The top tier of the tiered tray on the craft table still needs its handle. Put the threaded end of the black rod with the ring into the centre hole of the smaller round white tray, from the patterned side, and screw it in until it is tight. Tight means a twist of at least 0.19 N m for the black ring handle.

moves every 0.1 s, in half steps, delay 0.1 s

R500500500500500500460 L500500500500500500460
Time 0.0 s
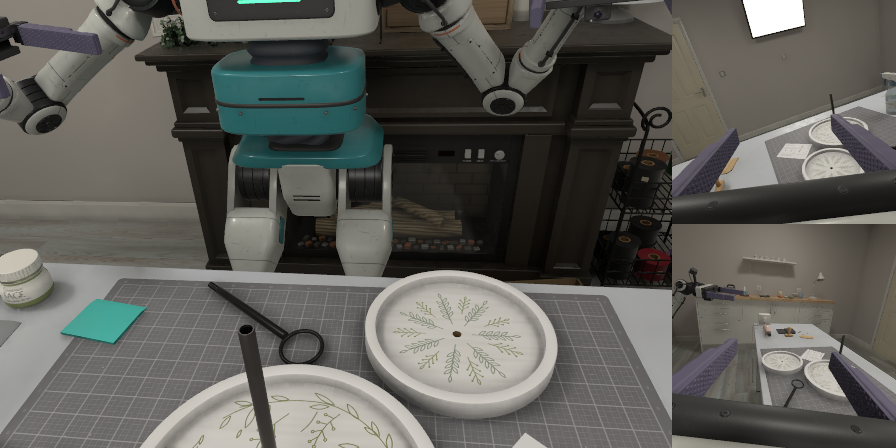C532 R418534392593507465465508407128e354572477 L572528395464507407408511537128e581583502

R505506497501500502460 L489500495501504502460
R512516493503502505460 L474500488501512504460
R523528489504504509500 L454500477503520507500
R530538484507506514460 L435500469504528509460
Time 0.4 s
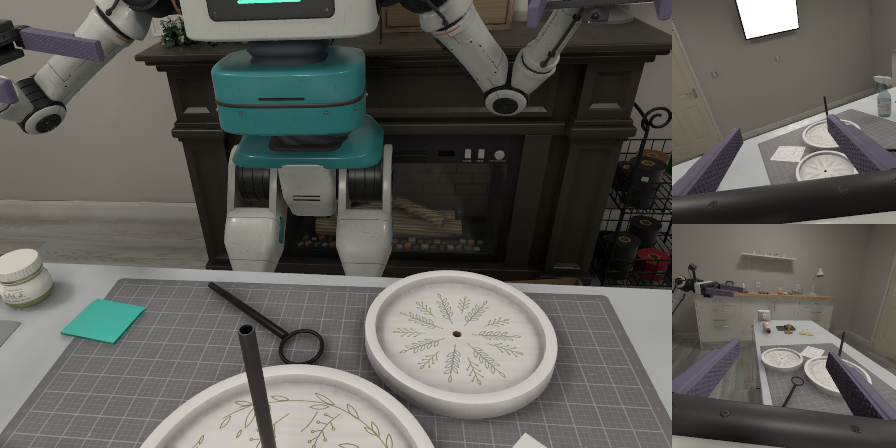C532 R421537391593511464463508407098e354572477 L566528393456507411411508545096e584582499

R538546480508508518460 L426500464506532512460
R542554477510510521470 L422502463507534512460
R545558475510510521500 L422502463509534512460
R545558475510510521500 L422502463509532512475
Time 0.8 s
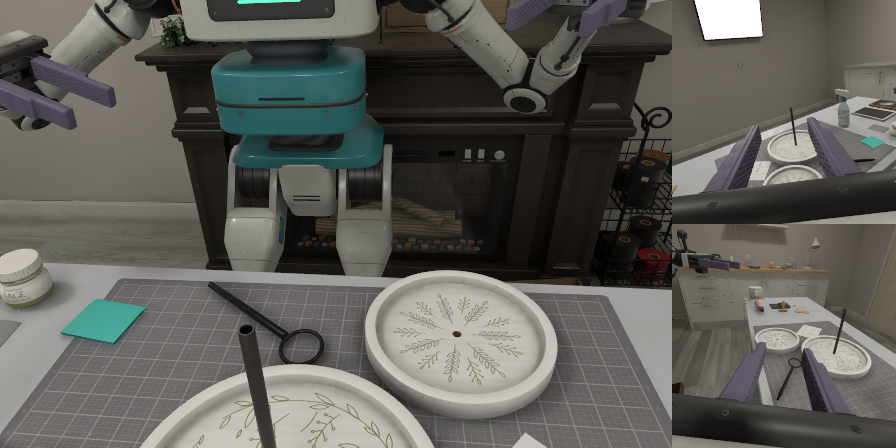C532 R429547387588525460457509410050e353570476 L551528386436507423423499564054e590578491

R545558475510510521500 L422504463512532511500
R544558477510510521500 L424504464514534509500
R544560477512510521500 L426506466515532508500
R545558475512510521500 L427508469517530508500
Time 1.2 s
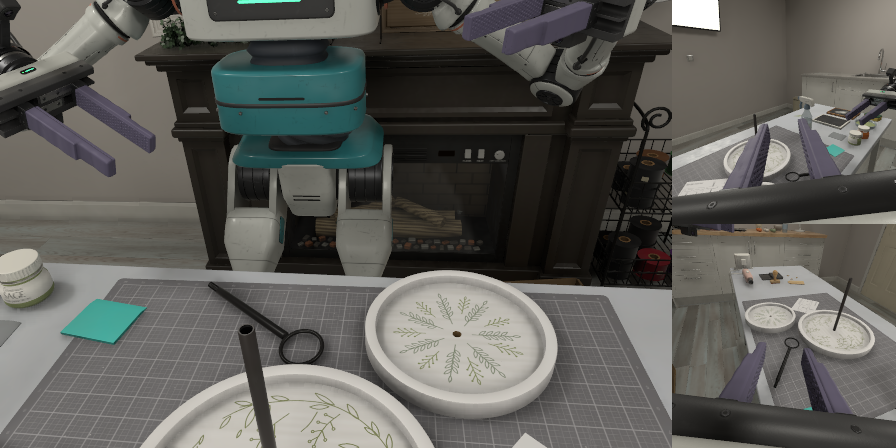C532 R440562381579544457448508415050e354568467 L531529377416508446445484582040e600568473

R544556477510510521500 L431508470521530507500
R542556479510510521500 L435510469521528505500
R542556479510510521500 L441512472522524501500
R542556477510510521500 L445512473527524500500
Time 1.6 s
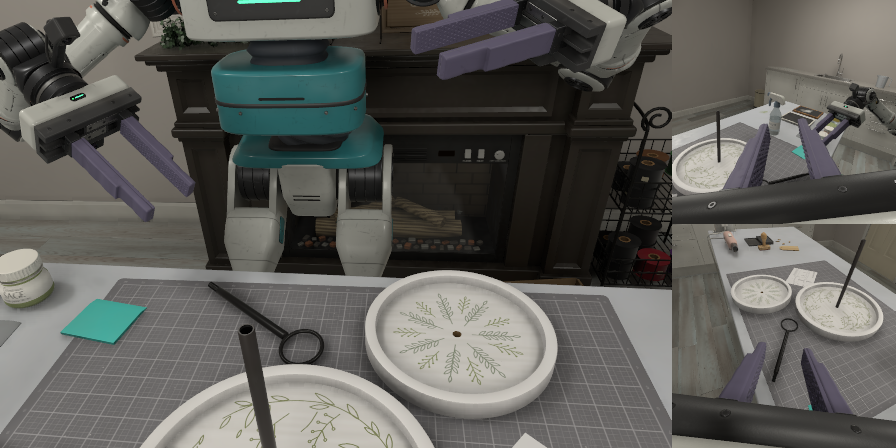C532 R450575375567559455441506419050e361569456 L517532370406513467465468588040e603557456

R542554477510510521500 L448514476530522497500
R542556477510510521500 L452516479530520495500
R541552481510508519500 L457516484528518492500
R537546484509508516500 L464518486529516490500
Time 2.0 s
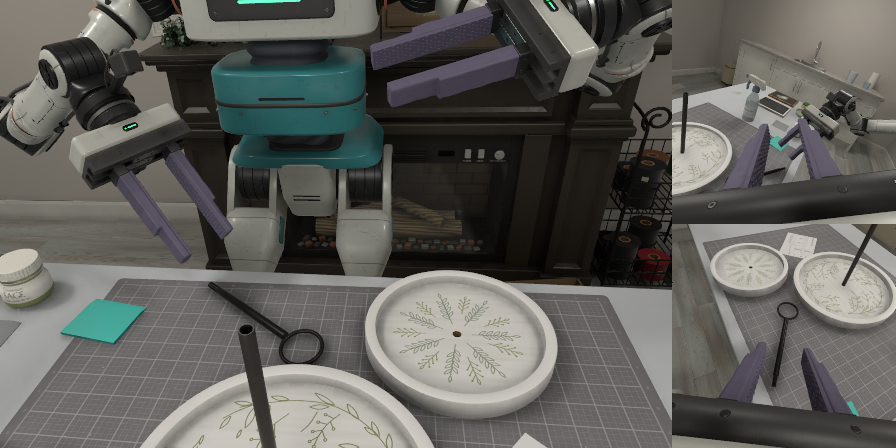C532 R460587370554572456435503424050e372570444 L506535366403521487477450583040e595554438

R528536486507506514500 L474516490525512489500
R521526490504504511500 L481510494519508490500
R512516494503502507500 L491506496512504494500
L497502497505500497500
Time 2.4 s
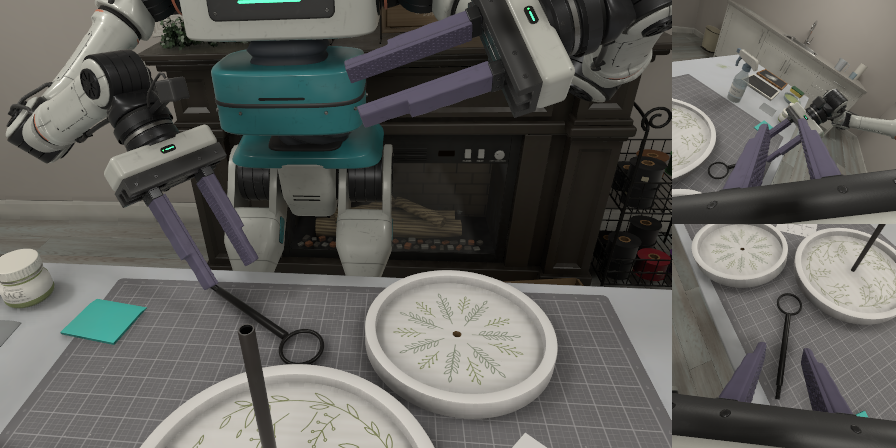C532 R464593368546578457432500426050e379570439 L502538364404529497479439576040e589552429

hold
hold
hold
R508512494
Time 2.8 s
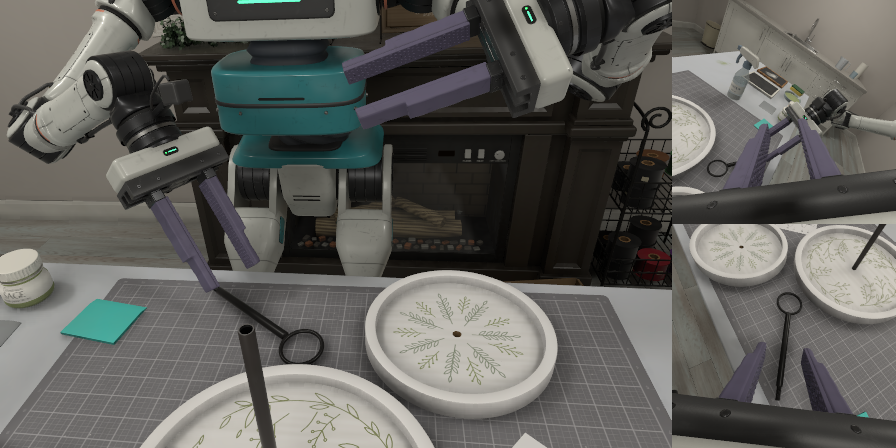C532 R464593368546578458432500426050e379570439 L502538364405530497479439576040e589552429

R515526487
R523536483
R523536479500500500482
R518530484
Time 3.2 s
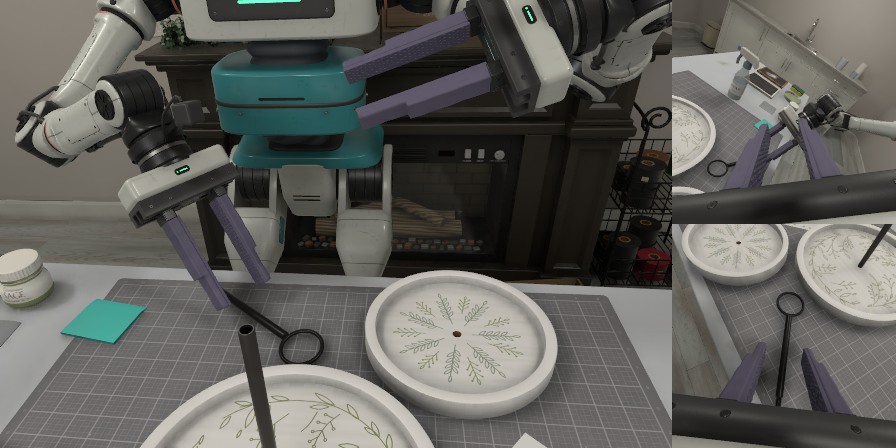C532 R468599365546578458432500426050e382572438 L502538364405530497479439576040e589552429

R511520488
R506510493
hold
hold
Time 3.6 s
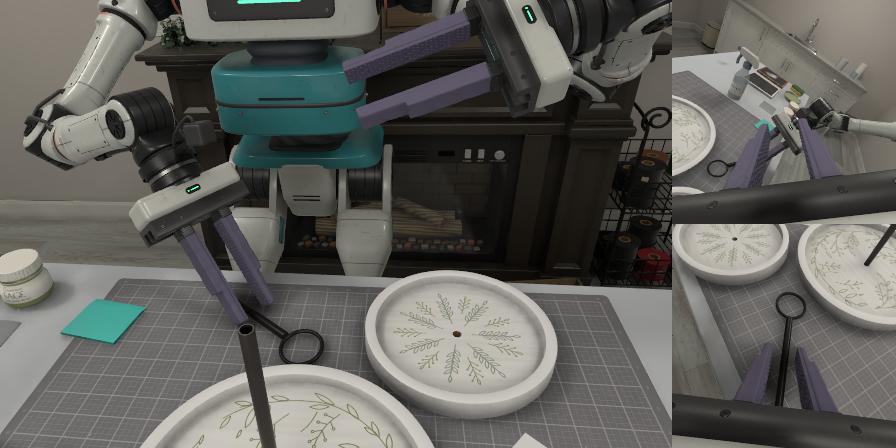C532 R470603363546578458433500426032e385573438 L502538364405530497479439576040e589552429

R500500502500500500468
hold
R500502500
hold
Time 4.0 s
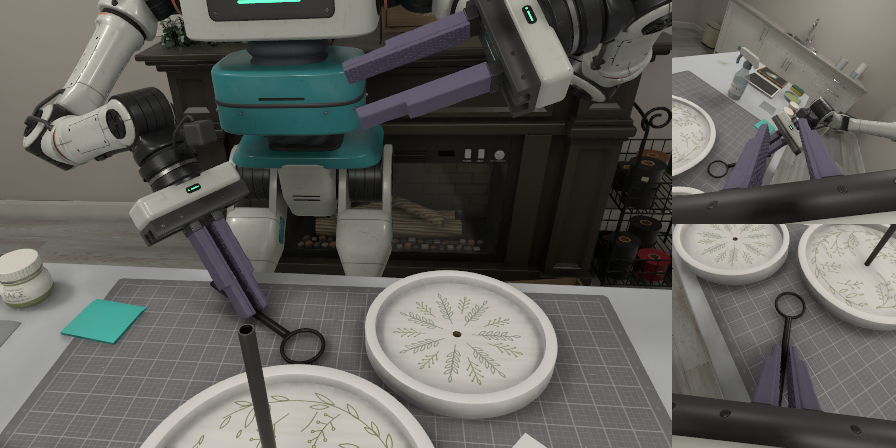C532 R470603363546578458433500426009e385573438 L502538364405530497479439576040e589552429

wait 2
R500484498 L500504500505500497500
R500466500 L500510500510502492500
R505442503495498495500e499492494 L498512501517502488500
R508432508493496488500 L498516501522502485500
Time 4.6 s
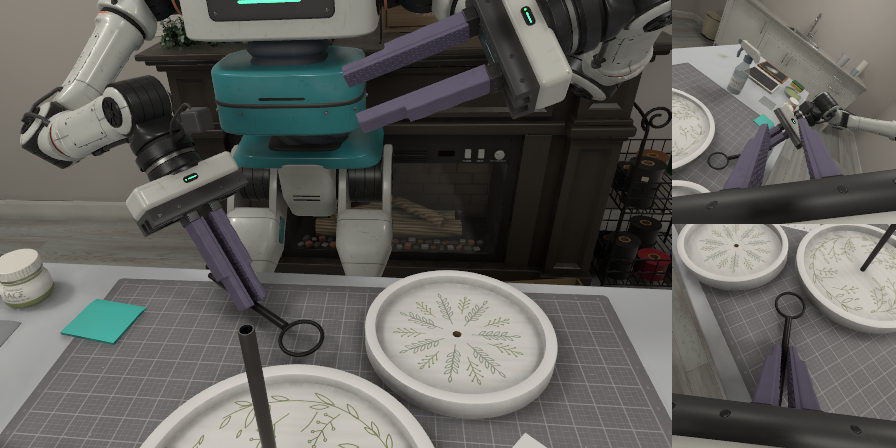C532 R471596363547577457433500426009e385572436 L501540364406535501476434571040e588550427

R511440515488492483500 L498518500525504481500
R514454518485490478500 L496520499525504479500
R516464520484490474500 L496520501525504479500
R515464522482488473500 L497518503525504481500
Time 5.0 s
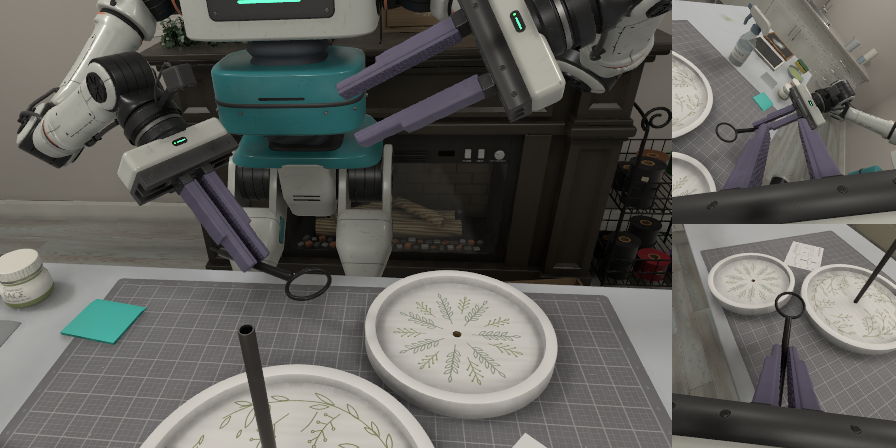C532 R474585367562563453438502422009e380574442 L501544364413547512468426558040e583545420

R515464522481488475500 L500518502525502479500
R515464522483490476500 L500518502527502480500
R515466522483490476500 L497516503527504482500
R513466522483488476500 L497516503525504481500
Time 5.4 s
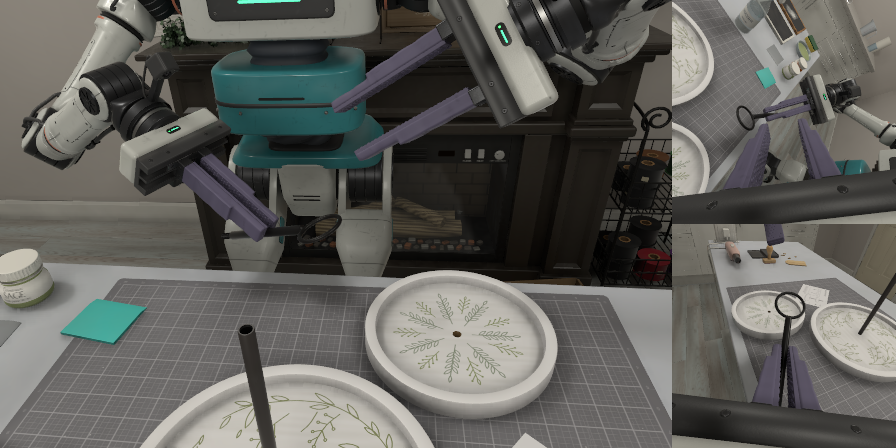C532 R477577372575544451445502416009e375579451 L501548365421556524457421543040e576540414

R513466522485488476500 L498516501523504479500
R510468519487490478500 L500514502523502481500
R509476514488494483500 L500510502517502488500
R506484512492496490500 L500508502510502492500
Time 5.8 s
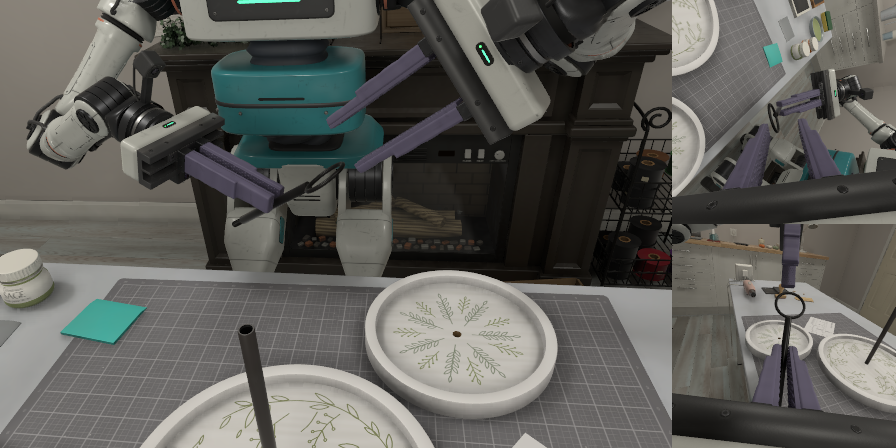C532 R479570376585526453451501413009e373581457 L500551365429561536448421531040e569536408

R503492507497498495500 L500506500505500495500
hold
L500500500
hold
L498500501
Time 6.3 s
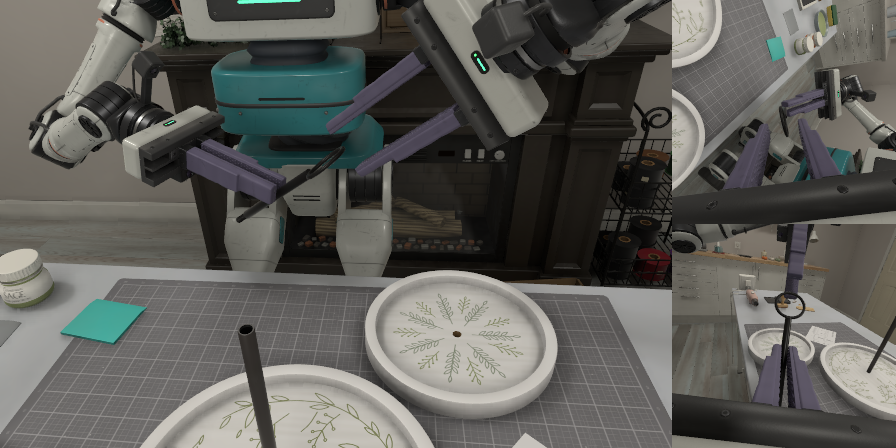C532 R480569377585523454452500412009e373582458 L500552365431561537446421529040e568535408

L488510506
L477520511
L462532520
L453542526
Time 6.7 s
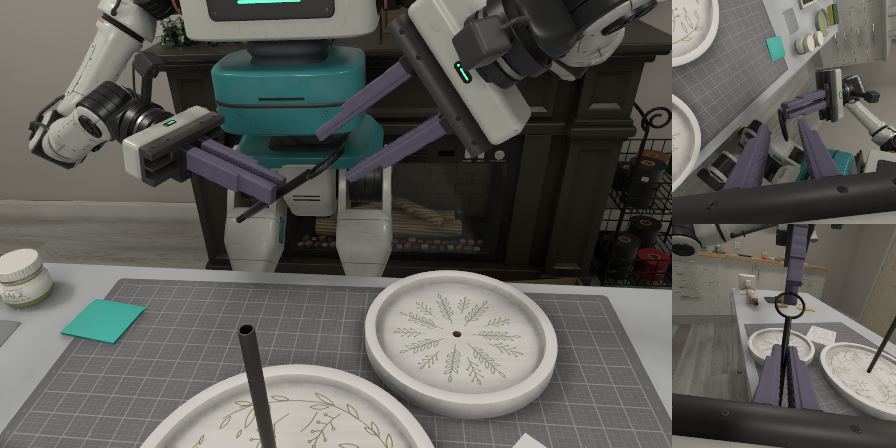C532 R480569377585523454452500412009e373582457 L495556368431562537446421530040e568539409

L453544526
R500500500498500500500 L458538523500500500486
L467528517
L477518511
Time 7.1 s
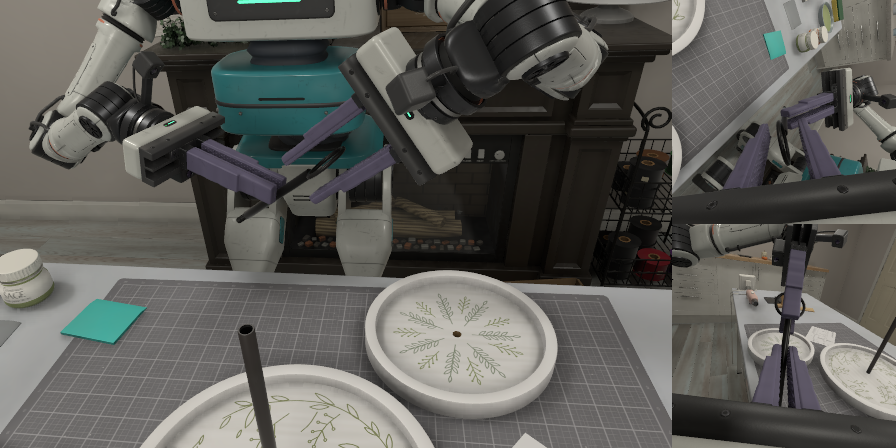C532 R480569377586523454452500412009e373582458 L486564373431562537446421530026e568545410

L488508506
hold
L500500500
L500500500500500500474
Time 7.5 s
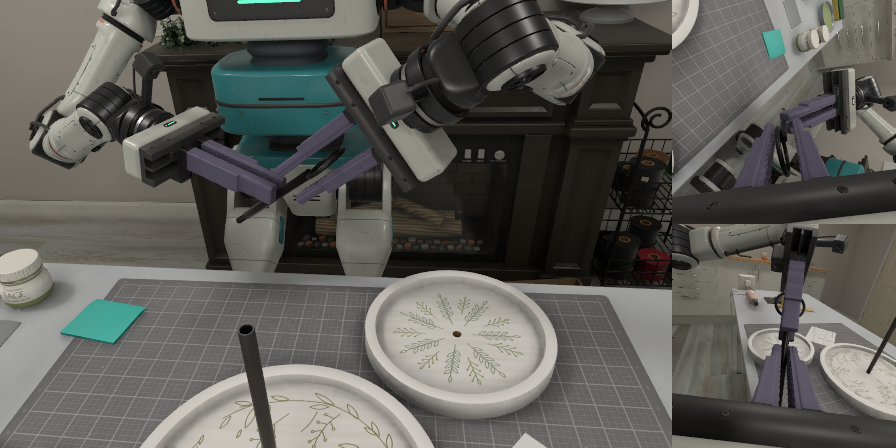C532 R480569377585523454452500412009e373582458 L484565374431562537446421530026e568546410

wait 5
R500500500500500500525
hold
hold
hold
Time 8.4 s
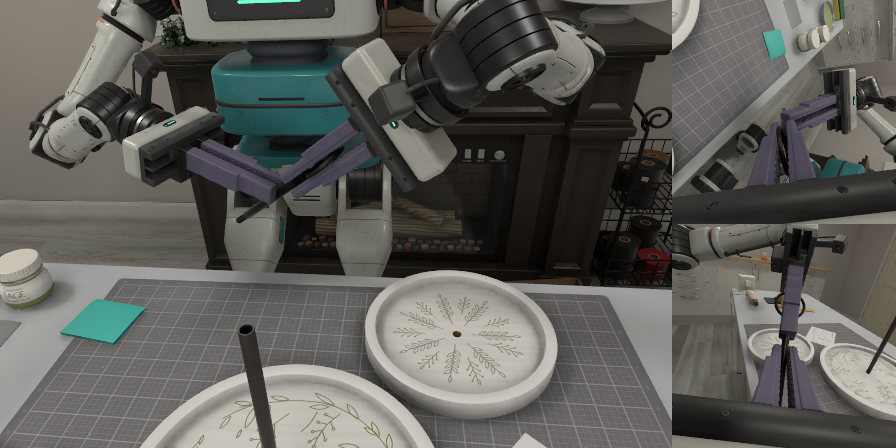C532 R480569377585523453452500412009e373582458 L484565374431562537446421530009e568546410

hold
hold
hold
hold
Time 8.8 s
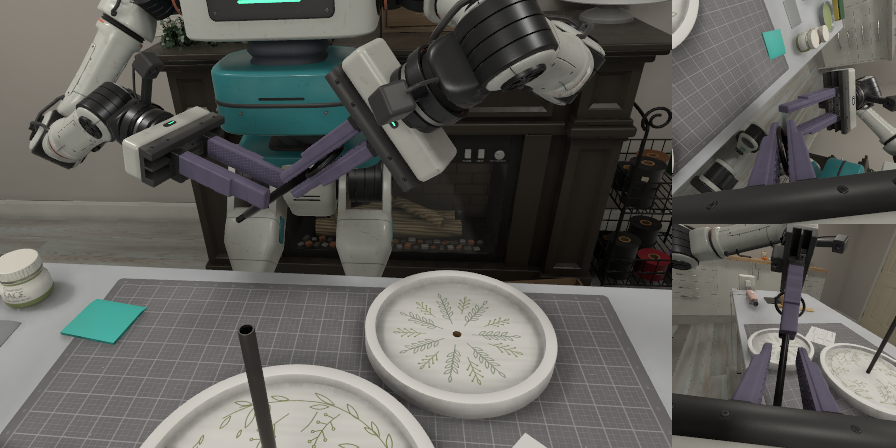C532 R480569377585523453452500412034e373582458 L484565374431562537446421530009e568546410

R496504501500500500510 L507494496
R491510504 L521482488
R486518509 L539472480499500496500
R480526514502500500500 L556468472494500488500
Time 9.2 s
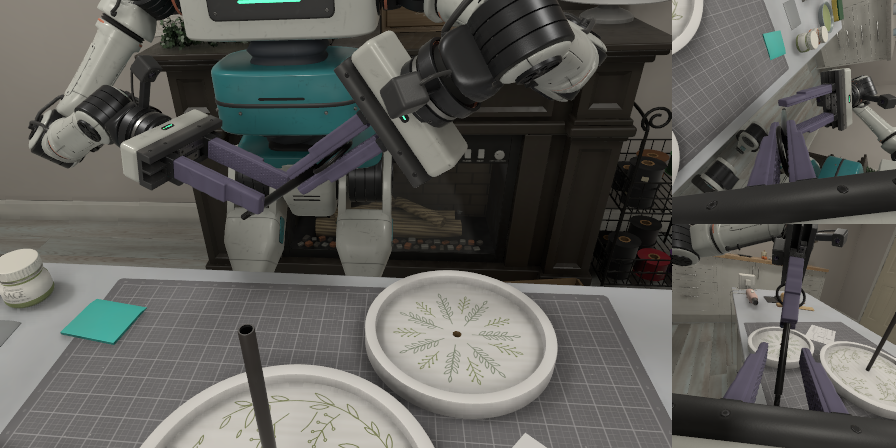C532 R478571378585523453452500412044e371582460 L489562371432563537445422530009e568543410

R495530511503500505500 L561476467488500479500
R528530504506498512500 L557490468486500472500
R554526496507498514500 L552500471484500470500e503448495
R567522493509500516500 L550502472482500469500e510444500
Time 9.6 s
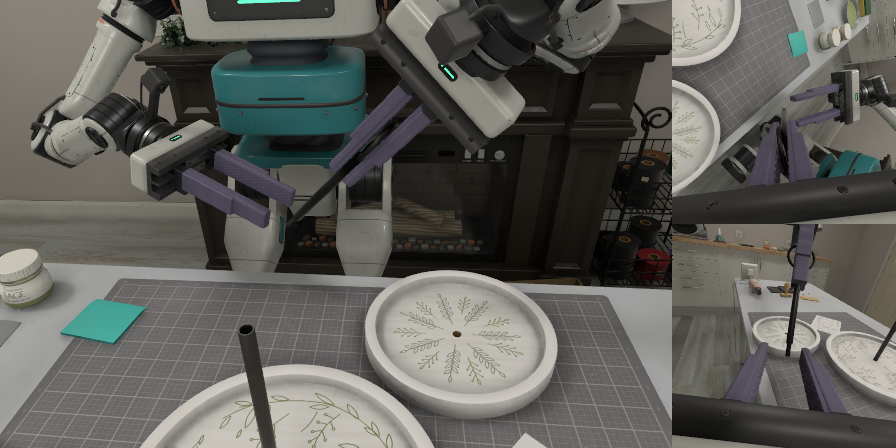C532 R483578379584530455453500412044e375583458 L502559364445578530432437537009e568532408

R576520493510500519500 L549502474482500469500e506452499
R578520491510500519500e541504464 L547502476482500469500e502460500
R578520491510500519500e579494444 L547504474483500467500e502462500
R580518492510500521500 L547502474483500467500e500460502
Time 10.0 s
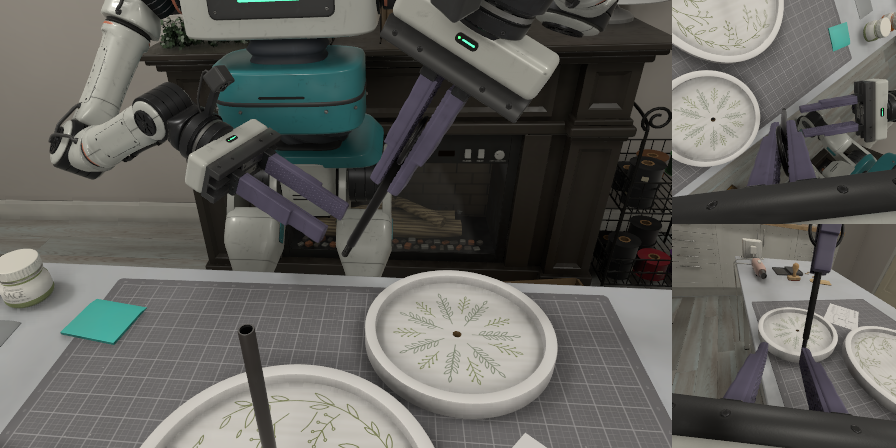C532 R497582377580543458453500412044e386583449 L511559359463590520421457543009e569525408

R580520492510500519500 L547502474484500470500e503464507
R576518491508500518500 L547500474484500470500e499472504
R576518491508500518500 L547500476484500470500e498480501
R574518492508500518500 L545504475484500472500e504474507
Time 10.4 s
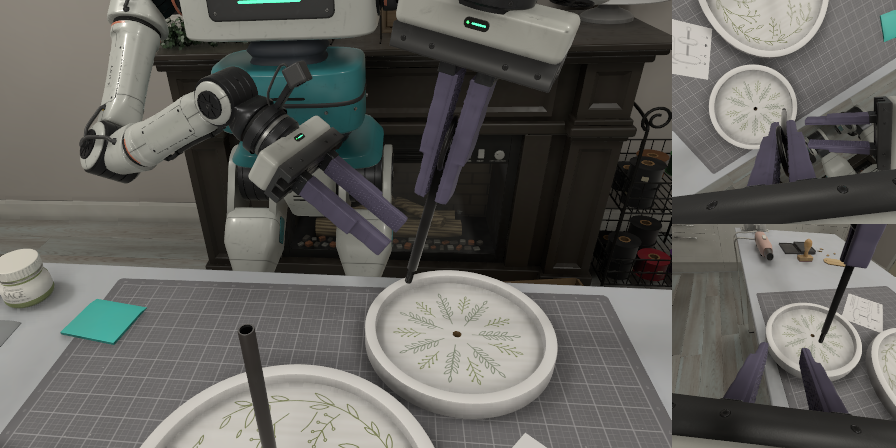C532 R517587375572558462454500411044e410578435 L523560353488599507413486547009e569516409

R567516493509500516500 L535514481487500478500e507480506
R559512493507500514500 L521524490493500488500e507498504
R550512495506498512500e554464480 L510524494497500493500
R542510495504500509500e538460478
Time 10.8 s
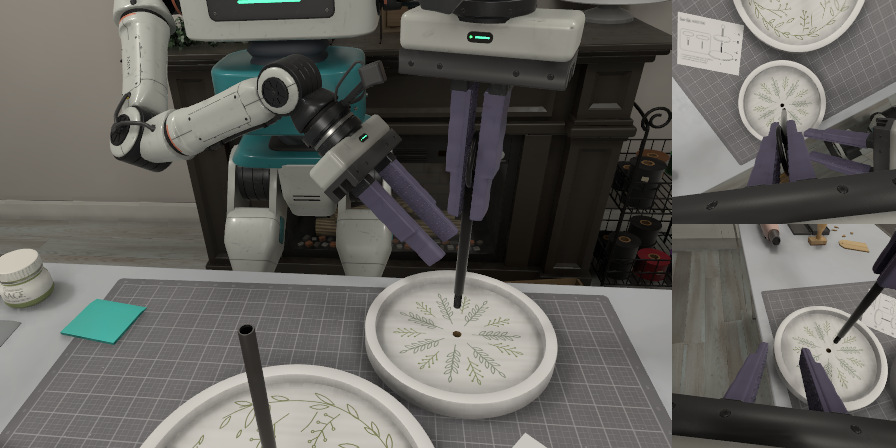C532 R531590373565568467454500411044e425570429 L528564350500600500412500548009e570514409

R533506497504500507500e527462480 L498502501
R523504497503500505500e520470484
R515502497501500502500e511480490
hold
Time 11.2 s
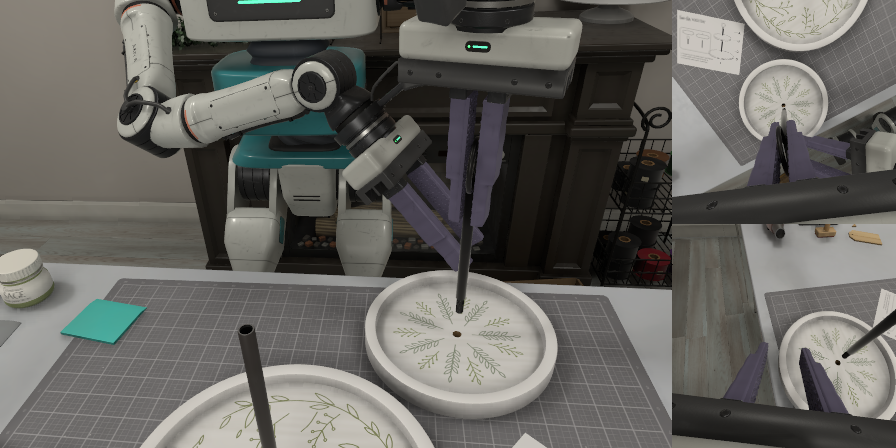C532 R537591372562572468454500411044e430563425 L528564350500600500412500548009e570514409

hold
hold
R504508499500500500496 L500500500500456500500
R509516496 L500500500500414500500
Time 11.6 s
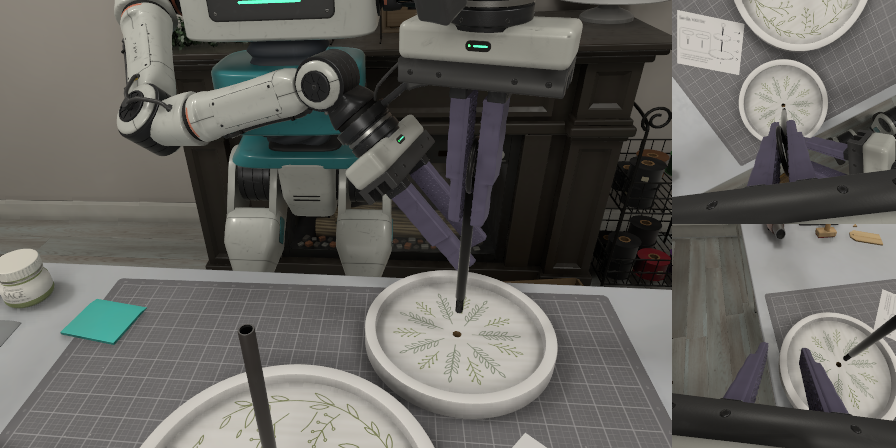C532 R537591372562572468454500411044e430563425 L528564350500600500410500544009e570514409

R513522495e508494500 L500500500500402500500
R516524493e505486495 L500500500500400500500
R513522495e504486493 L500500500500400500500
R509518496e503492495 L502498500500400500500
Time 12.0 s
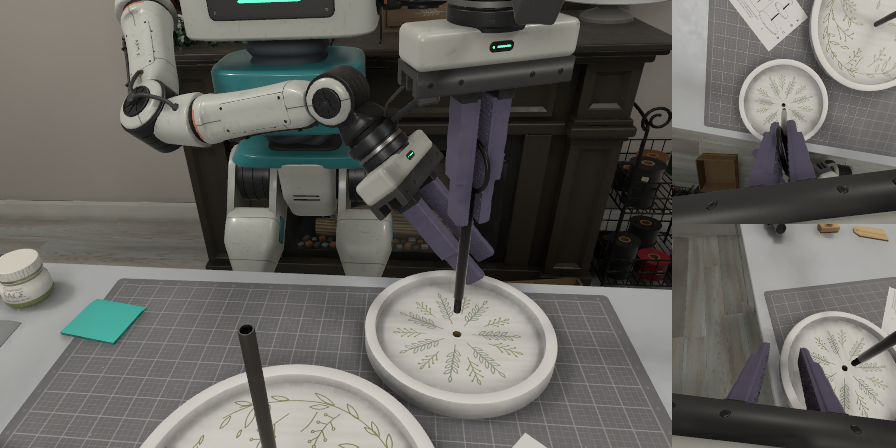C532 R540597371562572468454500411040e432561424 L528565350500600500408500461009e570514410

R505514497e501494496 L502498500500400500500
R502512499500500500460e499492496 L500498500500400500500
R500506498 L500500500500398500500
L500500500500398500500
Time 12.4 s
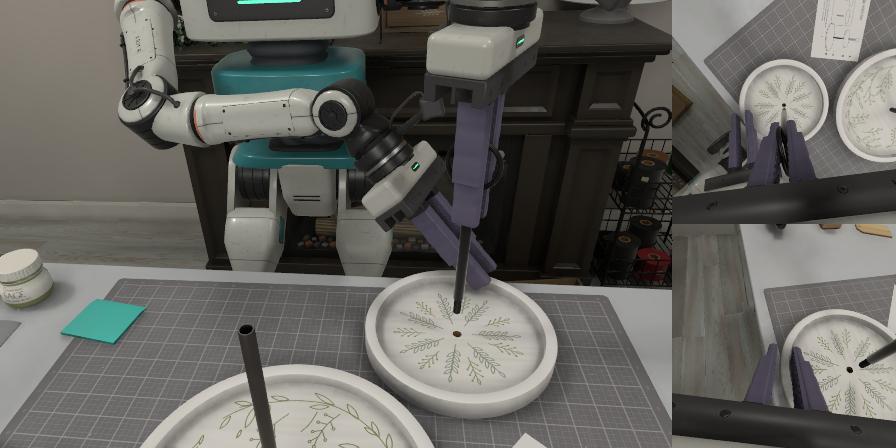C532 R541599370562572468454500411013e432560424 L528564350500600500462500408009e571514410

L500500500500400500500
L500498500500400500500
L500498500502400500500
L500500502502406500500
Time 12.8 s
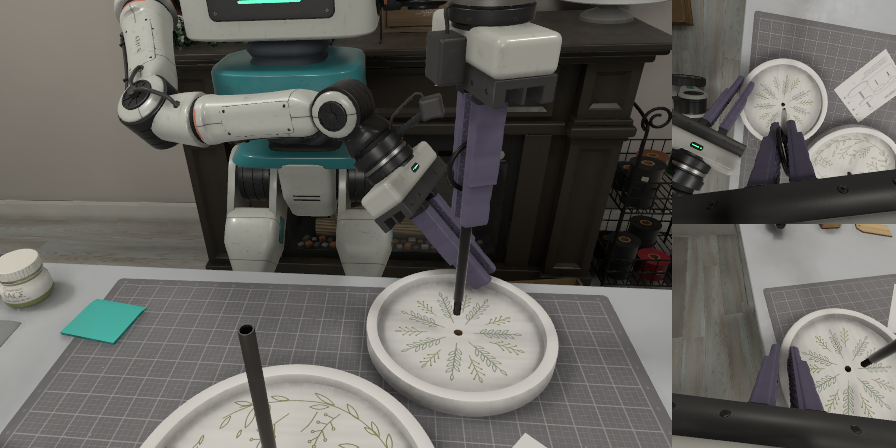C532 R541599370562572468454500411013e432560424 L528564350500600500528500404009e571514410

L500508502500442500500
L502514500
L502510500500498500500
L500504500
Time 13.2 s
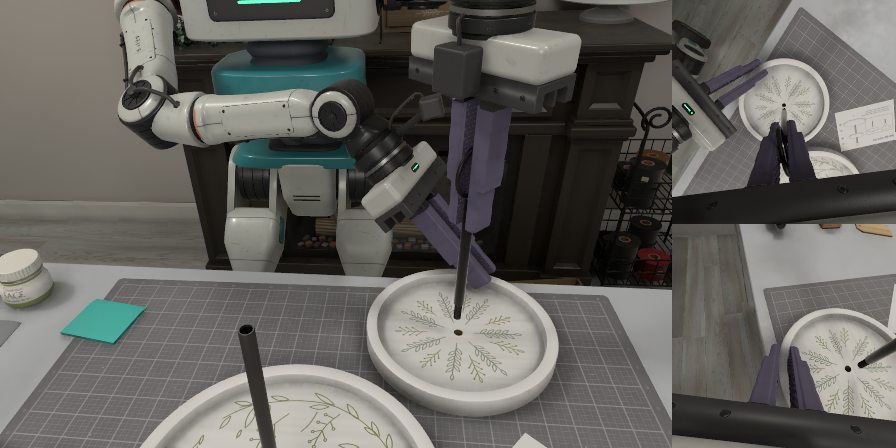C532 R541599371562572468454500411013e432560424 L528566350500600500559500420009e571514410

hold
hold
L504508501
L505516503
L505520503
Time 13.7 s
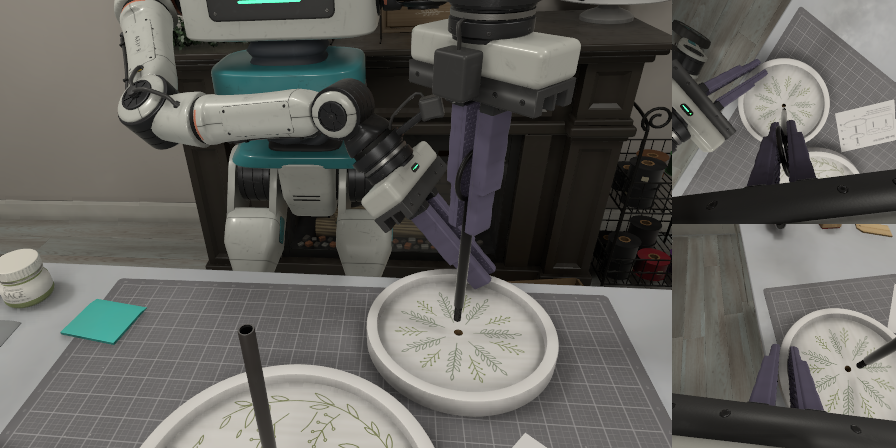C532 R541599371562572468454500411013e432560424 L529568350500600500559500420009e572515410

L502520500500498500500
L500516500
L500510500
L500508500
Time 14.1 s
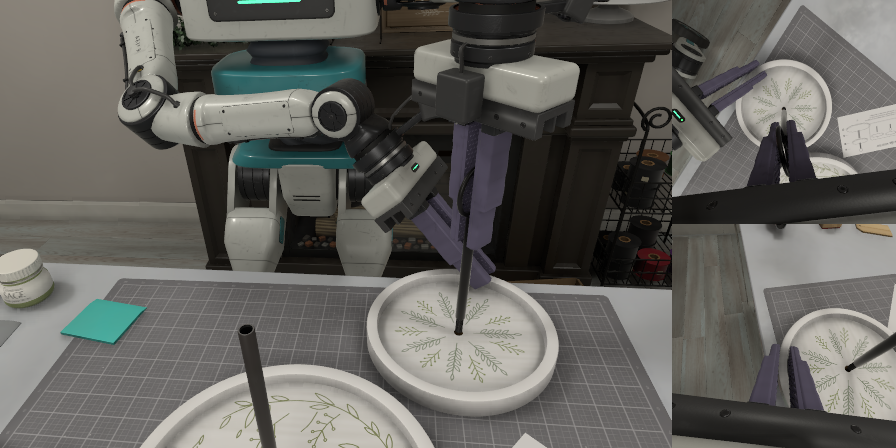C532 R541599371562572468454500411013e432560424 L529572350500600500560500420009e573517411

L500508500
hold
hold
L500502500500546500500
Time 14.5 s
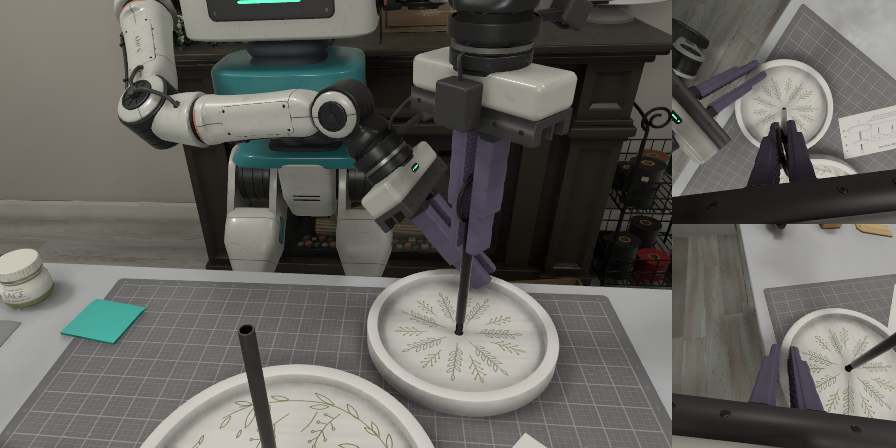C532 R541599371562572468454500411013e432560424 L529573350500600500560500420010e573517410

L500502498500594500500
L500502498500608500500
L500502498500608500500e501496502
L500502498500610500500
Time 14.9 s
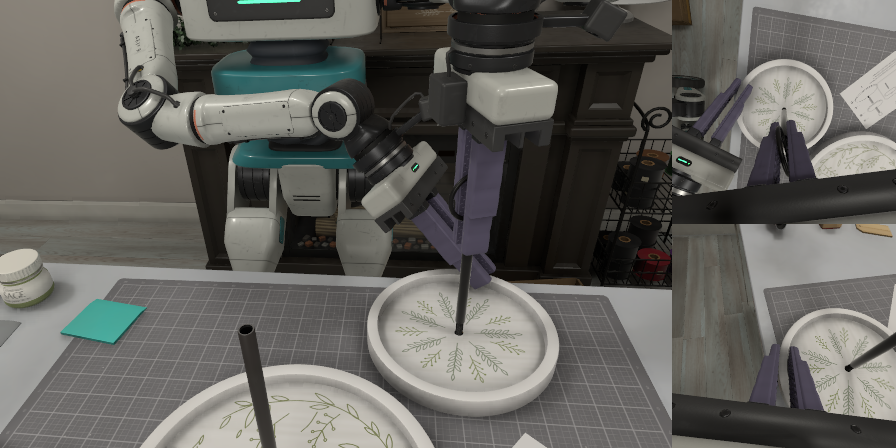C532 R541599371562572468454500411013e432560424 L529573350500600500509500400010e573518410

L499502498500610500500
L499502498500608500500
L499502498500608500500
L499502498500610500500
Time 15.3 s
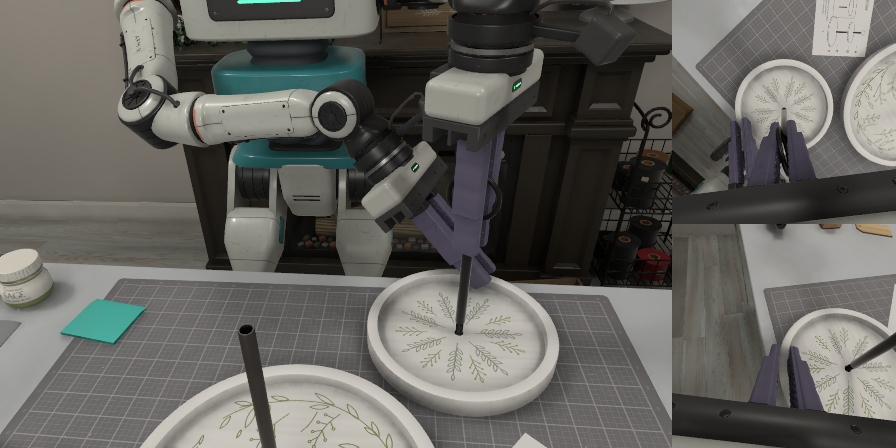C532 R541599371562572468454500411013e432560424 L529573350500600500425500434010e572517410

L497502497500610500500
L497502497500608500500
L497502497500608500500
L496502499500610500500
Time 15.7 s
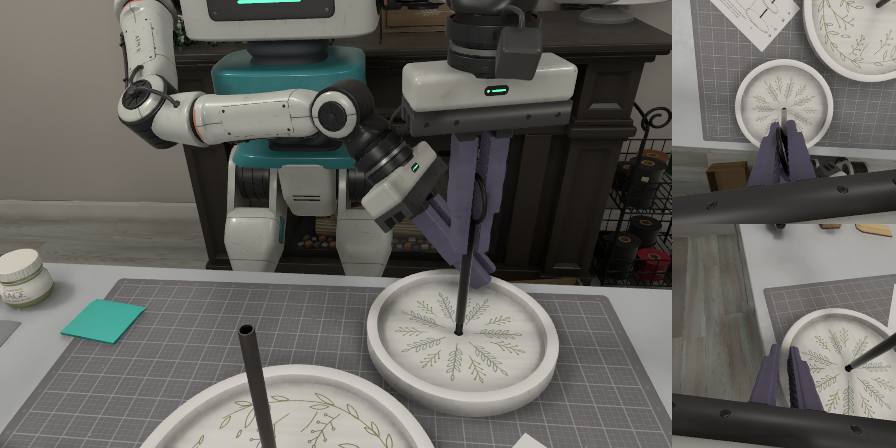C532 R541599370562572468454500411013e432560424 L529573350500600500400500502010e572518410

L496502499500610500500
L498502500500610500500
L498502501500610500500
L498502501500608500500
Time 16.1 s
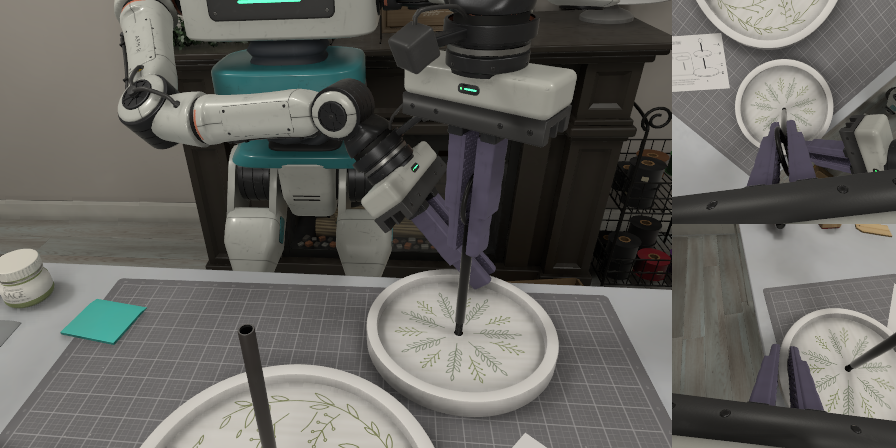C532 R541599370562572468454500411013e432560424 L528573350500600500434500575010e572519410

L498502501500608500500
L500502502500610500500e503496503
L500502502500610500500
L500502502500610500500
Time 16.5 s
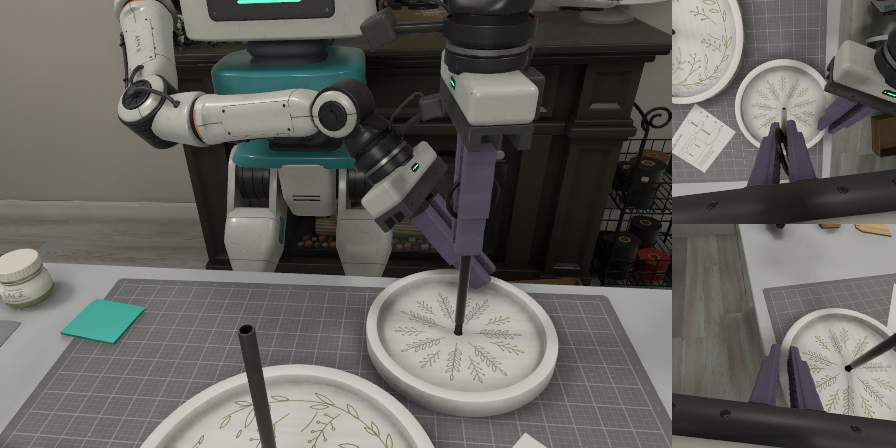C532 R541599370562572468454500411013e432560424 L528573350500600500511500599010e572518410

L500502502500610500500
L501504502500610500500
L502504500500610500500
L502502500500612500500
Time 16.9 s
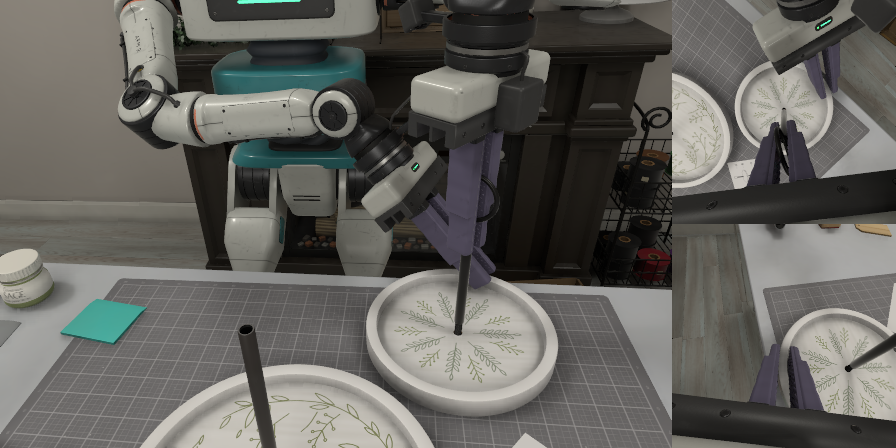C532 R541599371562572468453500411013e432560424 L528573351500600500587500550010e572519410

L502502500500612500500
L502502500500610500500
L502504499500602500540
L502504499500562500540
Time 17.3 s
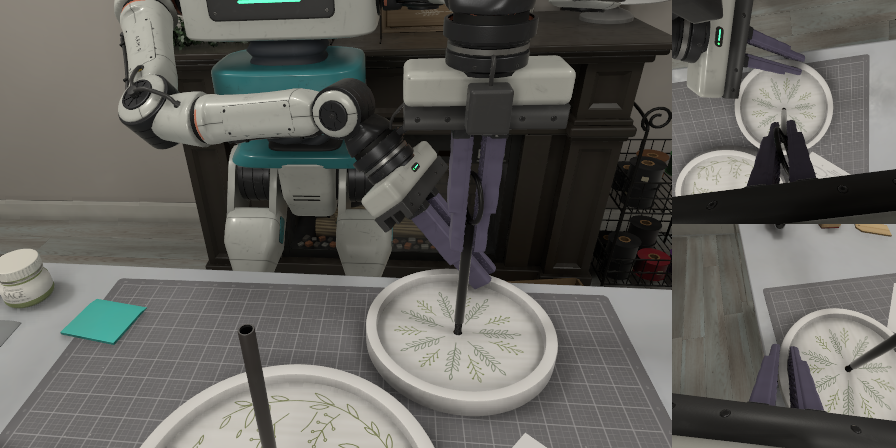C532 R541599371562572468454500411013e432560424 L529573351500600500595500470010e573519410

L502504499500516500540
L502502500500498500540
hold
hold
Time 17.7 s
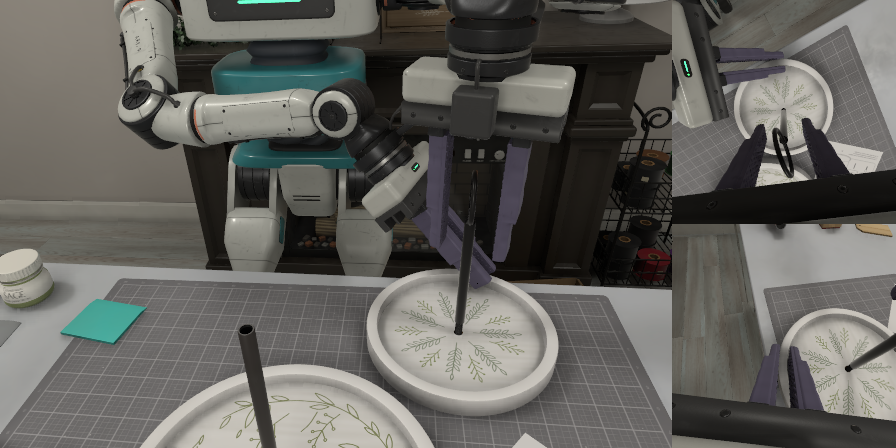C532 R541599371562572468454500411013e432560424 L529573351500600500589500455058e573520410

hold
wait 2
L500500500500456500500
L500500498500410500500e501494502
L498500500500394500500
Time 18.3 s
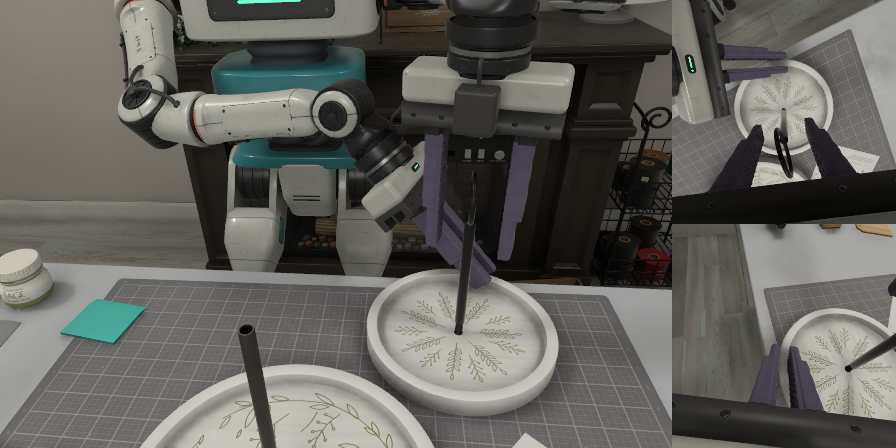C532 R541599371562572468454500411013e432560424 L529573351500600500597500477058e573519410

L498500500500394502500
L500502500500394502500
L500500498500394500500
L500498500500394500500
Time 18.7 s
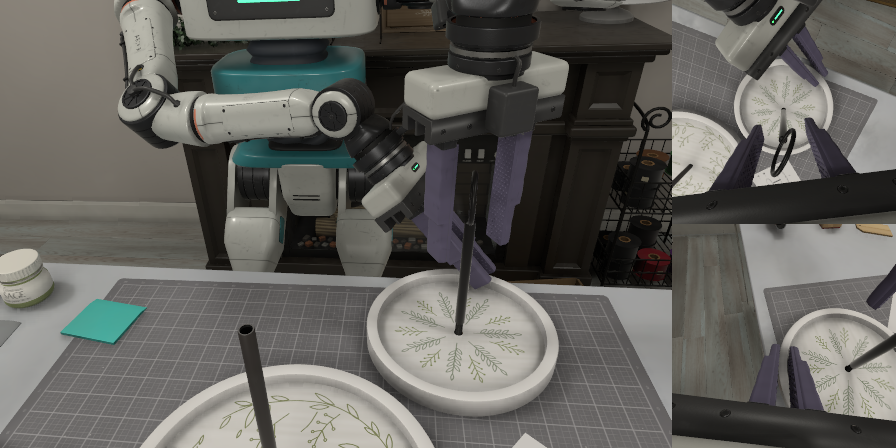C532 R541599371562572468454500411013e432560424 L529573351500600500583500556058e573519410

L500500500500394500500
L500500500500394500500
L498500500500394500500
L500500500500394500500e501494502
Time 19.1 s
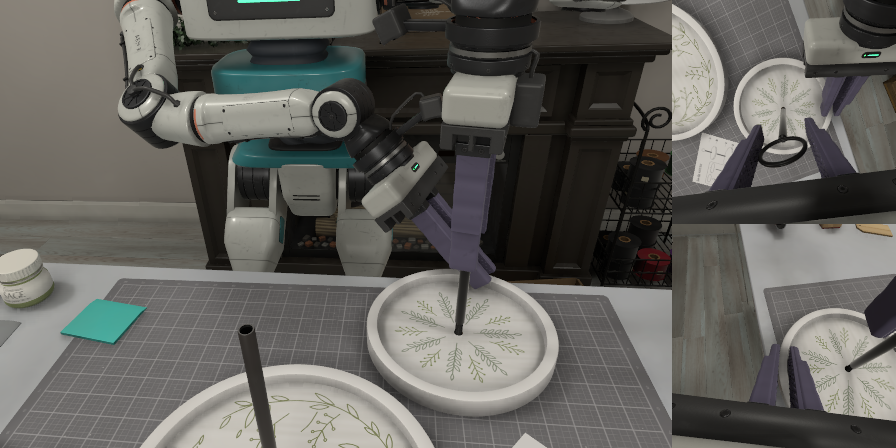C532 R541599371562572468454500411013e432560424 L529573351500600500516500599058e573519410

L500500500500394500500
L500500498500394502500
L498500500500394502500
L500500500500394500500
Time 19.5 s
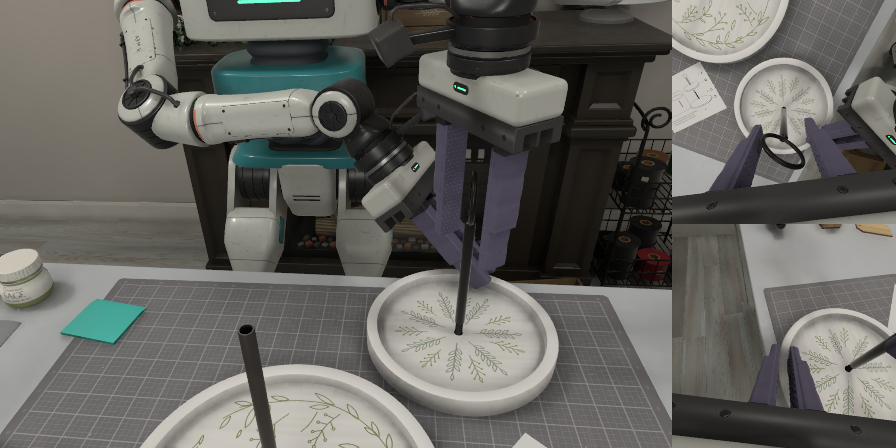C532 R541599371562572468454500411013e432560424 L529573350500600500439500579058e573518410

L500500500500394500500
L500500500500394500500
L500502500500394500500
L500502500500394500500
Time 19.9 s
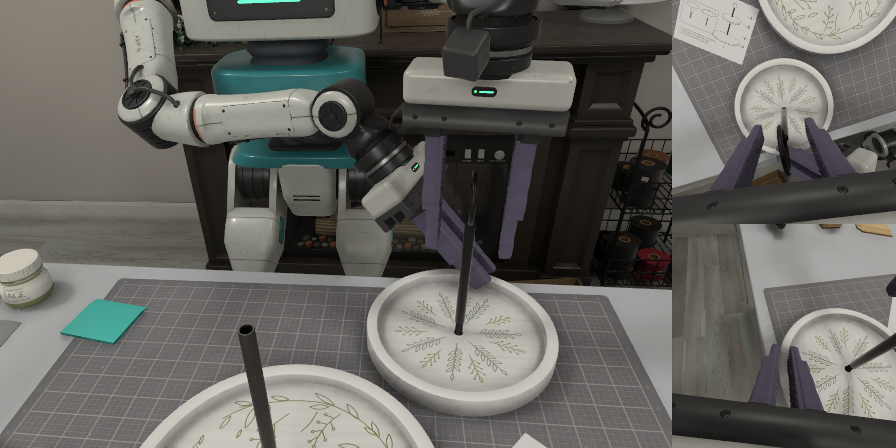C532 R541599371562572468454500411013e432560424 L529573350500600500401500510058e573519410

L500500500500394500500e501492502
L500500500500394500500
L500498500500394500500
L500500500500394500500
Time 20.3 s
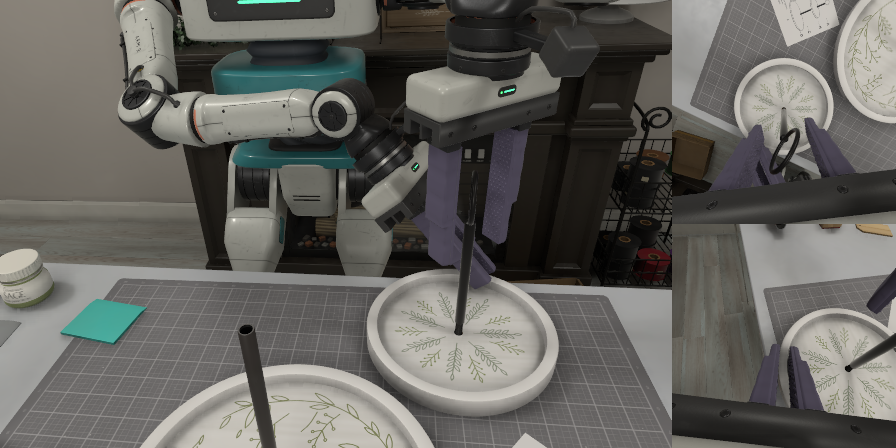C532 R541599371562572468454500411013e432560424 L529573350500600500424500434058e573518410

L500500498500394500500
L500500498500394500500
L500500500502394500500
L500500500502394500500
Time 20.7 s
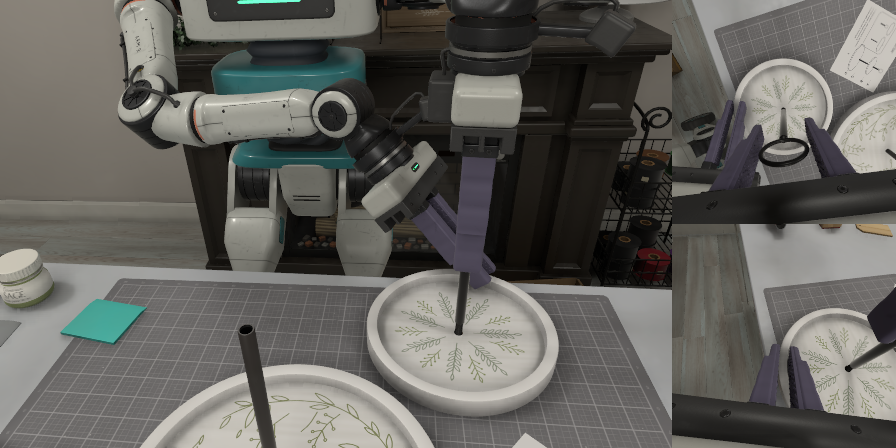C532 R541599371562572468454500411013e432560424 L529573350500600500496500400058e573518410

L500500500500400500460
L500500500500428500460
L500500500500460500460
L500500500500482500500
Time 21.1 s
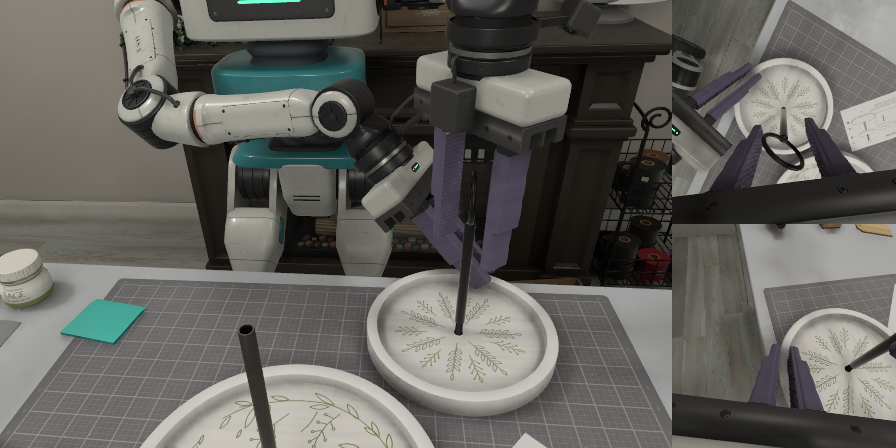C532 R541599371562572468454500411013e432560424 L529573350500600500556500417058e572518410

L500500500500496500460
L500500500500500500466
hold
hold
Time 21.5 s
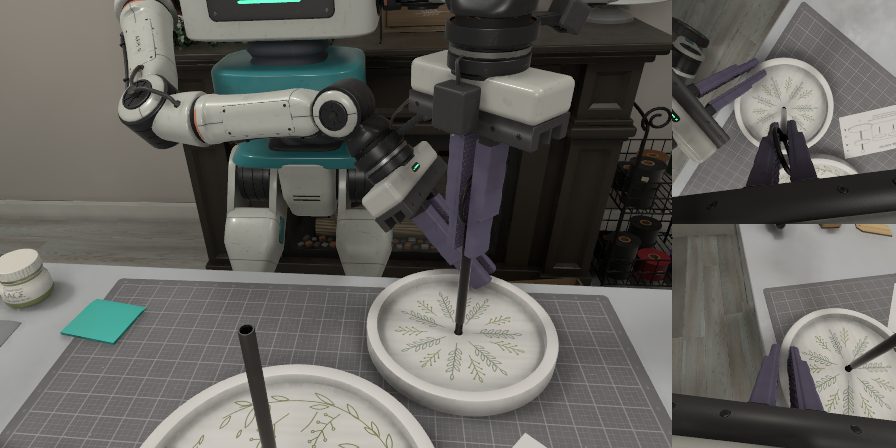C532 R541599371562572468454500411013e432560424 L529573350500600500560500420010e572518410

hold
L500500500500548500500
L500500500500594500500e501494502
L500500500500608500500
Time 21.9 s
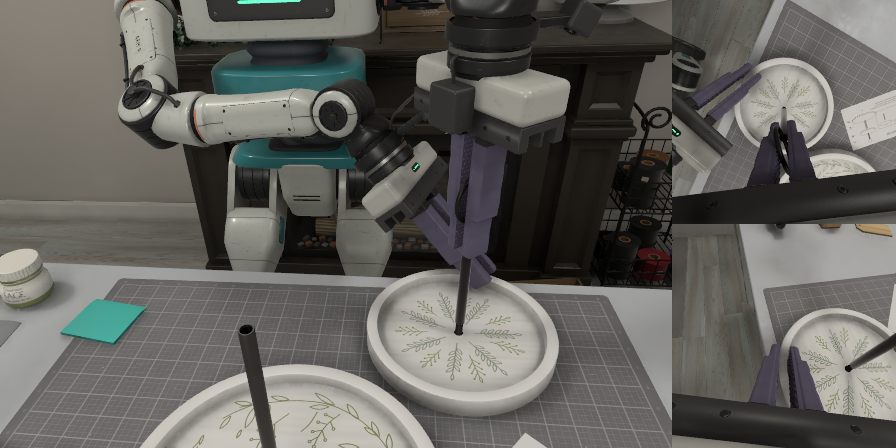C532 R541599371562572468454500411013e432560424 L529573350500600500539500408010e572518410

L500500500500610500500
L500500500500612500500
L500500500500612500500
L500500498500610500500
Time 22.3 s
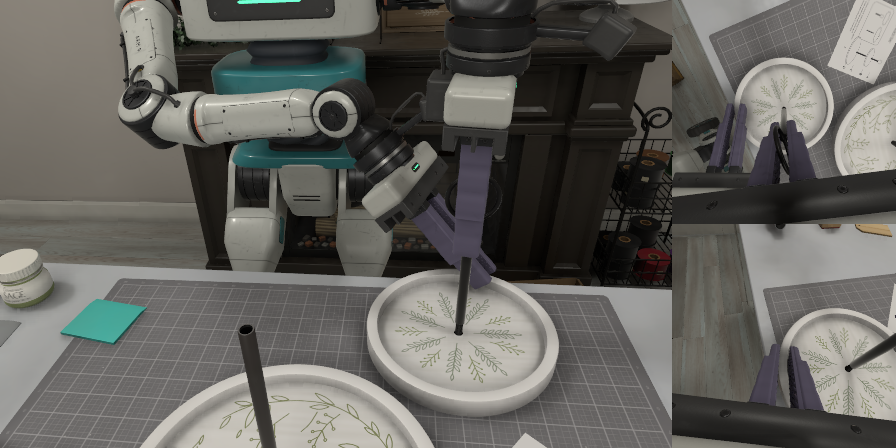C532 R541599370562572468454500411013e432560424 L529573350500600500449500414010e572518410

L500500498500610500500
L500500498500612500500
L500500500500612500500
L500500500500610500500
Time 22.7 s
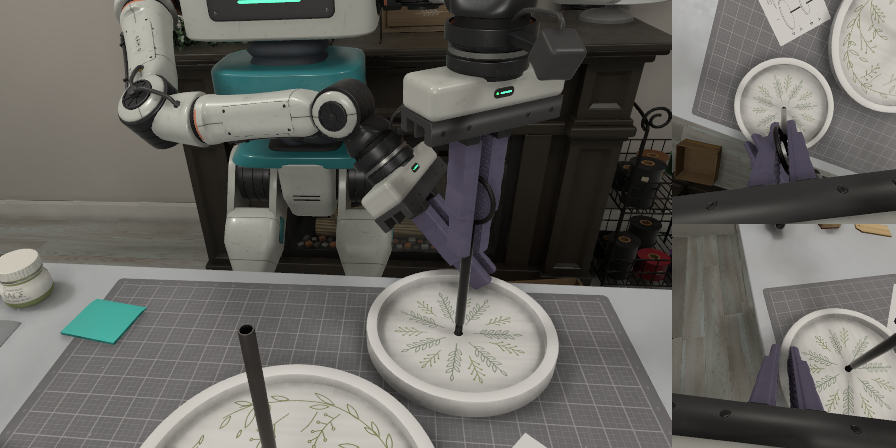C532 R541599370562572468454500411013e432560424 L529573350500600500402500480010e572518410

L500500498500610500500
L500500498500612500500
L500500500500612500500
L500500500500610500500
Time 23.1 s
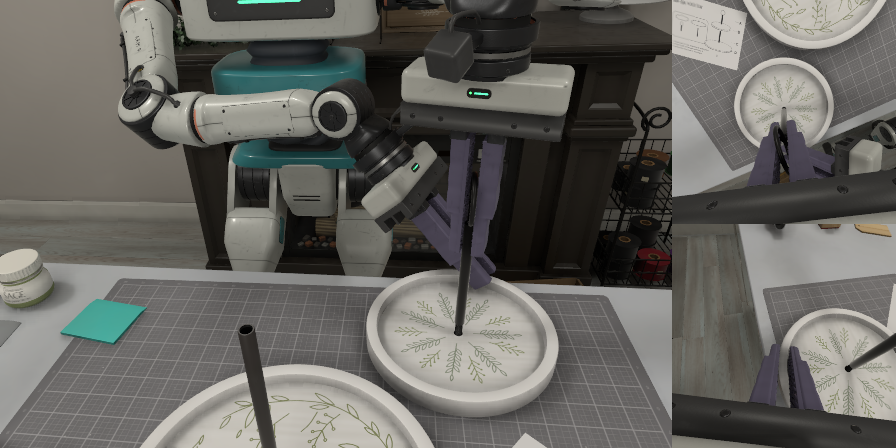C532 R541599370562572468454500411013e432560424 L529573350500600500414500551010e572519410

L500500500500610500500
L500500500500612500500e500494500
L500500500500612500500
L500500500500610500500
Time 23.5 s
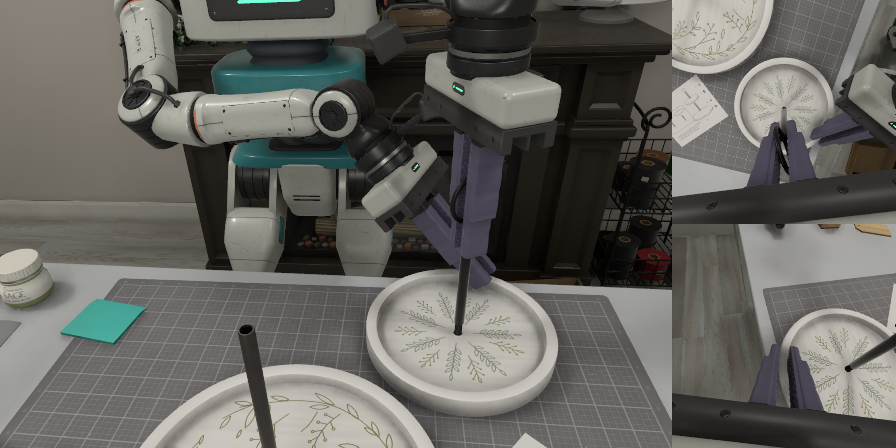C532 R541599370562572468454500411013e432560424 L529573350500600500490500600010e573518410

L500500500500610500500
L500500500500612500500
L500500500500612500500
L500500500500612500500
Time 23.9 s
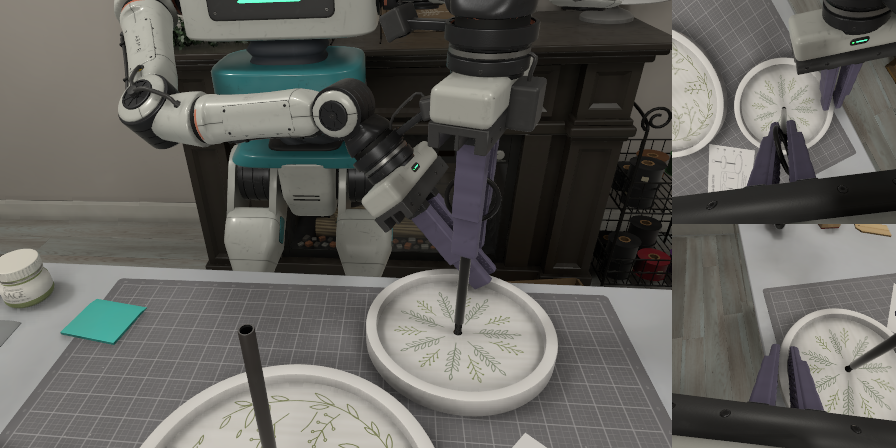C532 R541599370562572468453500411013e432560424 L529573350500600500559500581010e573519410

L500500500500610500500
L500500500500610500500
L500500500500612500500
L500500500500612500500
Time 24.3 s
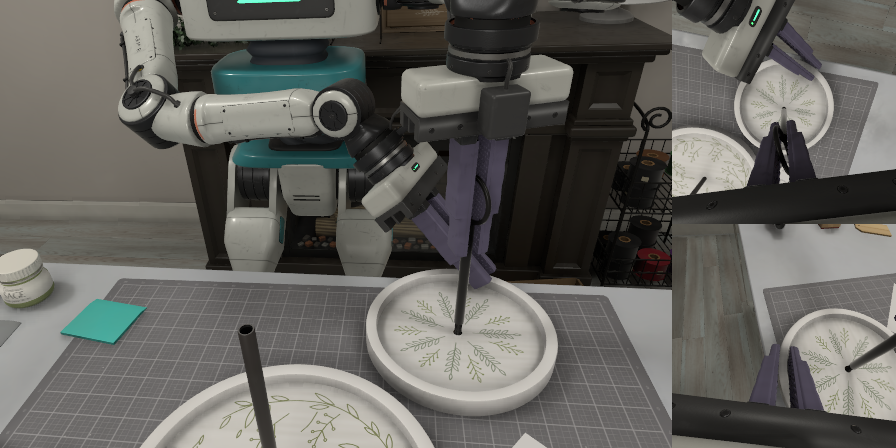C532 R541599371562572468454500411013e432560424 L529574350500600500599500510010e572519410

L500500500500602500540
L502500500500560500540
L502500500500516500540
L502500500500500500540
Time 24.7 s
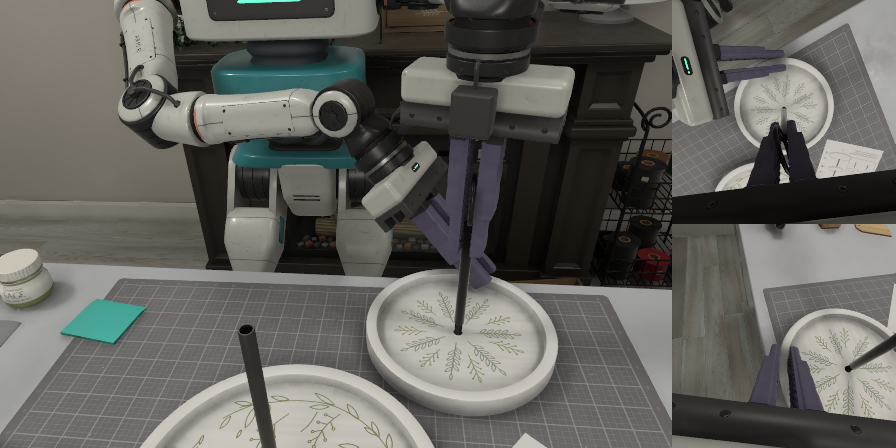C532 R541599371562572468454500411013e432560424 L529574350500600500589500455018e572520410

L500500500500500500540
hold
hold
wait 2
L500500500500454500500
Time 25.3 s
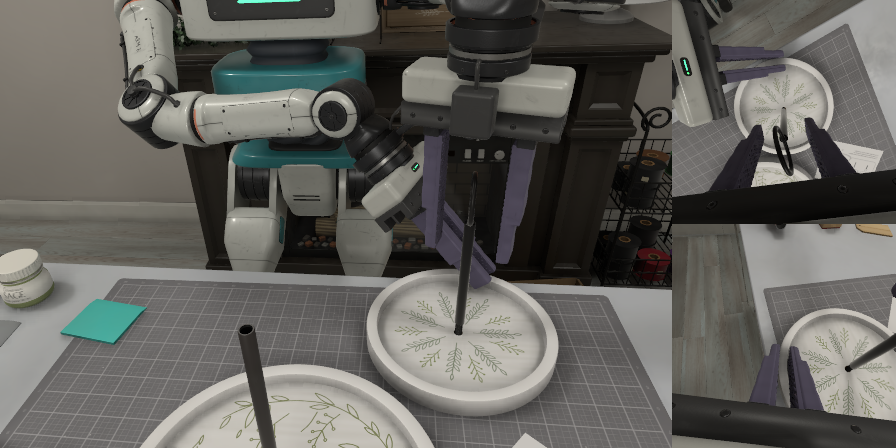C532 R541599371562572468454500411013e432560424 L529574350500600500589500455058e572520410

L500500500500410500500e501492502
L500500500500396500500
L500500498500394500500
L500500500500394500500
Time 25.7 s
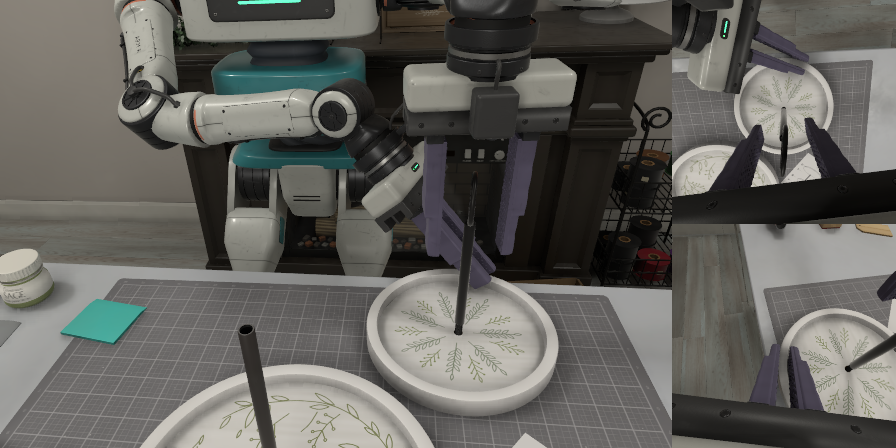C532 R541599371562572468454500411013e432560424 L529573350500600500598500518058e572519410

L500500500500394500500
L500500500500394502500
L500500500500394502500
L500500500500394500500
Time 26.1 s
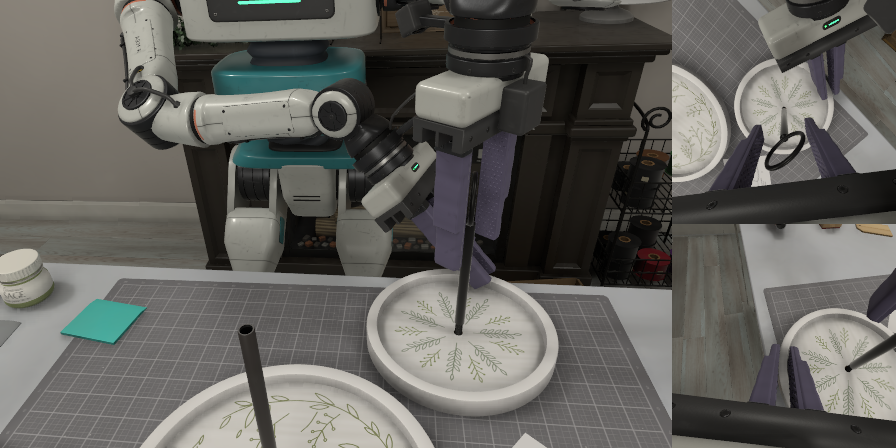C532 R541599371562572468454500411013e432560424 L529573350500600500563500578058e572519410

L500502500502394500500
L500502500500394500500
L500500500500394500500
L500500500500394500500
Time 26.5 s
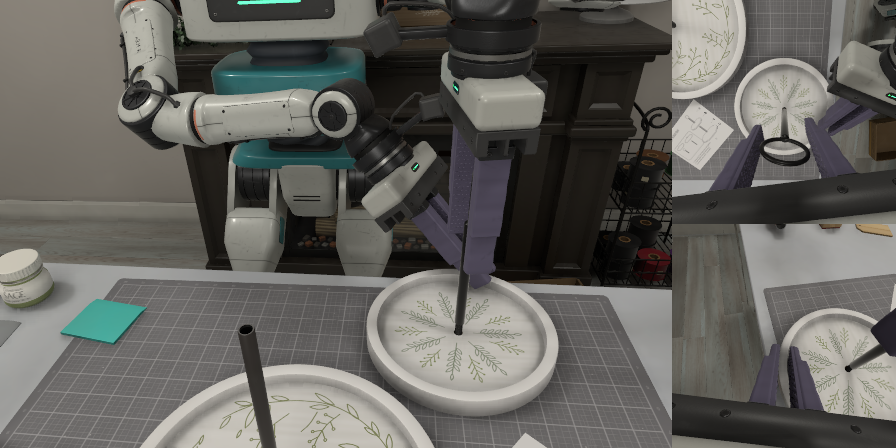C532 R541599371562572468454500411013e432560424 L529574350500600500476500597058e572519410

L500500500500394500500e500492500
L500500500500394500500
L500498500500394500500
L500500500500394500500
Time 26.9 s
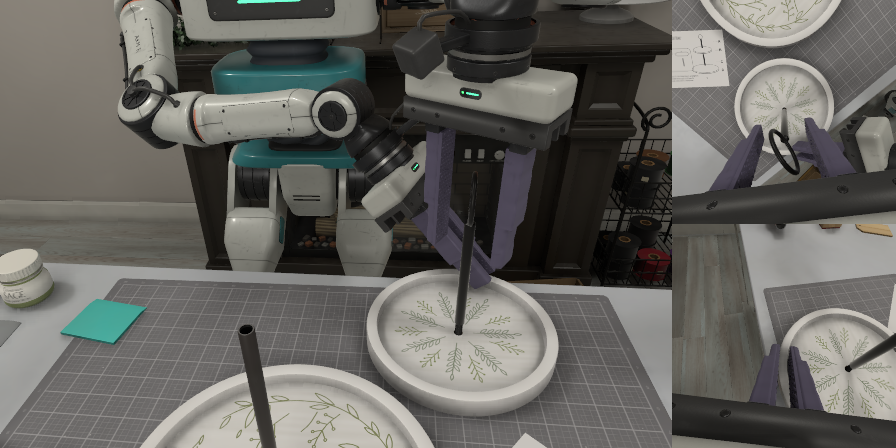C532 R541599371562572468454500411013e432560424 L529574350500600500413500549058e572518410

L500500500500394500500
L500500500500394500500
L500500500500394500500
L500500500500394500500
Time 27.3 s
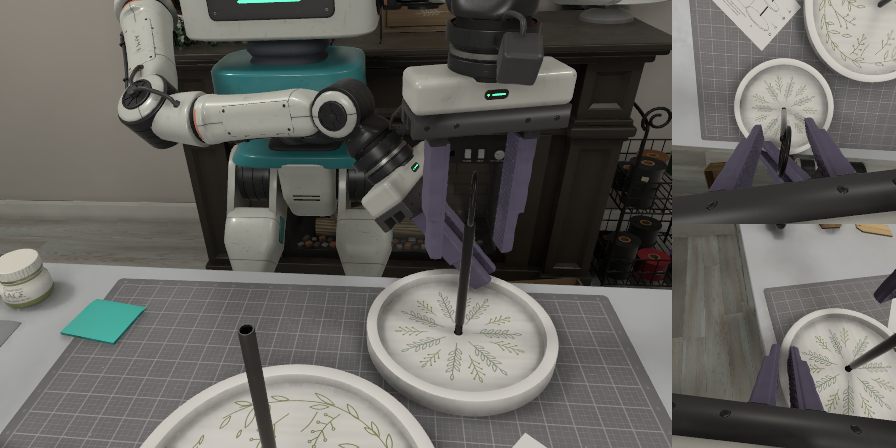C532 R541599371562572468454500411013e432560424 L529573350500600500404500470058e572518410

L500500500500394500500
L500500500500394500500
L500500500500394500500
L500500500500394500500e501492502
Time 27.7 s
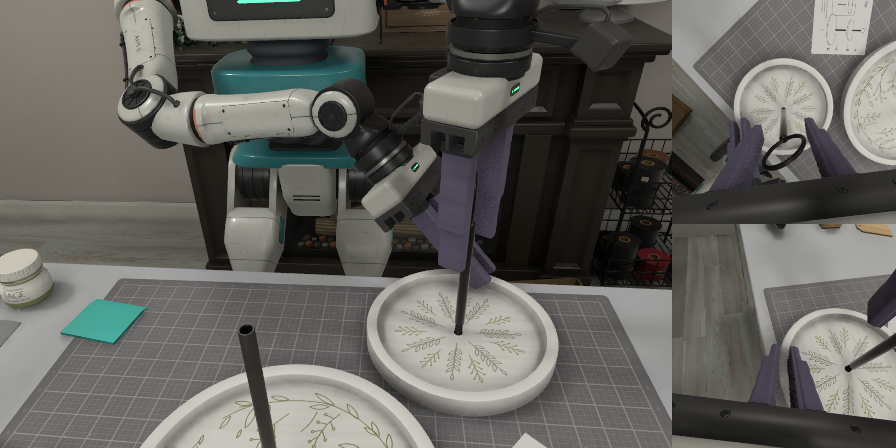C532 R541599371562572468454500411013e432560424 L529573350500600500456500410058e573518410

L500500500500394500500
L500500500500394500500
L500500500502398500460
L500500500502426500460
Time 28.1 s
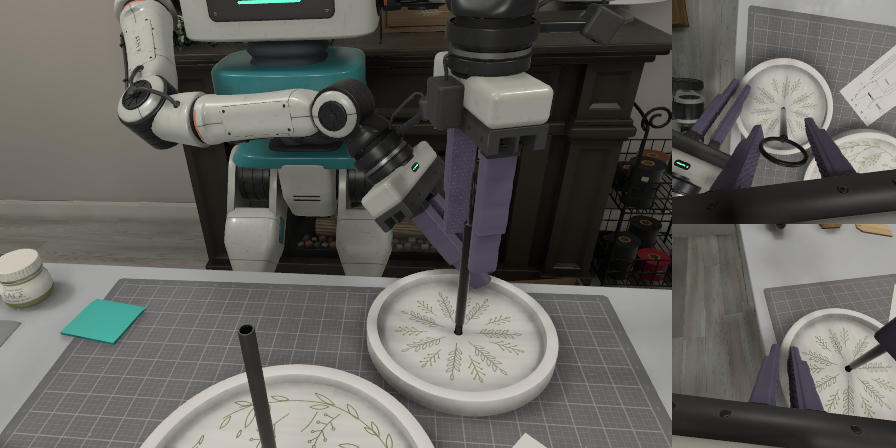C532 R541599371562572468454500411013e432560424 L529573350500600499535500406058e573517410

L498500500500460500460
L500502500500484500460
L500500500500496500470
hold
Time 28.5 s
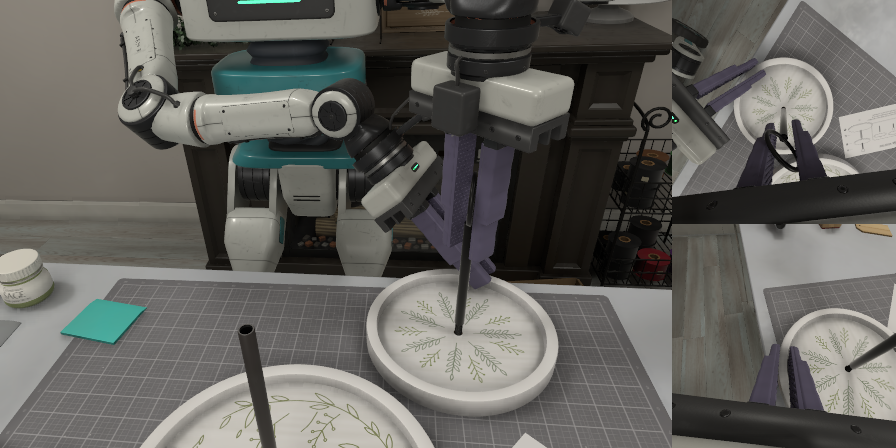C532 R541599371562572468454500411013e432560424 L529573350500600500560500420016e573517410

hold
hold
hold
L502500500500548500500
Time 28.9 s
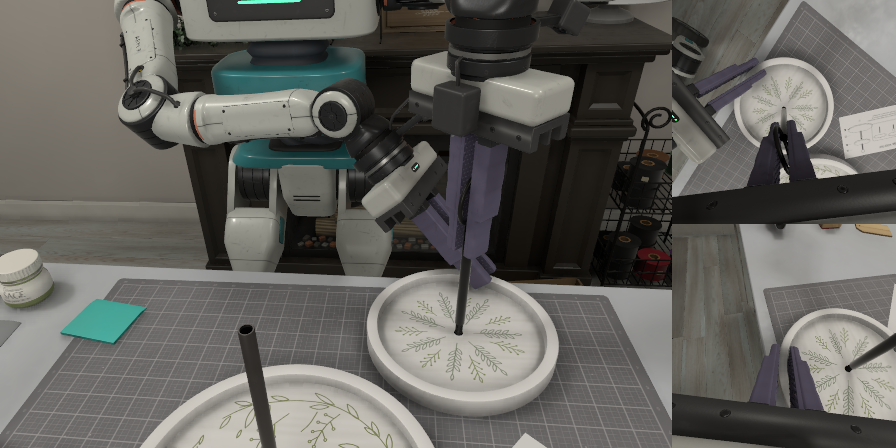C532 R541599371562572468454500411013e432560424 L529573350500600500560500420010e573517410

L502500500500594500500
L502502500500608500500
L500502500500610500500
L500502500500612500500
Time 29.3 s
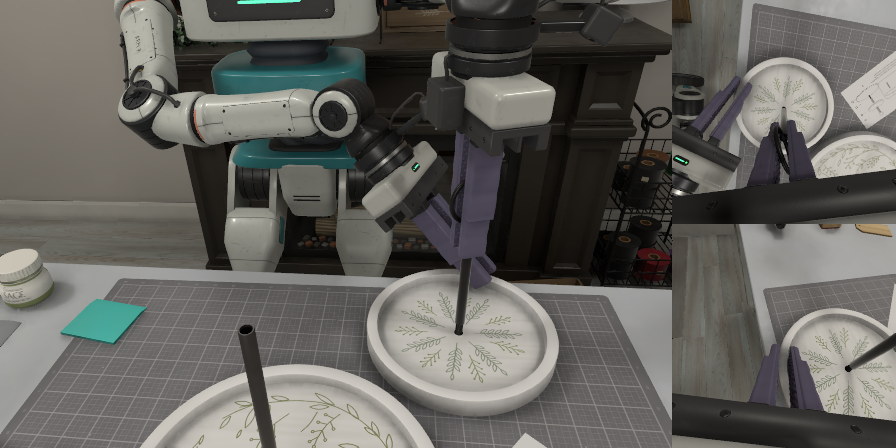C532 R541599371562572468454500411013e432560424 L529573350500600500499500400010e572518410

L500500498500610500500
L500500498500610500500
L500500498498612500500
L500500498498612500500e503496503
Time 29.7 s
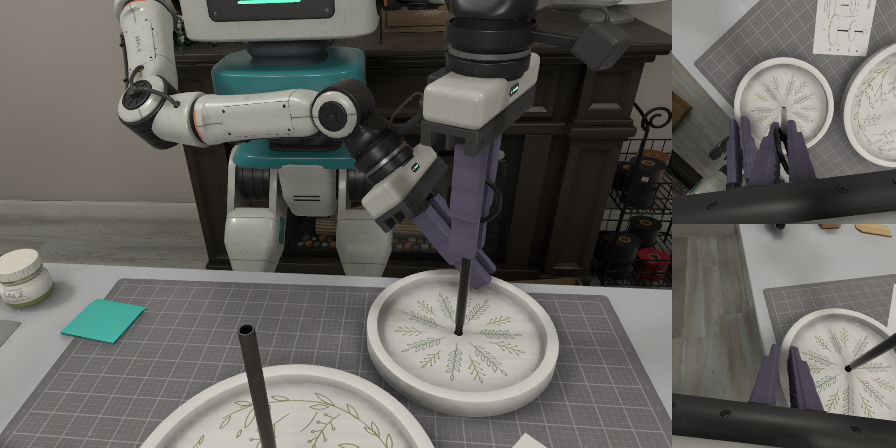C532 R541599370562572468454500411013e432560424 L529574350500600500433500426010e572518410

L500500498500610500500
L500500498500610500500
L500502498498612500500
L500500498500612500500
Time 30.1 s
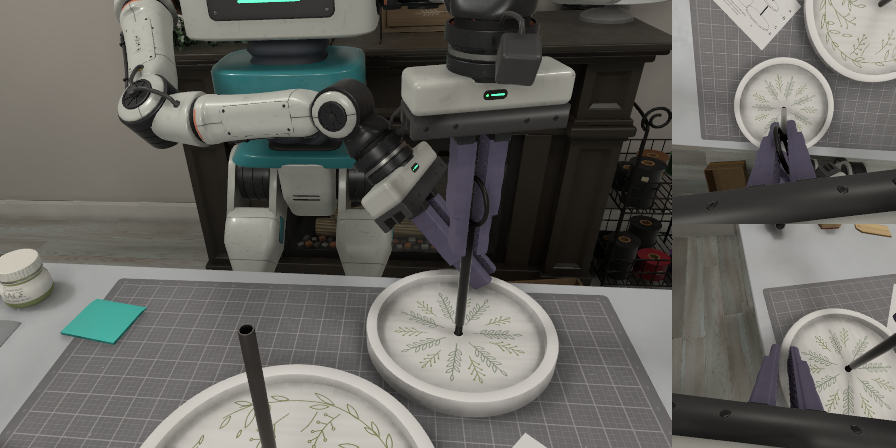C532 R541599370562572468454500411013e432560424 L529574350500600500401500511010e572518410

L500500498500610502500
L500502500500610502500
L498502500500612500500
L498500500500612502500
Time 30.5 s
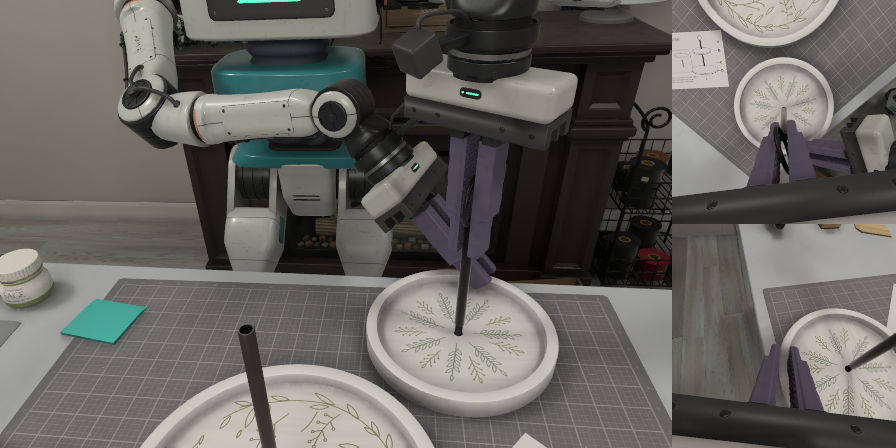C532 R541599370562572468454500411013e432560424 L529574350500600500441500581010e572519410

L498500500500612502500
L500500500500612500500
L500500500500610502500
L500500500500610500500
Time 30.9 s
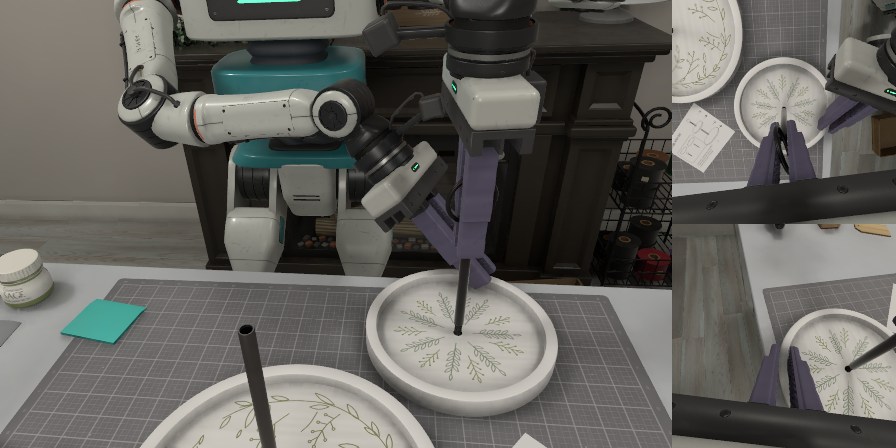C532 R541599370562572468453500412013e432560424 L529574350500600500522500598010e573519410

L500502500500612500500e500494500
L500502500500612500500
L500502500500610500500
L500502500500610500500
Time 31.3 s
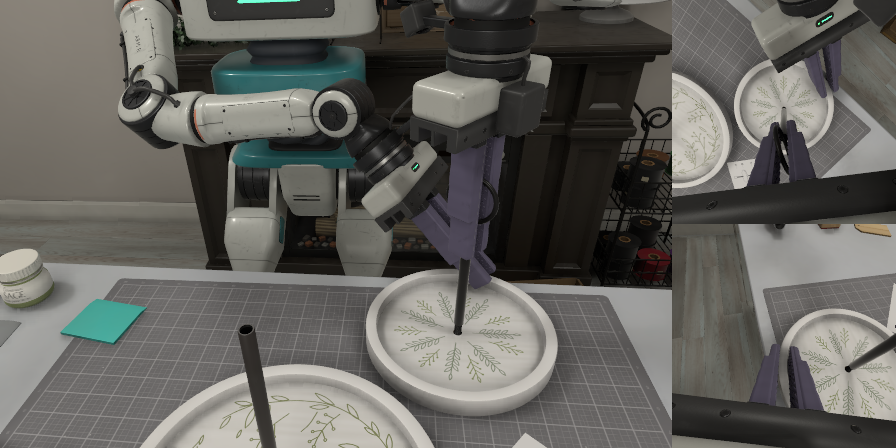C532 R541599371562572468453500411013e432560424 L529574350500600500581500558010e573519410

L500502500500612500500
L500502500500612500500
L502502500500602500540
L502500500500560500540
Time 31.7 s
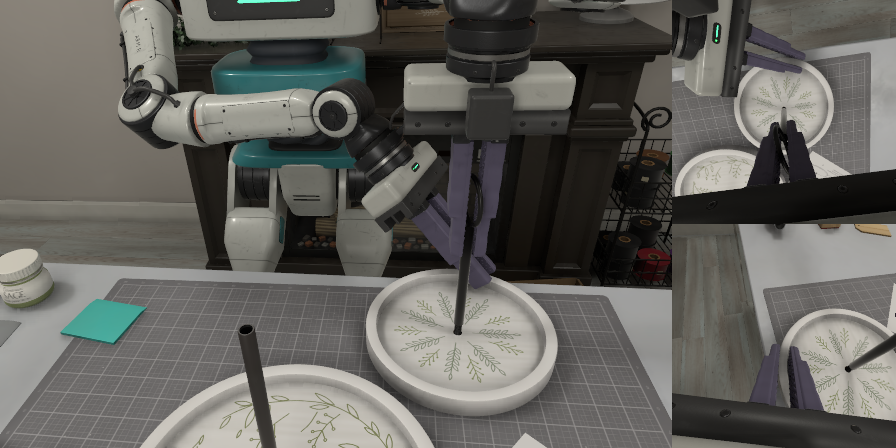C532 R541599371562572468454500411013e432560424 L528574350500600500598500479010e573519410

L502500500500516500540
L502500500500500500540
L498500500500500500525
hold
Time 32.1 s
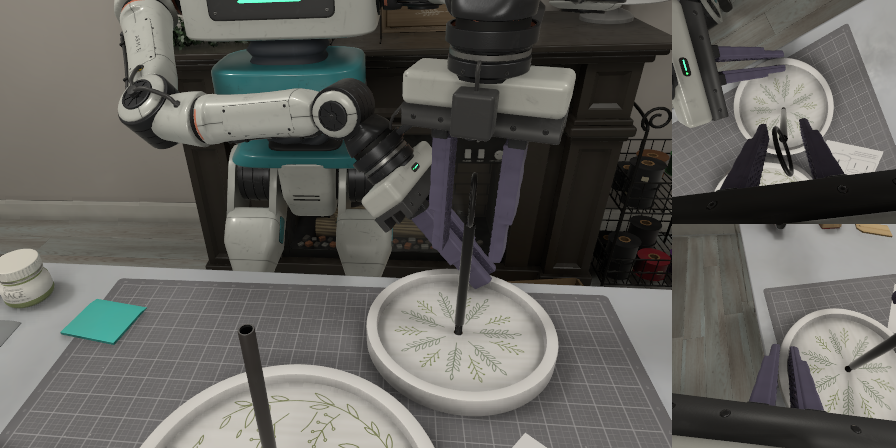C532 R541599371562572468454500411013e432560424 L529574350500600500589500455058e573519410

hold
hold
hold
L500500500500454500500
L500500500500408500500
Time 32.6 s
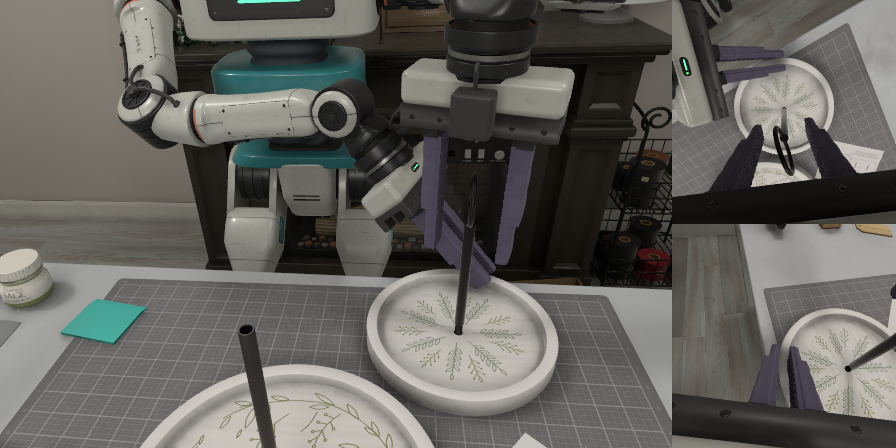C532 R541599371562572468454500411013e432560424 L529574350500600500595500468058e573519410

L500500500500396500500
L500500500500394500500
L500500500500394500500
L500500500500394500500e501494502
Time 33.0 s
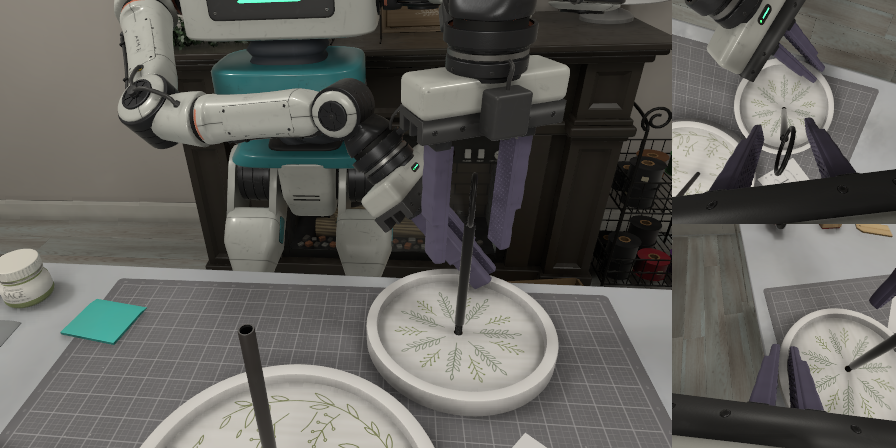C532 R541599371562572468454500411013e432560424 L529574350500600500588500547058e572520410

L500500500500394502500
L500500498500394502500
L500502500502394500500
L500500500502394500500
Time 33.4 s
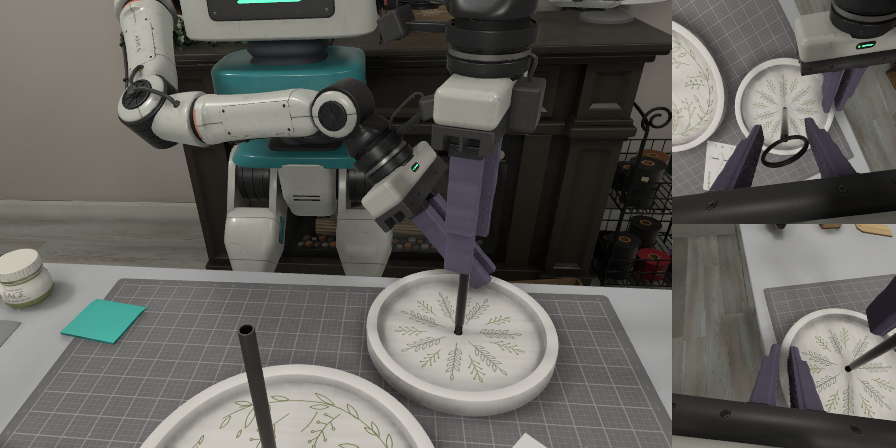C532 R541599371562572468454500411013e432560424 L529574350500600500527500596058e572519410

L500500500500394500500
L502500500500394500500
L500500500500394500500
L500500500500394500500
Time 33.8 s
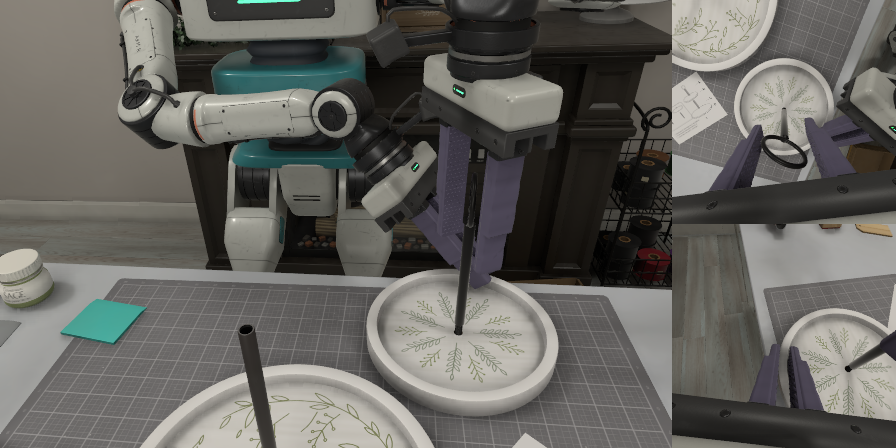C532 R541599371562572468454500411013e432560424 L529574350500600500448500585058e572519410

L500500500500394500500e500492500
L500500500500394500500
L500500500500394500500
L500502500500394500500
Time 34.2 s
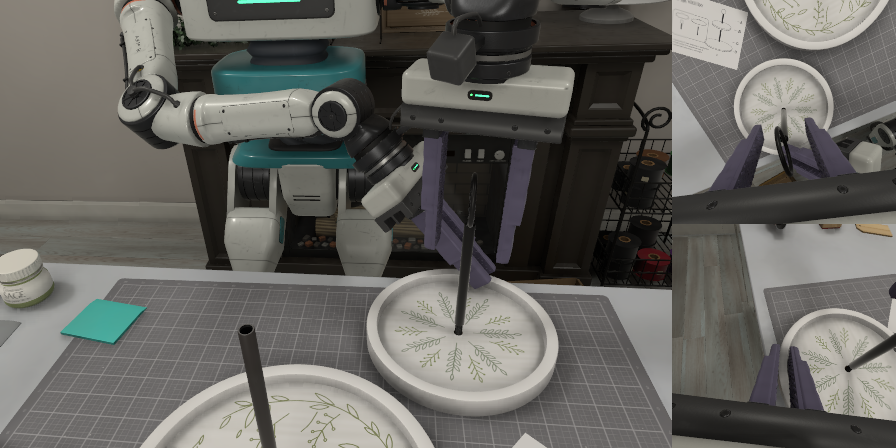C532 R541599371562572468454500411013e432560424 L529574350500600500405500530058e572518410

L500500500500394500500
L500500500500394500500
L500500500500394500500
L500500500500394500500
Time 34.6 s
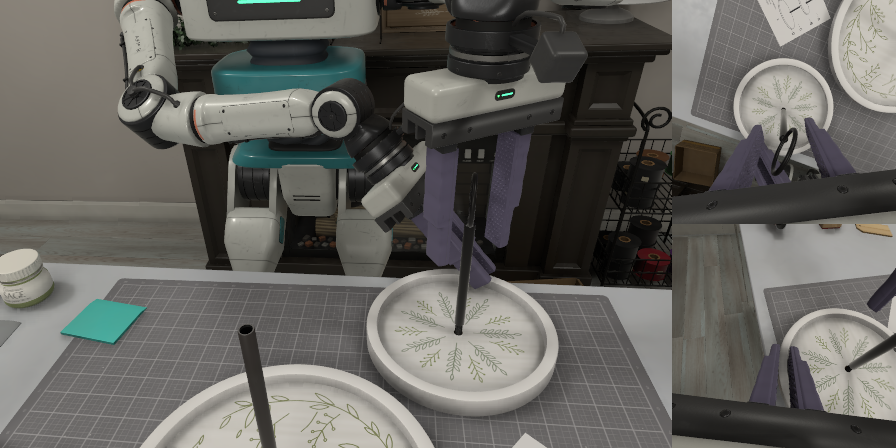C532 R541599371562572468454500411013e432560424 L529574350500600500418499443058e573518410

L500500500500394500500
L500500500500394500500
L500500500502394500500e498492500
L500500500502394500500
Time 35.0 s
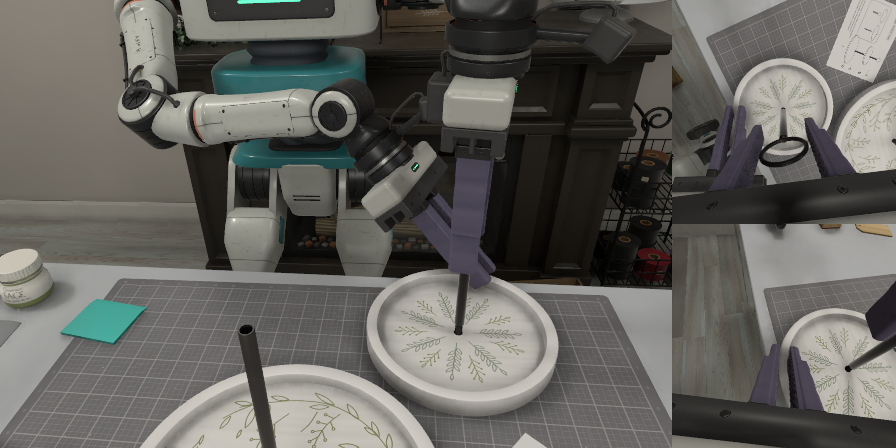C532 R541599371562572468454500411013e432560424 L529574350500600500486500401058e573518410

L500500500500394500500
L500500500500400500460
L500500500500428500460
L500500500500460500460
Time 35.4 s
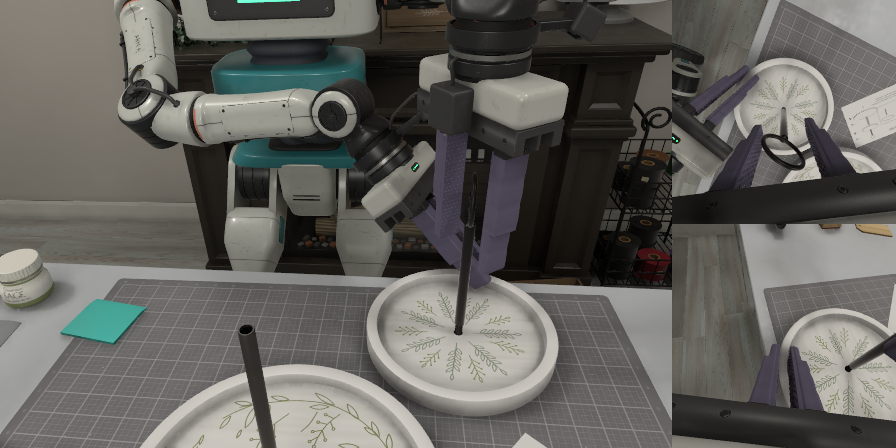C532 R541599371562572468454500411013e432560424 L529574350500600500553500415052e573517410

L500500500500482500460
L500500498500494500470
hold
hold
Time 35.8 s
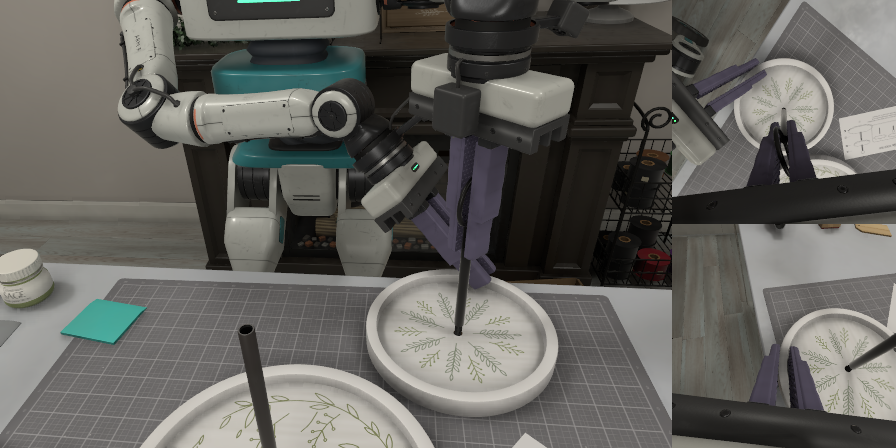C532 R541599370562572468454500411013e432560424 L529574350500600500561500420010e573517410

hold
hold
L500500500500548500500
L500500500500594500500
L500500500500610500500
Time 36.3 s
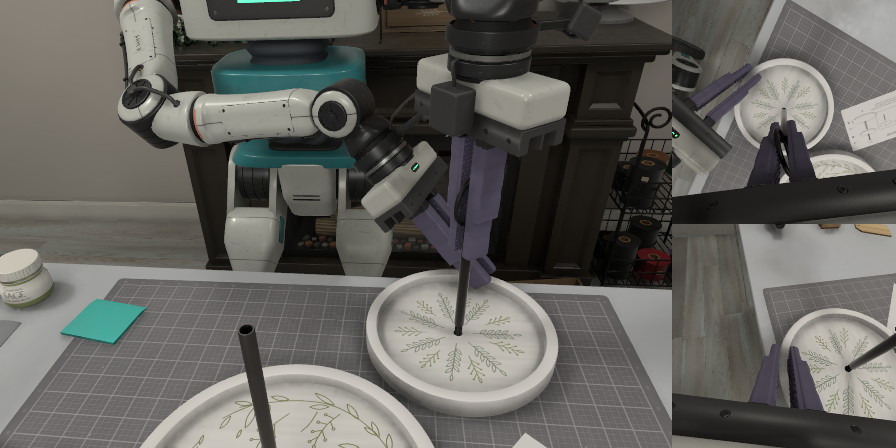C532 R541599370562572468454500411013e432560424 L529574350500600500530500405010e573518410

L500500500500610500500
L500500500500610500500
L500500500500612500500
L500500500500612500500
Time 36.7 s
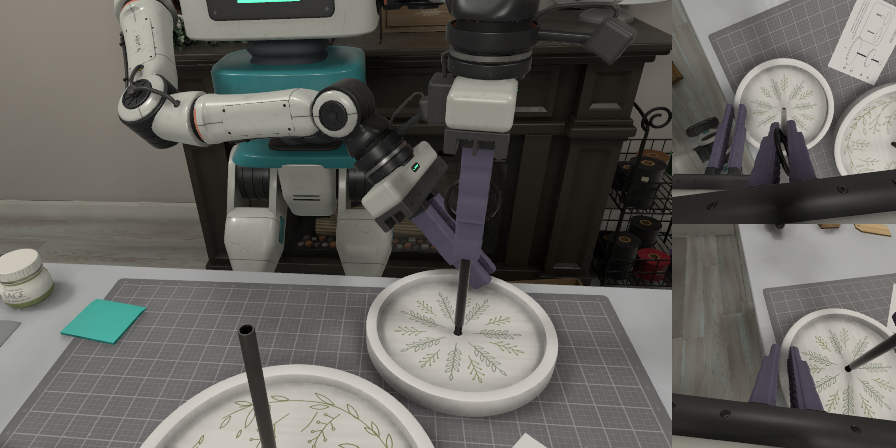C532 R541599370562572468454500411013e432560424 L529574350500600500459500409010e573518410

L500500500500610500500
L500500500500610500500
L500500500500612500500
L500500500500612500500e501496502
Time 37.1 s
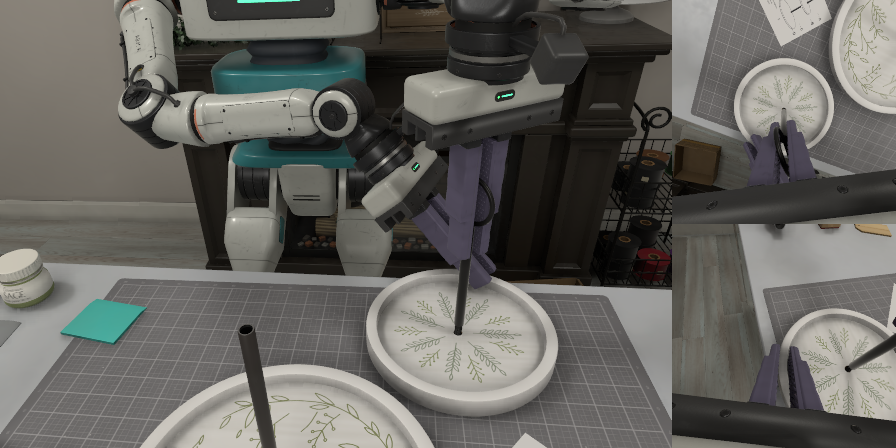C532 R541599370562572468454500411013e432560424 L529574350500600500402500480010e572519410

L500500500500612500500
L500500500500610500500
L500500500500610500500
L502500500500612500500
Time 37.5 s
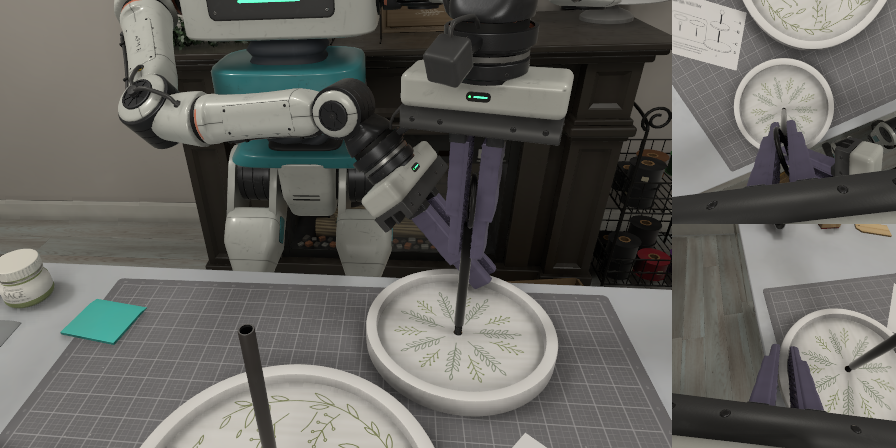C532 R541599371562572468454500411013e432560424 L529574350500600500419500559010e572519410

L502500500500612500500
L502500500500610500500
L500500500500610500500
L500500498500610500500
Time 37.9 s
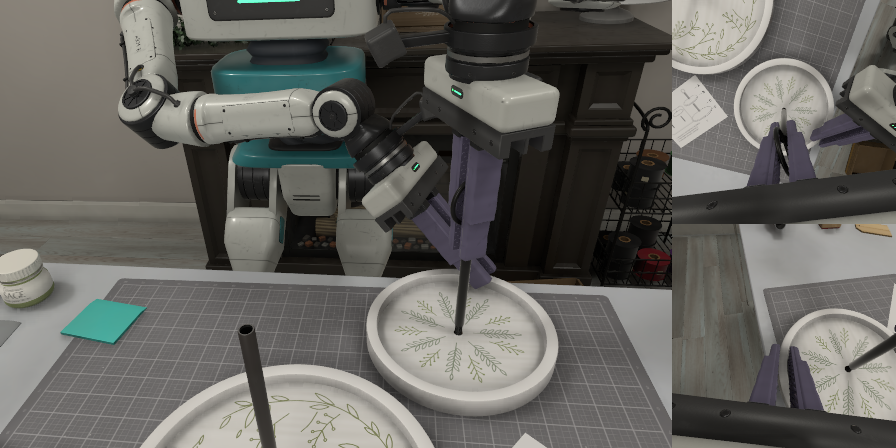C532 R541599371562572468454500411013e432560424 L529574350500600500480500598010e572519410

L500500498500612500500
L502500499500612502500
L502500499500610502500
L500500498500610500500
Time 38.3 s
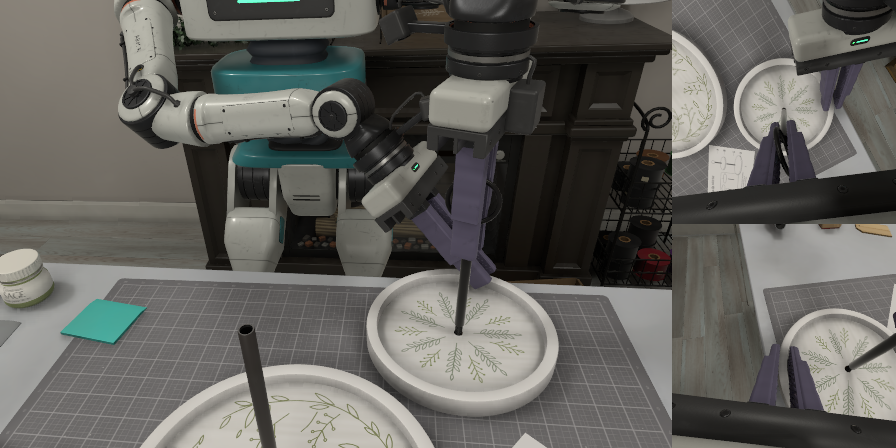C532 R541599370562572468454500411013e432560424 L529574350500600500559500581010e573520410

L500500498500612500500e498492500
L500500500500612500500
L500500500500610500500
L500500498500610500500
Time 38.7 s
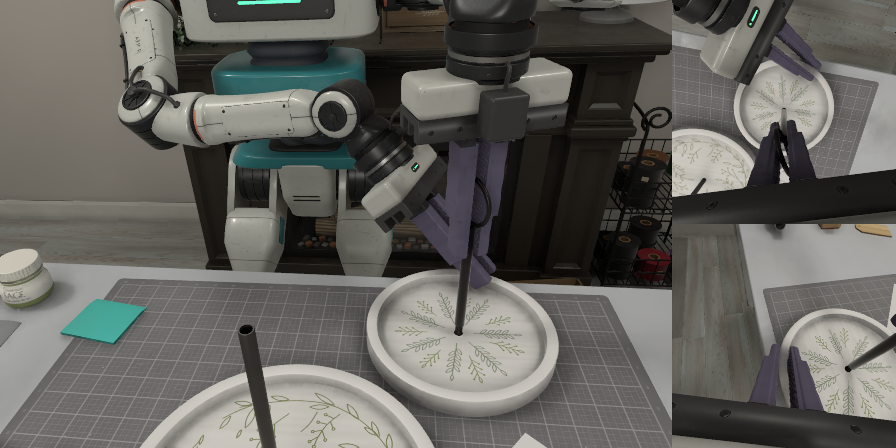C532 R541599370562572468454500411013e432560424 L529574350500600500600500500010e573519410

L500500498500604500540
L500500498500562500540
L500500500500516500540
L498500500500498500538
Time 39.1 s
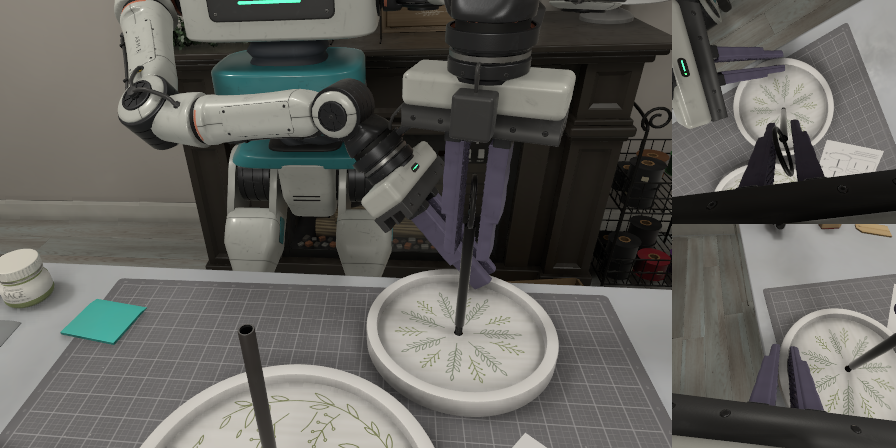C532 R541599370562572468454500411013e432560424 L529574350500600500589500454031e573519410

hold
L500500500
hold
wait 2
L500500500500456500500
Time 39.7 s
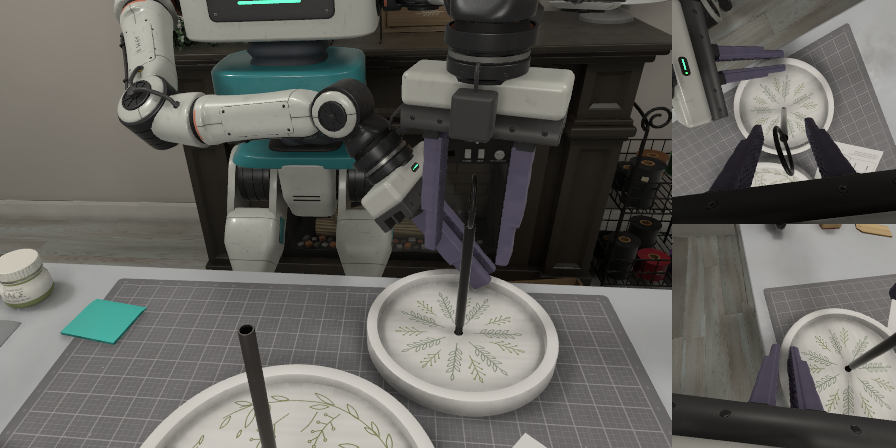C532 R541599371562572468454500411013e432560424 L529574350500600500589500455058e573519410

L500500500500410500500
L500500500502394500500
L500500500502394500500
L500500500500394500500
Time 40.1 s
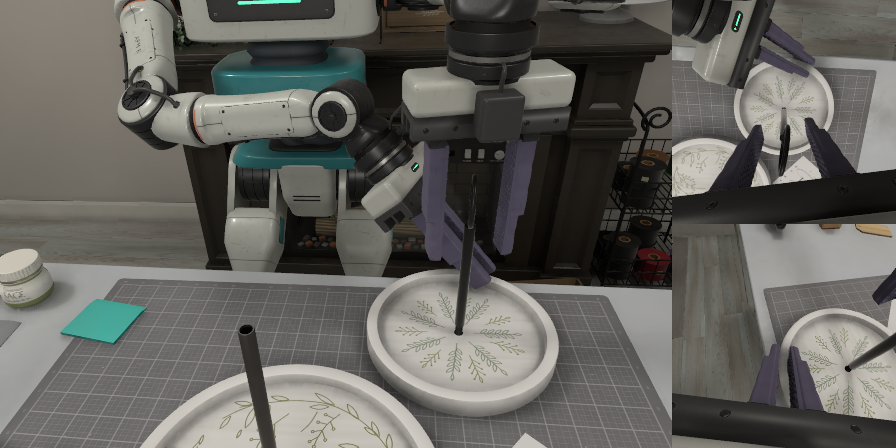C532 R541599371562572468454500411013e432560424 L529574350500600500598500518058e572519410

L500500500500394500500
L500500500500394500500
L500500500500394500500e500494500
L500500500500394500500
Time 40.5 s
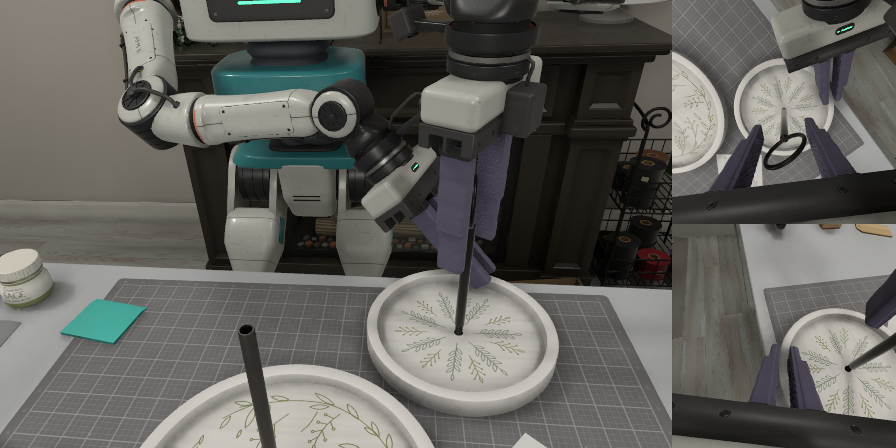C532 R541599371562572468454500411013e432560424 L529574350500600500545500589058e572519410

L500500500500394500500
L500502500500394500500
L500500500500394500500
L500500500500394500500
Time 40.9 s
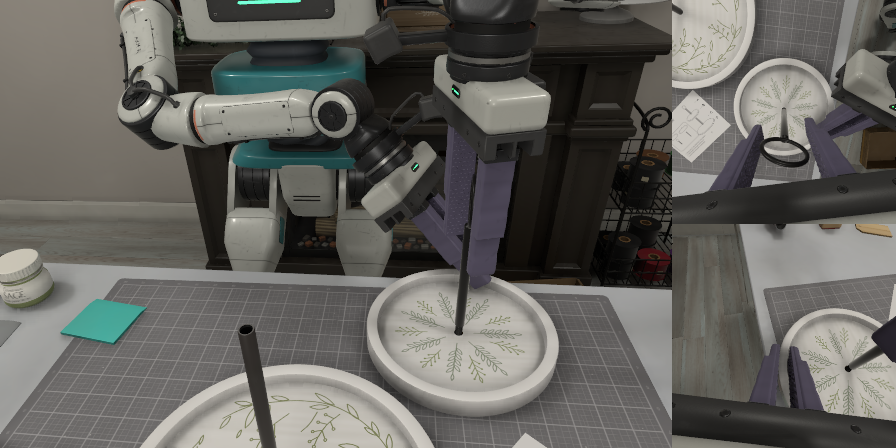C532 R541599371562572468454500411013e432560424 L529574350500600500466500594058e572519410

L500500500500394500500
L500500500498394500500
L500500500498394500500
L500500500500394500500e500494500
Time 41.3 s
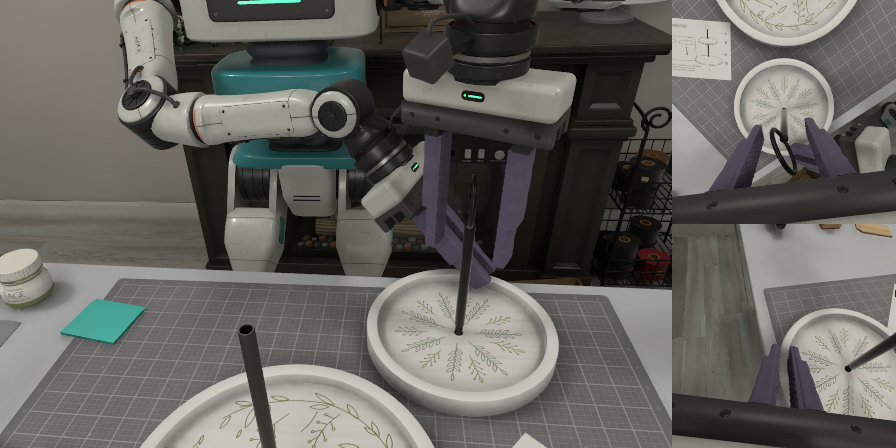C532 R541599371562572468454500411013e432560424 L529574350500600500408500540058e573519410

L500500500500394500500
L500500500500394500500
L500502500500394500500
L500500500500394500500
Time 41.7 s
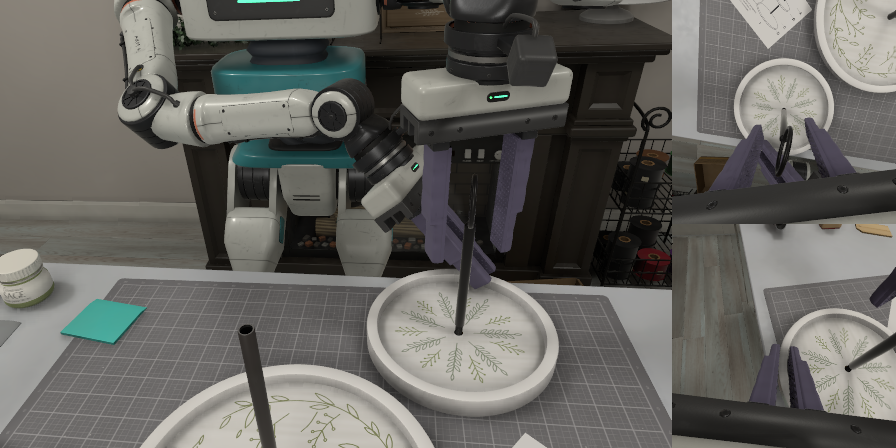C532 R541599371562572468454500411013e432560424 L529574350500600500408500460058e573519410

L500500500500394500500
L500500500500394500500
L500500500500394500500
L500500500500394500500e501492502
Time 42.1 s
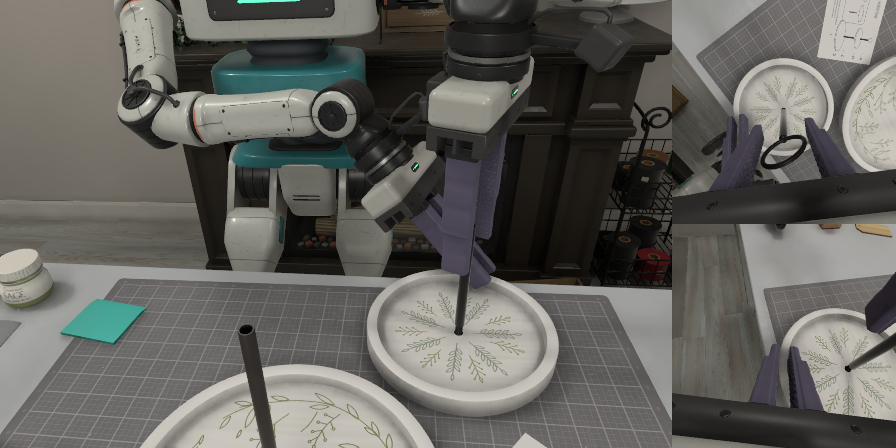C532 R541599371562572468454500411013e432560424 L529574350500600500466500406058e573519410

L500500500500394500500
L500500500500394500500
L500500500500400500460
L500500500500428500460
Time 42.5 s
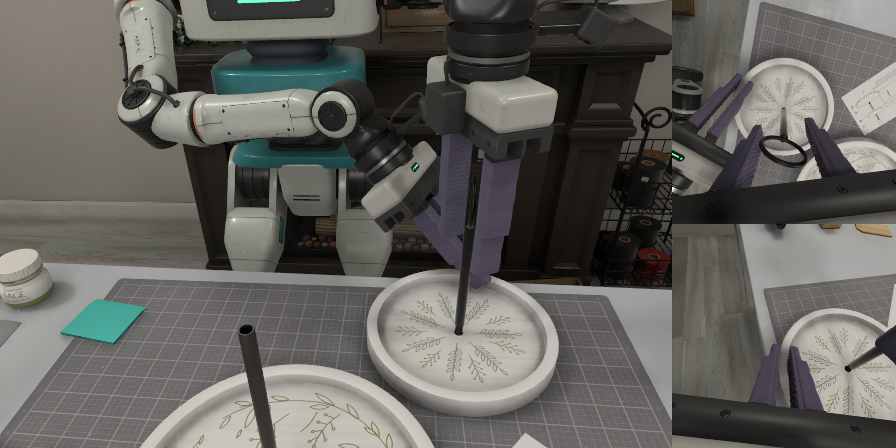C532 R541599371562572468454500411013e432560424 L529574350500600500535500407058e573518410

L500500500500460500460
L500500500500482500500
L500500500500496500460
L500500500500500500465
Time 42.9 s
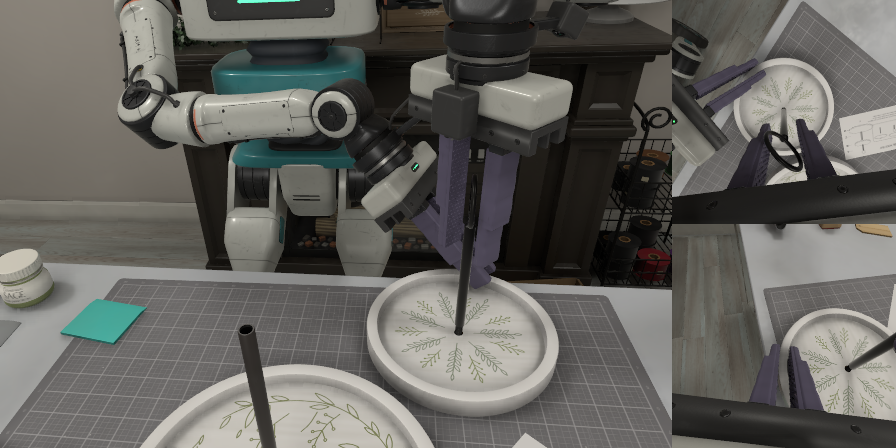C532 R541599370562572468454500411013e432560424 L529574350500600500560500420019e573518410

hold
hold
hold
L500500500500548500500
L500500500500594500500
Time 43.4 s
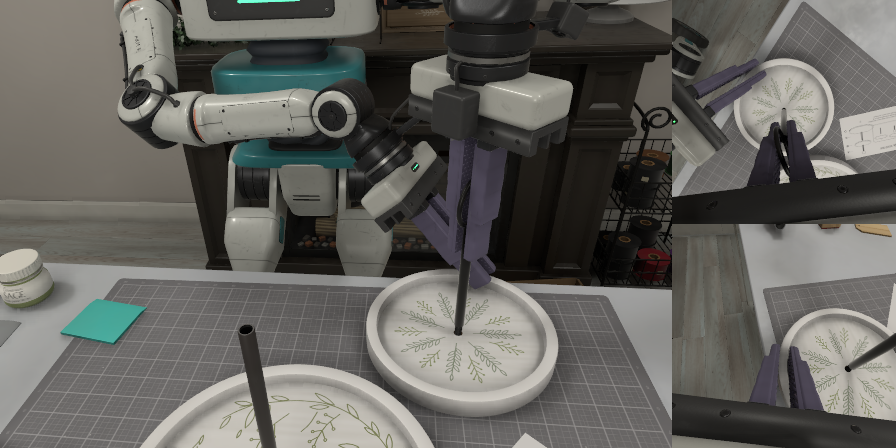C532 R541599370562572468454500411013e432560424 L529574350500600500556500417010e573518410

L500500500500608500500
L500500500500610500500
L500500500500612500500
L500500500500612500500
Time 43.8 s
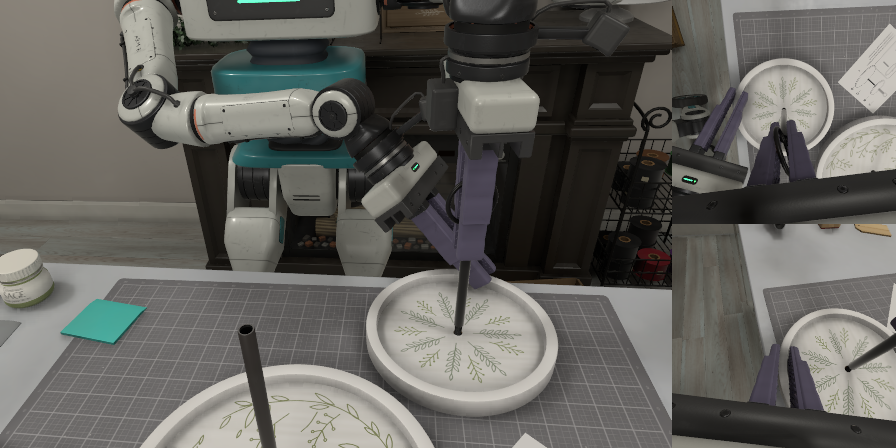C532 R541599370562572468454500411013e432560424 L529574350500600500478500402010e573518410

L500500500500610500500
L500500500500610500500
L500500500500612500500
L500500500500612500500
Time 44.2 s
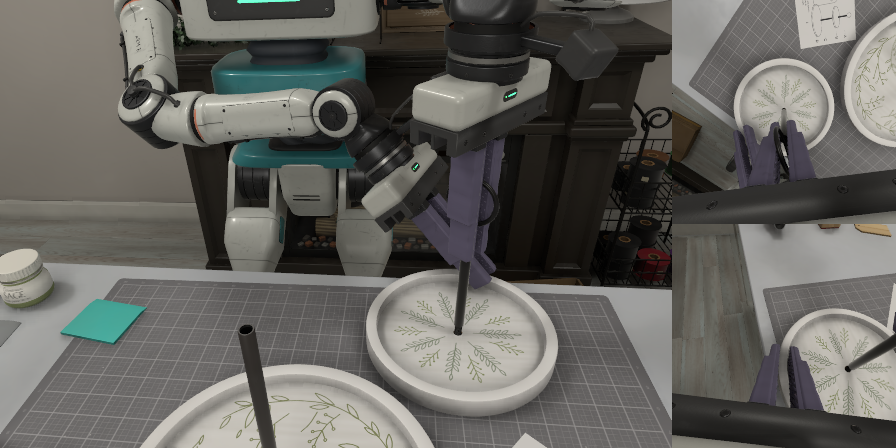C532 R541599370562572468454500411013e432560424 L529574350500600500413500451010e573519410

L500500500500610500500e501494502
L500500500500610500500
L500500500500612500500
L500500500500612500500
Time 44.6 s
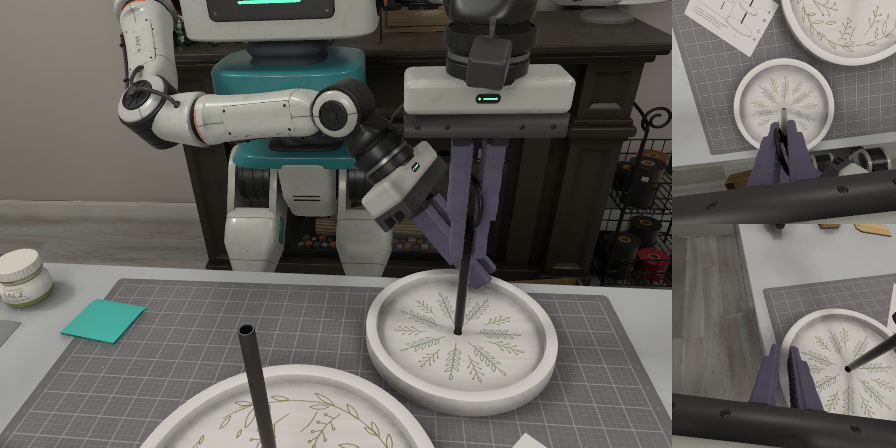C532 R541599370562572468454500411013e432560424 L529574350500600500405500531010e573519410

L502500500500610500500
L502500500500610500500
L502500500500612500500
L500500498500612500500
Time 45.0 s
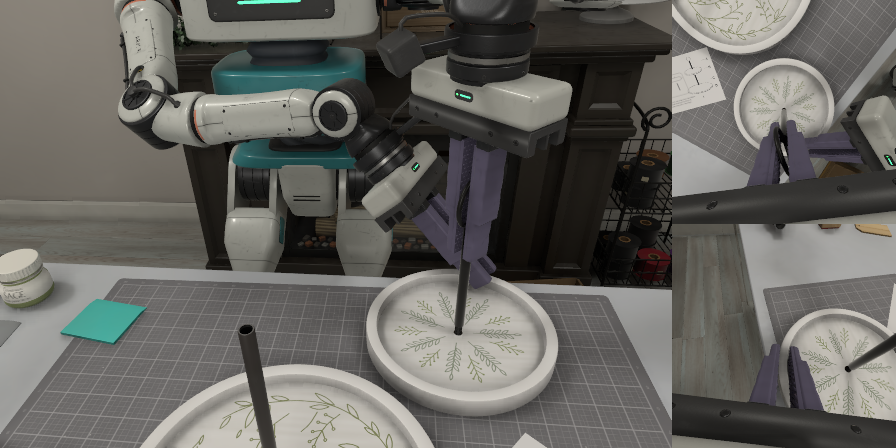C532 R541599371562572468454500411013e432560424 L529574350500600500450500587010e573519410

L500500498500610500500
L500500500500610500500
L500500500500612500500
L500500498500612500500
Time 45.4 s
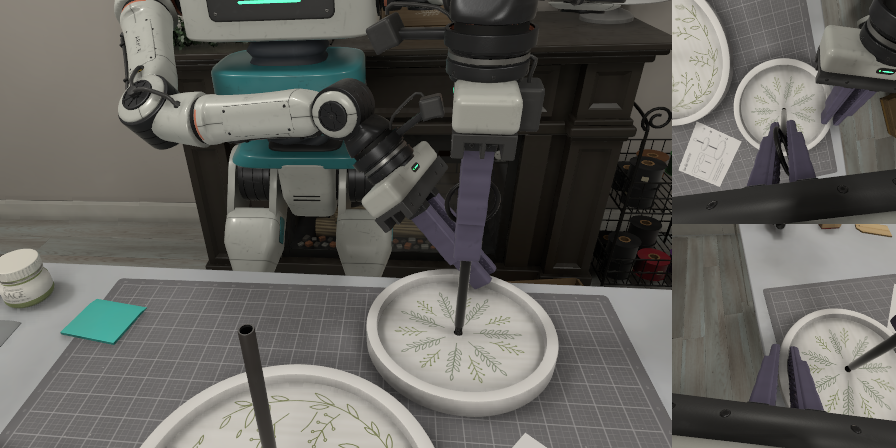C532 R541599370562572468454500411013e432560424 L529574350500600500541500591010e572520410

L500500498500610500500
L500500498500610500500
L500500498500612500500e501494502
L500500498500612500500
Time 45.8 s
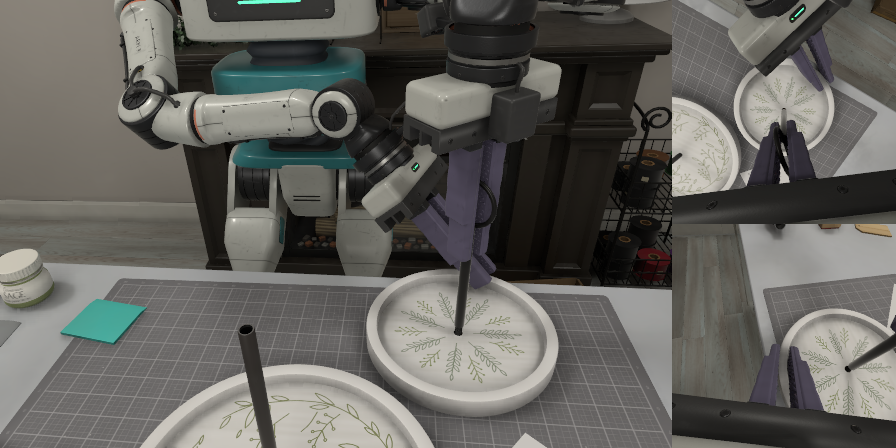C532 R541599370562572468454500411013e432560424 L529575350500600500595500531010e572520410

L500500498500610500500
L500500500500602500540
L500500500500562500540
L500500498500518500540
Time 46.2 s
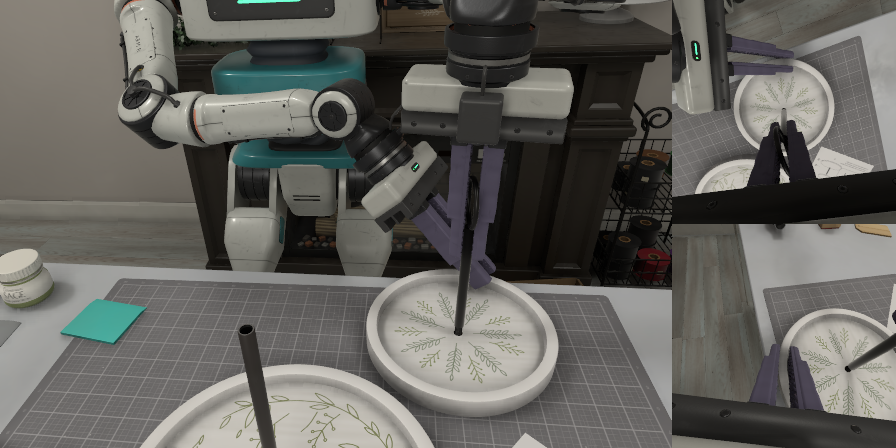C532 R541599370562572468454500411013e432560424 L529575350500600500592500462010e572520410

L500500500500500500536
L500500500500498500500
hold
hold
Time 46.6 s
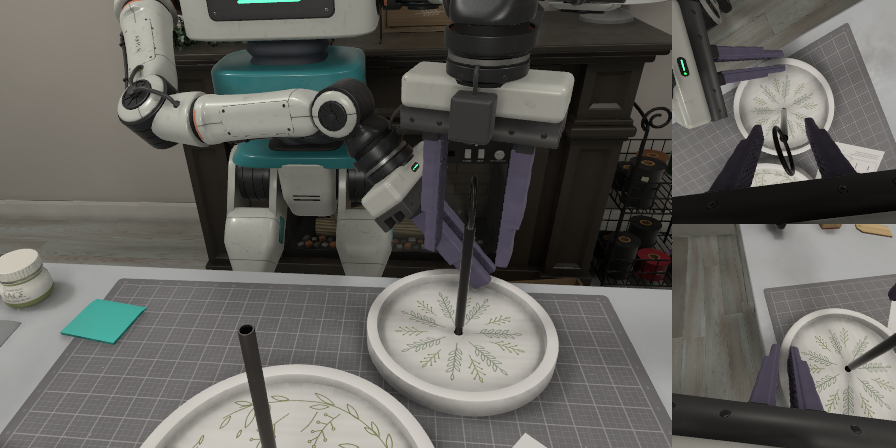C532 R541599371562572468454500411013e432560424 L529575350500600500589500455058e572520410

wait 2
L500500500500454500500
L500500500500408500500
L500500500500396500500
L500500500500394500500
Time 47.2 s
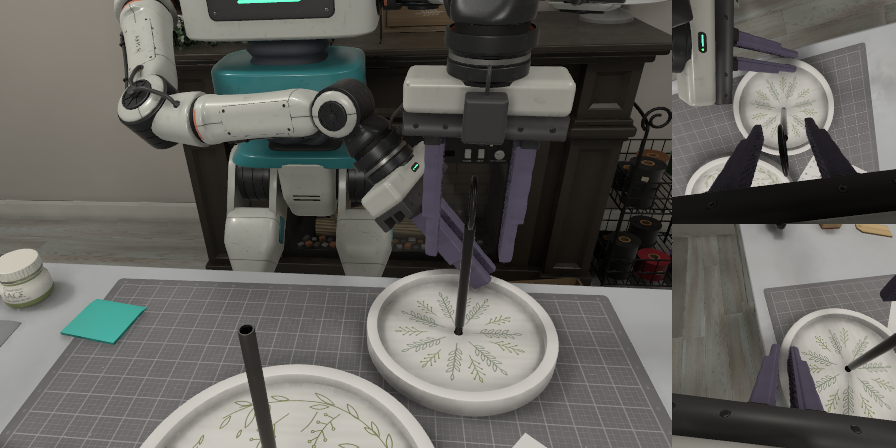C532 R541599371562572468454500411013e432560424 L529574350500600500600500498058e572520410

L498500500500394500500
L498500500500394500500
L500500500500394500500e501492502
L502500500500394502500
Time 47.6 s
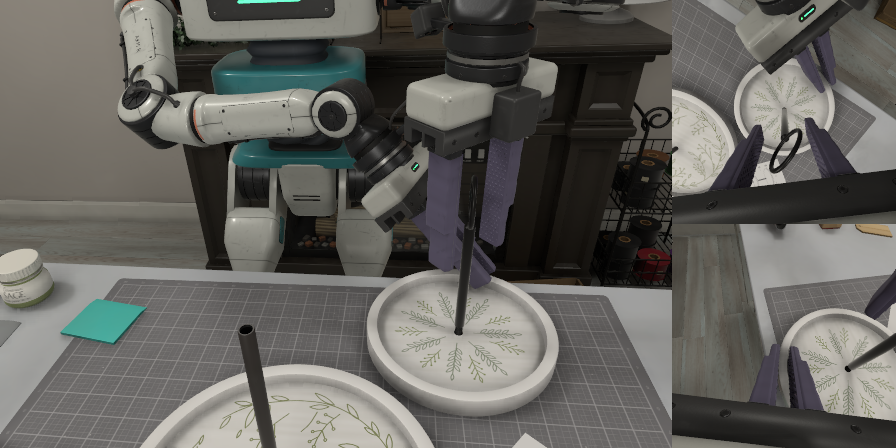C532 R541599371562572468454500411013e432560424 L529574350500600500577500564058e572520410

L502500500500394502500
L500500502500394500500
L498500500500394500500
L500500500500394500500
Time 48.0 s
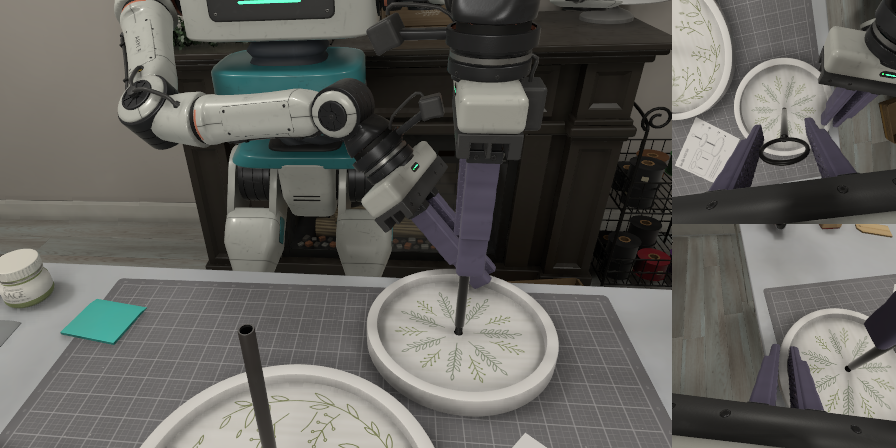C532 R541599371562572468454500411013e432560424 L529574350500600500496500600058e573519410

L500502500500394500500
L500500500500394500500
L500500500500394500500
L500500500500394500500
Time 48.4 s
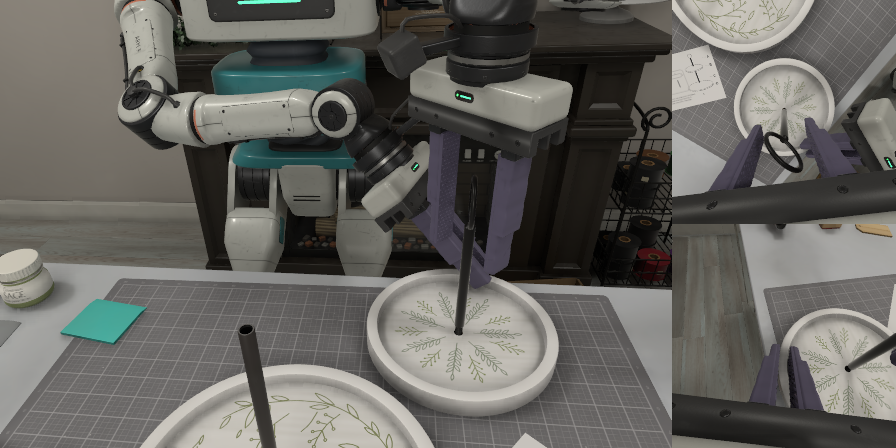C532 R541599371562572468454500411013e432560424 L529574350500600500432500573058e573519410

L500500500500394500500
L500500500500394500500
L500500500500394500500e500494500
L500500500500394500500
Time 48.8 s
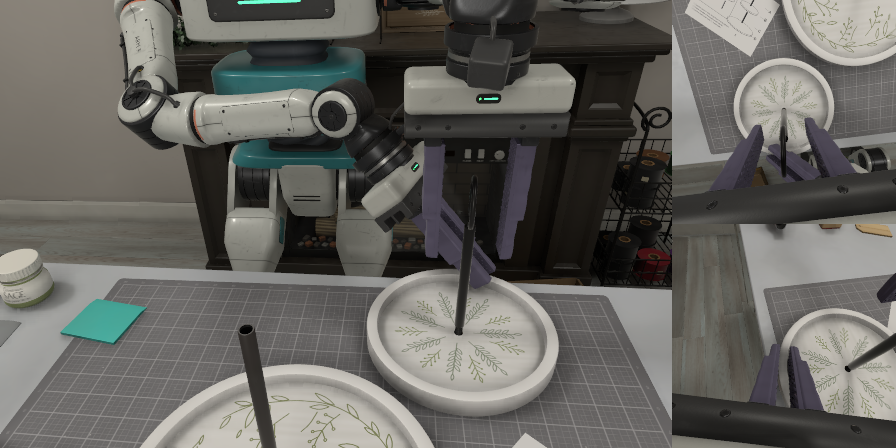C532 R541599371562572468454500411013e432560424 L529574350500600500400500500058e572519410

L500500500500394500500
L500502500500394500500
L500500500500394500500
L500500500500394500500
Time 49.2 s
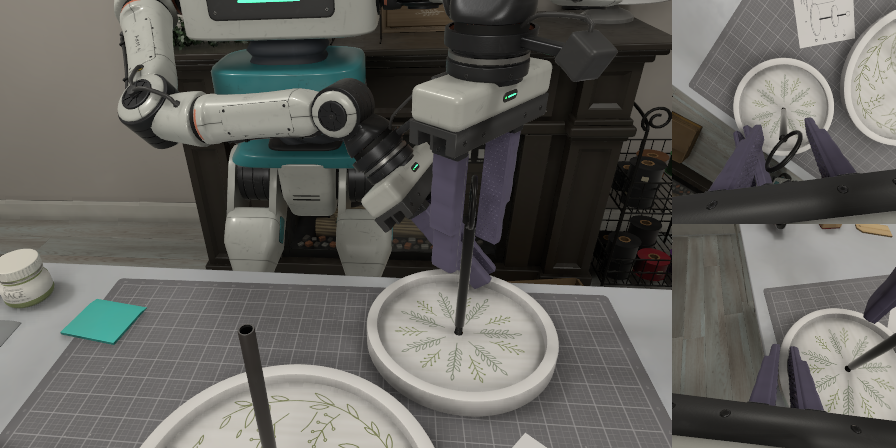C532 R541599371562572468454500411013e432560424 L529574350500600500431500427058e573519410

L500500500500394500500
L500500500500394500500
L500500500500394500500e501494502
L500500500500400500460
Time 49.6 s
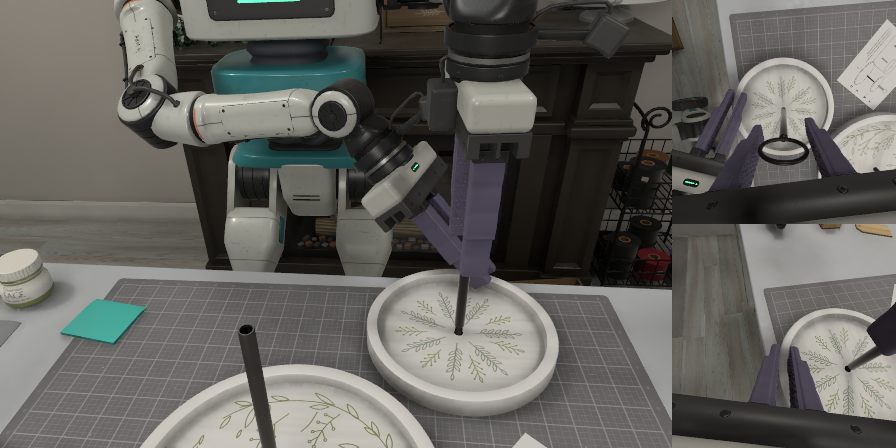C532 R541599371562572468454500411013e432560424 L529574350500600500516500401058e573518410

L500500500500428500460
L500500498500460500460
L500500498500482500500
L500500500500494500460
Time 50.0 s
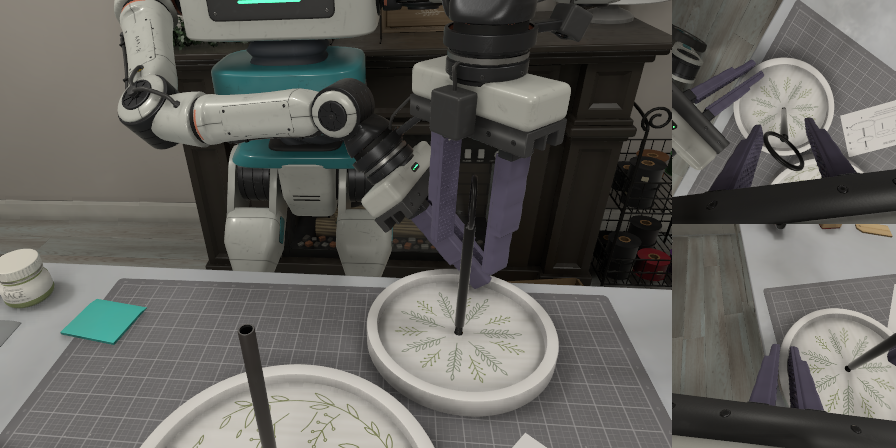C532 R541599371562572468454500411013e432560424 L529574350500600500558500418057e573518410

L500500500500500500465
hold
hold
hold
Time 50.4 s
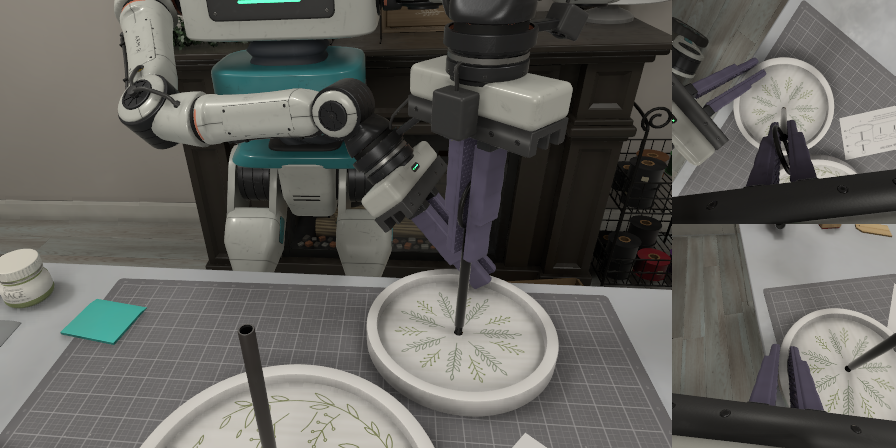C532 R541599371562572468454500411013e432560424 L529574350500600500560500420010e573518410

hold
L500500500500548500500
L500500500500594500500
L500500500500608500500
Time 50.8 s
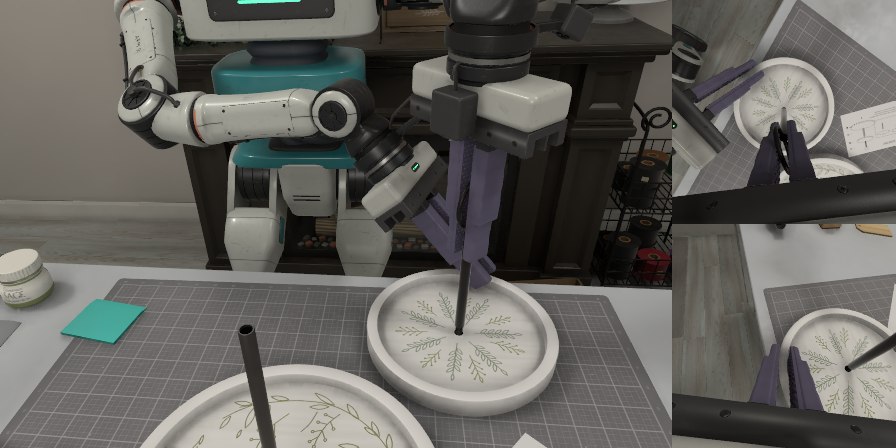C532 R541599371562572468454500411013e432560424 L529574350500600500539500408010e573518410

L502500500500610500500
L502500500500612500500
L502500499500610500500
L500500498500610500500
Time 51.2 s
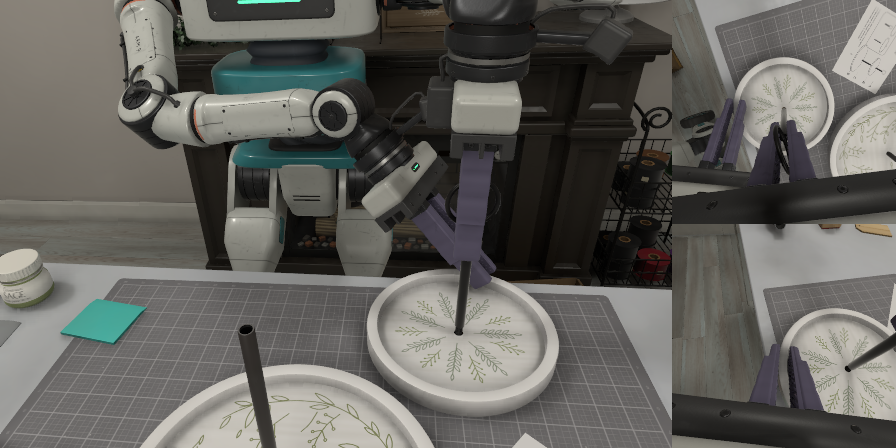C532 R541599370562572468454500411013e432560424 L529574350500600500458500409010e573519410

L500500498500612500500
L500500500500612500500e501492502
L500500500500610500500
L500500500500610500500
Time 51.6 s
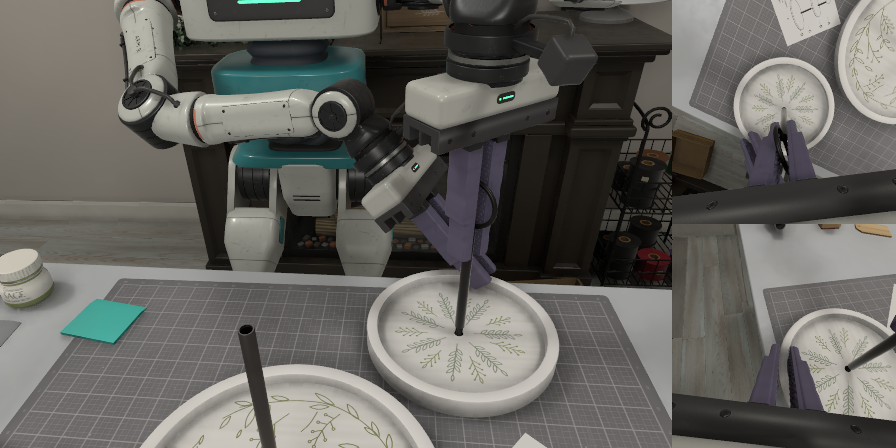C532 R541599370562572468454500411013e432560424 L529575350500600500405500470010e573518410

L500500498500612500500
L500500498500612500500
L500500500500610500500
L500500500500610500500
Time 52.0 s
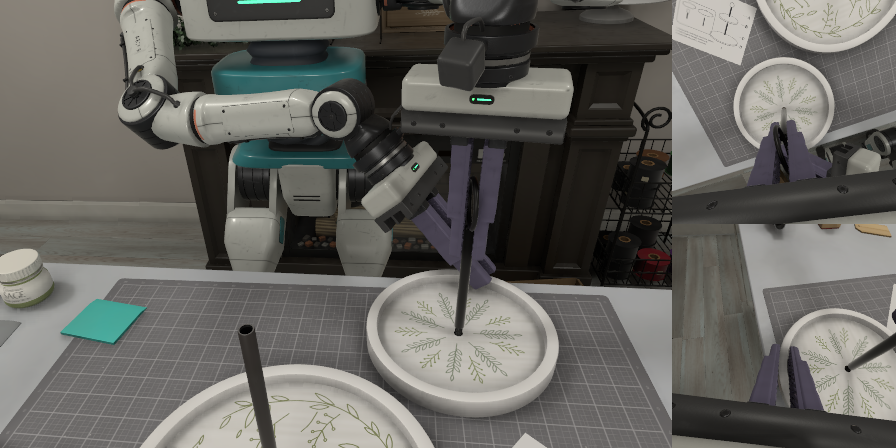C532 R541599370562572468454500411013e432560424 L529575350500600500414500551010e573519410

L500500500500612500500
L498500500500612500500
L498500500500610500500
L500500500500610500500
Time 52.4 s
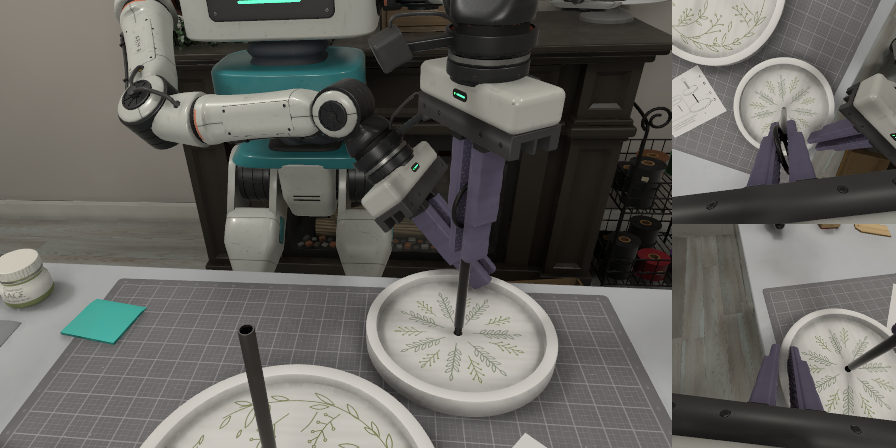C532 R541599370562572468453500412013e432560424 L529575350500600500480500598010e573519410

L500500500500612500500
L500500500500612500500
L500500500500612500500
L500500500500610500500
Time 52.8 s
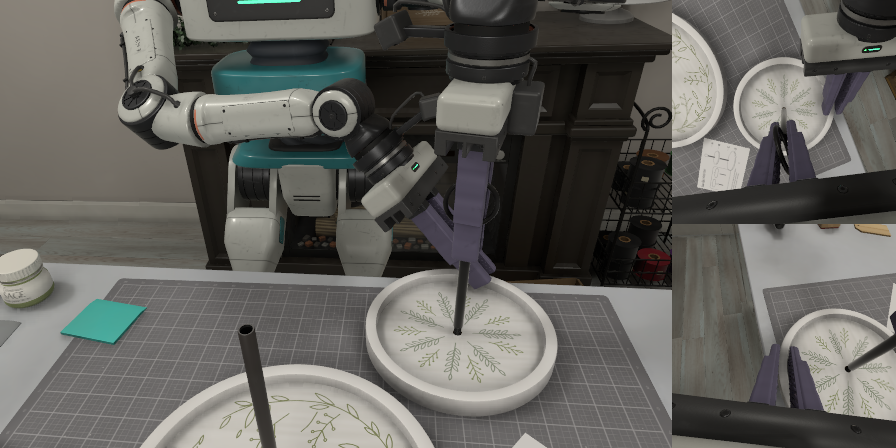C532 R541599370562572468453500412013e432560424 L529575350500600500559500581010e573520410

L500500500500610500500
L500500500500612500500
L500500500500612500500e500496500
L500500500500610500500
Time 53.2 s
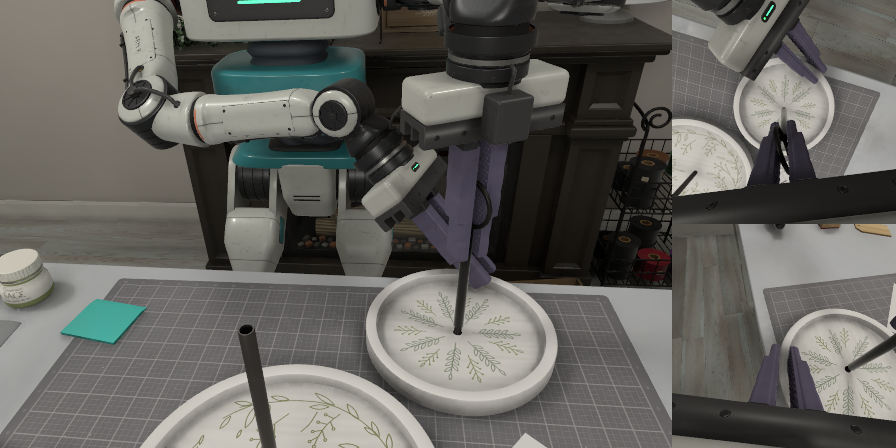C532 R541599371562572468454500411013e432560424 L529575350500600500600500510010e573520410

L502500500500602500540
L502500500500562500540
L502500500500518500540
L500500500500500500540
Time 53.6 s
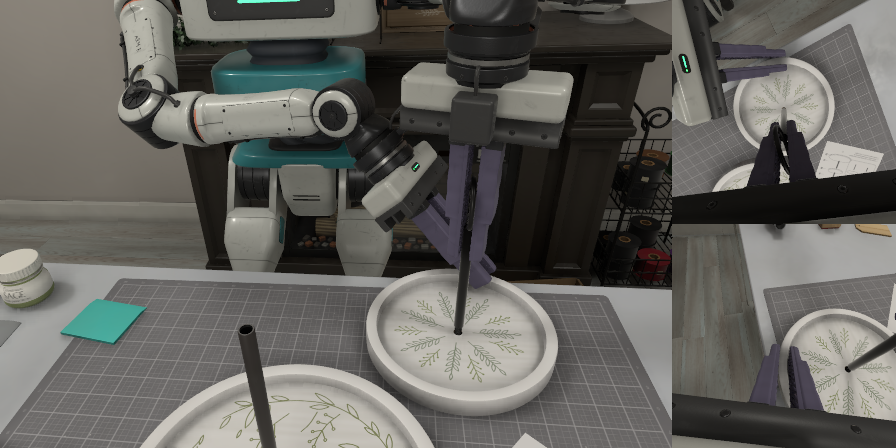C532 R541599371562572468454500411013e432560424 L529575350500600500589500455010e573520410

L500500500500498500536
hold
hold
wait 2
L500500500500454500500
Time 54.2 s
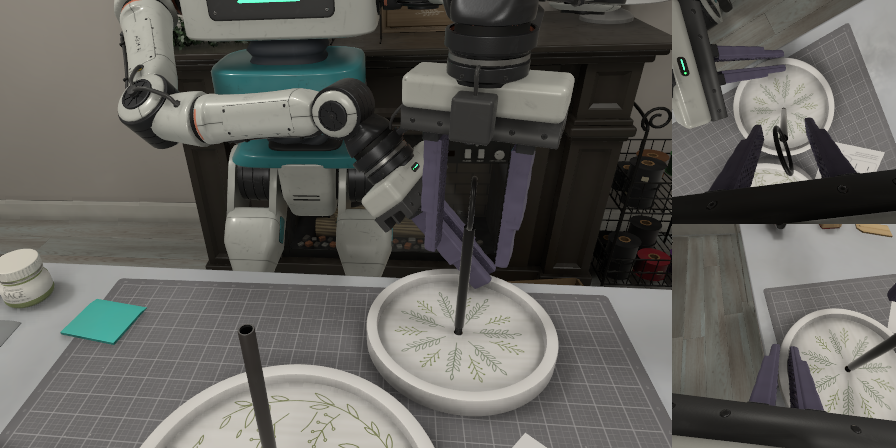C532 R541599371562572468454500411013e432560424 L529575350500600500589500455058e573520410

L500500500500410500500
L500502500500396500500
L500502500500394500500
L500500500500394500500
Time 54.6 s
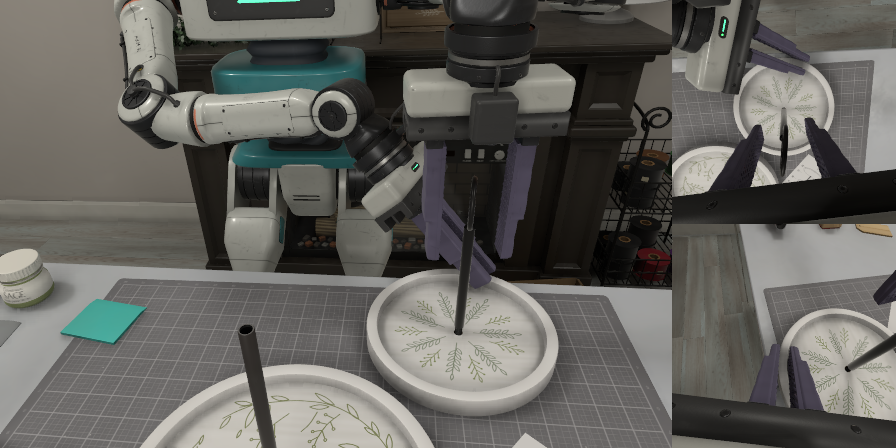C532 R541599371562572468454500411013e432560424 L529575350500600500598500518058e573520410

L498500500500394500500e498492500
L500500500500394502500
L500500498500394502500
L500500500502394500500
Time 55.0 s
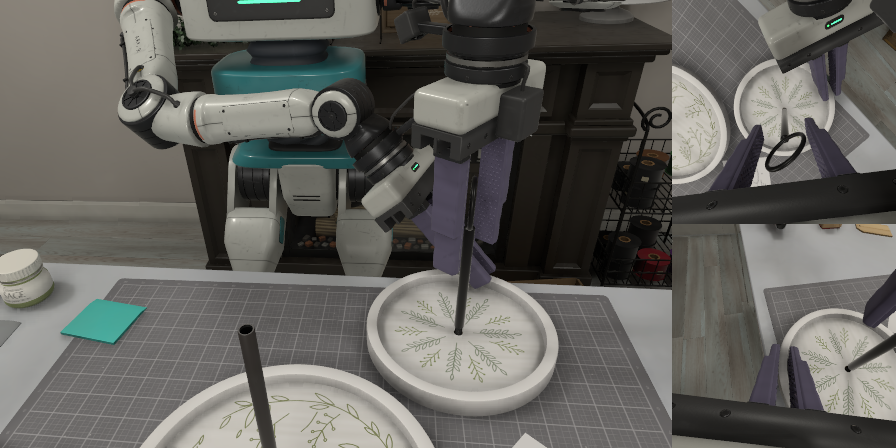C532 R541599371562572468454500411013e432560424 L529575350500600500563500578058e573519410

L500500500502394500500
L500500500500394500500
L500500500500394500500
L500500500500394500500
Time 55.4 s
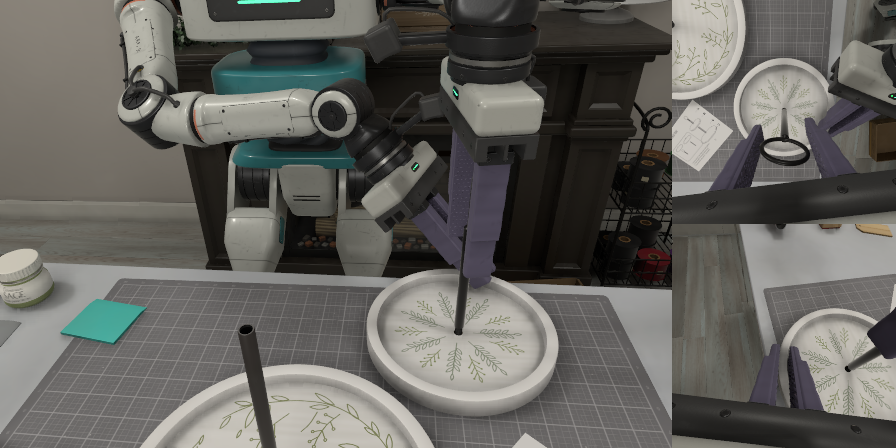C532 R541599371562572468454500411013e432560424 L529575350500600500476500597058e572519410

L500500500500394500500
L500500500500394500500
L500500500500394500500
L500500500500394500500e500492500
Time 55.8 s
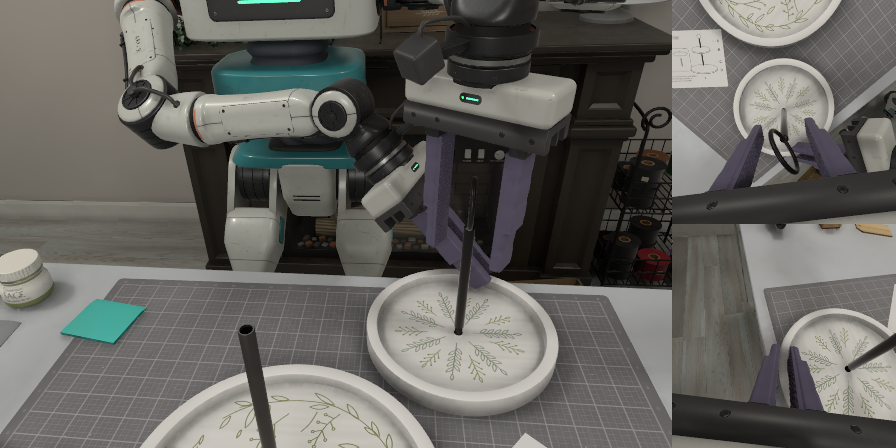C532 R541599371562572468454500411013e432560424 L529575350500600500413500549058e573520410

L500500500500394500500
L500500500500394500500
L500502500500394500500
L500502500500394500500
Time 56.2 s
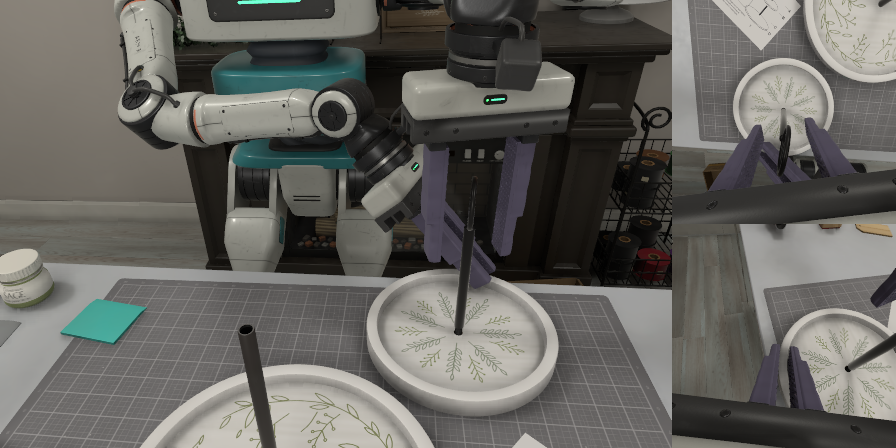C532 R541599371562572468454500411013e432560424 L529575350500600500405500470058e573519410

L500500500500394500500
L500500500500394500500
L500500500502394500500
L500500500502394500500
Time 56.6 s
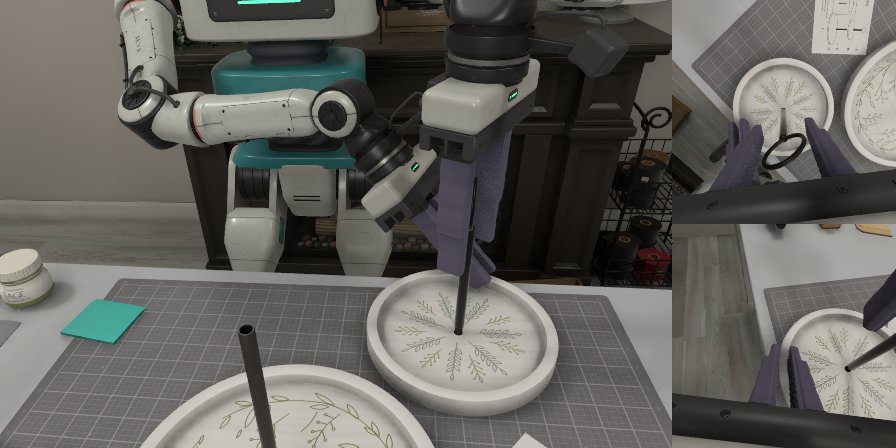C532 R541599371562572468454500411013e432560424 L529575350500600500456499410058e573519410

L500500500500394500500
L500500500500394500500
L500500500500400500460e500494500
L500500500502428500460
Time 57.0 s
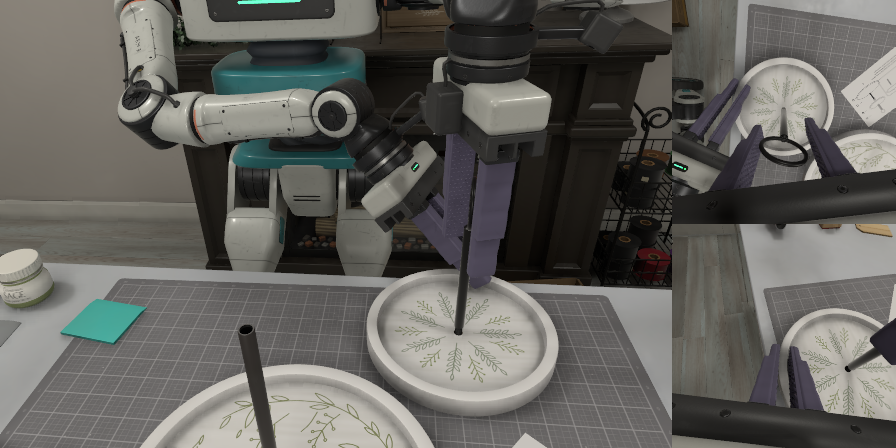C532 R541599371562572468454500411013e432560424 L529575350500600500535500406058e573518410

L500500500500458500460
L500502498500482500460
L500500500500496500476
L500500498
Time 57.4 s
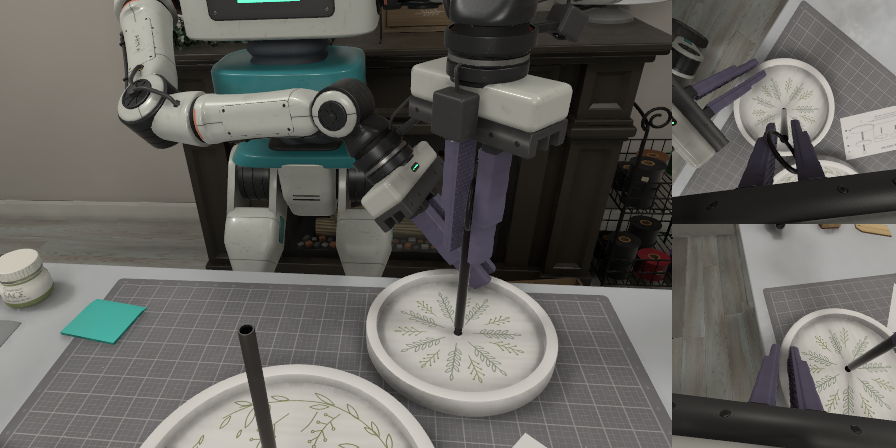C532 R541599370562572468454500411013e432560424 L529575350500600500560500420020e573518410

hold
hold
hold
L500500500500548500500
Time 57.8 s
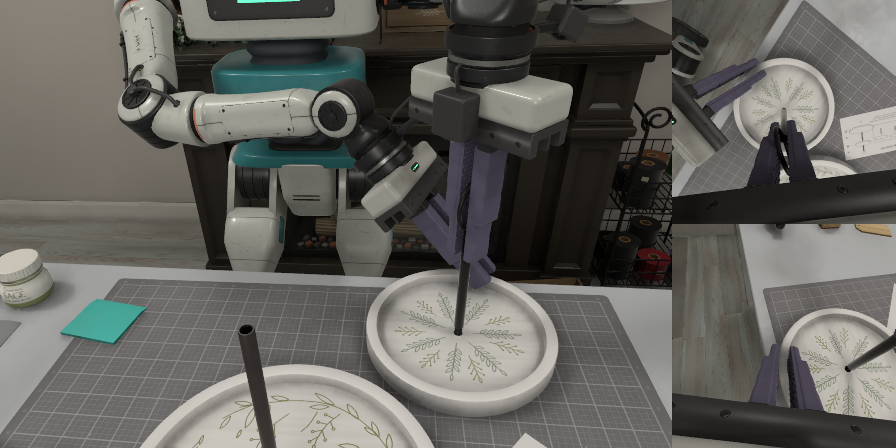C532 R541599370562572468454500411013e432560424 L529575350500600500560500420010e573518410

L500500500500594500500
L500500500500610500500
L500500500500610500500
L500500500500610500500
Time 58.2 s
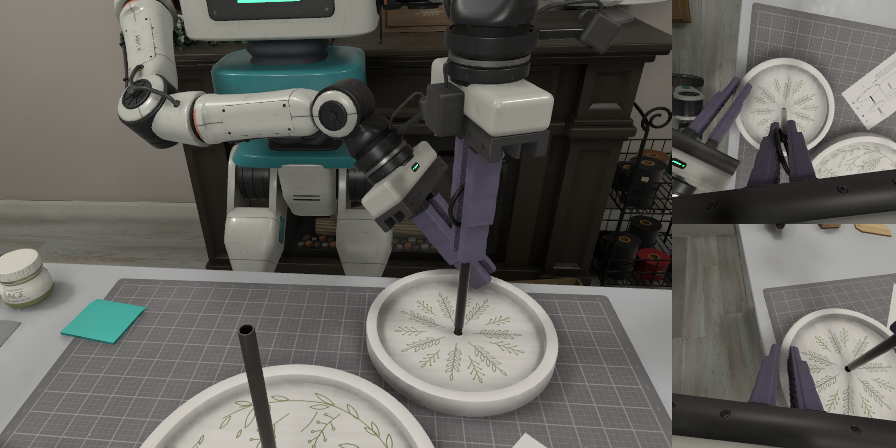C532 R541599370562572468454500411013e432560424 L529575350500600500509500400010e573519410

L500500500500612500500
L500500500500612500500
L500500500500610500500
L500500500500610500500
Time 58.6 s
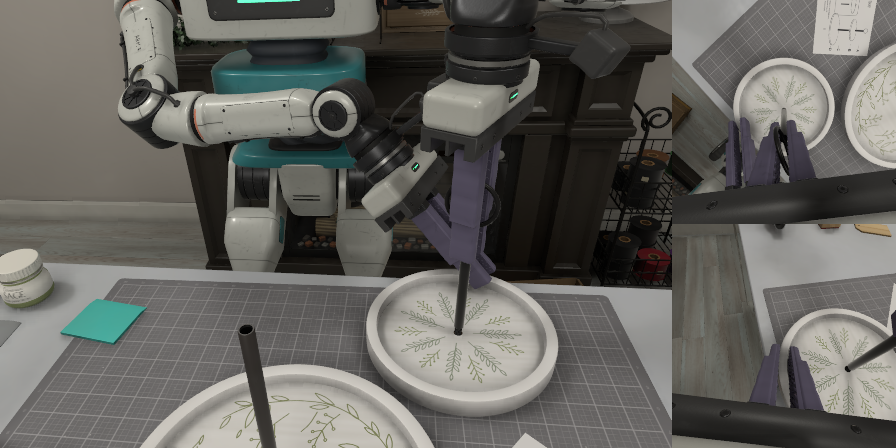C532 R541599370562572468454500411013e432560424 L529575350500600500425500434010e573519410

L500500500500612500500e501494502
L500500500500612500500
L500500500500610500500
L500500500500610500500
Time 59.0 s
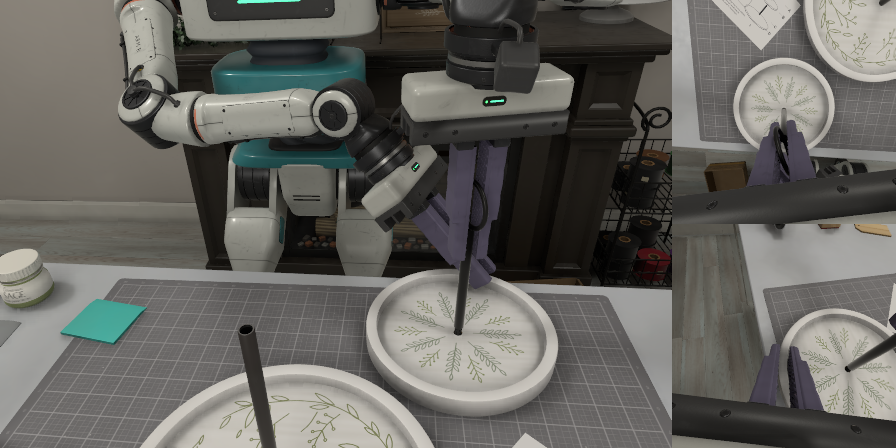C532 R541599370562572468454500411013e432560424 L529575350500600500401500511010e573519410

L500500498500612500500
L500500498500612500500
L500500500500610500500
L500500500500610500500
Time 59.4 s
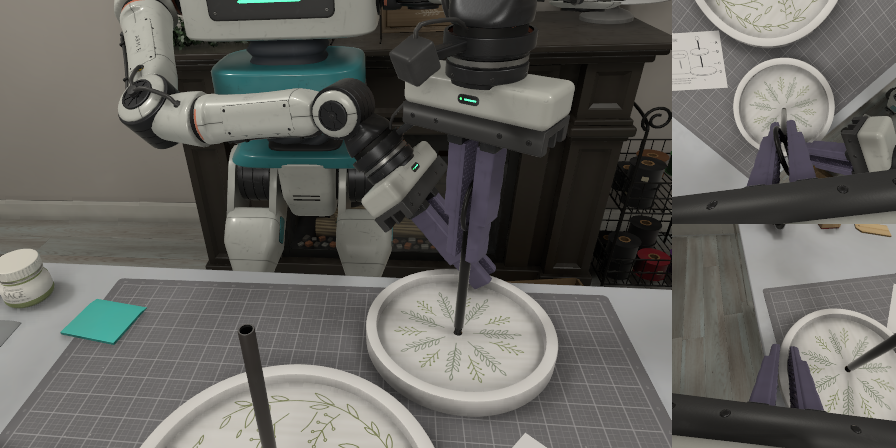C532 R541599370562572468454500411013e432560424 L529575350500600500442500581010e572519410

L500500500500612500500
L502500499500612500500
L502500499500610500500
L500500498500610500500
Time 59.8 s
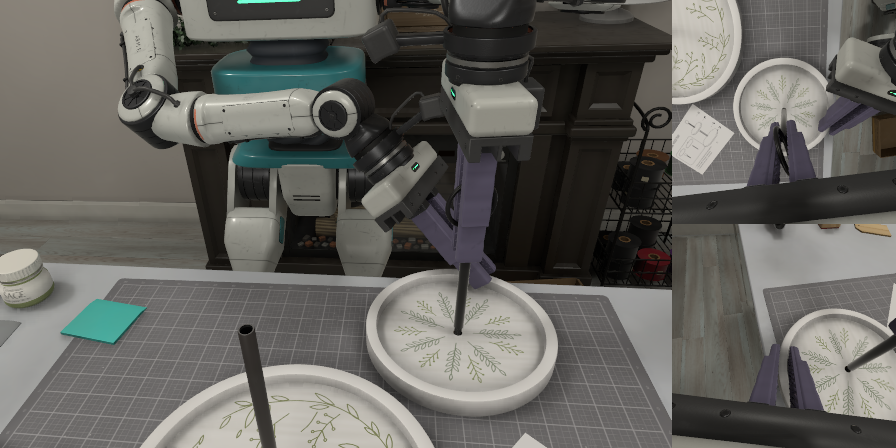C532 R541599370562572468454500411013e432560424 L529575350500600500511500599010e572520410

L500500500500612500500
L500500500500612500500
L500500500500610500500
L500500498500610500500
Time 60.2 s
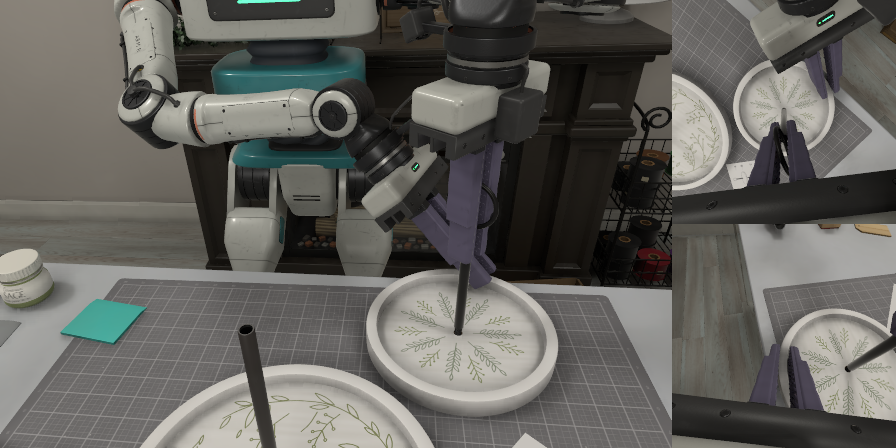C532 R541599370562572468454500411013e432560424 L529575350500600500587500549010e573520410

L500500498500612500500e501494502
L500500500500612500500
L500500500500602500540
L500500500500560500540
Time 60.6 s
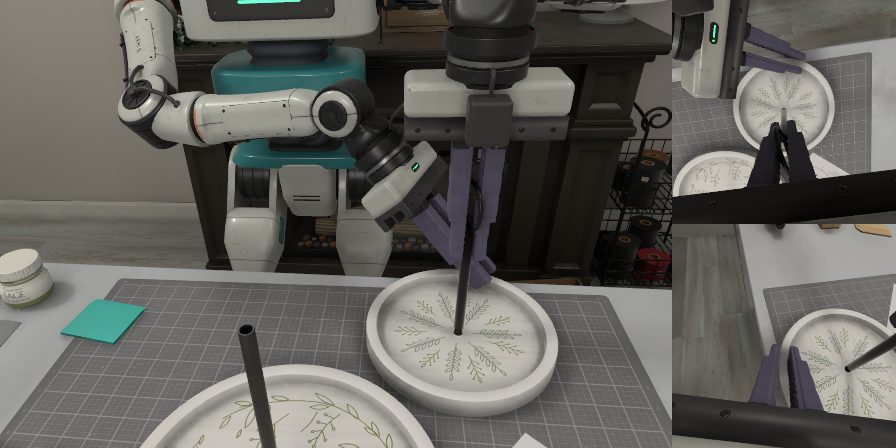C532 R541599370562572468454500411013e432560424 L529575350500600500595500469010e573520410

L500500498500516500540
L500500498500500500540
L500500500500500500538
hold
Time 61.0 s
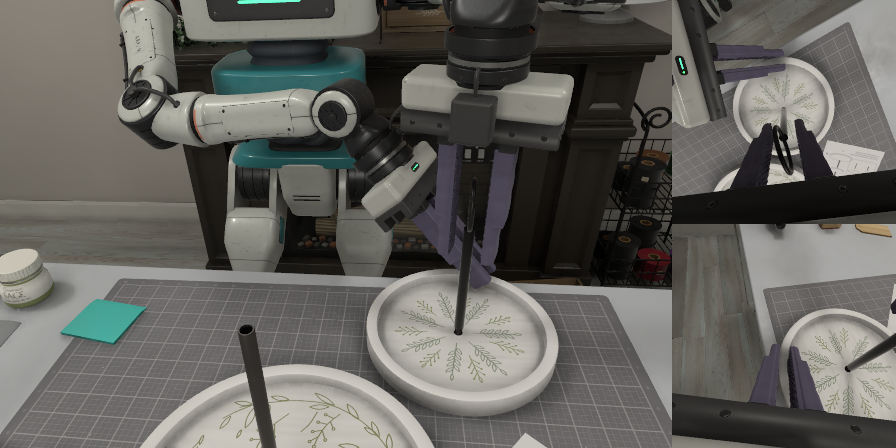C532 R541599371562572468454500411013e432560424 L529575350500600500589500455052e573520410

hold
hold
hold
L500500500500454500500
L500500500500408500500
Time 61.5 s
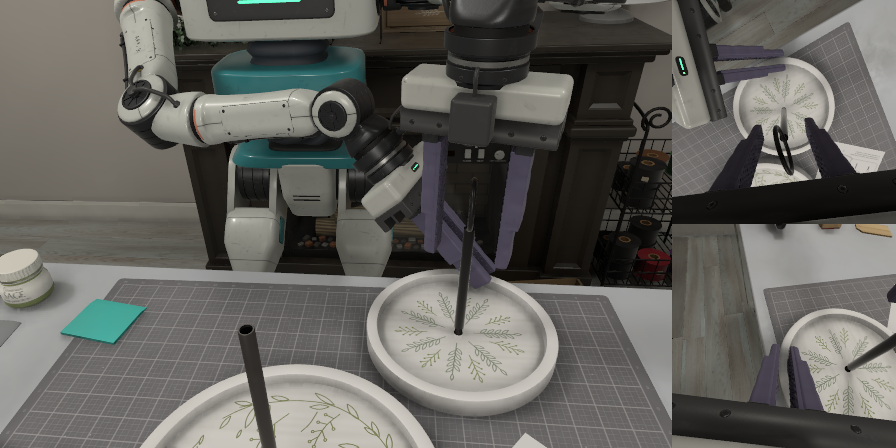C532 R541599371562572468454500411013e432560424 L529575350500600500595500468058e573520410

L500500500500396500500
L500500500500394500500
L500500500502394500500
L500502500500394502500
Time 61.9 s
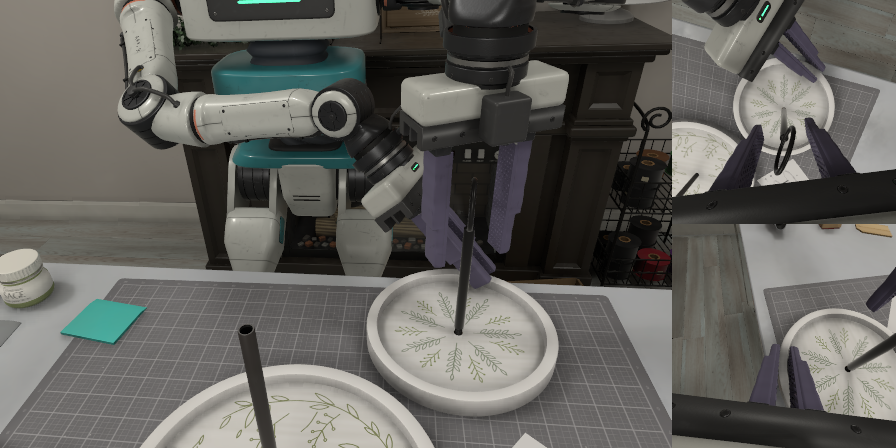C532 R541599371562572468454500411013e432560424 L529575350500600500588500547058e572520410

L500502500500394500500
L500500500500394500500e501492502
L498500500500394500500
L502498500500394500500
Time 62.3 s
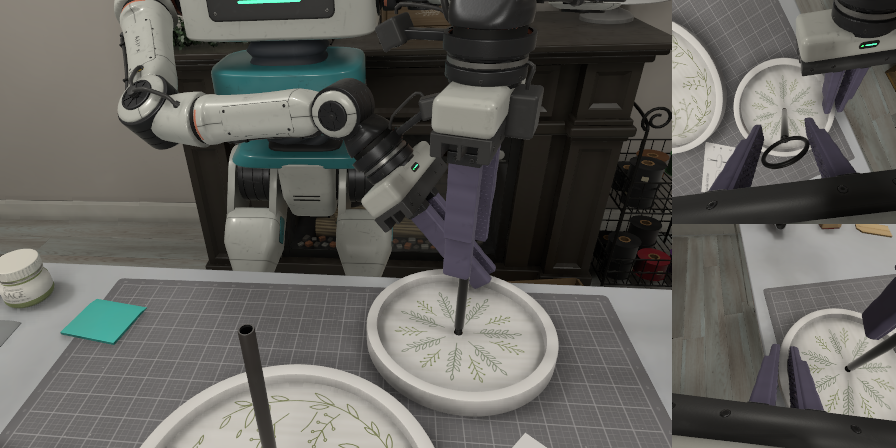C532 R541599371562572468454500411013e432560424 L529575350500600500527500596058e572519410

L500500500500394502500
L500500500500394502500
L500500500500394500500
L500500500500394500500
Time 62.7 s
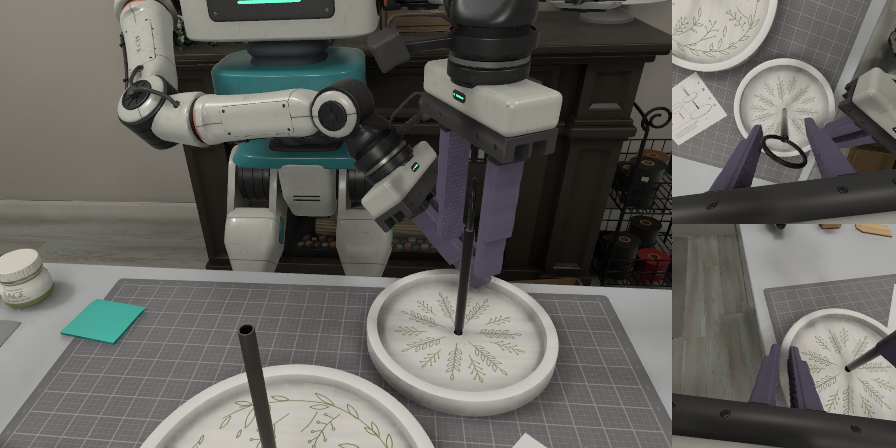C532 R541599371562572468454500411013e432560424 L529575350500600500448500585058e573519410

L500502500500394500500
L500502500500394500500
L500500500500394500500
L500500500500394500500
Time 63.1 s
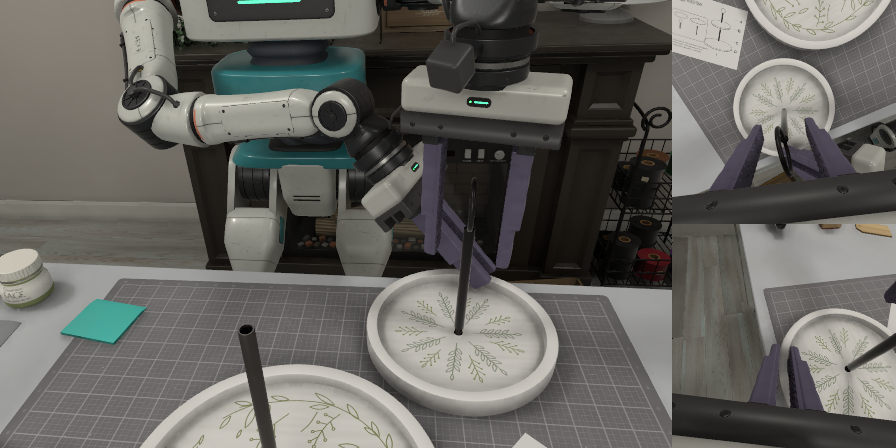C532 R541599371562572468454500411013e432560424 L529575350500600500402500520058e573519410

L500500500500394500500
L500500500500394500500e500494500
L500500500500394500500
L500500500500394500500
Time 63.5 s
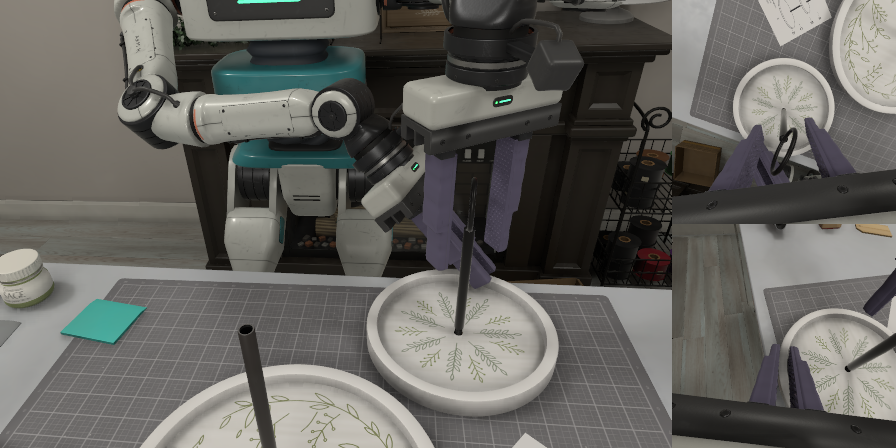C532 R541599371562572468454500411013e432560424 L529575350500600500418500443058e573519410

L500500500500394500500
L500500500500394500500
L500500500500394500500
L500500500500394500500
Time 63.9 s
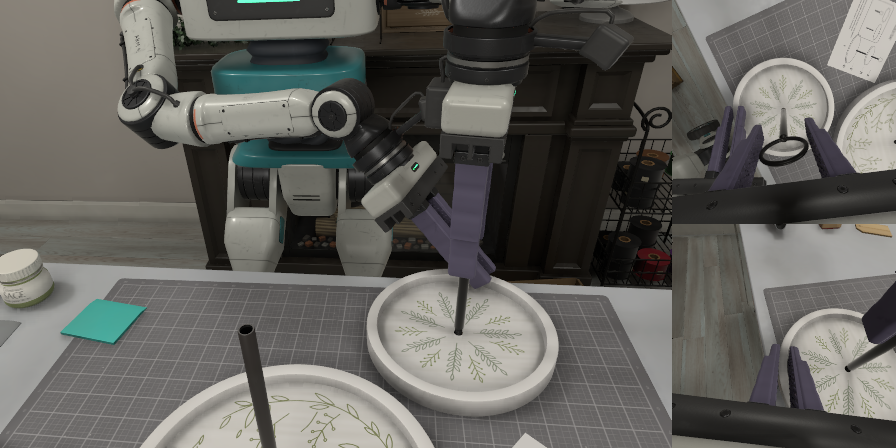C532 R541599371562572468454500411013e432560424 L529575350500600500486500401058e573519410

L500500500500394500500e498490500
L500500500500400500460
L500500498500428502460
L500500500501460502460
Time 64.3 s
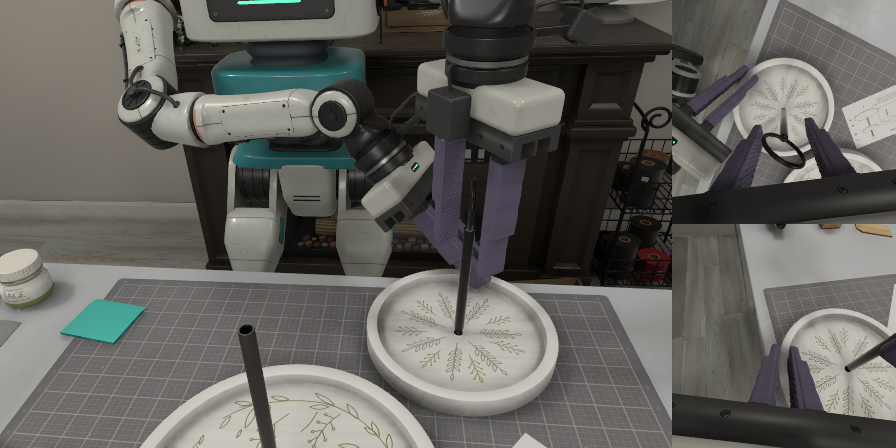C532 R541599371562572468454500411013e432560424 L529575350500600499553500415057e573518410

L502500500502482500460
L500500500500494500465
hold
L500502500500502500500
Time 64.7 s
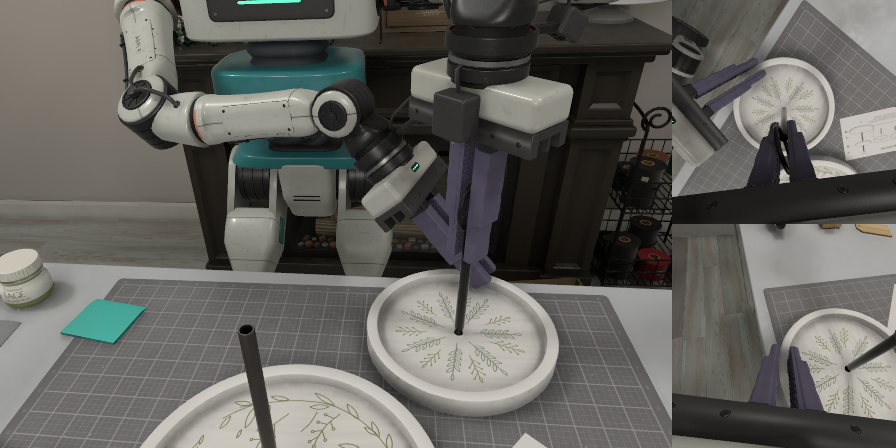C532 R541599371562572468454500411013e432560424 L529575350500600500561500420010e573518410

hold
hold
L500502500500548500500
L500502500500594500500
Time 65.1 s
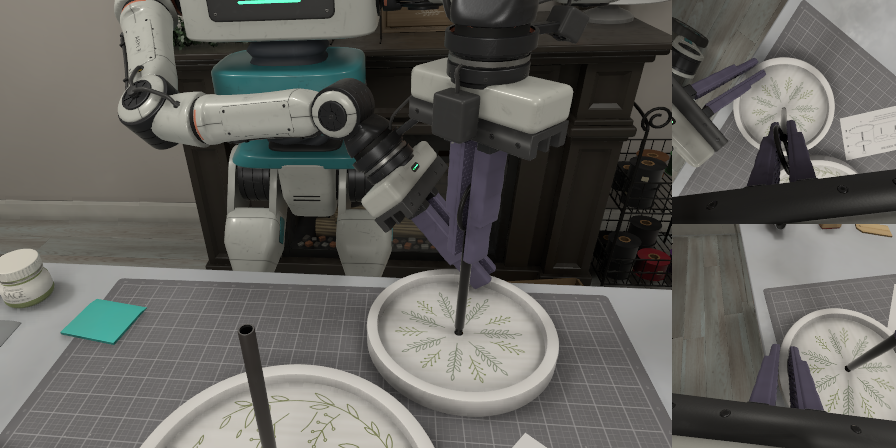C532 R541599371562572468454500411013e432560424 L529575350500600500548500412010e573518410

L500502500500608500500
L500502500500610500500
L500502500500612500500
L500502498500612500500
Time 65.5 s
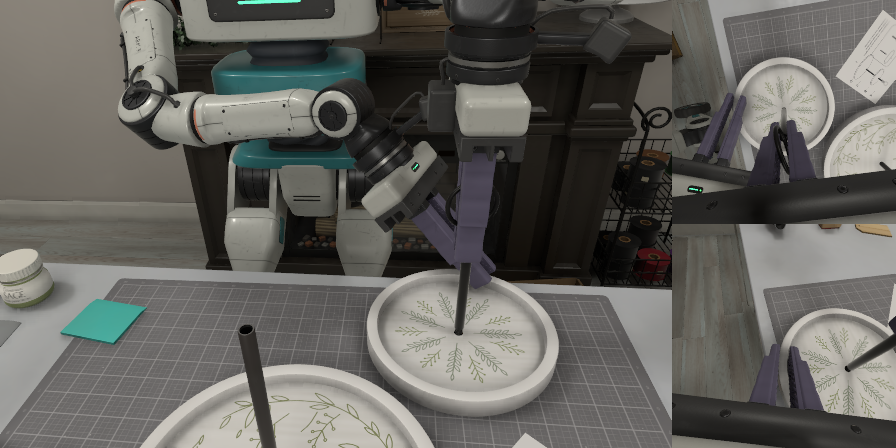C532 R541599371562572468454500411013e432560424 L529575350500600500468500405010e573519410

L500502498500610500500
L500502498500610500500
L500502498500612500500
L500502498500612500500
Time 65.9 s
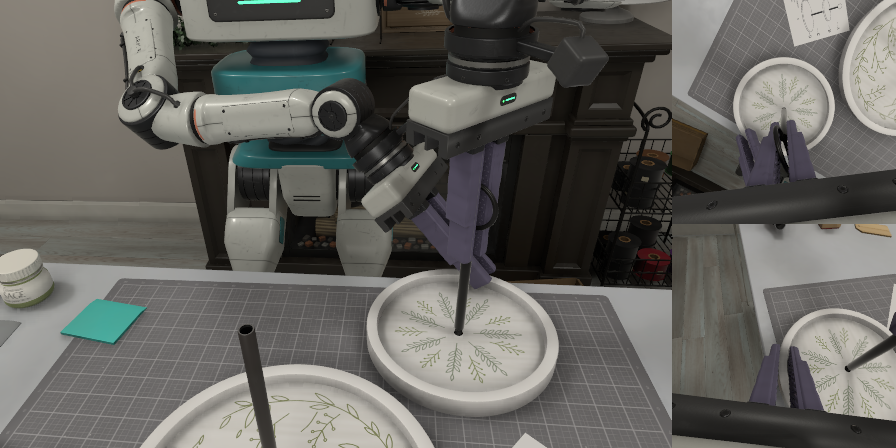C532 R541599370562572468454500411013e432560424 L529575350500600500408500460010e572519410

L500502498500610500500
L500502498500610500500
L500502498500612500500
L500502498500612500500e501492502
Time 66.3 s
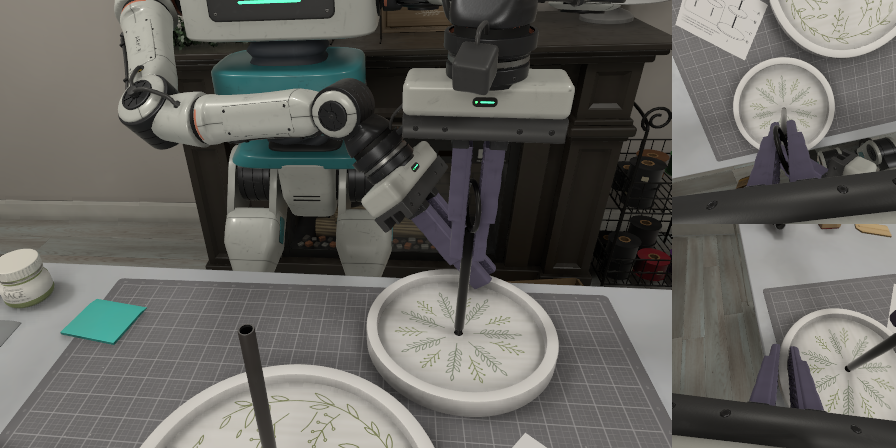C532 R541599370562572468454500411013e432560424 L529575350500600500409500542010e572520410

L500502500500610502500
L498502500500610502500
L498502500500612500500
L498502500500612500500
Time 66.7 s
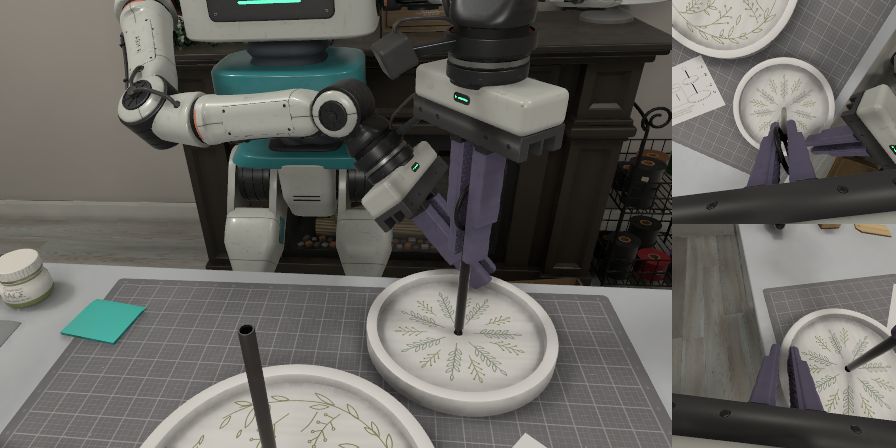C532 R541599370562572468454500411013e432560424 L529575350500600500460500592010e573519410

L498502500500610502500
L500502500500610500500
L500502500500612500500
L500502500500612500500
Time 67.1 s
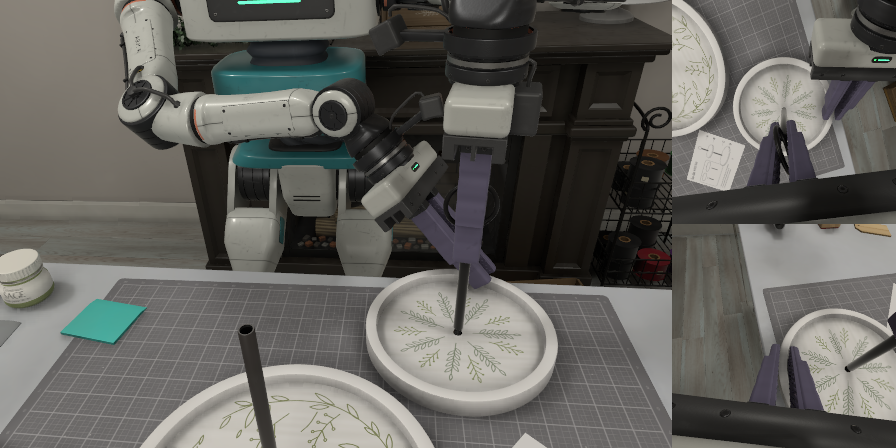C532 R541599370562572468453500412013e432560424 L529575350500600500551500586010e573520410

L500502500500610500500
R500500500 L500502500500610500500
L500502498500612500500
L502502499500612500500
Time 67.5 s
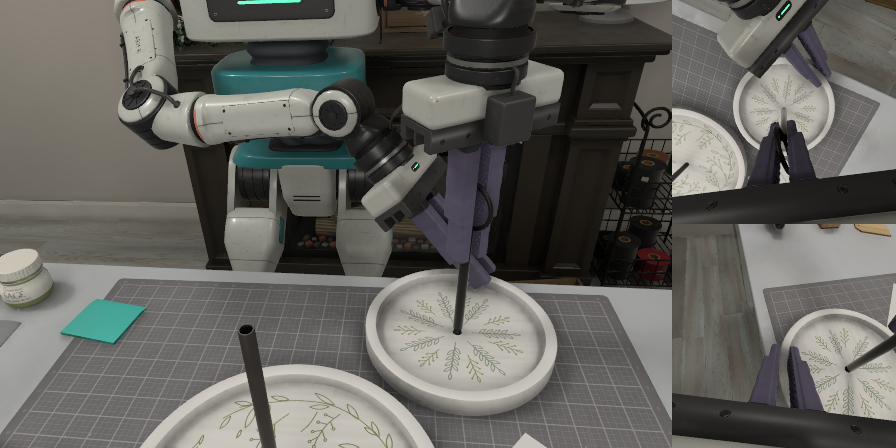C532 R541599371562572468453500412013e432560424 L529575350500600500595500531010e573520410

L502502500500610500500
L502502500500602500540
L500502500500562500540
L500502498500518500540
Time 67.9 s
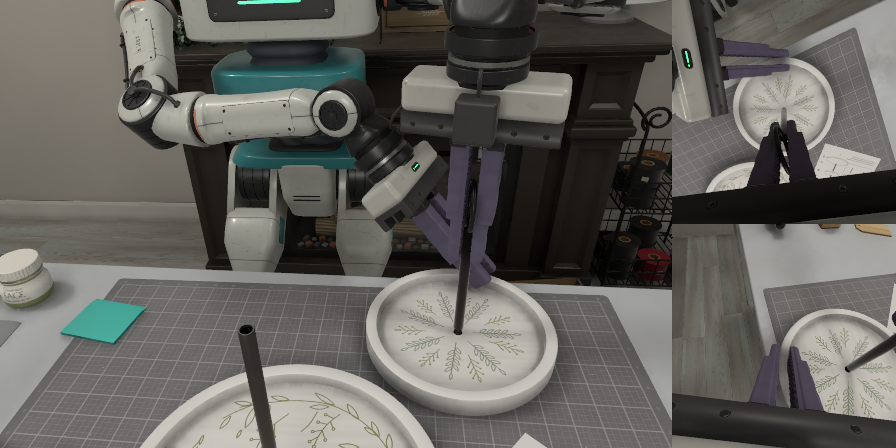C532 R541599371562572468454500411013e432560424 L529575350500600500589500455018e573521410

L500500498500500500540
L500498500500498500523
hold
hold
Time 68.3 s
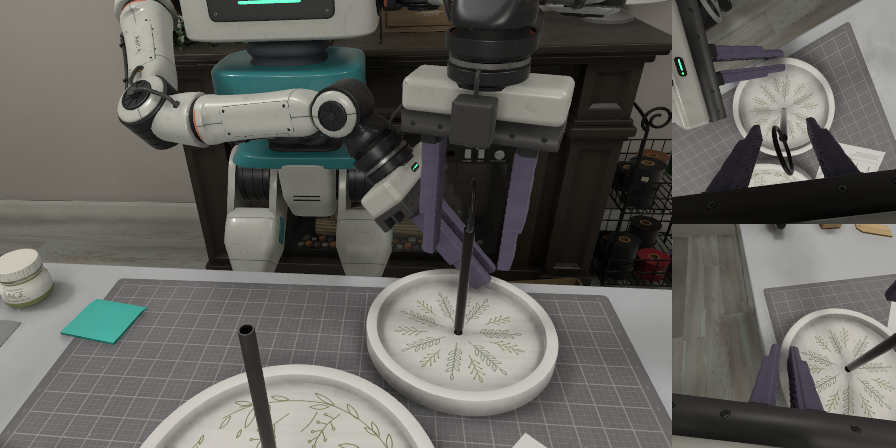C532 R541599371562572468454500411013e432560424 L529575350500600500589500455062e573521410

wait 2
L500500500500454500500
L500500500500410500500e500492500
L500502500500396500500
L500500500500394500500
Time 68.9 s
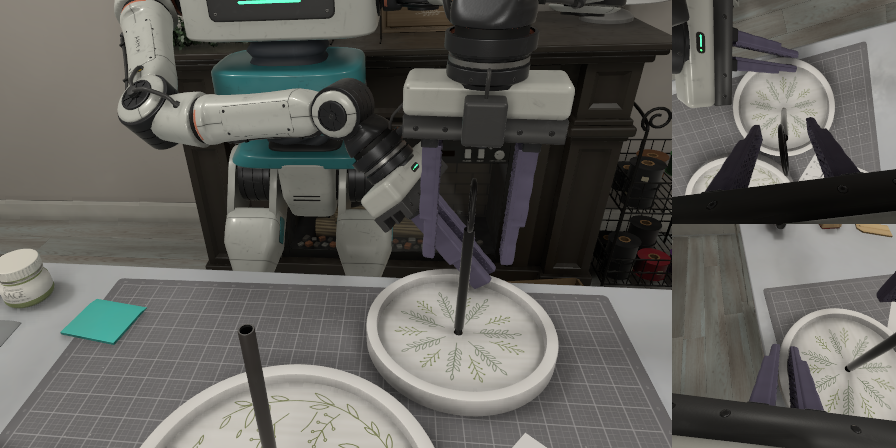C532 R541599371562572468454500411013e432560424 L529575350500600500600500497062e573520410

L500500500502392500500
L500500500502394500500
L500500500500394500500
L500500500500394500500
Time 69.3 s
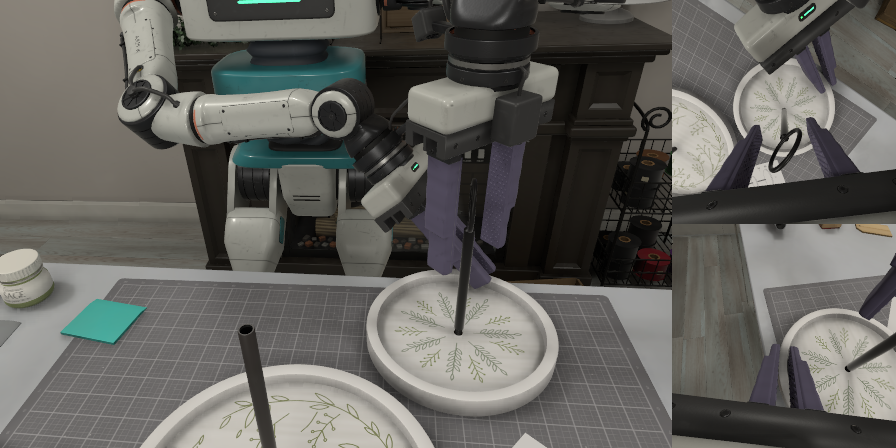C532 R541599371562572468454500411013e432560424 L529575350500600500577500564062e572520410

L500500500500394500500
L500500500500394500500
L500500500500394500500
L500500500500394500500e500494500
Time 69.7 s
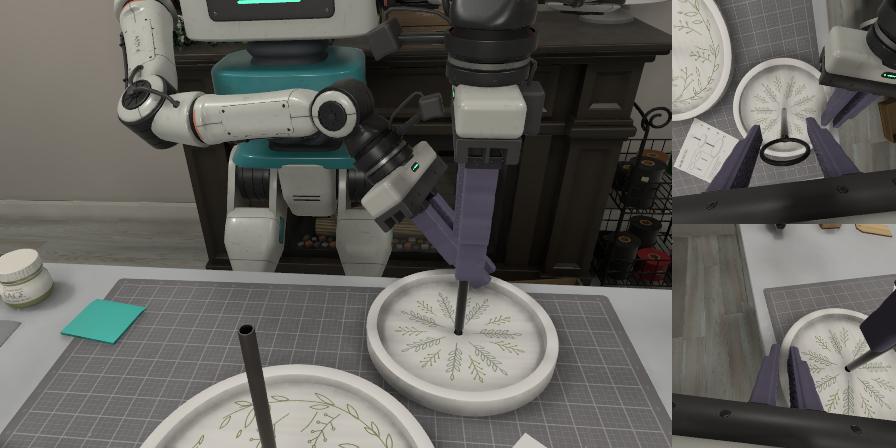C532 R541599371562572468454500411013e432560424 L529575350500600500496500600062e572520410

L500500500500394500500
L500500500500394500500
L500500500500394500500
L500500500500394500500
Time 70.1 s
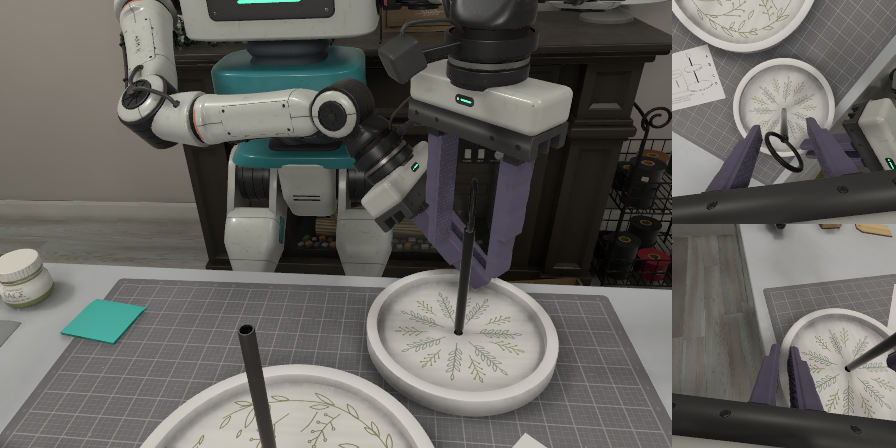C532 R541599371562572468454500411013e432560424 L529575350500600500425500566062e572519410

L500500500500394500500
L500500500500394500500
L500500500500394500500
L500500500500394500500
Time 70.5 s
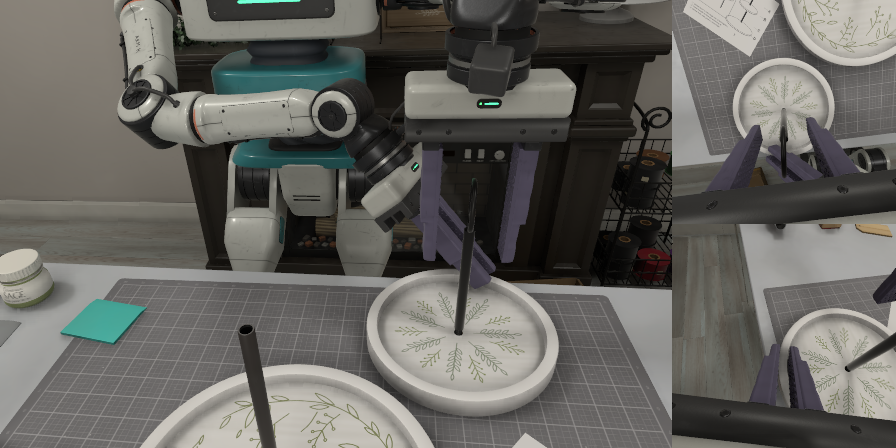C532 R541599371562572468454500411013e432560424 L529575350500600500401500490062e573520410

L500500500500394500500e500492500
L500500500500394500500
L500500500500394500500
L500502500500394500500
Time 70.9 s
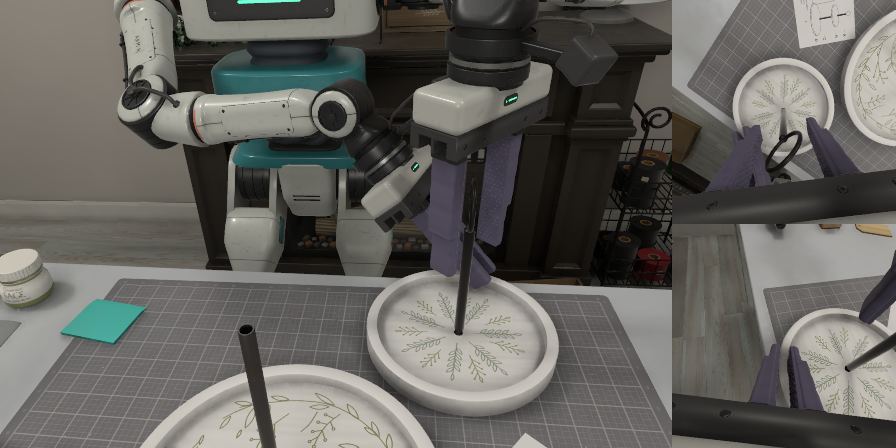C532 R541599371562572468454500411013e432560424 L529575350499600500439500421062e573519410

L500500500500394500500
L500500500500394500500
L500500500502394500500
L500500500502400500460
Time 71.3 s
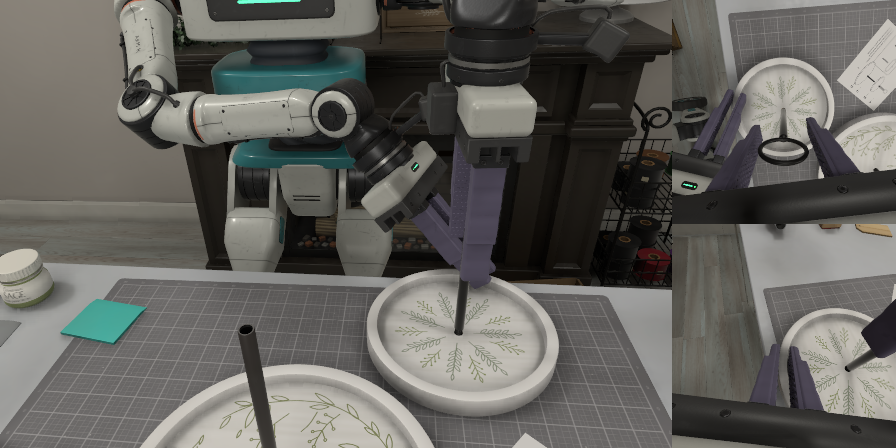C532 R541599371562572468454500411013e432560424 L529575350500600499516499401062e573519410

L500500500500428500460
L500500500500460500460
L500500500500482500500
L500500502500494500460
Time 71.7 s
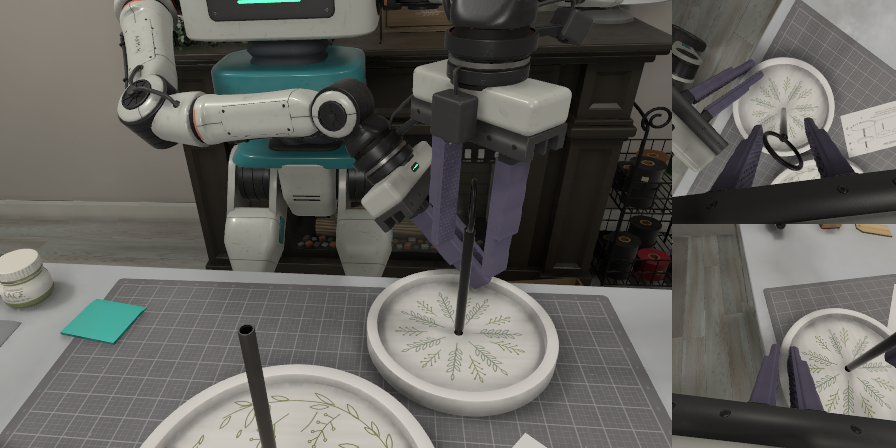C532 R541599371562572468454500411013e432560424 L529575350500600500559500420035e573519410

L500500502500500500474
L500500500
hold
hold
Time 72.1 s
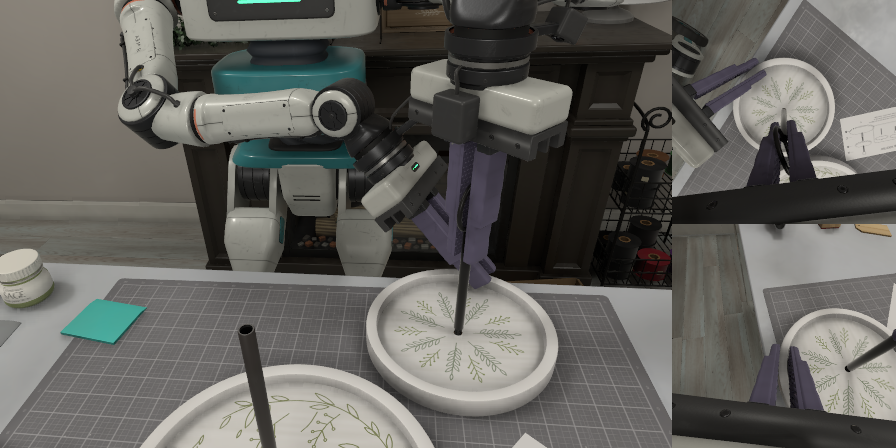C532 R541599370562572468454500411013e432560424 L529575350500600500561500420010e573519410

L500500500500548500500
L500500500500594500500
L500500500500610500500
L500500498500610500500
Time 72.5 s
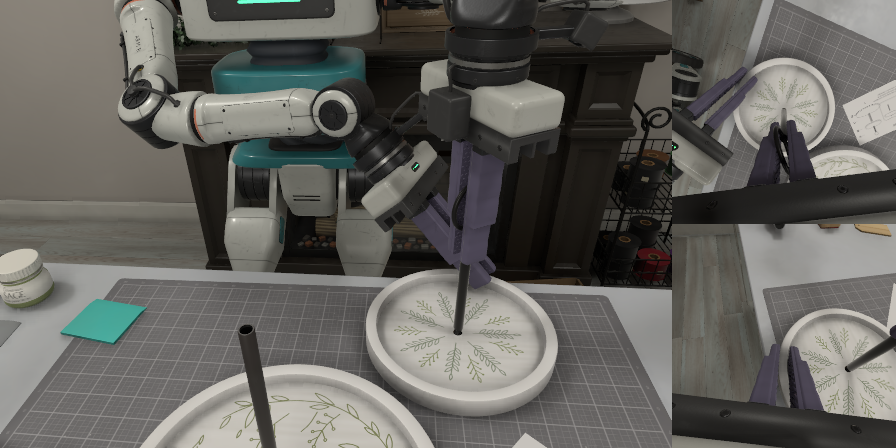C532 R541599370562572468453500412013e432560424 L529575350499600500530500405010e573519410

R500500500 L500500498500612500500e498494500
L500500500498612500500
L500500500498610500500
L500500500500610498500
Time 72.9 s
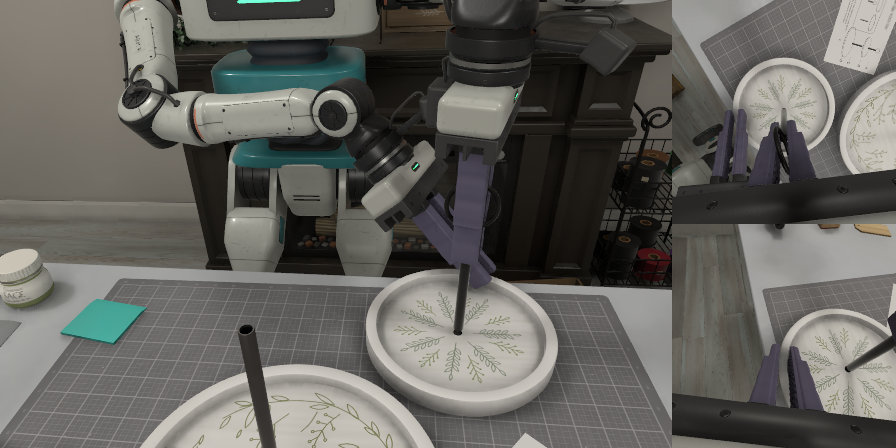C532 R541599370562572468453500412013e432560424 L529575350499600500440499420010e573519410

L500500498500612498500
L500500500500612500500
L502500500500610500500
L500500500500610500500
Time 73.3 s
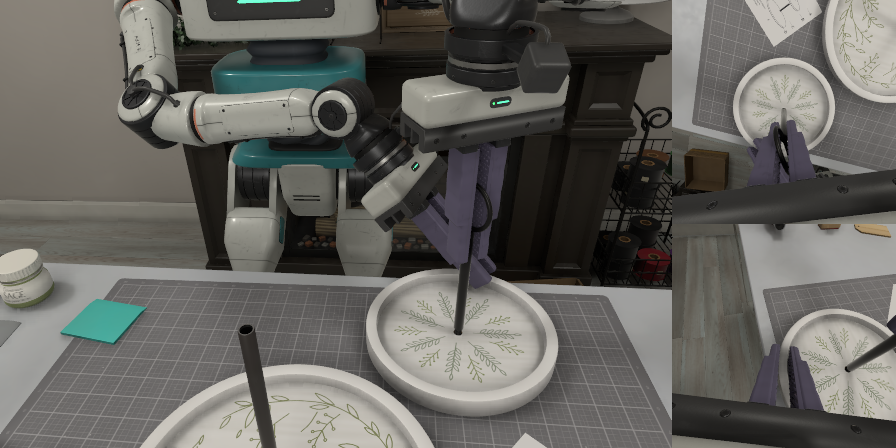C532 R541599370562572468454500411013e432560424 L529575350500600500400500490010e573519410

R500500500 L500500500500612500500
L500500500500612500500
L500500500500610500500
L500500500500610500500
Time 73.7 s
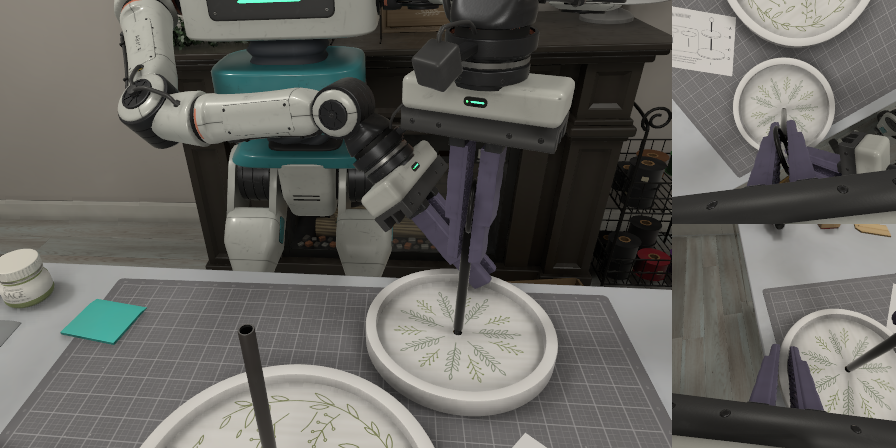C532 R541599370562572468453500411013e432560424 L529575350500600500426500567010e573520410

L500500500500612500500
L500500500500612500500
L500500500500610500500e501494502
R500498502 L500500500500610500500
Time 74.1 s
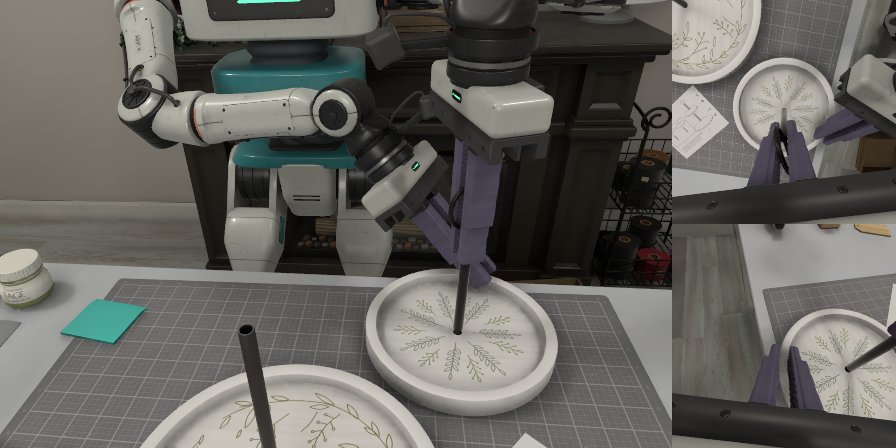C532 R541599370562572468453500411013e432560424 L529575350499600500501500600010e573520410

L500500500500612498500
L500500498500612498500
L500500498500610500500
L502500500500610500500
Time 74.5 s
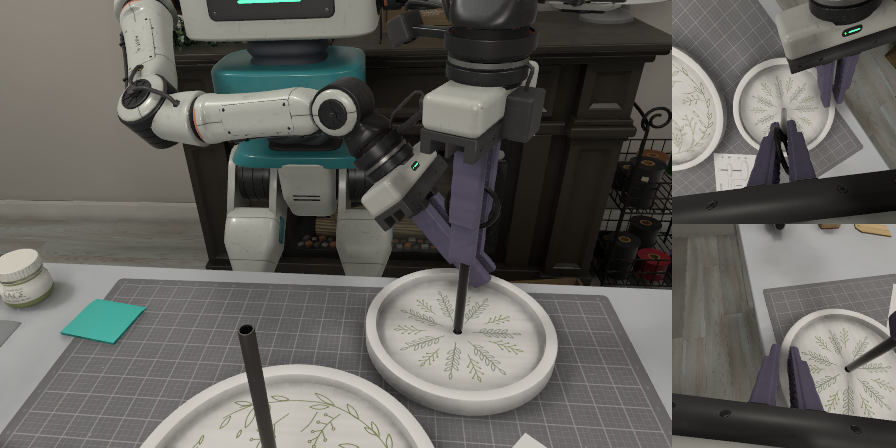C532 R541599370562572468454501411013e432560424 L529575350500600500575500566010e572520410

R502500500 L502500500498610500500
L500500500498612500500
L500500500500612500500
L500500500500602500540
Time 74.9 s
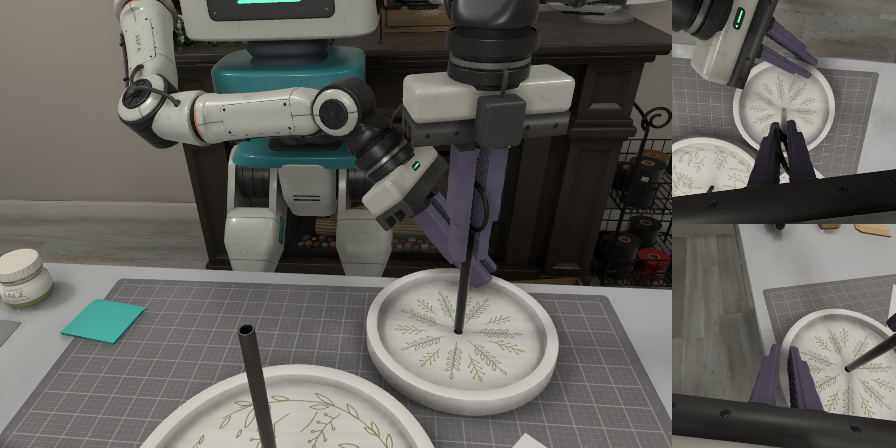C532 R541599370562572468453500411013e432560424 L529575350500600500599500489010e573520410

L500500500500560500540
L500500500500516500540
R500498500 L498500500500500500538
hold
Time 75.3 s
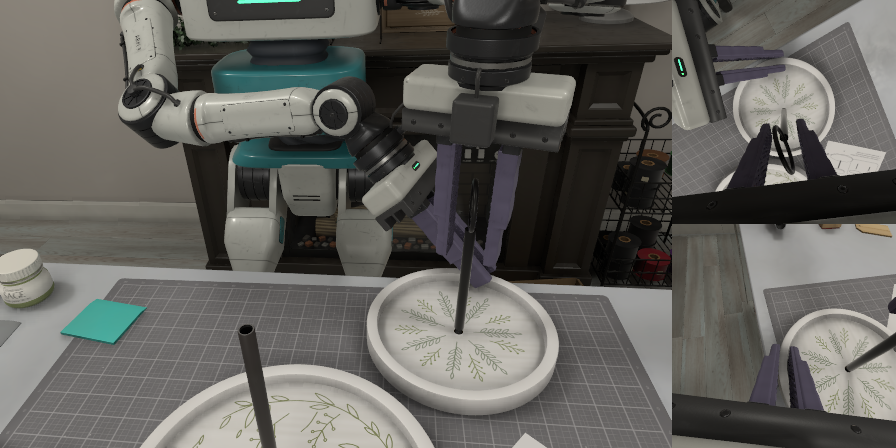C532 R541599371562572468454500411013e432560424 L529575350499600500589501455046e573520410

hold
hold
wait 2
L500500500500454500500
L500500500500408500500
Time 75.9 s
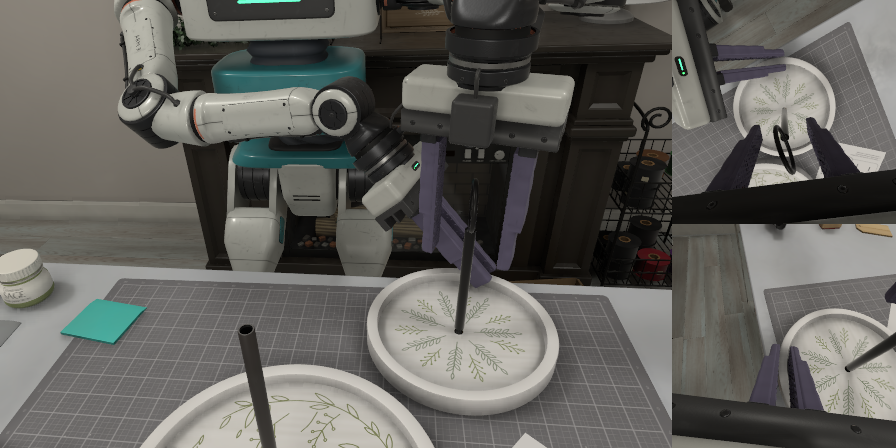C532 R541599371562572469454501411013e432559424 L529575350499600500591501459062e573520410

L500500500500394500500
L502500500500394500500e499492498
L502500500500394500500
L500500500500394500500
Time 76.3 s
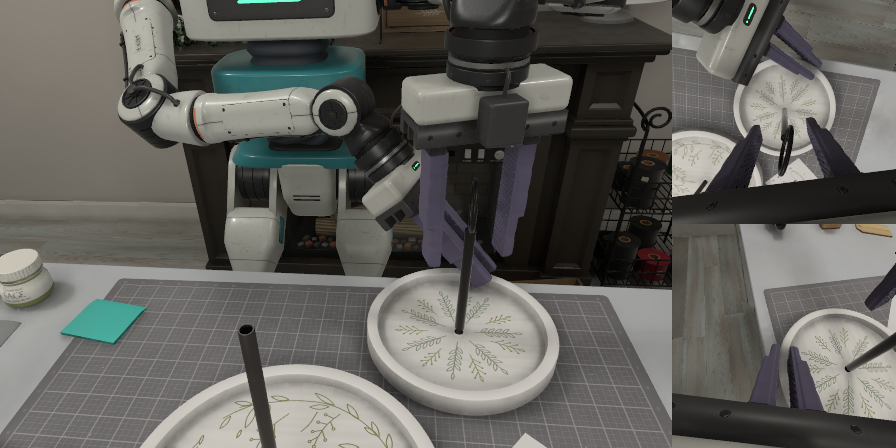C532 R541599371562572469454501411013e432559424 L529575350500600500593500538062e573519410

L500500500500394500500
L500500500500394500500
L500500502500394500500
L500500500500394500500
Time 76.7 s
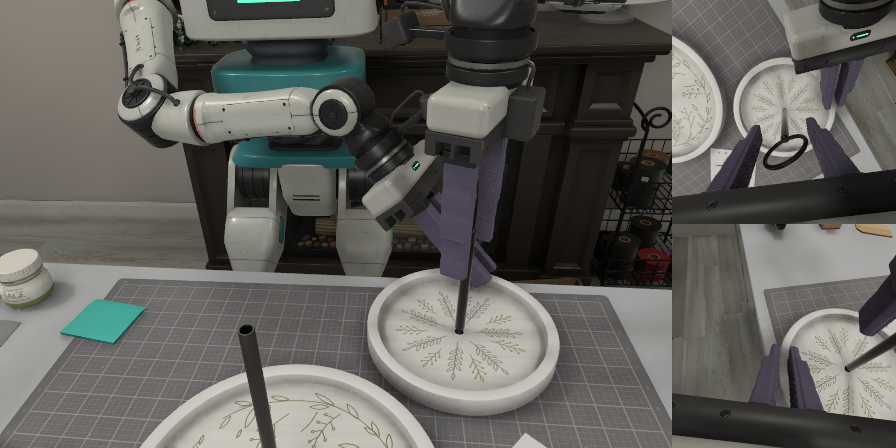C532 R541599371562572469454501411013e432559424 L529575350500600500536500593062e573520410

L500500500500394500500
L500500500500394502500
L500500500500394502500e503494503
L500500500500394500500
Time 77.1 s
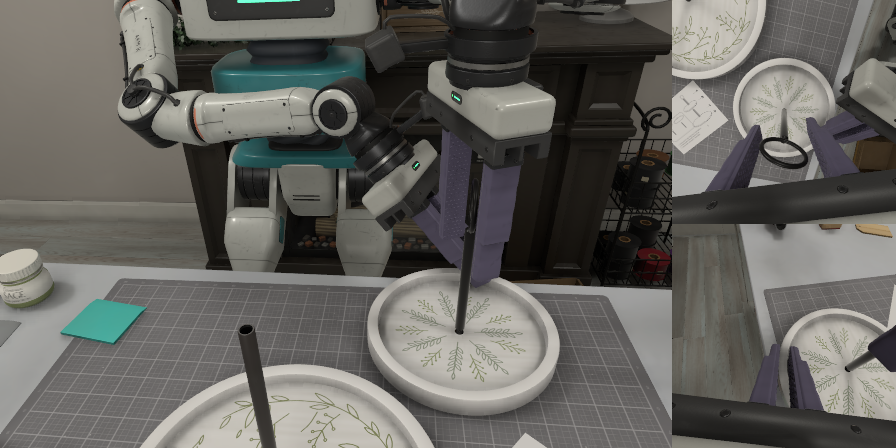C532 R541599371562572469454501411013e432559424 L529575350500600500457500590062e573519410

L500498500500394500500
L498500501500394500500
L500500500500394500500
L500500500500394500500
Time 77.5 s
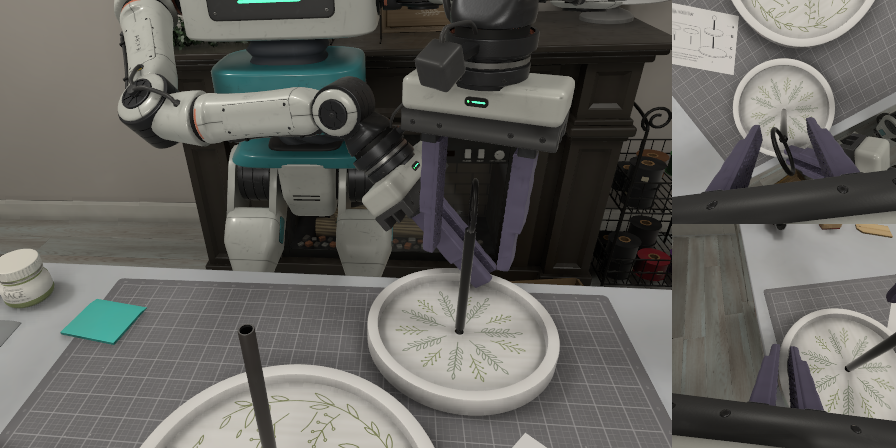C532 R541599371562572469454501411013e432559424 L529575350500600500405500530062e573519410

L500500500500394500500
L500500500500394500500
L500500500500394500500
L500500500500394500500
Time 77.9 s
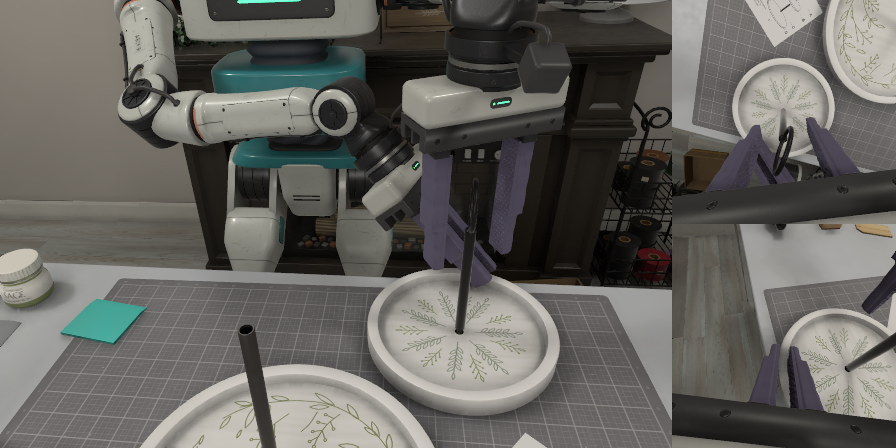C532 R541599371562572469454501411013e432559424 L529575350500600500408500460062e573519410

L500500500500394500500e501492502
L500500500500394500500
L500498500500394500500
L500500500500394500500
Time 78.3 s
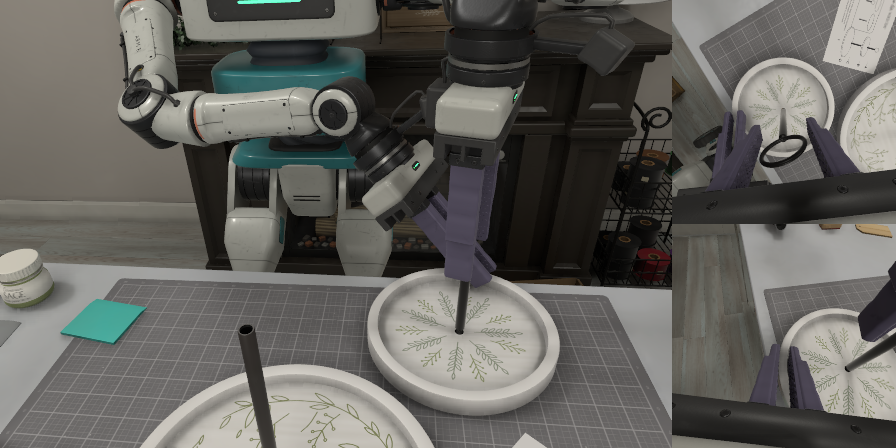C532 R541599371562572469454500411013e432560424 L529575350500600500476500403062e573518410

L500500500500394500500
L500500500500400500460
L500500500500428500460
L500500500500460500460
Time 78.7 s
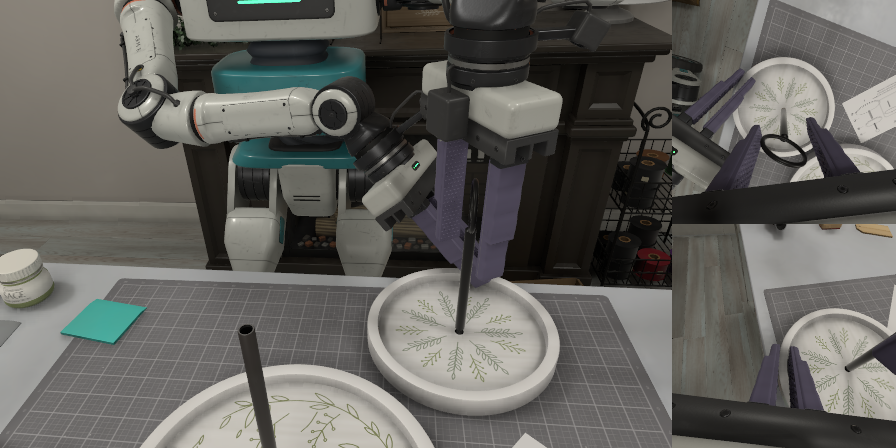C532 R541599371562572469454501411013e432560424 L529575350500600500550500413062e573518410

L500500502502484500500
L500500502502496500460
L500500500500500500465
hold
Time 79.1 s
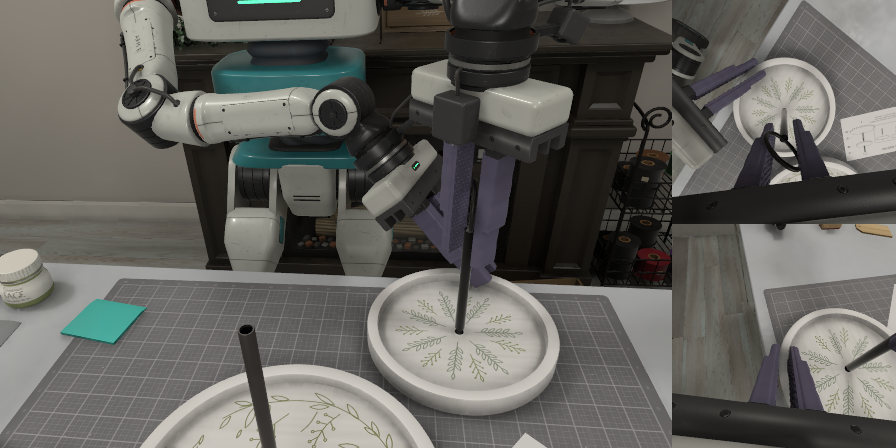C532 R541599370561572468454501411013e432560424 L529575350500600500560500420011e573518410

hold
hold
L498500500500546500500
L498500500500594500500
L500500500500610502500
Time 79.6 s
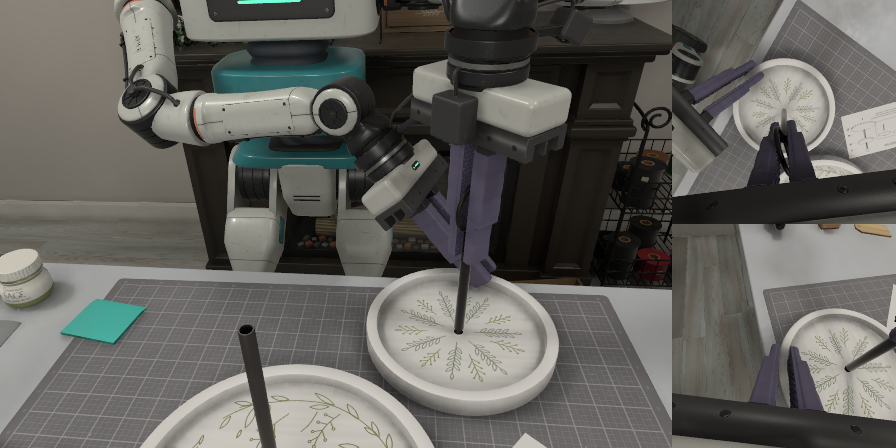C532 R541599370561572468453501412013e432560424 L529575350500600500539500408010e572519410

L500500500500610502500
L500500500500610500500
L498500500500610500500
L498500500500612500500
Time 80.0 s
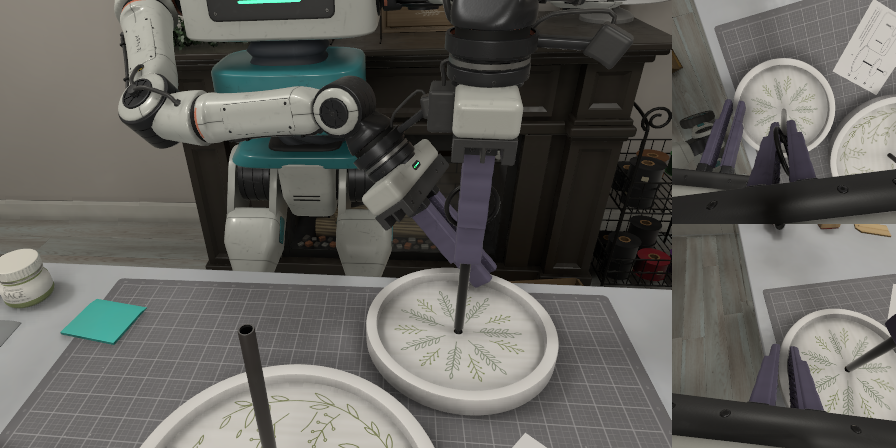C532 R541599370562572468453500412013e432560424 L529575350500600500458500409010e572519410

L500500500500612502500
L500500500500610502500e503494503
L500500500500610500500
L500500500500610500500
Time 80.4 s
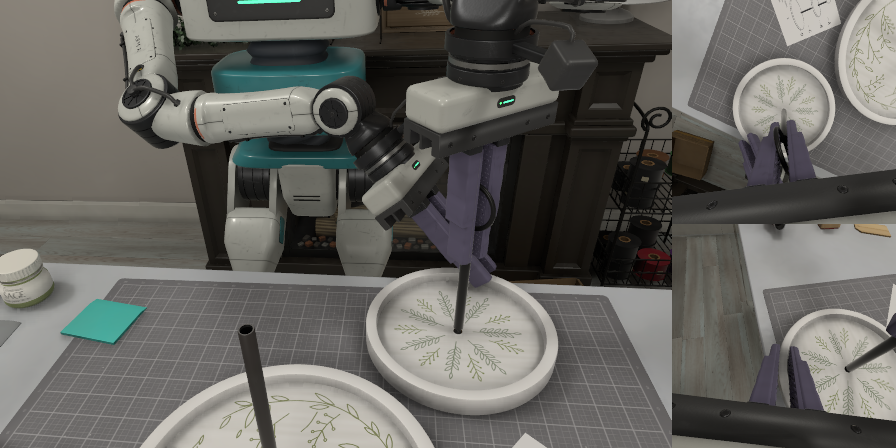C532 R541599370561572468453500411013e432560424 L529575350500600500408500460010e573519410

L500500500500612500500
L500500500500612500500
L500500500500610500500
L500500500500610500500
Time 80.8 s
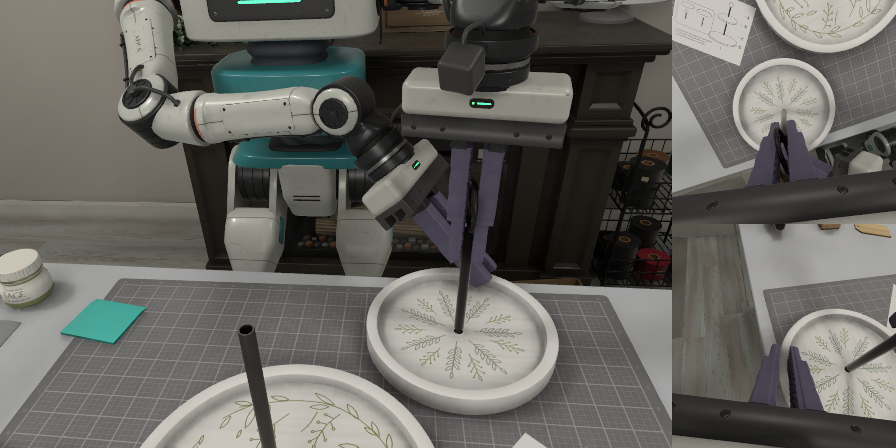C532 R541599370562572468454500411013e432560424 L529575350500600500414500551010e573519410

R500498500 L500500500500612500500
L500500500500612500500
L500500500500610500500
L502500500500610500500
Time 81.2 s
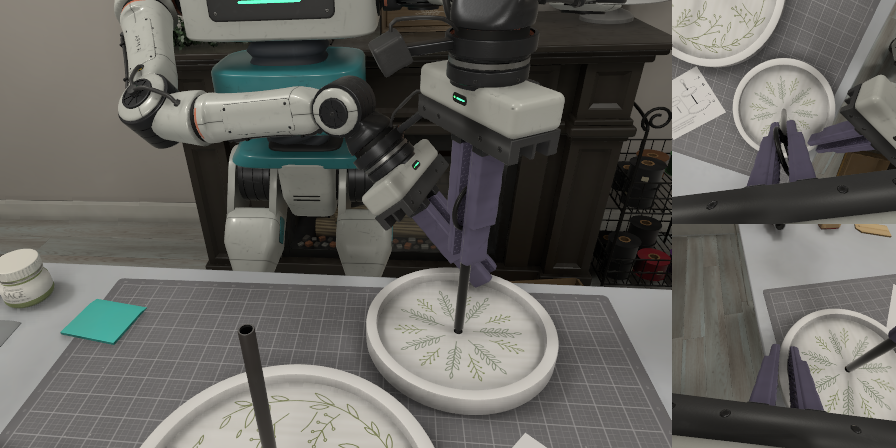C532 R541599370561572468454501411013e432559423 L529575350500600500480500598010e573520410

L502500500500610500500
L500500500498610500500
L500500498498612500500
L500500498500612500500
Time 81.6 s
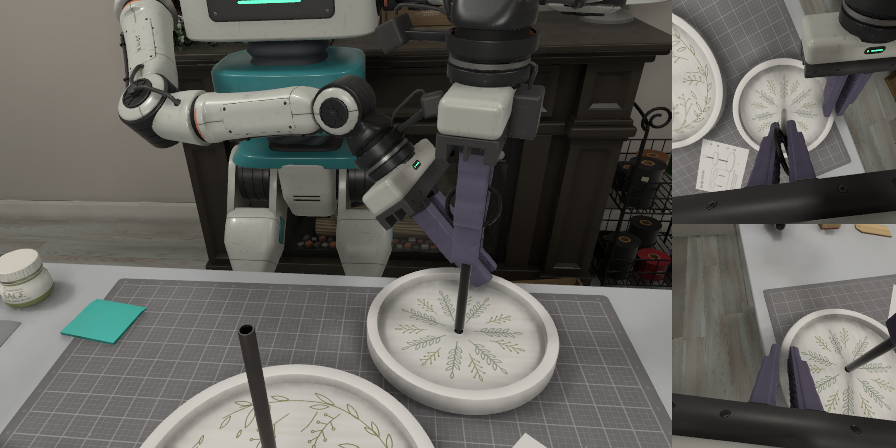C532 R541599370561572468454500411013e432559423 L529575350500600500559500581010e573520410

L500500498500610500500e498490500
L500500500498610500500
L500500500498612500500
L500500500498612500500
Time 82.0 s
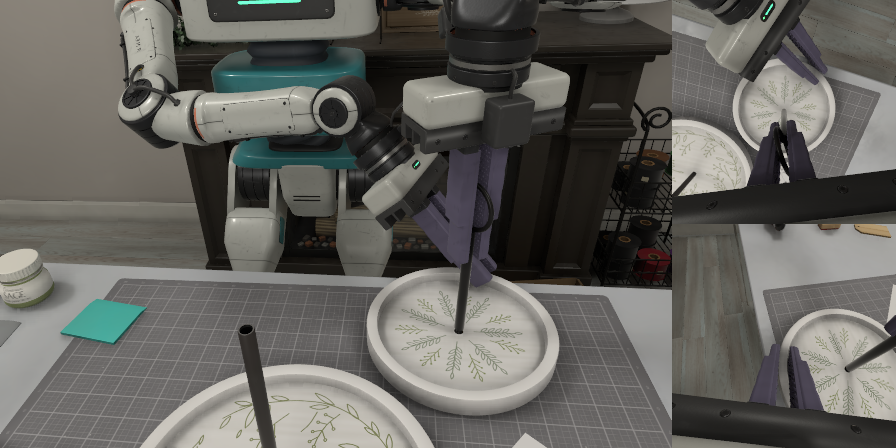C532 R541599370562572468454500411013e432560423 L529575350500600500599500510010e573519410

L498500500500602500540
L498500500500560500540
L500500500500516500540
L500500500498500500540
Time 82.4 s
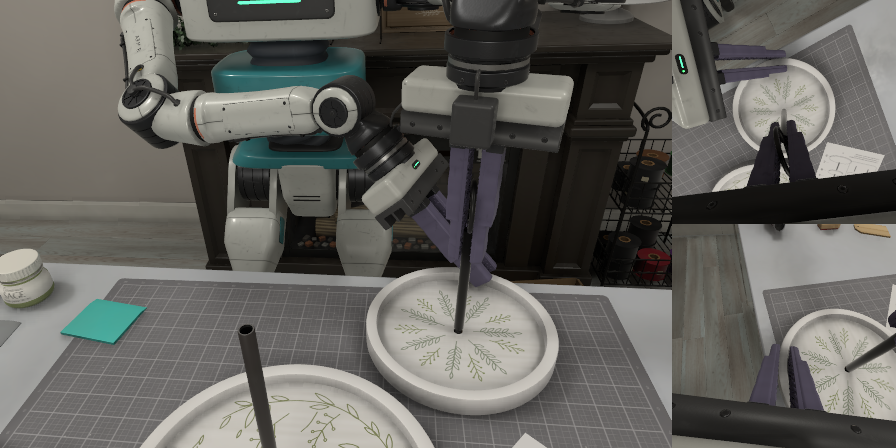C532 R541598370562572468453500412013e432560423 L529575350500600500589500454013e572520410

L500500500500500500538
L500500500500500500500
hold
hold
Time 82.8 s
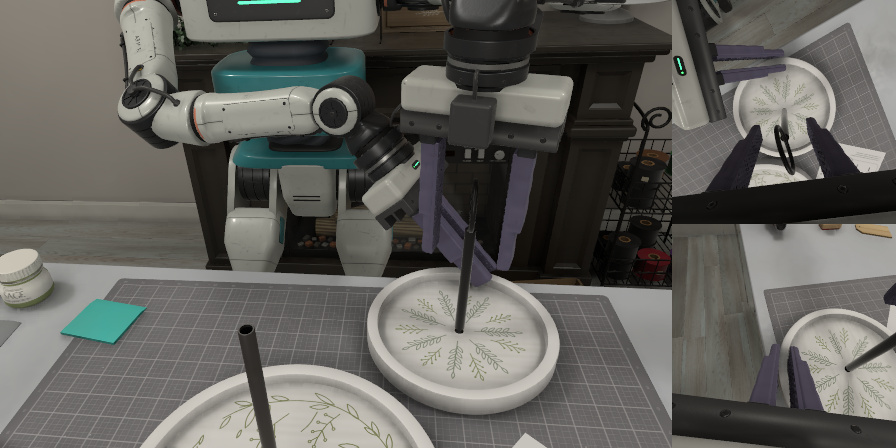C532 R541599371562572468454500411013e432560423 L529575350500600500589500455062e573520410

hold
L500498500500454500500
L500498500500410500500
L500500500500396500500
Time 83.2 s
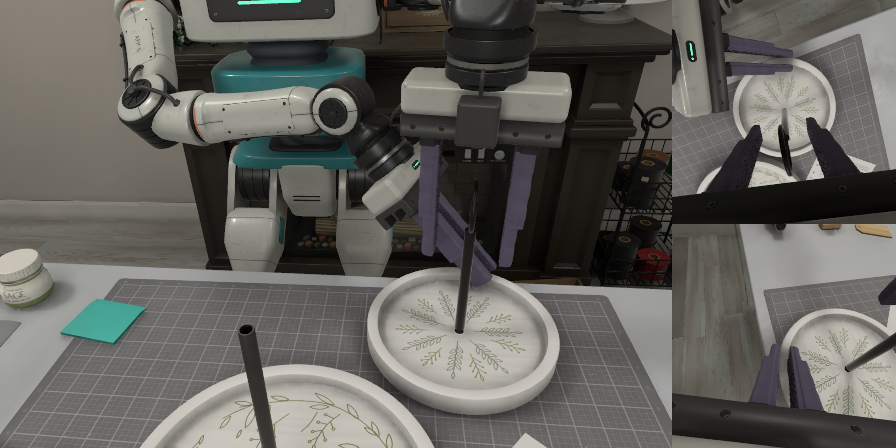C532 R541598371562572468454500411013e432560423 L529575350500600500599500487062e573520410

L500502500500394500500
L500500500500394500500
L500500500500394500500
L500500500500394502500
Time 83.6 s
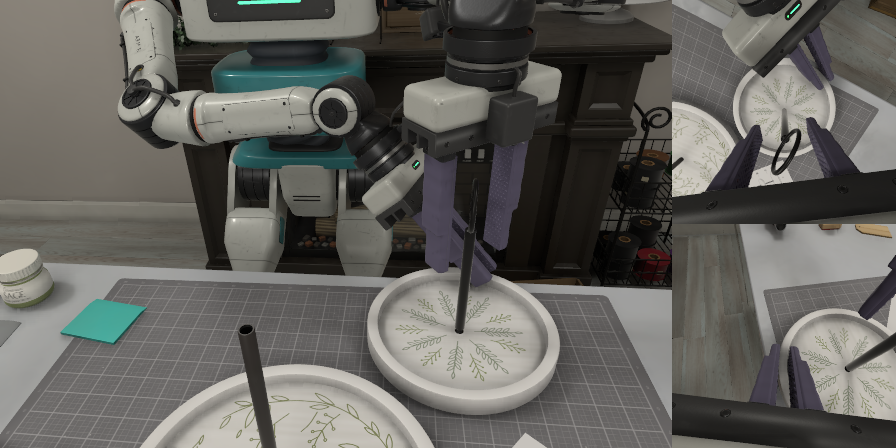C532 R541599371562572468454500411013e432560423 L529575350500600500577500563062e572520410

L500500500500394502500
L500500500500394500500
L500500500500394500500e500492500
L500500500500394500500
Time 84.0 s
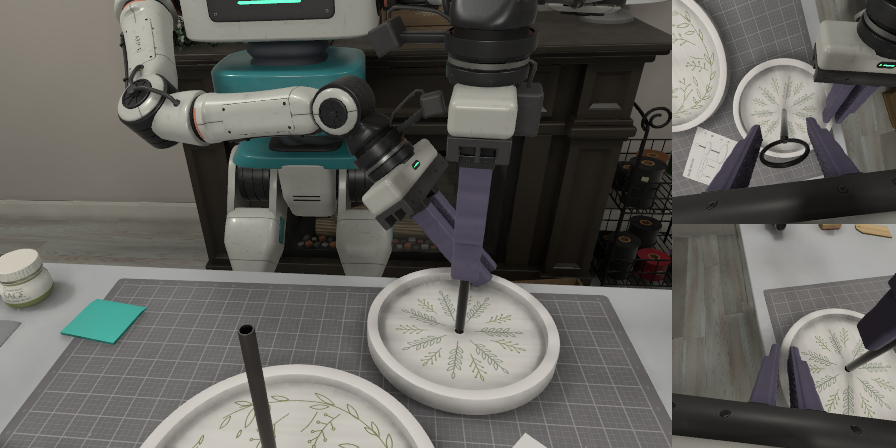C532 R541599370562572468454500411013e432560423 L529575350500600500517500599062e573520410

L502498500500394500500
L500500500500394500500
L500500500500394500500
L500500500500394500500
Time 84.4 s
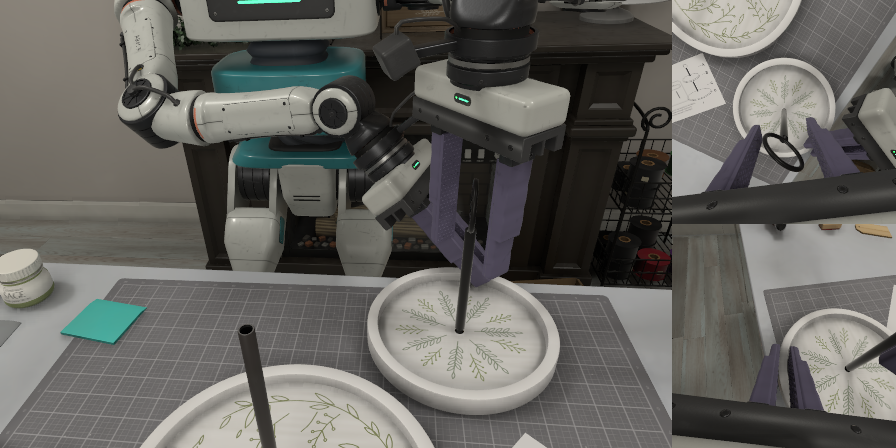C532 R541599370562572468454500411013e432559423 L529575350500600500432500573062e573519410

L500500500500394500500
L500500500500394500500
L500500500500394500500
L500500500500394500500
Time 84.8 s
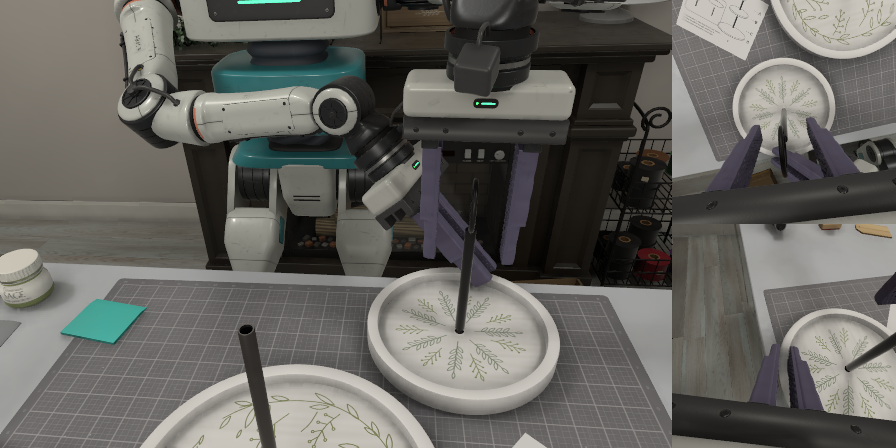C532 R541599370562572468454500411013e432559423 L529575350500600500400500500062e572519410

L500500500500394500500
L500500500500394500500e500492500
L500500500500394500500
L500500502500394500500
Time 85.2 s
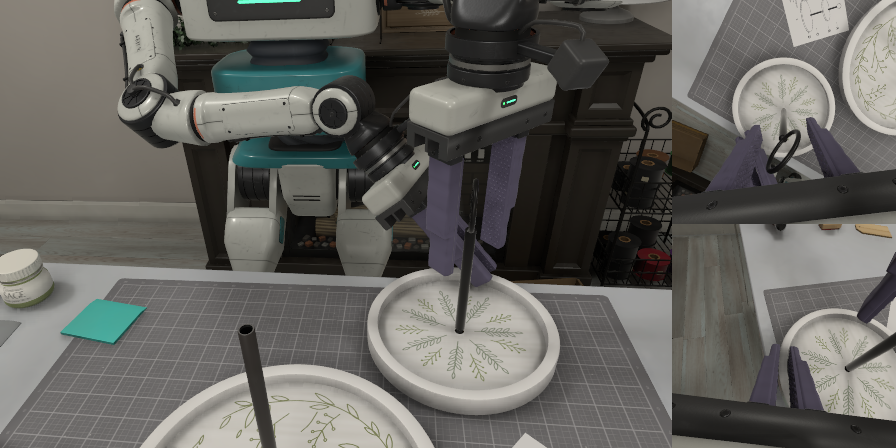C532 R541598370562572469454501411013e432559423 L529575350500600500431500427062e573518410

L500500502500394500500
L500500500500394500500
L500500498500394500500
L500500500500394500500
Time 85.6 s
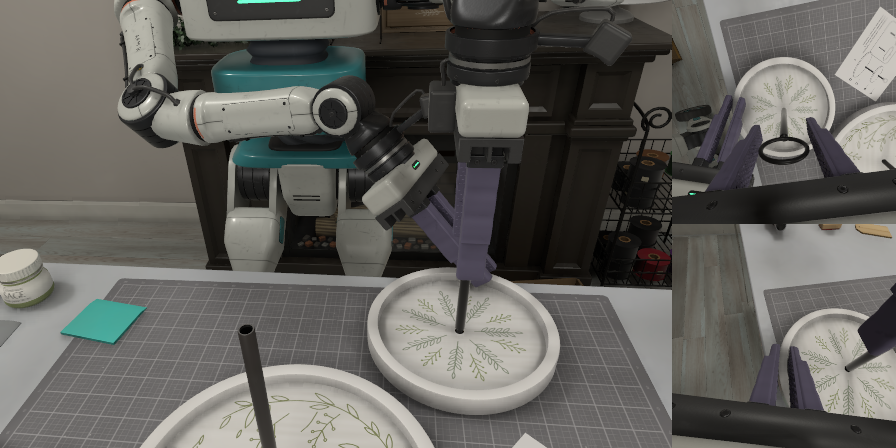C532 R541599370562572468454500411013e432559424 L529575350500600500506500400062e573519410

L498500500500400500460
L500500500500428500460
L500500500502458500460
L500500500502482500460
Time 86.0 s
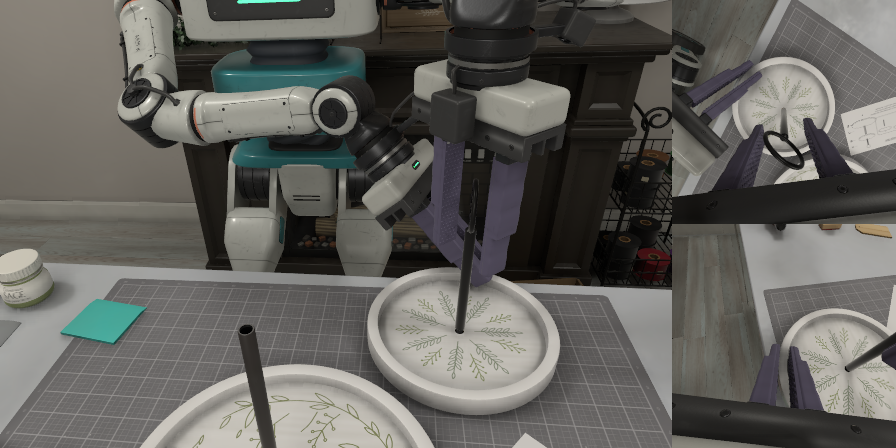C532 R541599370562572468454500411013e432559423 L529575350500600500558500419033e573519410

L500500502500496500468
L500500502
hold
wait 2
L500500500500546500500
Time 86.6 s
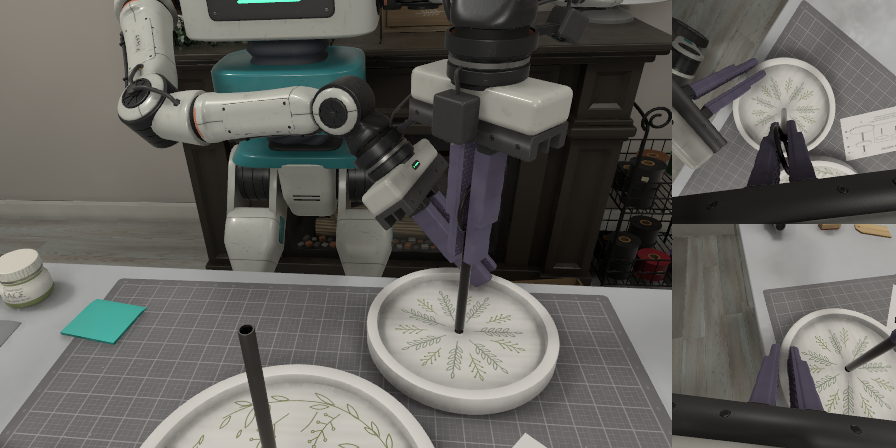C532 R541599370562572468454500411013e432559424 L529575350500600500560500420010e573519410

R500498500 L500500500500594500500
L500500500500610500500
L500500500500610500500
L500500500500610500500
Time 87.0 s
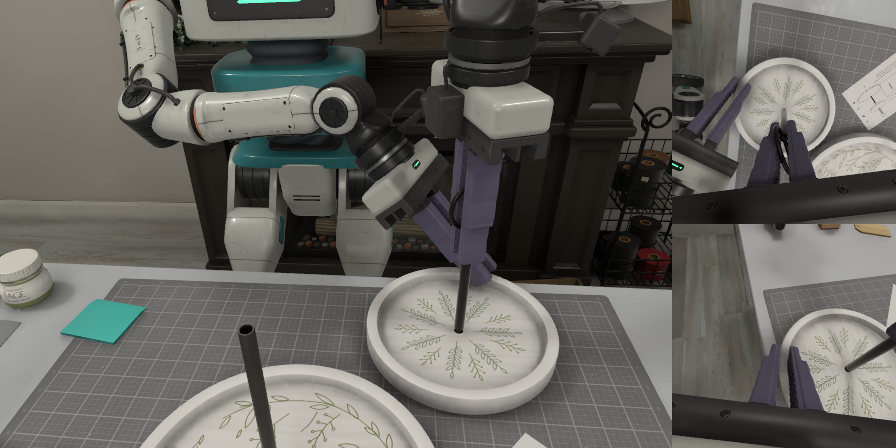C532 R541598370561572468454501411013e432559423 L529575350500600500509500400010e573519410

L500500500500610500500e501494502
L500500500500612500500
L500500500500612500500
L500500500500610502500
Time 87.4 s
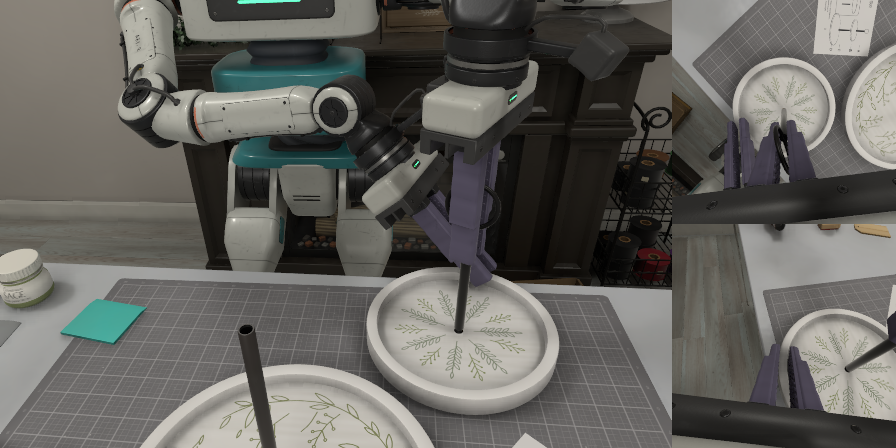C532 R541598370562572468454501411013e432559423 L529575350500600500425500434010e572519410

L500500500500610502500
L500500500500612500500
L500500500500612500500
L500500500500610500500
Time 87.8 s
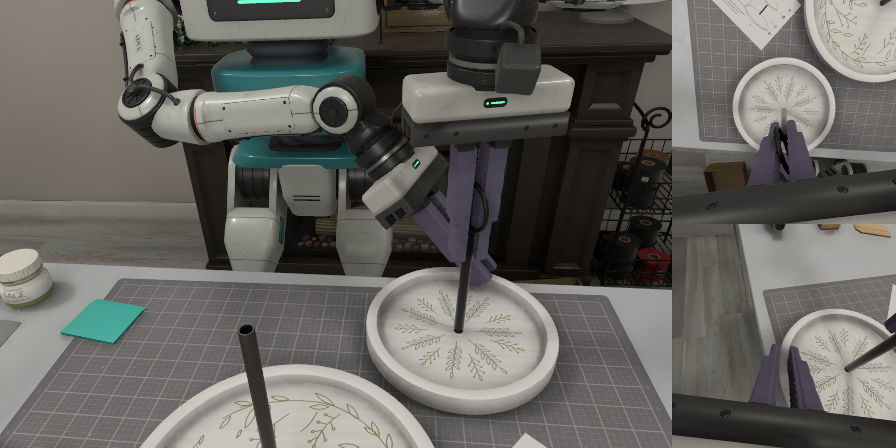C532 R541598370562572468453501411013e432559423 L529575350500600500401500512010e573519410

L500500500500610500500
L500500500500612500500
L500500500500612500500
L500500500500610500500
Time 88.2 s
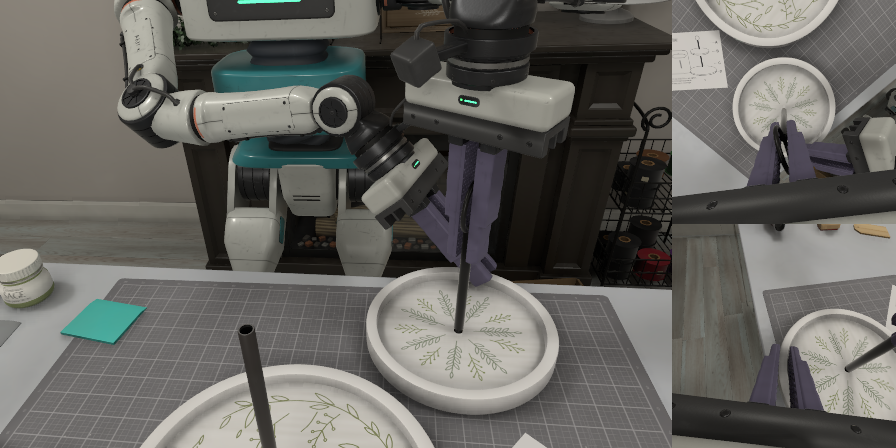C532 R541598370562572468453500412013e432559423 L529575350500600500442500582010e573520410

R500498500 L500500500500610500500
L500500500500610500500
L500500500500610500500e501494502
L500500500500612500500
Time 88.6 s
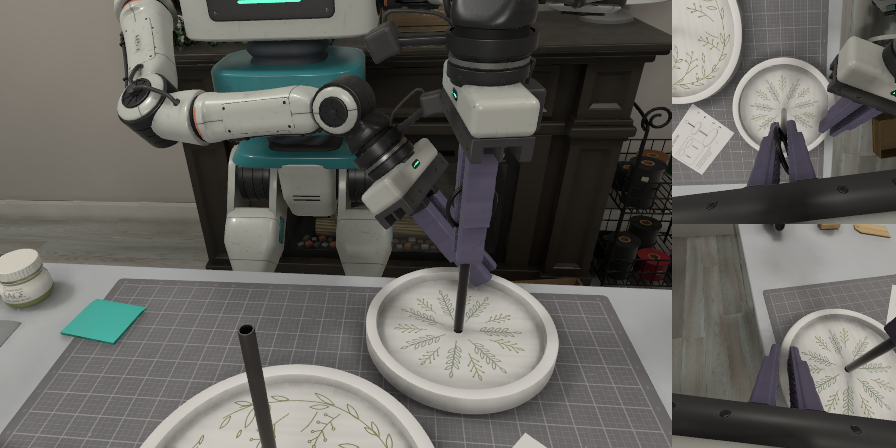C532 R541598370561572468453500411013e432559423 L529575350500600500521500598010e573520410

L500500500500612500500
L500500500500610500500
L500500500500610500500
L500500500500612500500
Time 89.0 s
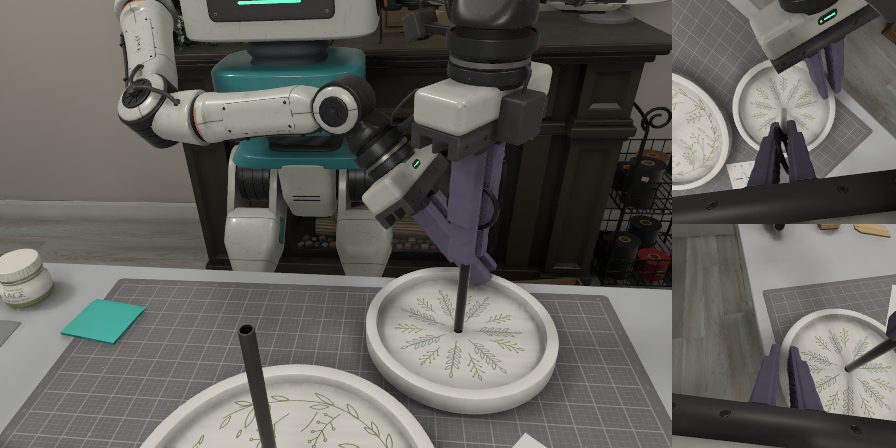C532 R541598370561572468453500412013e432559423 L529575350499600500581500558010e573520410

L500500500498612500500
L500500500498610500500
L500500500500602500540
L500500500500560500540
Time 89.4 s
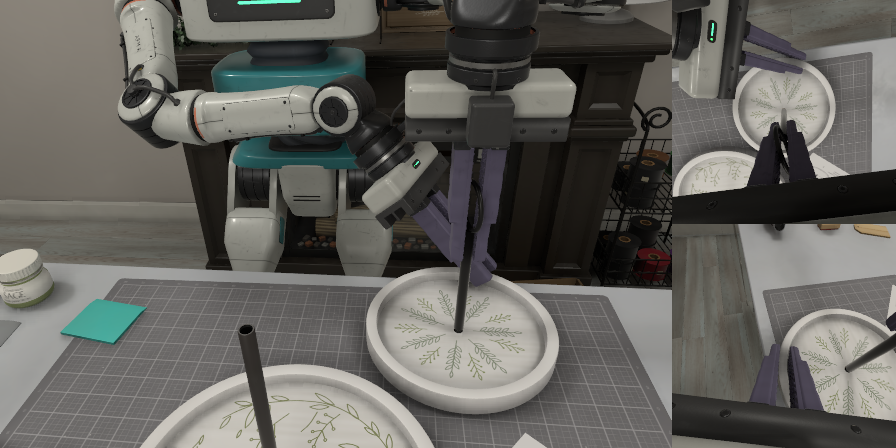C532 R541598370561572468454500411013e432559423 L529575350500600500598500479010e573520410

L500500500500516500540
R500498502 L500500500500500500540
L500500500500500500540
L500500500500500500523
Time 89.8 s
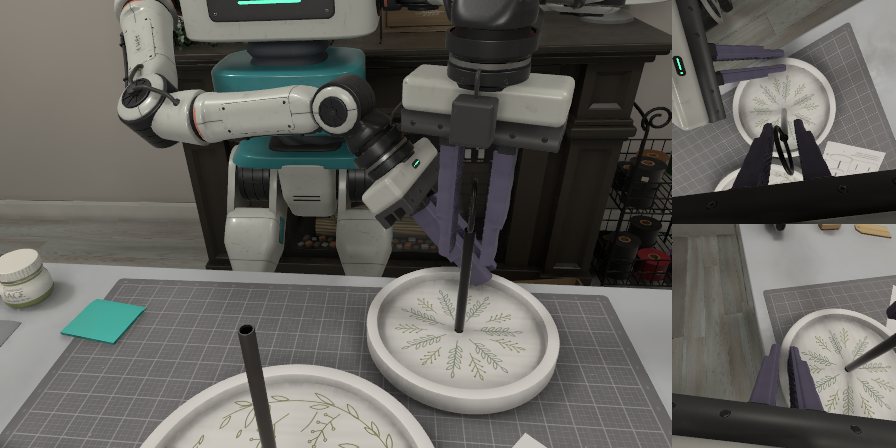C532 R541598370562572468454500411013e432559423 L529575350500600500589500455039e572520410

hold
hold
hold
L500500500498454500500
L500500500500410500500
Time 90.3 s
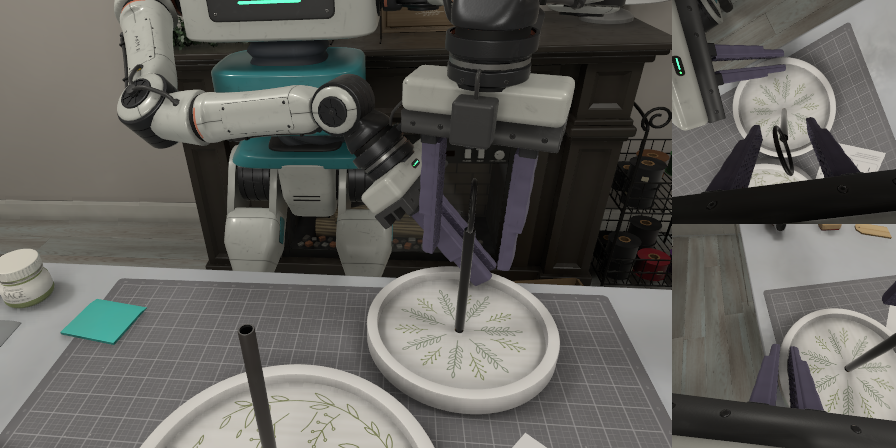C532 R541598371562572468454501411013e432559423 L529575350500600500591500459062e573520410

L500500502500396500500
L500500502500394500500e499492498
L500500500500394500500
L500500500500394500500
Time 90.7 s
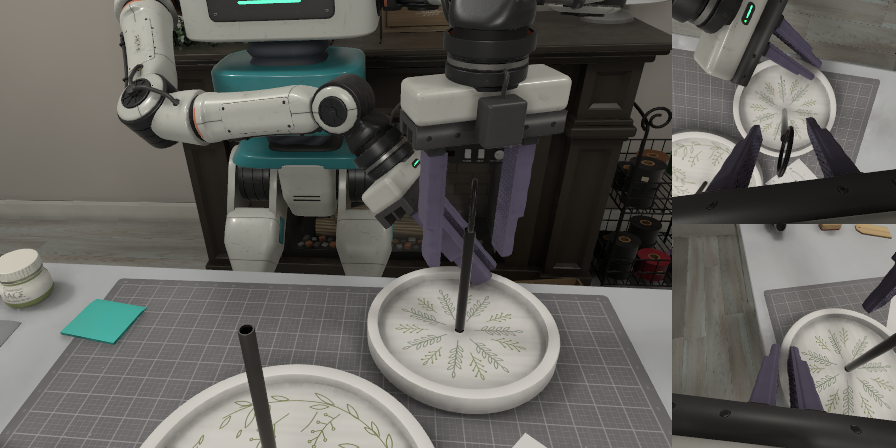C532 R541598371562572469454501411013e432559423 L529575350500600500593500537062e573519410

L500500500500394500500
L500498500500394500500
L500500500500394500500
L500500500500394500500
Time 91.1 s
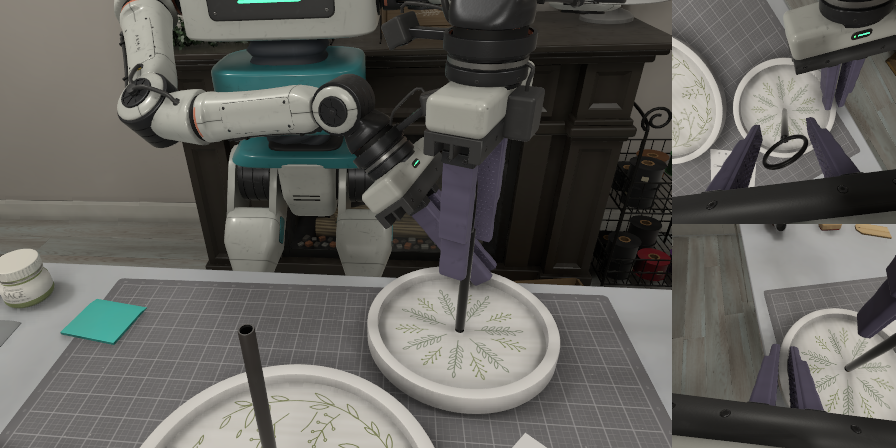C532 R541598371562572469454500411013e432559423 L529575350500600500536500593062e572520410

L500500500500394502500
L500500500500394502500
L500500500500394500500
L500500500500394500500e500492500
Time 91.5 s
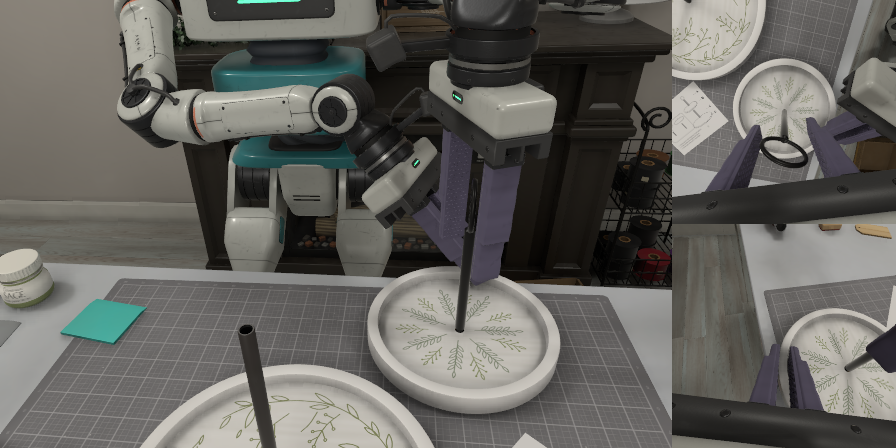C532 R541598371562572469454501411013e432559423 L529575350500600500457500590062e573520410

L500500500500394500500
L502498500500394500500
L500500502500394500500
L500500502500394500500
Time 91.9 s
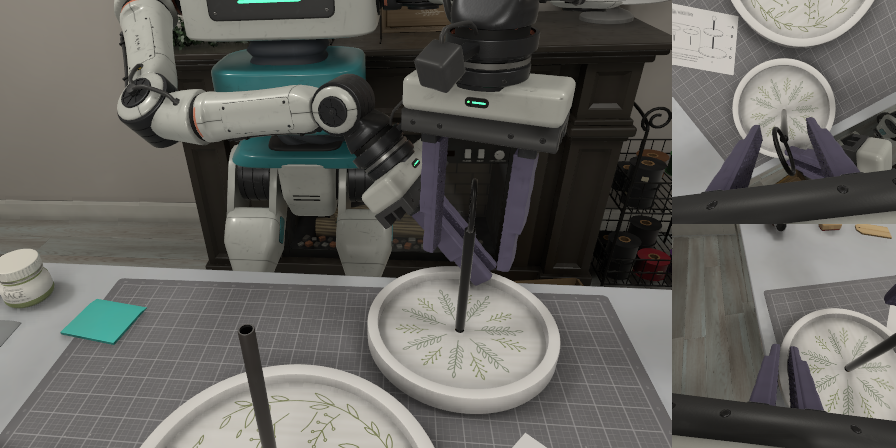C532 R541598371562572469454501411013e432559423 L529575350500600500405500530062e573519410

L500500500500394500500
L500500500500394500500
L498500500500394500500
L500500500500394500500
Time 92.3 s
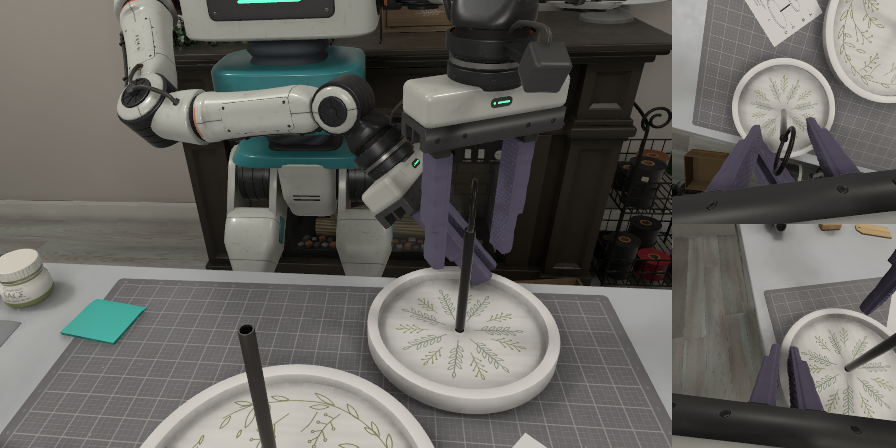C532 R541598371562572469454501411013e432559423 L529575350500600500408500461062e573519410

L500500500500394500500
L500500500500394500500e501492502
L500500500500394500500
L500498500500394500500
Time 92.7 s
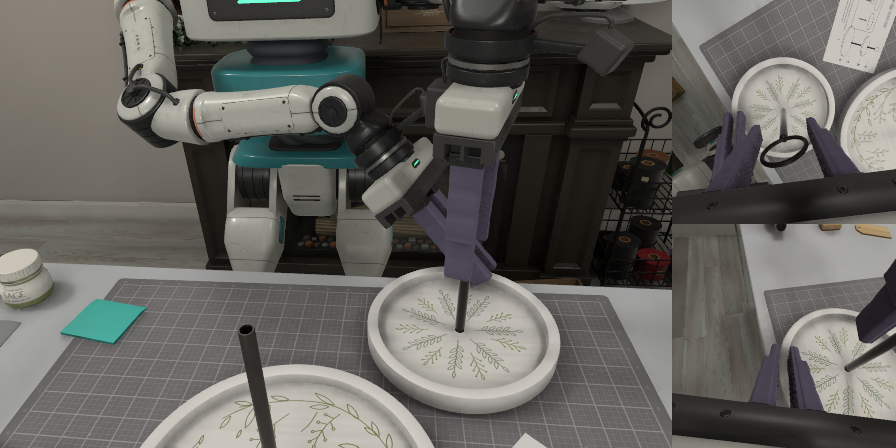C532 R541598371562572469454501411013e432559423 L529575350500600500476500403062e573518410

L500500500502394500500
L500500500500400500460
L500500500500428500460
L500500500500460500460
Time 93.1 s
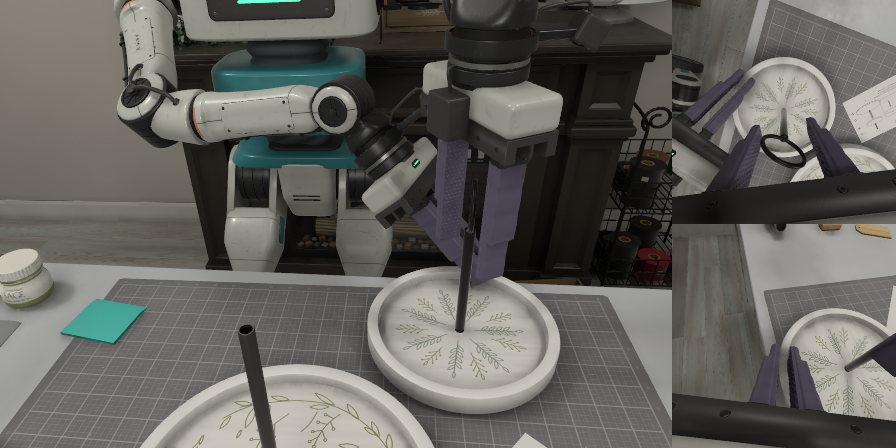C532 R541598371562572469454501411013e432559423 L529575350500600500549500413062e573518410

L500500500500482500500
hold
hold
L500500500500500500460
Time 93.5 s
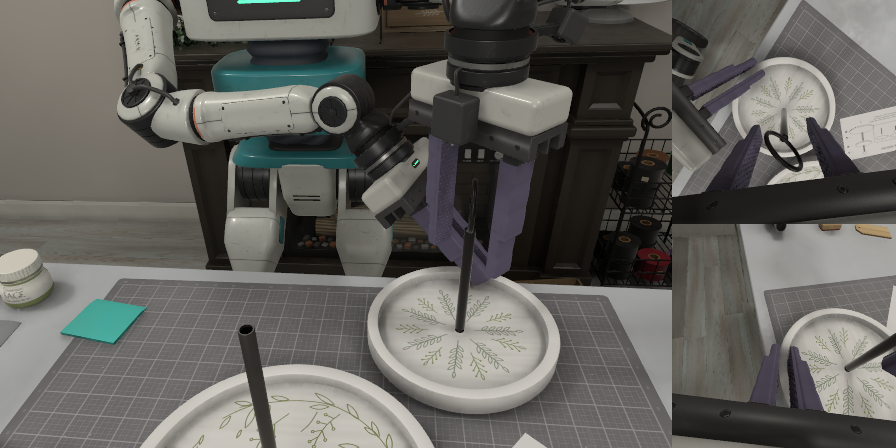C532 R541598371562572469454501411013e432559423 L529575350500600500560500420043e573518410

L500500500500500500467
hold
hold
L500500500500548500500
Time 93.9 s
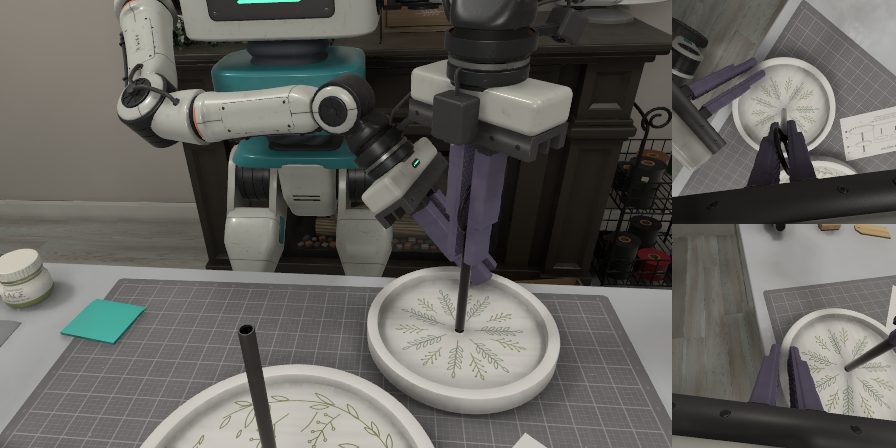C532 R541598371562572468454500411013e432559423 L529575350500600500560500420010e573518410

L500500500500594500500
L500500500500608500500
L500500500500610500500
L500500500500612500500
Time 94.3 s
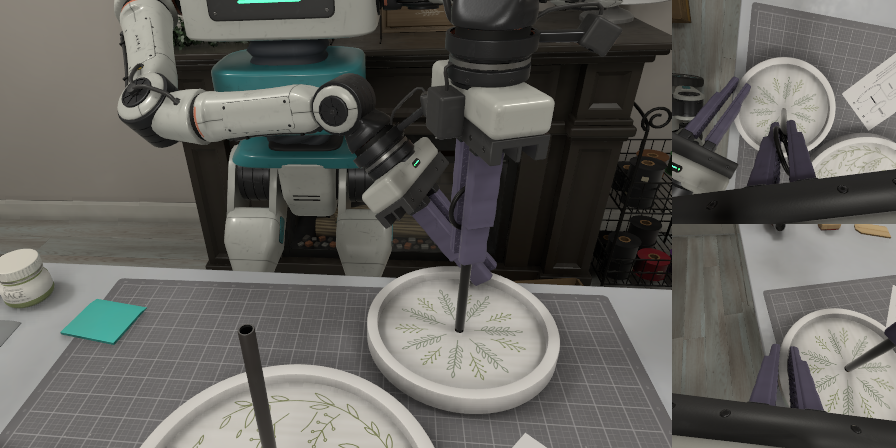C532 R541598371562572468454501411013e432559423 L529575350500600500499500400010e573519410

L500500500498610500500
L500500500498610500500
L500500500500612500500
R500498500 L500500498500612500500
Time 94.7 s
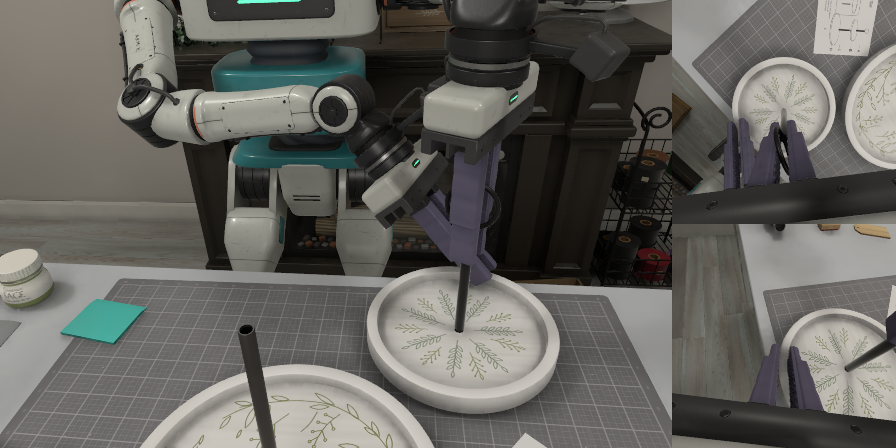C532 R541598370562572468454500411013e432559423 L529575350500600500425500434010e573520410

L500500500498610500500
L500500500498610500500e503494503
L500500500500612500500
L500500498500610500500
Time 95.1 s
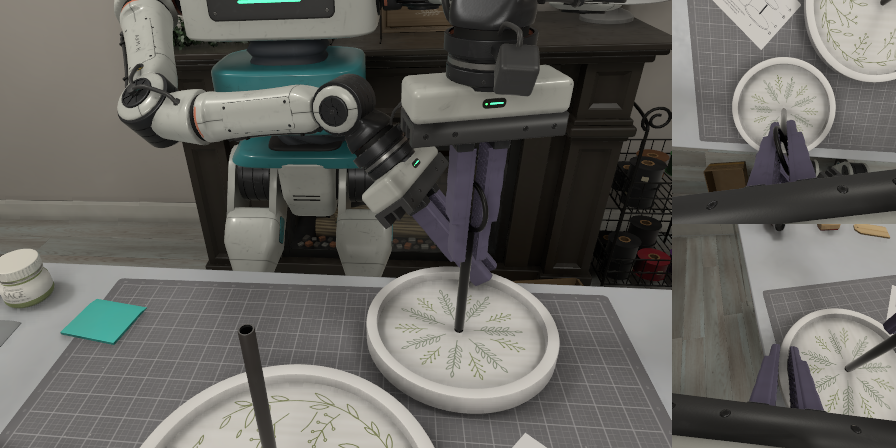C532 R541598370562572468454500411013e432559423 L529575350500600500401500511010e572519410

L500500500500610502500
L500500500500612502500
L500500500500612500500
L498500500498610500500
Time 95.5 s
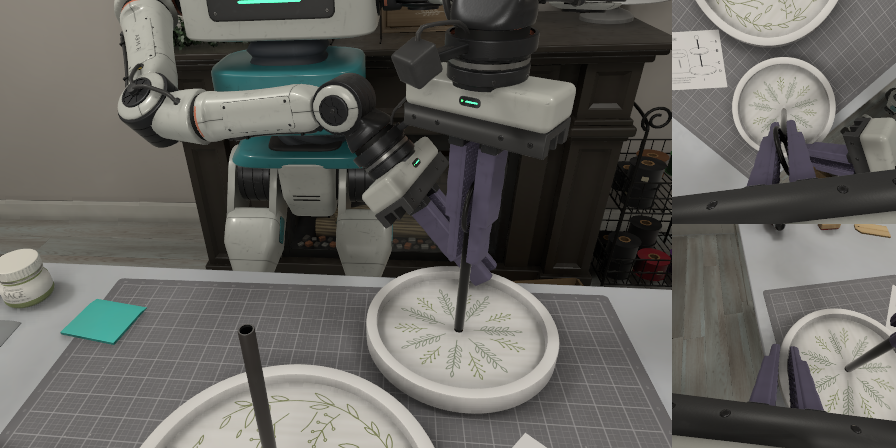C532 R541598370561572468454500411013e432559423 L529575350500600500442500582010e572519410

L498500500500610502500
L500500500500610502500
L500500500500612500500
L500500500500612500500
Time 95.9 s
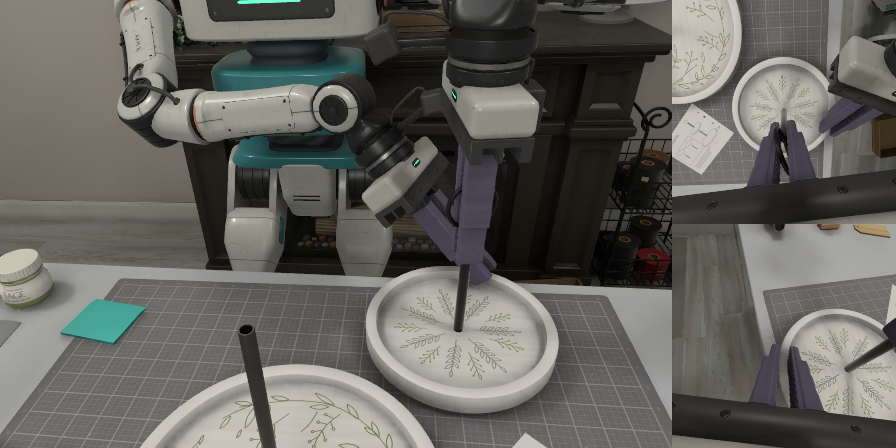C532 R541598370561572468453500412013e432559423 L529575350500600500511500599010e573520410

L500500500500610500500
L500500500500610500500
L500500500500610500500
L500500500500610500500e500494500
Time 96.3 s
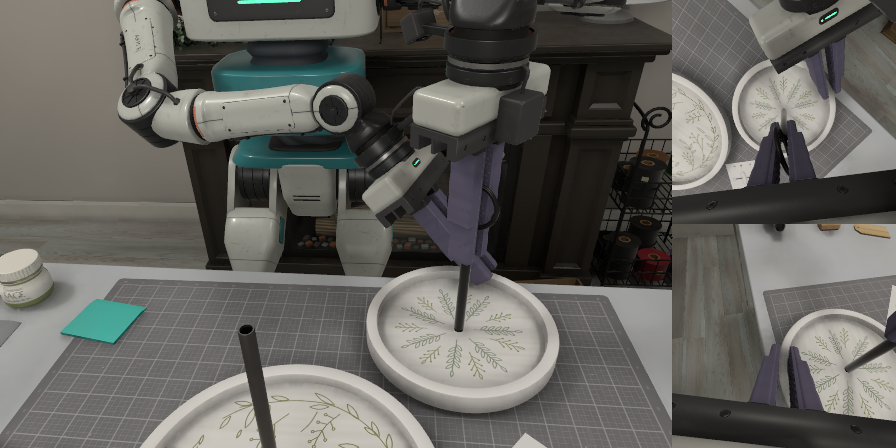C532 R541598370562572468454501411013e432559423 L529575350500600500587500550010e573520410

L500500500500612500500
L500500500500612500500
L500500500500602500540
L500500500500560500540
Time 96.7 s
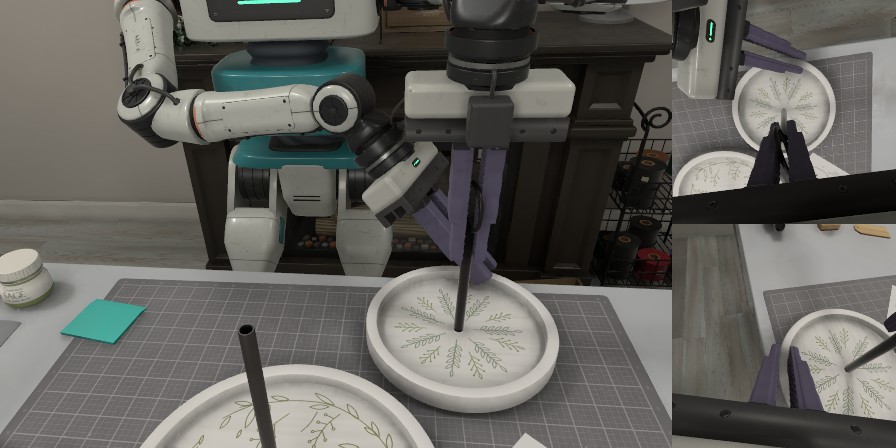C532 R541598370561572468454500411013e432559423 L529575350500600500595500469010e573520410

L500500500500516500540
L500500500500500498540
R500498500 L500500500500500498527
L500500500500500500500
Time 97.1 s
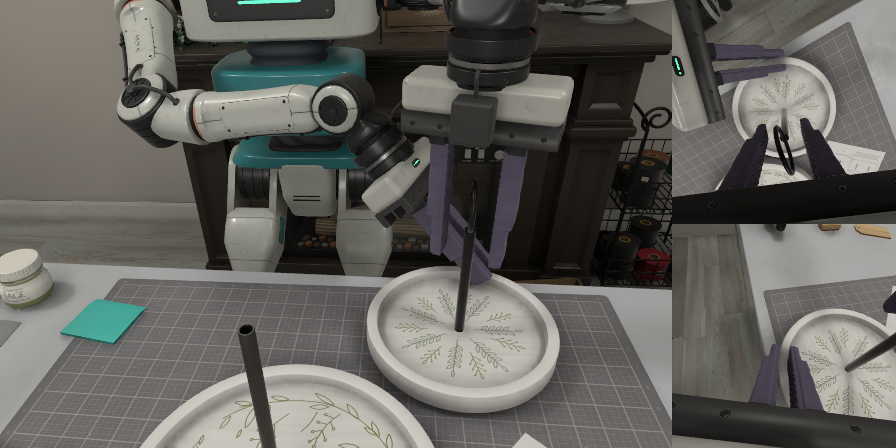C532 R541598371562572468454500411013e432559423 L529575350500600500589500455062e573520410

hold
hold
hold
L500500500500454500500
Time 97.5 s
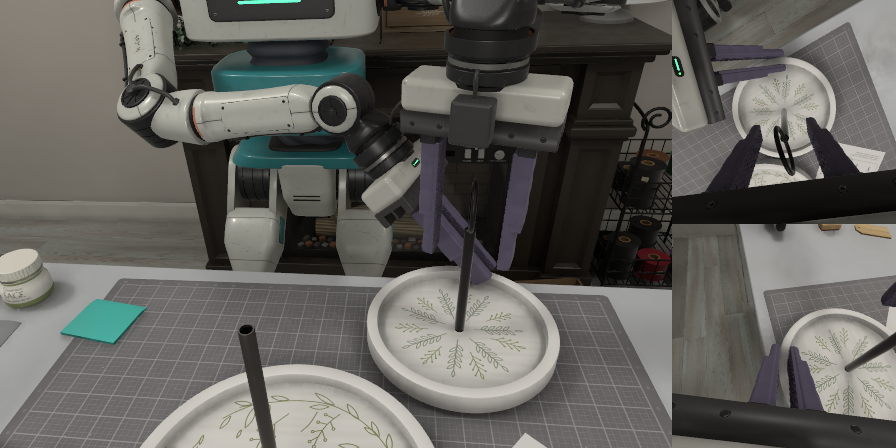C532 R541598371562572469454501411013e432559423 L529575350500600500589500455062e573520410

L500500500500408500500
L500498500500396500500
L500498500500394500500
L500500500500394500500
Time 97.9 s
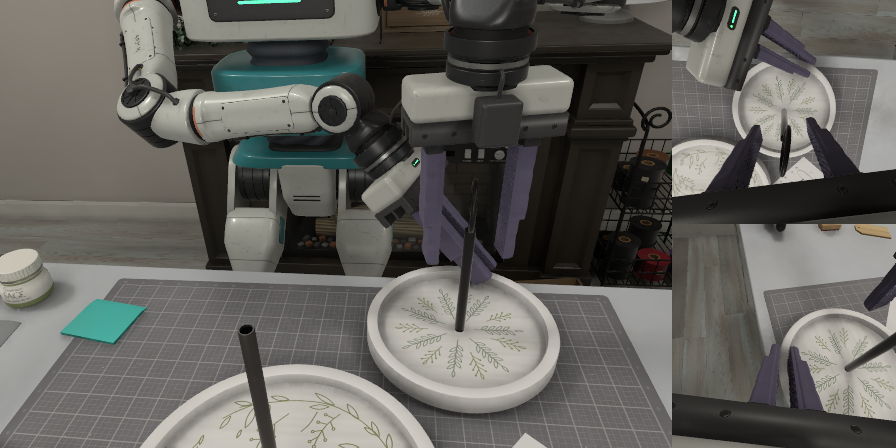C532 R541598371562572469454501411013e432559423 L529575350500600500596500528062e573520410

L500500500500394502500
L500500500500394502500e502496500
L500500500500394500500
L500500500500394500500
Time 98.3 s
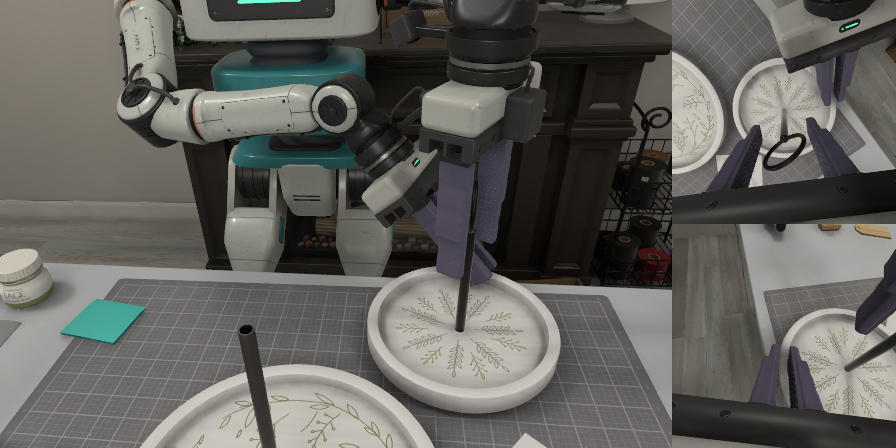C532 R541598371562572469454501411013e432559423 L529575350500600500546500589062e573520410

L500500500500394500500
L500500500500394500500
L500500502500394500500
L500500502500394502500
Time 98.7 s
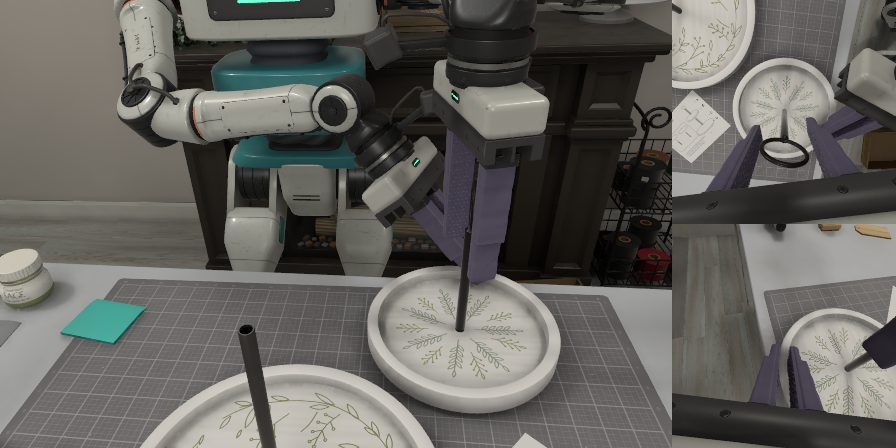C532 R541598371562572469454500411013e432559423 L529575350500600500466500594062e572520410

L500500500500394502500e503494503
L500500500500394500500
L500498500500394500500
L498500500500394500500
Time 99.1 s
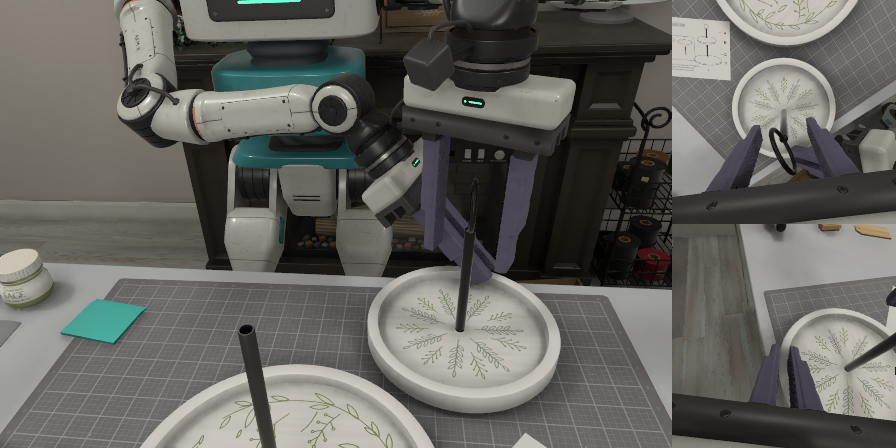C532 R541598371562572469454501411013e432559423 L529575350500600500408500540062e573519410

L500500500500394500500
L500500500500394500500
L500500500500394500500
L500500500500394500500
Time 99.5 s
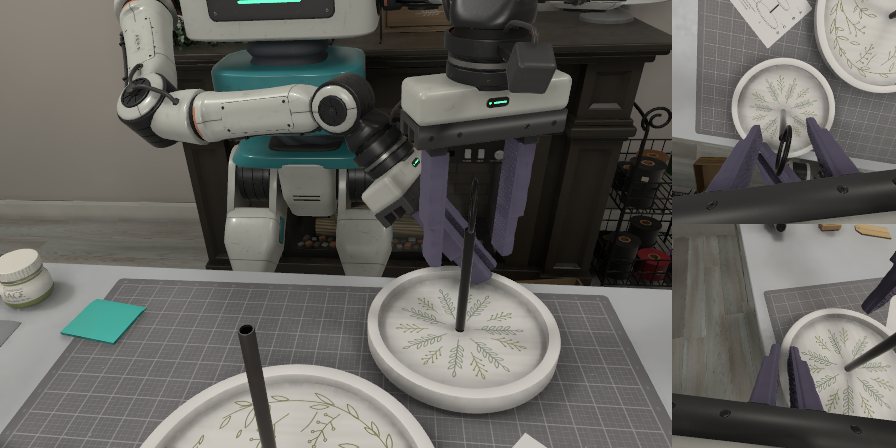C532 R541598371562572469454501411013e432559423 L529575350500600500408500460062e573519410

L500500500500394500500
L500500500500394500500
L500500500500394500500e501492502
L500500500500394500500
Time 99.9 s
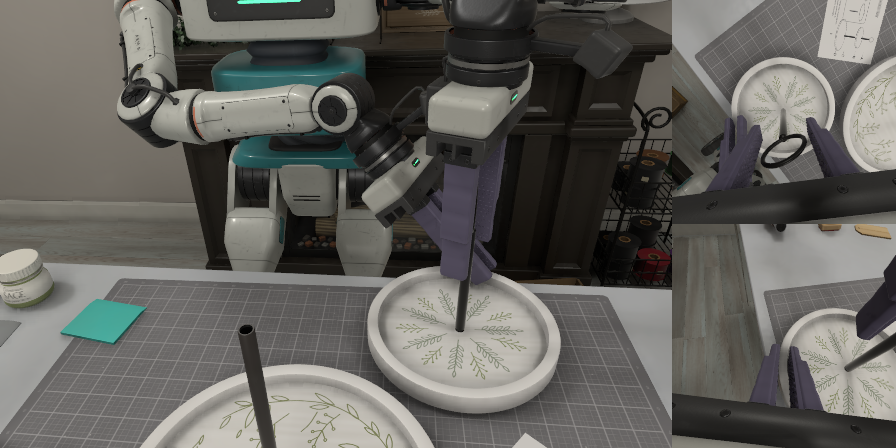C532 R541598371562572468454500411013e432559423 L529575350500600500466500406062e573519410

L500500500500394500500
L500500500500394500500
L500500500500400500460
L500500500500428500460
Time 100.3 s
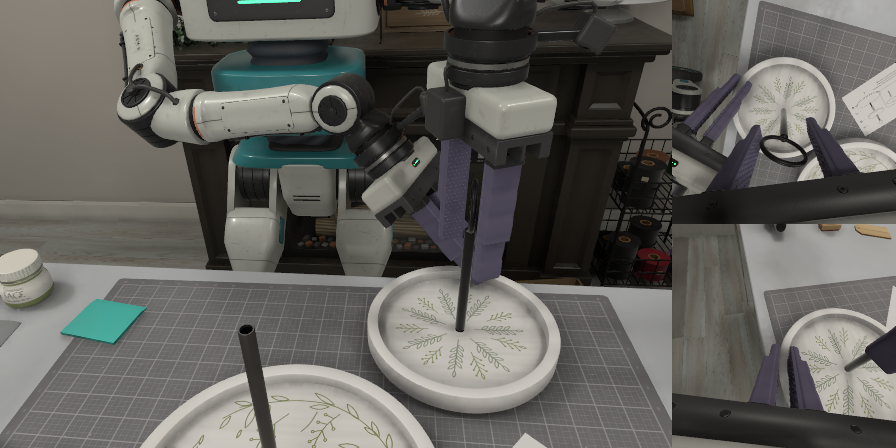C532 R541598371562572469454500411013e432559423 L529575350500600500544500410062e573518410

L500500500502460500460
L500500502502482500500
L500500502500494500460
L500500500498500500472
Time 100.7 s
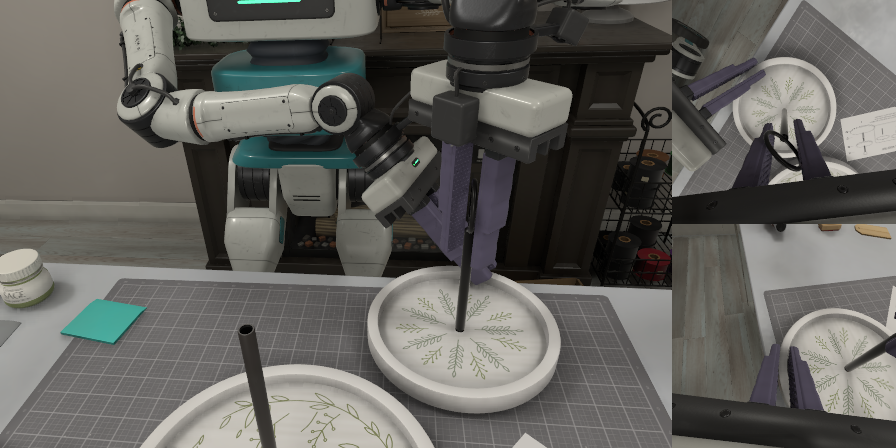C532 R541598370562572468454500411013e432559423 L529575350500600500561500420024e573518410

hold
hold
hold
L500500500500548500500
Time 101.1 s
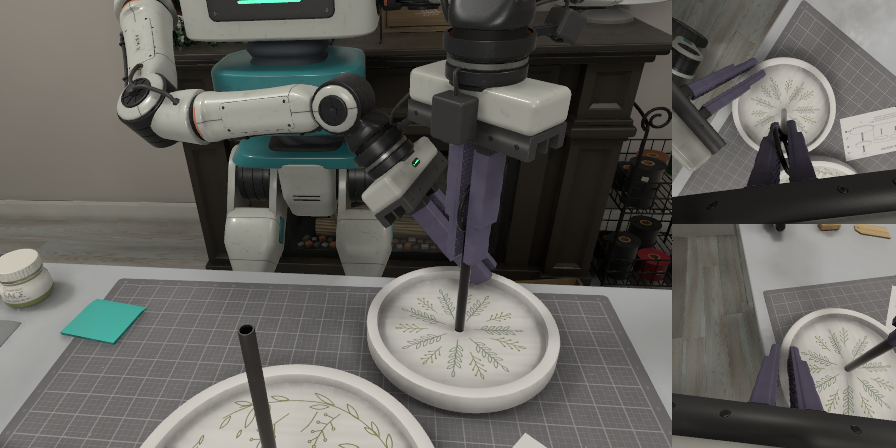C532 R541598370562572468454500411013e432559423 L529575350500600500560500420010e573518410

L500500500500594500500
L500500500500608500500
L500500500500610500500
L500500500500612500500
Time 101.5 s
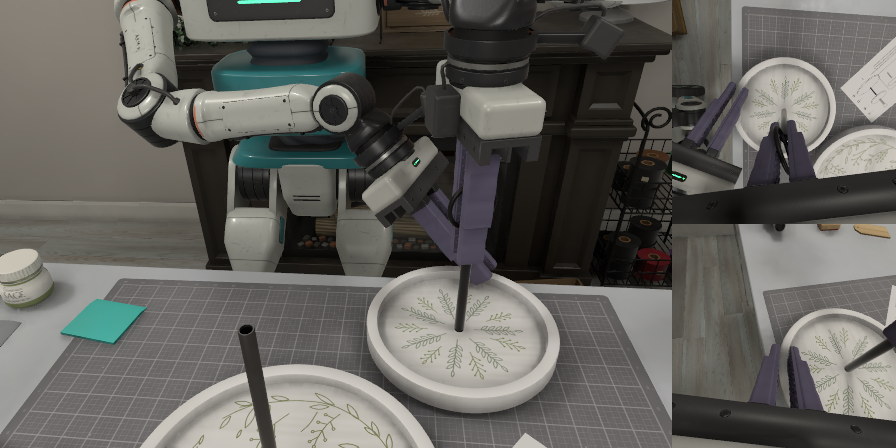C532 R541598370561572468454500411013e432559423 L529575350500600500499500400010e573519410

L500500500500612500500
L500500500500610500500
L500500500500610500500
L500500500500612500500e500494500
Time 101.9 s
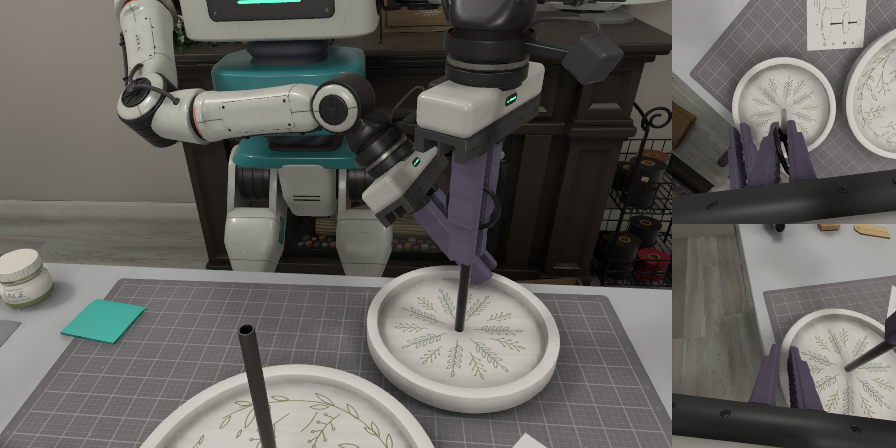C532 R541598370562572468454500411013e432559423 L529575350500600500419500442010e572520410

L500500500500612500500
L500500500500610502500
L500500500500610500500
L500500500500610500500
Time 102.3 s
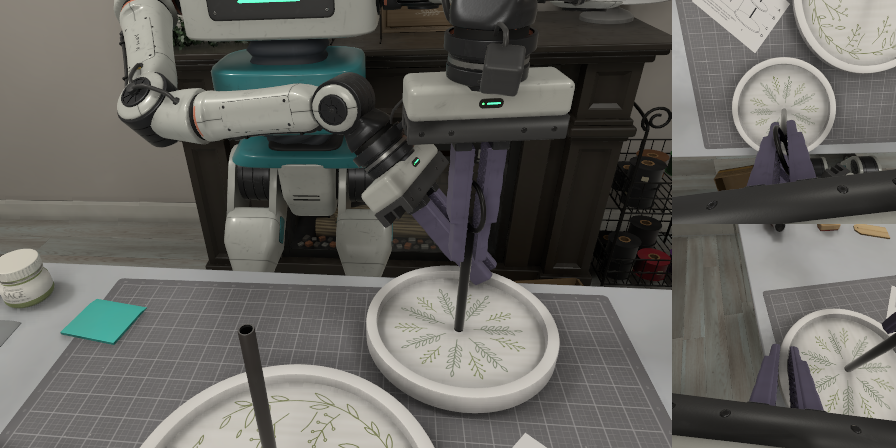C532 R541598370561572468454500411013e432559423 L529575350500600500402500521010e573519410

L500500498500612500500
L500500498500612500500
L500500500500610500500
L498500500500610500500
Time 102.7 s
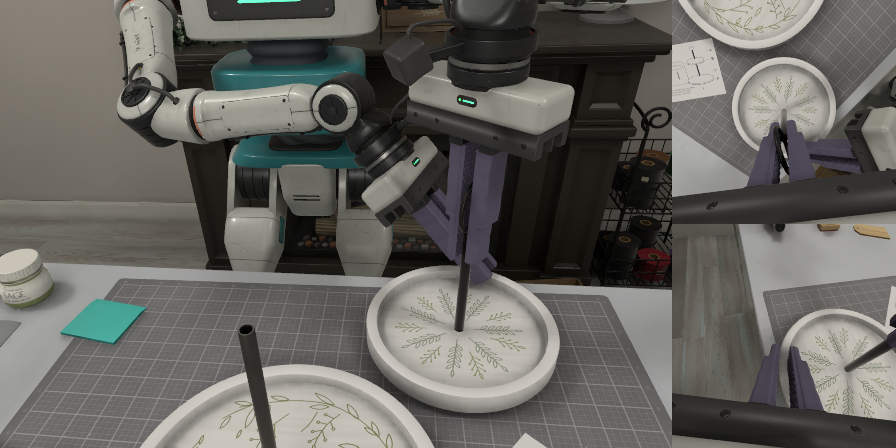C532 R541598370562572468454500411013e432559423 L529575350500600500450500587010e573520410

L500500500500612500500
R500498500 L500500500500612500500
L500500500500610500500
L500500500500610500500
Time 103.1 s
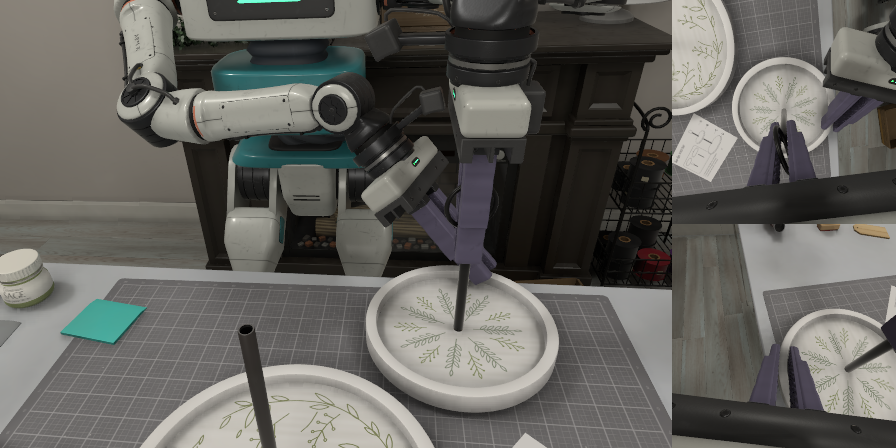C532 R541598370561572468453500411013e432559423 L529575350500600500522500598010e573520410

L500500500500612500500
L500500500500612500500
L500500500500610500500e501494502
L500500500500610500500
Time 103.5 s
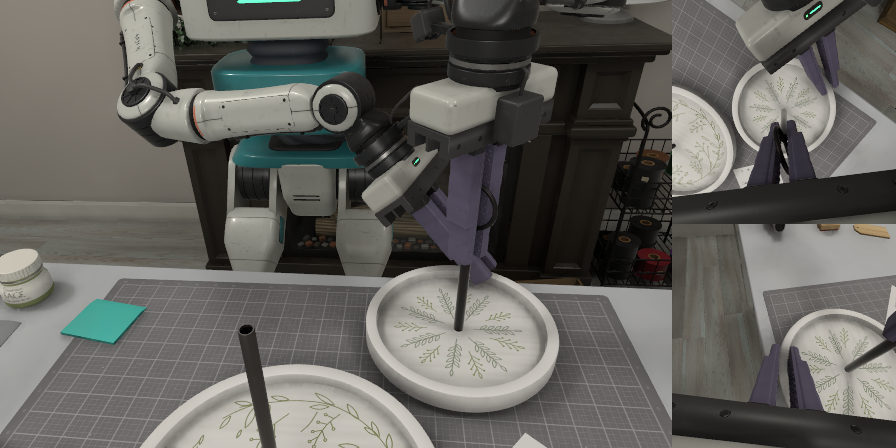C532 R541598370561572468454500411013e432559423 L529575350499600500592500540010e573520410

L500500500500610500500
L500500500500610500500
L500500500498604500540
L500500500498562500540
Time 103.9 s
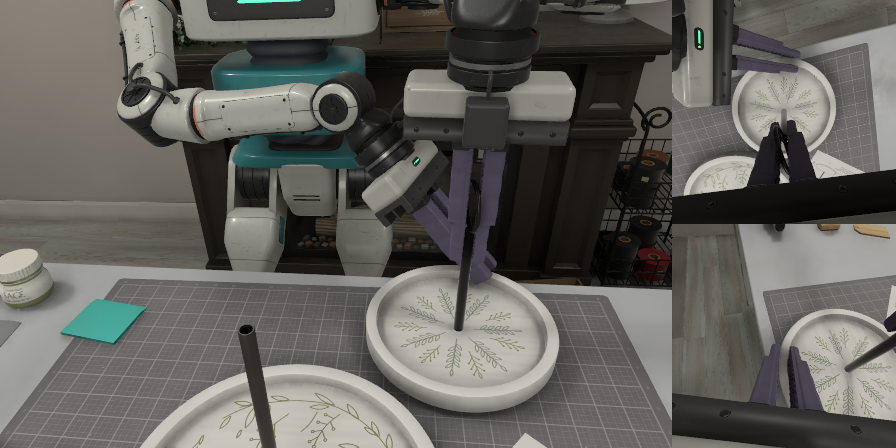C532 R541598370561572468454500411013e432559423 L529575350500600500592500461010e573520410

L500500500500516500540
L500500500500500500540
L500500500500498500529
hold
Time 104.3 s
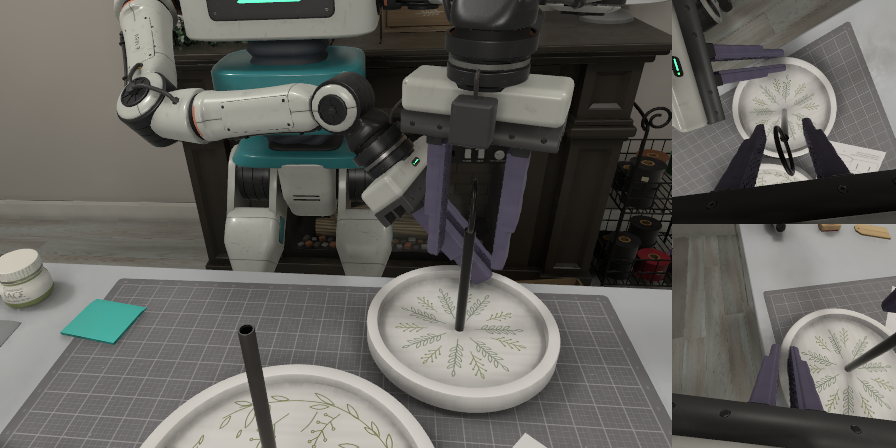C532 R541597370562572469454501411013e432559423 L529575350500600500589500455062e573520410

hold
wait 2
L500500502500456500500
L500500502500410500500
L500500500500394500500
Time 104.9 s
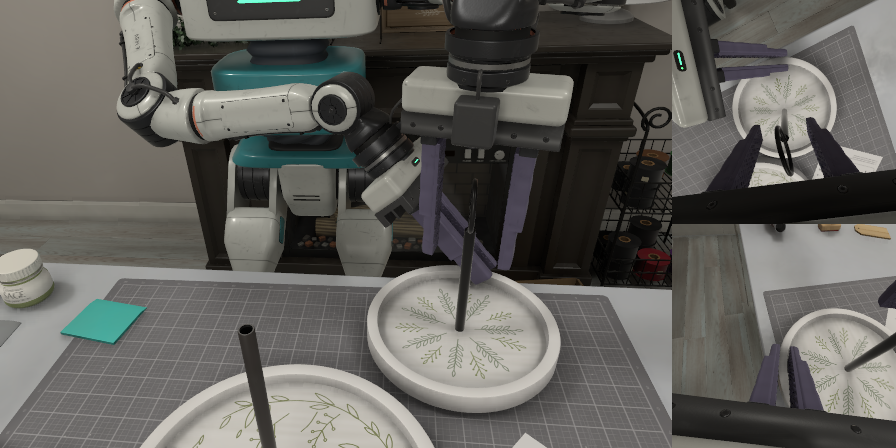C532 R541597370562572469454501411013e432559423 L529575350500600500597500477062e573520410

L500500500500394500500
L500500500500394500500
L500500500500394500500
L500500500502394500500e498494500
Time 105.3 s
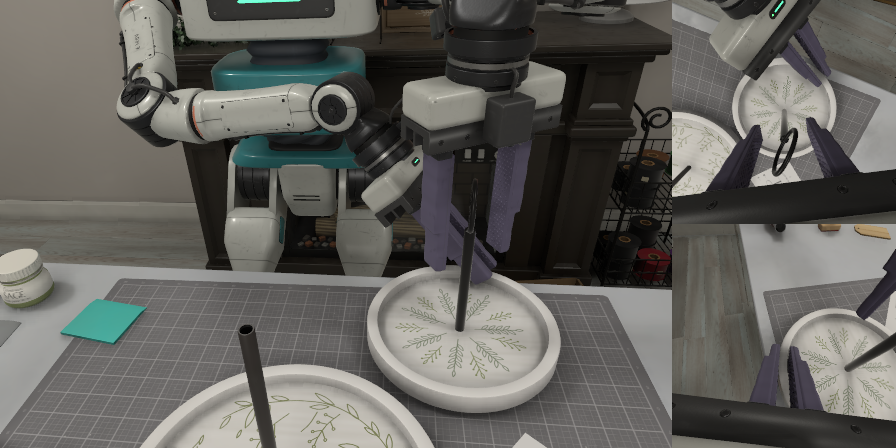C532 R541597370562572468454500411013e432559423 L529575350500600500583500555062e573520410

L500500500500394500500
L500498500500394500500
L500498500500394500500
L500500500500394500500
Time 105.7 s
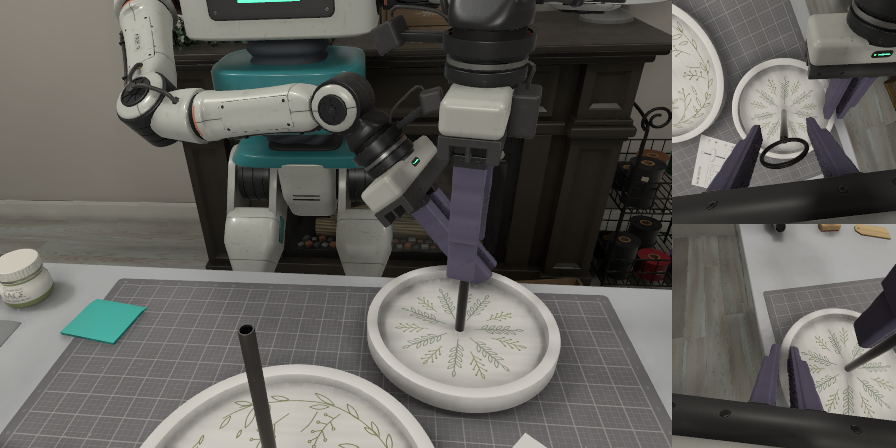C532 R541597370562572468454500411013e432559423 L529575350500600500517500599062e572520410

L500500500500394500500
L502500500500394500500
L500500500500394500500
L500500500498394500500
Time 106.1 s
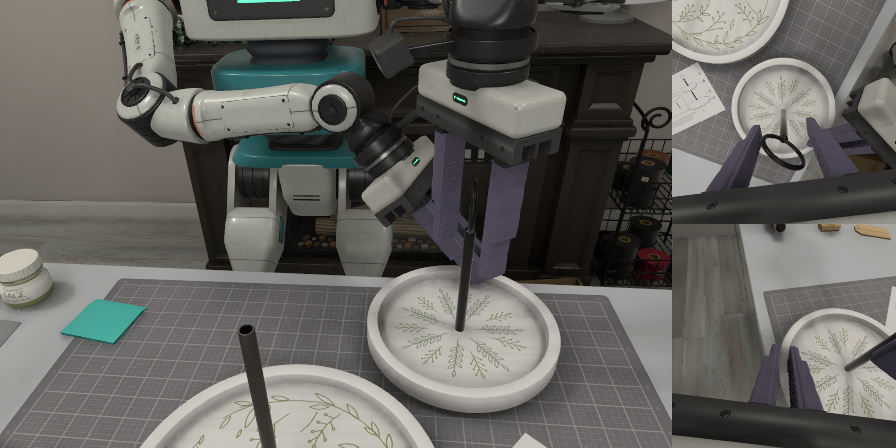C532 R541597370562572468454500411013e432559423 L529575350500600501448500585062e572520410

L500500500498394500500e503492503
L500500500500394500500
L500498500500394500500
L498500500500394500500
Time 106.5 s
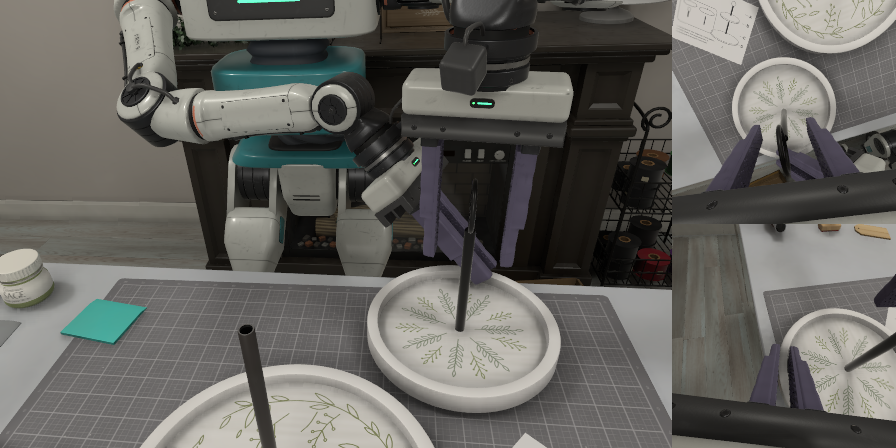C532 R541597370562572468454500411013e432559423 L529575350500600500401500510062e573519410

L500500500500394500500
L500500502500394500500
L500500502500394500500
L500500500500394500500
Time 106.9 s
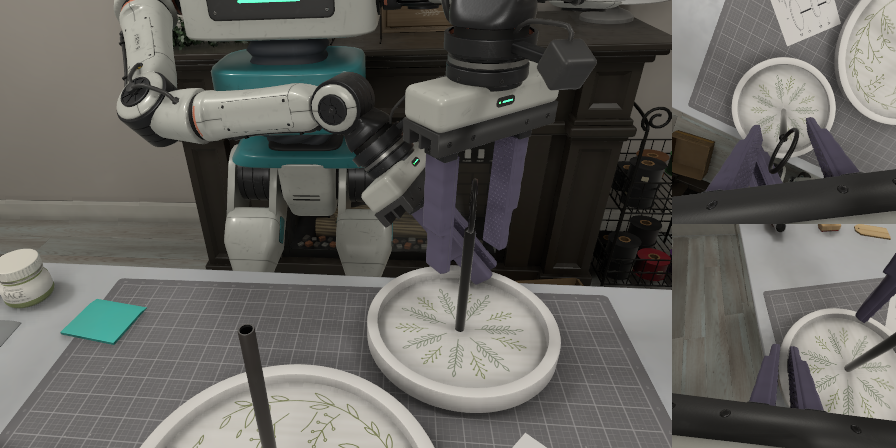C532 R541597370562572468454500411013e432559423 L529575350500600500418500443062e573519410

L500500500500394500500
L500500500500394500500
L500500500500394500500e501494502
L500500500500394500500
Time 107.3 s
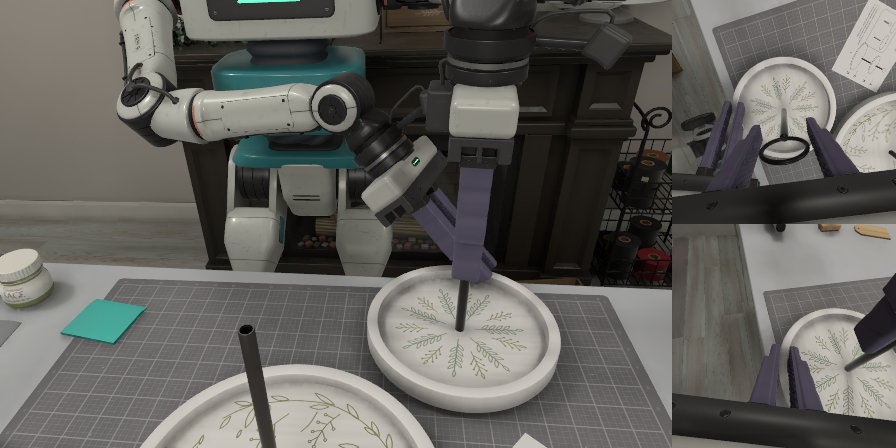C532 R541597370562572468454500411013e432559423 L529575350500600500496500400062e573519410

L500500500500400500460
L500500500500428500460
L500500500500460500460
L500500500500482500500
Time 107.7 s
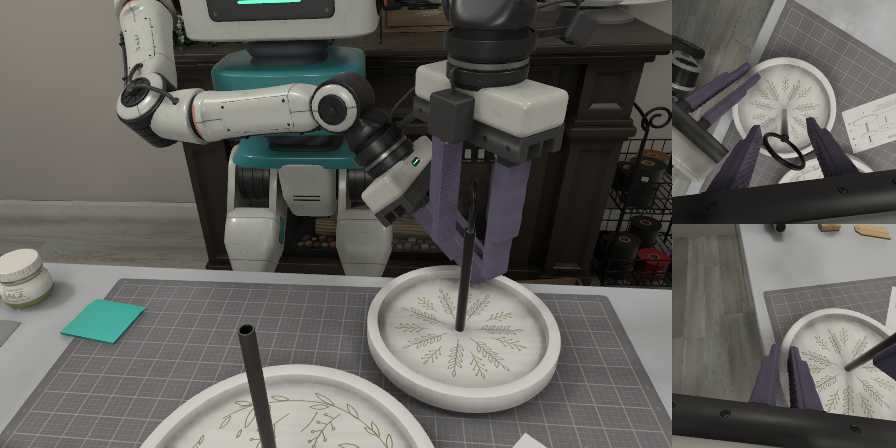C532 R541597370562572469454500411013e432559423 L529575350500600500556500417054e573518410

L500500500500494500460
L500500500500500500476
hold
hold
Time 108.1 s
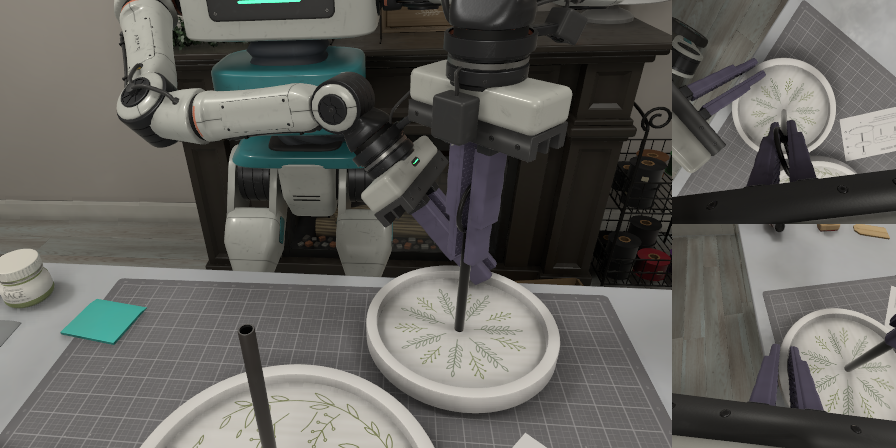C532 R541597370562572468454500411013e432559423 L529575350500600500560500420010e573518410

hold
L500500500500548500500
L500500500500594500500
L498500500500608500500
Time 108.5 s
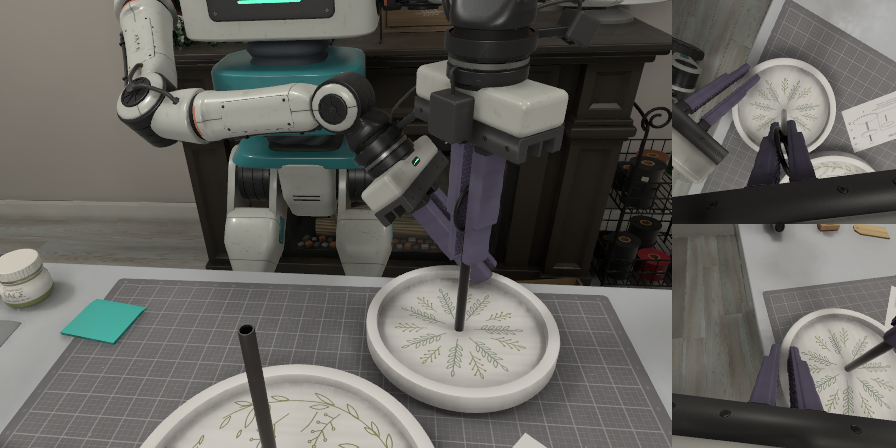C532 R541597370561572468453500411013e432559423 L529575350500600500529500404010e573519410

L498500500500610500500
L500500500500612500500
L500500500500612500500
L500500500500610500500
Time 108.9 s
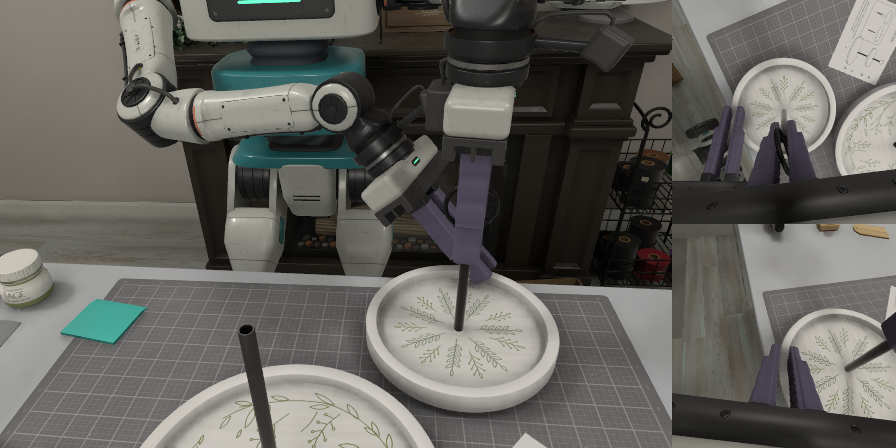C532 R541597370561572468453500411013e432559423 L529575350500600500449500414010e573519410

L500500500500610500500
L500500502500612500500
L500500500500612500500e500496500
L500500500500610500500
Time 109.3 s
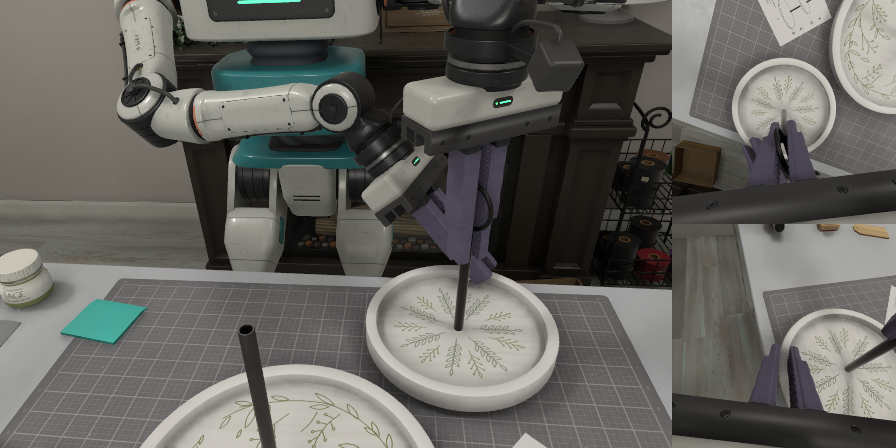C532 R541597370561572468453500412013e432559423 L529575350500600500402500481010e573519410

L502500500500610500500
L500500500500610500500
R500498500 L500500500500610500500
L500500500500612500500
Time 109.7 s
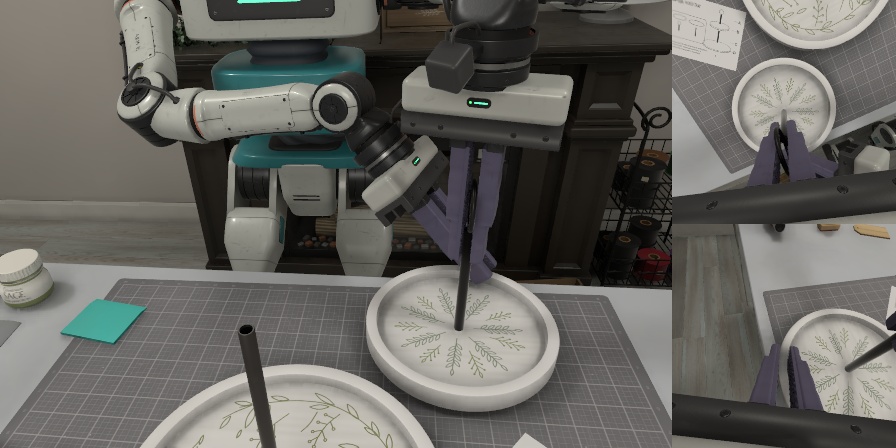C532 R541597370561572468454500411013e432559423 L529575350499600500419500559010e573520410

L502500500500612500500
L502500500500610500500
L500500500500610500500
L500500500500612500500
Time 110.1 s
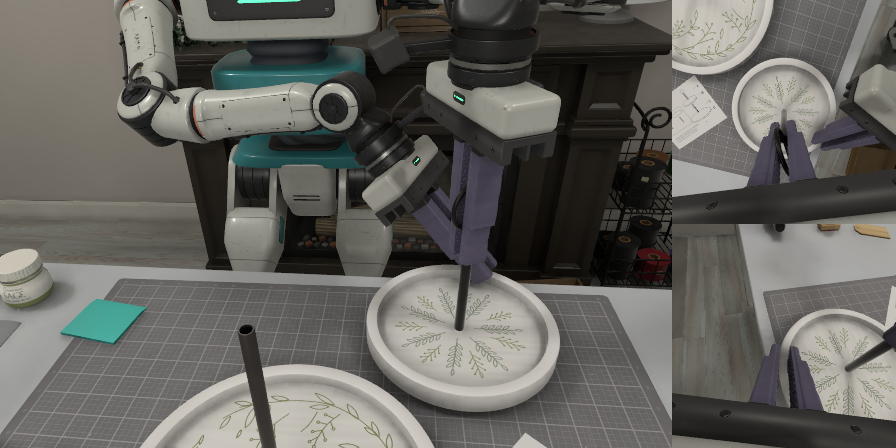C532 R541597370561572468454501411013e432559423 L529575350499600500490500600010e573520410

L500500500500612500500
L500500500498610500500
L500500500498610500500e499492498
L500500500500610500500
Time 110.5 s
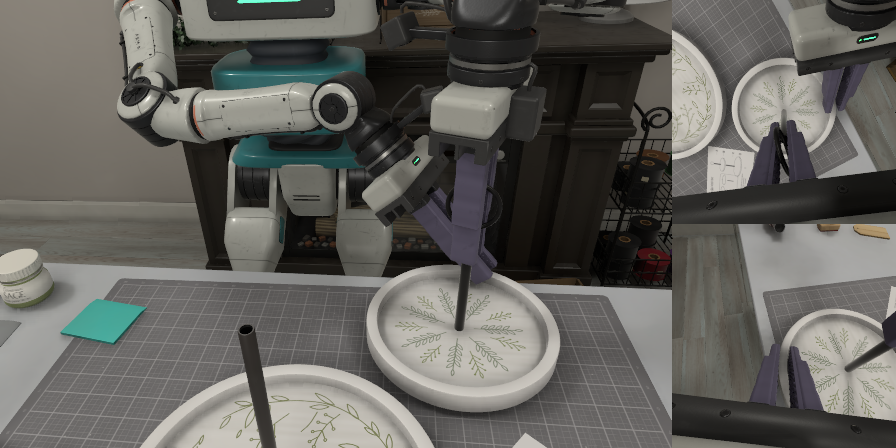C532 R541597370561572468454500411013e432559423 L529575350499600500567500574010e573520410

L500500500500612500500
L500500500500612500500
L500500500500610500500
L500500500498610500500
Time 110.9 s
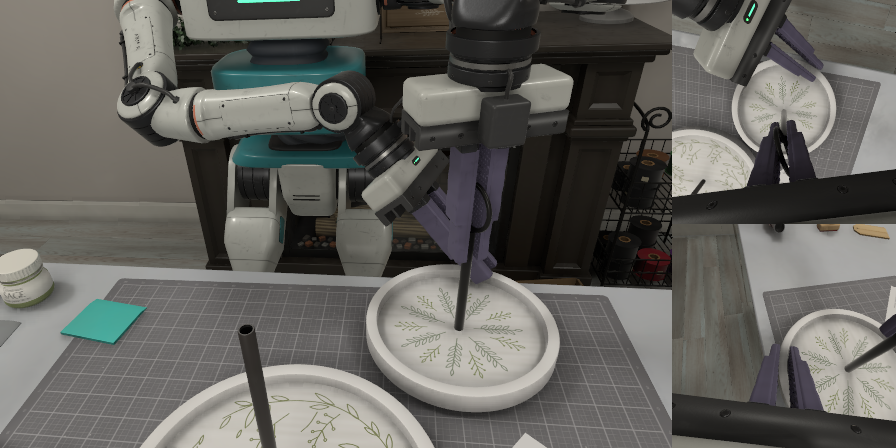C532 R541597370561572468454501411013e432559423 L529575350499600500599501510010e573520410

L500500500498602500540
L500500500500562500540
L498500500500518500540
L498500500500500500540
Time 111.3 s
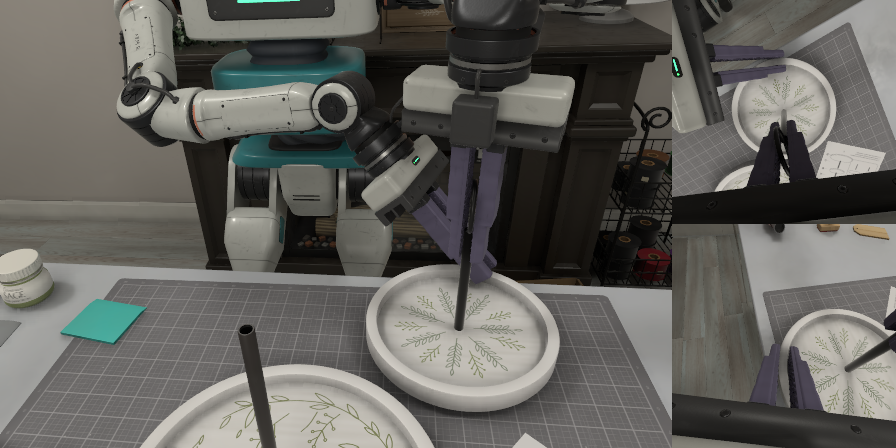C532 R541597370562572468454500411013e432559423 L529575350500600500589500454011e573520410

L500500500500498500540
L502500500500500500529
hold
R500498500
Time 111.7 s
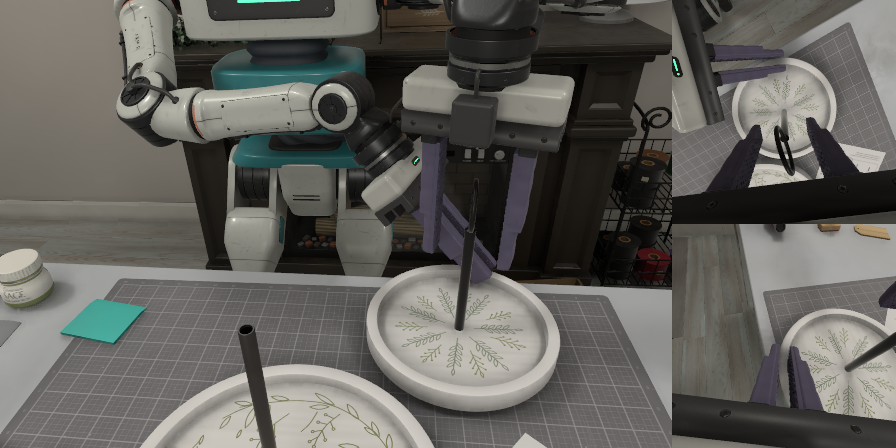C532 R541597370562572468454500411013e432559423 L529575350500600500589500455062e573520410

hold
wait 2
L500500500500456500500
L500500500500414500500
L500500500500402500500
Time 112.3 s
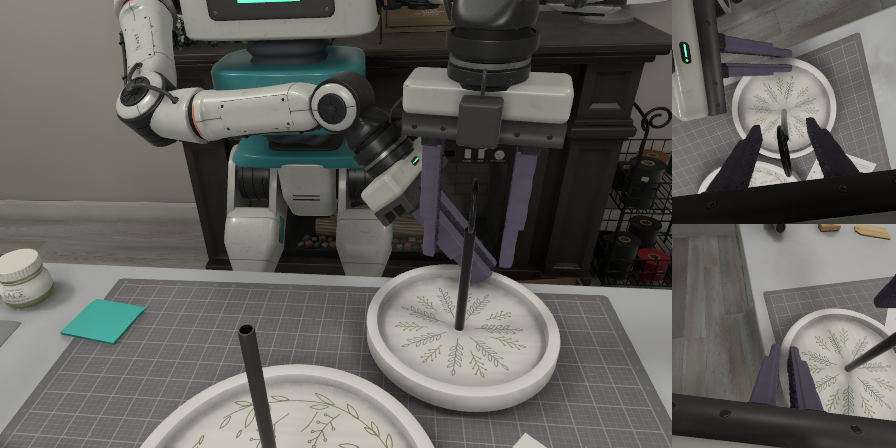C532 R541597370562572469454501411013e432559423 L529575350500600500599500485062e573520410

L500500500500402500500
L498500500502400500500
L498500500502400500500e496490499
L500500500500400500500
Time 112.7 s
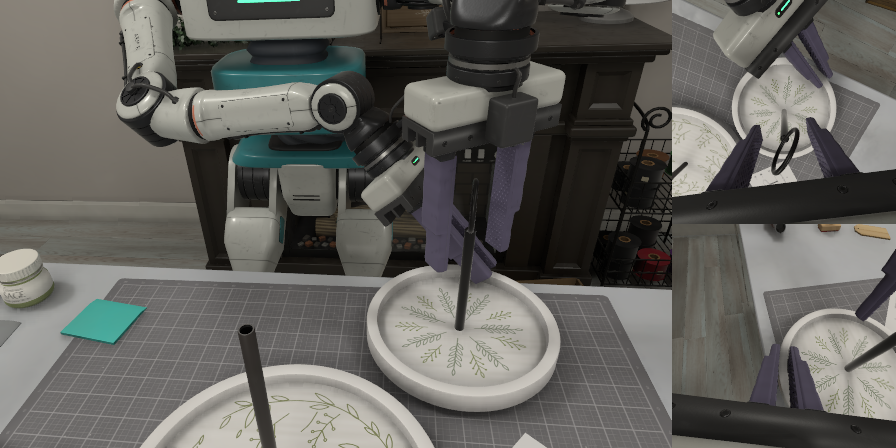C532 R541597370562572468454500411013e432559423 L529576350500600500581500558062e572520410

L502498500500400500500
L500498500500402500500
L500500500500402500500
L500500502500400500500
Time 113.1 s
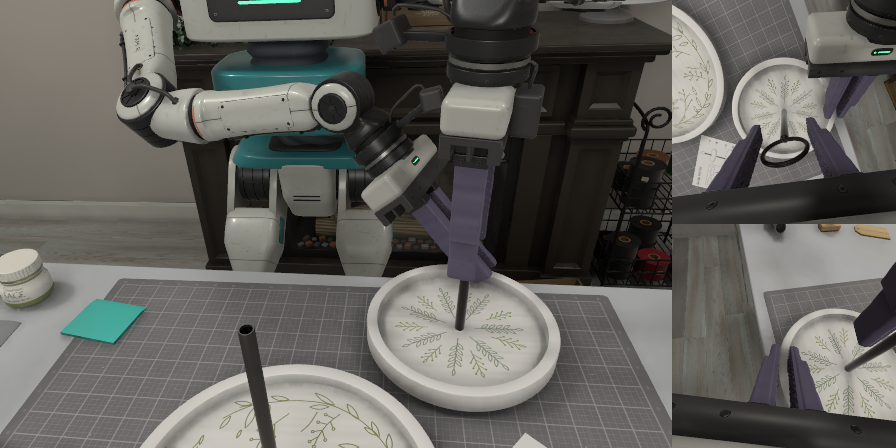C532 R541597370562572469454501411013e432559423 L529575350500600500519500598062e572519410

L500500502500400500500
L500500500500400500500
L500500500500406500460
L500500500500432500460
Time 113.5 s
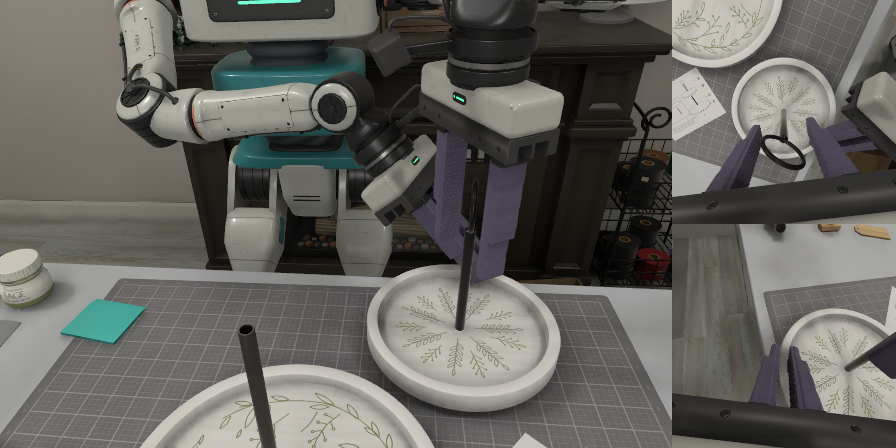C532 R541597370562572469454501411013e432559423 L529575350500600500446500584062e573519410

L500500500500462500460
L500500500500484500500
L500500500500494500460
L500500500500498500466
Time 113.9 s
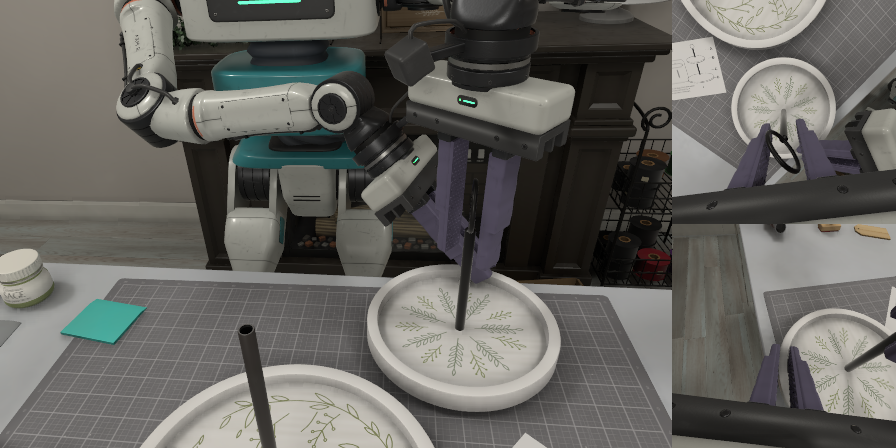C532 R541597370562572468454501411013e432559423 L529575350500600500432500573019e573519410

hold
hold
hold
L500500500500520500497
L500500500500536500500
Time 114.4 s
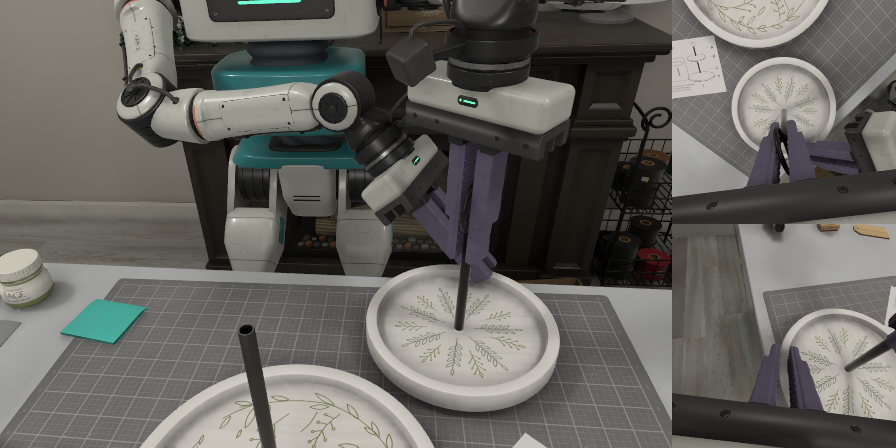C532 R541597370561572468453500411013e432559423 L529575350500600500432500574010e572519410

L500500500500544500500
L500500500498546500500
L500500500498540500505
L502500500500532500505
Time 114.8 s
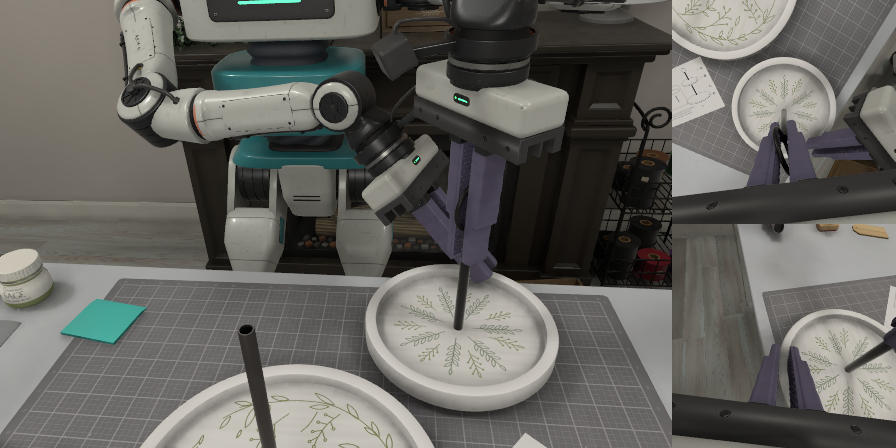C532 R541597370561572468453500412013e432559423 L529575350500600500457500590012e573520410

L502500499500520500505
L502500499500510498505
L500500500499506498500
hold
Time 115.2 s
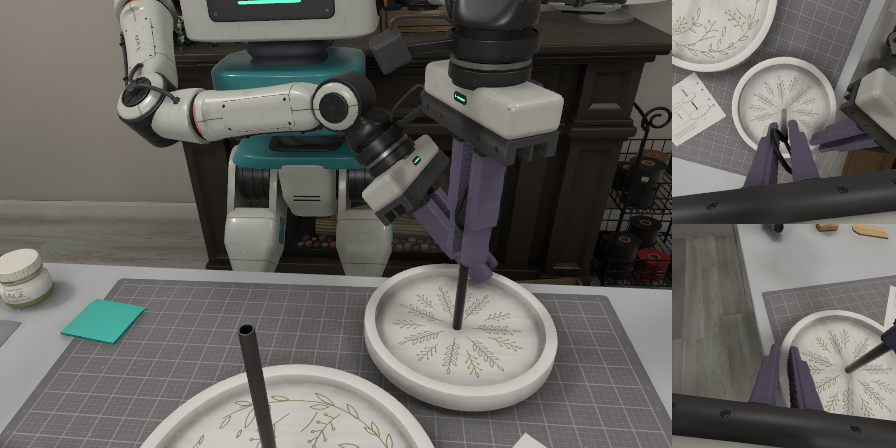C532 R541597370561572468453501412013e432559423 L529575350499600501467499594014e573520410

hold
L500500500500488500500
R500500502500496500531 L498500501500476500540
L496500501498482500540
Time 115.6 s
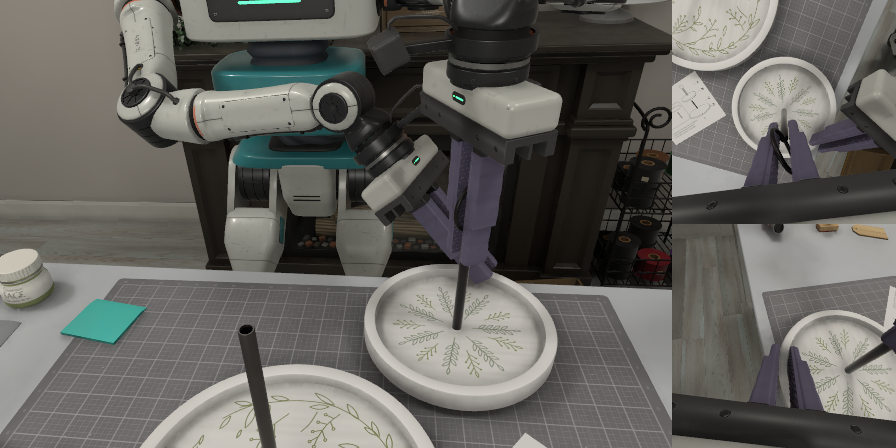C532 R541597370561572468453500412013e432559423 L529575350499600500462499593013e573520410

L498500501499494498522
L500500500
hold
hold
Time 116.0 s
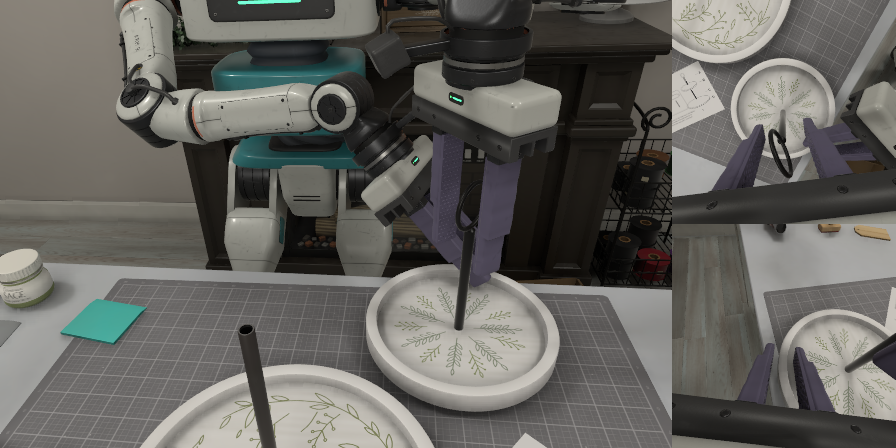C532 R541597370562572468454500411044e432559423 L528575350500600500455500589056e572520410

R500498500 L500496500
R498486501 L500478500
R493474504 L500456500
R479464510 L500430500
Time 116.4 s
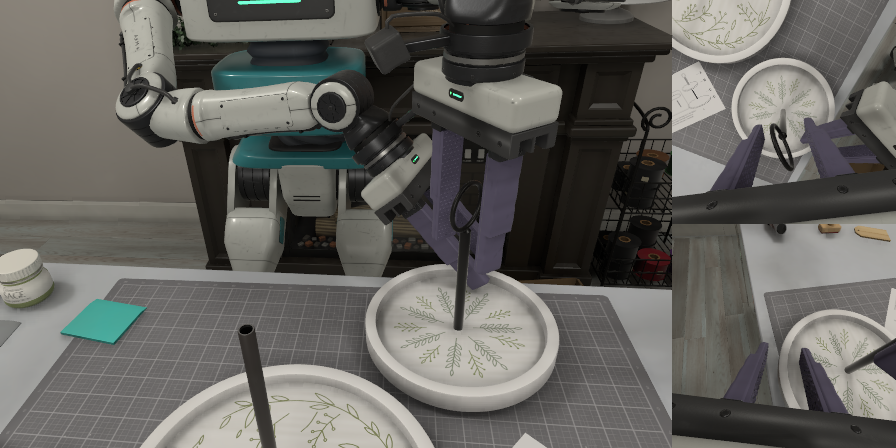C532 R541595371562572468454500411044e431558422 L528572350500600500455500589056e572518410

R468456515 L500410502
R454456522 L499400506496500501500e494440509
R446460529 L501404513487500501500e513440522
R447466527 L503426521477500501500e539464534
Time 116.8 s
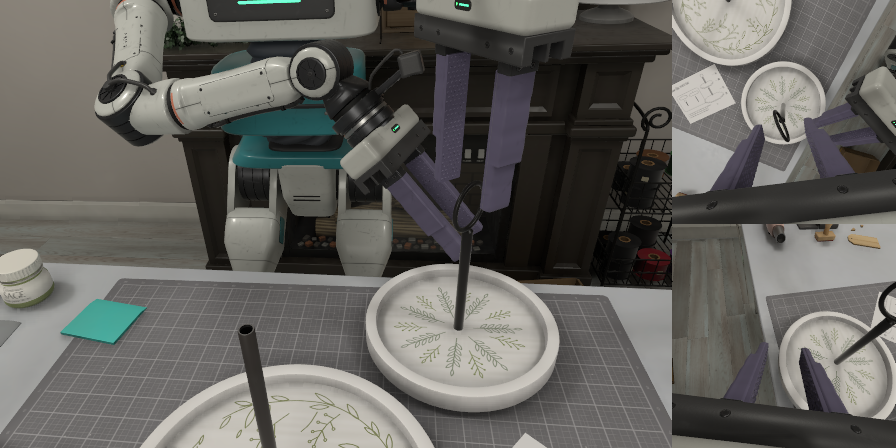C532 R534587374562572468454500411044e424557421 L528555351500600498455501589056e570509410

R453472524 L502454527471500501500
R465480519 L500470525475500500500
R476486513 L500480518484500500500
R488494506 L500492508
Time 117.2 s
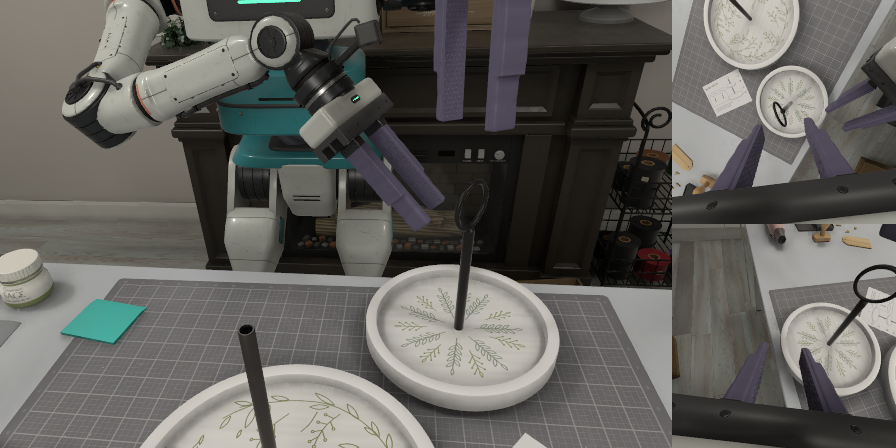C532 R523580380562572468454500411044e413557420 L528542357499597478455520587056e581504419

R496500501 L502498500500500502500
hold
R500500500 L500500500
hold
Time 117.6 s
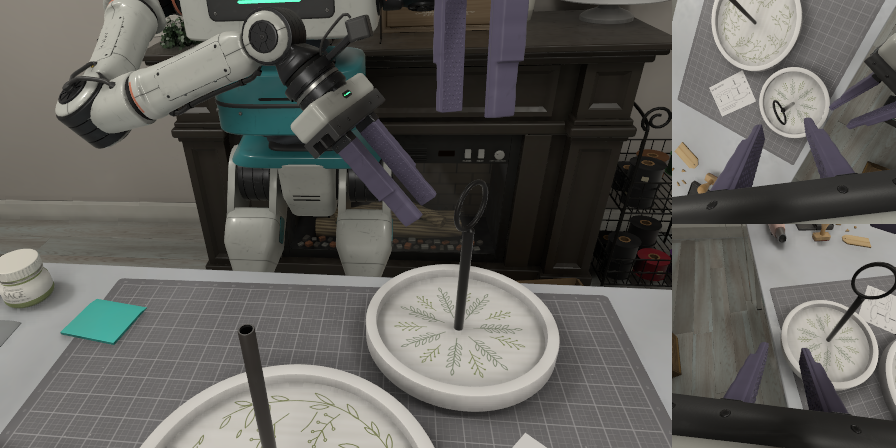C532 R522580380562572468454500411044e412557420 L529541357498597476455521587056e582504419

hold
hold
hold
hold
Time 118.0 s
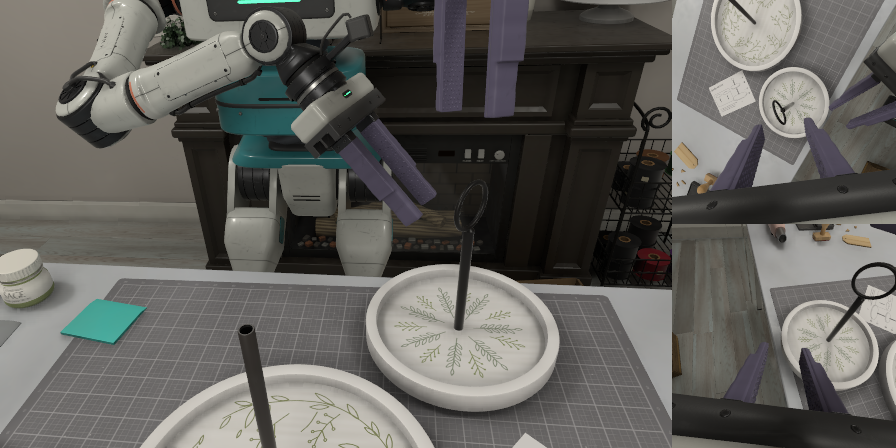C532 R522580380562572469454500411044e412557420 L528541357498597476455521587056e582504419

hold
hold
hold
hold
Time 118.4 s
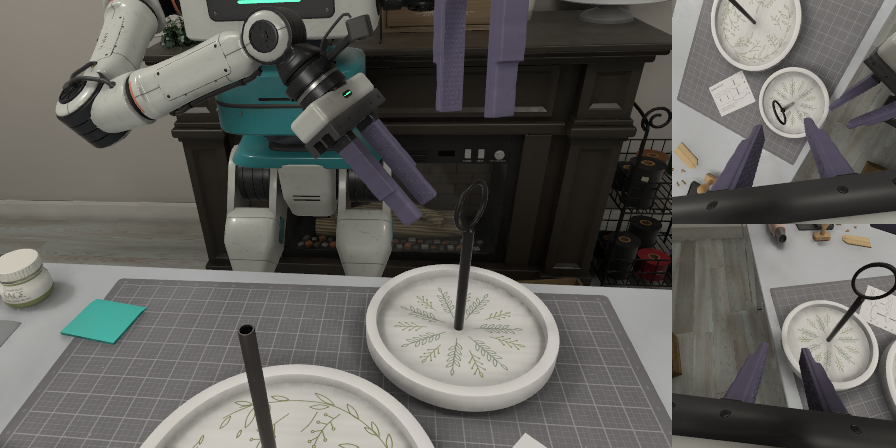C532 R522580380562572469454500411044e412557420 L529541357498597476455521587056e582504419

done
